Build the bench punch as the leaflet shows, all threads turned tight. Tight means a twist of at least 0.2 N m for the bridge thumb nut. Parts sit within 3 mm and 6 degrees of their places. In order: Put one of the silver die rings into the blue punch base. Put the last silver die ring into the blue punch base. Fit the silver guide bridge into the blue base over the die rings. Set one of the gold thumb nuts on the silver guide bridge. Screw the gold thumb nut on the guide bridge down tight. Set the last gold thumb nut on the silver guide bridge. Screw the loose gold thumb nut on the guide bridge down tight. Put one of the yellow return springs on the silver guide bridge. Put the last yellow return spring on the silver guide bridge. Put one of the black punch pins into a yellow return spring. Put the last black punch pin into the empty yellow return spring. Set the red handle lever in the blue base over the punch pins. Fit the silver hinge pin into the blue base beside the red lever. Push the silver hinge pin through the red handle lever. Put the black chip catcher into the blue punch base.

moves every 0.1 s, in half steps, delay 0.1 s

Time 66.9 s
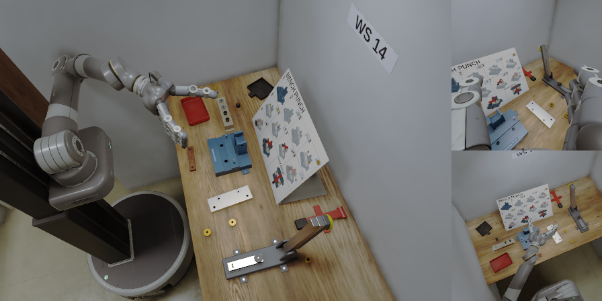C556 R459668398585529456453505412152t500408676i530590678m500590678r470590678e324684479

hold
Ri500503499r500503499
Ri500513494r500513494
Ri500521490r500521490
Ri500528482r500528482
Ri500521485r500521485
Ri500512490r500512490
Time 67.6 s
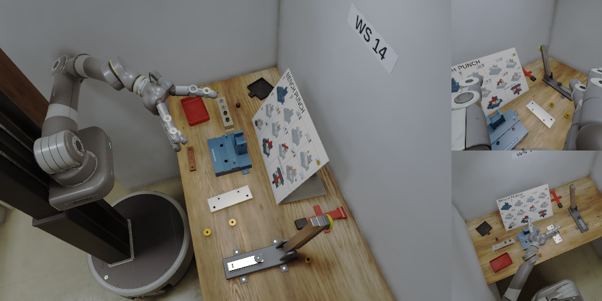C556 R459668398585529456453505412152t500407676i530614666m500590678r470614666e324684479

hold
Ri500508494r500508494
Rt500501500i500507494m500499500r500507494
R500506504t500509500m500491500
R502514510t500512500m500488500
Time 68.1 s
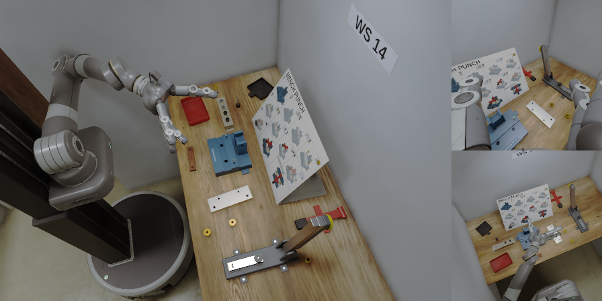C556 R459668398585529456453505412152t500408676i530623659m500589678r470623659e324684479

R502514510t500511500m500489500
Rt500509499m500490499
Rt500508499m500489499
R500500500t500507500m500489500
Rt500507500m500488500
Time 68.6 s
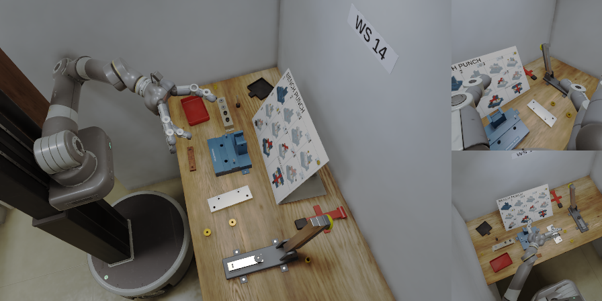C556 R460671400585529456453505412123t500424676i530625657m500570678r470625657e323687479

Rt500507500m500488500
Rt500507500m500488500
R500496500t500508500m500488500
R500490500t500508500m500488500e500490500
R500480498t500509500m500488495e500480500
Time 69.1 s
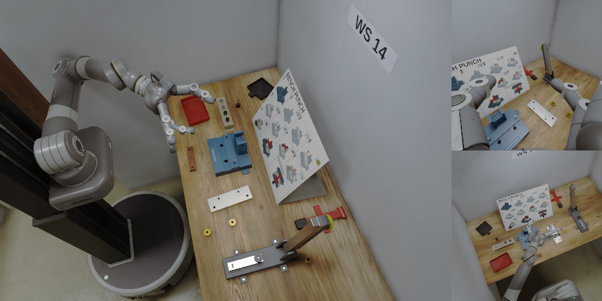C556 R460670400585529456453505412097t500433676i530625657m500553678r470625657e323687479

R500470498t500509500m500488490e500468500
R500462498t500510499m500487483e500462500
R500454500t500510499m500489486e500456500
R500446500t500510500m500490492e500448500
R500448500t500511494m500496498e500448500
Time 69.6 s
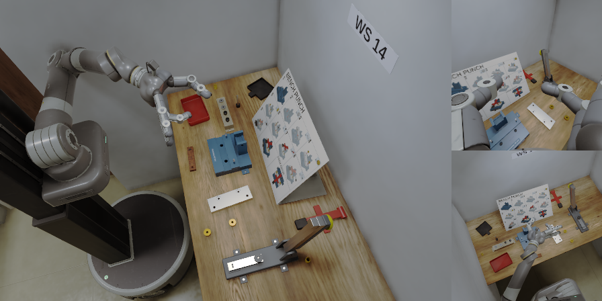C556 R460659400585529456453505412064t500446676i530625657m500533661r470625657e323678479

R500452500t500512489m500495499e500452500
R500456500t500512485m500496499e500458500
R500458500t500513486e500460500
R500460498t500510491m500498500e500462500
R500458498t500508496e500458500
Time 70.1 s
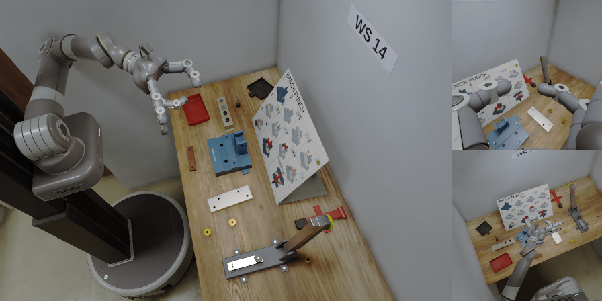C556 R460646400585529456453505412039t500464660i530625657m500527660r470625657e323665479

R500456500t500504500e500456500
R500462500t500494505i500498501m500497499r500498501e500464500
R500466500t500500501i500496503m500491497r500496503e500468500
R500464500t500503499i500501499m500500501r500501499e498462498
R500458498m500502501e500458500
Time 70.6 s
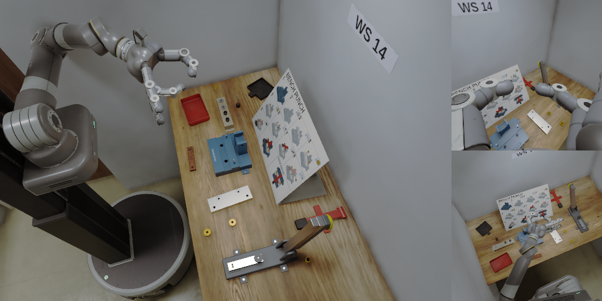C556 R460635400585529456453505412032t500467660i530622659m500522658r470622659e323654479

R500458498e500458500
R500456500e500456500
R500462500e498462500
R500466500m500501500e500466500
R500466500e500468500
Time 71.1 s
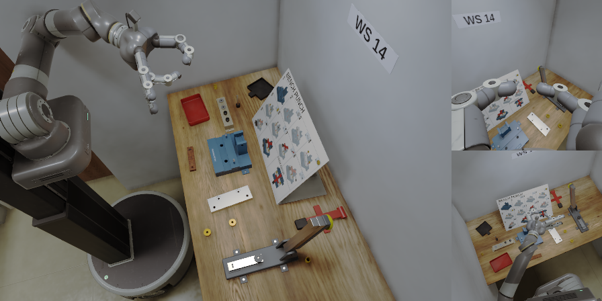C556 R460624400585529456453505412031t500471658i530625656m500526660r470625656e323642479

R500466500e500468500
R500468500e500470500
R500472500e498472500
R500480498e498474498
R500490498
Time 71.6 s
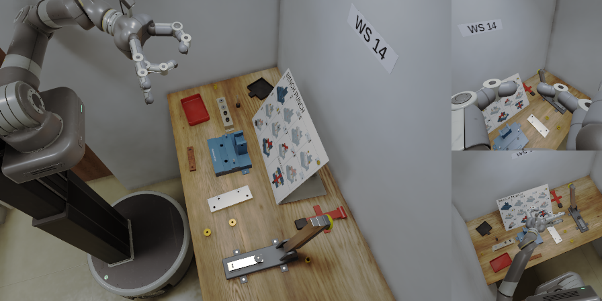C556 R460615400585529456453505412031t500472658i530625656m500527660r470625656e323633479

hold
hold
hold
hold
hold
R504502500498500502500
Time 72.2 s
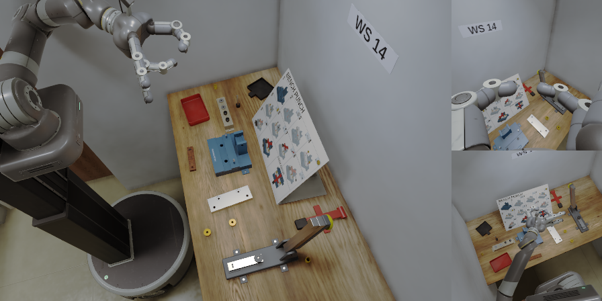C556 R459615400585529456453505412031t500472658i530625656m500527660r470625656e323631479

R508510502496500506500
R514520504492498510500
R520530504488496516500
R528540506484496522500
R534552508480496528500
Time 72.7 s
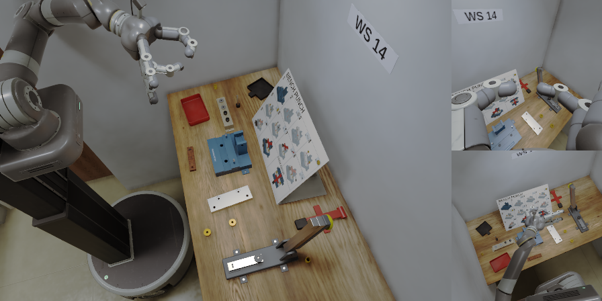C556 R463620401583534455455493411031t500472658i530625656m500527660r470625656e325630479

R536566508478494532500
R538576510476490538500e538488506
R538588512473488542500
R540598516473484546500
R538610520475482550500
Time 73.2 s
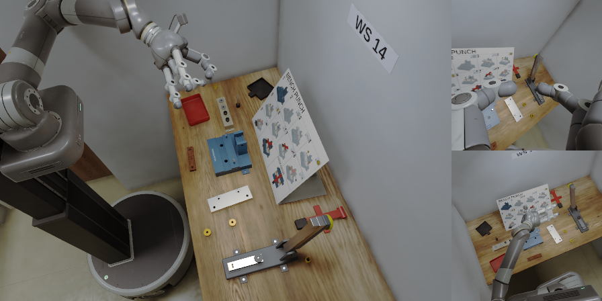C556 R474642404572549451471458414032t500472658i530625656m500527660r470625656e336628481

R532620522475478552500
R526626526477474554500
R520630534481472556500
R512634540483468558500
R503634548487464558500
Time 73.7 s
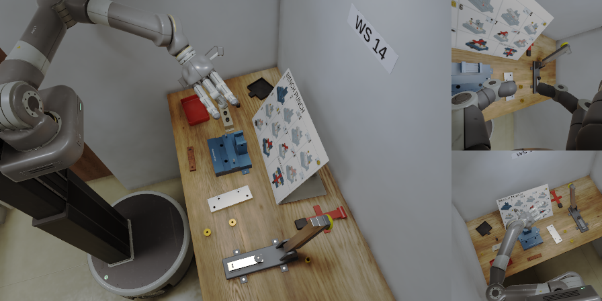C556 R481678412552571452519436426032t500472658i530625656m500527660r470625656e351622481

R497628558491460554500
R491622568495458552500
R485612576499458550500e558466483
R481600584503456546500e560462479
R479586590507454542500e552466479
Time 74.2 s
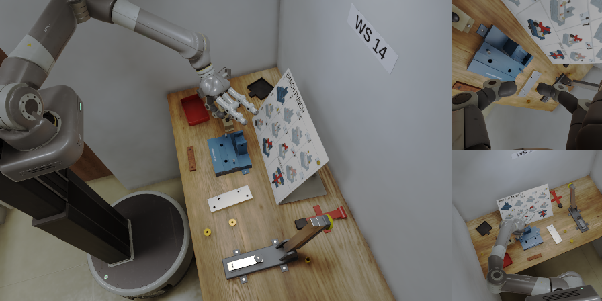C556 R478713430528588462574455450032t500472658i530625656m500527660r470625656e368615477

R477572596510454538500e552470477
R477556600512456532500e548470477
R479542600516458528500e544472477
R483528598516460524500e540476476
R485516592516462520500e538478476
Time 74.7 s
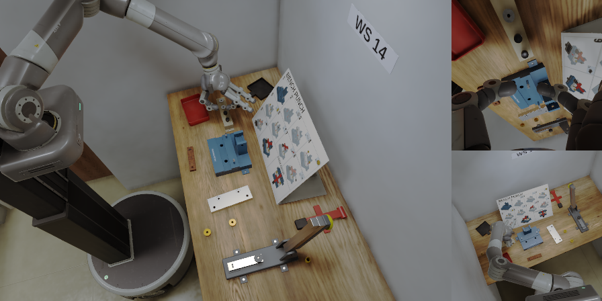C556 R471730458510597479598487486032t500472658i530625656m500527660r470625656e381608471

R487506588518466516500e532474476
R491498580516470512500e532476476
R493492570514474508500
R495490560514478506500
R497488552512482504500
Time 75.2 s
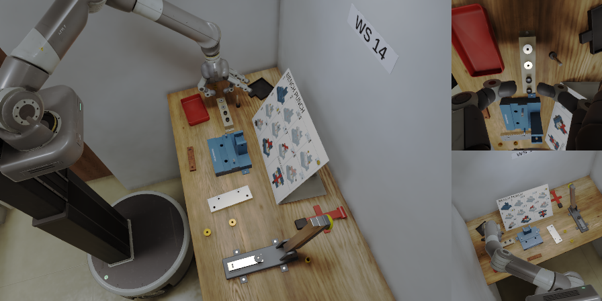C556 R468731481502600494599499516032t500472658i530625656m500527660r470625656e390603466

R500488538508486504500
R500492526506490502500e512490488
R500496514504494502500e510492490
hold
hold
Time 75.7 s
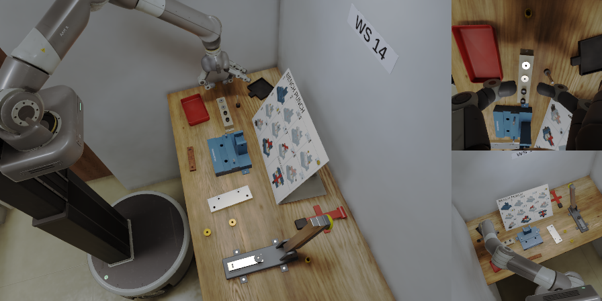C556 R468728490500600499596500527032t500472658i530625656m500527660r470625656e393601463

R498500500
hold
R500498500
R500490500
R500484500500498500500
R498494500500496500500
R496516498500492500500
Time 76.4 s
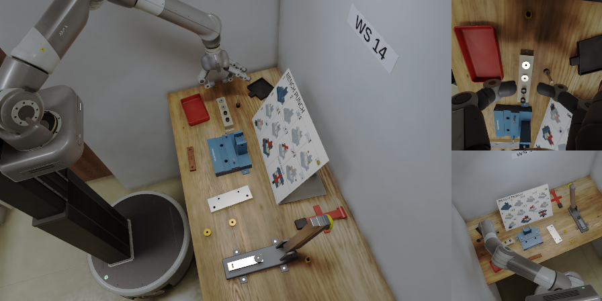C556 R468726490500600500596500527032t500472658i530625656m500527660r470625656e392599463

R498542500500484500500
R500560500502476498500
R500568500502474498500
R500566498500476500500
R500550500500484500500
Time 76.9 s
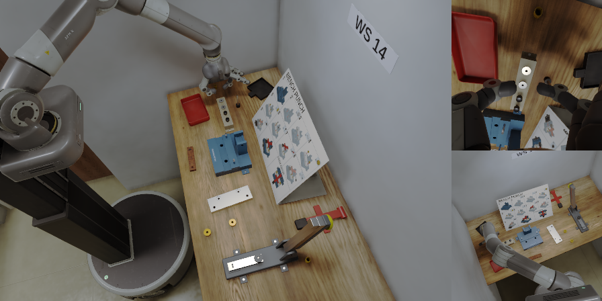C556 R467739490500600500590500543032t500472658i530625656m500527660r470625656e396606463

R500532500502492498500
R500516500
R500504498500500500500
hold
hold
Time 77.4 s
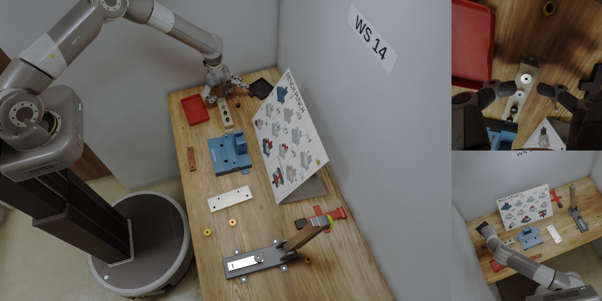C556 R467747490500600500586499551032t500472658i530625656m500527660r470625656e399611462

R500512500
R500524500
R500528498
R502522500t500504500m500496500
R500512500t500505500m500495500
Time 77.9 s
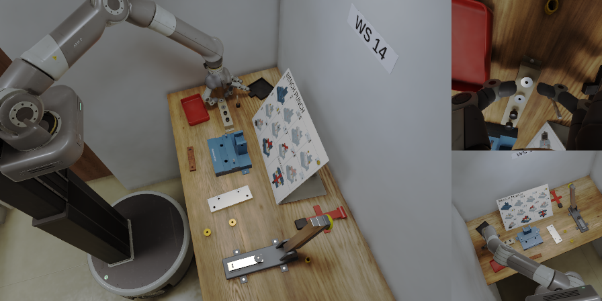C556 R467751490500600500586500550032t500472658i530625656m500527660r470625656e400615462

R500506500m500495500
R500502500t500503500m500495500
Rt500502500m500495500
Rt500503500m500495500
R500500500t500503500m500495500
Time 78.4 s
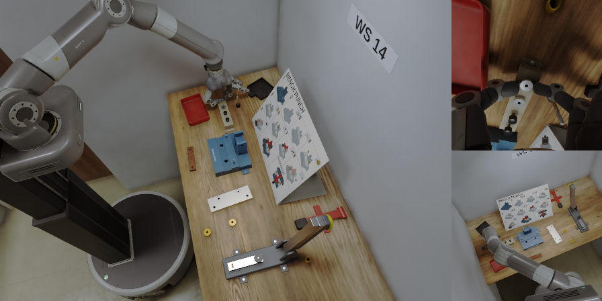C556 R467753490500600500586500550020t500476658i530625656m500520660r470625656e400616462

Rt500504500m500495500
Rt500504500m500498500
Rt500499500
Rt500501499i500498502m500496498r500498502
Rt500502498i500494505m500494497r500494505
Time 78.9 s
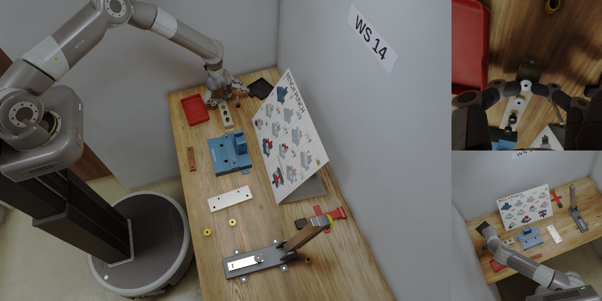C556 R467753490500600500586500550014t500479658i530625656m500517661r470625656e400616462

Ri500493506m500495497r500493506
Rt500503498i500493505m500494497r500493505
Rt500504498i500492506r500492506
Ri500492506m500493497r500492506
Rt500505498i500492505m500492497r500492505
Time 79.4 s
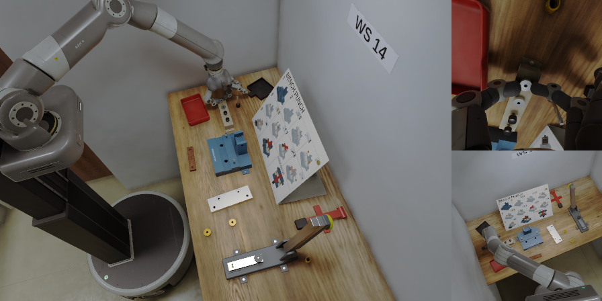C556 R467753490500600500586500550014t500479658i530615664m500516660r470615664e400616462

R500498498i500492505m500491496r500492505
R500486498i500492505r500492505e492492504
R500468500500502500500i500492505r500492505
R498442500504512496500t500505497i500492505r500492505
R498424498508524490500i500492504m500492496r500492504
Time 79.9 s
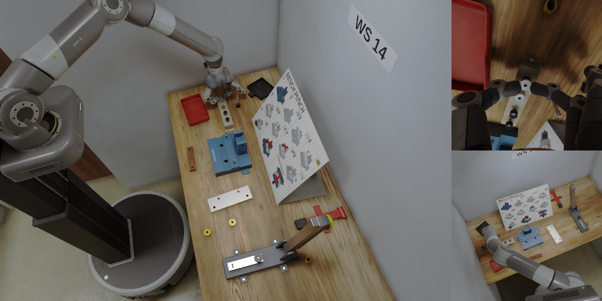C556 R467748490501600501587499549013t500479658i530603672m500516660r470603672e399614463

R498424498514538486500
R498436498518550486500
R498448492520554488500i500497501r500497501
R498456486520556492500e472446492
R498464480520556494500
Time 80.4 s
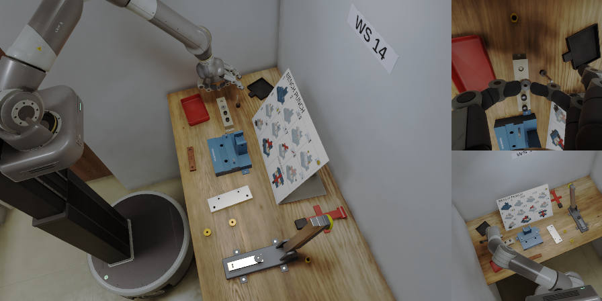C556 R467730489516598513598483506013t500479658i530596676m500516660r470596676e391593461

R498474476520556496500
R498484472522556498500
R500490468522554500500
R498494468520548502500e514472472
R498498474518544502500e522476468
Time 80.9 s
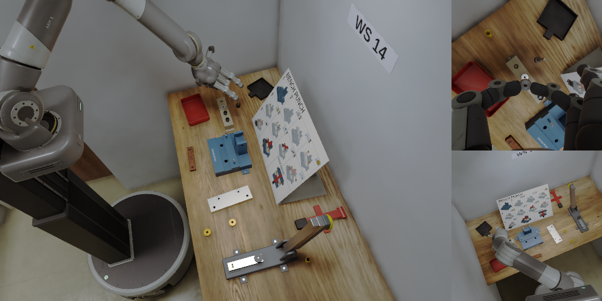C556 R467724481527594521586486451013t500479658i530595676m500516660r470595676e390581455

R496500476518542502500e510486482
R498500474520542502500e484502512
R498500474522542500500e476510524
R498500474522546502500e482508518
R500500468524552506500e488506512
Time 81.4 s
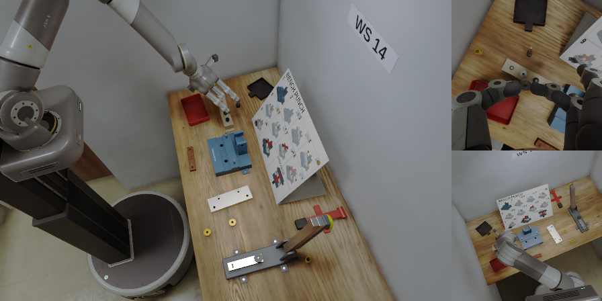C556 R466724474535590526559500419013t500479658i530595676m500516660r470595676e389579454

R502500464526554506500e496502504
R500500466526554508500e504498496
R498500468524554510500e512492488
R498500466524554512500e518488480
R500500464524554514500e522486474
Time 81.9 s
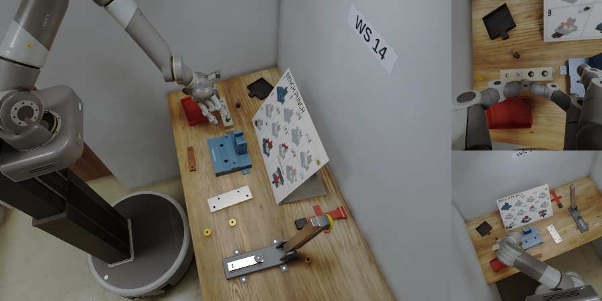C556 R467724465542587527509525404013t500479658i530595676m500516660r470595676e389579454

R500500466524552516500e524486470
R498500468522552516500e524484468
R500498466522554514500e524484466
R500498466522554514500
R498500466522552514500
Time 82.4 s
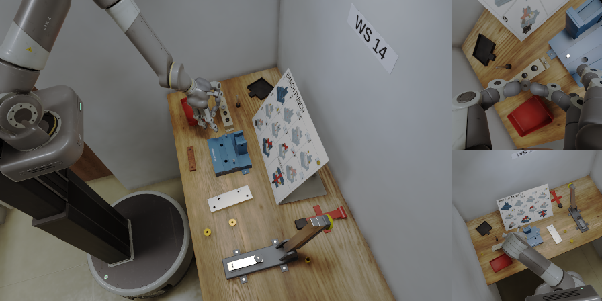C556 R467724455543587524456543421013t500479658i530595676m500516660r470595676e396575446

R500500466522552514500
R500500468522554516500
R500498468520554518500e522486460
R500498466518554518500e522486460
R500500466516554520500e523486456
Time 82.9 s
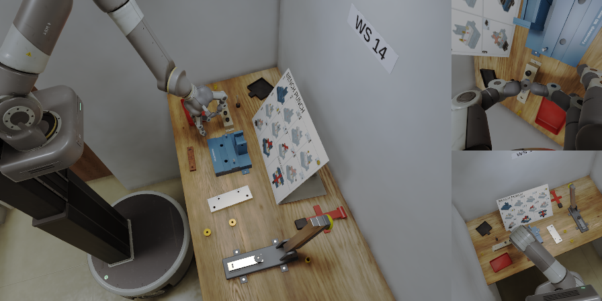C556 R467724446541589520418545465013t500479658i530595676m500516660r470595676e402571436

R500500468516554520500e525488450
R502500468514554520500e527488444
R502500466514554522500e529490440
R502502468512556520500e529492436
R500504470512556520500e531498432
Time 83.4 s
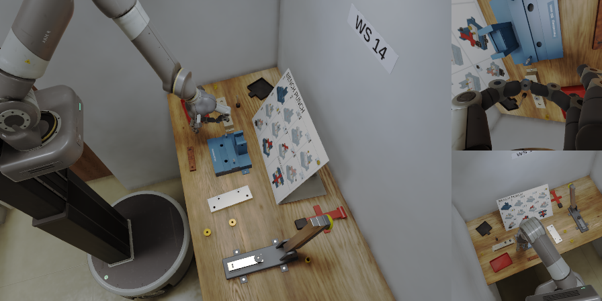C556 R467724436532594514406529519013t500479658i530595676m500516660r470595676e409567422

R498512472512556520500
R502518470510562520500
R502526476508560520500
R502534484506556520500e543534451
R500542492504556522500e547546451
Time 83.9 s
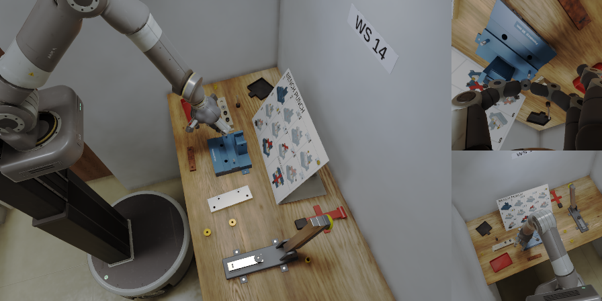C556 R467730429520598507428509569013t500479658i530595676m500516660r470595676e418570407

R502550496500556522500e549558453
R504562498498552522500e550572461
R504570500496546520500e548582471
R500562502498532514500e536570484
R500544502500514506500
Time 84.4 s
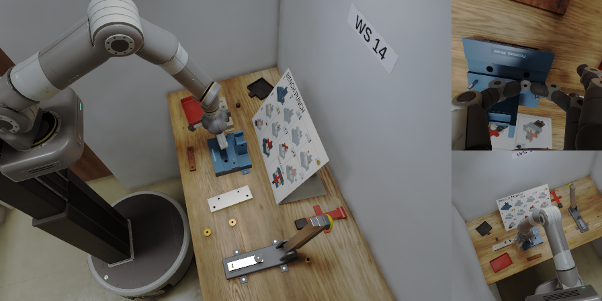C556 R467746428502600500468500595013t500479658i530595676m500516660r470595676e432588395

R500522500500504502500
hold
hold
hold
R502506500500500498500
R504514502
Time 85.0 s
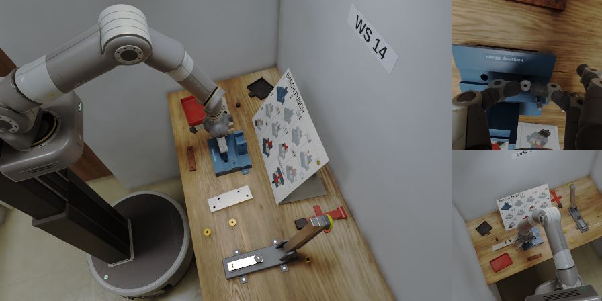C556 R467750428500600500472500596013t500479658i530595676m500516660r470595676e434594395

R504516502
R500514502
R500508500
hold
hold
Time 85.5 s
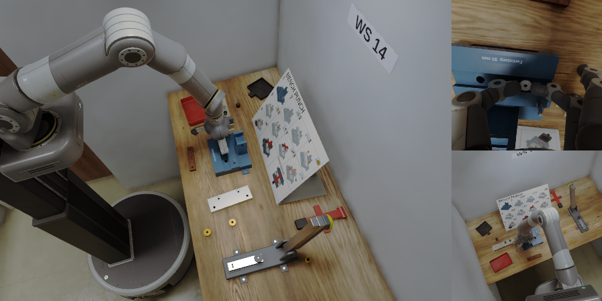C556 R468754429500600500472500596013t500479658i530595676m500516660r470595676e435597396

R500502500t500504498m500494498
Rt500501499m500498499
Rt500499500m500501500
R502498500t500497500m500502500
R502486500t500496500m500504500
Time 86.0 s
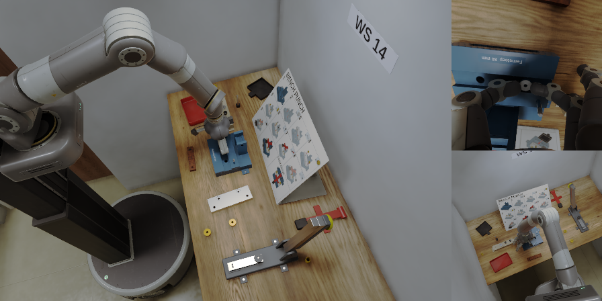C556 R468754429501600500471500596014t500478658i530595676m500516660r470595676e435597397

R500472502t500495500m500505500
R492462514500494500500t500496500i500514493m500507500r500512494
R482460526500484500500t500499500i500520489m500504500r500518490
R476470538500466500500t500497500i500522487m500506500r500520488
R469484546498452502500i500516489r500516489
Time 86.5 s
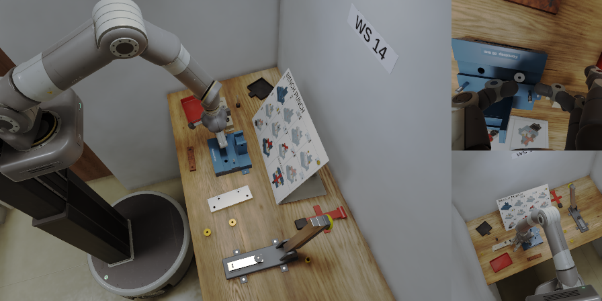C556 R465745433501600500462500593026t500474658i530609669m500523660r470607670e433590397

R473494542498444500500i500511491r500513491
R476498538500442500500i500507494r500509493
R478500534500442500500t500499500r500506495
R482500534500442500500
R486500538500442500500i500501499
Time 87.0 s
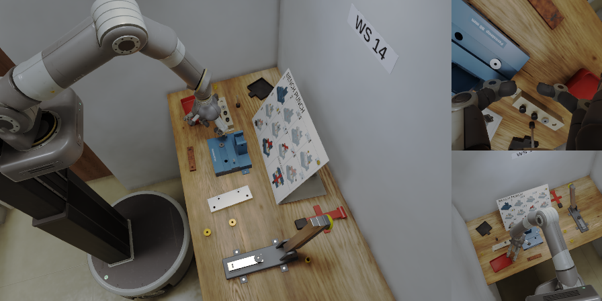C556 R458744444501600500419501559031t500472658i530624658m500527660r470624658e432590399

R490500538500442500500
R492500538500442502500
R496500538500444502500
R502500540500444500500
R504500540500442500500
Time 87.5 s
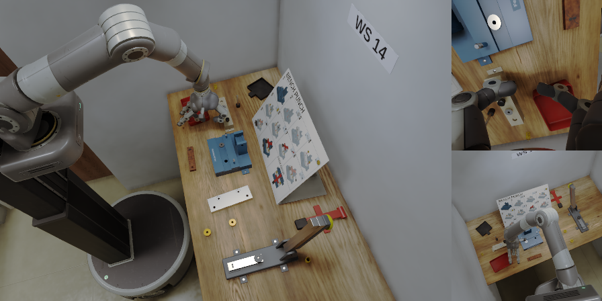C556 R456744455500600500400500506032t500471658i530624657m500527660r470624657e434595399

R510500538500442500500e512534494
R514500536500442500500e512536492
R518500534500442500500e510536496
R522500534502442500500e510536498
R524500536502442500500e510540500
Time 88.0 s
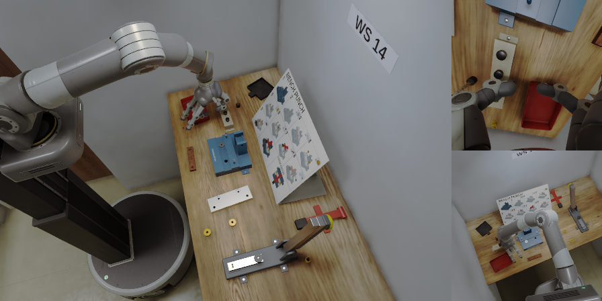C556 R460744465500600499413500451032t500471658i530624657m500527660r470625657e437605398

R528502536500444498500e508542506
R531506542500446498500
R535506550500452500500
R530512540500470500500
R520516524502488498500
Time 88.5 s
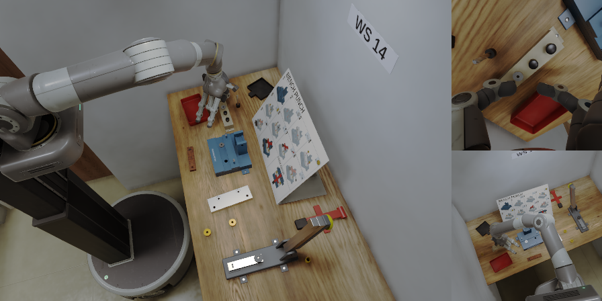C556 R468745477500600499448499415032t500471658i530624657m500527660r470625657e439618401

R508510510
hold
R500500500500500500500
hold
hold
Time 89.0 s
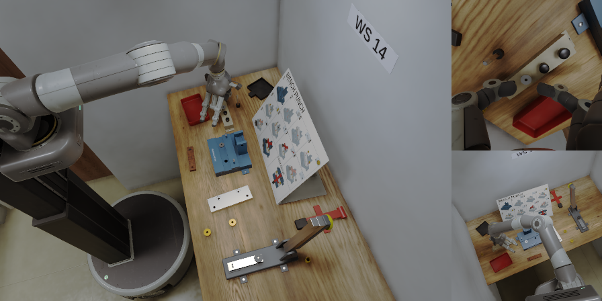C556 R470747479500600500450500413032t500471658i530624657m500527660r470625657e439622404

R498510500
R496522502
R498526502
R500522502t500504500m500495500
R500514500t500505500
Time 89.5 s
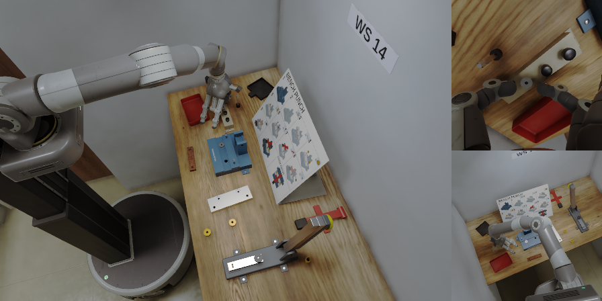C556 R470751479500600500450500413032t500471658i530624657m500527660r470625657e439624405

R500506498m500495500
R500502498t500504500m500495500
R500502500m500495500
Rt500503500m500495500
R500500500t500503500m500495500
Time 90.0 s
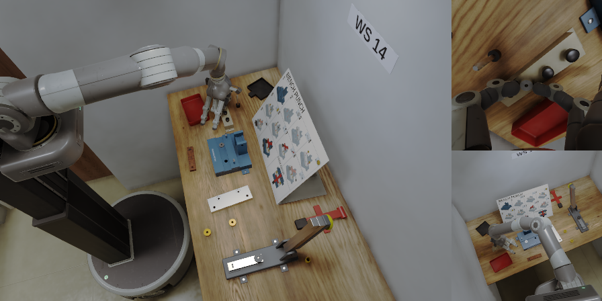C556 R469753479500600500450500413019t500477658i530624657m500519660r470625657e439626405

Rt500504500m500495500
Rt500504500m500500499
Rt500501499i500499501m500497498r500499501
Rt500501498i500495504m500494497r500495505
Ri500493506r500493506
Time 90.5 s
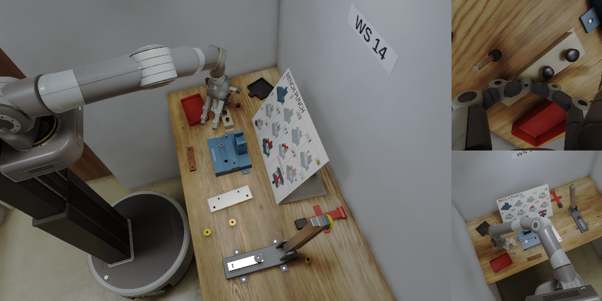C556 R469753479500600500450500413014t500479658i530624657m500517660r470624657e439626405

Rt500502498i500493506r500493506
Rt500504498i500492506m500494497r500493506
Ri500492506m500493497r500492506
Rt500505498i500492506m500492497r500492506
R500498500i500492505
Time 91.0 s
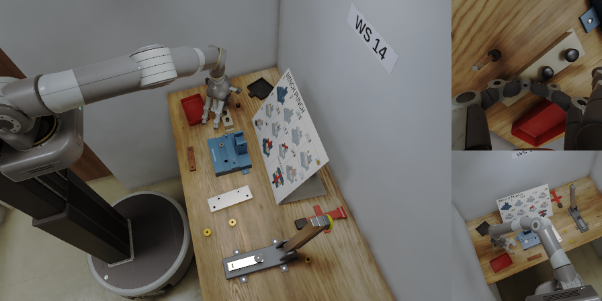C556 R469753479500600500450500413014t500478658i530613666m500516660r470613666e439626405

R500486500i500492505r500494504
R500472498
R500452490502498500500t500505497i500493504m500492496
R500440480502496500500i500494503r500497502
R503440456500490500500
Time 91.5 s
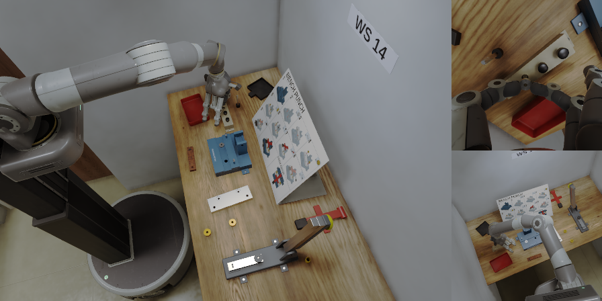C556 R469745478501600501451501413014t500478658i530603673m500516660r470607671e439621403

R503448434498482500500i500496502e503458430
R503462414500474502500i500496502e503470416
R505474402500468502500e497472406
R505484396500464502500e495484406
R503492398500464502500e491492406
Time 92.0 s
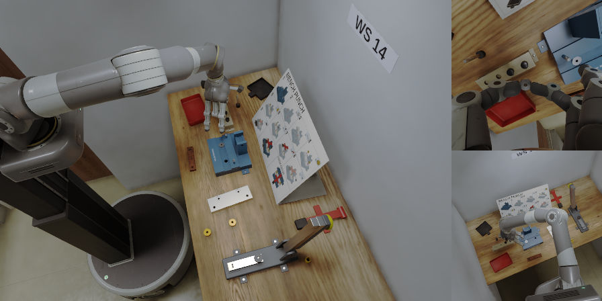C556 R471734456501600501473501404014t500478658i530597676m500516660r470605672e439609383

R505498398500464500500i500498500e487496408
R505504398498464500500e485504414
R503510398498464500500
R503518400500464500500
R505528406500468502500
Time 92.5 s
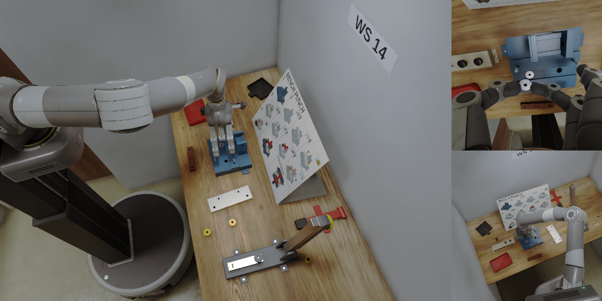C556 R472735428501600501508501400014t500478658i530594676m500516660r470605672e435608357

R503538416498474502500e481532436
R503550434498482500500
R503558454500488500500
R502550476500494500500
R500536490
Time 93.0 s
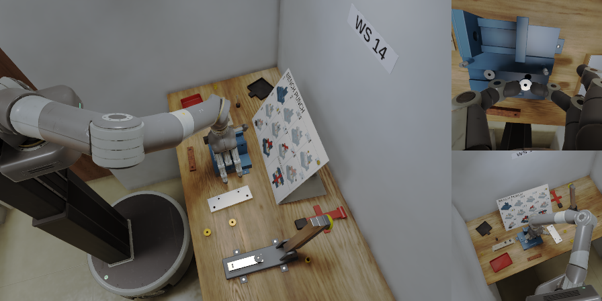C556 R473747409500600501528501404014t500478658i530594676m500516660r470605672e431618342

R500518498
hold
hold
R498500500500498496500
R496502500498498494500
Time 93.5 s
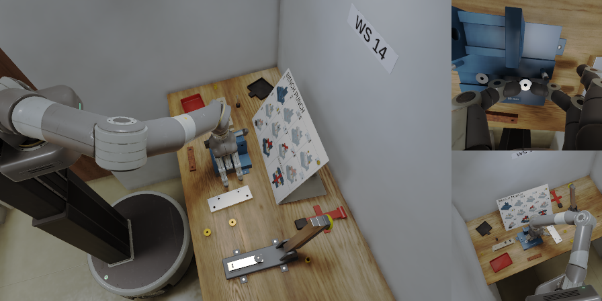C556 R473751408500600501528501404014t500478658i530594676m500516660r470605672e432621342

R498506500498500494500
R500510500500500496500
R498512500
R498510500
hold
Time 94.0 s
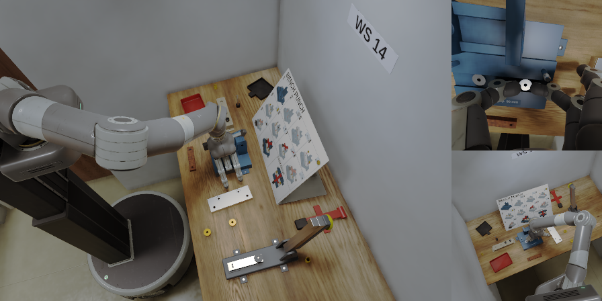C556 R472753408504600500529499404014t500478658i530594676m500516660r470605672e432621342

R500502500
hold
R500500500
Rt500504498m500494497
R500502500t500501499m500498499
Rt500499500m500501500
R500500500t500498500m500502500e498504496
R500498500t500496500m500504500e498502496
R500492500t500494500i500504498m500507500r500502498e498498496
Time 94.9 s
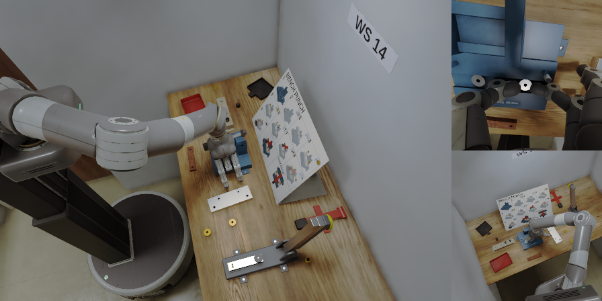C556 R472754408504600500529499404015t500478658i530594676m500516660r470605672e432622342

R500482500t500496500i500517491m500507500r500510493
R500470500i500520489r500515489
R500462500i500517490r500514490
R500468500i500515489r500511491
R500480500i500511492r500507494
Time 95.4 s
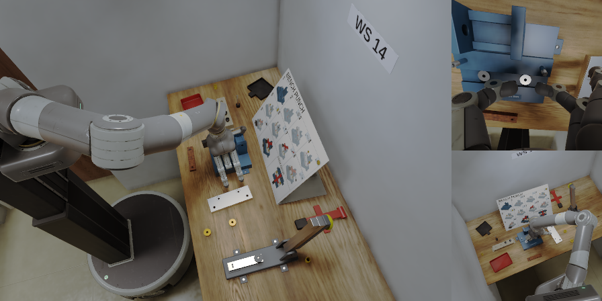C556 R472748408504600500529499404027t500473658i530612666m500524660r470617663e431617341

R502490500i500509493
R500496500
Rr500502499
Ri500502498
Rm500501500
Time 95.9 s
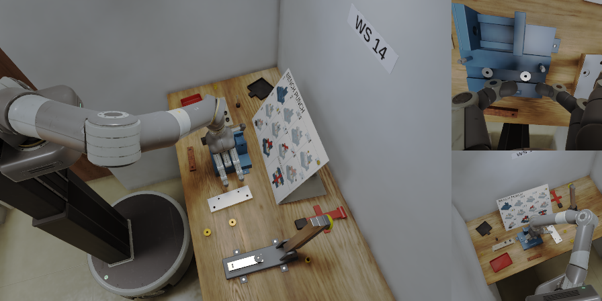C556 R472745408504600500529499404028t500473658i530622659m500524660r470624657e430615341

Rt500493508i500499501m500508507r500495505
Rt500474518i500488508m500528517r500488509
Rt500450520i500476516m500551519r500476516
Rt500444512i500476515m500557511r500471517
Rt500456502i500479511m500540501
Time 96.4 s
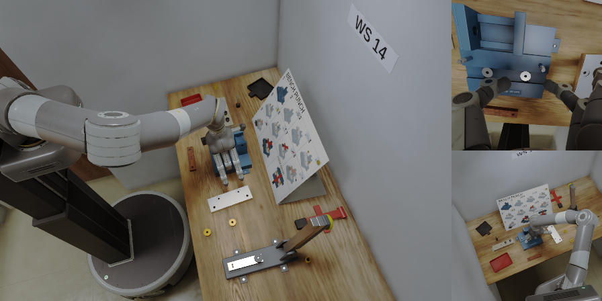C556 R472745408504600500529499404074t500452674i530611667m500550677r470613666e430615341

Rt500477497r500487506
Rt500490497m500506498
hold
R500498500t500502499i500495500m500496500r500495500
R498486498500502498500t500511499i500488500m500488500r500488500
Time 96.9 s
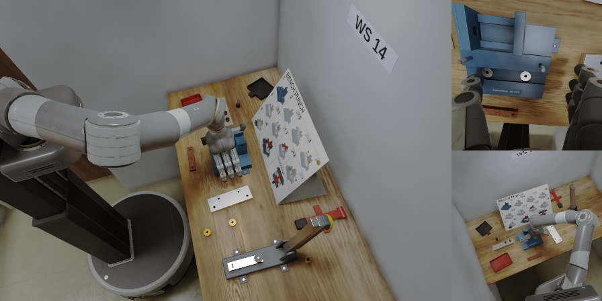C556 R472745408504600500529499404152t500408676i530591678m500590678r470591678e430615341

R492472494502508494500i500488500m500488500r500488500e488472488
R482466484504524484500t500510499i500489499m500490499r500489499e476456474
R470468476508538476500t500508500i500489500m500489500r500489500e468450468
R466478476512544478500t500507500i500489500m500489500r500488500e466462462
R468488478514548480500t500506500i500488500m500488500r500488500e467494452
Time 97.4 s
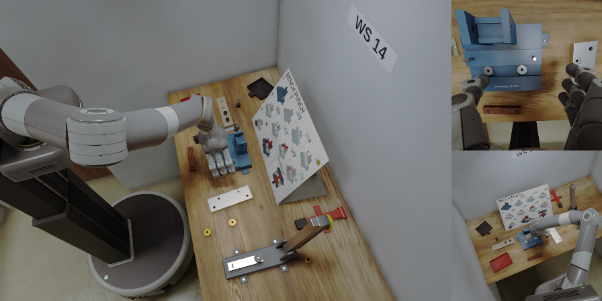C556 R469738405515599502512500401130t500421676i530574678m500574678r470574678e426606336

R474496478514552482500t500507500i500488500m500489500r500488500e467520442
R474498478516554484500t500507500i500488500m500489500r500488500e469530446
R474500478518554484500t500508500i500488500m500488500r500488500e467536446
R476502480520554484500t500509499i500488500m500488500r500488500e463548444
R478502478522556484500t500510499i500489500m500488500r500489500e459554443
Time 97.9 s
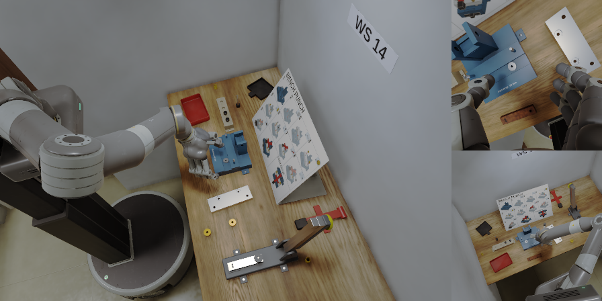C556 R461736399534594504464517408103t500431676i530557678m500557678r470556678e416610321

R478500476522556486500t500511500i500495500m500495500r500495500e457556447
R480500474522554490500t500511500i500496500m500495500r500496500e453556449
R484502472524554494500t500511500m500498500e451552455
R488502470524556498500t500511500e452548461
R492500470524556500500t500501500i500497500m500498500r500498500e456542469
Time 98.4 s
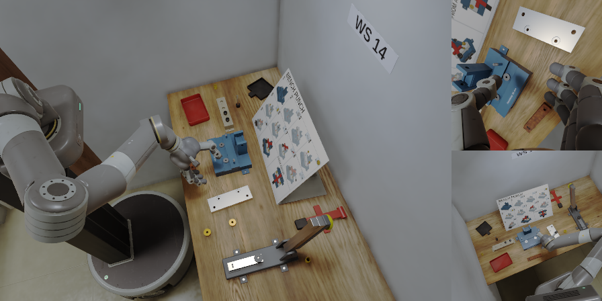C556 R456736392545589503427539445079t500444676i530547678m500547678r470547678e403625307

R496500470524554500500t500501500i500499500m500499500r500499500e454540471
R500502468524554500500t500501500e454538473
R504500468524554502500t500505500i500499500m500498500r500498500e462530482
R508500470522554504500t500501500i500500499m500500499r500500499e468528484
R512500472522554508500t500503500i500498500m500498500r500499500e478520490
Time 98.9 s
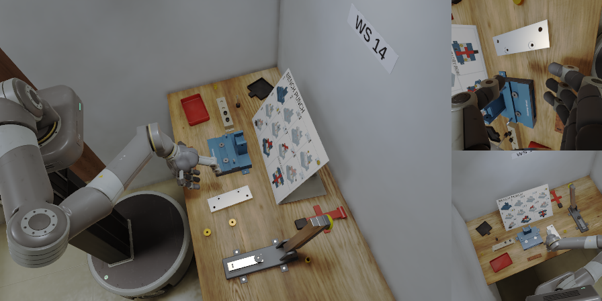C556 R456736383545589500411545500072t500449676i530545678m500545678r470545678e391635299

R514500472522554514500i500501500m500501500r500501500e488508494
R516500472520554516500e500500500
R518502474520554516500i500501500e504498502
R518504474518552518500e506498502
R516506474516552518500e510496504
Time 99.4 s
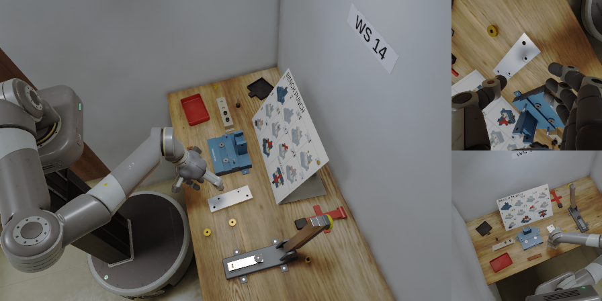C556 R459736375533594498421529554070t500452676i530545678m500545678r470545678e388638297

R518510474514554520500e518496508
R518518472514554524500e524496512
R518528474512548526500e532500518
R518538476508542528500e534510520
R510542486504530522500e530520520
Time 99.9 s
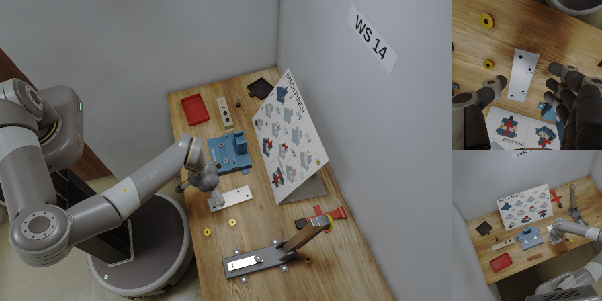C556 R464741368511599500455505589070t500452676i530545678m500545678r470545678e393637300

R506536494502516512500
R502520496
R498508498
hold
hold
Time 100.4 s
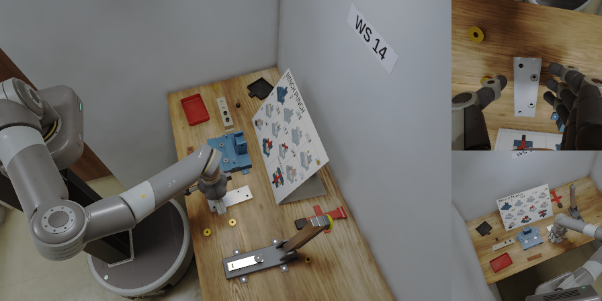C556 R465749365500600502469498595070t500452676i530545678m500545678r470545678e398641304

R500506502
R500514502
R500526502
R502532500e502524506
R502526500e500522504
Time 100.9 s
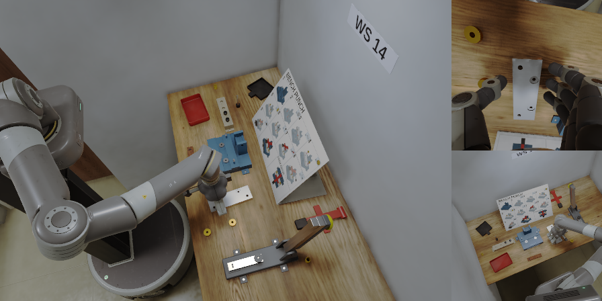C556 R465752366500600502469498595070t500452676i530545678m500545678r470545678e398643304

R498518500t500504500i500496500m500496500r500496500e498516502
R498508500t500505500i500495500m500495500r500495500
R500504500t500505500m500495500
Rt500505500i500495500m500495500r500495500
R500502500t500505500i500495500m500495500r500495500
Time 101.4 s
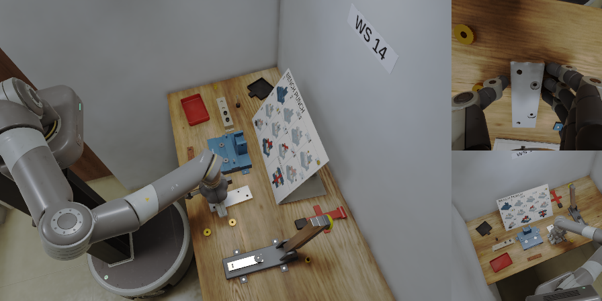C556 R465757366500600502469498595062t500455676i530542678m500541678r470541678e398647305

Rt500505500i500495500m500495500r500495500
Rt500505500i500495500m500495500r500495500
Rt500505500i500495500m500495500r500495500
Rt500501500i500499500m500499500r500501500
Rt500511498i500496499m500495499r500495499
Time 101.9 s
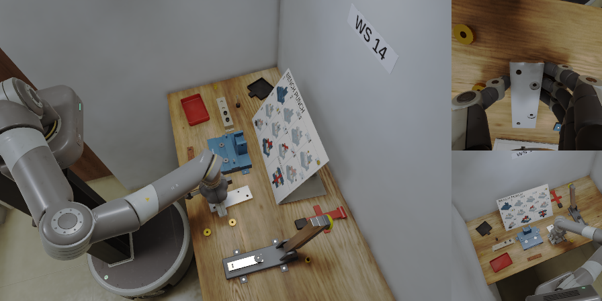C556 R465757366500600501469499595051t500461676i530536678m500536678r470536678e398647305

Rt500522494i500491498m500490498r500490498
Rt500530490i500485496m500485496r500485496
hold
Rt500529491i500484496m500484496r500484496
R500498502t500528491
R500494502
R500486500m500484496
R500478500
R500466500
R500454502500498496500e492472490
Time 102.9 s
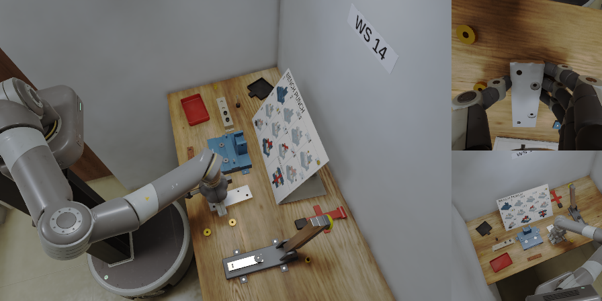C556 R465755366500600501469499595049t500462676i530535678m500535678r470535678e398645305

R496438508496488484500e476468480
R490428516494476472500e460468472
R482436528492466466500e458478473
R478454536488458466500e464488478
R475472546486454468500e476504488
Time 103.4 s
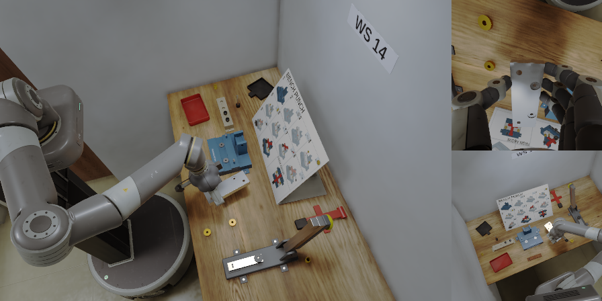C556 R464739369518598498454510588049t500462676i530535678m500535678r470535678e392637299

R475482552486452470500e484518496
R475492558486448478500
R481496560484446488500
R493498564484444496500e546490527
R505500564484444504500e558484535
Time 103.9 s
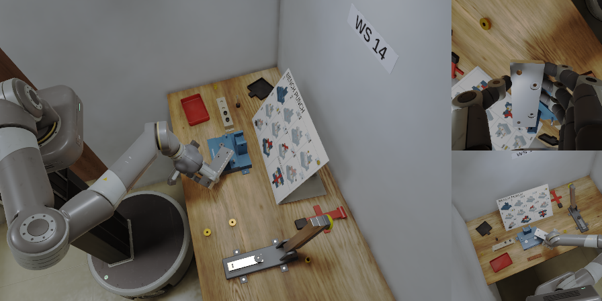C556 R458735384540591500423534554049t500462676i530535678m500535678r470536678e392638299

R519498556484446514500e571460545
R533496548486450524500e577452557
R543496543488452530500e575460563
R550496539490454532500
R556498541492460534500
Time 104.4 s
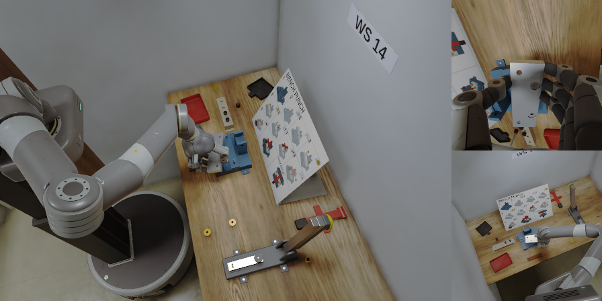C556 R464735399524597502403524503049t500462676i530535678m500535678r470536678e412629314

R557502545494468536500e569514583
R546508535498480524500
R524512520502492510500
R508504506502498502500
R502500500
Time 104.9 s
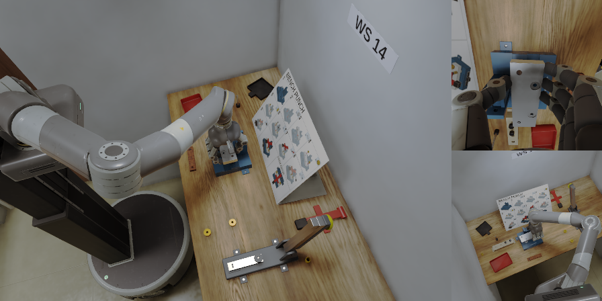C556 R476737409498600500403498477050t500462676i530535678m500535678r470536678e427630332

hold
hold
R498504500504500500500
R500512502506500500500
R500516500
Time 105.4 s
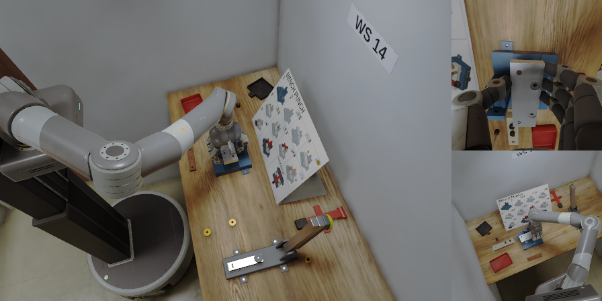C556 R476738409498600501403498477050t500462676i530535678m500535678r470536678e427631332

R500518500
R500524500e500524502
R500526500
R500522500
R498518500
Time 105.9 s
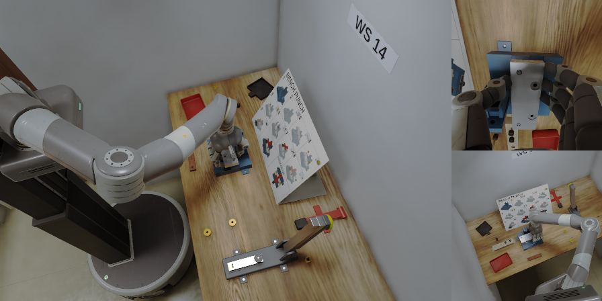C556 R477745409498600503403499477049t500462675i530535678m500535678r470535678e426637332

hold
hold
R500510502496500502500
R500508504492500502500
R500506504492500502500
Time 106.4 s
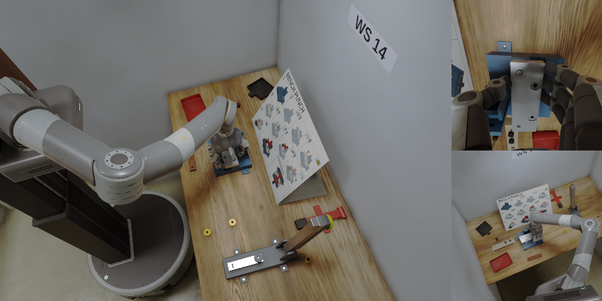C556 R477745409498600503403499477049t500463675i530536678m500536678r470536677e426637332

R500506504492500502500
R500508504
R500512502
R500516502
R500518502
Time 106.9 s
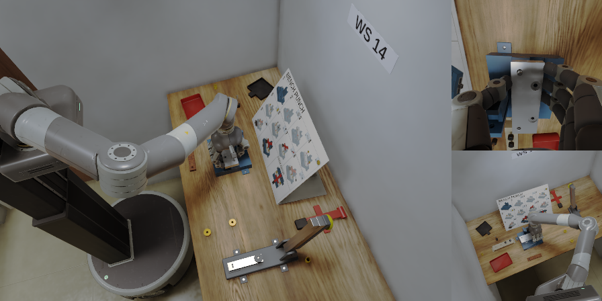C556 R477746409498600500403498477049t500463675i530536678m500536678r470536677e428636335

R498522502
R498524502
R498526502
R498528502e504522510
hold
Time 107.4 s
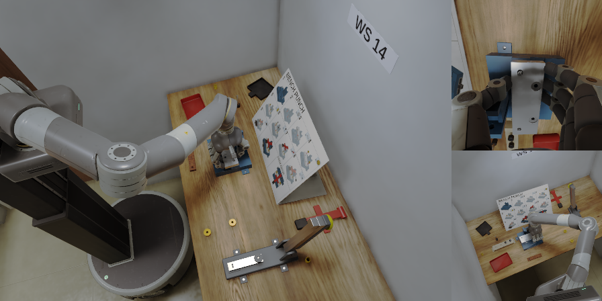C556 R477746409498600500403498478049t500464675i530536678m500536678r470537677e428636335

hold
R498522502
R498516502496498502500
R498512502
R498508502496498502500
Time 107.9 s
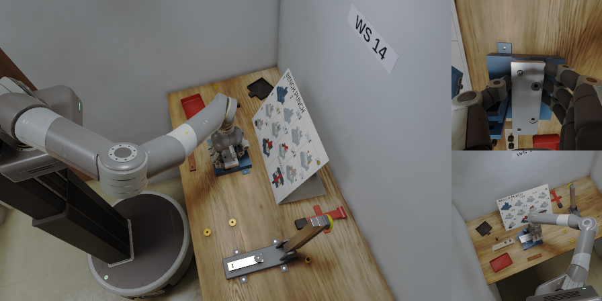C556 R477746409498600499403498477049t500464675i530536678m500537678r470537677e428637335

hold
hold
R498502502
R498496502
R498492502
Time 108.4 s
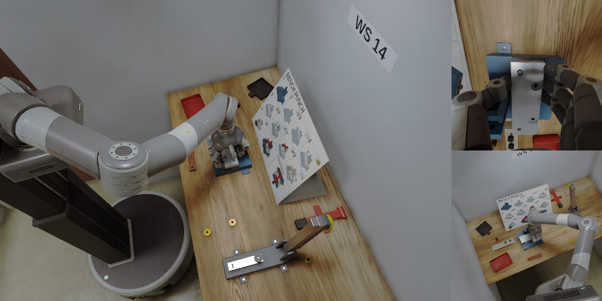C556 R477746409498600498403497477049t500463675i530536678m500536678r470536677e428636336

R498488502
R498488504
hold
hold
hold
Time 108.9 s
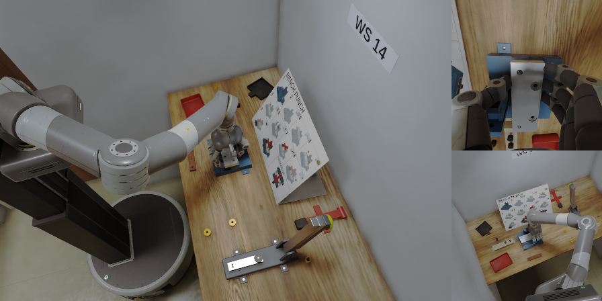C556 R477745409497600497403496477049t500463675i530536678m500536678r470536678e429634336

R500500504
R500504504i500485497m500484497
R500506504
R498510504
R500510504e500516502
R500510504500498500500e500516502
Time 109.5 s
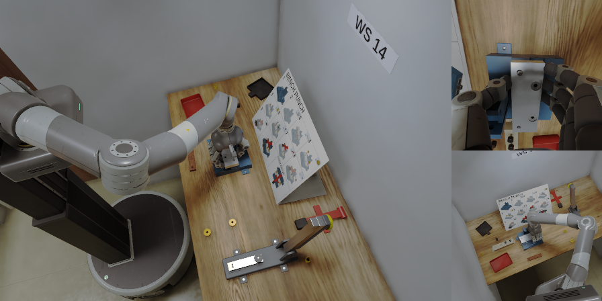C556 R477746409498600497403497478049t500463675i530536678m500536678r470536678e429635336

R500508504
R500508504
hold
R500498502500500500500
R500496502500498500500
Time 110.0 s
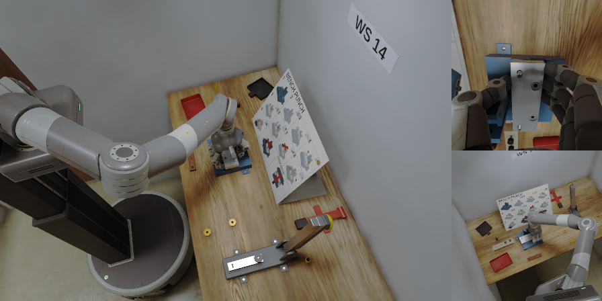C556 R477747409498600498403498478050t500463675i530536678m500536678r470536678e428637336

hold
hold
hold
hold
R500500504496498500500t500520495i500489499m500489498r500488498
R500502504t500506499i500497500m500497500r500497500
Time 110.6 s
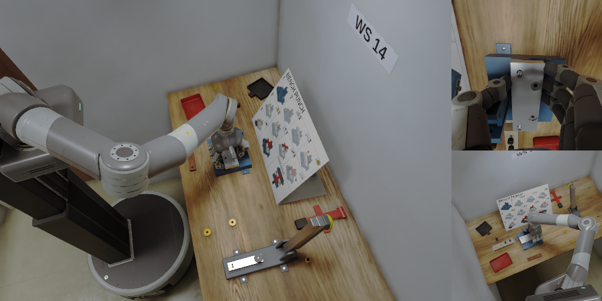C556 R477747409498600498402498478050t500463675i530536678m500536678r470536678e428637335

R500500504t500499500i500501500m500501500r500501500
R500496504t500498500i500502500m500502500r500502500
R500484504t500497500i500503500m500503500r500503500
R500470504t500496500i500504500m500505500r500504500
R498454504t500493500i500505499m500505499r500505499e502472500
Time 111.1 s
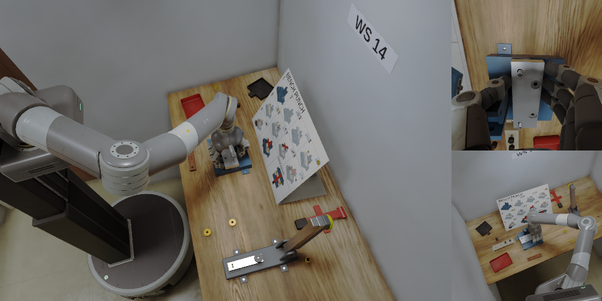C556 R477745409498600497402498478055t500460675i530539678m500539679r470540679e429635336

R498442504t500492500i500504499e500464496
R498430504t500493500i500503500r500502499
R500426504t500494500m500501500e496448496
R500442502e496468496
R500462500t500500501e496478496
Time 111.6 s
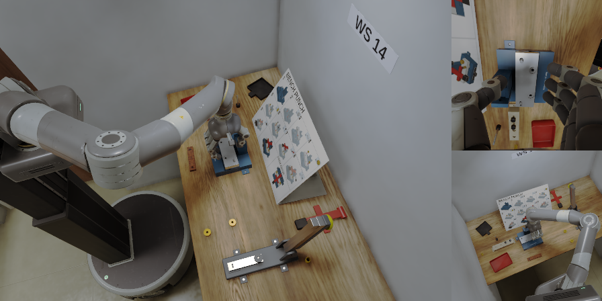C556 R477728410499600497403498477068t500452675i530544678m500544678r470544678e428624335

R500482498t500503500e498488498
R500496500e500498500
R500500500e500500500
Re500500500
hold
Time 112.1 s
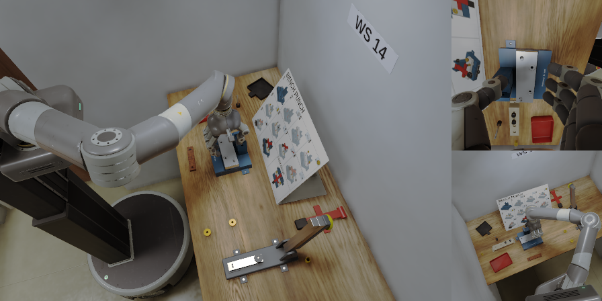C556 R477725410498600496403497477067t500454675i530544678m500544678r470544678e428621334

hold
Rt500498501i500504501m500502501r500504501
Rt500488504i500518502m500513503r500521502
Rt500470504i500554495m500528503r500547499
Rt500458500i500562488m500535501r500566486
Rt500464497i500559479m500535497r500559479
Rt500476495i500529486r500531485
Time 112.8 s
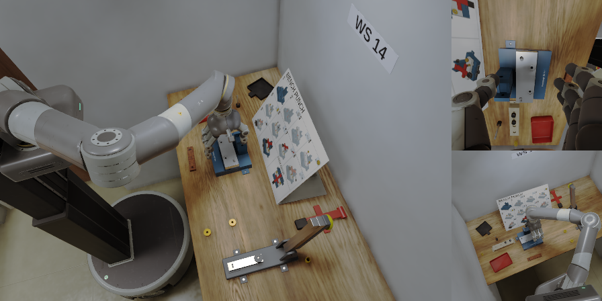C556 R477725410498600496403497477114t500430680i530588677m500568682r470586678e428622334

Rt500490497i500515490r500516489
Ri500509493r500508493
hold
R500498498t500508500m500492500
R500494492t500512500m500488500
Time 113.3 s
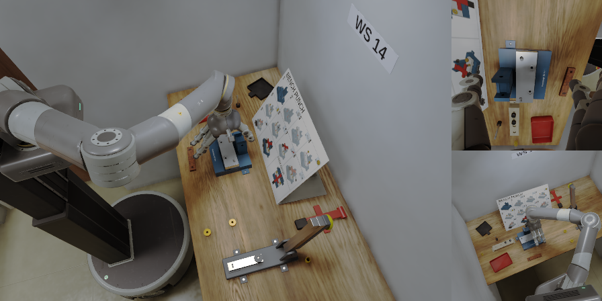C556 R477725410498600496403497477152t500408676i530624658m500590678r470622660e428622334

R500490482500500498500t500512500m500489500
R500490468502500496500t500509499m500490499
R499492454502502490500t500508500m500489500
R499492442504506484500t500507500m500489500e455494439
R497494438504508480500t500507500m500488500e447500433
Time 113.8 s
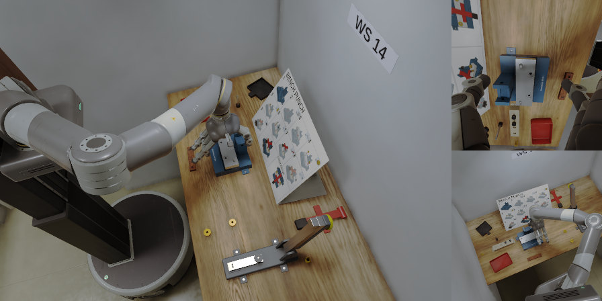C556 R477723403502600497403502478127t500422676i530625657m500573678r470620661e423619328

R497498440502510478500t500507500m500489500e447498439
R499498444502512478500t500507500m500489500e449500447
R499498444502512480500t500507500m500488500e447504449
R499500442502512480500t500508500m500488500e447502453
R499502438502514482500t500509500m500488500e445506453
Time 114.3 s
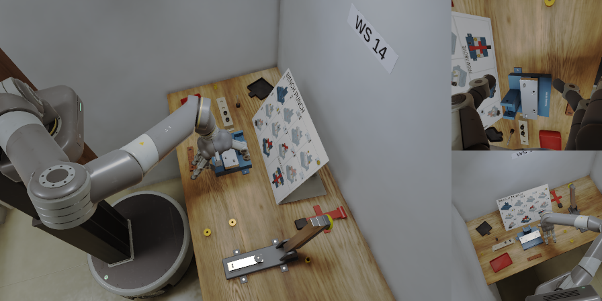C556 R477722386522598499403522488101t500432676i530625657m500557678r470620661e408619311

R499502434500514486500t500509500m500488500e449508459
R499506432500516494500t500509500m500488500e456504469
R501510434500516498500t500509500m500488500e462502476
R503512434500516502500t500509500m500488500e468504480
R501516438500514506500t500509500m500494500e480504488
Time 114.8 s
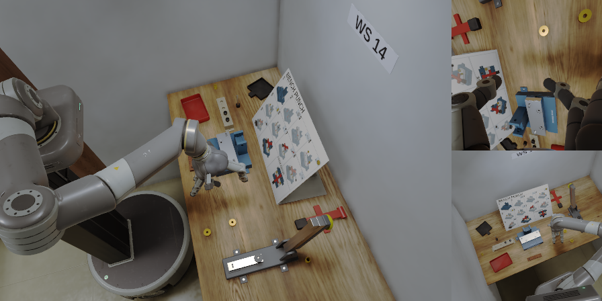C556 R477723368532595496405532502072t500443676i530625657m500539678r470620661e395621301

R501522446502514512500t500511500m500494500e488506492
R503530452504514516500t500511500m500496500
R505534456504512518500t500512500
R502538462506512518500t500512500
R502542470506512518500t500502499m500498499e516528504
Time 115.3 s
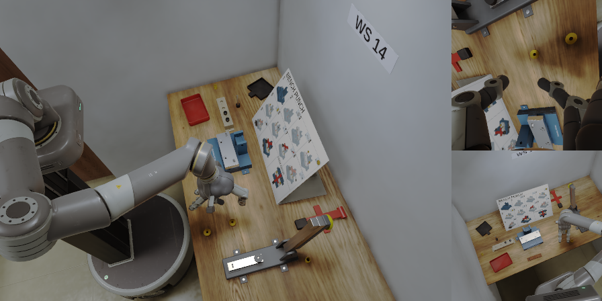C556 R478730353520598495403520515049t500457677i530625657m500530678r470620661e393623300

R502546476504510518500t500507498i500498502m500489497r500503498e520536508
R502554480504508518500t500505499i500499500m500500499r500505496
R502554486504506516500t500506499m500495499r500503497
R502546492504502510500t500511498i500497503m500489497r500498501
R500536496502502506500t500500501i500503497m500502501r500501499
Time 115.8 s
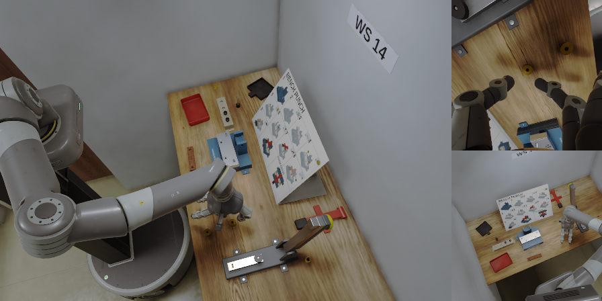C556 R478744346502600499403502525035t500466675i530621660m500525677r470623658e399632303

R500524498t500501501i500504497m500507502
R500512500i500505496r500503497e498516500
Rr500505496e496512498
R500500500r500505496
Rr500505496
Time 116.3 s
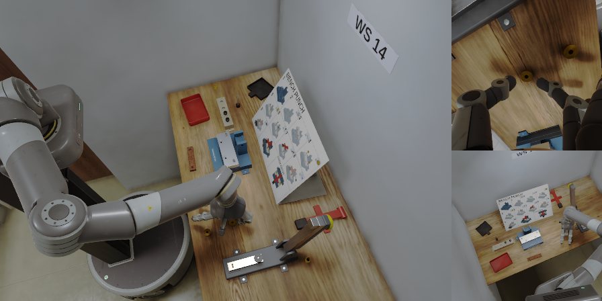C556 R478750346499600500403499525036t500469676i530625657m500528678r470619662e400637304

Rr500504496
R500506500i500502498
R500518502
R500528504500498498500r500504496
R500528502
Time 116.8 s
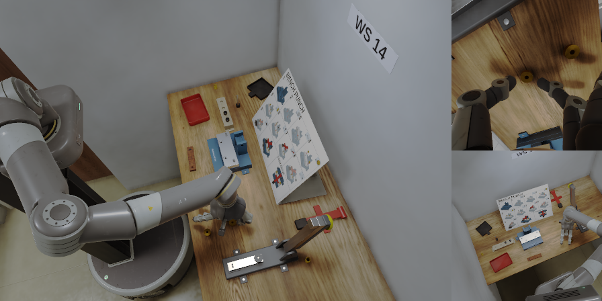C556 R478752346499600500403499525037t500469676i530623659m500529678r470621660e400638305

R498520500t500505500i500502498m500495500r500503497
R500510500r500503497
R500504500t500505500m500495500
R500502500t500505500m500495500
Rt500505500m500495500
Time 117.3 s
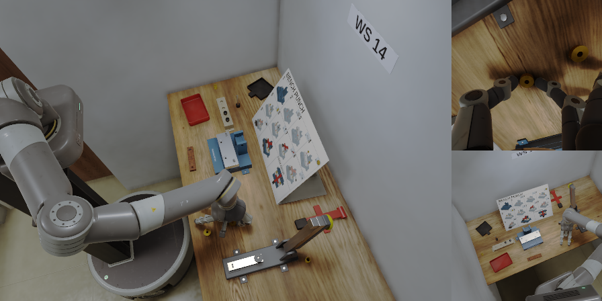C556 R478757346500600500403500525028t500473676i530622659m500525678r470621660e401641306

Rt500505500m500495500
Rt500501500m500499500
Rt500503499i500502498m500494498r500503497
Rt500507497i500498502m500488495r500499501
Rt500510496i500494505m500484494r500495504
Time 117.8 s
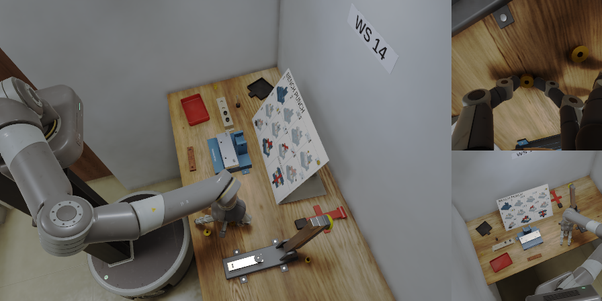C556 R478757346500600500403500525023t500476676i530622660m500522679r470621661e401641306

R500496500i500492507m500486495r500493506
R500484502i500491506m500485495r500492506
R500464502500500498500t500509497i500493505r500493505e496478494
R500448510498500494500i500493504r500495504e488470488
R498438522496498486500i500492505
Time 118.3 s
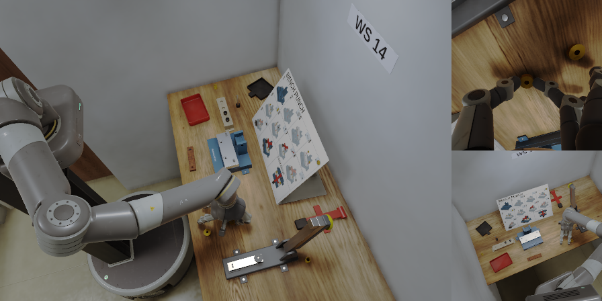C556 R478753347501600500403501524019t500477675i530611668m500520678r470610669e400638305

R500440540494494480500
R501446556494492478500i500493504e492464492
R501460572496490480500r500499500e506482504
R503472586498488484500e520492512
R505482598502488490500i500497501r500498501e536500524
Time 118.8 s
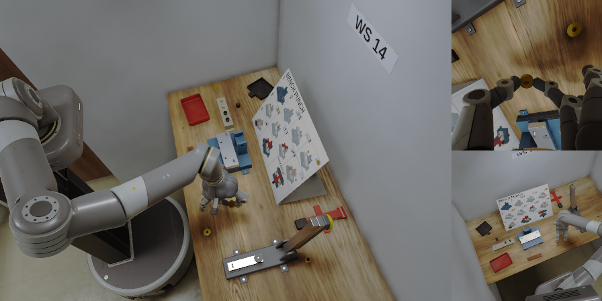C556 R478738359519598496404519518019t500477675i530601674m500520678r470608670e398628303

R507492602502488498500i500497501r500494503
R507498600502488510500e565502553
R509500600504488522500i500496501r500494503
R509504598502488528500i500497501r500495503e579508579
R509506592500492526500r500495502e573510583
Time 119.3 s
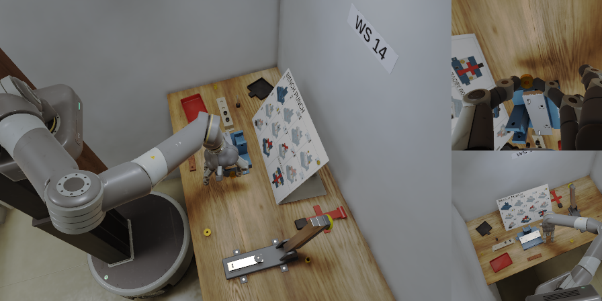C556 R480736387515599500401515508019t500477675i530597675m500520678r470602673e413628316

R507508576500496520500e555512571
R505510548500498510500
R502510524r500498501
hold
hold
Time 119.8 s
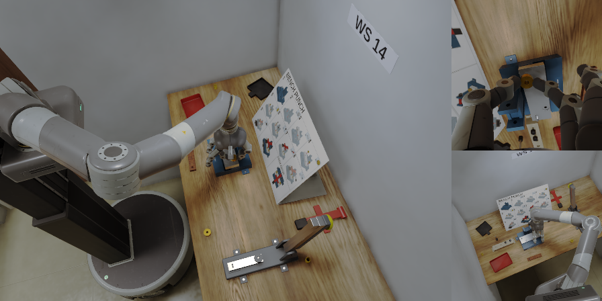C556 R481738404500600500400500503019t500477675i530595676m500520678r470596675e426631332

hold
R498506500
R498512500500498500500
R498514500
R498514500
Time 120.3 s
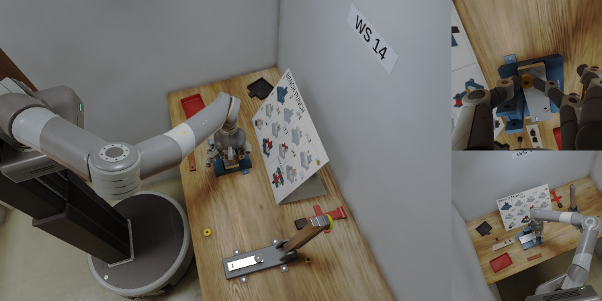C556 R481740405500600500400500502019t500477675i530595676m500520678r470595676e426631332

hold
R500502500
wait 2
Rt500505499m500493498
Rt500499500m500499500
Rt500498500m500501500
Rt500497500m500503500
Rt500497500m500504500
Rt500495500i500509496m500505500r500508496
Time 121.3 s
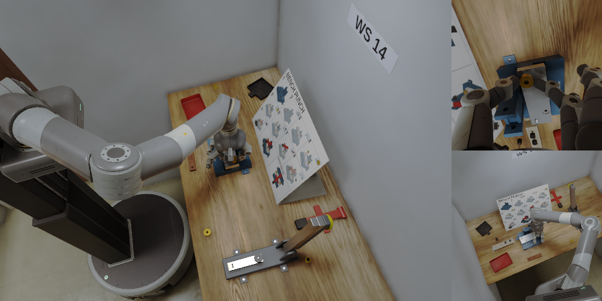C556 R481741405500600500400500502024t500475676i530595676m500522678r470595676e427632332

Rt500496500i500519490r500517491
Ri500520489m500503500r500519489
Ri500516489r500516489
Ri500511491r500513490
R500502490i500509493r500511491
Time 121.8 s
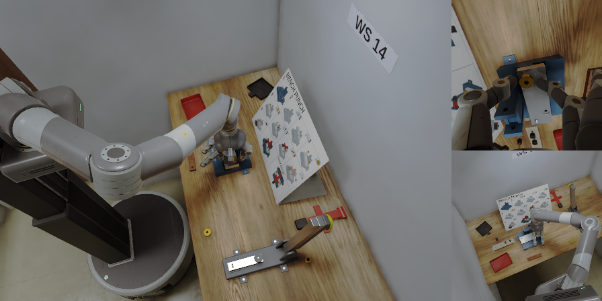C556 R481741405500600500400500502033t500470676i530616664m500527678r470615665e427632332

R500504472i500507494e486506480
R516504466e488514484
R546502475i500502498r500502498e500514502
R542502495
R504500518
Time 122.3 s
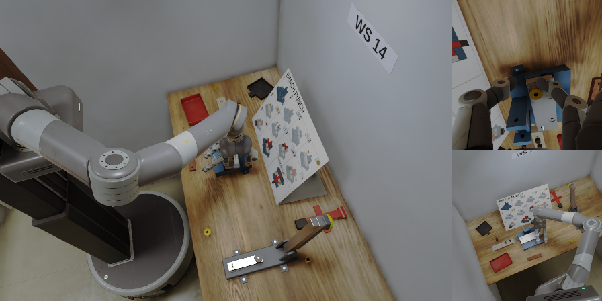C556 R487742398500600500400500503034t500470676i530624657m500527678r470624657e425635330

R484498532
R487498548
R505498554e516504528
R526500546m500491498e520510536
R496500528m500488498e508500514
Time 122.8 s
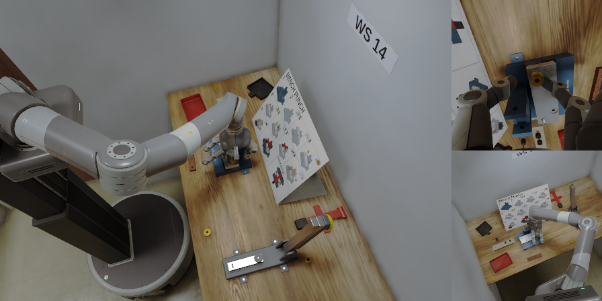C556 R486742408500600500400500502043t500470676i530624657m500536680r470624657e428635336

R424498513m500487497e486482474
R410496499m500495499e477480458
R466498482m500501500
R510502466
R513504450
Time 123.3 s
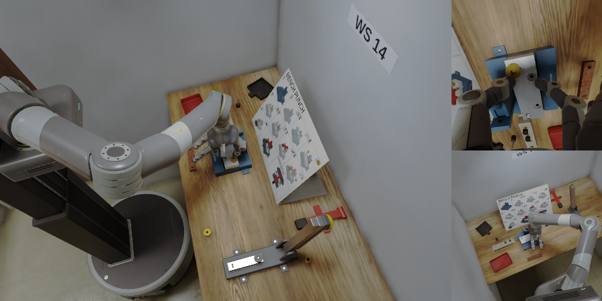C556 R476742409501600501400501502034t500468676i530624657m500525677r470624657e427632333

R493502442t500504499e479500462
R473502450t500508498e475500458
R504500472t500510498e488502484
R580500493t500509498e522518532
R592502509t500502500
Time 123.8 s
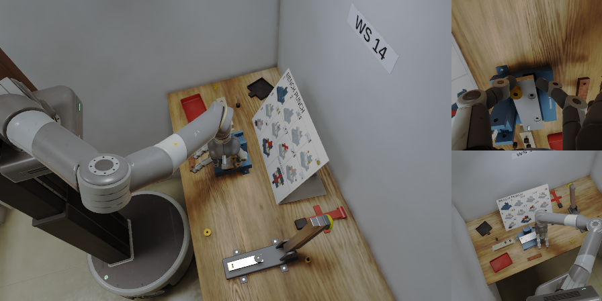C556 R478742398501600500400501502032t500471676i530624657m500527678r470624657e422632325

R532502520t500499500
R488498532
R485496546
R505498556m500499500e518506530
R525500548m500493499e518512532
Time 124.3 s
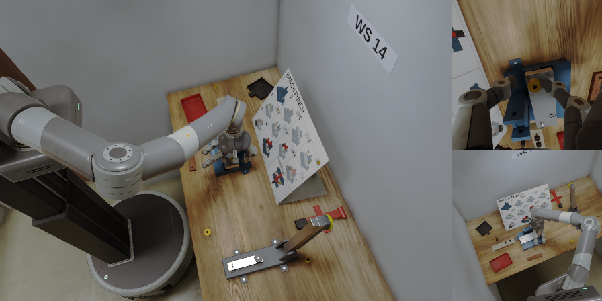C556 R485742405500600500400500502041t500471675i530624657m500535679r470624657e427634334

R496500528m500489498
R424498511m500489498e486482474
R410498499m500496499e477480458
R468498480m500501500e484492474
R512502466e488502482
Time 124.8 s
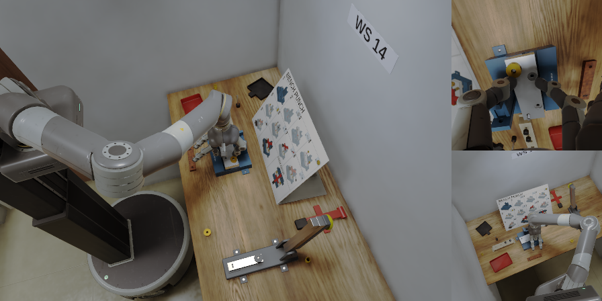C556 R475742410501600501400501502033t500469676i530624657m500525678r470624657e427632334

R513504448t500502500e484500476
R491502442e478496468
R471500450t500507499e475494464
R504500474t500509498e488502484
R580502493t500509498e518518526
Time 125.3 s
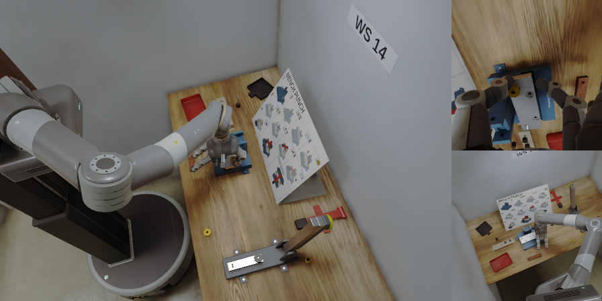C556 R474742398500600500400500502036t500467676i530624657m500527678r470624657e422631326

R594502507t500503499e530520544
R532500520t500499500
R488498532
R485496546
R503498556
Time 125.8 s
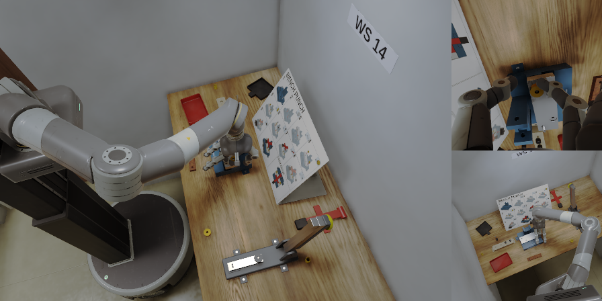C556 R485742401500600499400500502036t500471675i530624657m500531679r470624657e427634333

R525500550m500492499e520512536
R494500530m500489498
R422500511m500488498
R402498505m500496499e480480464
R446498501m500501500
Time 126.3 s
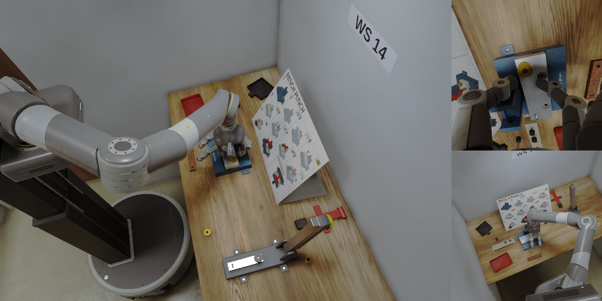C556 R477742410500600500400500502031t500471675i530624657m500526678r470624657e429632336

hold
hold
R500500500
R506500492
R520500478
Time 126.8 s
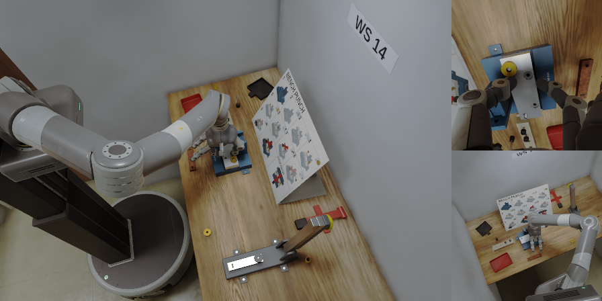C556 R473742410500600500400500502033t500471675i530624657m500527678r470624657e427632333

R524500464t500499501
R515500446e480502470
R495502436
R471504446
R502502472t500507499
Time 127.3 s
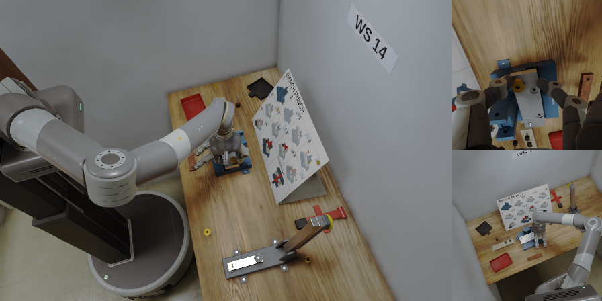C556 R476742400500600500400500502039t500465677i530624657m500527678r470624657e424632328

R578500495t500506499e518520526
R592502509t500502499
R532502520
R488496530
R483496546
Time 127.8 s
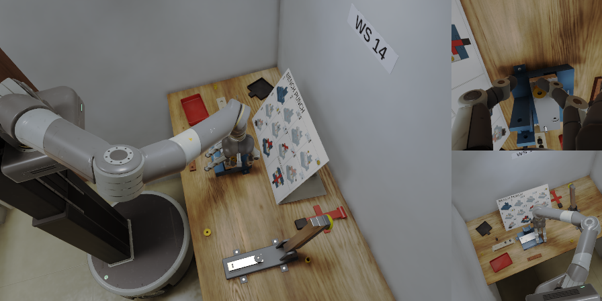C556 R487742399499600500400499502035t500471676i530624657m500529678r470624657e427634332

R503498554e516504528
R526500546m500491498e520510536
R496500528m500488498e508500514
R422500513m500487497e486482474
R408498497m500495499e477480458
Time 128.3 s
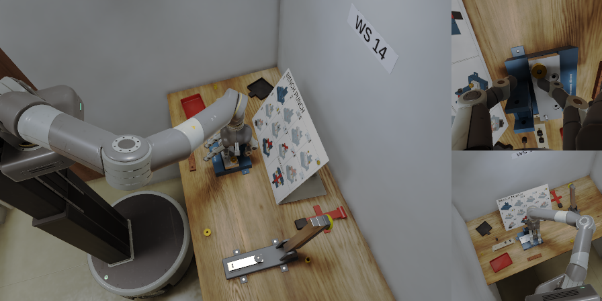C556 R484742410500600500400500502033t500470676i530624657m500527678r470624657e430634338

R466498480m500501500e486494470
R512502468m500503501
R515504450m500503501
R493504440t500503500
R471504448t500506499e475500464
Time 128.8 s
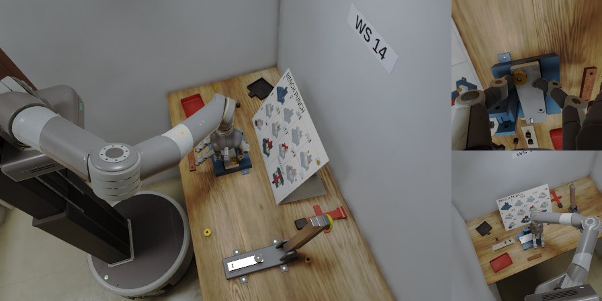C556 R477742404501600500400501502039t500464677i530624657m500527678r470624657e426631331

R504502472t500509499e488508484
R580502493t500508499e522520532
R592502509t500502500e530518544
R532502522t500499500e520506530
R486498530e508498512
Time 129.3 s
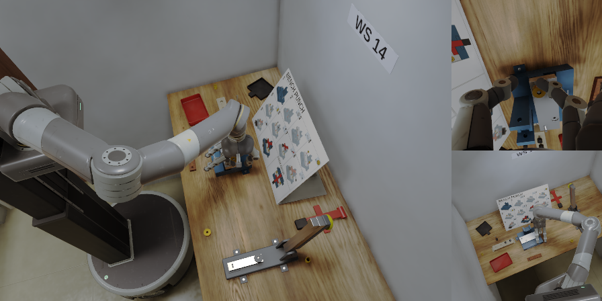C556 R488743399499600500400499502032t500472676i530624657m500527678r470624657e426634331

R485496546e514498522
R503500556e518502530
R525500550m500493498e522506538
R496500530m500489498e508500514
R424498511m500489498e486482474
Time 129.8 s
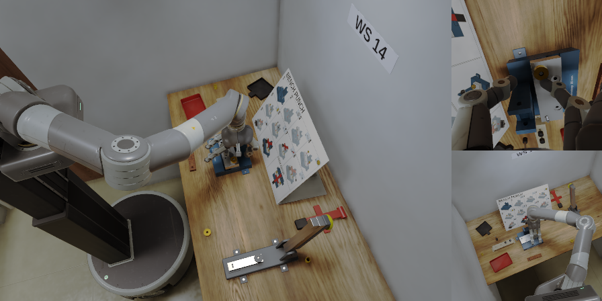C556 R487742410500600500400500502037t500471676i530624657m500532679r470624657e430634338

R408498497m500496499e477480458
R466498480m500501500
R512502466
R515506450
R493504442
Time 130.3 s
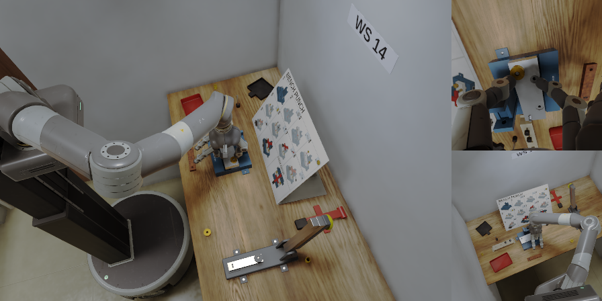C556 R477742407501600501400501501036t500467676i530624657m500527678r470624657e427631332

R471504450t500506499e475500464
R504504472t500508498e488510484
R580502493t500508498e518522526
R592502507t500502499
R532500522t500499500
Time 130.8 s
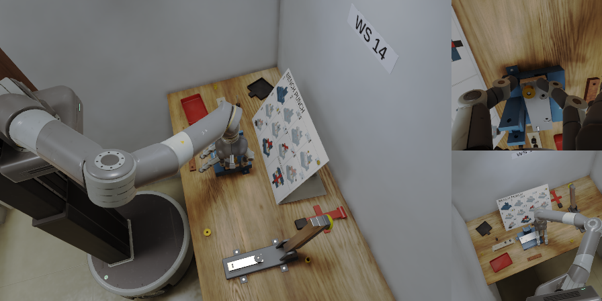C556 R485742398500600501400500502032t500472675i530624657m500527678r470624657e424633329

R488498530
R485498546
R503498556m500498500e516504528
R525500550m500492499e520512536
R528500528m500487498
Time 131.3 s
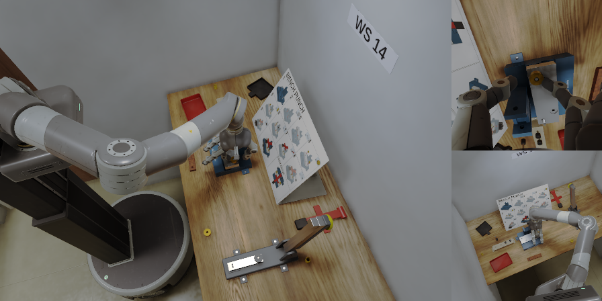C556 R486742408500600500400500502042t500471675i530625657m500536680r470624657e429633336

R514500506m500488497
Rm500497499
Rm500501500
hold
R466500502
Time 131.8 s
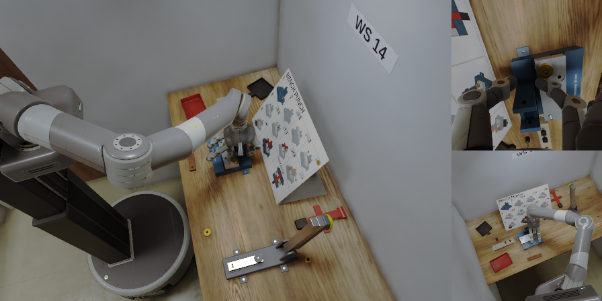C556 R489742410500600500400500502032t500471675i530625657m500526678r470624657e431634340

R408500505e479480460
R408498497e477482458
R468498480
R512502466
R515506450t500501500
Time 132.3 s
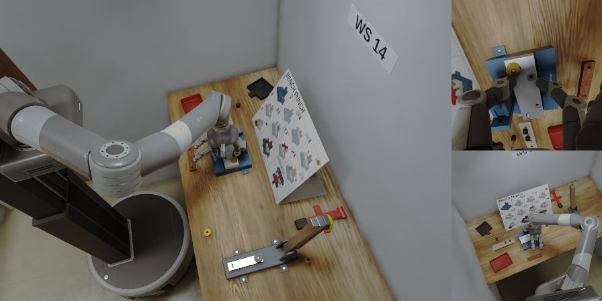C556 R475742409501600501400501502033t500470675i530625657m500527678r470624657e427631333

R513506452
R522510470t500501501e498516498
R528512498500498506500t500500501m500498500
R518508516500490512500t500504499i500497503m500492498r500497503
R506502512498488514500t500505498i500494505m500490497r500495504
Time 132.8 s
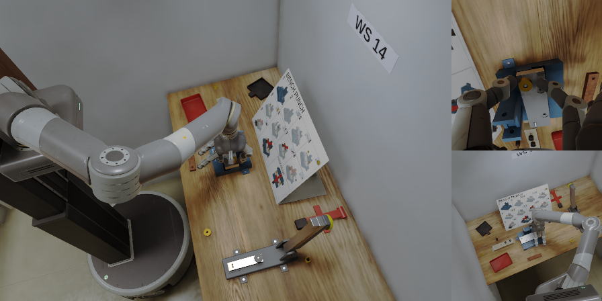C556 R481743403498600501400498500033t500470676i530624657m500526678r470624657e426633331

Rt500501500i500501500m500501500r500501500
R502502500t500506499i500499500m500494498r500500501
R500502500t500514496i500496503m500480493r500495504
Rt500523491i500492506m500466484
Rt500522490i500492506m500465482r500491507
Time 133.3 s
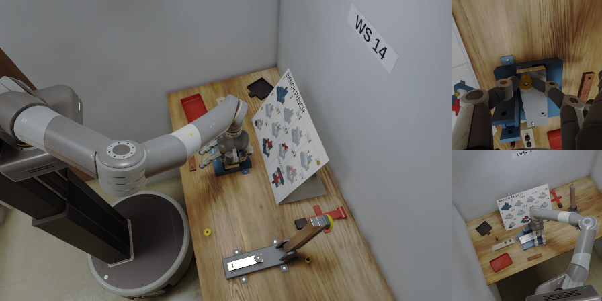C556 R481743404493600500400493496019t500477674i530620661m500519676r470619662e428634335

R502498500500514500500t500524490i500492506m500465482r500495504
R502498500500540500500i500492505r500497502e498494496
R502498500500556500500i500492505
R502498500500562500500t500522491i500492505m500464482r500499501
R500500500500564500500i500492505r500497502e500478498
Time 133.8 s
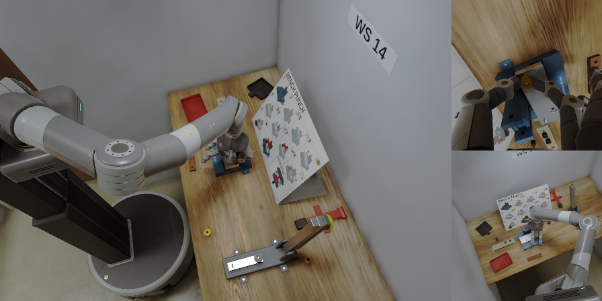C556 R481743404493600502404493527017t500478674i530608669m500519676r470609670e428632335

R500498500500564498500i500492504r500496502
R500498498500562500500i500492504r500498501e496482494
R502500498502562500500i500493504r500498501
R502500498500548500500t500512496i500499501m500481493r500501500
R500498498500524500500t500501500i500504498m500499500r500501500
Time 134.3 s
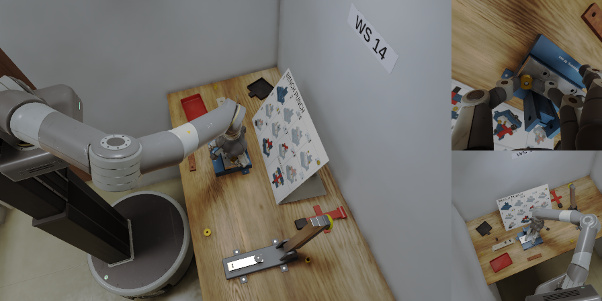C556 R481743404496600506434493575018t500478674i530597675m500519676r470606671e428627334

Rt500499500m500501500
Rt500498499m500501499
hold
Rt500499500m500499499
R502500502500488500500
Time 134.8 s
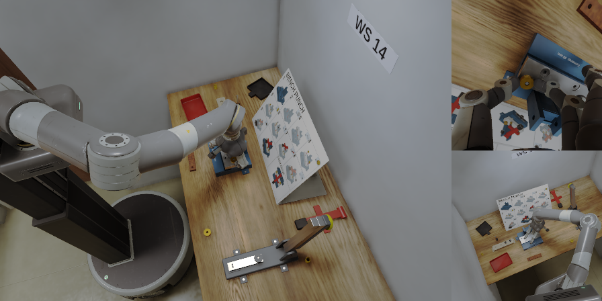C556 R481743404496600506439493579024t500475674i530602673m500522677r470607671e428625334

R502500500498466498500m500498499e502514502
R500500500498448498500t500501500
R500500500500436500500e500520498
R500498500500430500500m500498500
R500500500498430500500
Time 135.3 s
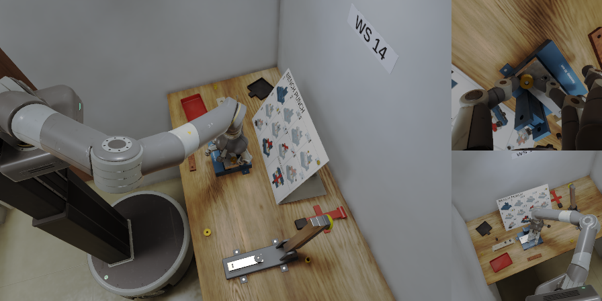C556 R481743404494600504411493545023t500475674i530602673m500522676r470607671e428629334

R502500500498434500500e502524504
R502500502500442500500
R500502500500460500500m500497499
R500500500500482500500m500497499
R500500500t500502501i500523484m500502501r500518486
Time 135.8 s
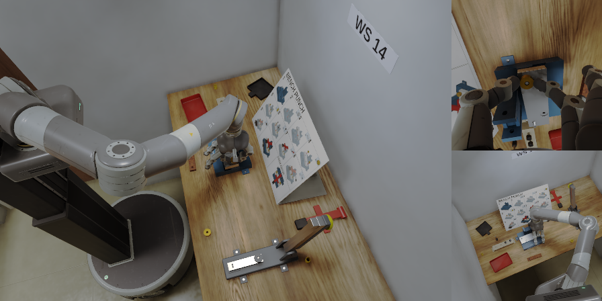C556 R481743404494600500400494496023t500475674i530602673m500522677r470607671e428633335

Rm500503501
hold
Rt500500501m500502501
Rt500507498i500499501m500486496r500501499
Rt500517493i500494505m500471488r500496504
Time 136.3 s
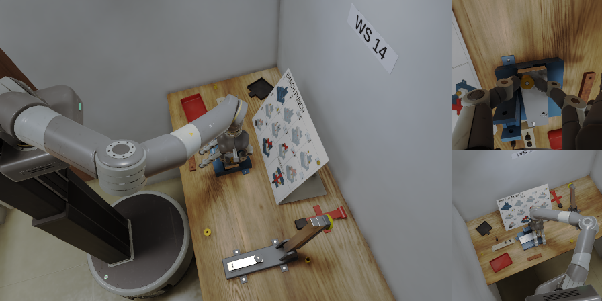C556 R481743404494600500400494496024t500476676i530624657m500524678r470624658e428633335

Rt500525488i500493506m500461480r500492507
R500500500i500492506m500464482r500492507
R500500500500514500500t500525489i500492506m500463482r500490508
R500498500500540500500i500492506m500463481r500492506e498496496
R500498500500558500500i500492505r500493505
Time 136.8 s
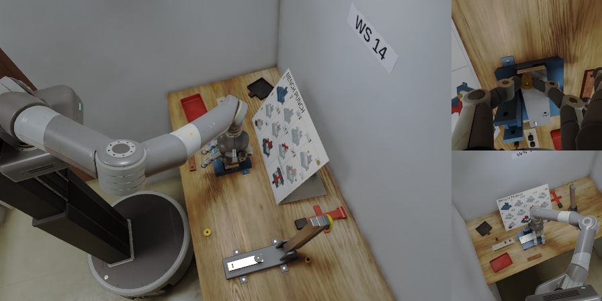C556 R481743404494600500400494504018t500479674i530614665m500520677r470614666e428633335

R498498500502562500500i500492505
R500500502502562500500i500492505e500480500
R502500506502564500500i500492505e500486498
R504500508500564500500i500492504r500499501
R504498508500564500500i500493504e502480504
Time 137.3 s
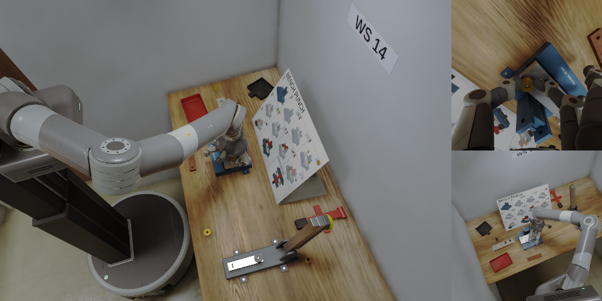C556 R480743403495600504419493559016t500480674i530602673m500520677r470608670e428629334

R506498508502550500500
R506500506502524500500i500496502
hold
hold
R502500502500500500500
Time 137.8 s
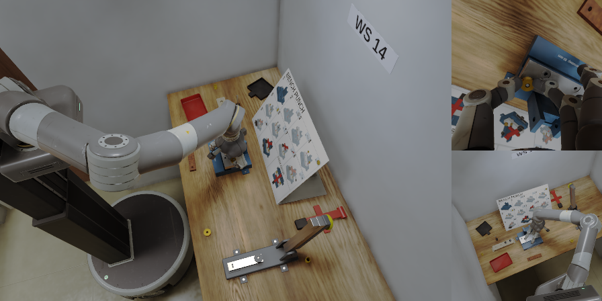C556 R480743403496600505439493579017t500480675i530595676m500520677r470606672e428626334

hold
hold
hold
R500500500
hold
hold
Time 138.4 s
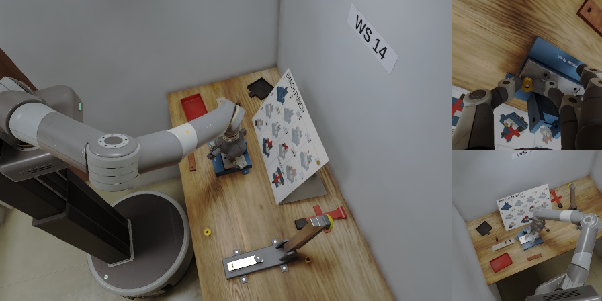C556 R480743403496600505439493579016t500480674i530595676m500520677r470606672e428625334

hold
R500500500
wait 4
Rt500513495m500478491
Rt500501500m500498500r500501500
Rt500499500m500501500
Rt500497500m500502500
Rm500501499r500501500
hold
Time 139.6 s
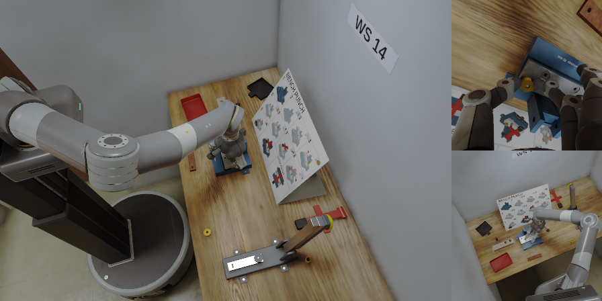C556 R480743403496600506439493579020t500478675i530595676m500522678r470606671e427625334

Rr500499501
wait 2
Rm500501500
hold
Rm500500501
Rt500498500i500509496r500506496
R502492502t500495501i500517491m500503501r500512491
R506478506t500494501i500523486m500504500r500510493
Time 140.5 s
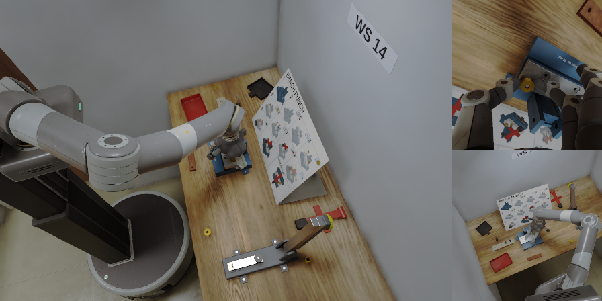C556 R480743403496600505439493579023t500477675i530596676m500523678r470606671e427625334

R504468502500500498500i500519487m500504500r500513490
R496466486
R484472462500494490500t500497500i500508493m500503500r500509492e469476456
R471482432496484472500r500505496e441470423
R463492418492474462500r500505496e427466415
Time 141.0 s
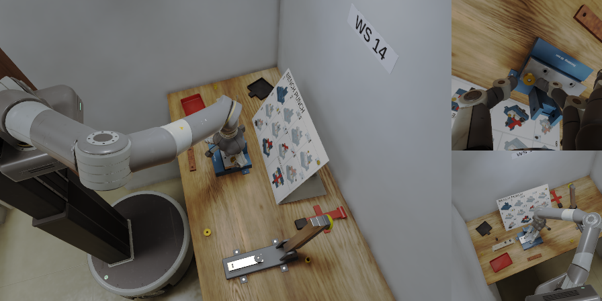C556 R480736400500600505437496578033t500471676i530621660m500527678r470620661e424619329

R461494422488464462500i500502498e425478421
R465498426484458464500t500499500r500502498e427486431
R467500426478456468500e433488443
R465502418474452478500r500502498e437484453
R465502412470450492500e448468469
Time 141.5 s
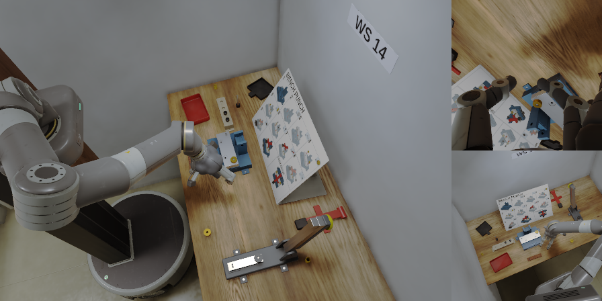C556 R470734377533594499419529550036t500469676i530624657m500529678r470623659e404613309

R465504414472450506500e462452486
R471508424480456518500e488430514
R477510430486462526500
R483512440492466528500
R485516446498468528500
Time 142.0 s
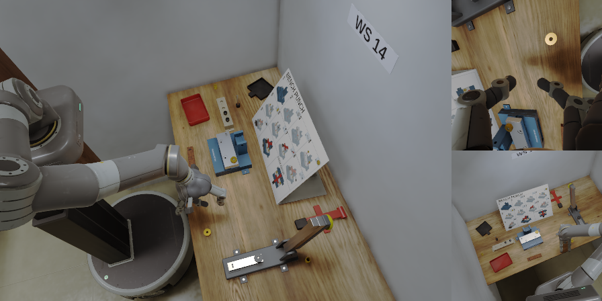C556 R461736355528596494404529502037t500469676i530624657m500529678r470622659e396599308

R485520446500470528500
R487532450502474526500
R489546456506480526500
R490548470506486518500
R494540486502494508500
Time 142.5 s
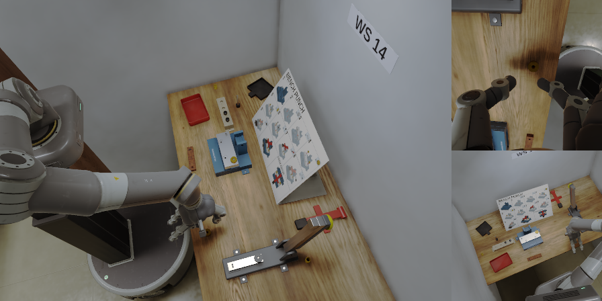C556 R457744340504600499403504477037t500469676i530624657m500529678r470622659e398601308

R496524496
hold
R500500500500498500500
R500498500
R500498500500500500500
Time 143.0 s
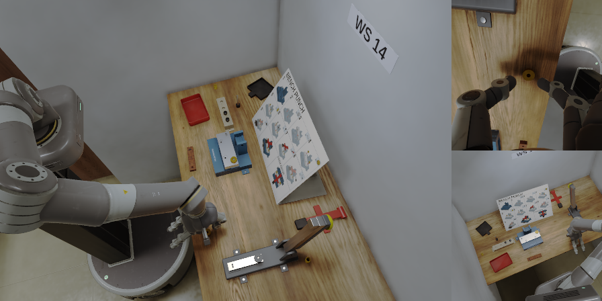C556 R456750338501600500404501474037t500469676i530624657m500529678r470622659e399606307

hold
hold
R498514498
R494526498
R496528498
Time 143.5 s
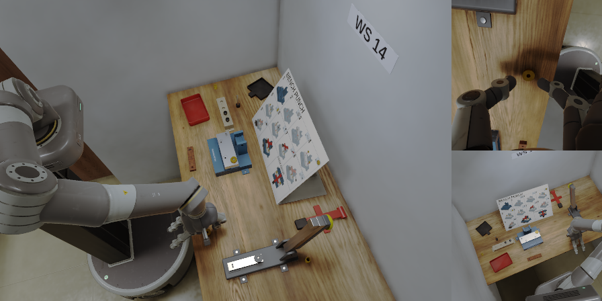C556 R455751338500600500404501474037t500469676i530624657m500529678r470622659e399607307

R498524498t500504500m500496500r500502498
R498516500
R500506500t500504500m500496500
R500502500t500504500m500496500r500503497
R500502500t500504500m500496500
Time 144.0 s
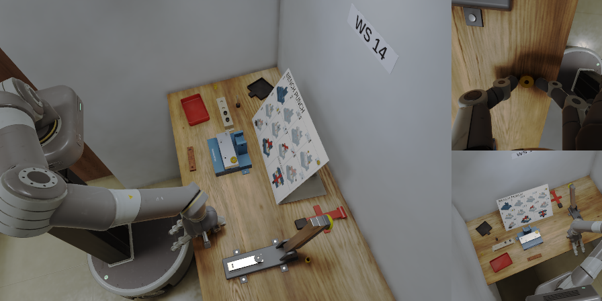C556 R455756338501600500404501474030t500472676i530624657m500526678r470621660e400610307

Rt500504500m500496500
Rt500504500m500496500
Rt500504500m500496500
Rt500499500m500499500
Rt500503499i500498502m500494498r500502498
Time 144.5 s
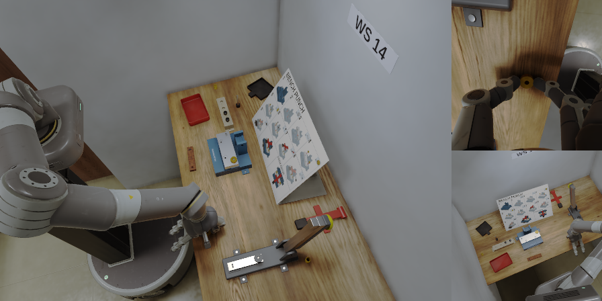C556 R455757338501600500404501474021t500477676i530624657m500522678r470621660e401611307

Rt500506498i500493506m500489496r500498501
R500498502t500510497m500486495r500494505
R500490502i500492506r500493506
R500478502t500510497i500492506r500494504e492484498
R500454504498498498500i500492506m500487496r500495503e486462500
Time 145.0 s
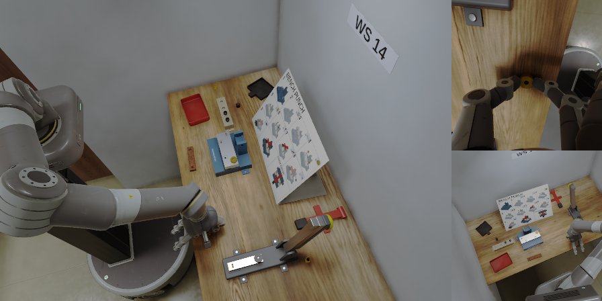C556 R455756338501600500404501474019t500477676i530618663m500520677r470614666e400610307

R502434512496496492500i500492505r500496503e486442508
R504426530492494484500i500492505r500493504e488426518
R505428548490490476500i500492505m500486495r500493504e492426526
R507440564490486472500i500492505r500497502e498444526
R509456574492482472500i500492505r500496502e502474516
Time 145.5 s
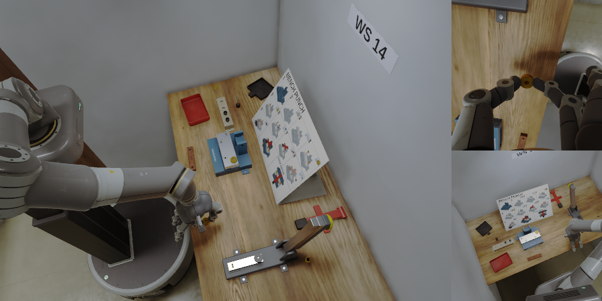C556 R456739344513599495406511469019t500478676i530606671m500520678r470605672e397594310

R511470578492480472500e504504502
R513480582492480472500r500498501e510528492
R515486588496478474500r500498501e520542494
R517490594498476478500r500497501e530546502
R517496598498476486500e544538519
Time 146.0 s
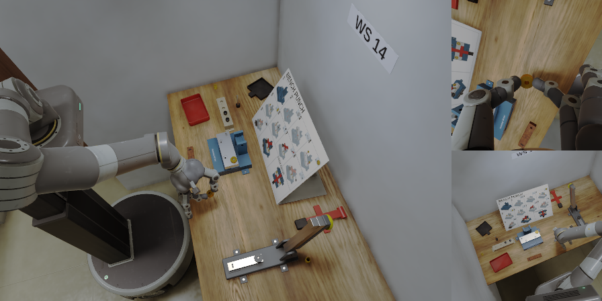C556 R460730367539592494419531450019t500478676i530598675m500520678r470602674e400595312

R519500600500476494500e554524537
R519502600500474502500r500497501e557508553
R519500598498474508500e559494565
R521500592498476518500e559478581
R521500588498478526500e555468593
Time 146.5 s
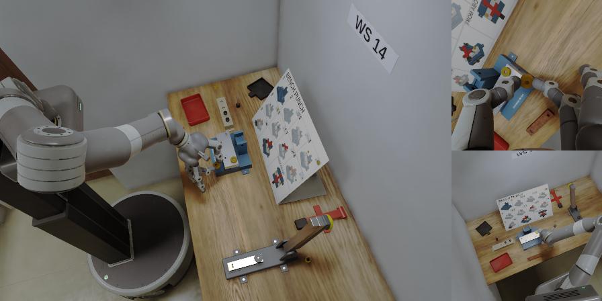C556 R465730395543590503435533432019t500478676i530598675m500520678r470596676e415600324

R521500586496480528500e551476595
R521500584494480528500e547496587
R521504586494482530500e547520583
R519510588494484532500e547544577
R517520588494488528500e545558577
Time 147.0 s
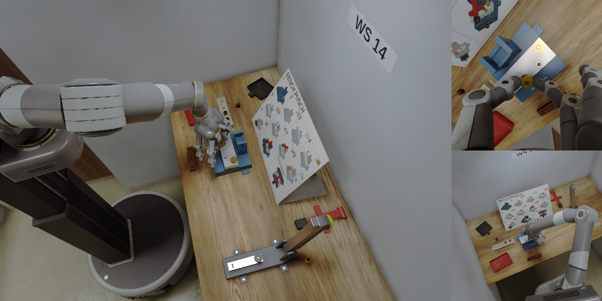C556 R470731419517598504443513419019t500478676i530598676m500520678r470596676e429597349

R515528580494492522500e539562574
R509530554496496512500
R504528524
R500516506500500500500
hold
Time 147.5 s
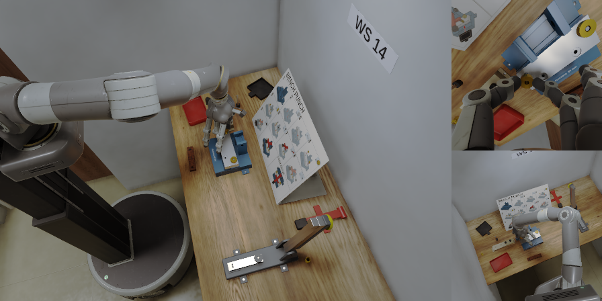C556 R473738437500600499448499415019t500478676i530598676m500520678r470596676e438611365

hold
hold
R500504498502500500500
R500508498
R500512498
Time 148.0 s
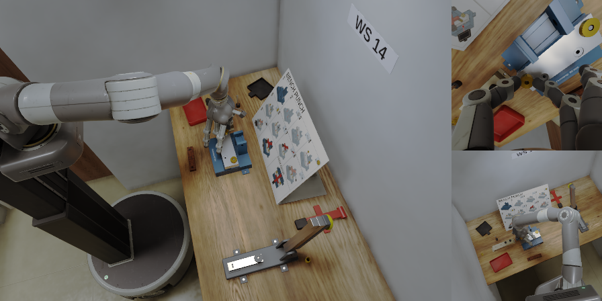C556 R473739437500600500448500415019t500478676i530598676m500520678r470596676e438612365

R500512500
hold
hold
hold
R500500500t500507498m500489496r500499500
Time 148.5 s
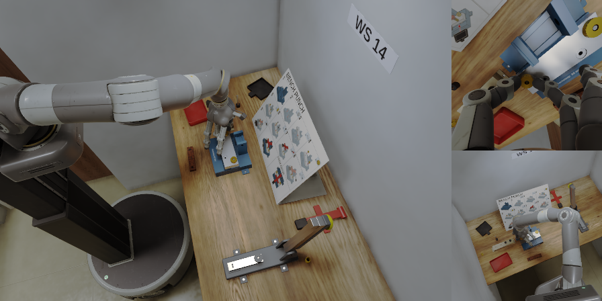C556 R473741436500600500448500415020t500477676i530598676m500521678r470595676e438613365

Rt500502499m500496499
Rt500499500m500501500r500501500
Rt500498500m500502500r500501500
Rt500497500m500503500
Rt500496500m500504500
Rt500494500i500513492m500505500r500514492
Ri500519487r500519489
Rt500497500i500520487r500523485
Ri500515489r500517488
R502500498i500510492r500511492
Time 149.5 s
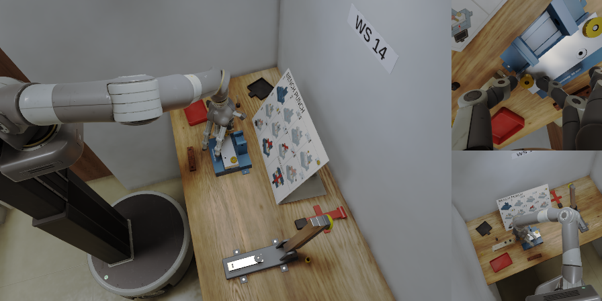C556 R473741436500600500448500415033t500471676i530614665m500527678r470613666e438613365

R514504490r500506495
R528506488i500505496
R540504510r500501499
R540502536500502498500r500504496
R508502528
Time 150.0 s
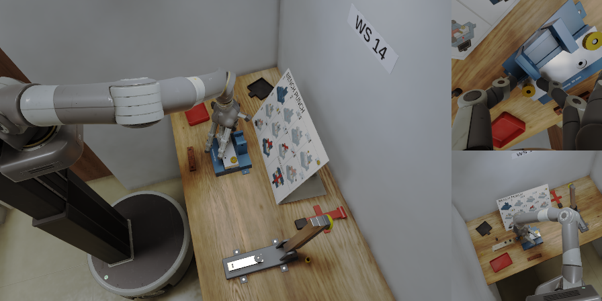C556 R479742436500600500448500415033t500471676i530623659m500528678r470621660e439616366

R474500504e498492494
R456498503
R452498523
R463498546
R476500542m500491498
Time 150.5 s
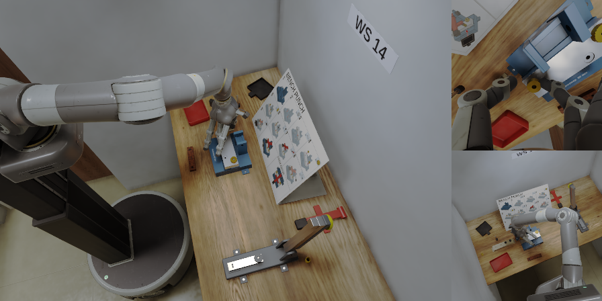C556 R475742440501600500447500415041t500471676i530625657m500535680r470622659e439615369

R462500478m500488498
R445500415e483472430
R473498434m500499500e487486444
R518498482m500502500e498506486
R546502495
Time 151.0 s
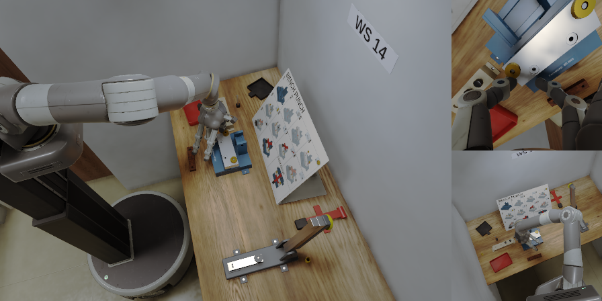C556 R465742434501600501447501415032t500469676i530625657m500525678r470622660e437610363

R550500477
R535498454t500503499
R523500456t500506499
R534502522t500508498
R549500587t500506499
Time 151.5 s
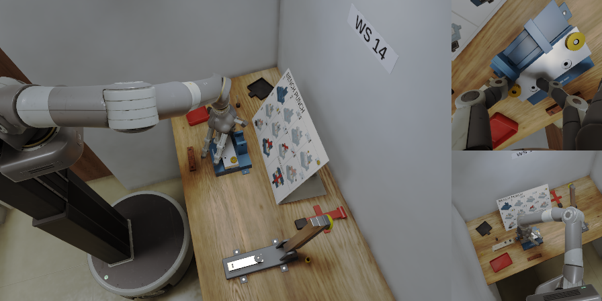C556 R475742428500600500447501415037t500467676i530625657m500527678r470622660e437613359

R521500570t500501500e513522552
R480500518
R458498504
R452500523502500500500t500499500
R466500546m500496500
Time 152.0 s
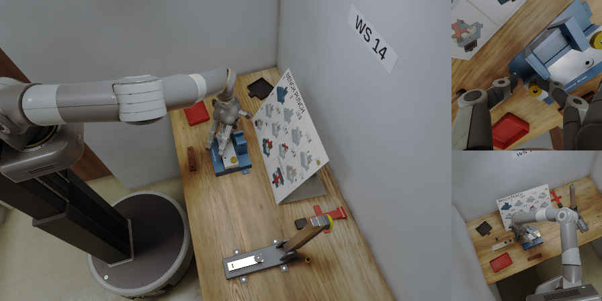C556 R478742438501600500447500415036t500471676i530625657m500531679r470622660e439615368

R478500542m500491499
R462500476m500488498
R445500415e483470430
R475496434m500499499e487486442
R520498480m500502500
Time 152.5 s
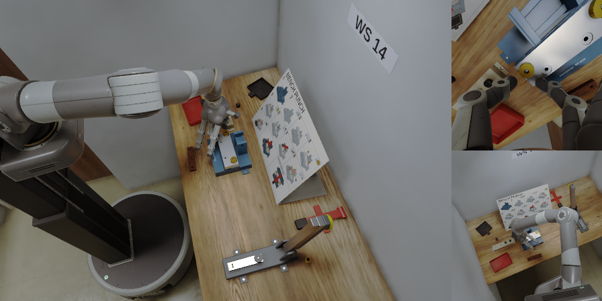C556 R466743436501600500448500415031t500471676i530625657m500525678r470622660e438610365

R546502495
R550500477
R535500454
R523500456t500506499
R534500522t500508498
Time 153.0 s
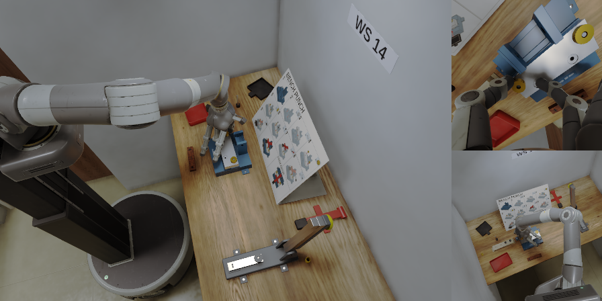C556 R474742430501600500448501415039t500464677i530625657m500527678r470622660e437612361

R551500587t500507499
R521502570t500502500e513522552
R478500518t500499500
R456496503
R450500523
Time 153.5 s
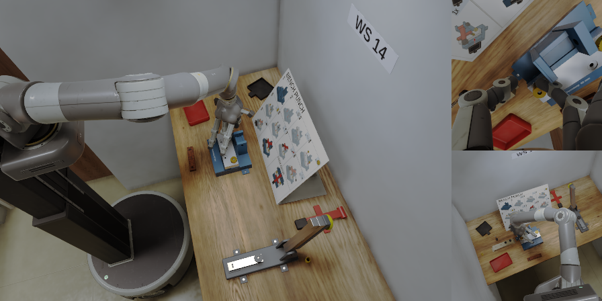C556 R480742439501600499448500415031t500472676i530625657m500526678r470622660e439616369

R465502548
R478500542m500492499
R462498476m500489498
R443500413m500494499e481468424
R455498427m500499500e485482438
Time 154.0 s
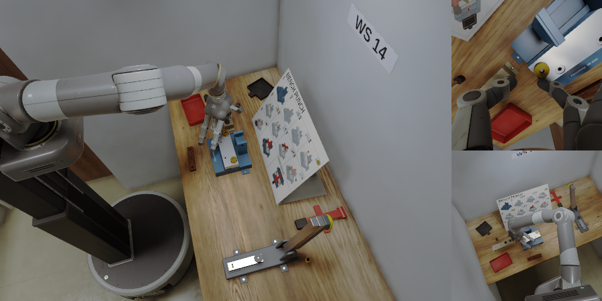C556 R469743442501600499448500415034t500470676i530625657m500528678r470622660e439612371

R482498476m500501500e494494480
R498502502e500498502
Rm500501500
R504500498
R520500502
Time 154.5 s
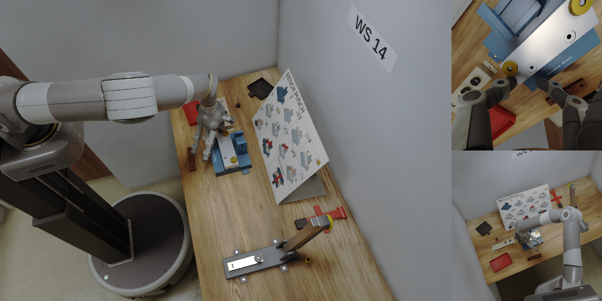C556 R464742433501600500448500415033t500470676i530625657m500527678r470622660e437609363

R536500508
R548500495t500499501
R550500473t500498501
R537500452t500502500
R523500458t500506499
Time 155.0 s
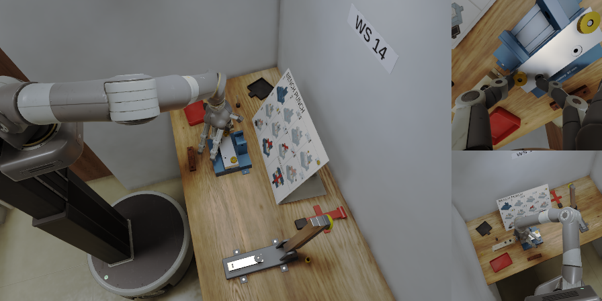C556 R472742433500600500448500414039t500465677i530625657m500527678r470622660e438612363

R536500522t500508498e508524518
R551500583t500507498
R521502566t500502499
R478500520
R456496503
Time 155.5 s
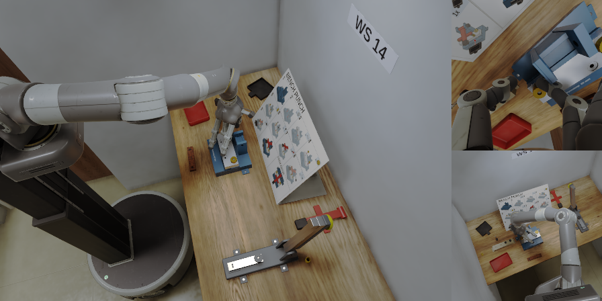C556 R481743440500600499448499415033t500471675i530625657m500528678r470622660e440617369

R452498521
R466500546t500499501
R478500542m500492499
R462498478m500489498e494486476
R445500415
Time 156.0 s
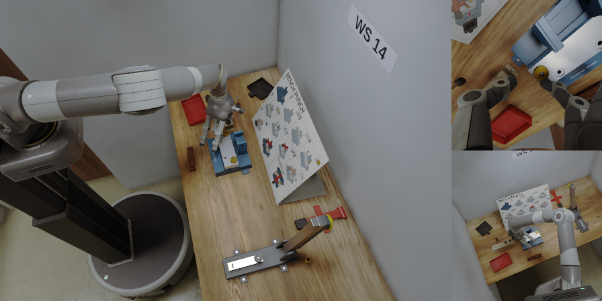C556 R472742445500600500448500415038t500470676i530625657m500532679r470622660e440614373

R475498432m500499500
R520498480m500501500
R546502495t500502499
R548502477m500501500
R533500454
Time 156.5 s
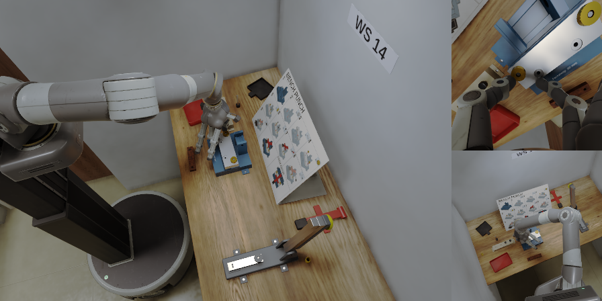C556 R469742435500600500448501414035t500468677i530625657m500527678r470622660e438611364

R523500456t500507498
R536500522t500509498
R551500585t500508498e521540570
R521502570t500502500
R478502518t500499500
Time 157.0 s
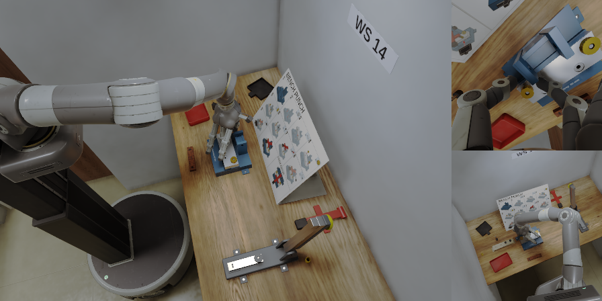C556 R480742437500600500447500415032t500472675i530625657m500527678r470622660e439616367

R458496504t500498501
R452500523
R465500548
R478500542m500492498
R462500478m500489498
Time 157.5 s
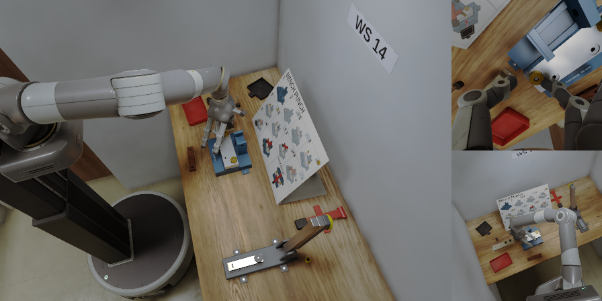C556 R473742443500600500448500415042t500471676i530625657m500536679r470622660e439614371

R445498415e483470430
R473498432m500499500e487486440
R520500480
R546504495m500502501
R550502477
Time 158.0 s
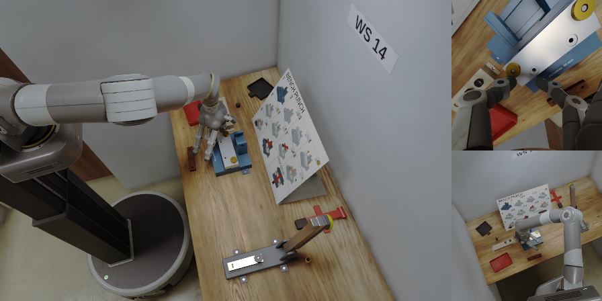C556 R467742435501600501448501415033t500470676i530625657m500526678r470622660e437610364

R535500454m500501500
R523500456t500506499
R536502522t500508498
R551500585t500507498
R521502570t500502499
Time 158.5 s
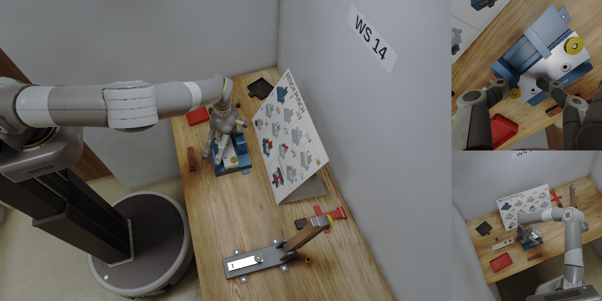C556 R477742431501600501447501415034t500470676i530625657m500527678r470622660e438613363

R478500520t500499500e500496506
R456498503
R452500523
R465500548m500497500
R483500550m500492499
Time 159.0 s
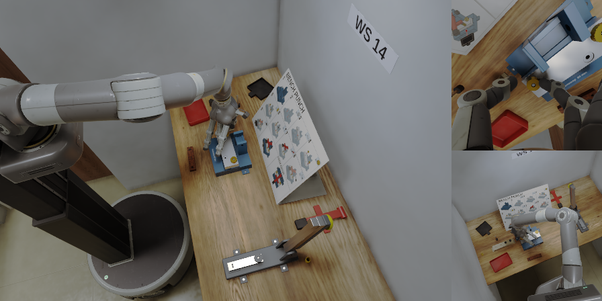C556 R475742440501600500448500415040t500471675i530625657m500534679r470622660e439614370

R496498528m500488498
R500500504m500493499
Rm500499500
hold
R494500492m500502500
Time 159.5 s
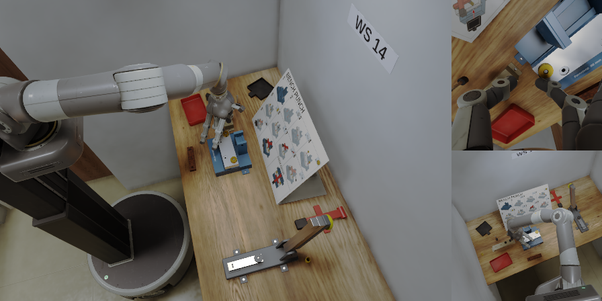C556 R472742446501600500447500415031t500471675i530625657m500525678r470622660e440614374

R467500448
R445498411e481466422
R475498436e487486444
R520500482
R546504495t500501500
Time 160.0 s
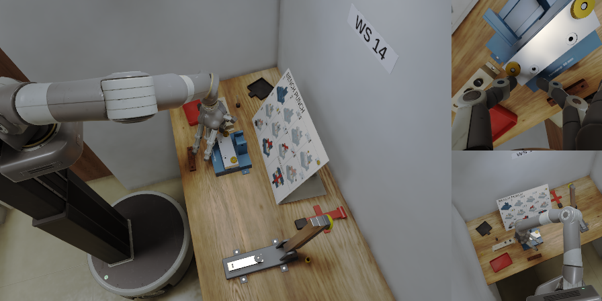C556 R465742434501600501448501415034t500470676i530625657m500527678r470622660e437609363

R550504483
R536504490
R522506510t500501500m500499500r500503497
R504506526492494504500t500505499i500498502m500493499r500502498
R494504518488486508500t500506498i500495504m500491497r500499501
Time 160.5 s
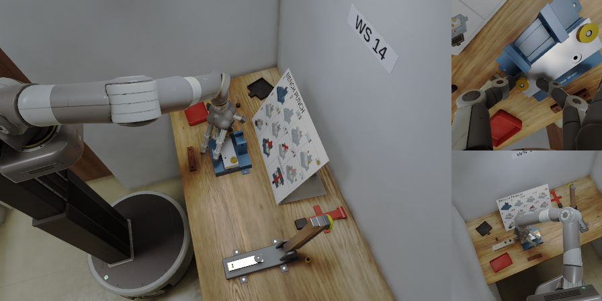C556 R474742434500600501448501415035t500469676i530625657m500527678r470622660e438612365

R496502506492490506500t500507498i500493506m500490497r500497502
R500502500t500502500i500501499m500498500r500504496
Rt500508498i500499501m500487496r500502498
Rt500516494i500495503m500474489r500496503
Rt500524490i500492506m500464481r500492506
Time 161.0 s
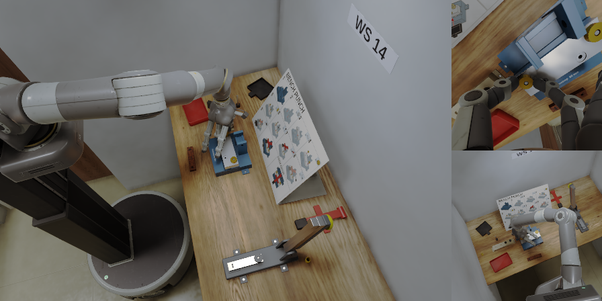C556 R473743436497600495453494412023t500474675i530622660m500521677r470622659e439614370

R502500502500504500500t500522491i500492506m500465482
R502498502500526500500t500523491i500492505m500464482r500492506
R502498500500550500500i500492505r500492505e500488510
R502498500500560500500i500492505r500492505
R504498500500562500500i500492505r500492505
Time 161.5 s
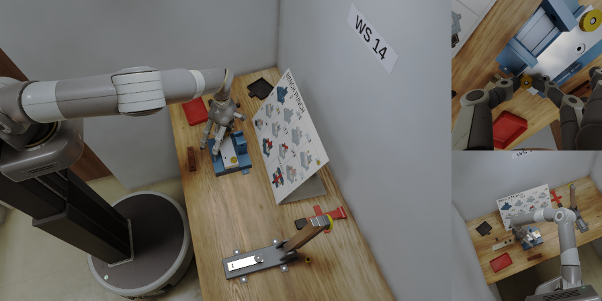C556 R473743437495600495437493422017t500477674i530609668m500518676r470611668e439613372

R502500500500564500500i500492505m500464481r500492505e500488514
R502500500500564500500t500519492i500492504m500467484r500492505
R502498500500562500500t500521491i500493504m500464481r500493504
R500500502500558500500t500516494i500496502m500472487r500497501
R500500502500536500500t500506498i500502499m500490496r500502499e500496504
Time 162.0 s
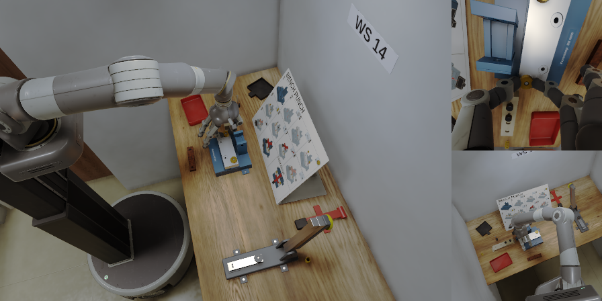C556 R473743436494600499404493471017t500478674i530598675m500519676r470599675e439608375

R502500500500514500500t500499500i500504498m500501500r500504498
R502500500t500498500m500501500r500504498
hold
hold
R500500500500496500500m500499499
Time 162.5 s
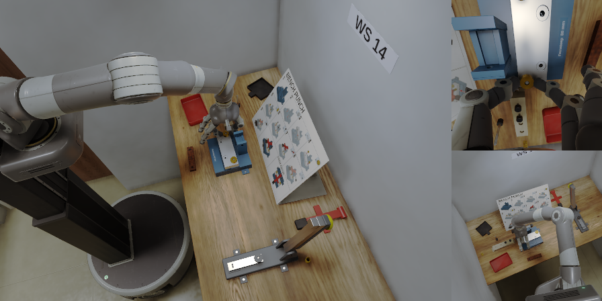C556 R473743437493600500401493487023t500475674i530601674m500522677r470602673e439608375

R500500500500478500500m500498499
R500500500500456498500
R500500500500440498500
R500498500500432500500t500501499
R500500500500430500500m500498499
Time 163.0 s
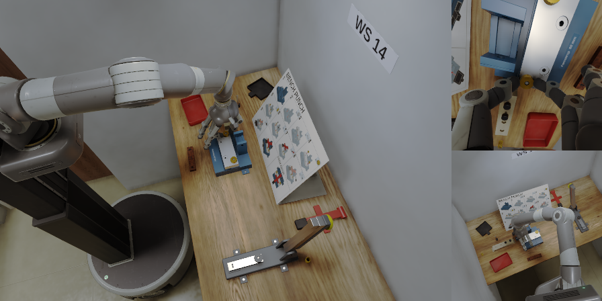C556 R473743436495600497412494452023t500475674i530601674m500522677r470602673e439609374

R500500502500432500500t500501500e502520486
R500498502498438500500
R500500500498448500500m500497499
R498502502500470500500
Rt500501501i500524483m500503501r500523484
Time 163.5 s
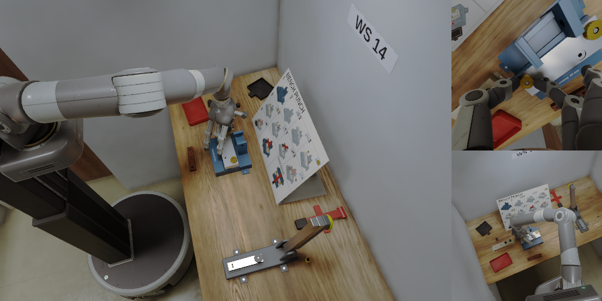C556 R473743437497600494453493412022t500476674i530601674m500522676r470602673e439614371

Rm500504502
Rt500502502
Rt500503501
Rt500504500
Rt500504499i500500501m500492498r500499500
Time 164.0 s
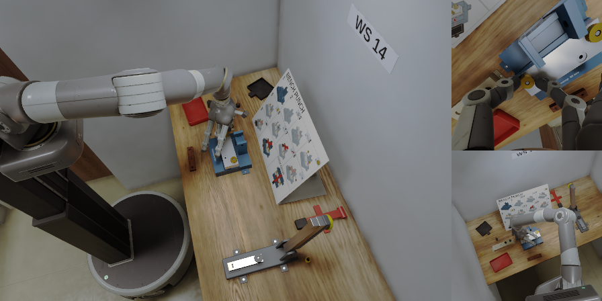C556 R473743437497600494454494412024t500478676i530624657m500525678r470625657e439614371

Rt500513494i500494505m500477491r500496503
Rt500523489i500493506m500464483r500493506
R500500498500504500500t500525488i500490508m500463481r500492506
R500500498500526500500t500526488i500493505m500463481r500492506
R500500498500552500500i500496503r500492506e500492508
R500500498500562500500i500498501r500492505
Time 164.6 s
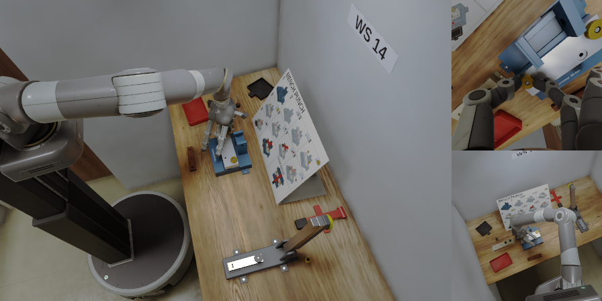C556 R473743437497600495447494416018t500479675i530611668m500521677r470615664e439613371

R500498498500564502500r500492505
R504500494498564500500i500501499m500464482r500492505
R506500492498564500500r500492505
R504498490498564500500r500492505e498486506
R502498492500560500500i500504497r500491504
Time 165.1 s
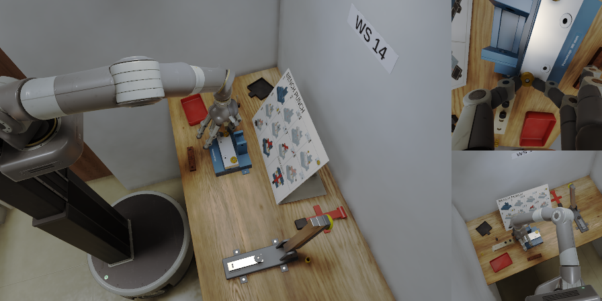C556 R473743438494600498409494460017t500479675i530604673m500520677r470605671e439609375

R502500494500538500500
Rr500495502
hold
hold
R500500498500500500500
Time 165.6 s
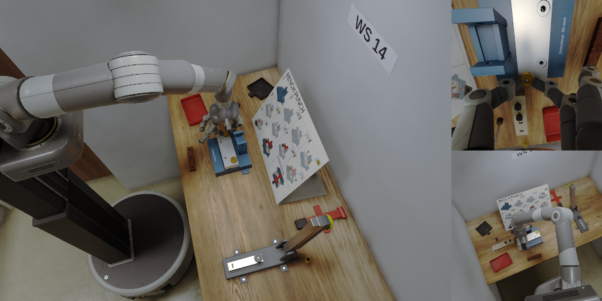C556 R473743438494600500401494487016t500480675i530602674m500519677r470595676e439608376

hold
hold
hold
R500500500500500500500
hold
hold
hold
R500500500
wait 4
Rt500513495i500504498m500480492
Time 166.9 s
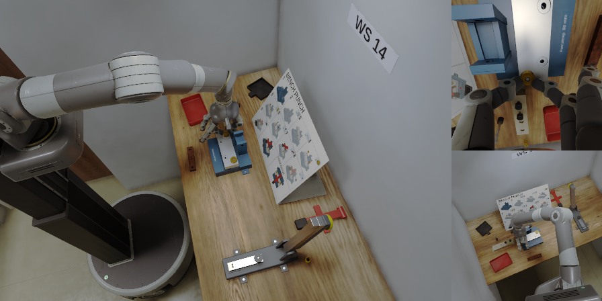C556 R473743439493600500401494488013t500482674i530602674m500518676r470595676e439608376

Rt500501500i500501500m500498500
Rt500499500m500501500
Rt500497500m500502500
Rt500497499m500502499
hold
Rt500497500i500506497m500502500r500505497
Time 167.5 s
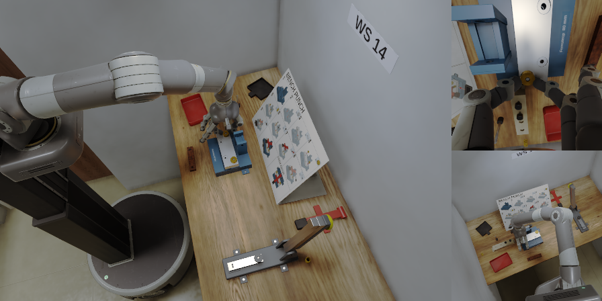C556 R473743438493600500401494487020t500478675i530601675m500522677r470595676e439608376

hold
Ri500505497r500505498
Rt500498501i500510493r500511494
Rt500498501i500513491m500501501r500514492
Rt500497501i500508494m500502501r500516490
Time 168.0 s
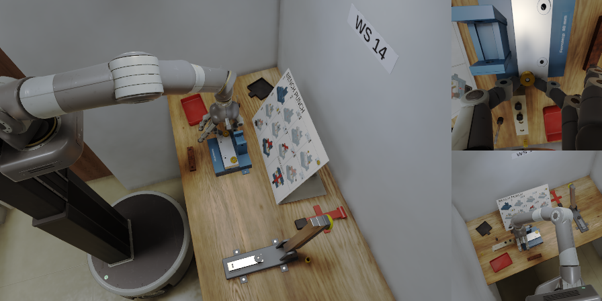C556 R473743438493600500401494487024t500476675i530609669m500523677r470604672e439608376

Ri500513489r500513491
Rt500497501m500502501r500510492
Rt500498500r500508494
R500500496500490500500i500504497
R500498488498468500500t500499500m500502500
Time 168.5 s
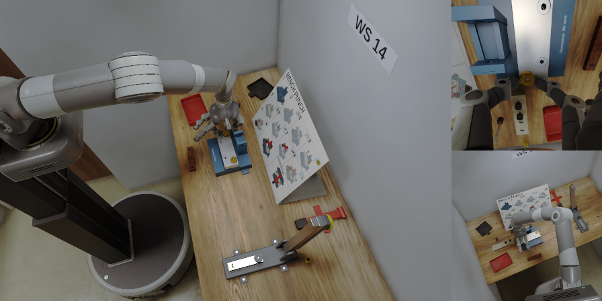C556 R473743438493600500401494486029t500473676i530622659m500525678r470622659e439608376

R500498484498448498500
R500498490500438498500
R498498494500432500500r500501499
R498500498498430500500i500500499e502520486
R500500496498432500500
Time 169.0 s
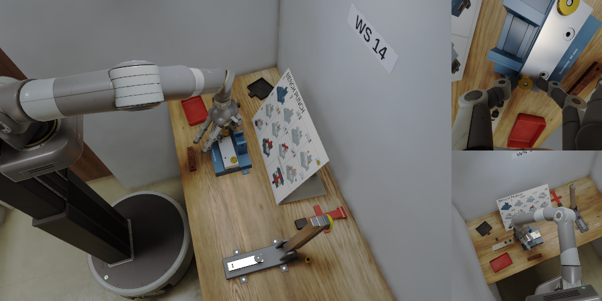C556 R473743435495600496423494436031t500472676i530624658m500526678r470624658e439610372

R500498496498440502500i500501499
R498500498498458502500i500505496
R498502500500480500500i500505496
Ri500503497m500495500
hold
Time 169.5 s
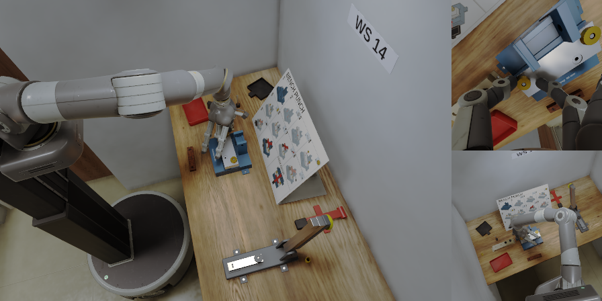C556 R473743435497600493455493411032t500471676i530625657m500526678r470625657e439614370

hold
Rm500495500
Rm500495500
Rm500495500
Rm500495500
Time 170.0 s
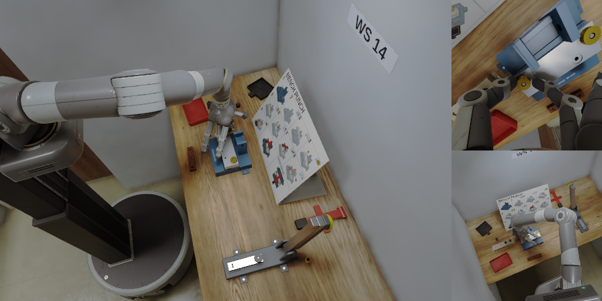C556 R473743435497600493454493411025t500471676i530621660m500519678r470625657e439614370

Rm500495500
Rm500495500
Rm500499500
Rt500511497i500502498m500486494r500497503
Rt500521492i500498501m500472485r500493506
Rt500529488i500495504m500462477
Ri500493505r500492506
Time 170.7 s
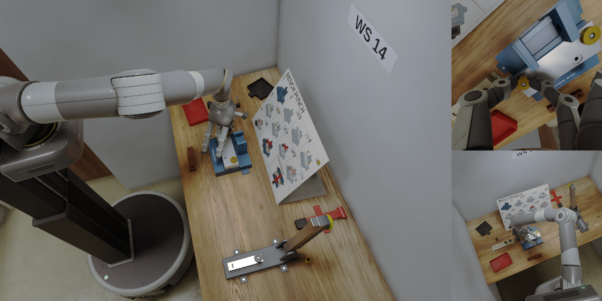C556 R473743435497600493454493411018t500472676i530618663m500514677r470621661e439614370

R500498498500512500500i500494504r500492506
R500498498500538500500i500496503m500463478r500492506e500494504
R500498498500556500500r500492505
R500498498500562500500i500502499r500492505
R496498504500562500500r500492505
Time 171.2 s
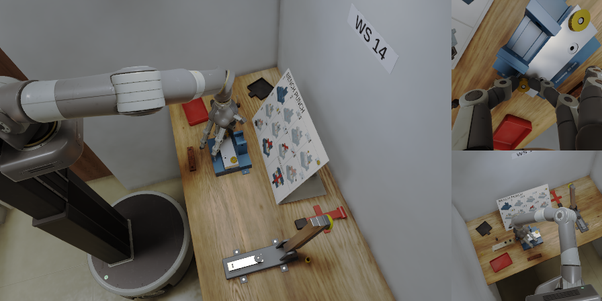C556 R474743434495600495429493430013t500475675i530608670m500512677r470609669e439612371

R496498506500562500500t500524490r500492505
R498498506500562500500e498488508
R498498510502562500500
R498496516502550500500t500518493m500469482r500498501
R498496518502524500500
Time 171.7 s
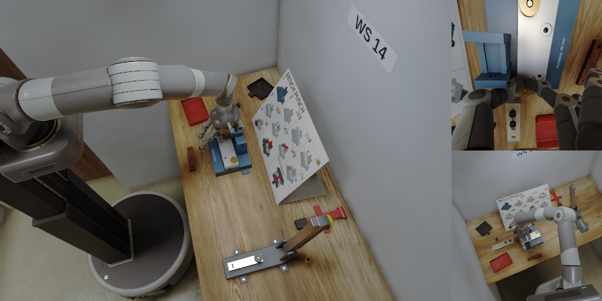C556 R474743432493600497402493481000t500482673i530608670m500506674r470600674e439608373

R498496520
hold
R500498520t500519491m500470481r500499500
R500500502500500500500
hold
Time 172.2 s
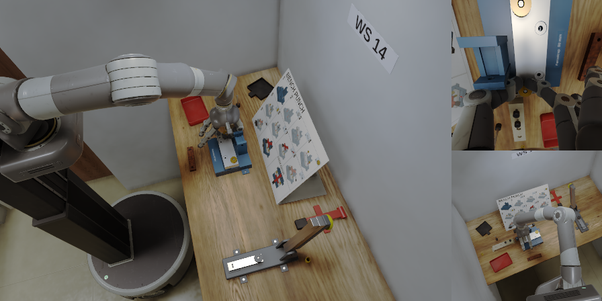C556 R474743432493600497401493485000t500482673i530608670m500505675r470599675e438607374

Rr500497501
hold
R500500500500500500500
hold
hold
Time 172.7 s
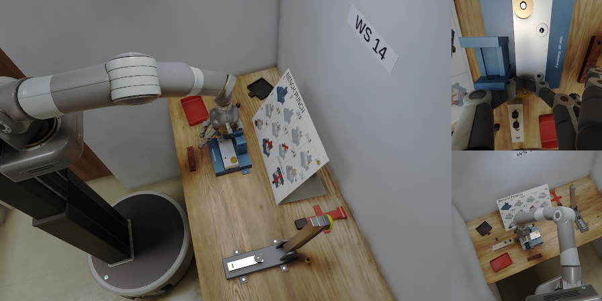C556 R474743431494600497402494482000t500483673i530608670m500500672r470596676e438606374

Rt500518492m500475485
Rt500518491m500475484
Rt500516492i500501499m500479486r500501499
Rt500505497i500507495m500495496r500512494
Rt500492502i500508494m500518504r500520488
R500500502t500486503i500510493m500528506r500526483
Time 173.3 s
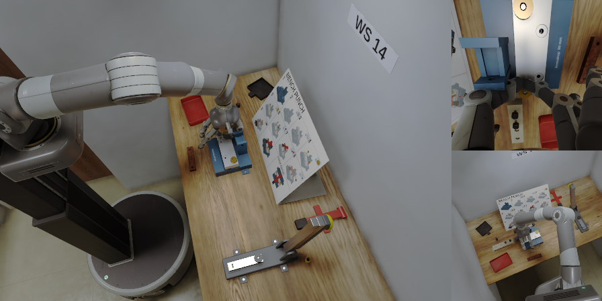C556 R474743431494600496402493483000t500483673i530609669m500501672r470598675e438607374

Rt500485503i500506495r500518487
Rt500487503r500511491
Rt500492502i500507494m500505501r500505496
Rt500496502i500506494
Rt500499501m500499500
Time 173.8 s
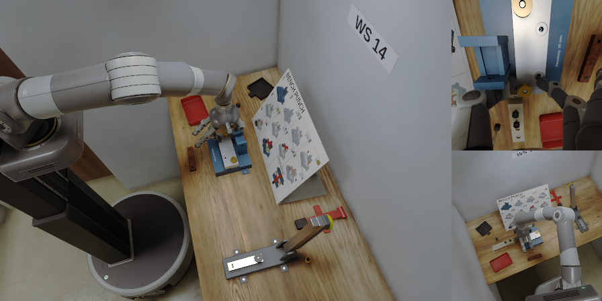C556 R474743432494600497402494484035t500469676i530620661m500528678r470624658e438606374

Rt500501501
Rt500503500m500498500
Rt500504500
Rt500504500
Rt500505500m500499500
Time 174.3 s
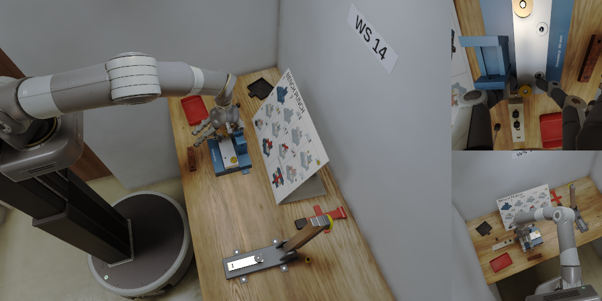C556 R474743432494600497402494483033t500469677i530624657m500526678r470625657e438606374

Rt500504499
Rt500504499
hold
R498500506t500500499m500502500
R498498520504500502500t500499499
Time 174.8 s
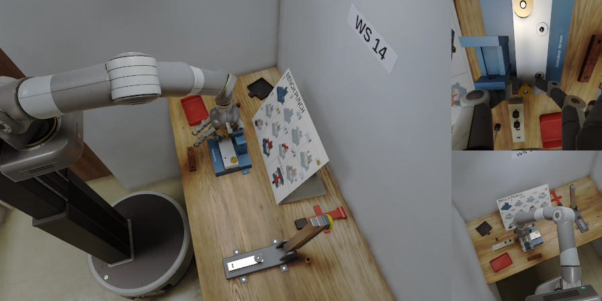C556 R474743432494600497402494484028t500474676i530624657m500525678r470625657e438606374

R498498532506496502500t500497500
R498498530504488502500t500497500
R498498522504480500500
R500498512502474500500
R500500504502470500500
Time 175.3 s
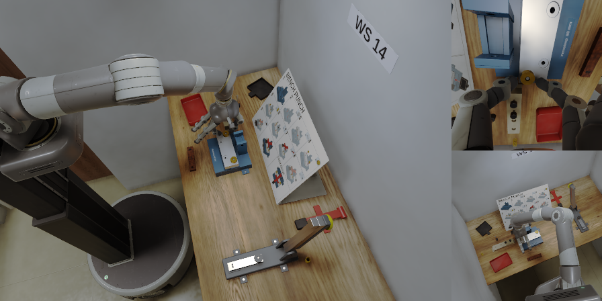C556 R473743439493600500404493472032t500471676i530624657m500527678r470625657e439609375

R500500502502466500500
R500500502500466498500
R500500500500466498500
R498502500500466500500
R500500500500466500500e502516490
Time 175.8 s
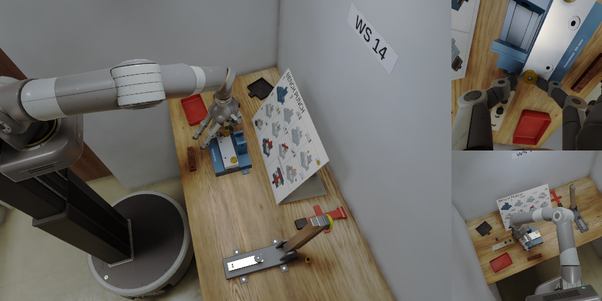C556 R473743439494600498418494442033t500471676i530624657m500527678r470625657e439611374

R500500500500468500500
R498502500500470500500
R500500500500476498500
R500500500500482500500
R500500500500488500500m500499500
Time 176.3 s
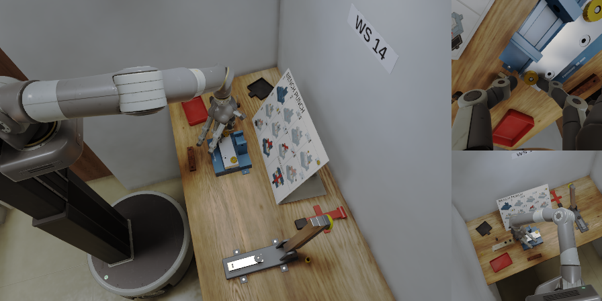C556 R473743439495600496438494422033t500471676i530624657m500528678r470625657e440614372

hold
hold
R502500490498496498500m500498499
R504500480498494498500t500504500
R502500486498496500500t500505500m500499500
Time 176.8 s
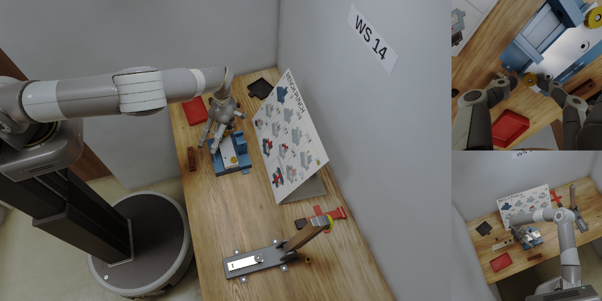C556 R473743438496600495442494419033t500471676i530624657m500527678r470625657e440614372

R500500496
Rt500505500
Rt500505500
Rt500505500
Rt500502499m500495498
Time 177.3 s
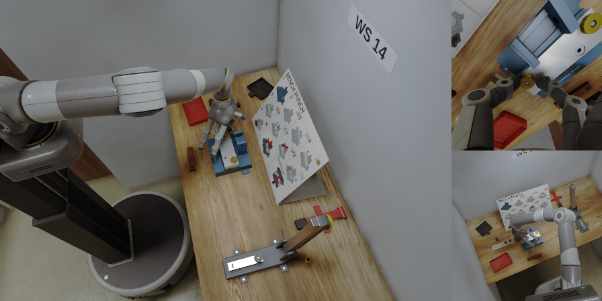C556 R474743437496600494443493418027t500477676i530624657m500527678r470625657e440614371

Rt500510496i500498502m500482494r500497503
Rt500519491i500496504m500469487r500493506
Rt500526488i500493506m500463482r500491508
R500500498500502500500i500492506r500492507
R500500498500514500500t500526488i500492506m500464482r500492506
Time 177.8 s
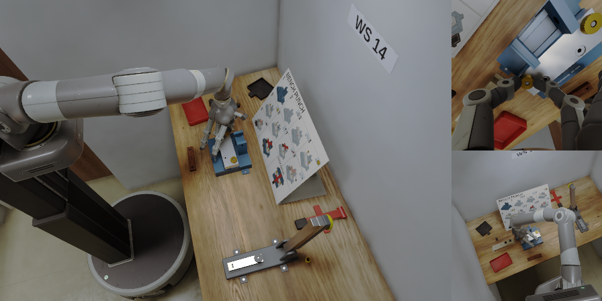C556 R474743437496600494443493418018t500479675i530620661m500521676r470618663e440614371

R500498498500526500500i500492506r500492506
R500498500500532500500i500492505r500494504
R498500500500534500500i500492505
R498500500500534500500i500492505e498494500
R500500500500532500500i500492504r500497502
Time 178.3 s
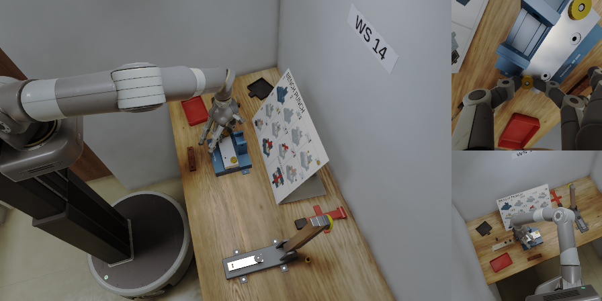C556 R474743436495600495424493435018t500479675i530608669m500521676r470608670e439612373

R496498504500532500500i500493504r500495503
R496498504500532500500i500493504
R496500504500532500500
R498500504502530500500i500494503r500498501
R498500502502518500500
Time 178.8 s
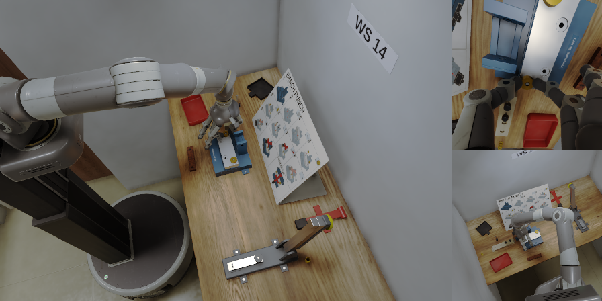C556 R474743436494600497408493461017t500480675i530598674m500520676r470603673e439610374

hold
Rr500498501
hold
R498500502500502500500
R498500502500512500500
R498500502500524500500r500498501
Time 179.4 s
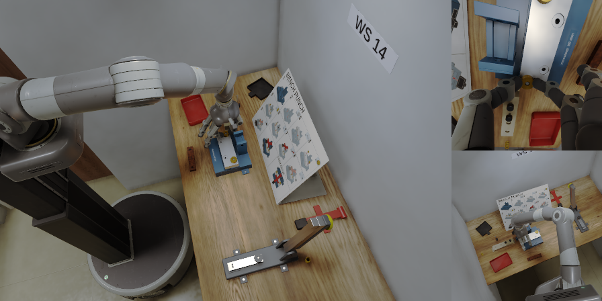C556 R474743436494600498406493467017t500480675i530595676m500520676r470601674e439609374

R498500500500528500500
R498500500500528500500
R498500500500528500500e500498500
R498500500500528500500
R500500500500518500500
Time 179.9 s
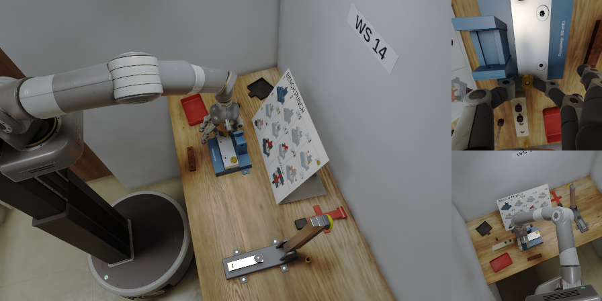C556 R474743437493600500401493490018t500480675i530595676m500521676r470600675e439608375

R498500500500508500500
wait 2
Rt500513495m500480493
Rt500500499m500499500
Rt500499500m500501500
Rt500498500m500503500
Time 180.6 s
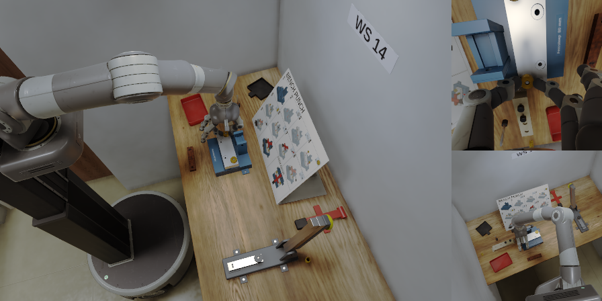C556 R474743437493600500400493495019t500478675i530595676m500521677r470600675e439607376

Rt500498500m500503500
Rt500498500
hold
Rt500499500m500499500
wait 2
R500486500t500498500i500505498m500501500r500505497
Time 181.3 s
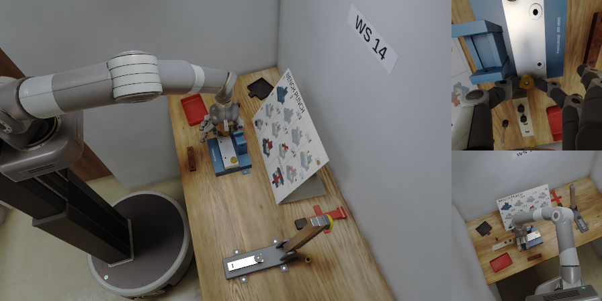C556 R473743436493600500400493496026t500475675i530595676m500524677r470600675e439607376

R500472500t500497500i500517491m500502500r500514491
R502456498t500497500i500520489r500515490
R500444494500500498500t500497500i500519488m500502501r500515489
R500438488502500492500i500514490m500502501r500513490
R502442480504500488500i500510492r500510492
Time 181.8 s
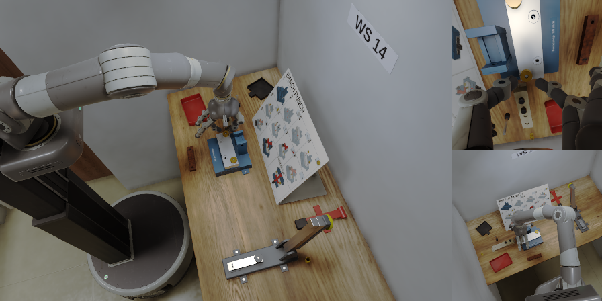C556 R474734436494600500400494496030t500472676i530614666m500526677r470614666e436600374

R506452466504500488500
R511462454504500488500i500504497r500503497
R513474444502500490500r500502499
R513486434500500494500e481484454
R515498430498500498500e487500452
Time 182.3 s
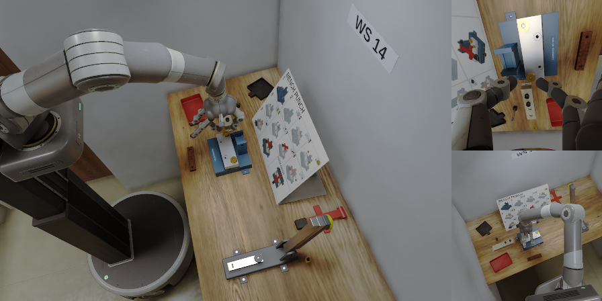C556 R476722426506600503400506496033t500471676i530624657m500527678r470624657e429585365

R517510430498500504500i500502498
R517526438496500510500
R515540446496500514500
R510554462496500516500
R508560474498500514500
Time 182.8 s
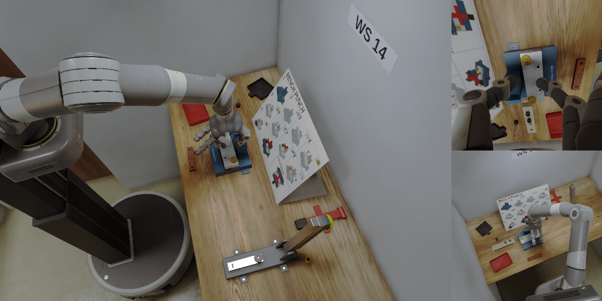C556 R480726408500600501400500496033t500471676i530623659m500527678r470625657e429591354

R504550488498500508500
R502532496
R500514500500500500500
R500504500500500500500
hold
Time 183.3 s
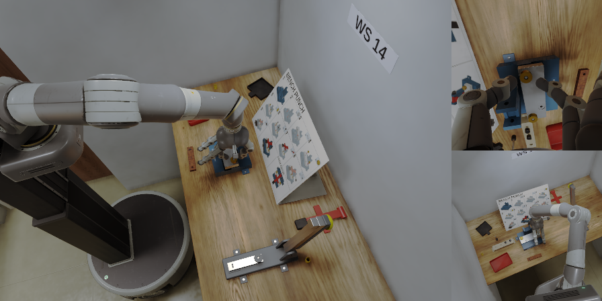C556 R481737404493600500400493496033t500471676i530623659m500527678r470624657e433602354

R500500500
R498502502
R500510502
R500520500
R500524500
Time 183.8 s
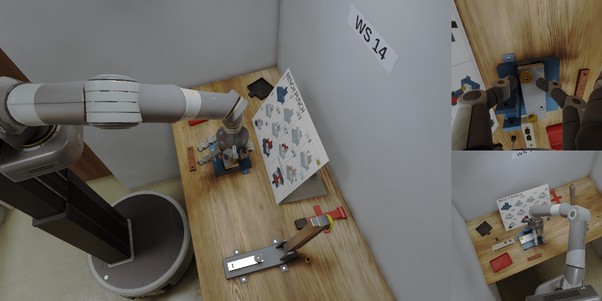C556 R481739404493600500400493496033t500471676i530623659m500527678r470624657e433603354

R500522500
R498514500
R500504500
hold
Rt500504500i500502498m500496500
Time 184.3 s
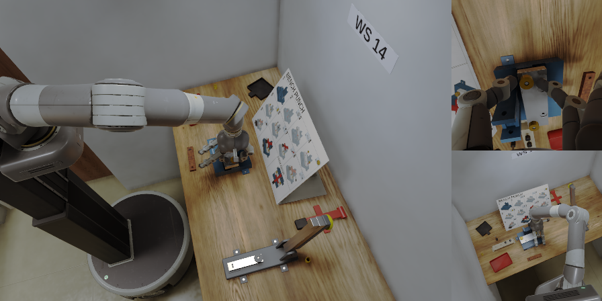C556 R481743404493600500400493496033t500471676i530623659m500527678r470624657e434606355

Rm500495500
Rt500504500m500495500
Rt500504500m500495500
Rt500504500m500495500
Rt500504500m500499500
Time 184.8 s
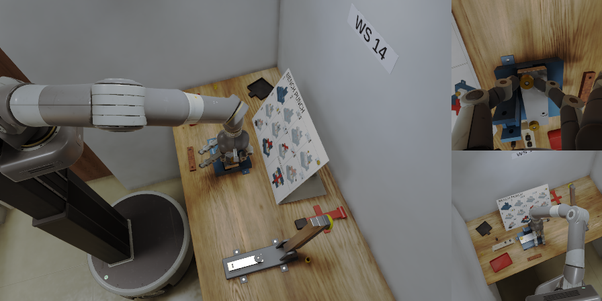C556 R481743404493600500400493496023t500475676i530622659m500522678r470624657e434606355

R500500500t500504501
Rt500504499i500502498m500491497
Rt500514494i500499501m500475489r500496503
Rt500523489i500495504m500461480r500493506
R500500500500502500500t500525488i500492506m500460478r500493506
R500498500500516500500t500525488i500491507m500460478r500492506
R500498500500532500500i500492506m500460479r500492506e498492500
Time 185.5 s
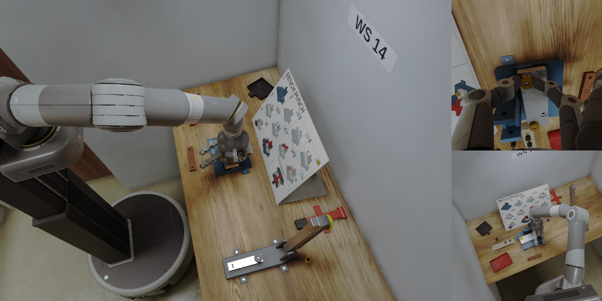C556 R481743404493600500400493496017t500479675i530617663m500519677r470619662e434606355

R500498500500536500500i500492505r500492506
R500498500500538500500i500494504r500492505
R500498500500538500500i500495503r500492505
R500498500500538500500i500494503
R500498500500538500500i500495503r500493504
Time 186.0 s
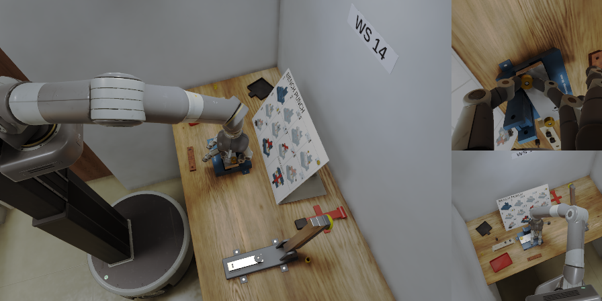C556 R481743404493600502405493529017t500479675i530607671m500519678r470607670e434604357

R500498500500538500500
R500498500500540500500i500496502r500495503
R500498500500540500500
R500500500500540500500i500498501r500497501
R504500504500538498500i500498501r500499500
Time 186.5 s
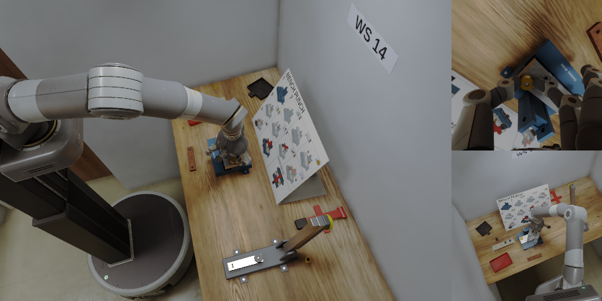C556 R481743403494600504421493561017t500479675i530600675m500520678r470600675e434600359

R506498506500522498500
Rr500497501
hold
hold
R508500508t500512495m500479491r500499500
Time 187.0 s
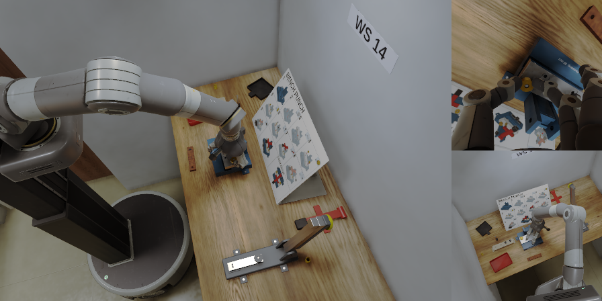C556 R480743403495600505432493573016t500480674i530598675m500519678r470596676e434598361

Rt500501500m500499500r500502499
Rt500499500m500501500
R508496506t500497500m500502500
R506486506500502500500t500497500m500502500
R502470502500500500500t500494500i500508496m500505499r500508496
R496450504500496498500t500493500i500516491r500516491
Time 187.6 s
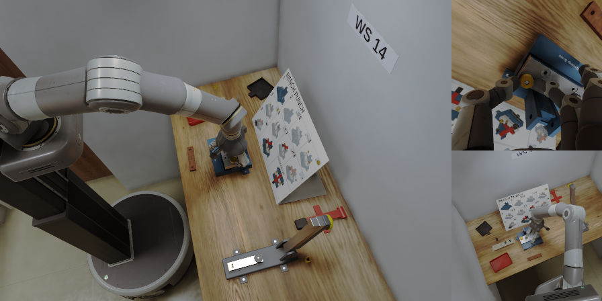C556 R481742404495600505433493574023t500476675i530598675m500523678r470597675e434598361

R494438512502492494500t500497501i500516490m500502500r500516490e478452490
R492436534504480486500i500511492r500516489e474442500
R485444554504468476500i500505496r500513490e472436520
R483458566502456472500i500514488
R483474564500450472500r500507495
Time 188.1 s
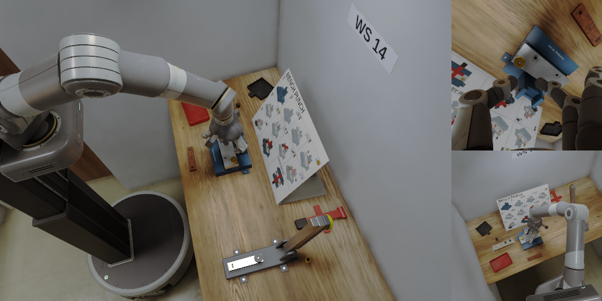C556 R480726411506600508422500563031t500472676i530611668m500526678r470618662e427583362

R485486558500448472500
R487490552498448474500
R489492542494454478500i500505496
R492496534494460482500i500505496e489480554
R492498532494462484500e498494522
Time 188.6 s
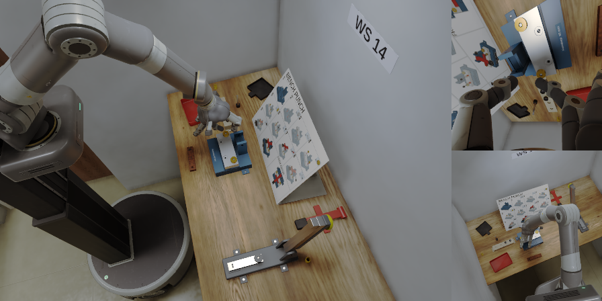C556 R476722427526596514405523520030t500472676i530621660m500526678r470625657e423572378

R492498530492462484500i500501499e506508488
R494498532490462482500i500501499e512518474
R494498536490458478500e512518480
R491498542488452476500e512518492
R489498544484450478500e510516506
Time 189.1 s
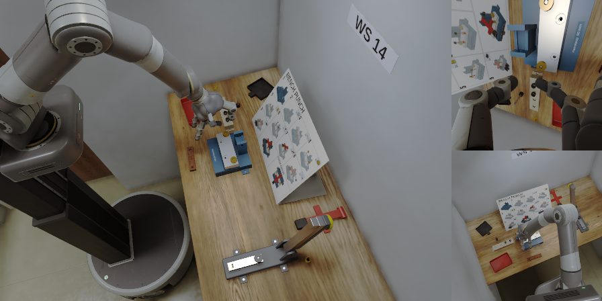C556 R474721436536592518410539480030t500472676i530623658m500526678r470625657e424574378

R489500546482448478500
R489500548480448480500
R489500548480448484500
R489500546478448486500
R491500546478448486500
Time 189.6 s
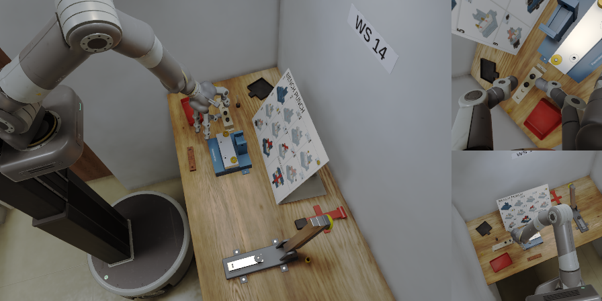C556 R471721449543587523441546434030t500472676i530623658m500526678r470625657e426576385

R494500536484460490500
R496500516492482496500
hold
hold
hold
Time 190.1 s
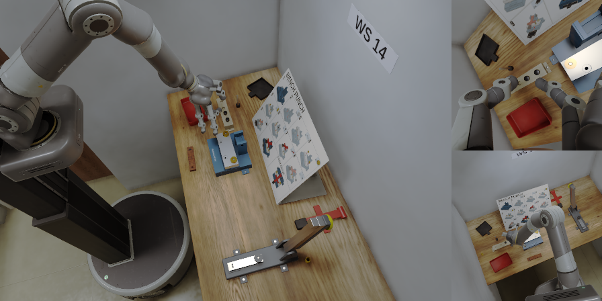C556 R470721457543587524467540415030t500472676i530623658m500526678r470624657e424575394

R496500522492476494500
R491500542482454490500
R489500550478448488500
R489498550478446486500
R491498546480446488500
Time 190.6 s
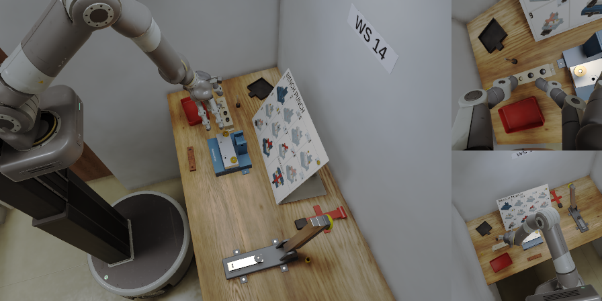C556 R468721464542587527495532405030t500472676i530623658m500526678r470625657e422574403

R491500546480446490500
R491500548482444492500
R491500548484444496500
R493502546486444496500
R493504546486444494500
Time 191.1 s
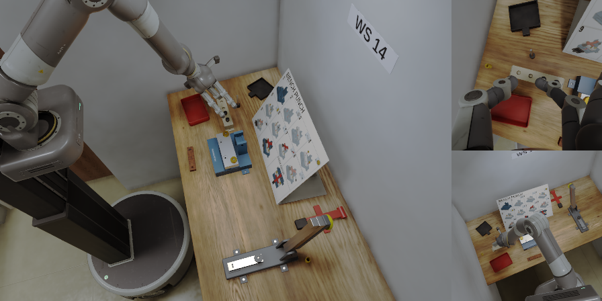C556 R465721478534589532548513413030t500472676i530623658m500526678r470624657e416573417

R491506546488442492500
R491508548492442492500
R491510546494444492500
R491516550496444492500
R491524556498444494500
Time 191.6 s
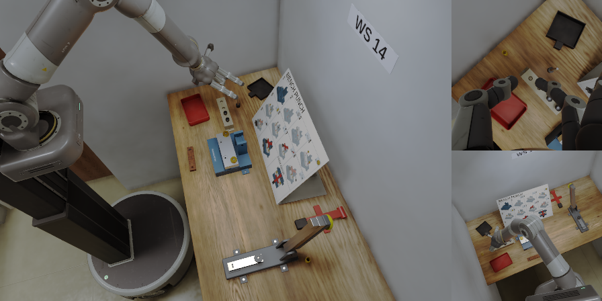C556 R463723491521590538588500452030t500472676i530623658m500526678r470624657e417577422

R489536560502444494500
R491556554506450496500
R493570546506460498500
R496566532506478500500
R496554524504492500500
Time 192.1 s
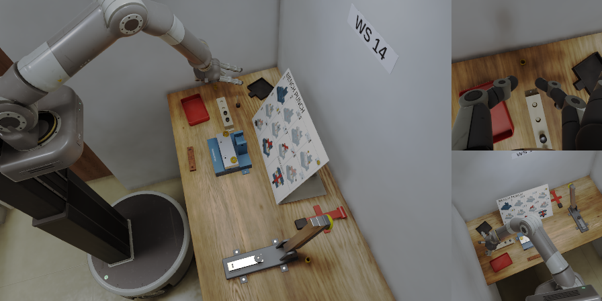C556 R460736506504589545600495500030t500472676i530623658m500526678r470624657e428596422

R498542528
R496532538
R496524538
R498518528
R500508514
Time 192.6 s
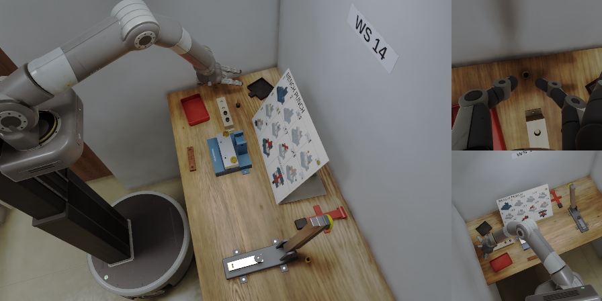C556 R459748515502588547600496503030t500472676i530623658m500526678r470624657e429609428

hold
hold
hold
R500514500
R500526502
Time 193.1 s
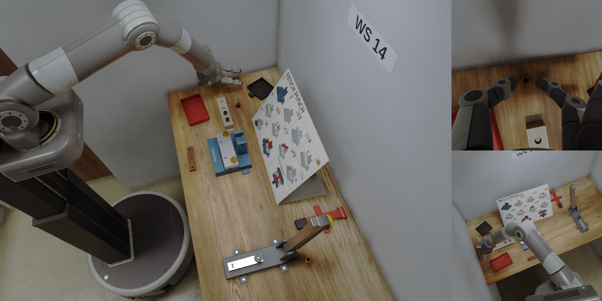C556 R459749517503588547600495503030t500472676i530623658m500526678r470624657e428611429

R500530504
R500526504t500504500m500496500
R500516502t500505500m500495500
Rt500505500m500495500
R502500500t500505500m500495500
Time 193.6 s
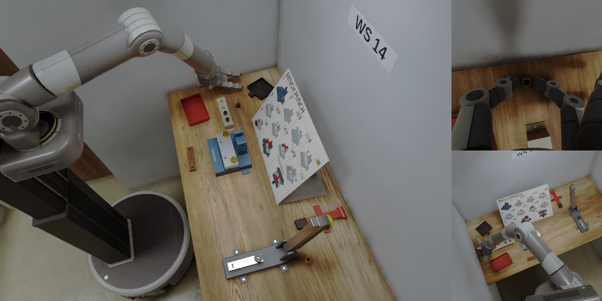C556 R459755518503588547600495503023t500475676i530623658m500522678r470624657e429617431

R500502500t500505500m500495500
Rt500505500m500495500
Rt500505500m500495500
Rt500501499m500498499
Rt500504498i500500499m500493497r500498501
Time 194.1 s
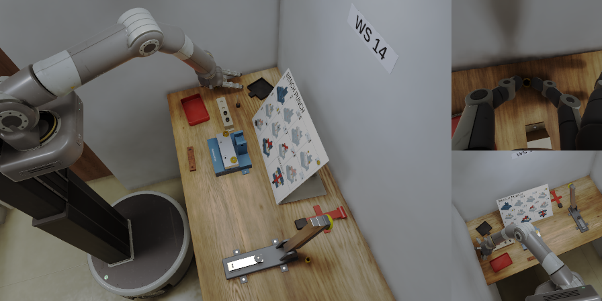C556 R459756518503588547600495503014t500480676i530623658m500518679r470624657e429617431

Rt500507497i500496503m500487495r500494505
R500498500t500509497i500492506m500485494r500493506
R500492498i500492506r500492506
R500476496t500509497i500495504r500492506
R500462490i500498501r500492506
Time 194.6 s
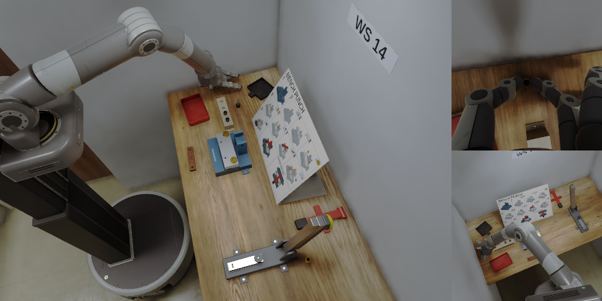C556 R459754518503588547600495503011t500481675i530610669m500516678r470616664e429617431

R500458476500498500500m500486494r500492505
R502462464i500500499r500492505
R505466456i500502499r500492505
R505466458r500492505
R502454470500504502500r500492505
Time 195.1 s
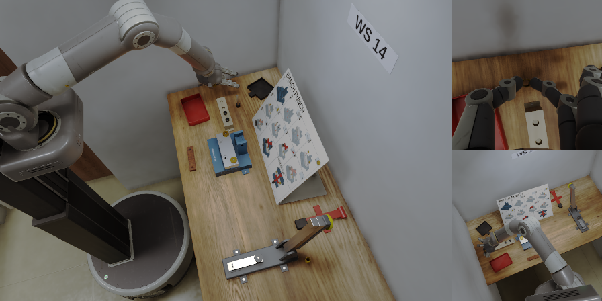C556 R460744509503588547600495504011t500481675i530604673m500516678r470605671e430606424

R500442478498508502500
R502448462494516504500
R505462436492528506500
R507480418490542506500
R507492412488552506500
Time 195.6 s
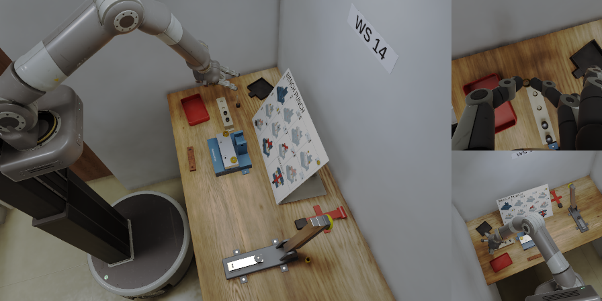C556 R461731496508590543599498486011t500481675i530607671m500516678r470598676e426590418

R505498412488558506500
R505502414488560504500
R507502412490560502500
R507500412492560498500
R507500412494560496500
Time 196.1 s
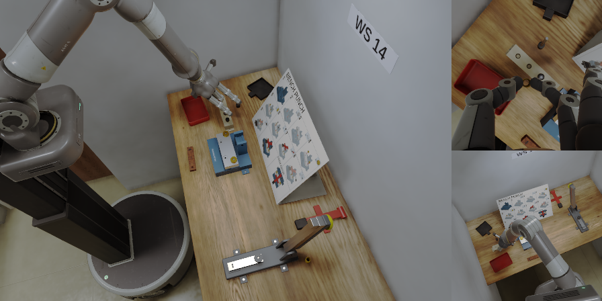C556 R463731471524594525576498435011t500481675i530607671m500516678r470598676e416578424

R507502414496560494500
R507502414498560492500
R507502412500560488500
R505504408502556486500
R507508406504552486500
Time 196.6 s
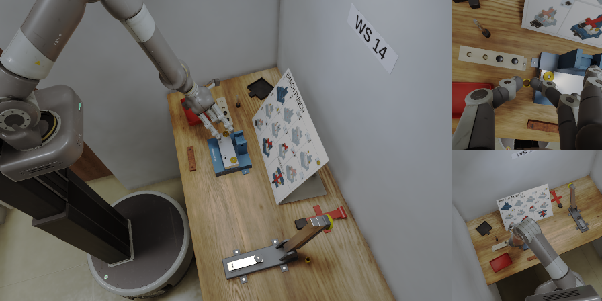C556 R465731446540591506528494404011t500481675i530607671m500516678r470598676e412574427

R507522416504538490500
R505536432502524492500
R502540460500512496500
R502534484500504498500
R500518498
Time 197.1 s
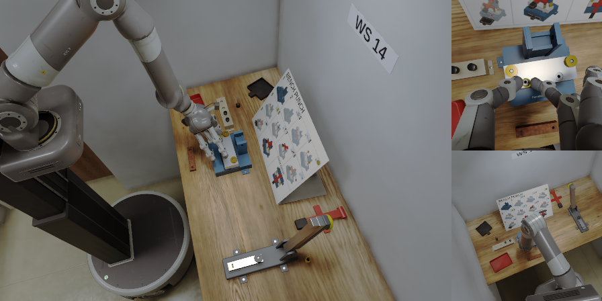C556 R467739428547588497502496400011t500481675i530607671m500516678r470598676e421579418

hold
R500500500
hold
hold
R498502500500502500500
R496506500
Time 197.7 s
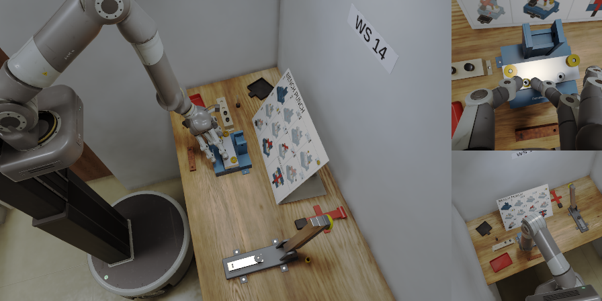C556 R467740428547588497501496400011t500481675i530607671m500516678r470598676e422582417

R498508502
R500506500
R500504500
hold
R502502500
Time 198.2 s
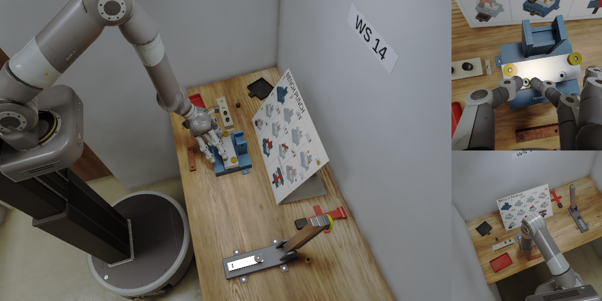C556 R467742428547588496500496400011t500481675i530607671m500516678r470598676e423583418

hold
R500500500
R498500502
R496500502
R496500498
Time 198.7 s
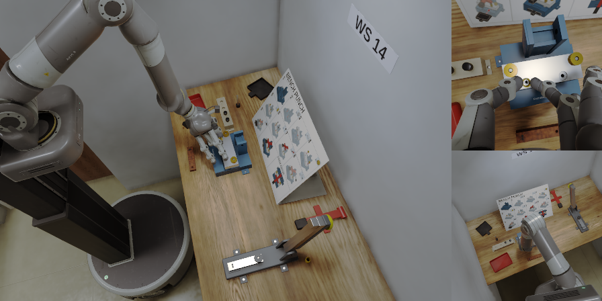C556 R467742429547588496501496400011t500481675i530607671m500516678r470598676e423584418

R500500496
R502500496
R502502498
R500504502
hold
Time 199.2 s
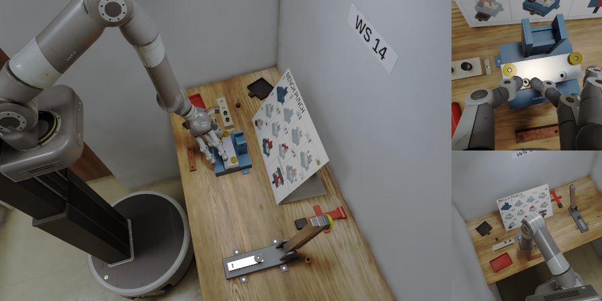C556 R467742428547588496501496400011t500481675i530607671m500516678r470598676e423584418

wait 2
R500502500t500504499m500493498
Rt500499500i500501500m500499500
Rt500498500m500501500
Rt500497500m500502500
Rt500496500i500501500m500503499
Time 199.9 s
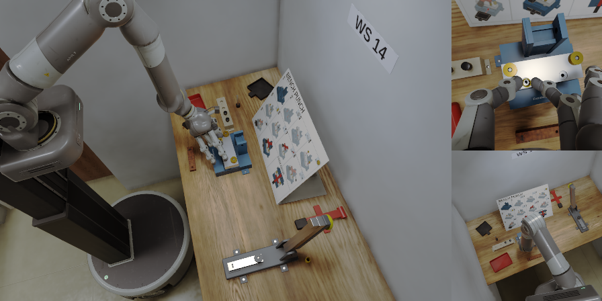C556 R466742428547588497500496400013t500481675i530607671m500517678r470598676e424584418

R500500500t500494500i500504497m500506499r500508496
R500486500t500492501i500511492m500505500r500515491
R500468500t500492501i500512491r500518488
R500448496500494502500i500512491
R498438488498486504500i500508493m500503500r500510492
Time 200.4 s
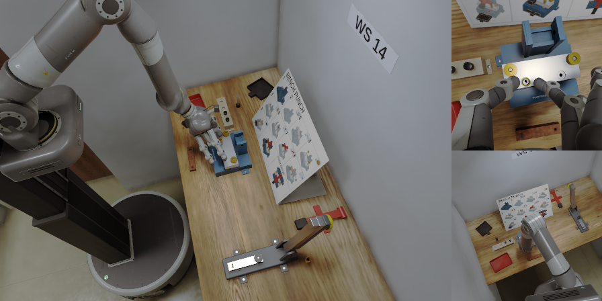C556 R466739428547588497501496400025t500474675i530616664m500523678r470610669e422581418

R494444472496470506500t500499500r500509492
R490454460494454506500i500503497m500502500r500507494
R489468456488446504500t500501500r500505496
R489478458484442502500r500503498
R488486464480442498500
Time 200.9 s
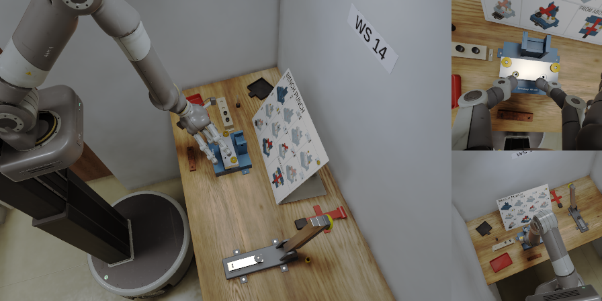C556 R464726421543590506533490406030t500471676i530624658m500525678r470624658e416567404

R488490464478444494500
R490492462476444492500
R488494462474446492500
R488496464472448492500
R488496466470448492500e490496530
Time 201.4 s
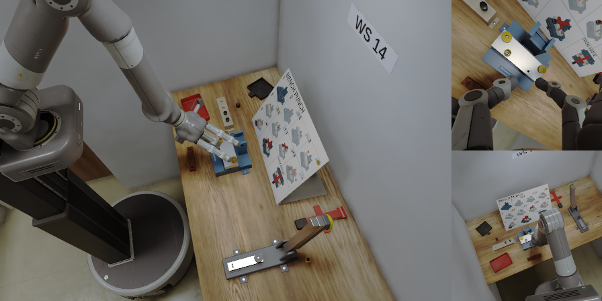C556 R461723410544589510576469442030t500472676i530624657m500525678r470625657e415563398

R490496466470448494500
R488498466468448496500
R488500464468448496500
R488500464470448500500
R490500464472448504500
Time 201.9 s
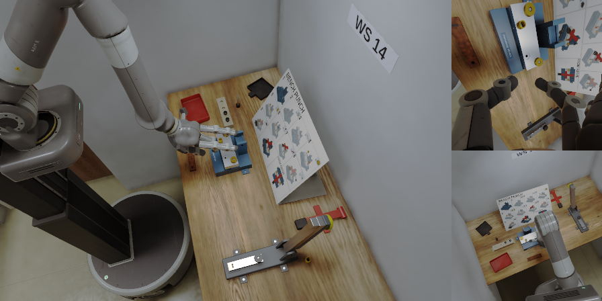C556 R458722400545589507589455499030t500472676i530624657m500525678r470625657e413563405

R490500464476448508500
R492500466482448512500
R492500466488450516500
R494500472492462514500
R498498482496476510500
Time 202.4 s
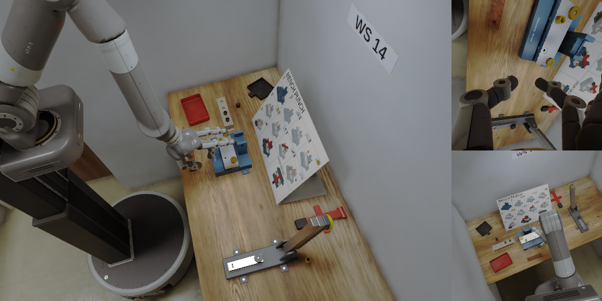C556 R455722391534594509579467552030t500472676i530624657m500525678r470625657e413561397

R498500490500482508500
R498500490500484506500
R496500488500484506500
R494500490500484508500e497500426
R500500490500484506500e497504426
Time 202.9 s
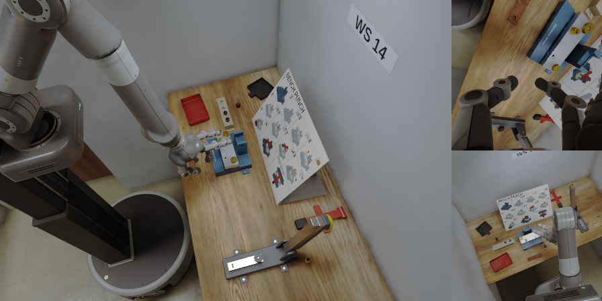C556 R454722387524596512569474568030t500472676i530624657m500525678r470625657e413560382

R506500490502486504500e500504468
R500500490504488506500e504504514
R494502492504486508500e506502534
R492502492502486508500e508504534
R496500490502488506500e508504528
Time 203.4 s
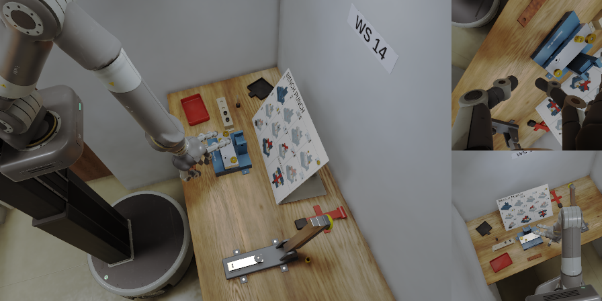C556 R454722384517597517561476576030t500472676i530624657m500525678r470625657e413561377

R498500490502490506500
R496502492502490506500
R498502492502488506500
R498500490502488506500
R496502476510480512500
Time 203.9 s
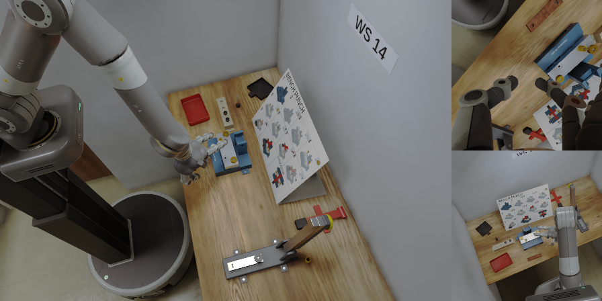C556 R453722382509597520553478582030t500472676i530624657m500525678r470625657e415562382

R493506458518468522500
R489512450518470522500
R490514460512482514500e526536478
R492510478e514520490
Re506506498
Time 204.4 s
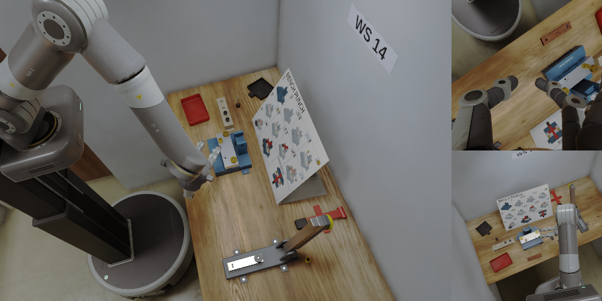C556 R450724372489594532537474589030t500472676i530624657m500525678r470625657e422571378

R500500500500500500500
hold
R500500498
B503500497
B511500487
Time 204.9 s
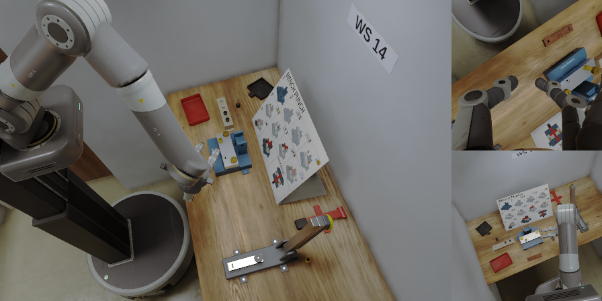C556 R450725371489594532537474589030t500472676i530624657m500525678r470625657e423572377

B521500474
B530499462
R504502498 B538498451
B545498443
B551497438
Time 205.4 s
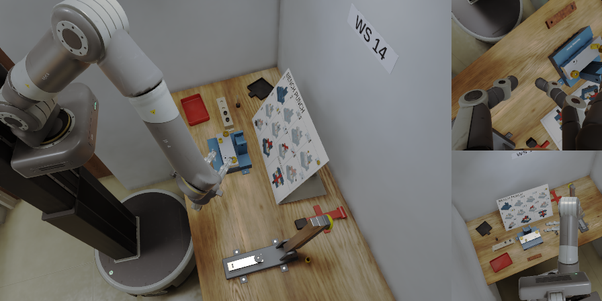C556 R461725360493594533547474584030t500472676i530624657m500525678r470625657e435572369

B556497431
R502500498 B559496427
R499500498 B559496426
B559496427
B557496430
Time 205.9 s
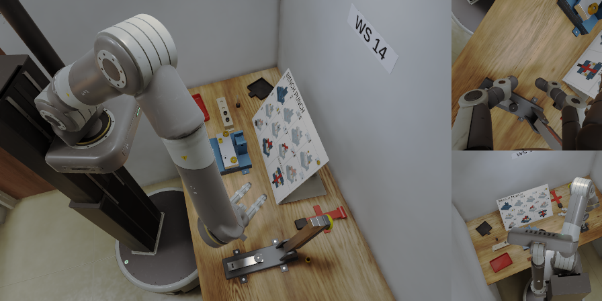C556 R482725330502594534568474569030t500472676i530624657m500525678r470625657e459572346

B553496434
B547497441
B541498450
B534498459
B525499469
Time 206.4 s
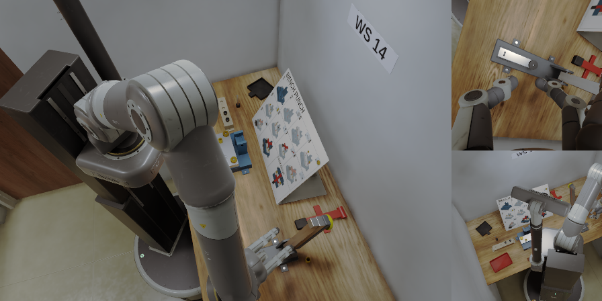C556 R493725298510594533583474550030t500472676i530624657m500525678r470625657e474572319

B515499482
R500498503 B506499493
hold
hold
R500500500
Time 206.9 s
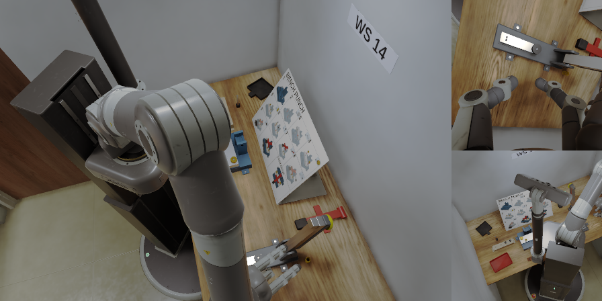C556 R495725290512594532585474545030t500472676i530624657m500525678r470625657e478572312

hold
hold
hold
R511506501504502502500 B500500500
R528512500508504504500
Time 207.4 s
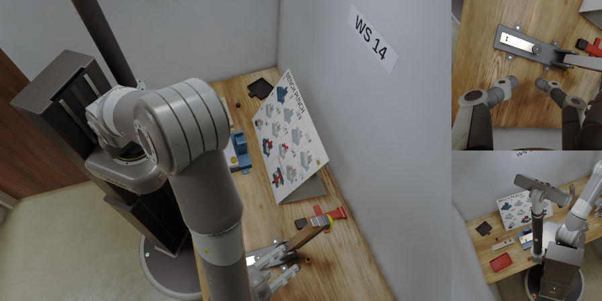C556 R495725290512594532586474545030t500472676i530624657m500525678r470625657e478572312

R551522502514506504500
R568528507519508508500
R573532510517506512500
R575534516514500514500
R574534525508492516500
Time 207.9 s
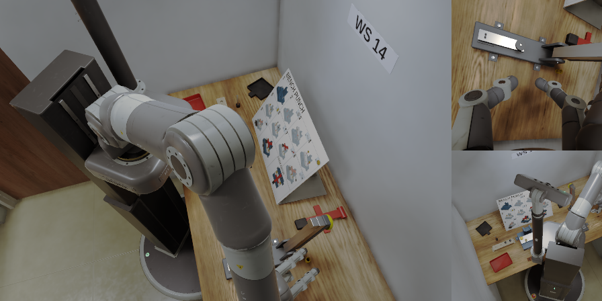C556 R509731292507590544590475537030t500472676i530624657m500525678r470625657e487585310

R574534530505488519500
R572534534504486520500
R569534534504484520500
R562532532503484516500
R552530529502488512500e523560515
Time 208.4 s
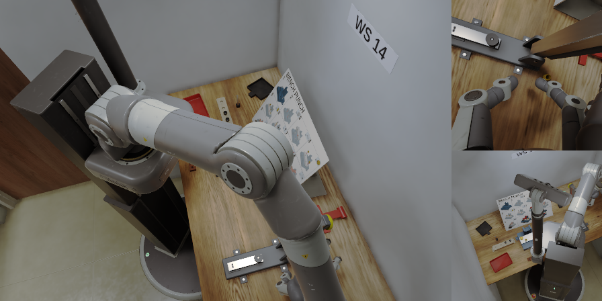C556 R529740300485586549588489546030t500472676i530624657m500525678r470625657e502605317

R542526530501490507500
R534524526500490503500
R529522523500492503500
R521516516501494502500
R512508508
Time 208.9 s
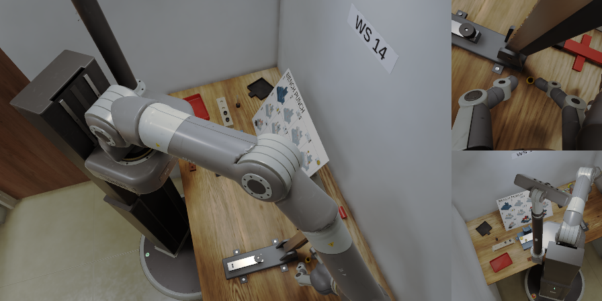C556 R540748308473584547583496555030t500472676i530624657m500525678r470625657e507620322

hold
hold
R497514503
R497528505
R496532508
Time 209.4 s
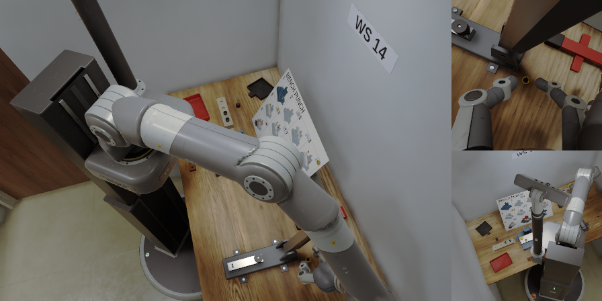C556 R541750309473584547583495556030t500472676i530624657m500525678r470625657e508622322

R499526506t500504500m500496500
R497516503497500500500t500505500m500495500
R500506500
R500502500t500505500m500495500
Rt500505500m500495500
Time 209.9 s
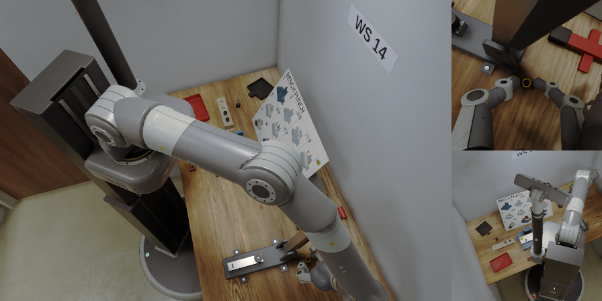C556 R541756310473584547583496556022t500476676i530624657m500521678r470625657e508626323

Rt500505500m500495500
Rt500505500m500495500
Rt500505500m500495500
Rt500502499i500499501m500495498r500499501
Rt500505497i500494505m500489495r500496503
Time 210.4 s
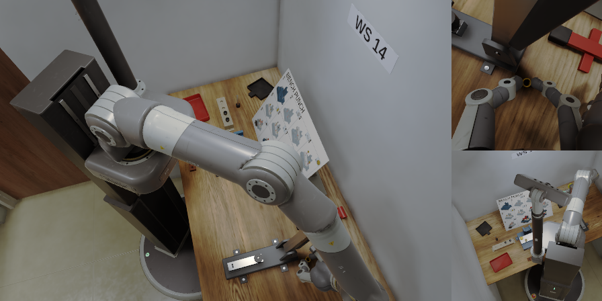C556 R541756310473584547583496556012t500481676i530624657m500517679r470625657e508626323

R500498500t500508496i500493506m500485493r500492507
R500492500t500509496i500492506r500492507
R502478496t500510497i500492506r500492506
R500464490502502499500i500492506r500492506
R486458480502506499500i500492505r500492506
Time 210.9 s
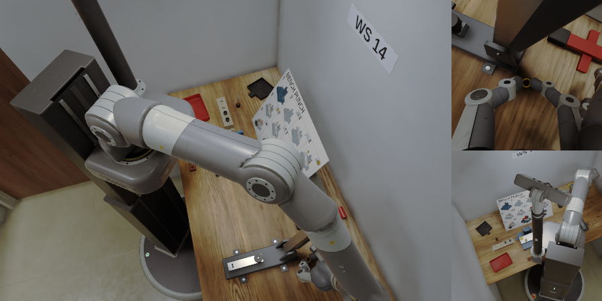C556 R541754310473584547583496556010t500481675i530616664m500515677r470616664e508625323

R470458470500508497500i500492505r500492505
R457460466499510493500i500492505e476436473
R446462462500514490500i500492505r500497502
R434462461500518484500i500492505r500495502
R428464463496518480500i500492504r500495503
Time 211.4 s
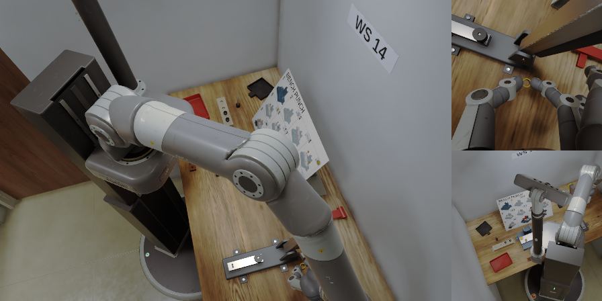C556 R532742302482585549587491548010t500482676i530604672m500515678r470606671e503609318

R424464464495520478500r500497502
R424466467495524481500r500496502
R426472473489534486500i500497501r500498501
R431480479481544492500r500499500
R441488488477550498500r500499500e453434502
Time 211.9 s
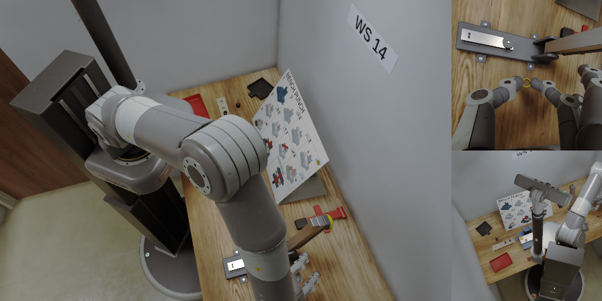C556 R512733292510589544593477527010t500482676i530596676m500515678r470600675e488587310

R449494495477552501500
R455498495480552498500r500497501
R458498496481552495500r500496501
R463498496485542494500
R472498497489530493500e443482469
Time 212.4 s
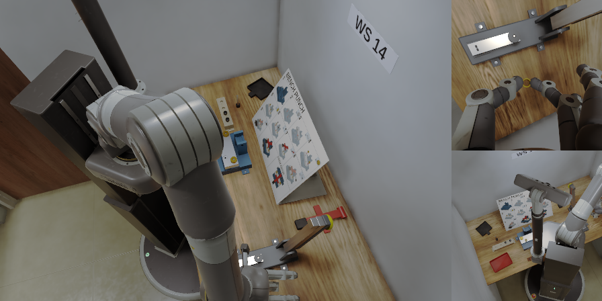C556 R499732289528595515595475483010t500482676i530594676m500515678r470597675e474572308

R477500498492526494500e456490474
R479500499493526495500
R482500500493522495500
R486498499495518494500
R492500496496512495500
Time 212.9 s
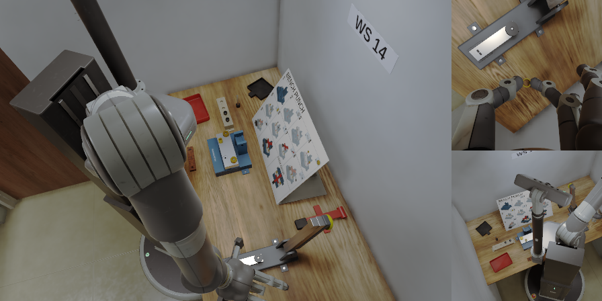C556 R492731289535594499586468461010t500482676i530594676m500515678r470595676e466569305

hold
hold
hold
hold
hold
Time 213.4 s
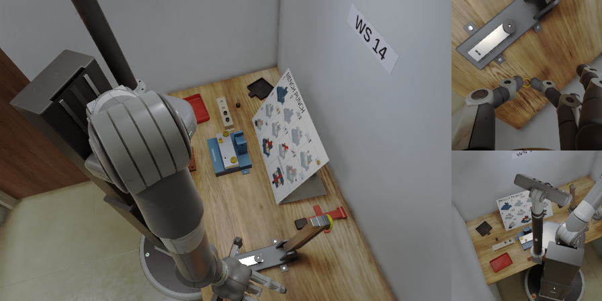C556 R491731288536593496584465457010t500482676i530594676m500515678r470595676e467569305

B498500503
B489500513
B477499528
R497496505 B465499542
B456498551
B449497561
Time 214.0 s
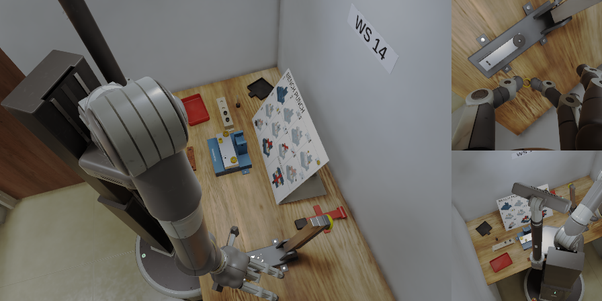C556 R489731299536593499587466464010t500482676i530594676m500515678r470595676e463569314

R500500500 B445497567
B443497567
B445497566
B450497561
B457498552
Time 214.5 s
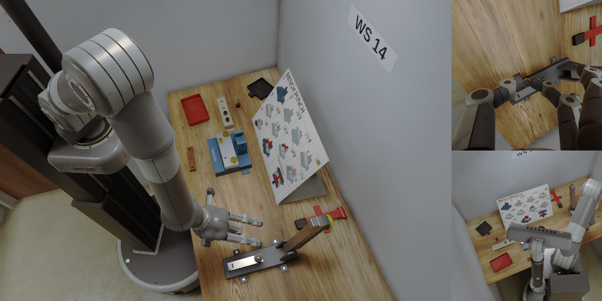C556 R476731331536593508593465487010t500482676i530594676m500515678r470595676e448569339

B466498540
B477499527
B490499511
R503502495
hold
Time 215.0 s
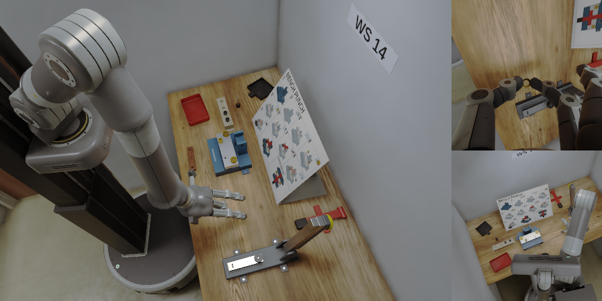C556 R466731346535593512594465500010t500482676i530594676m500515678r470595676e437569350

R500500500
hold
hold
hold
hold
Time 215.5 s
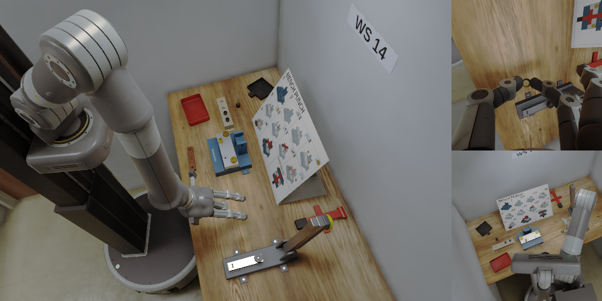C556 R466731345534593513594465500010t500482676i530594676m500515678r470595676e437569350

hold
R501494512500502500500 B500500500
R502488526498504500500
R503488544496514499500
R503492559494524499500
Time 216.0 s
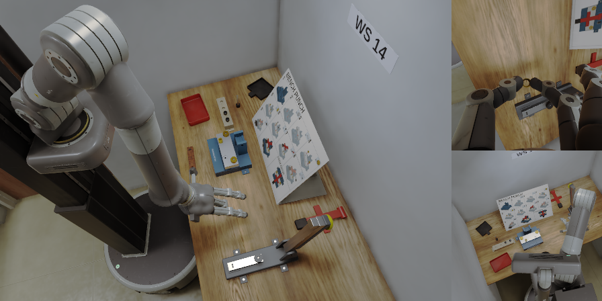C556 R467730348534593512594465499010t500482676i530594676m500515678r470595676e437568353

R504494565494530499500
R505496569500542500500
R503498571506552501500
R505498569513556501500
R504498567517554502500
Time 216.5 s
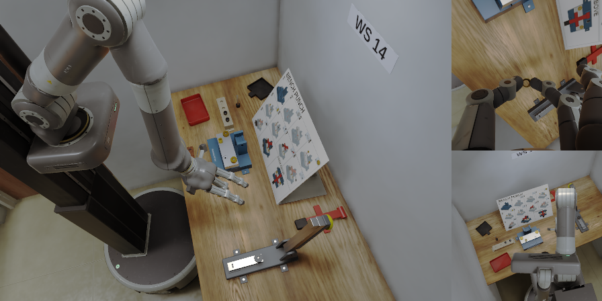C556 R468728366536593498588465466010t500482676i530594676m500515678r470595676e442566376

R504500565521552502500
R503500563524550499500
R505500562526550496500
R505504560527550494500e508510498
R503506563526550488500e518520496
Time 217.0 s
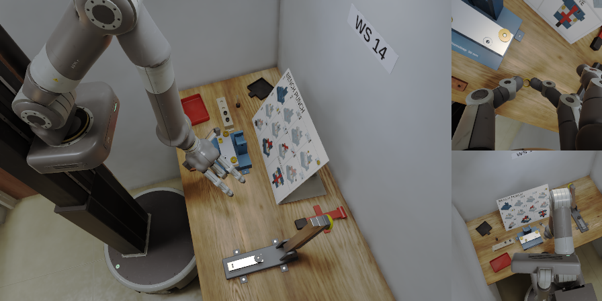C556 R469728384535594499558478422010t500482676i530594676m500515678r470595676e442565381

R503510563523548485500e526532496
R501516563522546481500e536546506
R502522565520544479500
R503532561513534483500t500510496m500487495r500499501
R502540549507524486500
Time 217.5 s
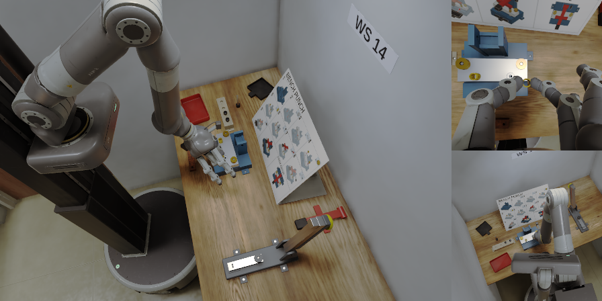C556 R470732402549587500513493401010t500482676i530594676m500515678r470595676e450575384

R500538529502512491500
R498528511501504496500
R498512502
hold
R500500500
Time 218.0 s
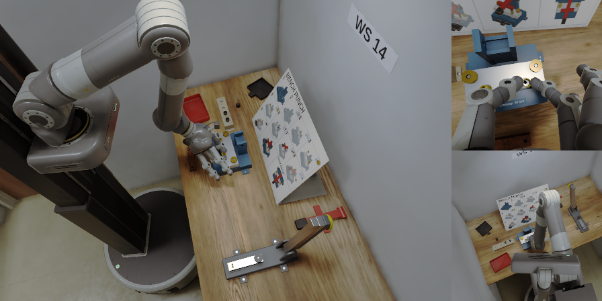C556 R470740409555584497501496400010t500482675i530594676m500516678r470594676e457589391

hold
R500502500
R502504502
R502508502
R502508502
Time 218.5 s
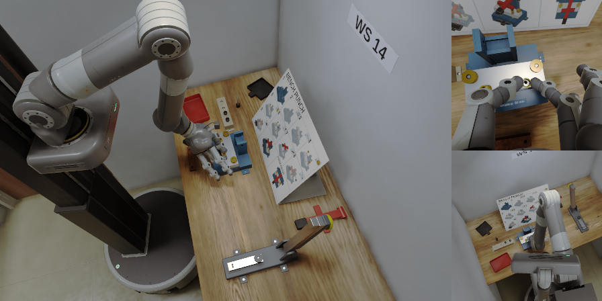C556 R471741409555584497501496400010t500482675i530594676m500516678r470594676e458589391

R502506500
hold
R500502500
R502500502
R502500502
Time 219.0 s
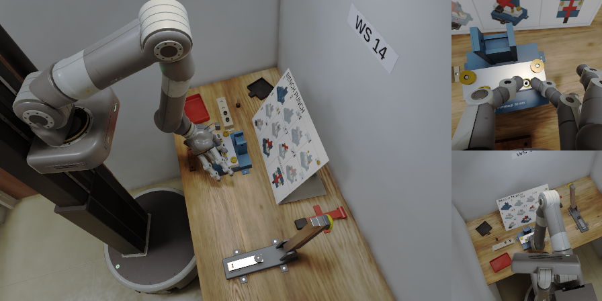C556 R471742409555584497501496400010t500482675i530594676m500516678r470594677e458591391

R500500502
R497500503
R496500501
R497500497
R499500496
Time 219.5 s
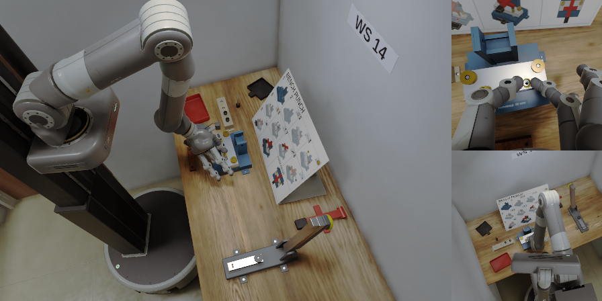C556 R471742410555584497501496400010t500482675i530594676m500516678r470594677e458591391

R502502498
R502504500
hold
R500502502
hold
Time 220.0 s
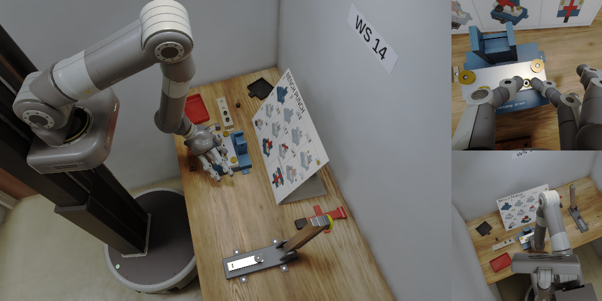C556 R471743409555584497501496400010t500482675i530594676m500516678r470594677e459591391

hold
R500502500t500507497m500487495
Rt500503499m500494498
Rt500499500m500501500
Rt500498500m500502500
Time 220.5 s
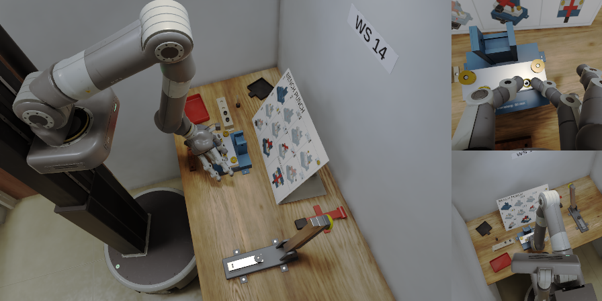C556 R471743409555584497501496400010t500483675i530594676m500517678r470594677e459591391

Rt500496500m500502500
R500500500t500495500m500503499
R500488500t500493501i500511494m500505500r500511494
R498472502t500492501i500517491r500519489
R500462510t500496501i500517491m500503500r500523486
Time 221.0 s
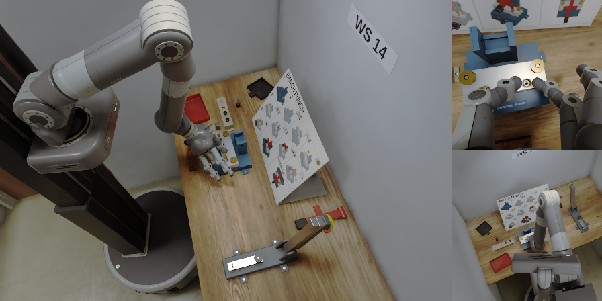C556 R471742409555584497501496400019t500478675i530596676m500521678r470595676e458590391

R499462525500502502500t500495500i500516490m500504500r500519488
R501474553501508506500i500514489r500513490
R503488581503514512500t500497500i500512491r500507494
R504496593506520517500r500503497
R502498592509526521500i500504497r500505496
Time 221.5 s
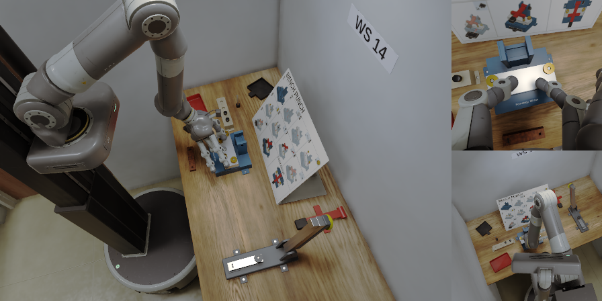C556 R471734420551586495495497400031t500472675i530620660m500526678r470620661e452580400

R503498587507528521500i500501499r500505496e477484554
R503498587507526521500r500505496e480494549
R504498585505526521500e488502539
R503500581504526520500e506518519
R503502581502526518500e518532508
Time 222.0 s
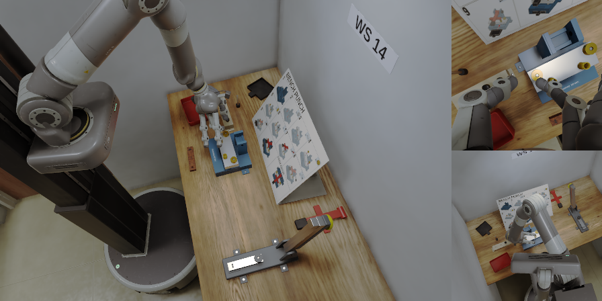C556 R471734445531595490470500405031t500472676i530624657m500527678r470624658e446577414

R502502584502526518500
R501512578501522516500
R500528566501516512500
R499536541502510508500
R499534516500504502500
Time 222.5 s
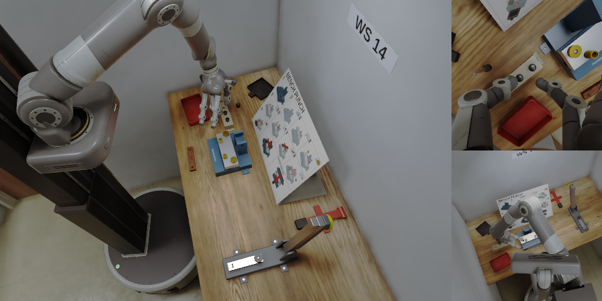C556 R472737467514598486451495413031t500472676i530624657m500527678r470625657e451589419

R501522504
hold
R500500498
hold
hold
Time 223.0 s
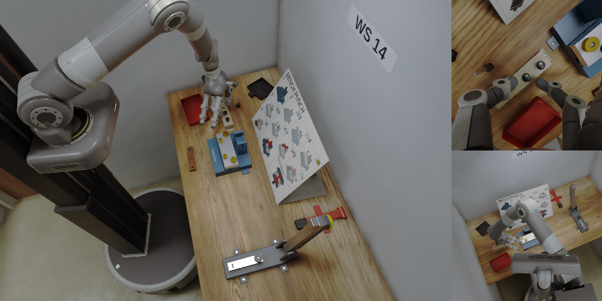C556 R471742470512598486449494414031t500472676i530624657m500527678r470625657e452594422

hold
R502512498
R502524498502500502500
R502528498
R502522498t500503500m500496500
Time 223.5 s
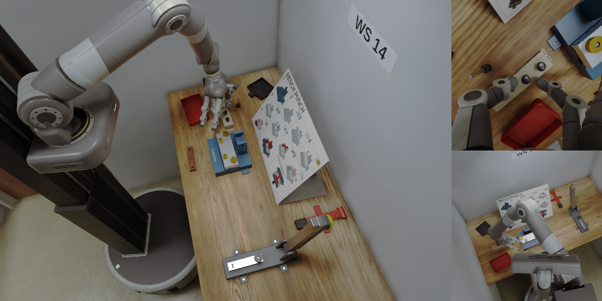C556 R472745469512598487449495414031t500472676i530624657m500527678r470625657e453596422

R498514500t500504500m500495500
Rm500495500
R500502500t500504500m500495500
Rt500504500m500495500
R500502500t500504500m500495500
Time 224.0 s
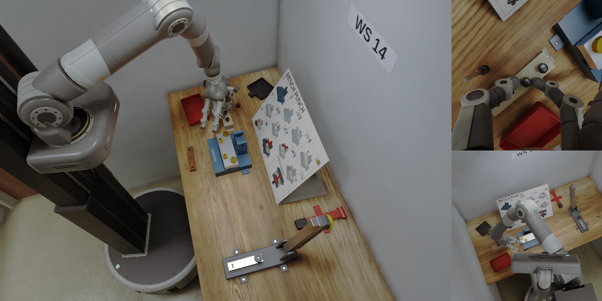C556 R472748469512598487449495414021t500476675i530624657m500521678r470625657e453599423

Rt500504500m500495500
Rt500504500m500495500
Rt500499500m500498499
Rt500503499i500498502m500493497r500497502
R500498500t500506498i500493506m500488495r500493506
Rt500510496m500486494r500493506
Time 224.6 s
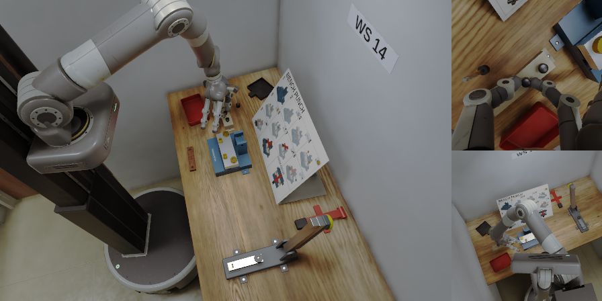C556 R472748469512598487449495414015t500478676i530624657m500516678r470624657e453599423

R500492500i500492506r500492506
R500482500i500492506m500487495r500492506
R500466500t500509497i500492506r500492506
R500454498i500492505r500492505
R499446494502498498500i500492505r500492505
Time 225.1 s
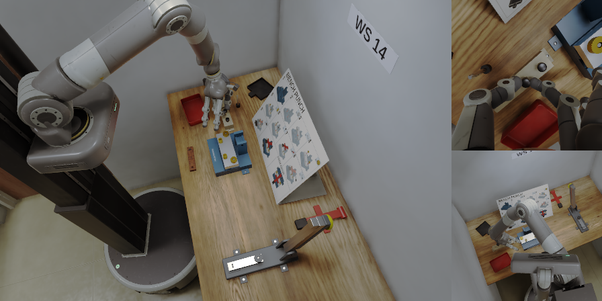C556 R472744470512598487449495414012t500480675i530613666m500515677r470613666e453596422

R498444490505494497500i500492505r500492505
R495448477507488496500i500492505r500492505
R496454462511482494500i500492504r500492504
R495464448510476492500e483442450
R493474438508472490500e483450450
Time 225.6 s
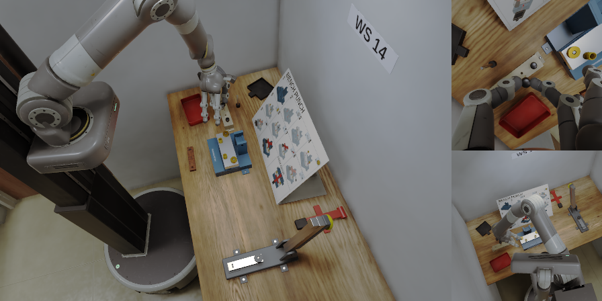C556 R471730465517598495457502410012t500480675i530601674m500515678r470601674e448580413

R489484431503468493500i500496502r500496502
R488492425495468497500
R492498424492468500500
R494502426488470503500
R492506424487474505500
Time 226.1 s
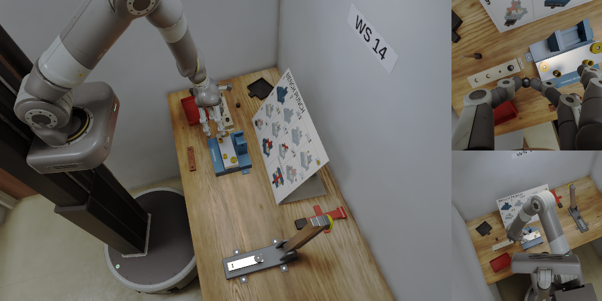C556 R469726445523597501486505401012t500480675i530595676m500515678r470595676e445570401

R492508426487480507500
R494512446491488506500
R497514468e510510481
R499510486
hold
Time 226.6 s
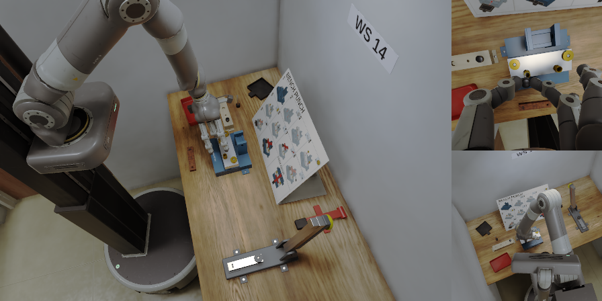C556 R467728429519598496503496400012t500480675i530595677m500515678r470595677e446569394

hold
hold
R500506500500498500500
R500514500
R500518500
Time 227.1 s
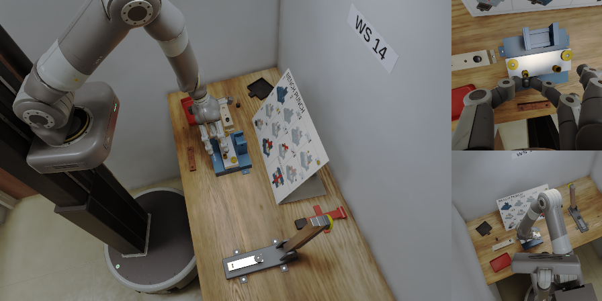C556 R467729428519598496503496400012t500480675i530595677m500515678r470594677e446570393

R502520500
R500522500
R500524500
R500522500
R500520500
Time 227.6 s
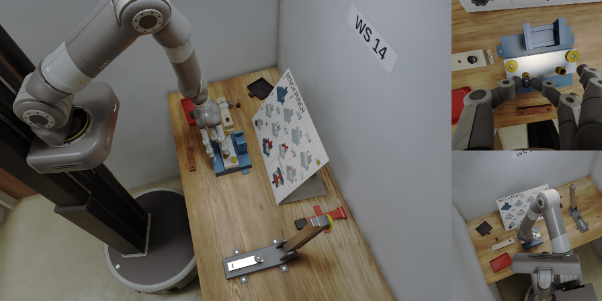C556 R467735428518598496503496400012t500480675i530595677m500515678r470594677e450576394

R500516500
R498514498
R500508500
hold
hold
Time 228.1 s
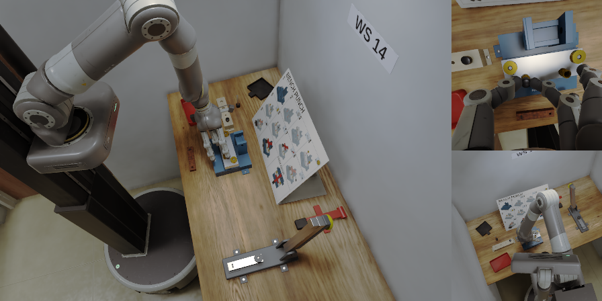C556 R467740428518598496503496400012t500480675i530595677m500515678r470594677e452580395

hold
Rt500505499m500493498
Rt500501500m500499500
Rt500498500m500501500
R500496498t500497500m500503500
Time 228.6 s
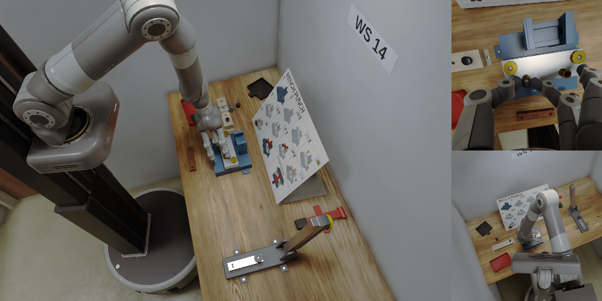C556 R467740428519598496503496400013t500479676i530595677m500516678r470594677e452580395

R500486498t500496499m500504499
R500476500t500495500i500509496m500506500r500509496
R501468506t500497500i500517491r500517491
R501466514502504498500t500497500i500518489m500506500r500518489
R507474531509516494500t500497500i500514490m500505500r500515490e489484496
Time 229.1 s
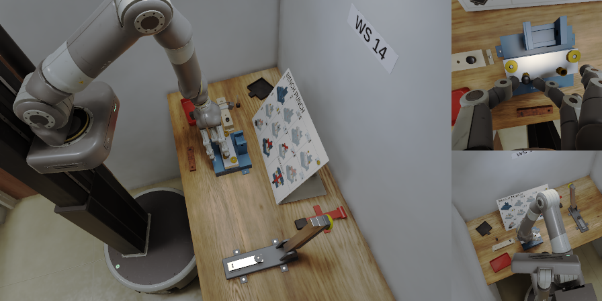C556 R467735429519598496503496400024t500474675i530602673m500522678r470602673e450575395

R510486547516528490500i500512491r500513490e502502491
R511494549522538489500i500512491r500512491
R508496547525546493500i500509493
R508498545524550497500r500505496
R510502547521550502500
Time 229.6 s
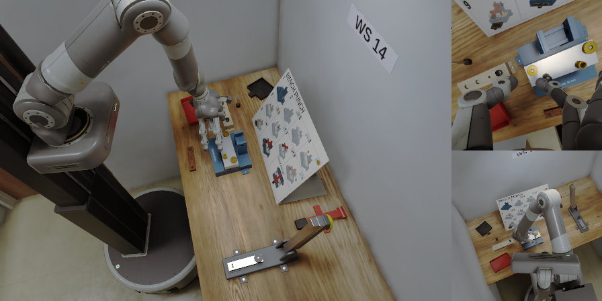C556 R470731440526596505474512404031t500472675i530623658m500527678r470623658e450575393

R513504548514552507500i500502498e511520520
R511508549505552511500e509522533
R512512545497546513500e519540522
R510514537491542516500e527554512
R510520528485538518500e524558525
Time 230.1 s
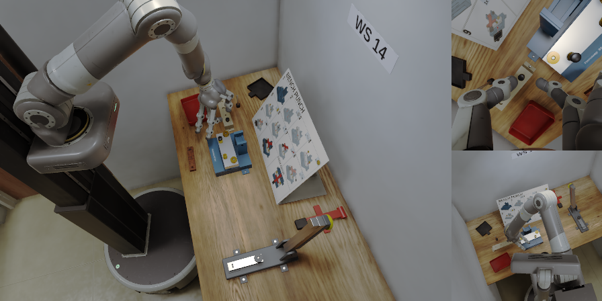C556 R472732454521598501431516429032t500472675i530622659m500527678r470625657e454583398

R508532527480534519500
R503534524483524516500
R501532514490512508500
R500520502495506503500
hold
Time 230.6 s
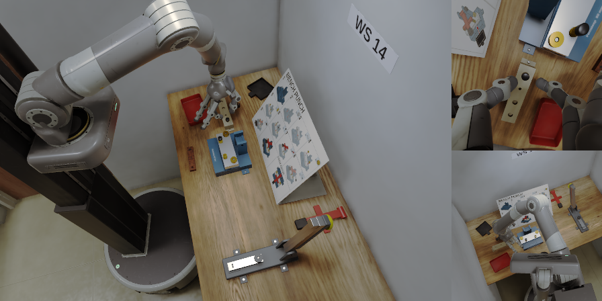C556 R474740460505598483414496450032t500472675i530622659m500527678r470625657e459598407

R500500500
hold
hold
R500508500
R502522500
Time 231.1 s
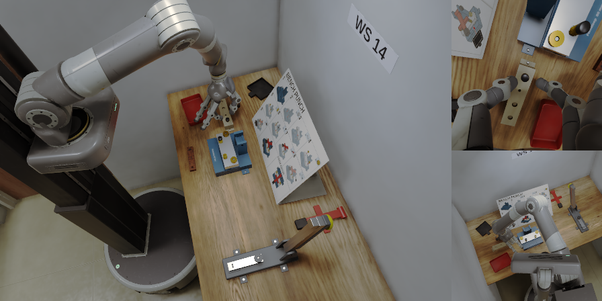C556 R474741460504598483413495451032t500472675i530622659m500527678r470625657e459599408

R502530502
R502528502
R500520500t500504500m500495500
R498510500
hold
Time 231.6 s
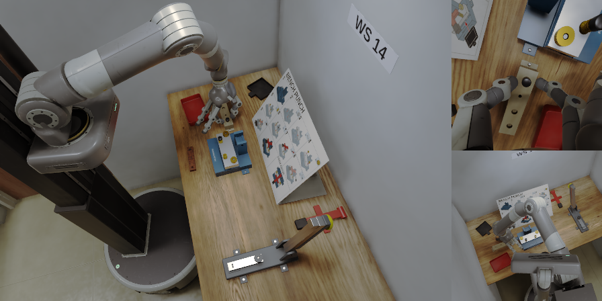C556 R474748460504598482413495451029t500473675i530622659m500525678r470625657e460604410

R500502500t500504500m500495500
Rt500504500m500495500
hold
Rt500504500m500495500
Rm500495500
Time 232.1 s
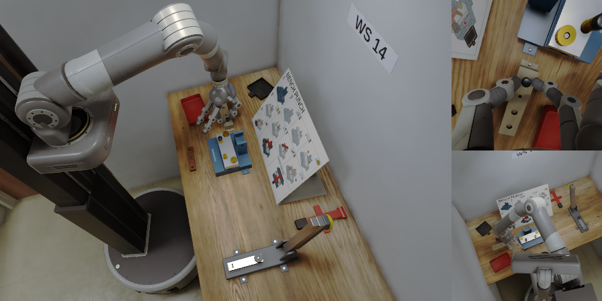C556 R474749460504598483413495451017t500478675i530622659m500518678r470625657e460604410

Rt500501501m500499500
Rt500502499i500502498m500495498r500499501
Rt500506498i500498501m500490496r500496504
Rt500509497i500494505m500486494r500491507
Rt500508497i500492506r500491507
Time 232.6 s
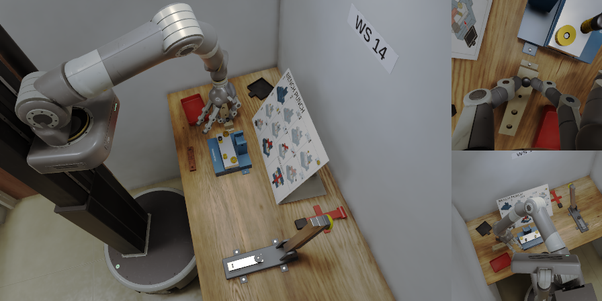C556 R474748460504598483413495451013t500479676i530619662m500516678r470622659e460604410

Rt500509497i500493505m500486495r500492506
Ri500495503r500492506
Ri500499501r500492505
R500490498i500501499r500492505
R500476498r500492505
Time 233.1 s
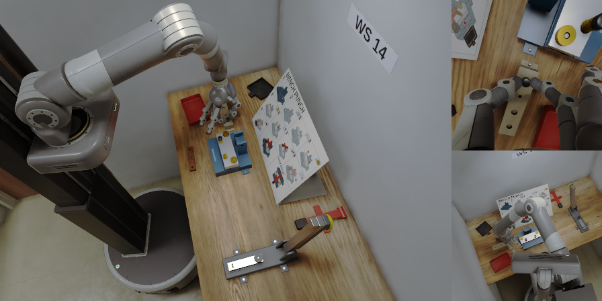C556 R474748460504598483413495451012t500480675i530605672m500515678r470609669e460604410

R500460500r500492505
R500446500r500492504
R499436496507494494500e489444468
R499428488518484488500e482424445
R498436474521476483500r500496502e471414449
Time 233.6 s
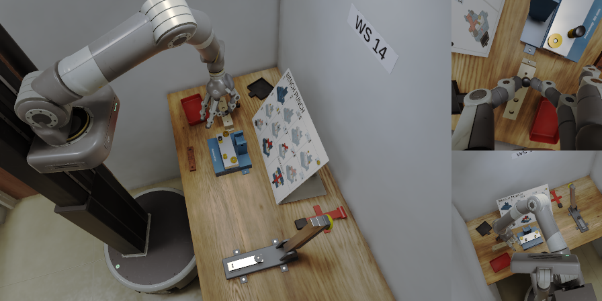C556 R474734460508599487415500447012t500480675i530603674m500515678r470598675e458594406

R495458460519470482500e468424456
R494476454515468482500e474442455
R494486444511464483500e483464442
R496494433504458483500e494486426
R496500425499452484500
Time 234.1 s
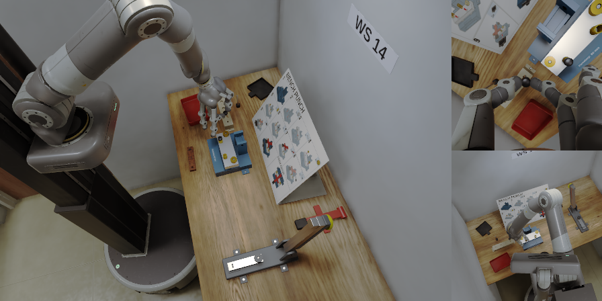C556 R473725447526596507438522425012t500480675i530602674m500515678r470595677e450576391

R497500421489448488500
R495500419481448496500
R496500427477454505500e472458520
R500500434475458509500e469456546
R502500442480466511500
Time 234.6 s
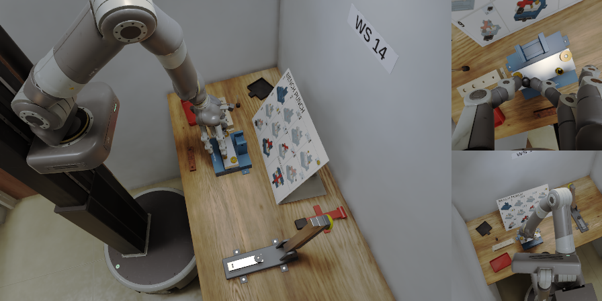C556 R472725426526596506480512403012t500480675i530602674m500515678r470595677e446570381

R501500447486476511500
R501502447490480512500
R500504451492482512500e497496497
R500510463493488508500e506506482
R498518472
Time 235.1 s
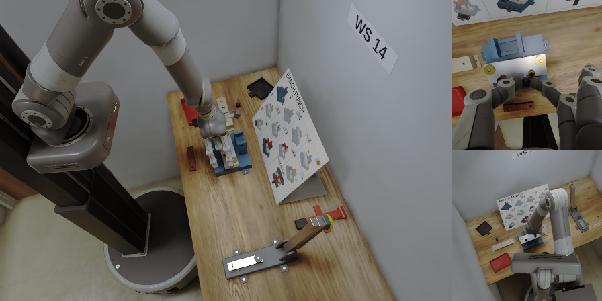C556 R472726411515599501502500400012t500480675i530602674m500515678r470595677e442564386

R499512486498498500500
hold
R498500500
hold
hold
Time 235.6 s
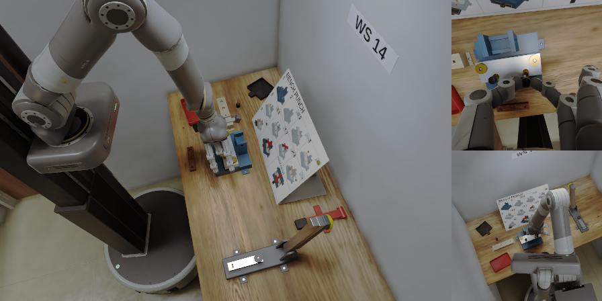C556 R472728409515599500503499400012t500480675i530602674m500515678r470595677e443566384

R498504500496500499500
R498508502493500495500
R499512504492500493500
R498516502
R498524500
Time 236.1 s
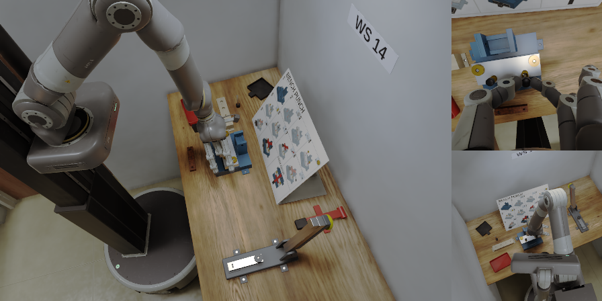C556 R472731409518598495503495400012t500480675i530602674m500515678r470595677e445568387

R500530500500500498500
R500528502
R500522500
R500520498
R502516498
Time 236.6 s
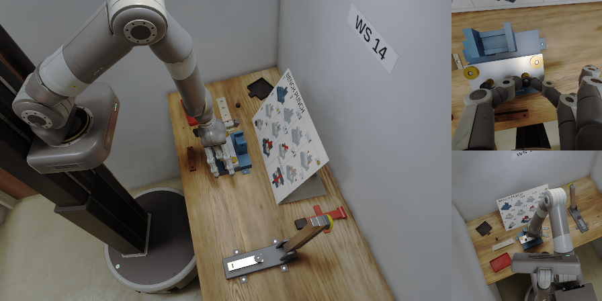C556 R472738409518598495503494400012t500480675i530602674m500515678r470595677e450575385

R500510500
hold
hold
hold
Rt500507497i500504497m500490496
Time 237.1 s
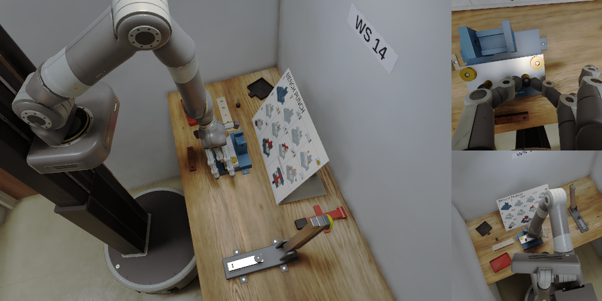C556 R472740409519598495503494400012t500480675i530602674m500515678r470595677e451577385

Rt500502499i500502499m500497499
Rt500499500i500501500m500501500
R500496500t500498500m500502500
R500484500t500496500m500503500
R502472498t500495500m500504500
R510460492500498500500t500495500i500511493m500506500r500515492
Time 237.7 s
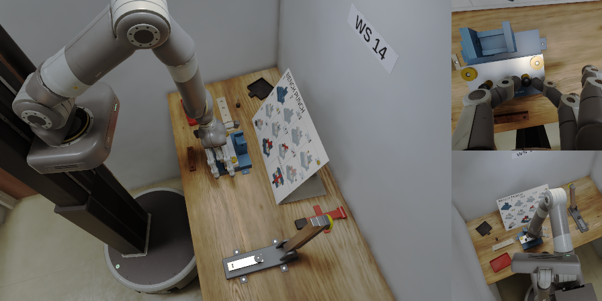C556 R472738409519598495503494400017t500478676i530602674m500518678r470595677e450576385

R521452485498494498500t500497500i500516489r500522487
R538444477498490498500t500493500i500515489m500509500r500522486
R552436468497488497500i500507495r500515489e459452489
R558434465497488497500i500505496r500511492e464460457
R557436459497488497500i500505496r500507494e469470441
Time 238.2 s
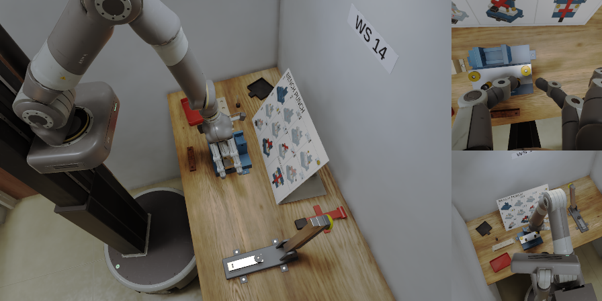C556 R480724404521598495509493401034t500470676i530616664m500527678r470617663e440563387

R562438456495486497500i500506495
R569440452495484497500i500505495
R574444445493484497500i500504496r500501499
R581452437491484498500i500503497r500501499
R583462437491484498500i500503497e501518436
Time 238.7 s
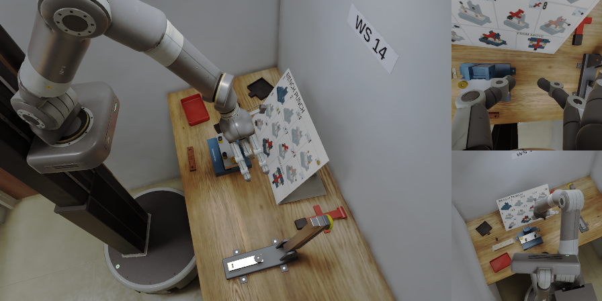C556 R498706391525597493522487403038t500468676i530621660m500530678r470624657e433558368

R582466435491484498500e503524440
R583466431489486498500e508528451
R584470433489486498500i500503497
R580478436491486498500
R571488442493488497500i500503497
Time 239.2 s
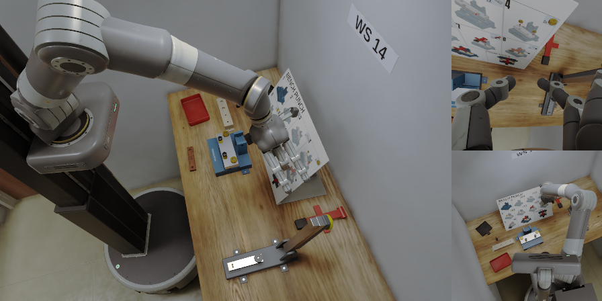C556 R522696372527596488536479409038t500468676i530619662m500530678r470625657e435565353

R562498446493490497500i500503497
R557506451495490497500i500506495
R553516454497492497500
R551522454497494497500
R550524458497494497500
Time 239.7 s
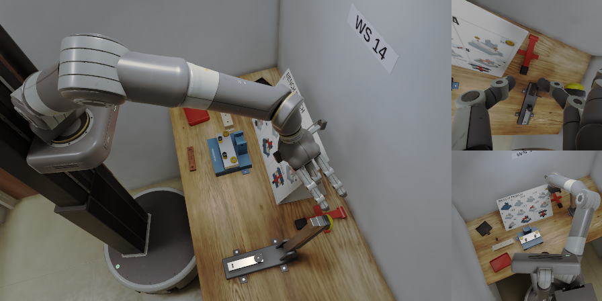C556 R539697357529595487545474415038t500468676i530621660m500530678r470625657e440576344

R550524465498494498500
R547526469498496498500
R546528476497498497500
R544528478
R543526480498500498500
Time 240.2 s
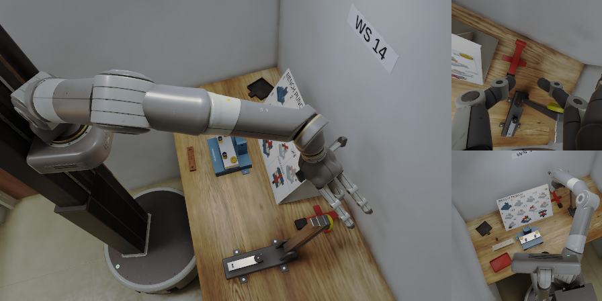C556 R553704347531594486549472417038t500468676i530624657m500530678r470625657e447591341

R542530485
R540536487502504498500
R532542495505508497500
R519546504511514495500
R509548514518520496500
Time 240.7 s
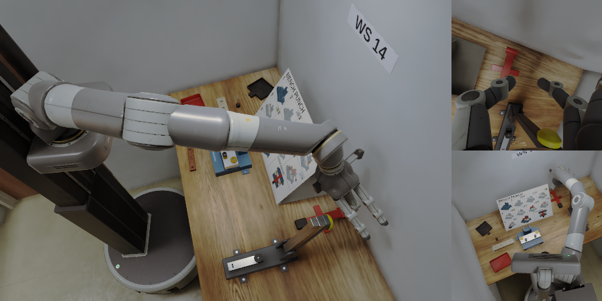C556 R564714343531594487546473415038t500468676i530624657m500530678r470625657e454607343

R504550520520522496500
R502552520522524497500
R500552520522524497500
R502550518520522498500
R499550516518518498500
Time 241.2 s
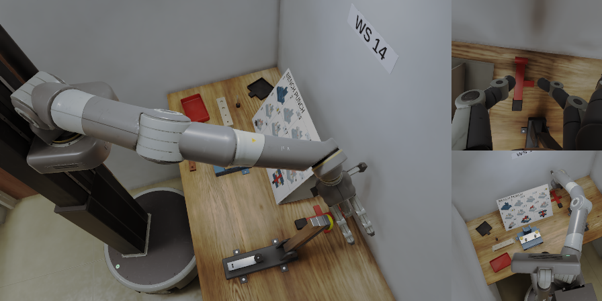C556 R566728349531595498526490404038t500468676i530624657m500530678r470625657e456618342

R496550509513512495500
R490548500508506492500
R488544492504498489500
R485544489499494488500e494504481
R485542489497494488500
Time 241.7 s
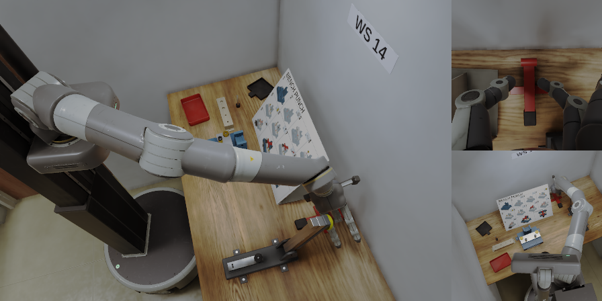C556 R564742350536593506517499401038t500468676i530624657m500530678r470625657e454627339

R490534490495494489500
R492524493496496493500
R495510497499498496500
hold
hold
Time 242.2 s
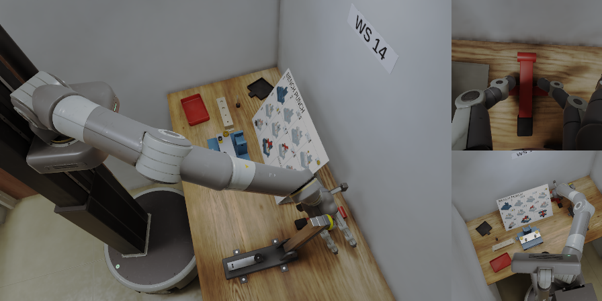C556 R562750348543590505521496402038t500468676i530624657m500530678r470625657e453628337

hold
R500512500
R498524498
R498530498
R500524498t500504500m500495500
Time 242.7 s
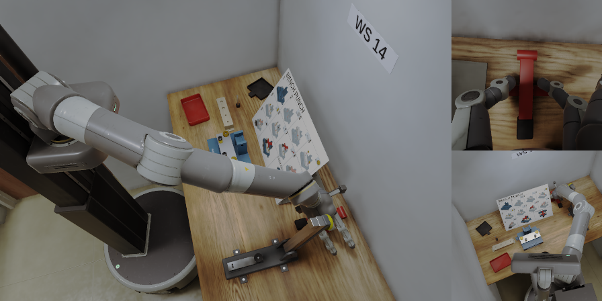C556 R561753348543590505521496402038t500468676i530624657m500530678r470625657e453630337

R500514500m500494500
R500506500t500504500
R500502500t500504500m500494499
Rt500504501m500494500
Rt500504500
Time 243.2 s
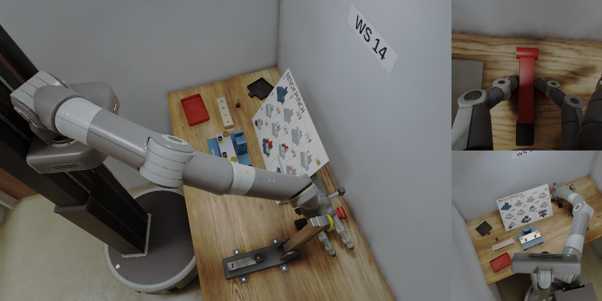C556 R561756348543590505521496402027t500472676i530624657m500523678r470625657e453633337

R500500500t500505500m500501500
Rt500505498m500491497r500499501
Rt500515494i500497503m500476489r500495504
Rt500523490i500493506m500461481r500493506
R500498500t500526488i500491508m500460478r500492506
R500490500i500492507m500460479r500492506
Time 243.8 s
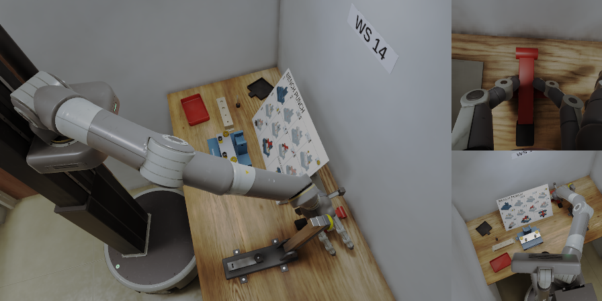C556 R561756348543590505521496402021t500476675i530620661m500520678r470620661e453633337

R502474502498500502500i500492506r500492506
R504458501495498505500i500493505r500492505
R505444503493496508500i500494504r500492505
R505436503494496510500i500494504r500492505
R505434505492496512500i500495503r500492504
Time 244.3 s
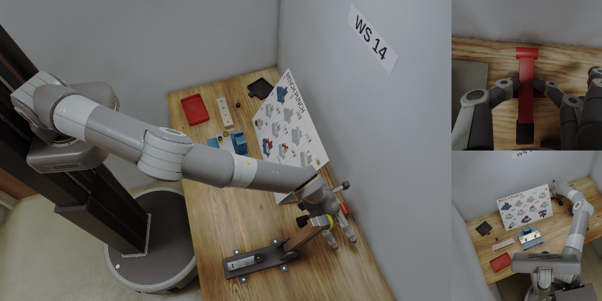C556 R562746348539592503523493403021t500476675i530609669m500520678r470608669e454628338

R505436505493496514500i500496503r500493504
R507436505493494514500i500497502r500493504
R506436501494494511500
R505436497494498510500i500501499r500495503
R505434493493498506500e506464517
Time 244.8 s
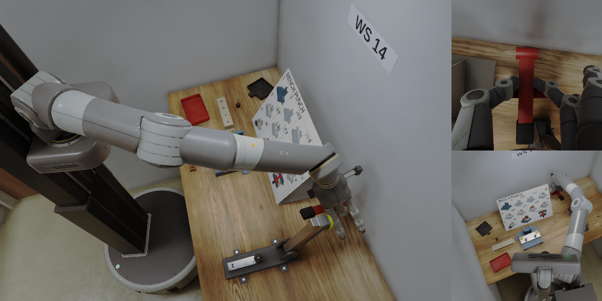C556 R564729349529596498528490405021t500476675i530604673m500520678r470598674e455619341

R502434491495500503500i500501499r500497502
R501434487496502501500i500498501r500498501
R499434484496502499500i500496502
R497434484496502499500
R490434494498502498500i500496502
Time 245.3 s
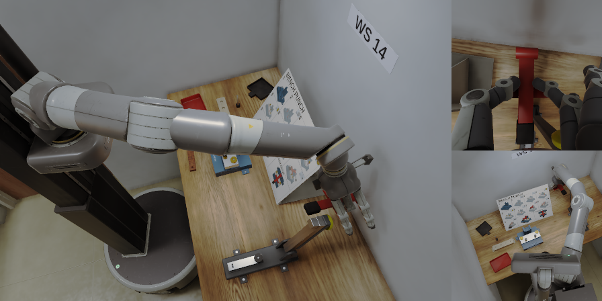C556 R564711345528596493528485405021t500476675i530603673m500520678r470595676e454608343

R482434504500504498500
R470436515501504496500i500496502
R462438525503504493500
R458440532502504491500
R455442536504504489500
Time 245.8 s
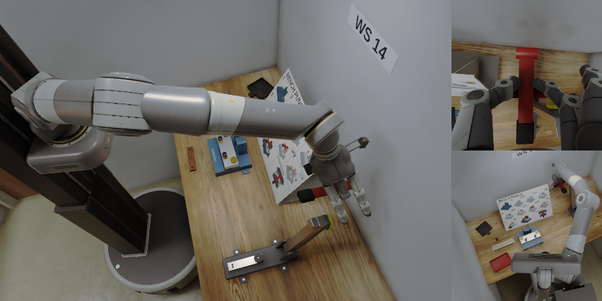C556 R557694348533594492523484404021t500476675i530599675m500520678r470595676e446590341

R448452544507502486500t500525489i500498501
R440464552507498484500
R428488563506498489500e456424532
R420514573505500495500
R417532577504500499500
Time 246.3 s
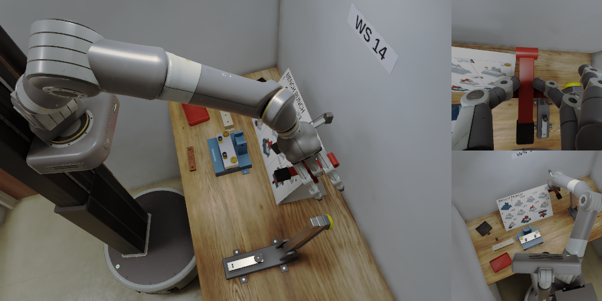C556 R540685363544589497521486403021t500476675i530597676m500520678r470595676e433567344

R416540574
R422538566502500502500
R430534562502500502500
R436530555503500503500e499482562
R443526547e499490543
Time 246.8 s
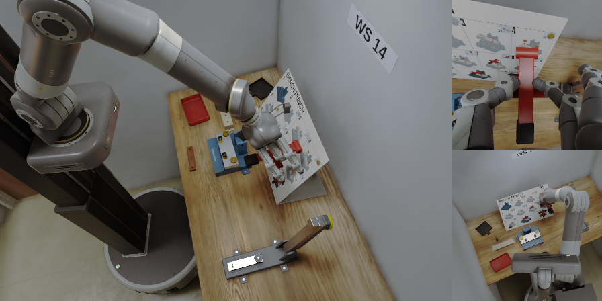C556 R519696382545589499521489403021t500476675i530597676m500520678r470595676e430556365

R449526540e502498520
R451526539502500502500e505506487
R440532552e510514469
R424540564502500502500e518522471
R419544571504500501500e526530480
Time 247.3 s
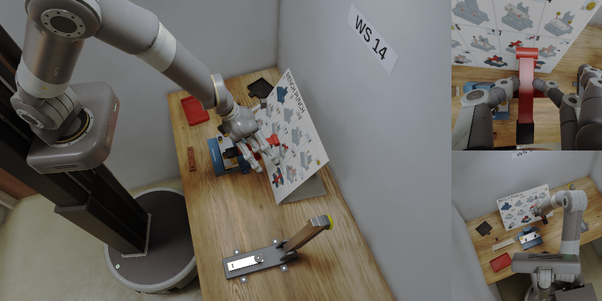C556 R503704396543590500521490403021t500476675i530597676m500520678r470595676e431556367

R425548568
R431552558
R437554550504500501500
R439556548
R442554545
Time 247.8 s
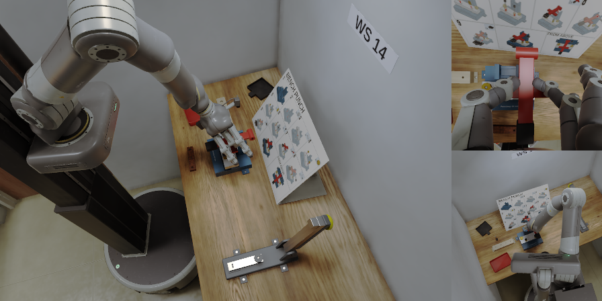C556 R483718412543590503521493402021t500476675i530597676m500520678r470595676e442567364

R453544537502500502500e539558510
R469530525e526542505
R484514512
hold
R498498500
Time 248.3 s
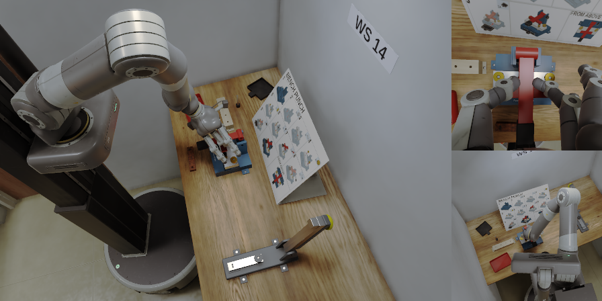C556 R474728420543590504521494402021t500476675i530597676m500520678r470595676e451580367

hold
R500498498
R500500498
R500502498499502504500
R500506498
R500512498500500502500
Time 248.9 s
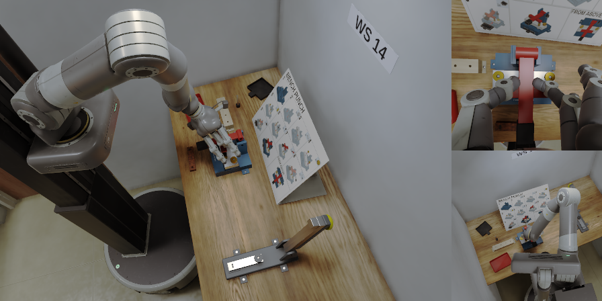C556 R474728420541591503520494402021t500476675i530597676m500520678r470595676e451580367

R500518498
R500522498
R498522500
R500516500
hold
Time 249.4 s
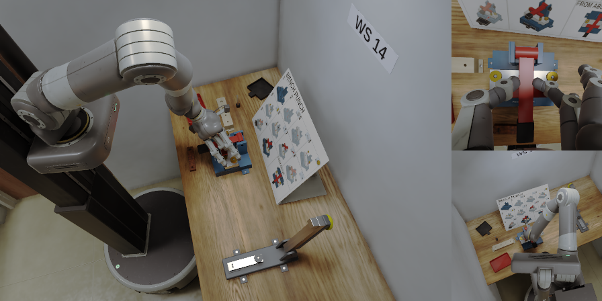C556 R474733419541591504520495402021t500476675i530597676m500520678r470595676e454585367

R500500500
hold
hold
Rt500523491m500463482
R500500500t500511497m500482494
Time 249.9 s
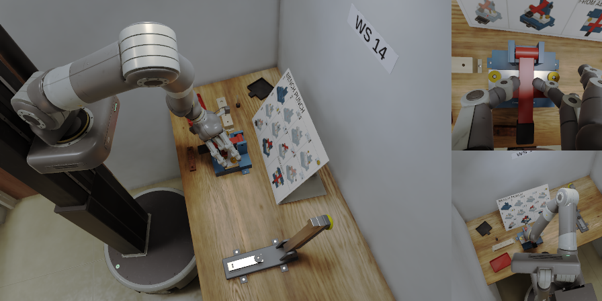C556 R474735419541591504520495402021t500476675i530597676m500520678r470595676e455587367

Rt500499500m500500501
R500496500t500498500m500501500
R500486500t500497499m500502499
R500476500t500497499m500503499
R499468506t500496500i500510494m500507500r500511494e484468503
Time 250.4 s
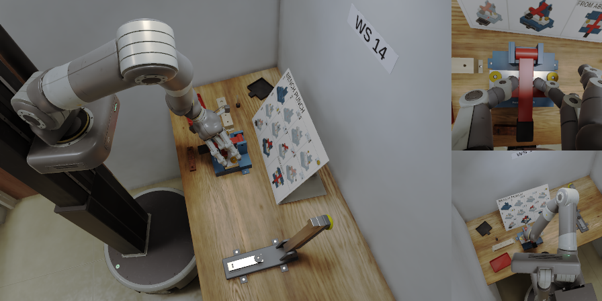C556 R474732419541591504520495402025t500473675i530597676m500522678r470595676e454585367

R500468518t500500501i500516490m500503501r500517491e486470511
R505476544502498498500i500520487m500501500r500520488
R511486571503496493500t500501501i500518488r500516489
R515494587506492489500i500512491r500514490
R514496593509488484500i500508494r500510492e523536540
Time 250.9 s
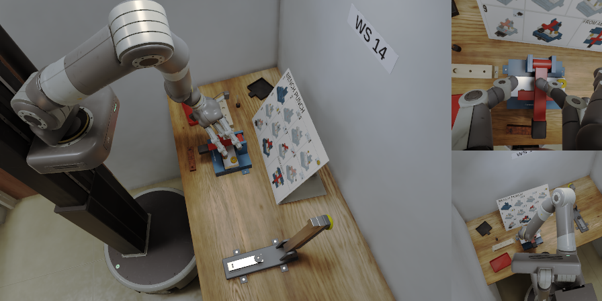C556 R476726432544590506523496403030t500472676i530619662m500526678r470616664e452580374

R512498594510486479500i500503497e527546537
R512500594509486477500i500505496r500503497e527552541
R513502596511486477500
R513506597511486475500
R514512593509488476500i500501499
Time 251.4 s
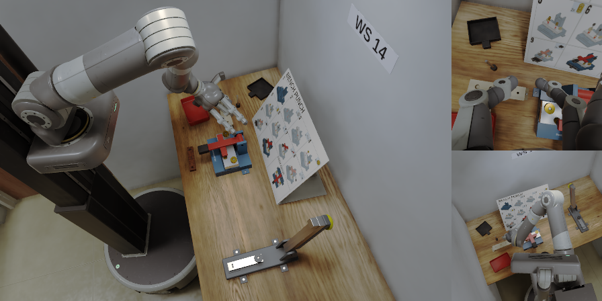C556 R480726458559578520535499406030t500472676i530624658m500526678r470624657e459592386

R514518591509488476500
R512526583509488477500e515576550
R509534572506492482500e510576547
R508544554505494487500
R507548540504496491500
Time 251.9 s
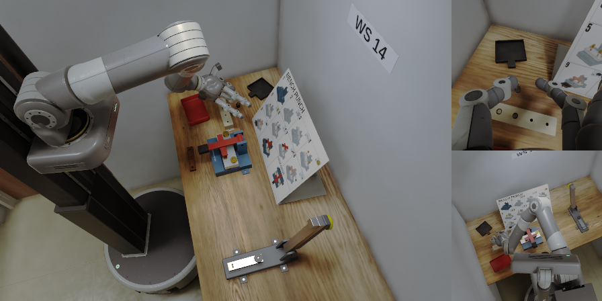C556 R483733482570564531543497410030t500472676i530625657m500526678r470625657e463610402

R504542520
R501532506
R500516500
hold
hold
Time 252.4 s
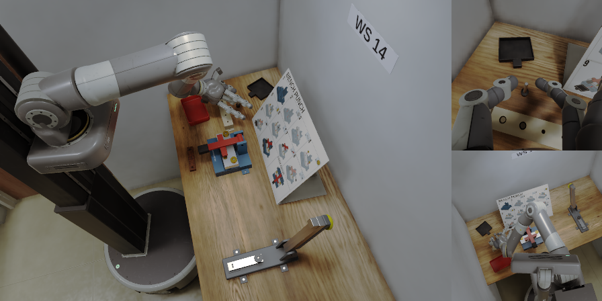C556 R484741486571562533544497410030t500472676i530625657m500526678r470625657e463622408

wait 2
R500514500
R500528500500498498500
R500540500
R500546500
R500540498
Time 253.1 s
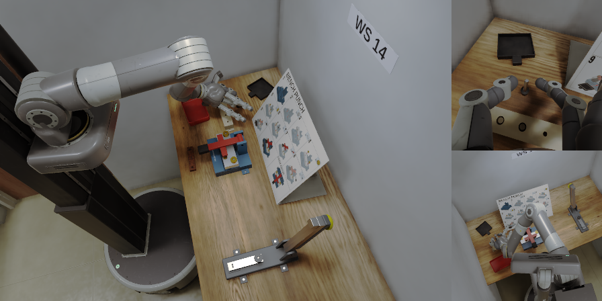C556 R484747486572561533545496411030t500472676i530625657m500526678r470625657e463626409

R498528498t500505500m500496500
R498516500
R500506500t500506500m500496500
Rt500506500m500496500
R500502498t500505500m500496500
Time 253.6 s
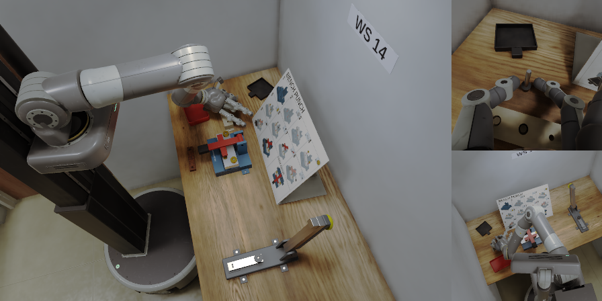C556 R484754486572561534545496411022t500476676i530625657m500522678r470625657e463632410

Rt500505500m500496500
R500500500t500505500m500496500
Rt500505500m500496500
Rt500505500m500496500
Rt500505500m500496500
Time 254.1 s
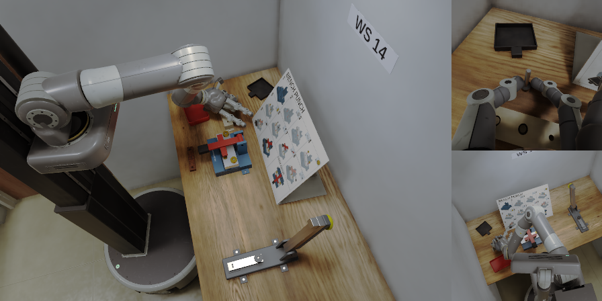C556 R484754486572561533545496411010t500483676i530625657m500517678r470625657e463632410

Rt500505500m500496500
Rt500502499m500498499
Rt500508496i500497503m500487494r500496503
Rt500514493i500493506m500477489r500494505
Rt500518491i500493506m500472486r500492506
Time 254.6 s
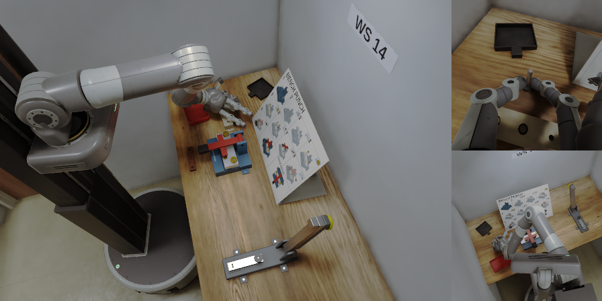C556 R484754486572561533545496411004t500487676i530624657m500514678r470624657e463632410

Ri500492506r500492506
Ri500492506r500492506
Ri500492506r500492505
R500496500i500492505r500492505
R500484500i500492505r500492505
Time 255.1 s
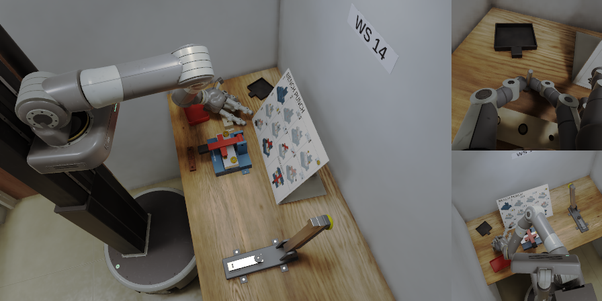C556 R484754486572561533545496411001t500488675i530613667m500513677r470612666e463632410

R500464498498500502500i500492505r500494504
R501438494493498508500i500492505r500494504
R503418487486494513500r500494504e500398471
R505416476480488519500i500496502r500493504e493380459
R507420466474484522500r500493504e480366463
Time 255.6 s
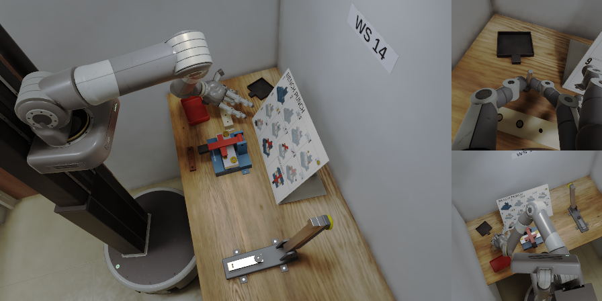C556 R484741484568567532547494412001t500488675i530601674m500513677r470603672e463618407

R506426454472478522500
R508432441472472520500i500498500r500496502
R508446425475468516500
R510458414478464511500i500497501
R510472406476462503500i500497501e462428457
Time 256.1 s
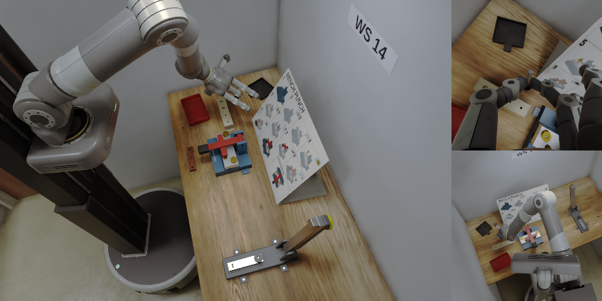C556 R486723470548584526567484428001t500488675i530597675m500513677r470595676e454583396

R509482402475462497500e469448460
R509492400474464491500e475462469
R509498400471466488500
R506502405463470490500
R506502413455474489500e472468557
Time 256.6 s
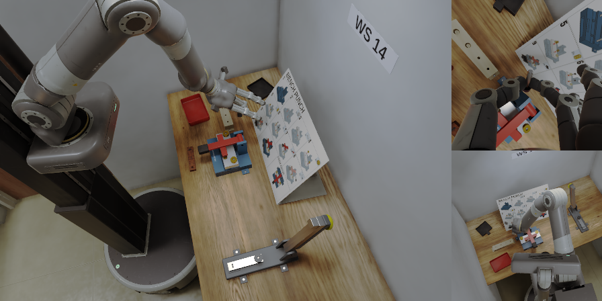C556 R488718443544588521586466462001t500488675i530595676m500513677r470595676e446569386

R506504425447478493500e474478579
R507506431444482496500
R508510435443486500500
R507512437441488503500
R505522440442492506500e499540590
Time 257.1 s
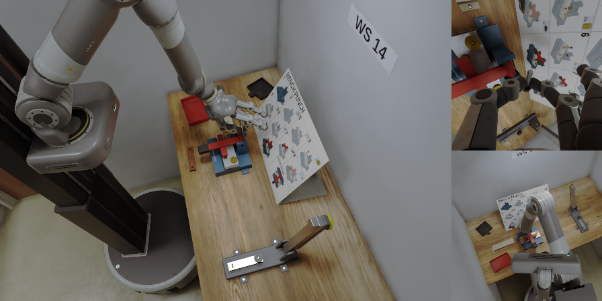C556 R490720420547588488588453501001t500488675i530595676m500513677r470595676e439565406

R505532440442496508500e516560574
R504546444450500507500
R503556456462500504500
R501550475476500503500
R500536490
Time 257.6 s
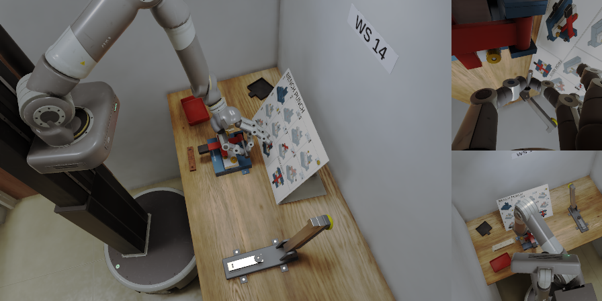C556 R492730404543576452590465525001t500488675i530595676m500513677r470595676e444581425

R499518496
hold
hold
hold
hold
R497508505498502500500
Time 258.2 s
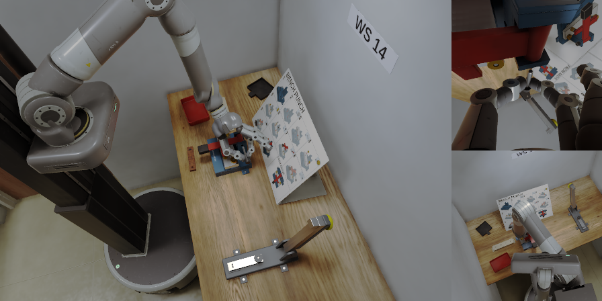C556 R492735402542574448591467526001t500488675i530595676m500513677r470595676e445586428

R496516511496502499500
R498512517
R498506517
R495502513
R495500515
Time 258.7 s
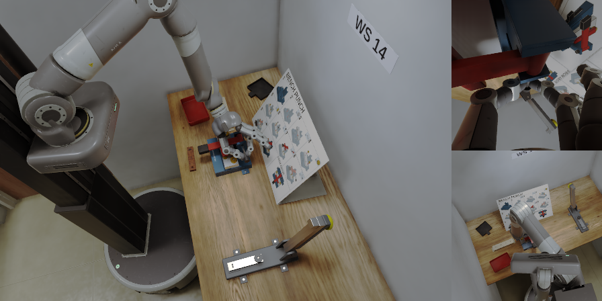C556 R491737406542573446591467526001t500488675i530595676m500513677r470595676e445590431

R496500521
R494500530
R494500536
R493500534
R493500526
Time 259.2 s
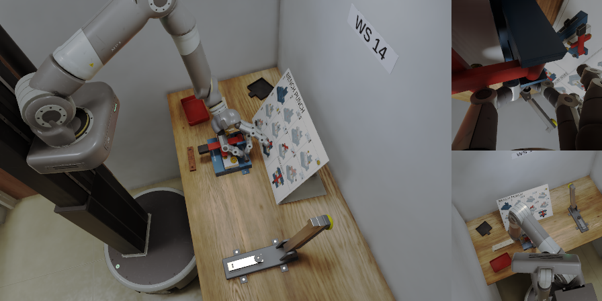C556 R490737409542573446591467526001t500488675i530595676m500513677r470595676e445591433

hold
hold
R499498506
R500498500
R502498498
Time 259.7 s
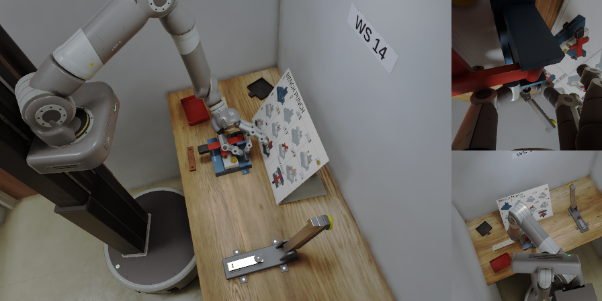C556 R490737410542573446591467526001t500488675i530595676m500513677r470595676e444591433

R503498497
hold
hold
R502498498
hold
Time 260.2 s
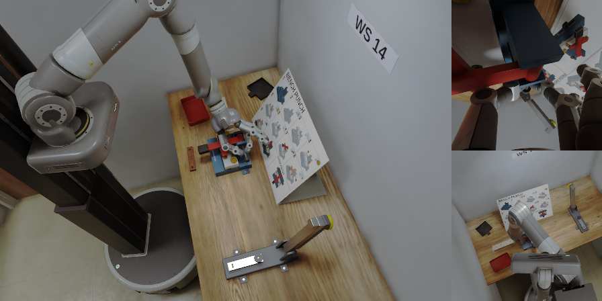C556 R490737409542573447591467526001t500488675i530595676m500513677r470595676e444590433

R500500498
R498500500
R498500500
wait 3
R498498502
R499498504
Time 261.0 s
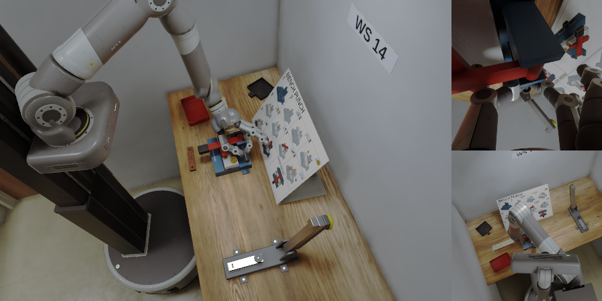C556 R490737409542573446591467526001t500488675i530595676m500513677r470595676e444590433

R499500506
R499500506
R497500507
R497500507
R498500509
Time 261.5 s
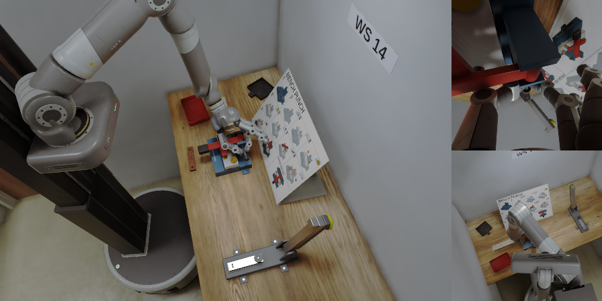C556 R490737411542573446591467526001t500488675i530595676m500513677r470595676e444590433

R498500509
R498500509
R497498507
hold
R499500504
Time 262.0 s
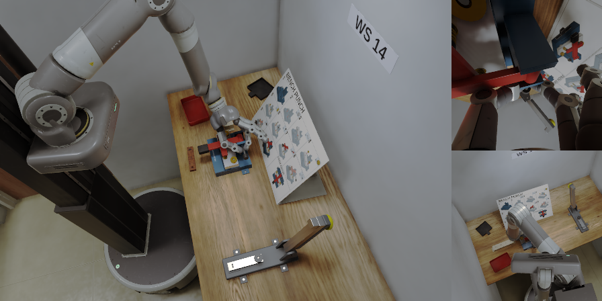C556 R490737412542573446591467526001t500488675i530595676m500513677r470595676e444590434

hold
hold
Rt500509496m500486494
Rt500499500m500499500
Rt500498500m500501500
Rt500497500m500502500
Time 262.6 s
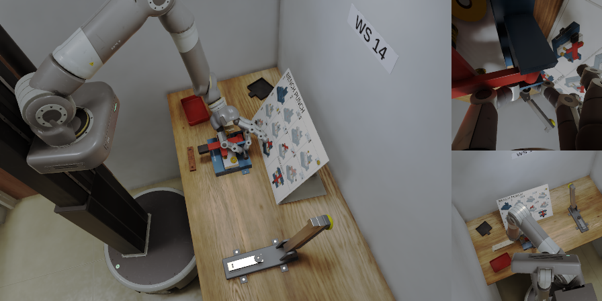C556 R490737412542573446591467526003t500487675i530595676m500514678r470595676e444590434

Rt500497500m500503500
hold
Rt500498500m500503500
Rt500498499m500502499
hold
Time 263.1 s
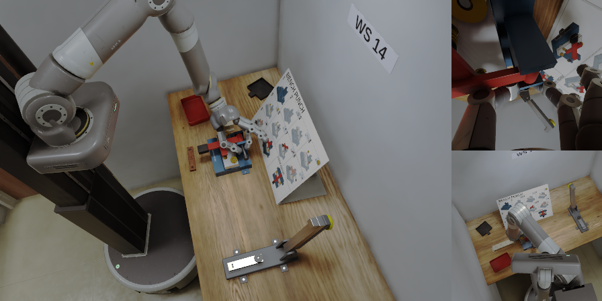C556 R490737413542573447591467526010t500484676i530595676m500518678r470595676e444590434

Rm500501499
R501500494t500490500i500512494m500508500r500512494
R502500483t500488500i500517491m500509500r500519489
R508498470508496500500t500488501i500521488m500505501r500520488
R510498459521492502500t500496501i500519487m500500501r500516489
R509498455529490504500t500500501i500514490r500513490e523458415
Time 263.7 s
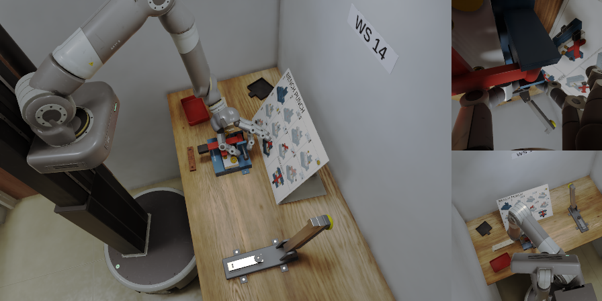C556 R490737410543575449590466527028t500473675i530610668m500526677r470611668e444589432

R509496457532490505500r500509493e528458392
R510496459534490505500t500502500i500504496r500506495e525464380
R508498463531490503500i500502498
R505498468527490502500
R504498479518494500500t500505500m500495500
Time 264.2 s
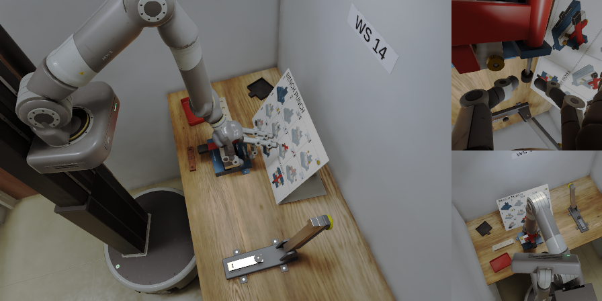C556 R493737399543587476589462525027t500474676i530623658m500524678r470624658e450579405

R502500491508498500500
R502500500t500505500m500495500
Rt500505500m500495500
Rt500505500m500495500
Rt500505500m500495500
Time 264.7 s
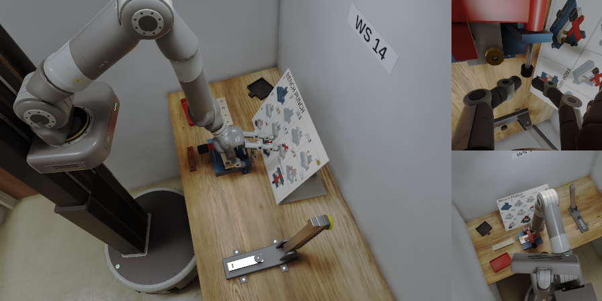C556 R493737397543589484589461524016t500479676i530625657m500518678r470624657e451578394

Rt500505500m500495500
Rt500505500m500495500
Rt500505500m500495500
Rt500505500m500495500
Rt500505500m500495500
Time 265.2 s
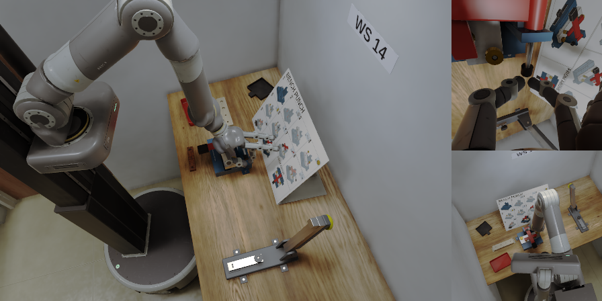C556 R494737397543589484589461524002t500486676i530625657m500511678r470624657e452578394

Rt500501500m500499499
Rt500505498i500498502m500491496r500498502
Rt500503498i500493506m500494497r500493506
Rt500503499m500494498
Ri500492506r500494505
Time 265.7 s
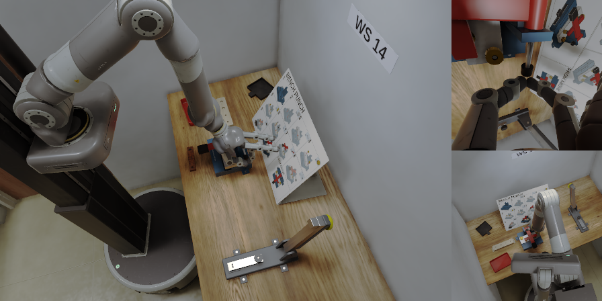C556 R494737397543589484589461524000t500489676i530621660m500508678r470621660e452578394

Ri500493505r500495504
Ri500494504r500496503
Ri500495503
Ri500497502r500498501
Rm500495498r500498501
Ri500499501r500497502
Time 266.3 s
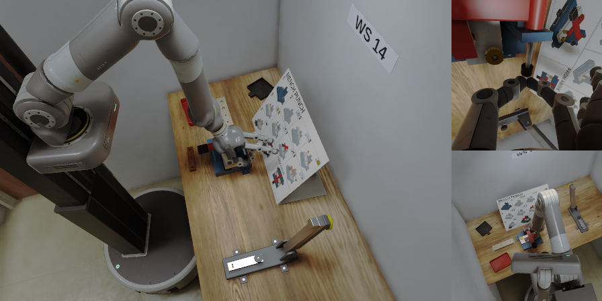C556 R494737397543589484589461524000t500488676i530611667m500508678r470613666e452578394

Rr500497502
Rt500502499m500496498
hold
R500504502
R500508502
R500510502
R501510504
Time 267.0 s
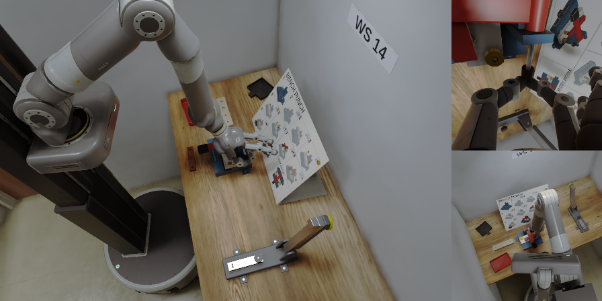C556 R494738397543589484589461524000t500488676i530610668m500508678r470611668e452579394

R499506506
R498502509
R498498509
R500496508t500503498i500501500m500494497
R499494506t500509496i500499501m500486494r500498501
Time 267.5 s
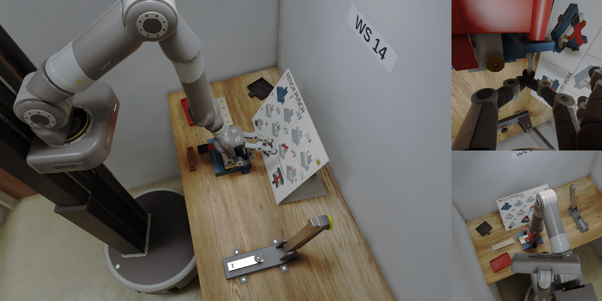C556 R493739399543589484589461524000t500488676i530610668m500508678r470611668e453580395

R497492507i500493504m500487494r500493504
R497492507i500494504m500486494r500492505
R497492507t500511495i500493504m500483492r500492505
R498494509t500513494i500493504m500480490r500492504
R496496509t500515493i500495503m500477488r500494503
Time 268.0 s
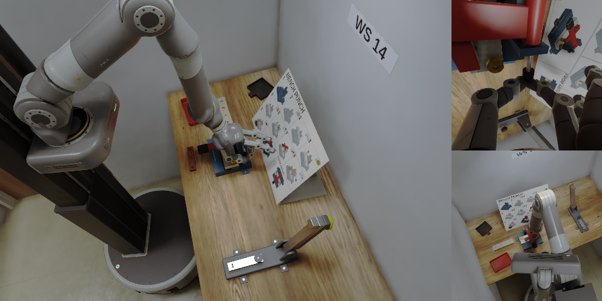C556 R493737401544589484589461524000t500489675i530604672m500507677r470602673e451578397

R496498509t500517493i500495503m500475487r500495502
R498500509t500518492i500496502m500472485r500496502
R499500506t500513494i500494503m500479489r500492504
Rt500507496i500492504m500487494r500491504
Rt500500499i500492503m500497499r500491504
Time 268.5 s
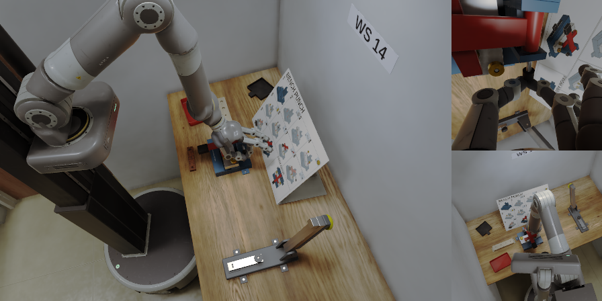C556 R492736403543589484589461524000t500490675i530597676m500507678r470593677e451578399

Rt500499499i500501499m500498499r500502499
Ri500508495m500499499r500511495
Ri500514493r500516492
Ri500512493r500515492
R497500507i500510495r500511494
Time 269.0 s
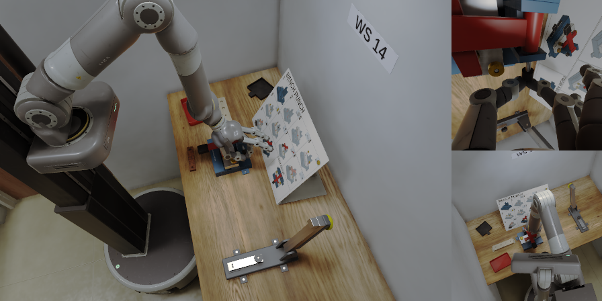C556 R492736403543589484589461524000t500487675i530601673m500508678r470600674e451578399

R495500513502500500500i500506496r500507496
R494500520i500504498
R493500522i500502499r500502499
R494500520m500497499r500502499
R495500515t500502499
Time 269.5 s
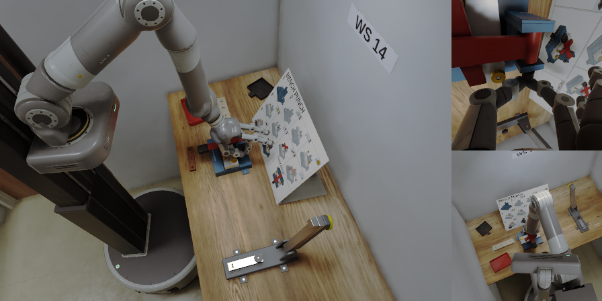C556 R491736408544589485589460524000t500487675i530610668m500508678r470609669e450578402

R499498513
R498498511
R497500507t500507498i500501499m500491496r500501499
Rt500514494i500499501m500481490r500498501
Rt500519492i500496502m500473485r500495503
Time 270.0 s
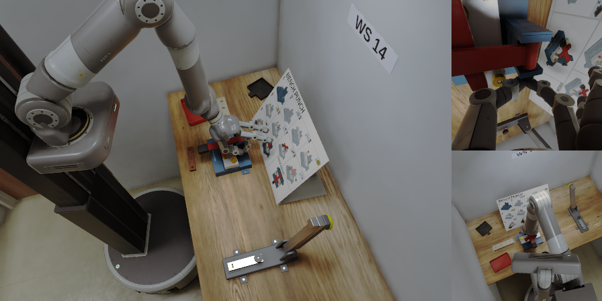C556 R490736409544589485589460524000t500488675i530610668m500507677r470611668e450578405

Ri500493504r500492505
Rr500492505
R503496497i500492504r500492504
R505492487t500518492i500492504m500473486r500494503
R504474483i500493504r500495502e489476478
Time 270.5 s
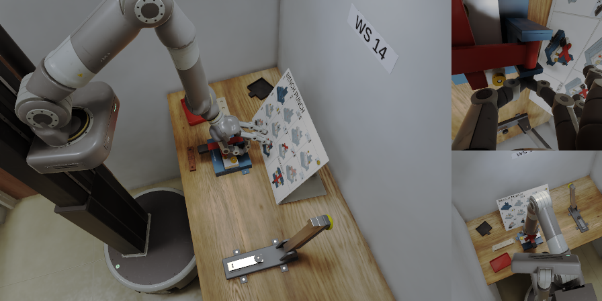C556 R491736409544589485589460524000t500489675i530602673m500506677r470601674e450578404

R503452487500498500500i500495502m500473485r500496502
R504436511502494502500t500511494i500503499m500481489r500502499
R504430538503490503500t500496499i500516490m500501497r500515491
R506438566505478503500t500482500i500522487m500518500r500521487
R508454586507468505500t500481501i500520487m500522501r500520487
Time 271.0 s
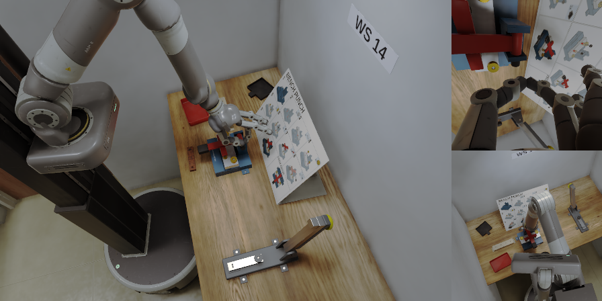C556 R492721413543589490587461529000t500488675i530605671m500508676r470605671e441566403

R510470592505458505500i500516488r500516488
R513482596502446502500t500491501e497494495
R511490596503442495500
R510494594504442489500
R511498596499442488500
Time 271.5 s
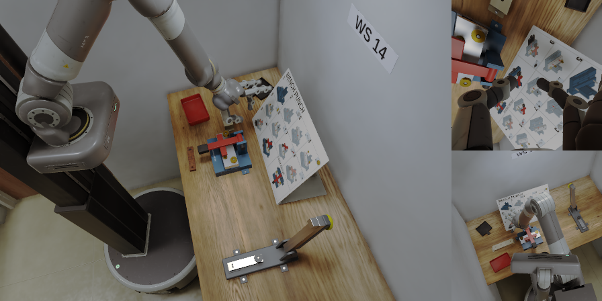C556 R494715440543590513565460565035t500470676i530625657m500528678r470624657e436561404

R511500600493442485500
R510502604488442484500
R510502602484444485500
R510504594481450490500e484518577
R509508588480452494500
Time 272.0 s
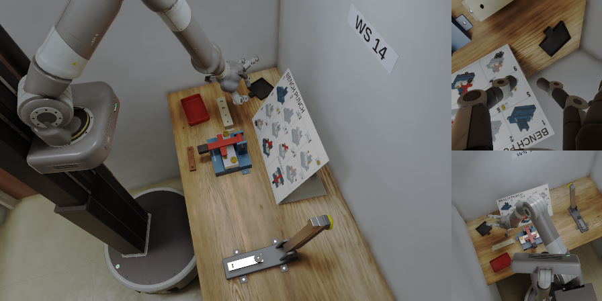C556 R497715468542587527515464592035t500470676i530625657m500529678r470624657e438566414

R510512582479456498500
R507518572478462503500
R506520566477464505500
R508532564473460510500e482560578
R510548565473456516500e509582559
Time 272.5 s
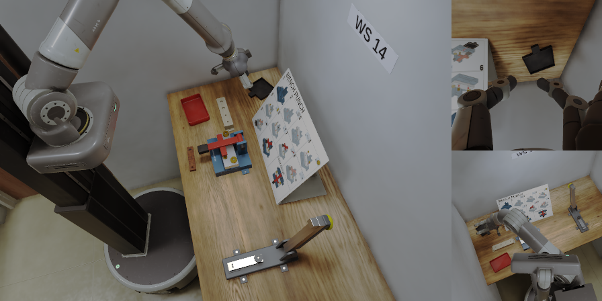C556 R499720489530593523476484596035t500470676i530625657m500529678r470624657e429575440

R511560553476460520500e526596544
R509564541480466523500e533604530
R505568534484472522500
R505572523488480521500
R504576518492486518500
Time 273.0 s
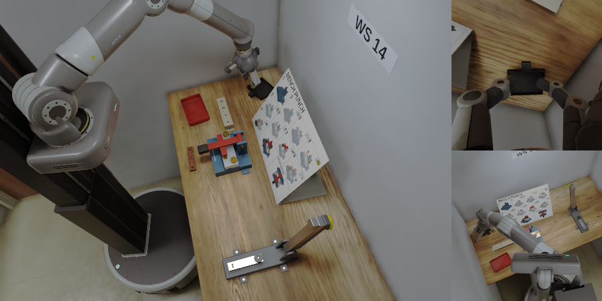C556 R501738501505600508446496584035t500470676i530625657m500529678r470624657e434602452

R504562509496492511500
R501540506499496504500
R500516502
R500506500
hold
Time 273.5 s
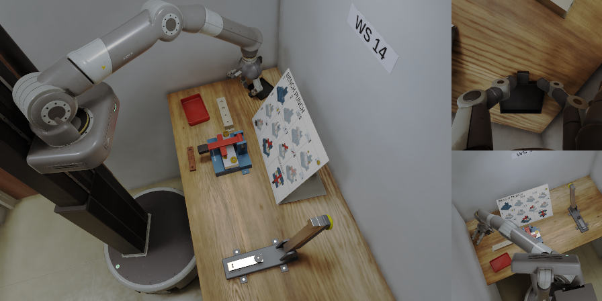C556 R501750503497600504441495581035t500470676i530625657m500529678r470624657e439623452

hold
hold
hold
R505510497
R509522494500502500500
R507528494
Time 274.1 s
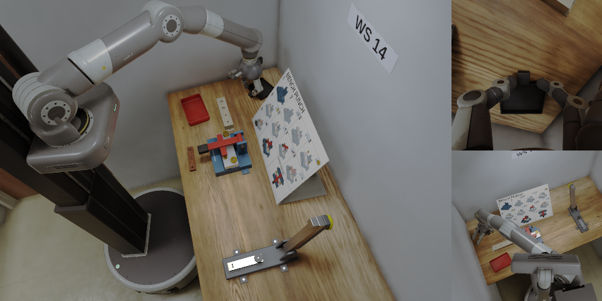C556 R502752503497600505442495581035t500470676i530625657m500529678r470624657e439624452

R503526497t500504500m500496500
R500516498t500505500m500495500
Rt500505500
R500500500t500505500m500495500
R500502500t500505500m500495500
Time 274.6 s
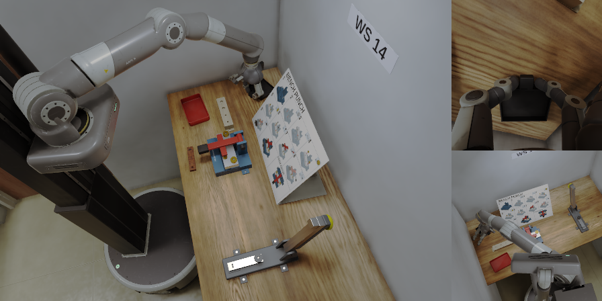C556 R502756502497600504442495582027t500474676i530625657m500524678r470624657e440629451

Rt500505500m500495500
Rt500504499i500499501m500494498r500500501
Rt500514494i500494505m500479491r500495505
Rt500523489i500493506m500465482r500493506
Rt500526487i500493506m500461479r500491507
Rt500526488i500492506r500491507
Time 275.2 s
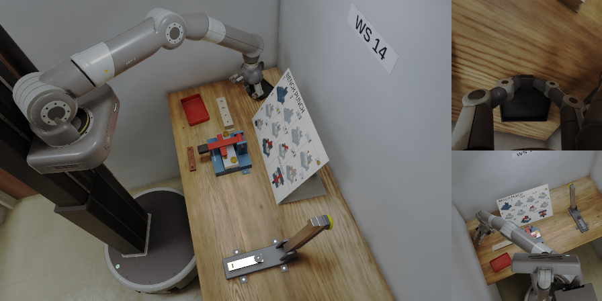C556 R502757502497600504442495582019t500478675i530621660m500521677r470621660e440630451

R498492500i500492506m500461480r500492506
R498478498t500525489i500492506r500492505
R488468492502500498500i500492505r500492505
R469464478503502495500i500492505r500492505
R457462471503502495500i500492505r500492505
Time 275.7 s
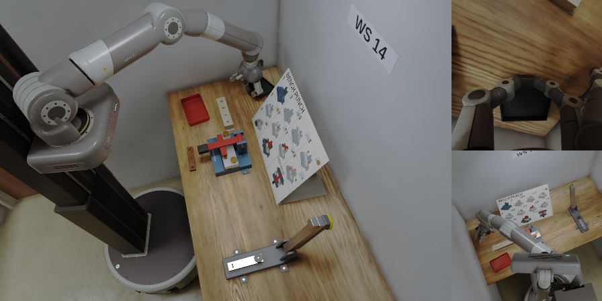C556 R501753501498600505442495582019t500479675i530610669m500521677r470608669e440623451

R452464467505502493500i500492504r500492504e475404499
R447470464508504490500
R445472463510506488500
R438470458512508487500i500495502r500496502
R431468454514510487500
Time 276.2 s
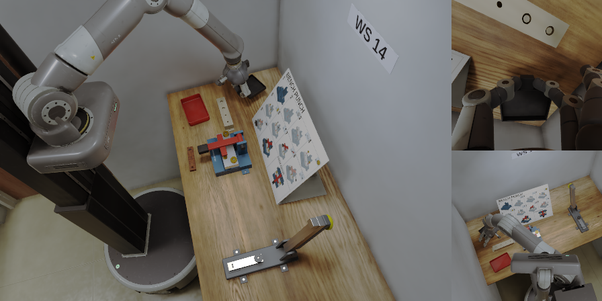C556 R488744493507599512445494583019t500479675i530599674m500521677r470598675e434596449

R425470447515512484500
R420472442517514484500
R417476438515514486500
R418482434514514489500
R418488434511514495500e525482443
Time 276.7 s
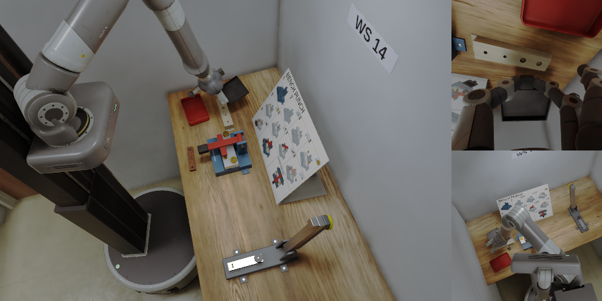C556 R467735478524594525454488588019t500479675i530595676m500521677r470595676e434576435

R420496433505514503500e519490457
R424506431498512511500
R425514430493512516500
R430518431488512521500
R436522432483512524500
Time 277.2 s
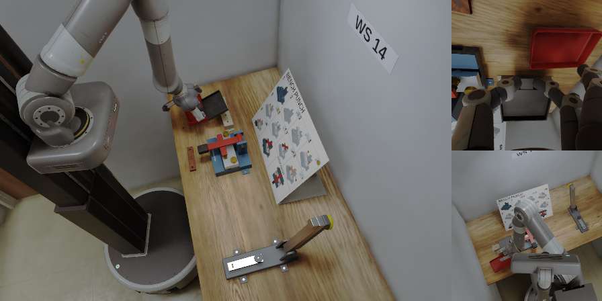C556 R445735459524594524467485593019t500479675i530595676m500521677r470595676e438573425

R442524431479510527500
R445522426480506529500
R452518418482502529500
R464514408487500523500
R478510400490500519500
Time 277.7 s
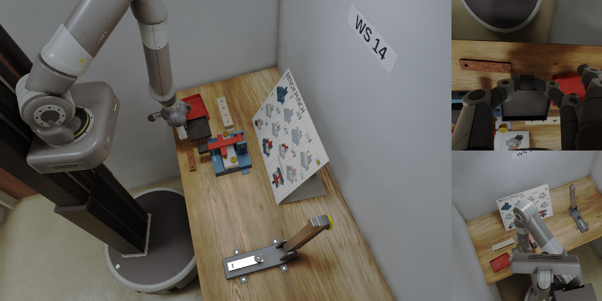C556 R428741438501600506477494597019t500479675i530595676m500521677r470595676e439574425

R498504396495500513500
R510510404500500508500
R512534422
R509550447e548556447
R505546476e535550472
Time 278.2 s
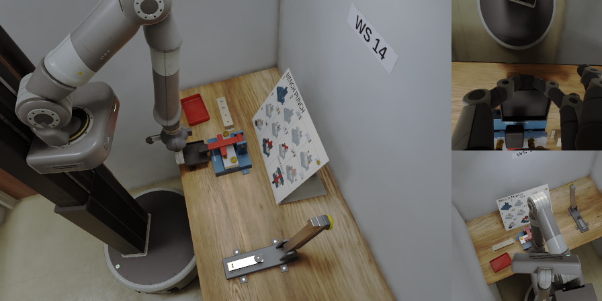C556 R427746412490599503477495597019t500479675i530595676m500521677r470595676e450579406

R503530493e519534494
R500512498e507514503
Re500504502
R502500500
hold
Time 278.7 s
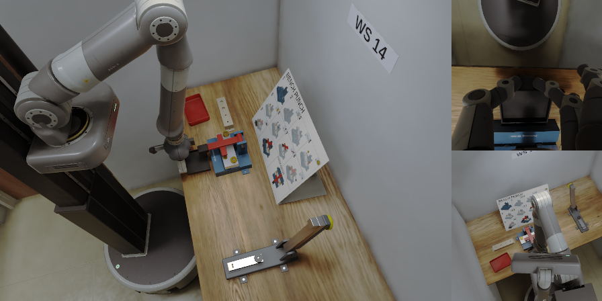C556 R428753408490599503477495597019t500479675i530595676m500521677r470595676e456587402

hold
R496490499500502500500
R491480498498506500500
R488482501497516503500
R484488503497530503500
R484492503495542503500
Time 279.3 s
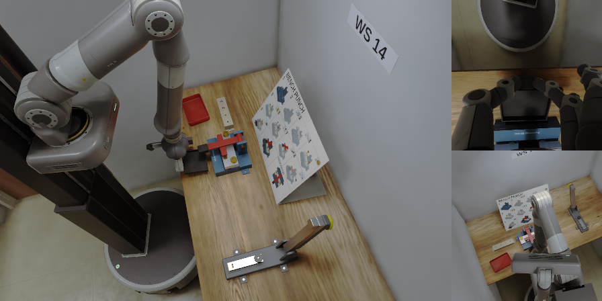C556 R426749409489599502487496599019t500479675i530595676m500521677r470595676e454584402

R482494504493548504500
R479496507491552504500
R479496507491552504500
R480494504491552504500
R482494504491552504500
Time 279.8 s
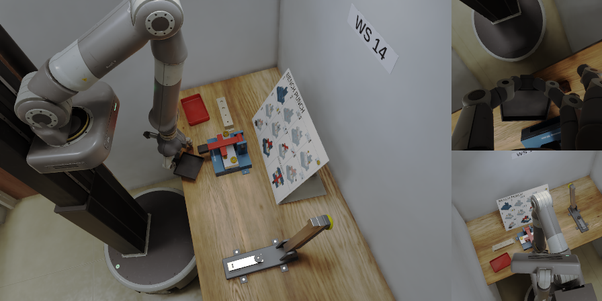C556 R420748410486599500535505594019t500479675i530595676m500521677r470595676e454584402

R489496506491552504500
R494496510491552504500
R498496511490550502500
R500498510490550502500
R502498510490552502500
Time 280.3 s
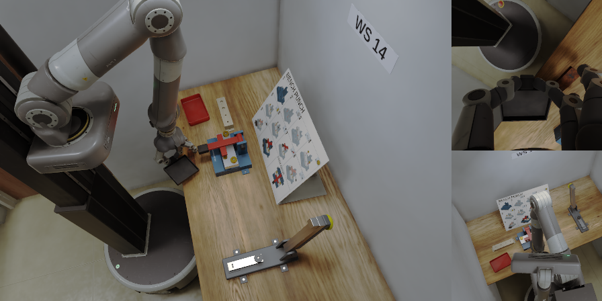C556 R418747412483599498576514564019t500479675i530595676m500521677r470595676e453583403

R502498510488552503500
R500498510488548503500
R500498510488544503500
R503506503491530506500
R509512502495516507500
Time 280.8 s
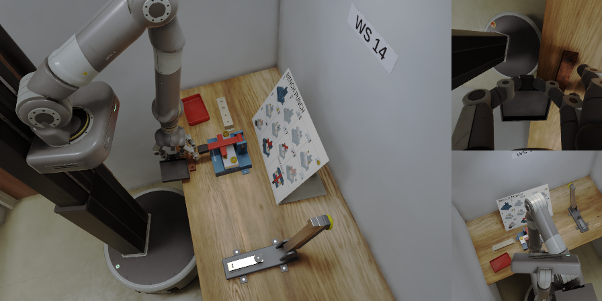C556 R418747414479598496595521521019t500479675i530595676m500521677r470595676e450582411

R509518504
R502520502
R495514497
R489504496
R479500496e518508461
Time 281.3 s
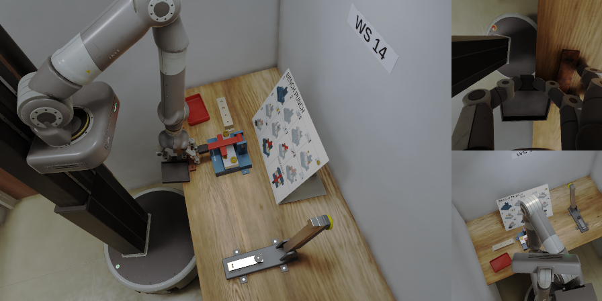C556 R419751415476597496596524517019t500479675i530595676m500521677r470595676e450586417

R472500496e521512448
R472500494e523516446
R474498493e518516453
R481500498e512512469
R485500499e507508484
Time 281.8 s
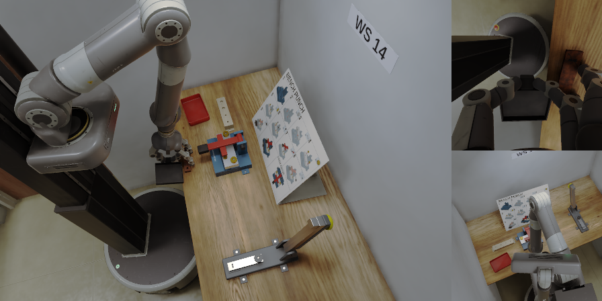C556 R412751414477597496596524517019t500479675i530596676m500521677r470596676e456589404

Re503504495
hold
hold
hold
R504490501498502500500
R509480502500500498500
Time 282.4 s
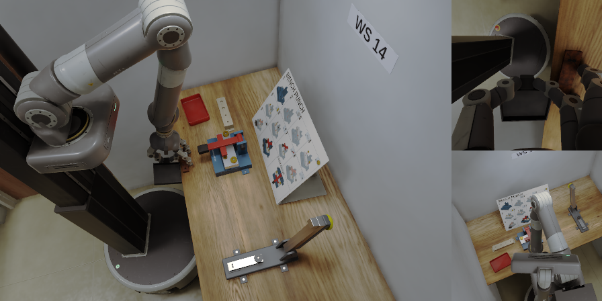C556 R411751413476597496596524517019t500479675i530596676m500521677r470596676e457591402

R509480502503490495500
R507484496505480495500t500524489m500460479r500499500
R508492492507468496500
R511498494510458498500e498496492
R513500495512452497500
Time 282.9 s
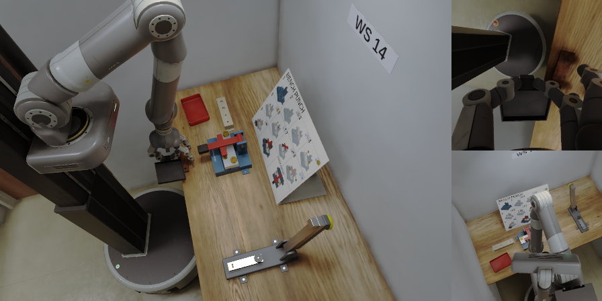C556 R413747413480598497593520532019t500479675i530595676m500521677r470594676e454585402

R513500493512450497500
R512500491510450498500
R510502492510450498500
R513502493510450498500
R514502491509452496500
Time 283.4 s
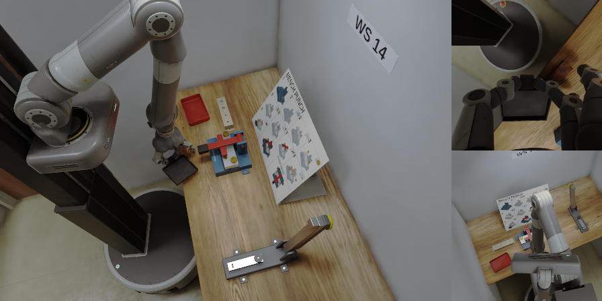C556 R417747411483599499567512573019t500479675i530595676m500521677r470594676e454584401

R517504492509452496500
R517506494509450496500
R520506496509450496500
R519506494509452494500
R519506494509452494500e504504483
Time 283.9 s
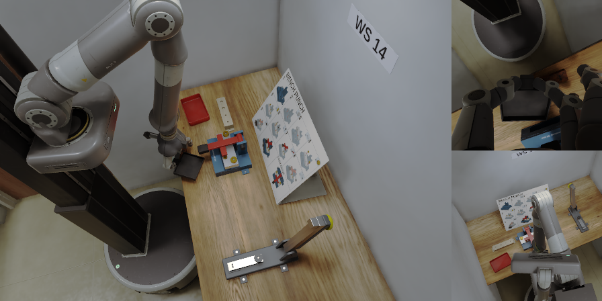C556 R422748409487599501525502597019t500479675i530595676m500521677r470594676e454584401

R519506494509452494500e504504483
R517506494507458494500
R513506495505466495500
R512512499503478497500
R510518500502490500500
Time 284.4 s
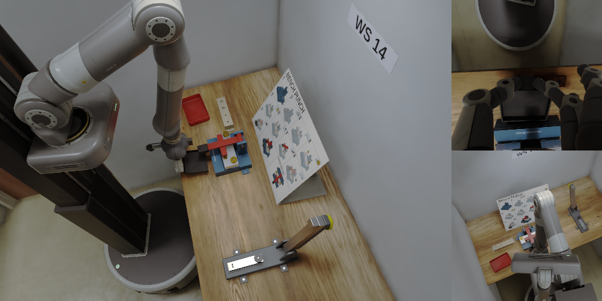C556 R426750408491600504483495598019t500479675i530595676m500521677r470594676e455585399

R506514501
R500504500
hold
hold
hold
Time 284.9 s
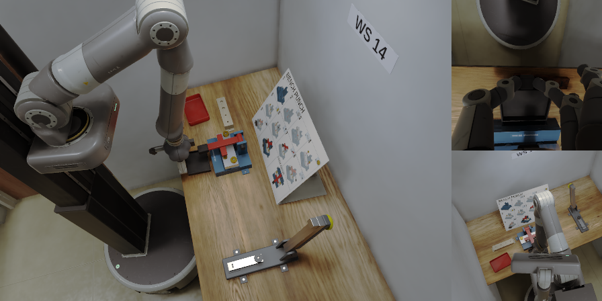C556 R428753408491599504478494597019t500479675i530595676m500521677r470594676e456588399

R503500505502506498500
R506500509502510498500
R506500507502512500500
R508500507
R511500504
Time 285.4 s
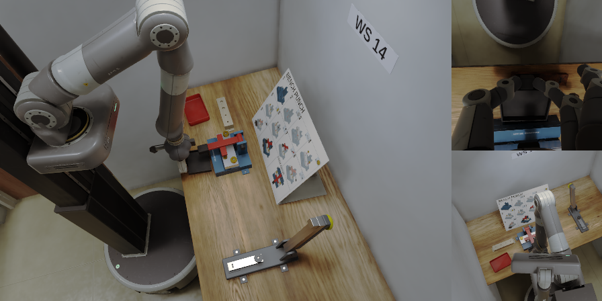C556 R429753410492600506484493599019t500479675i530595676m500521677r470594676e456588397

R511498504
R505498505
R502500508
R501500506
R503500503
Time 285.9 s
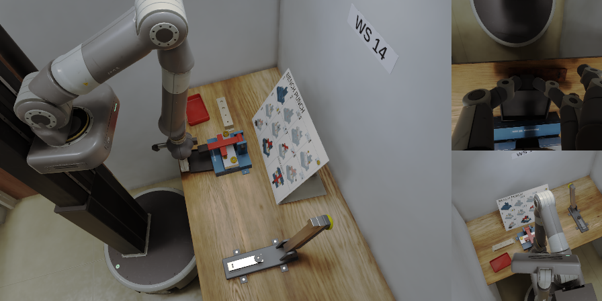C556 R431753411492599506485493599019t500479675i530595676m500521677r470594676e456588398

R508500498500496498500
R509500496500494500500
R509498494500492500500
R508498492500492500500
R505500493500494500500
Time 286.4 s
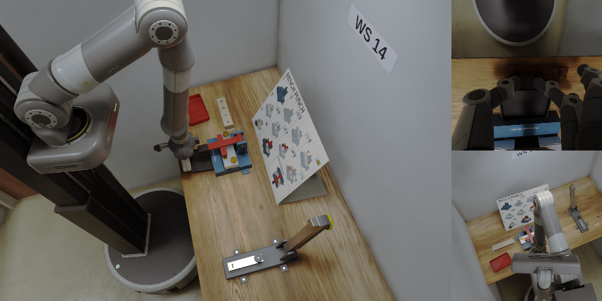C556 R433753411492600505481493598019t500479675i530595676m500521677r470594676e456587399

hold
hold
R506500501500500498500
R515502501500498498500
R519506502501498494500
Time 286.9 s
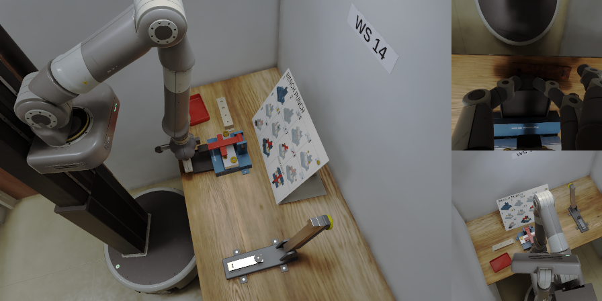C556 R434753410492600505478493597019t500479675i530595676m500521677r470594676e456587399

R519510504502500489500
R522510506503500487500
R526510507503500487500
R530506506
R530502508502500498500t500518493m500469486
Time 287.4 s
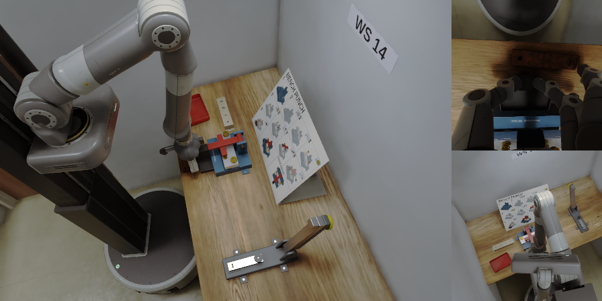C556 R440756411501600507477494597019t500479675i530595676m500521677r470594676e457590398

R520500506t500506498m500489496
R509500502t500499500m500501500
Rt500498500m500502500
R504498501t500497500m500503500
R506500501t500496500m500503500
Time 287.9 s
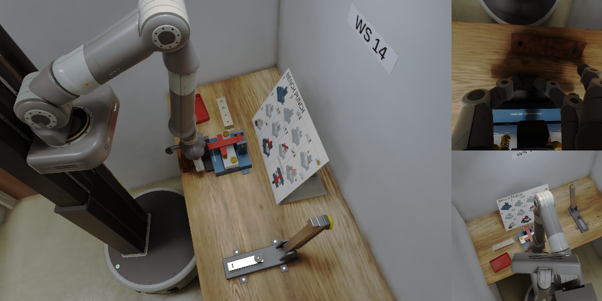C556 R445756412502600507477493597023t500477675i530595676m500523678r470594676e457589398

R509500502
R511500504i500507497r500507497
R517500504t500498500i500515492m500501500r500515492
R524500505r500515492
R526500505
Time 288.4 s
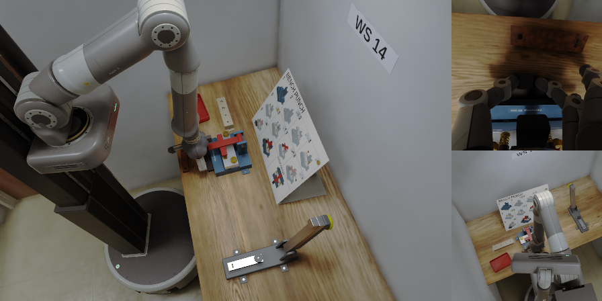C556 R448756413502600507477493597030t500473675i530601673m500526678r470600674e457589399

R523500503
R517500504
R513500503
R511500502
hold
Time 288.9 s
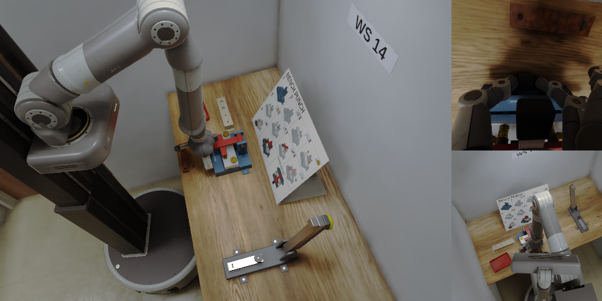C556 R453756414502600507477493597031t500472675i530610668m500526678r470610668e456589400

hold
R493494497
R480488494
R465480491t500499500i500504497r500503498
R457470489498500502500t500495500i500509494m500504500r500509494
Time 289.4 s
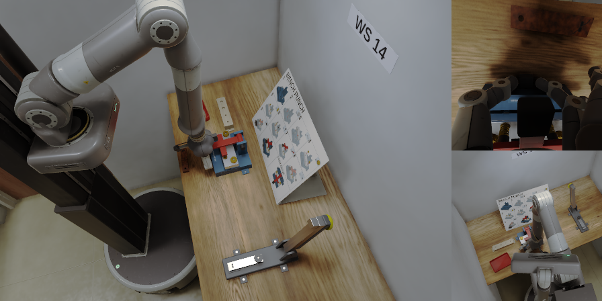C556 R452755414502600507477493597031t500472675i530610668m500526678r470610668e456587399

R455456489497500507500t500487500i500511492m500513500r500511492
R457444491498500509500t500479500i500510492m500521500r500510492
R463430492498500509500t500479500i500506495m500520500r500506495
R472422494498500509500t500498500i500504496m500501500r500505496
R483422496497500507500t500496500m500503500
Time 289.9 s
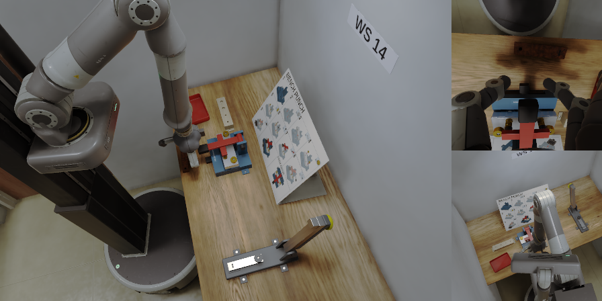C556 R441741411497600506477494597065t500455676i530622659m500544678r470620661e448573399

R489426498497500507500t500491500m500509500
R494444499t500480500i500501499m500520500
R496468501499500504500t500479500m500520500
R498486500t500485500
hold
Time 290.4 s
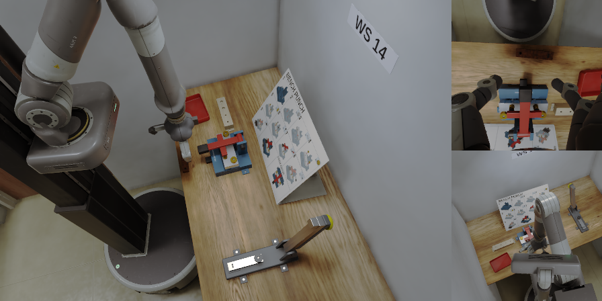C556 R437724410493600505478494597096t500440676i530624657m500559678r470624657e433557400

hold
hold
hold
hold
hold
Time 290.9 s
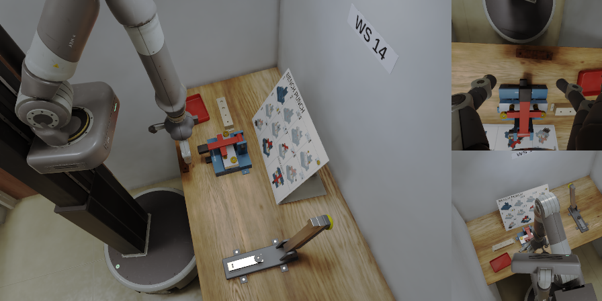C556 R437723410492600504478494597109t500433676i530624657m500565678r470625657e432557400

hold
hold
hold
hold
hold
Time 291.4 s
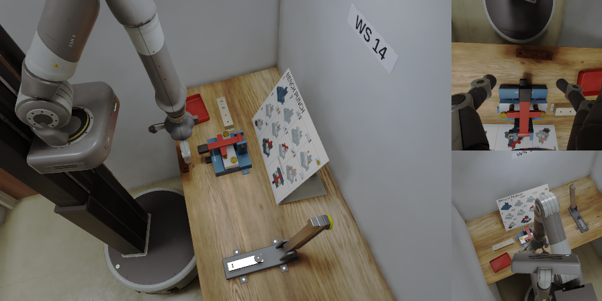C556 R437723410492600504478494597109t500432676i530624657m500565678r470625657e432557400

done
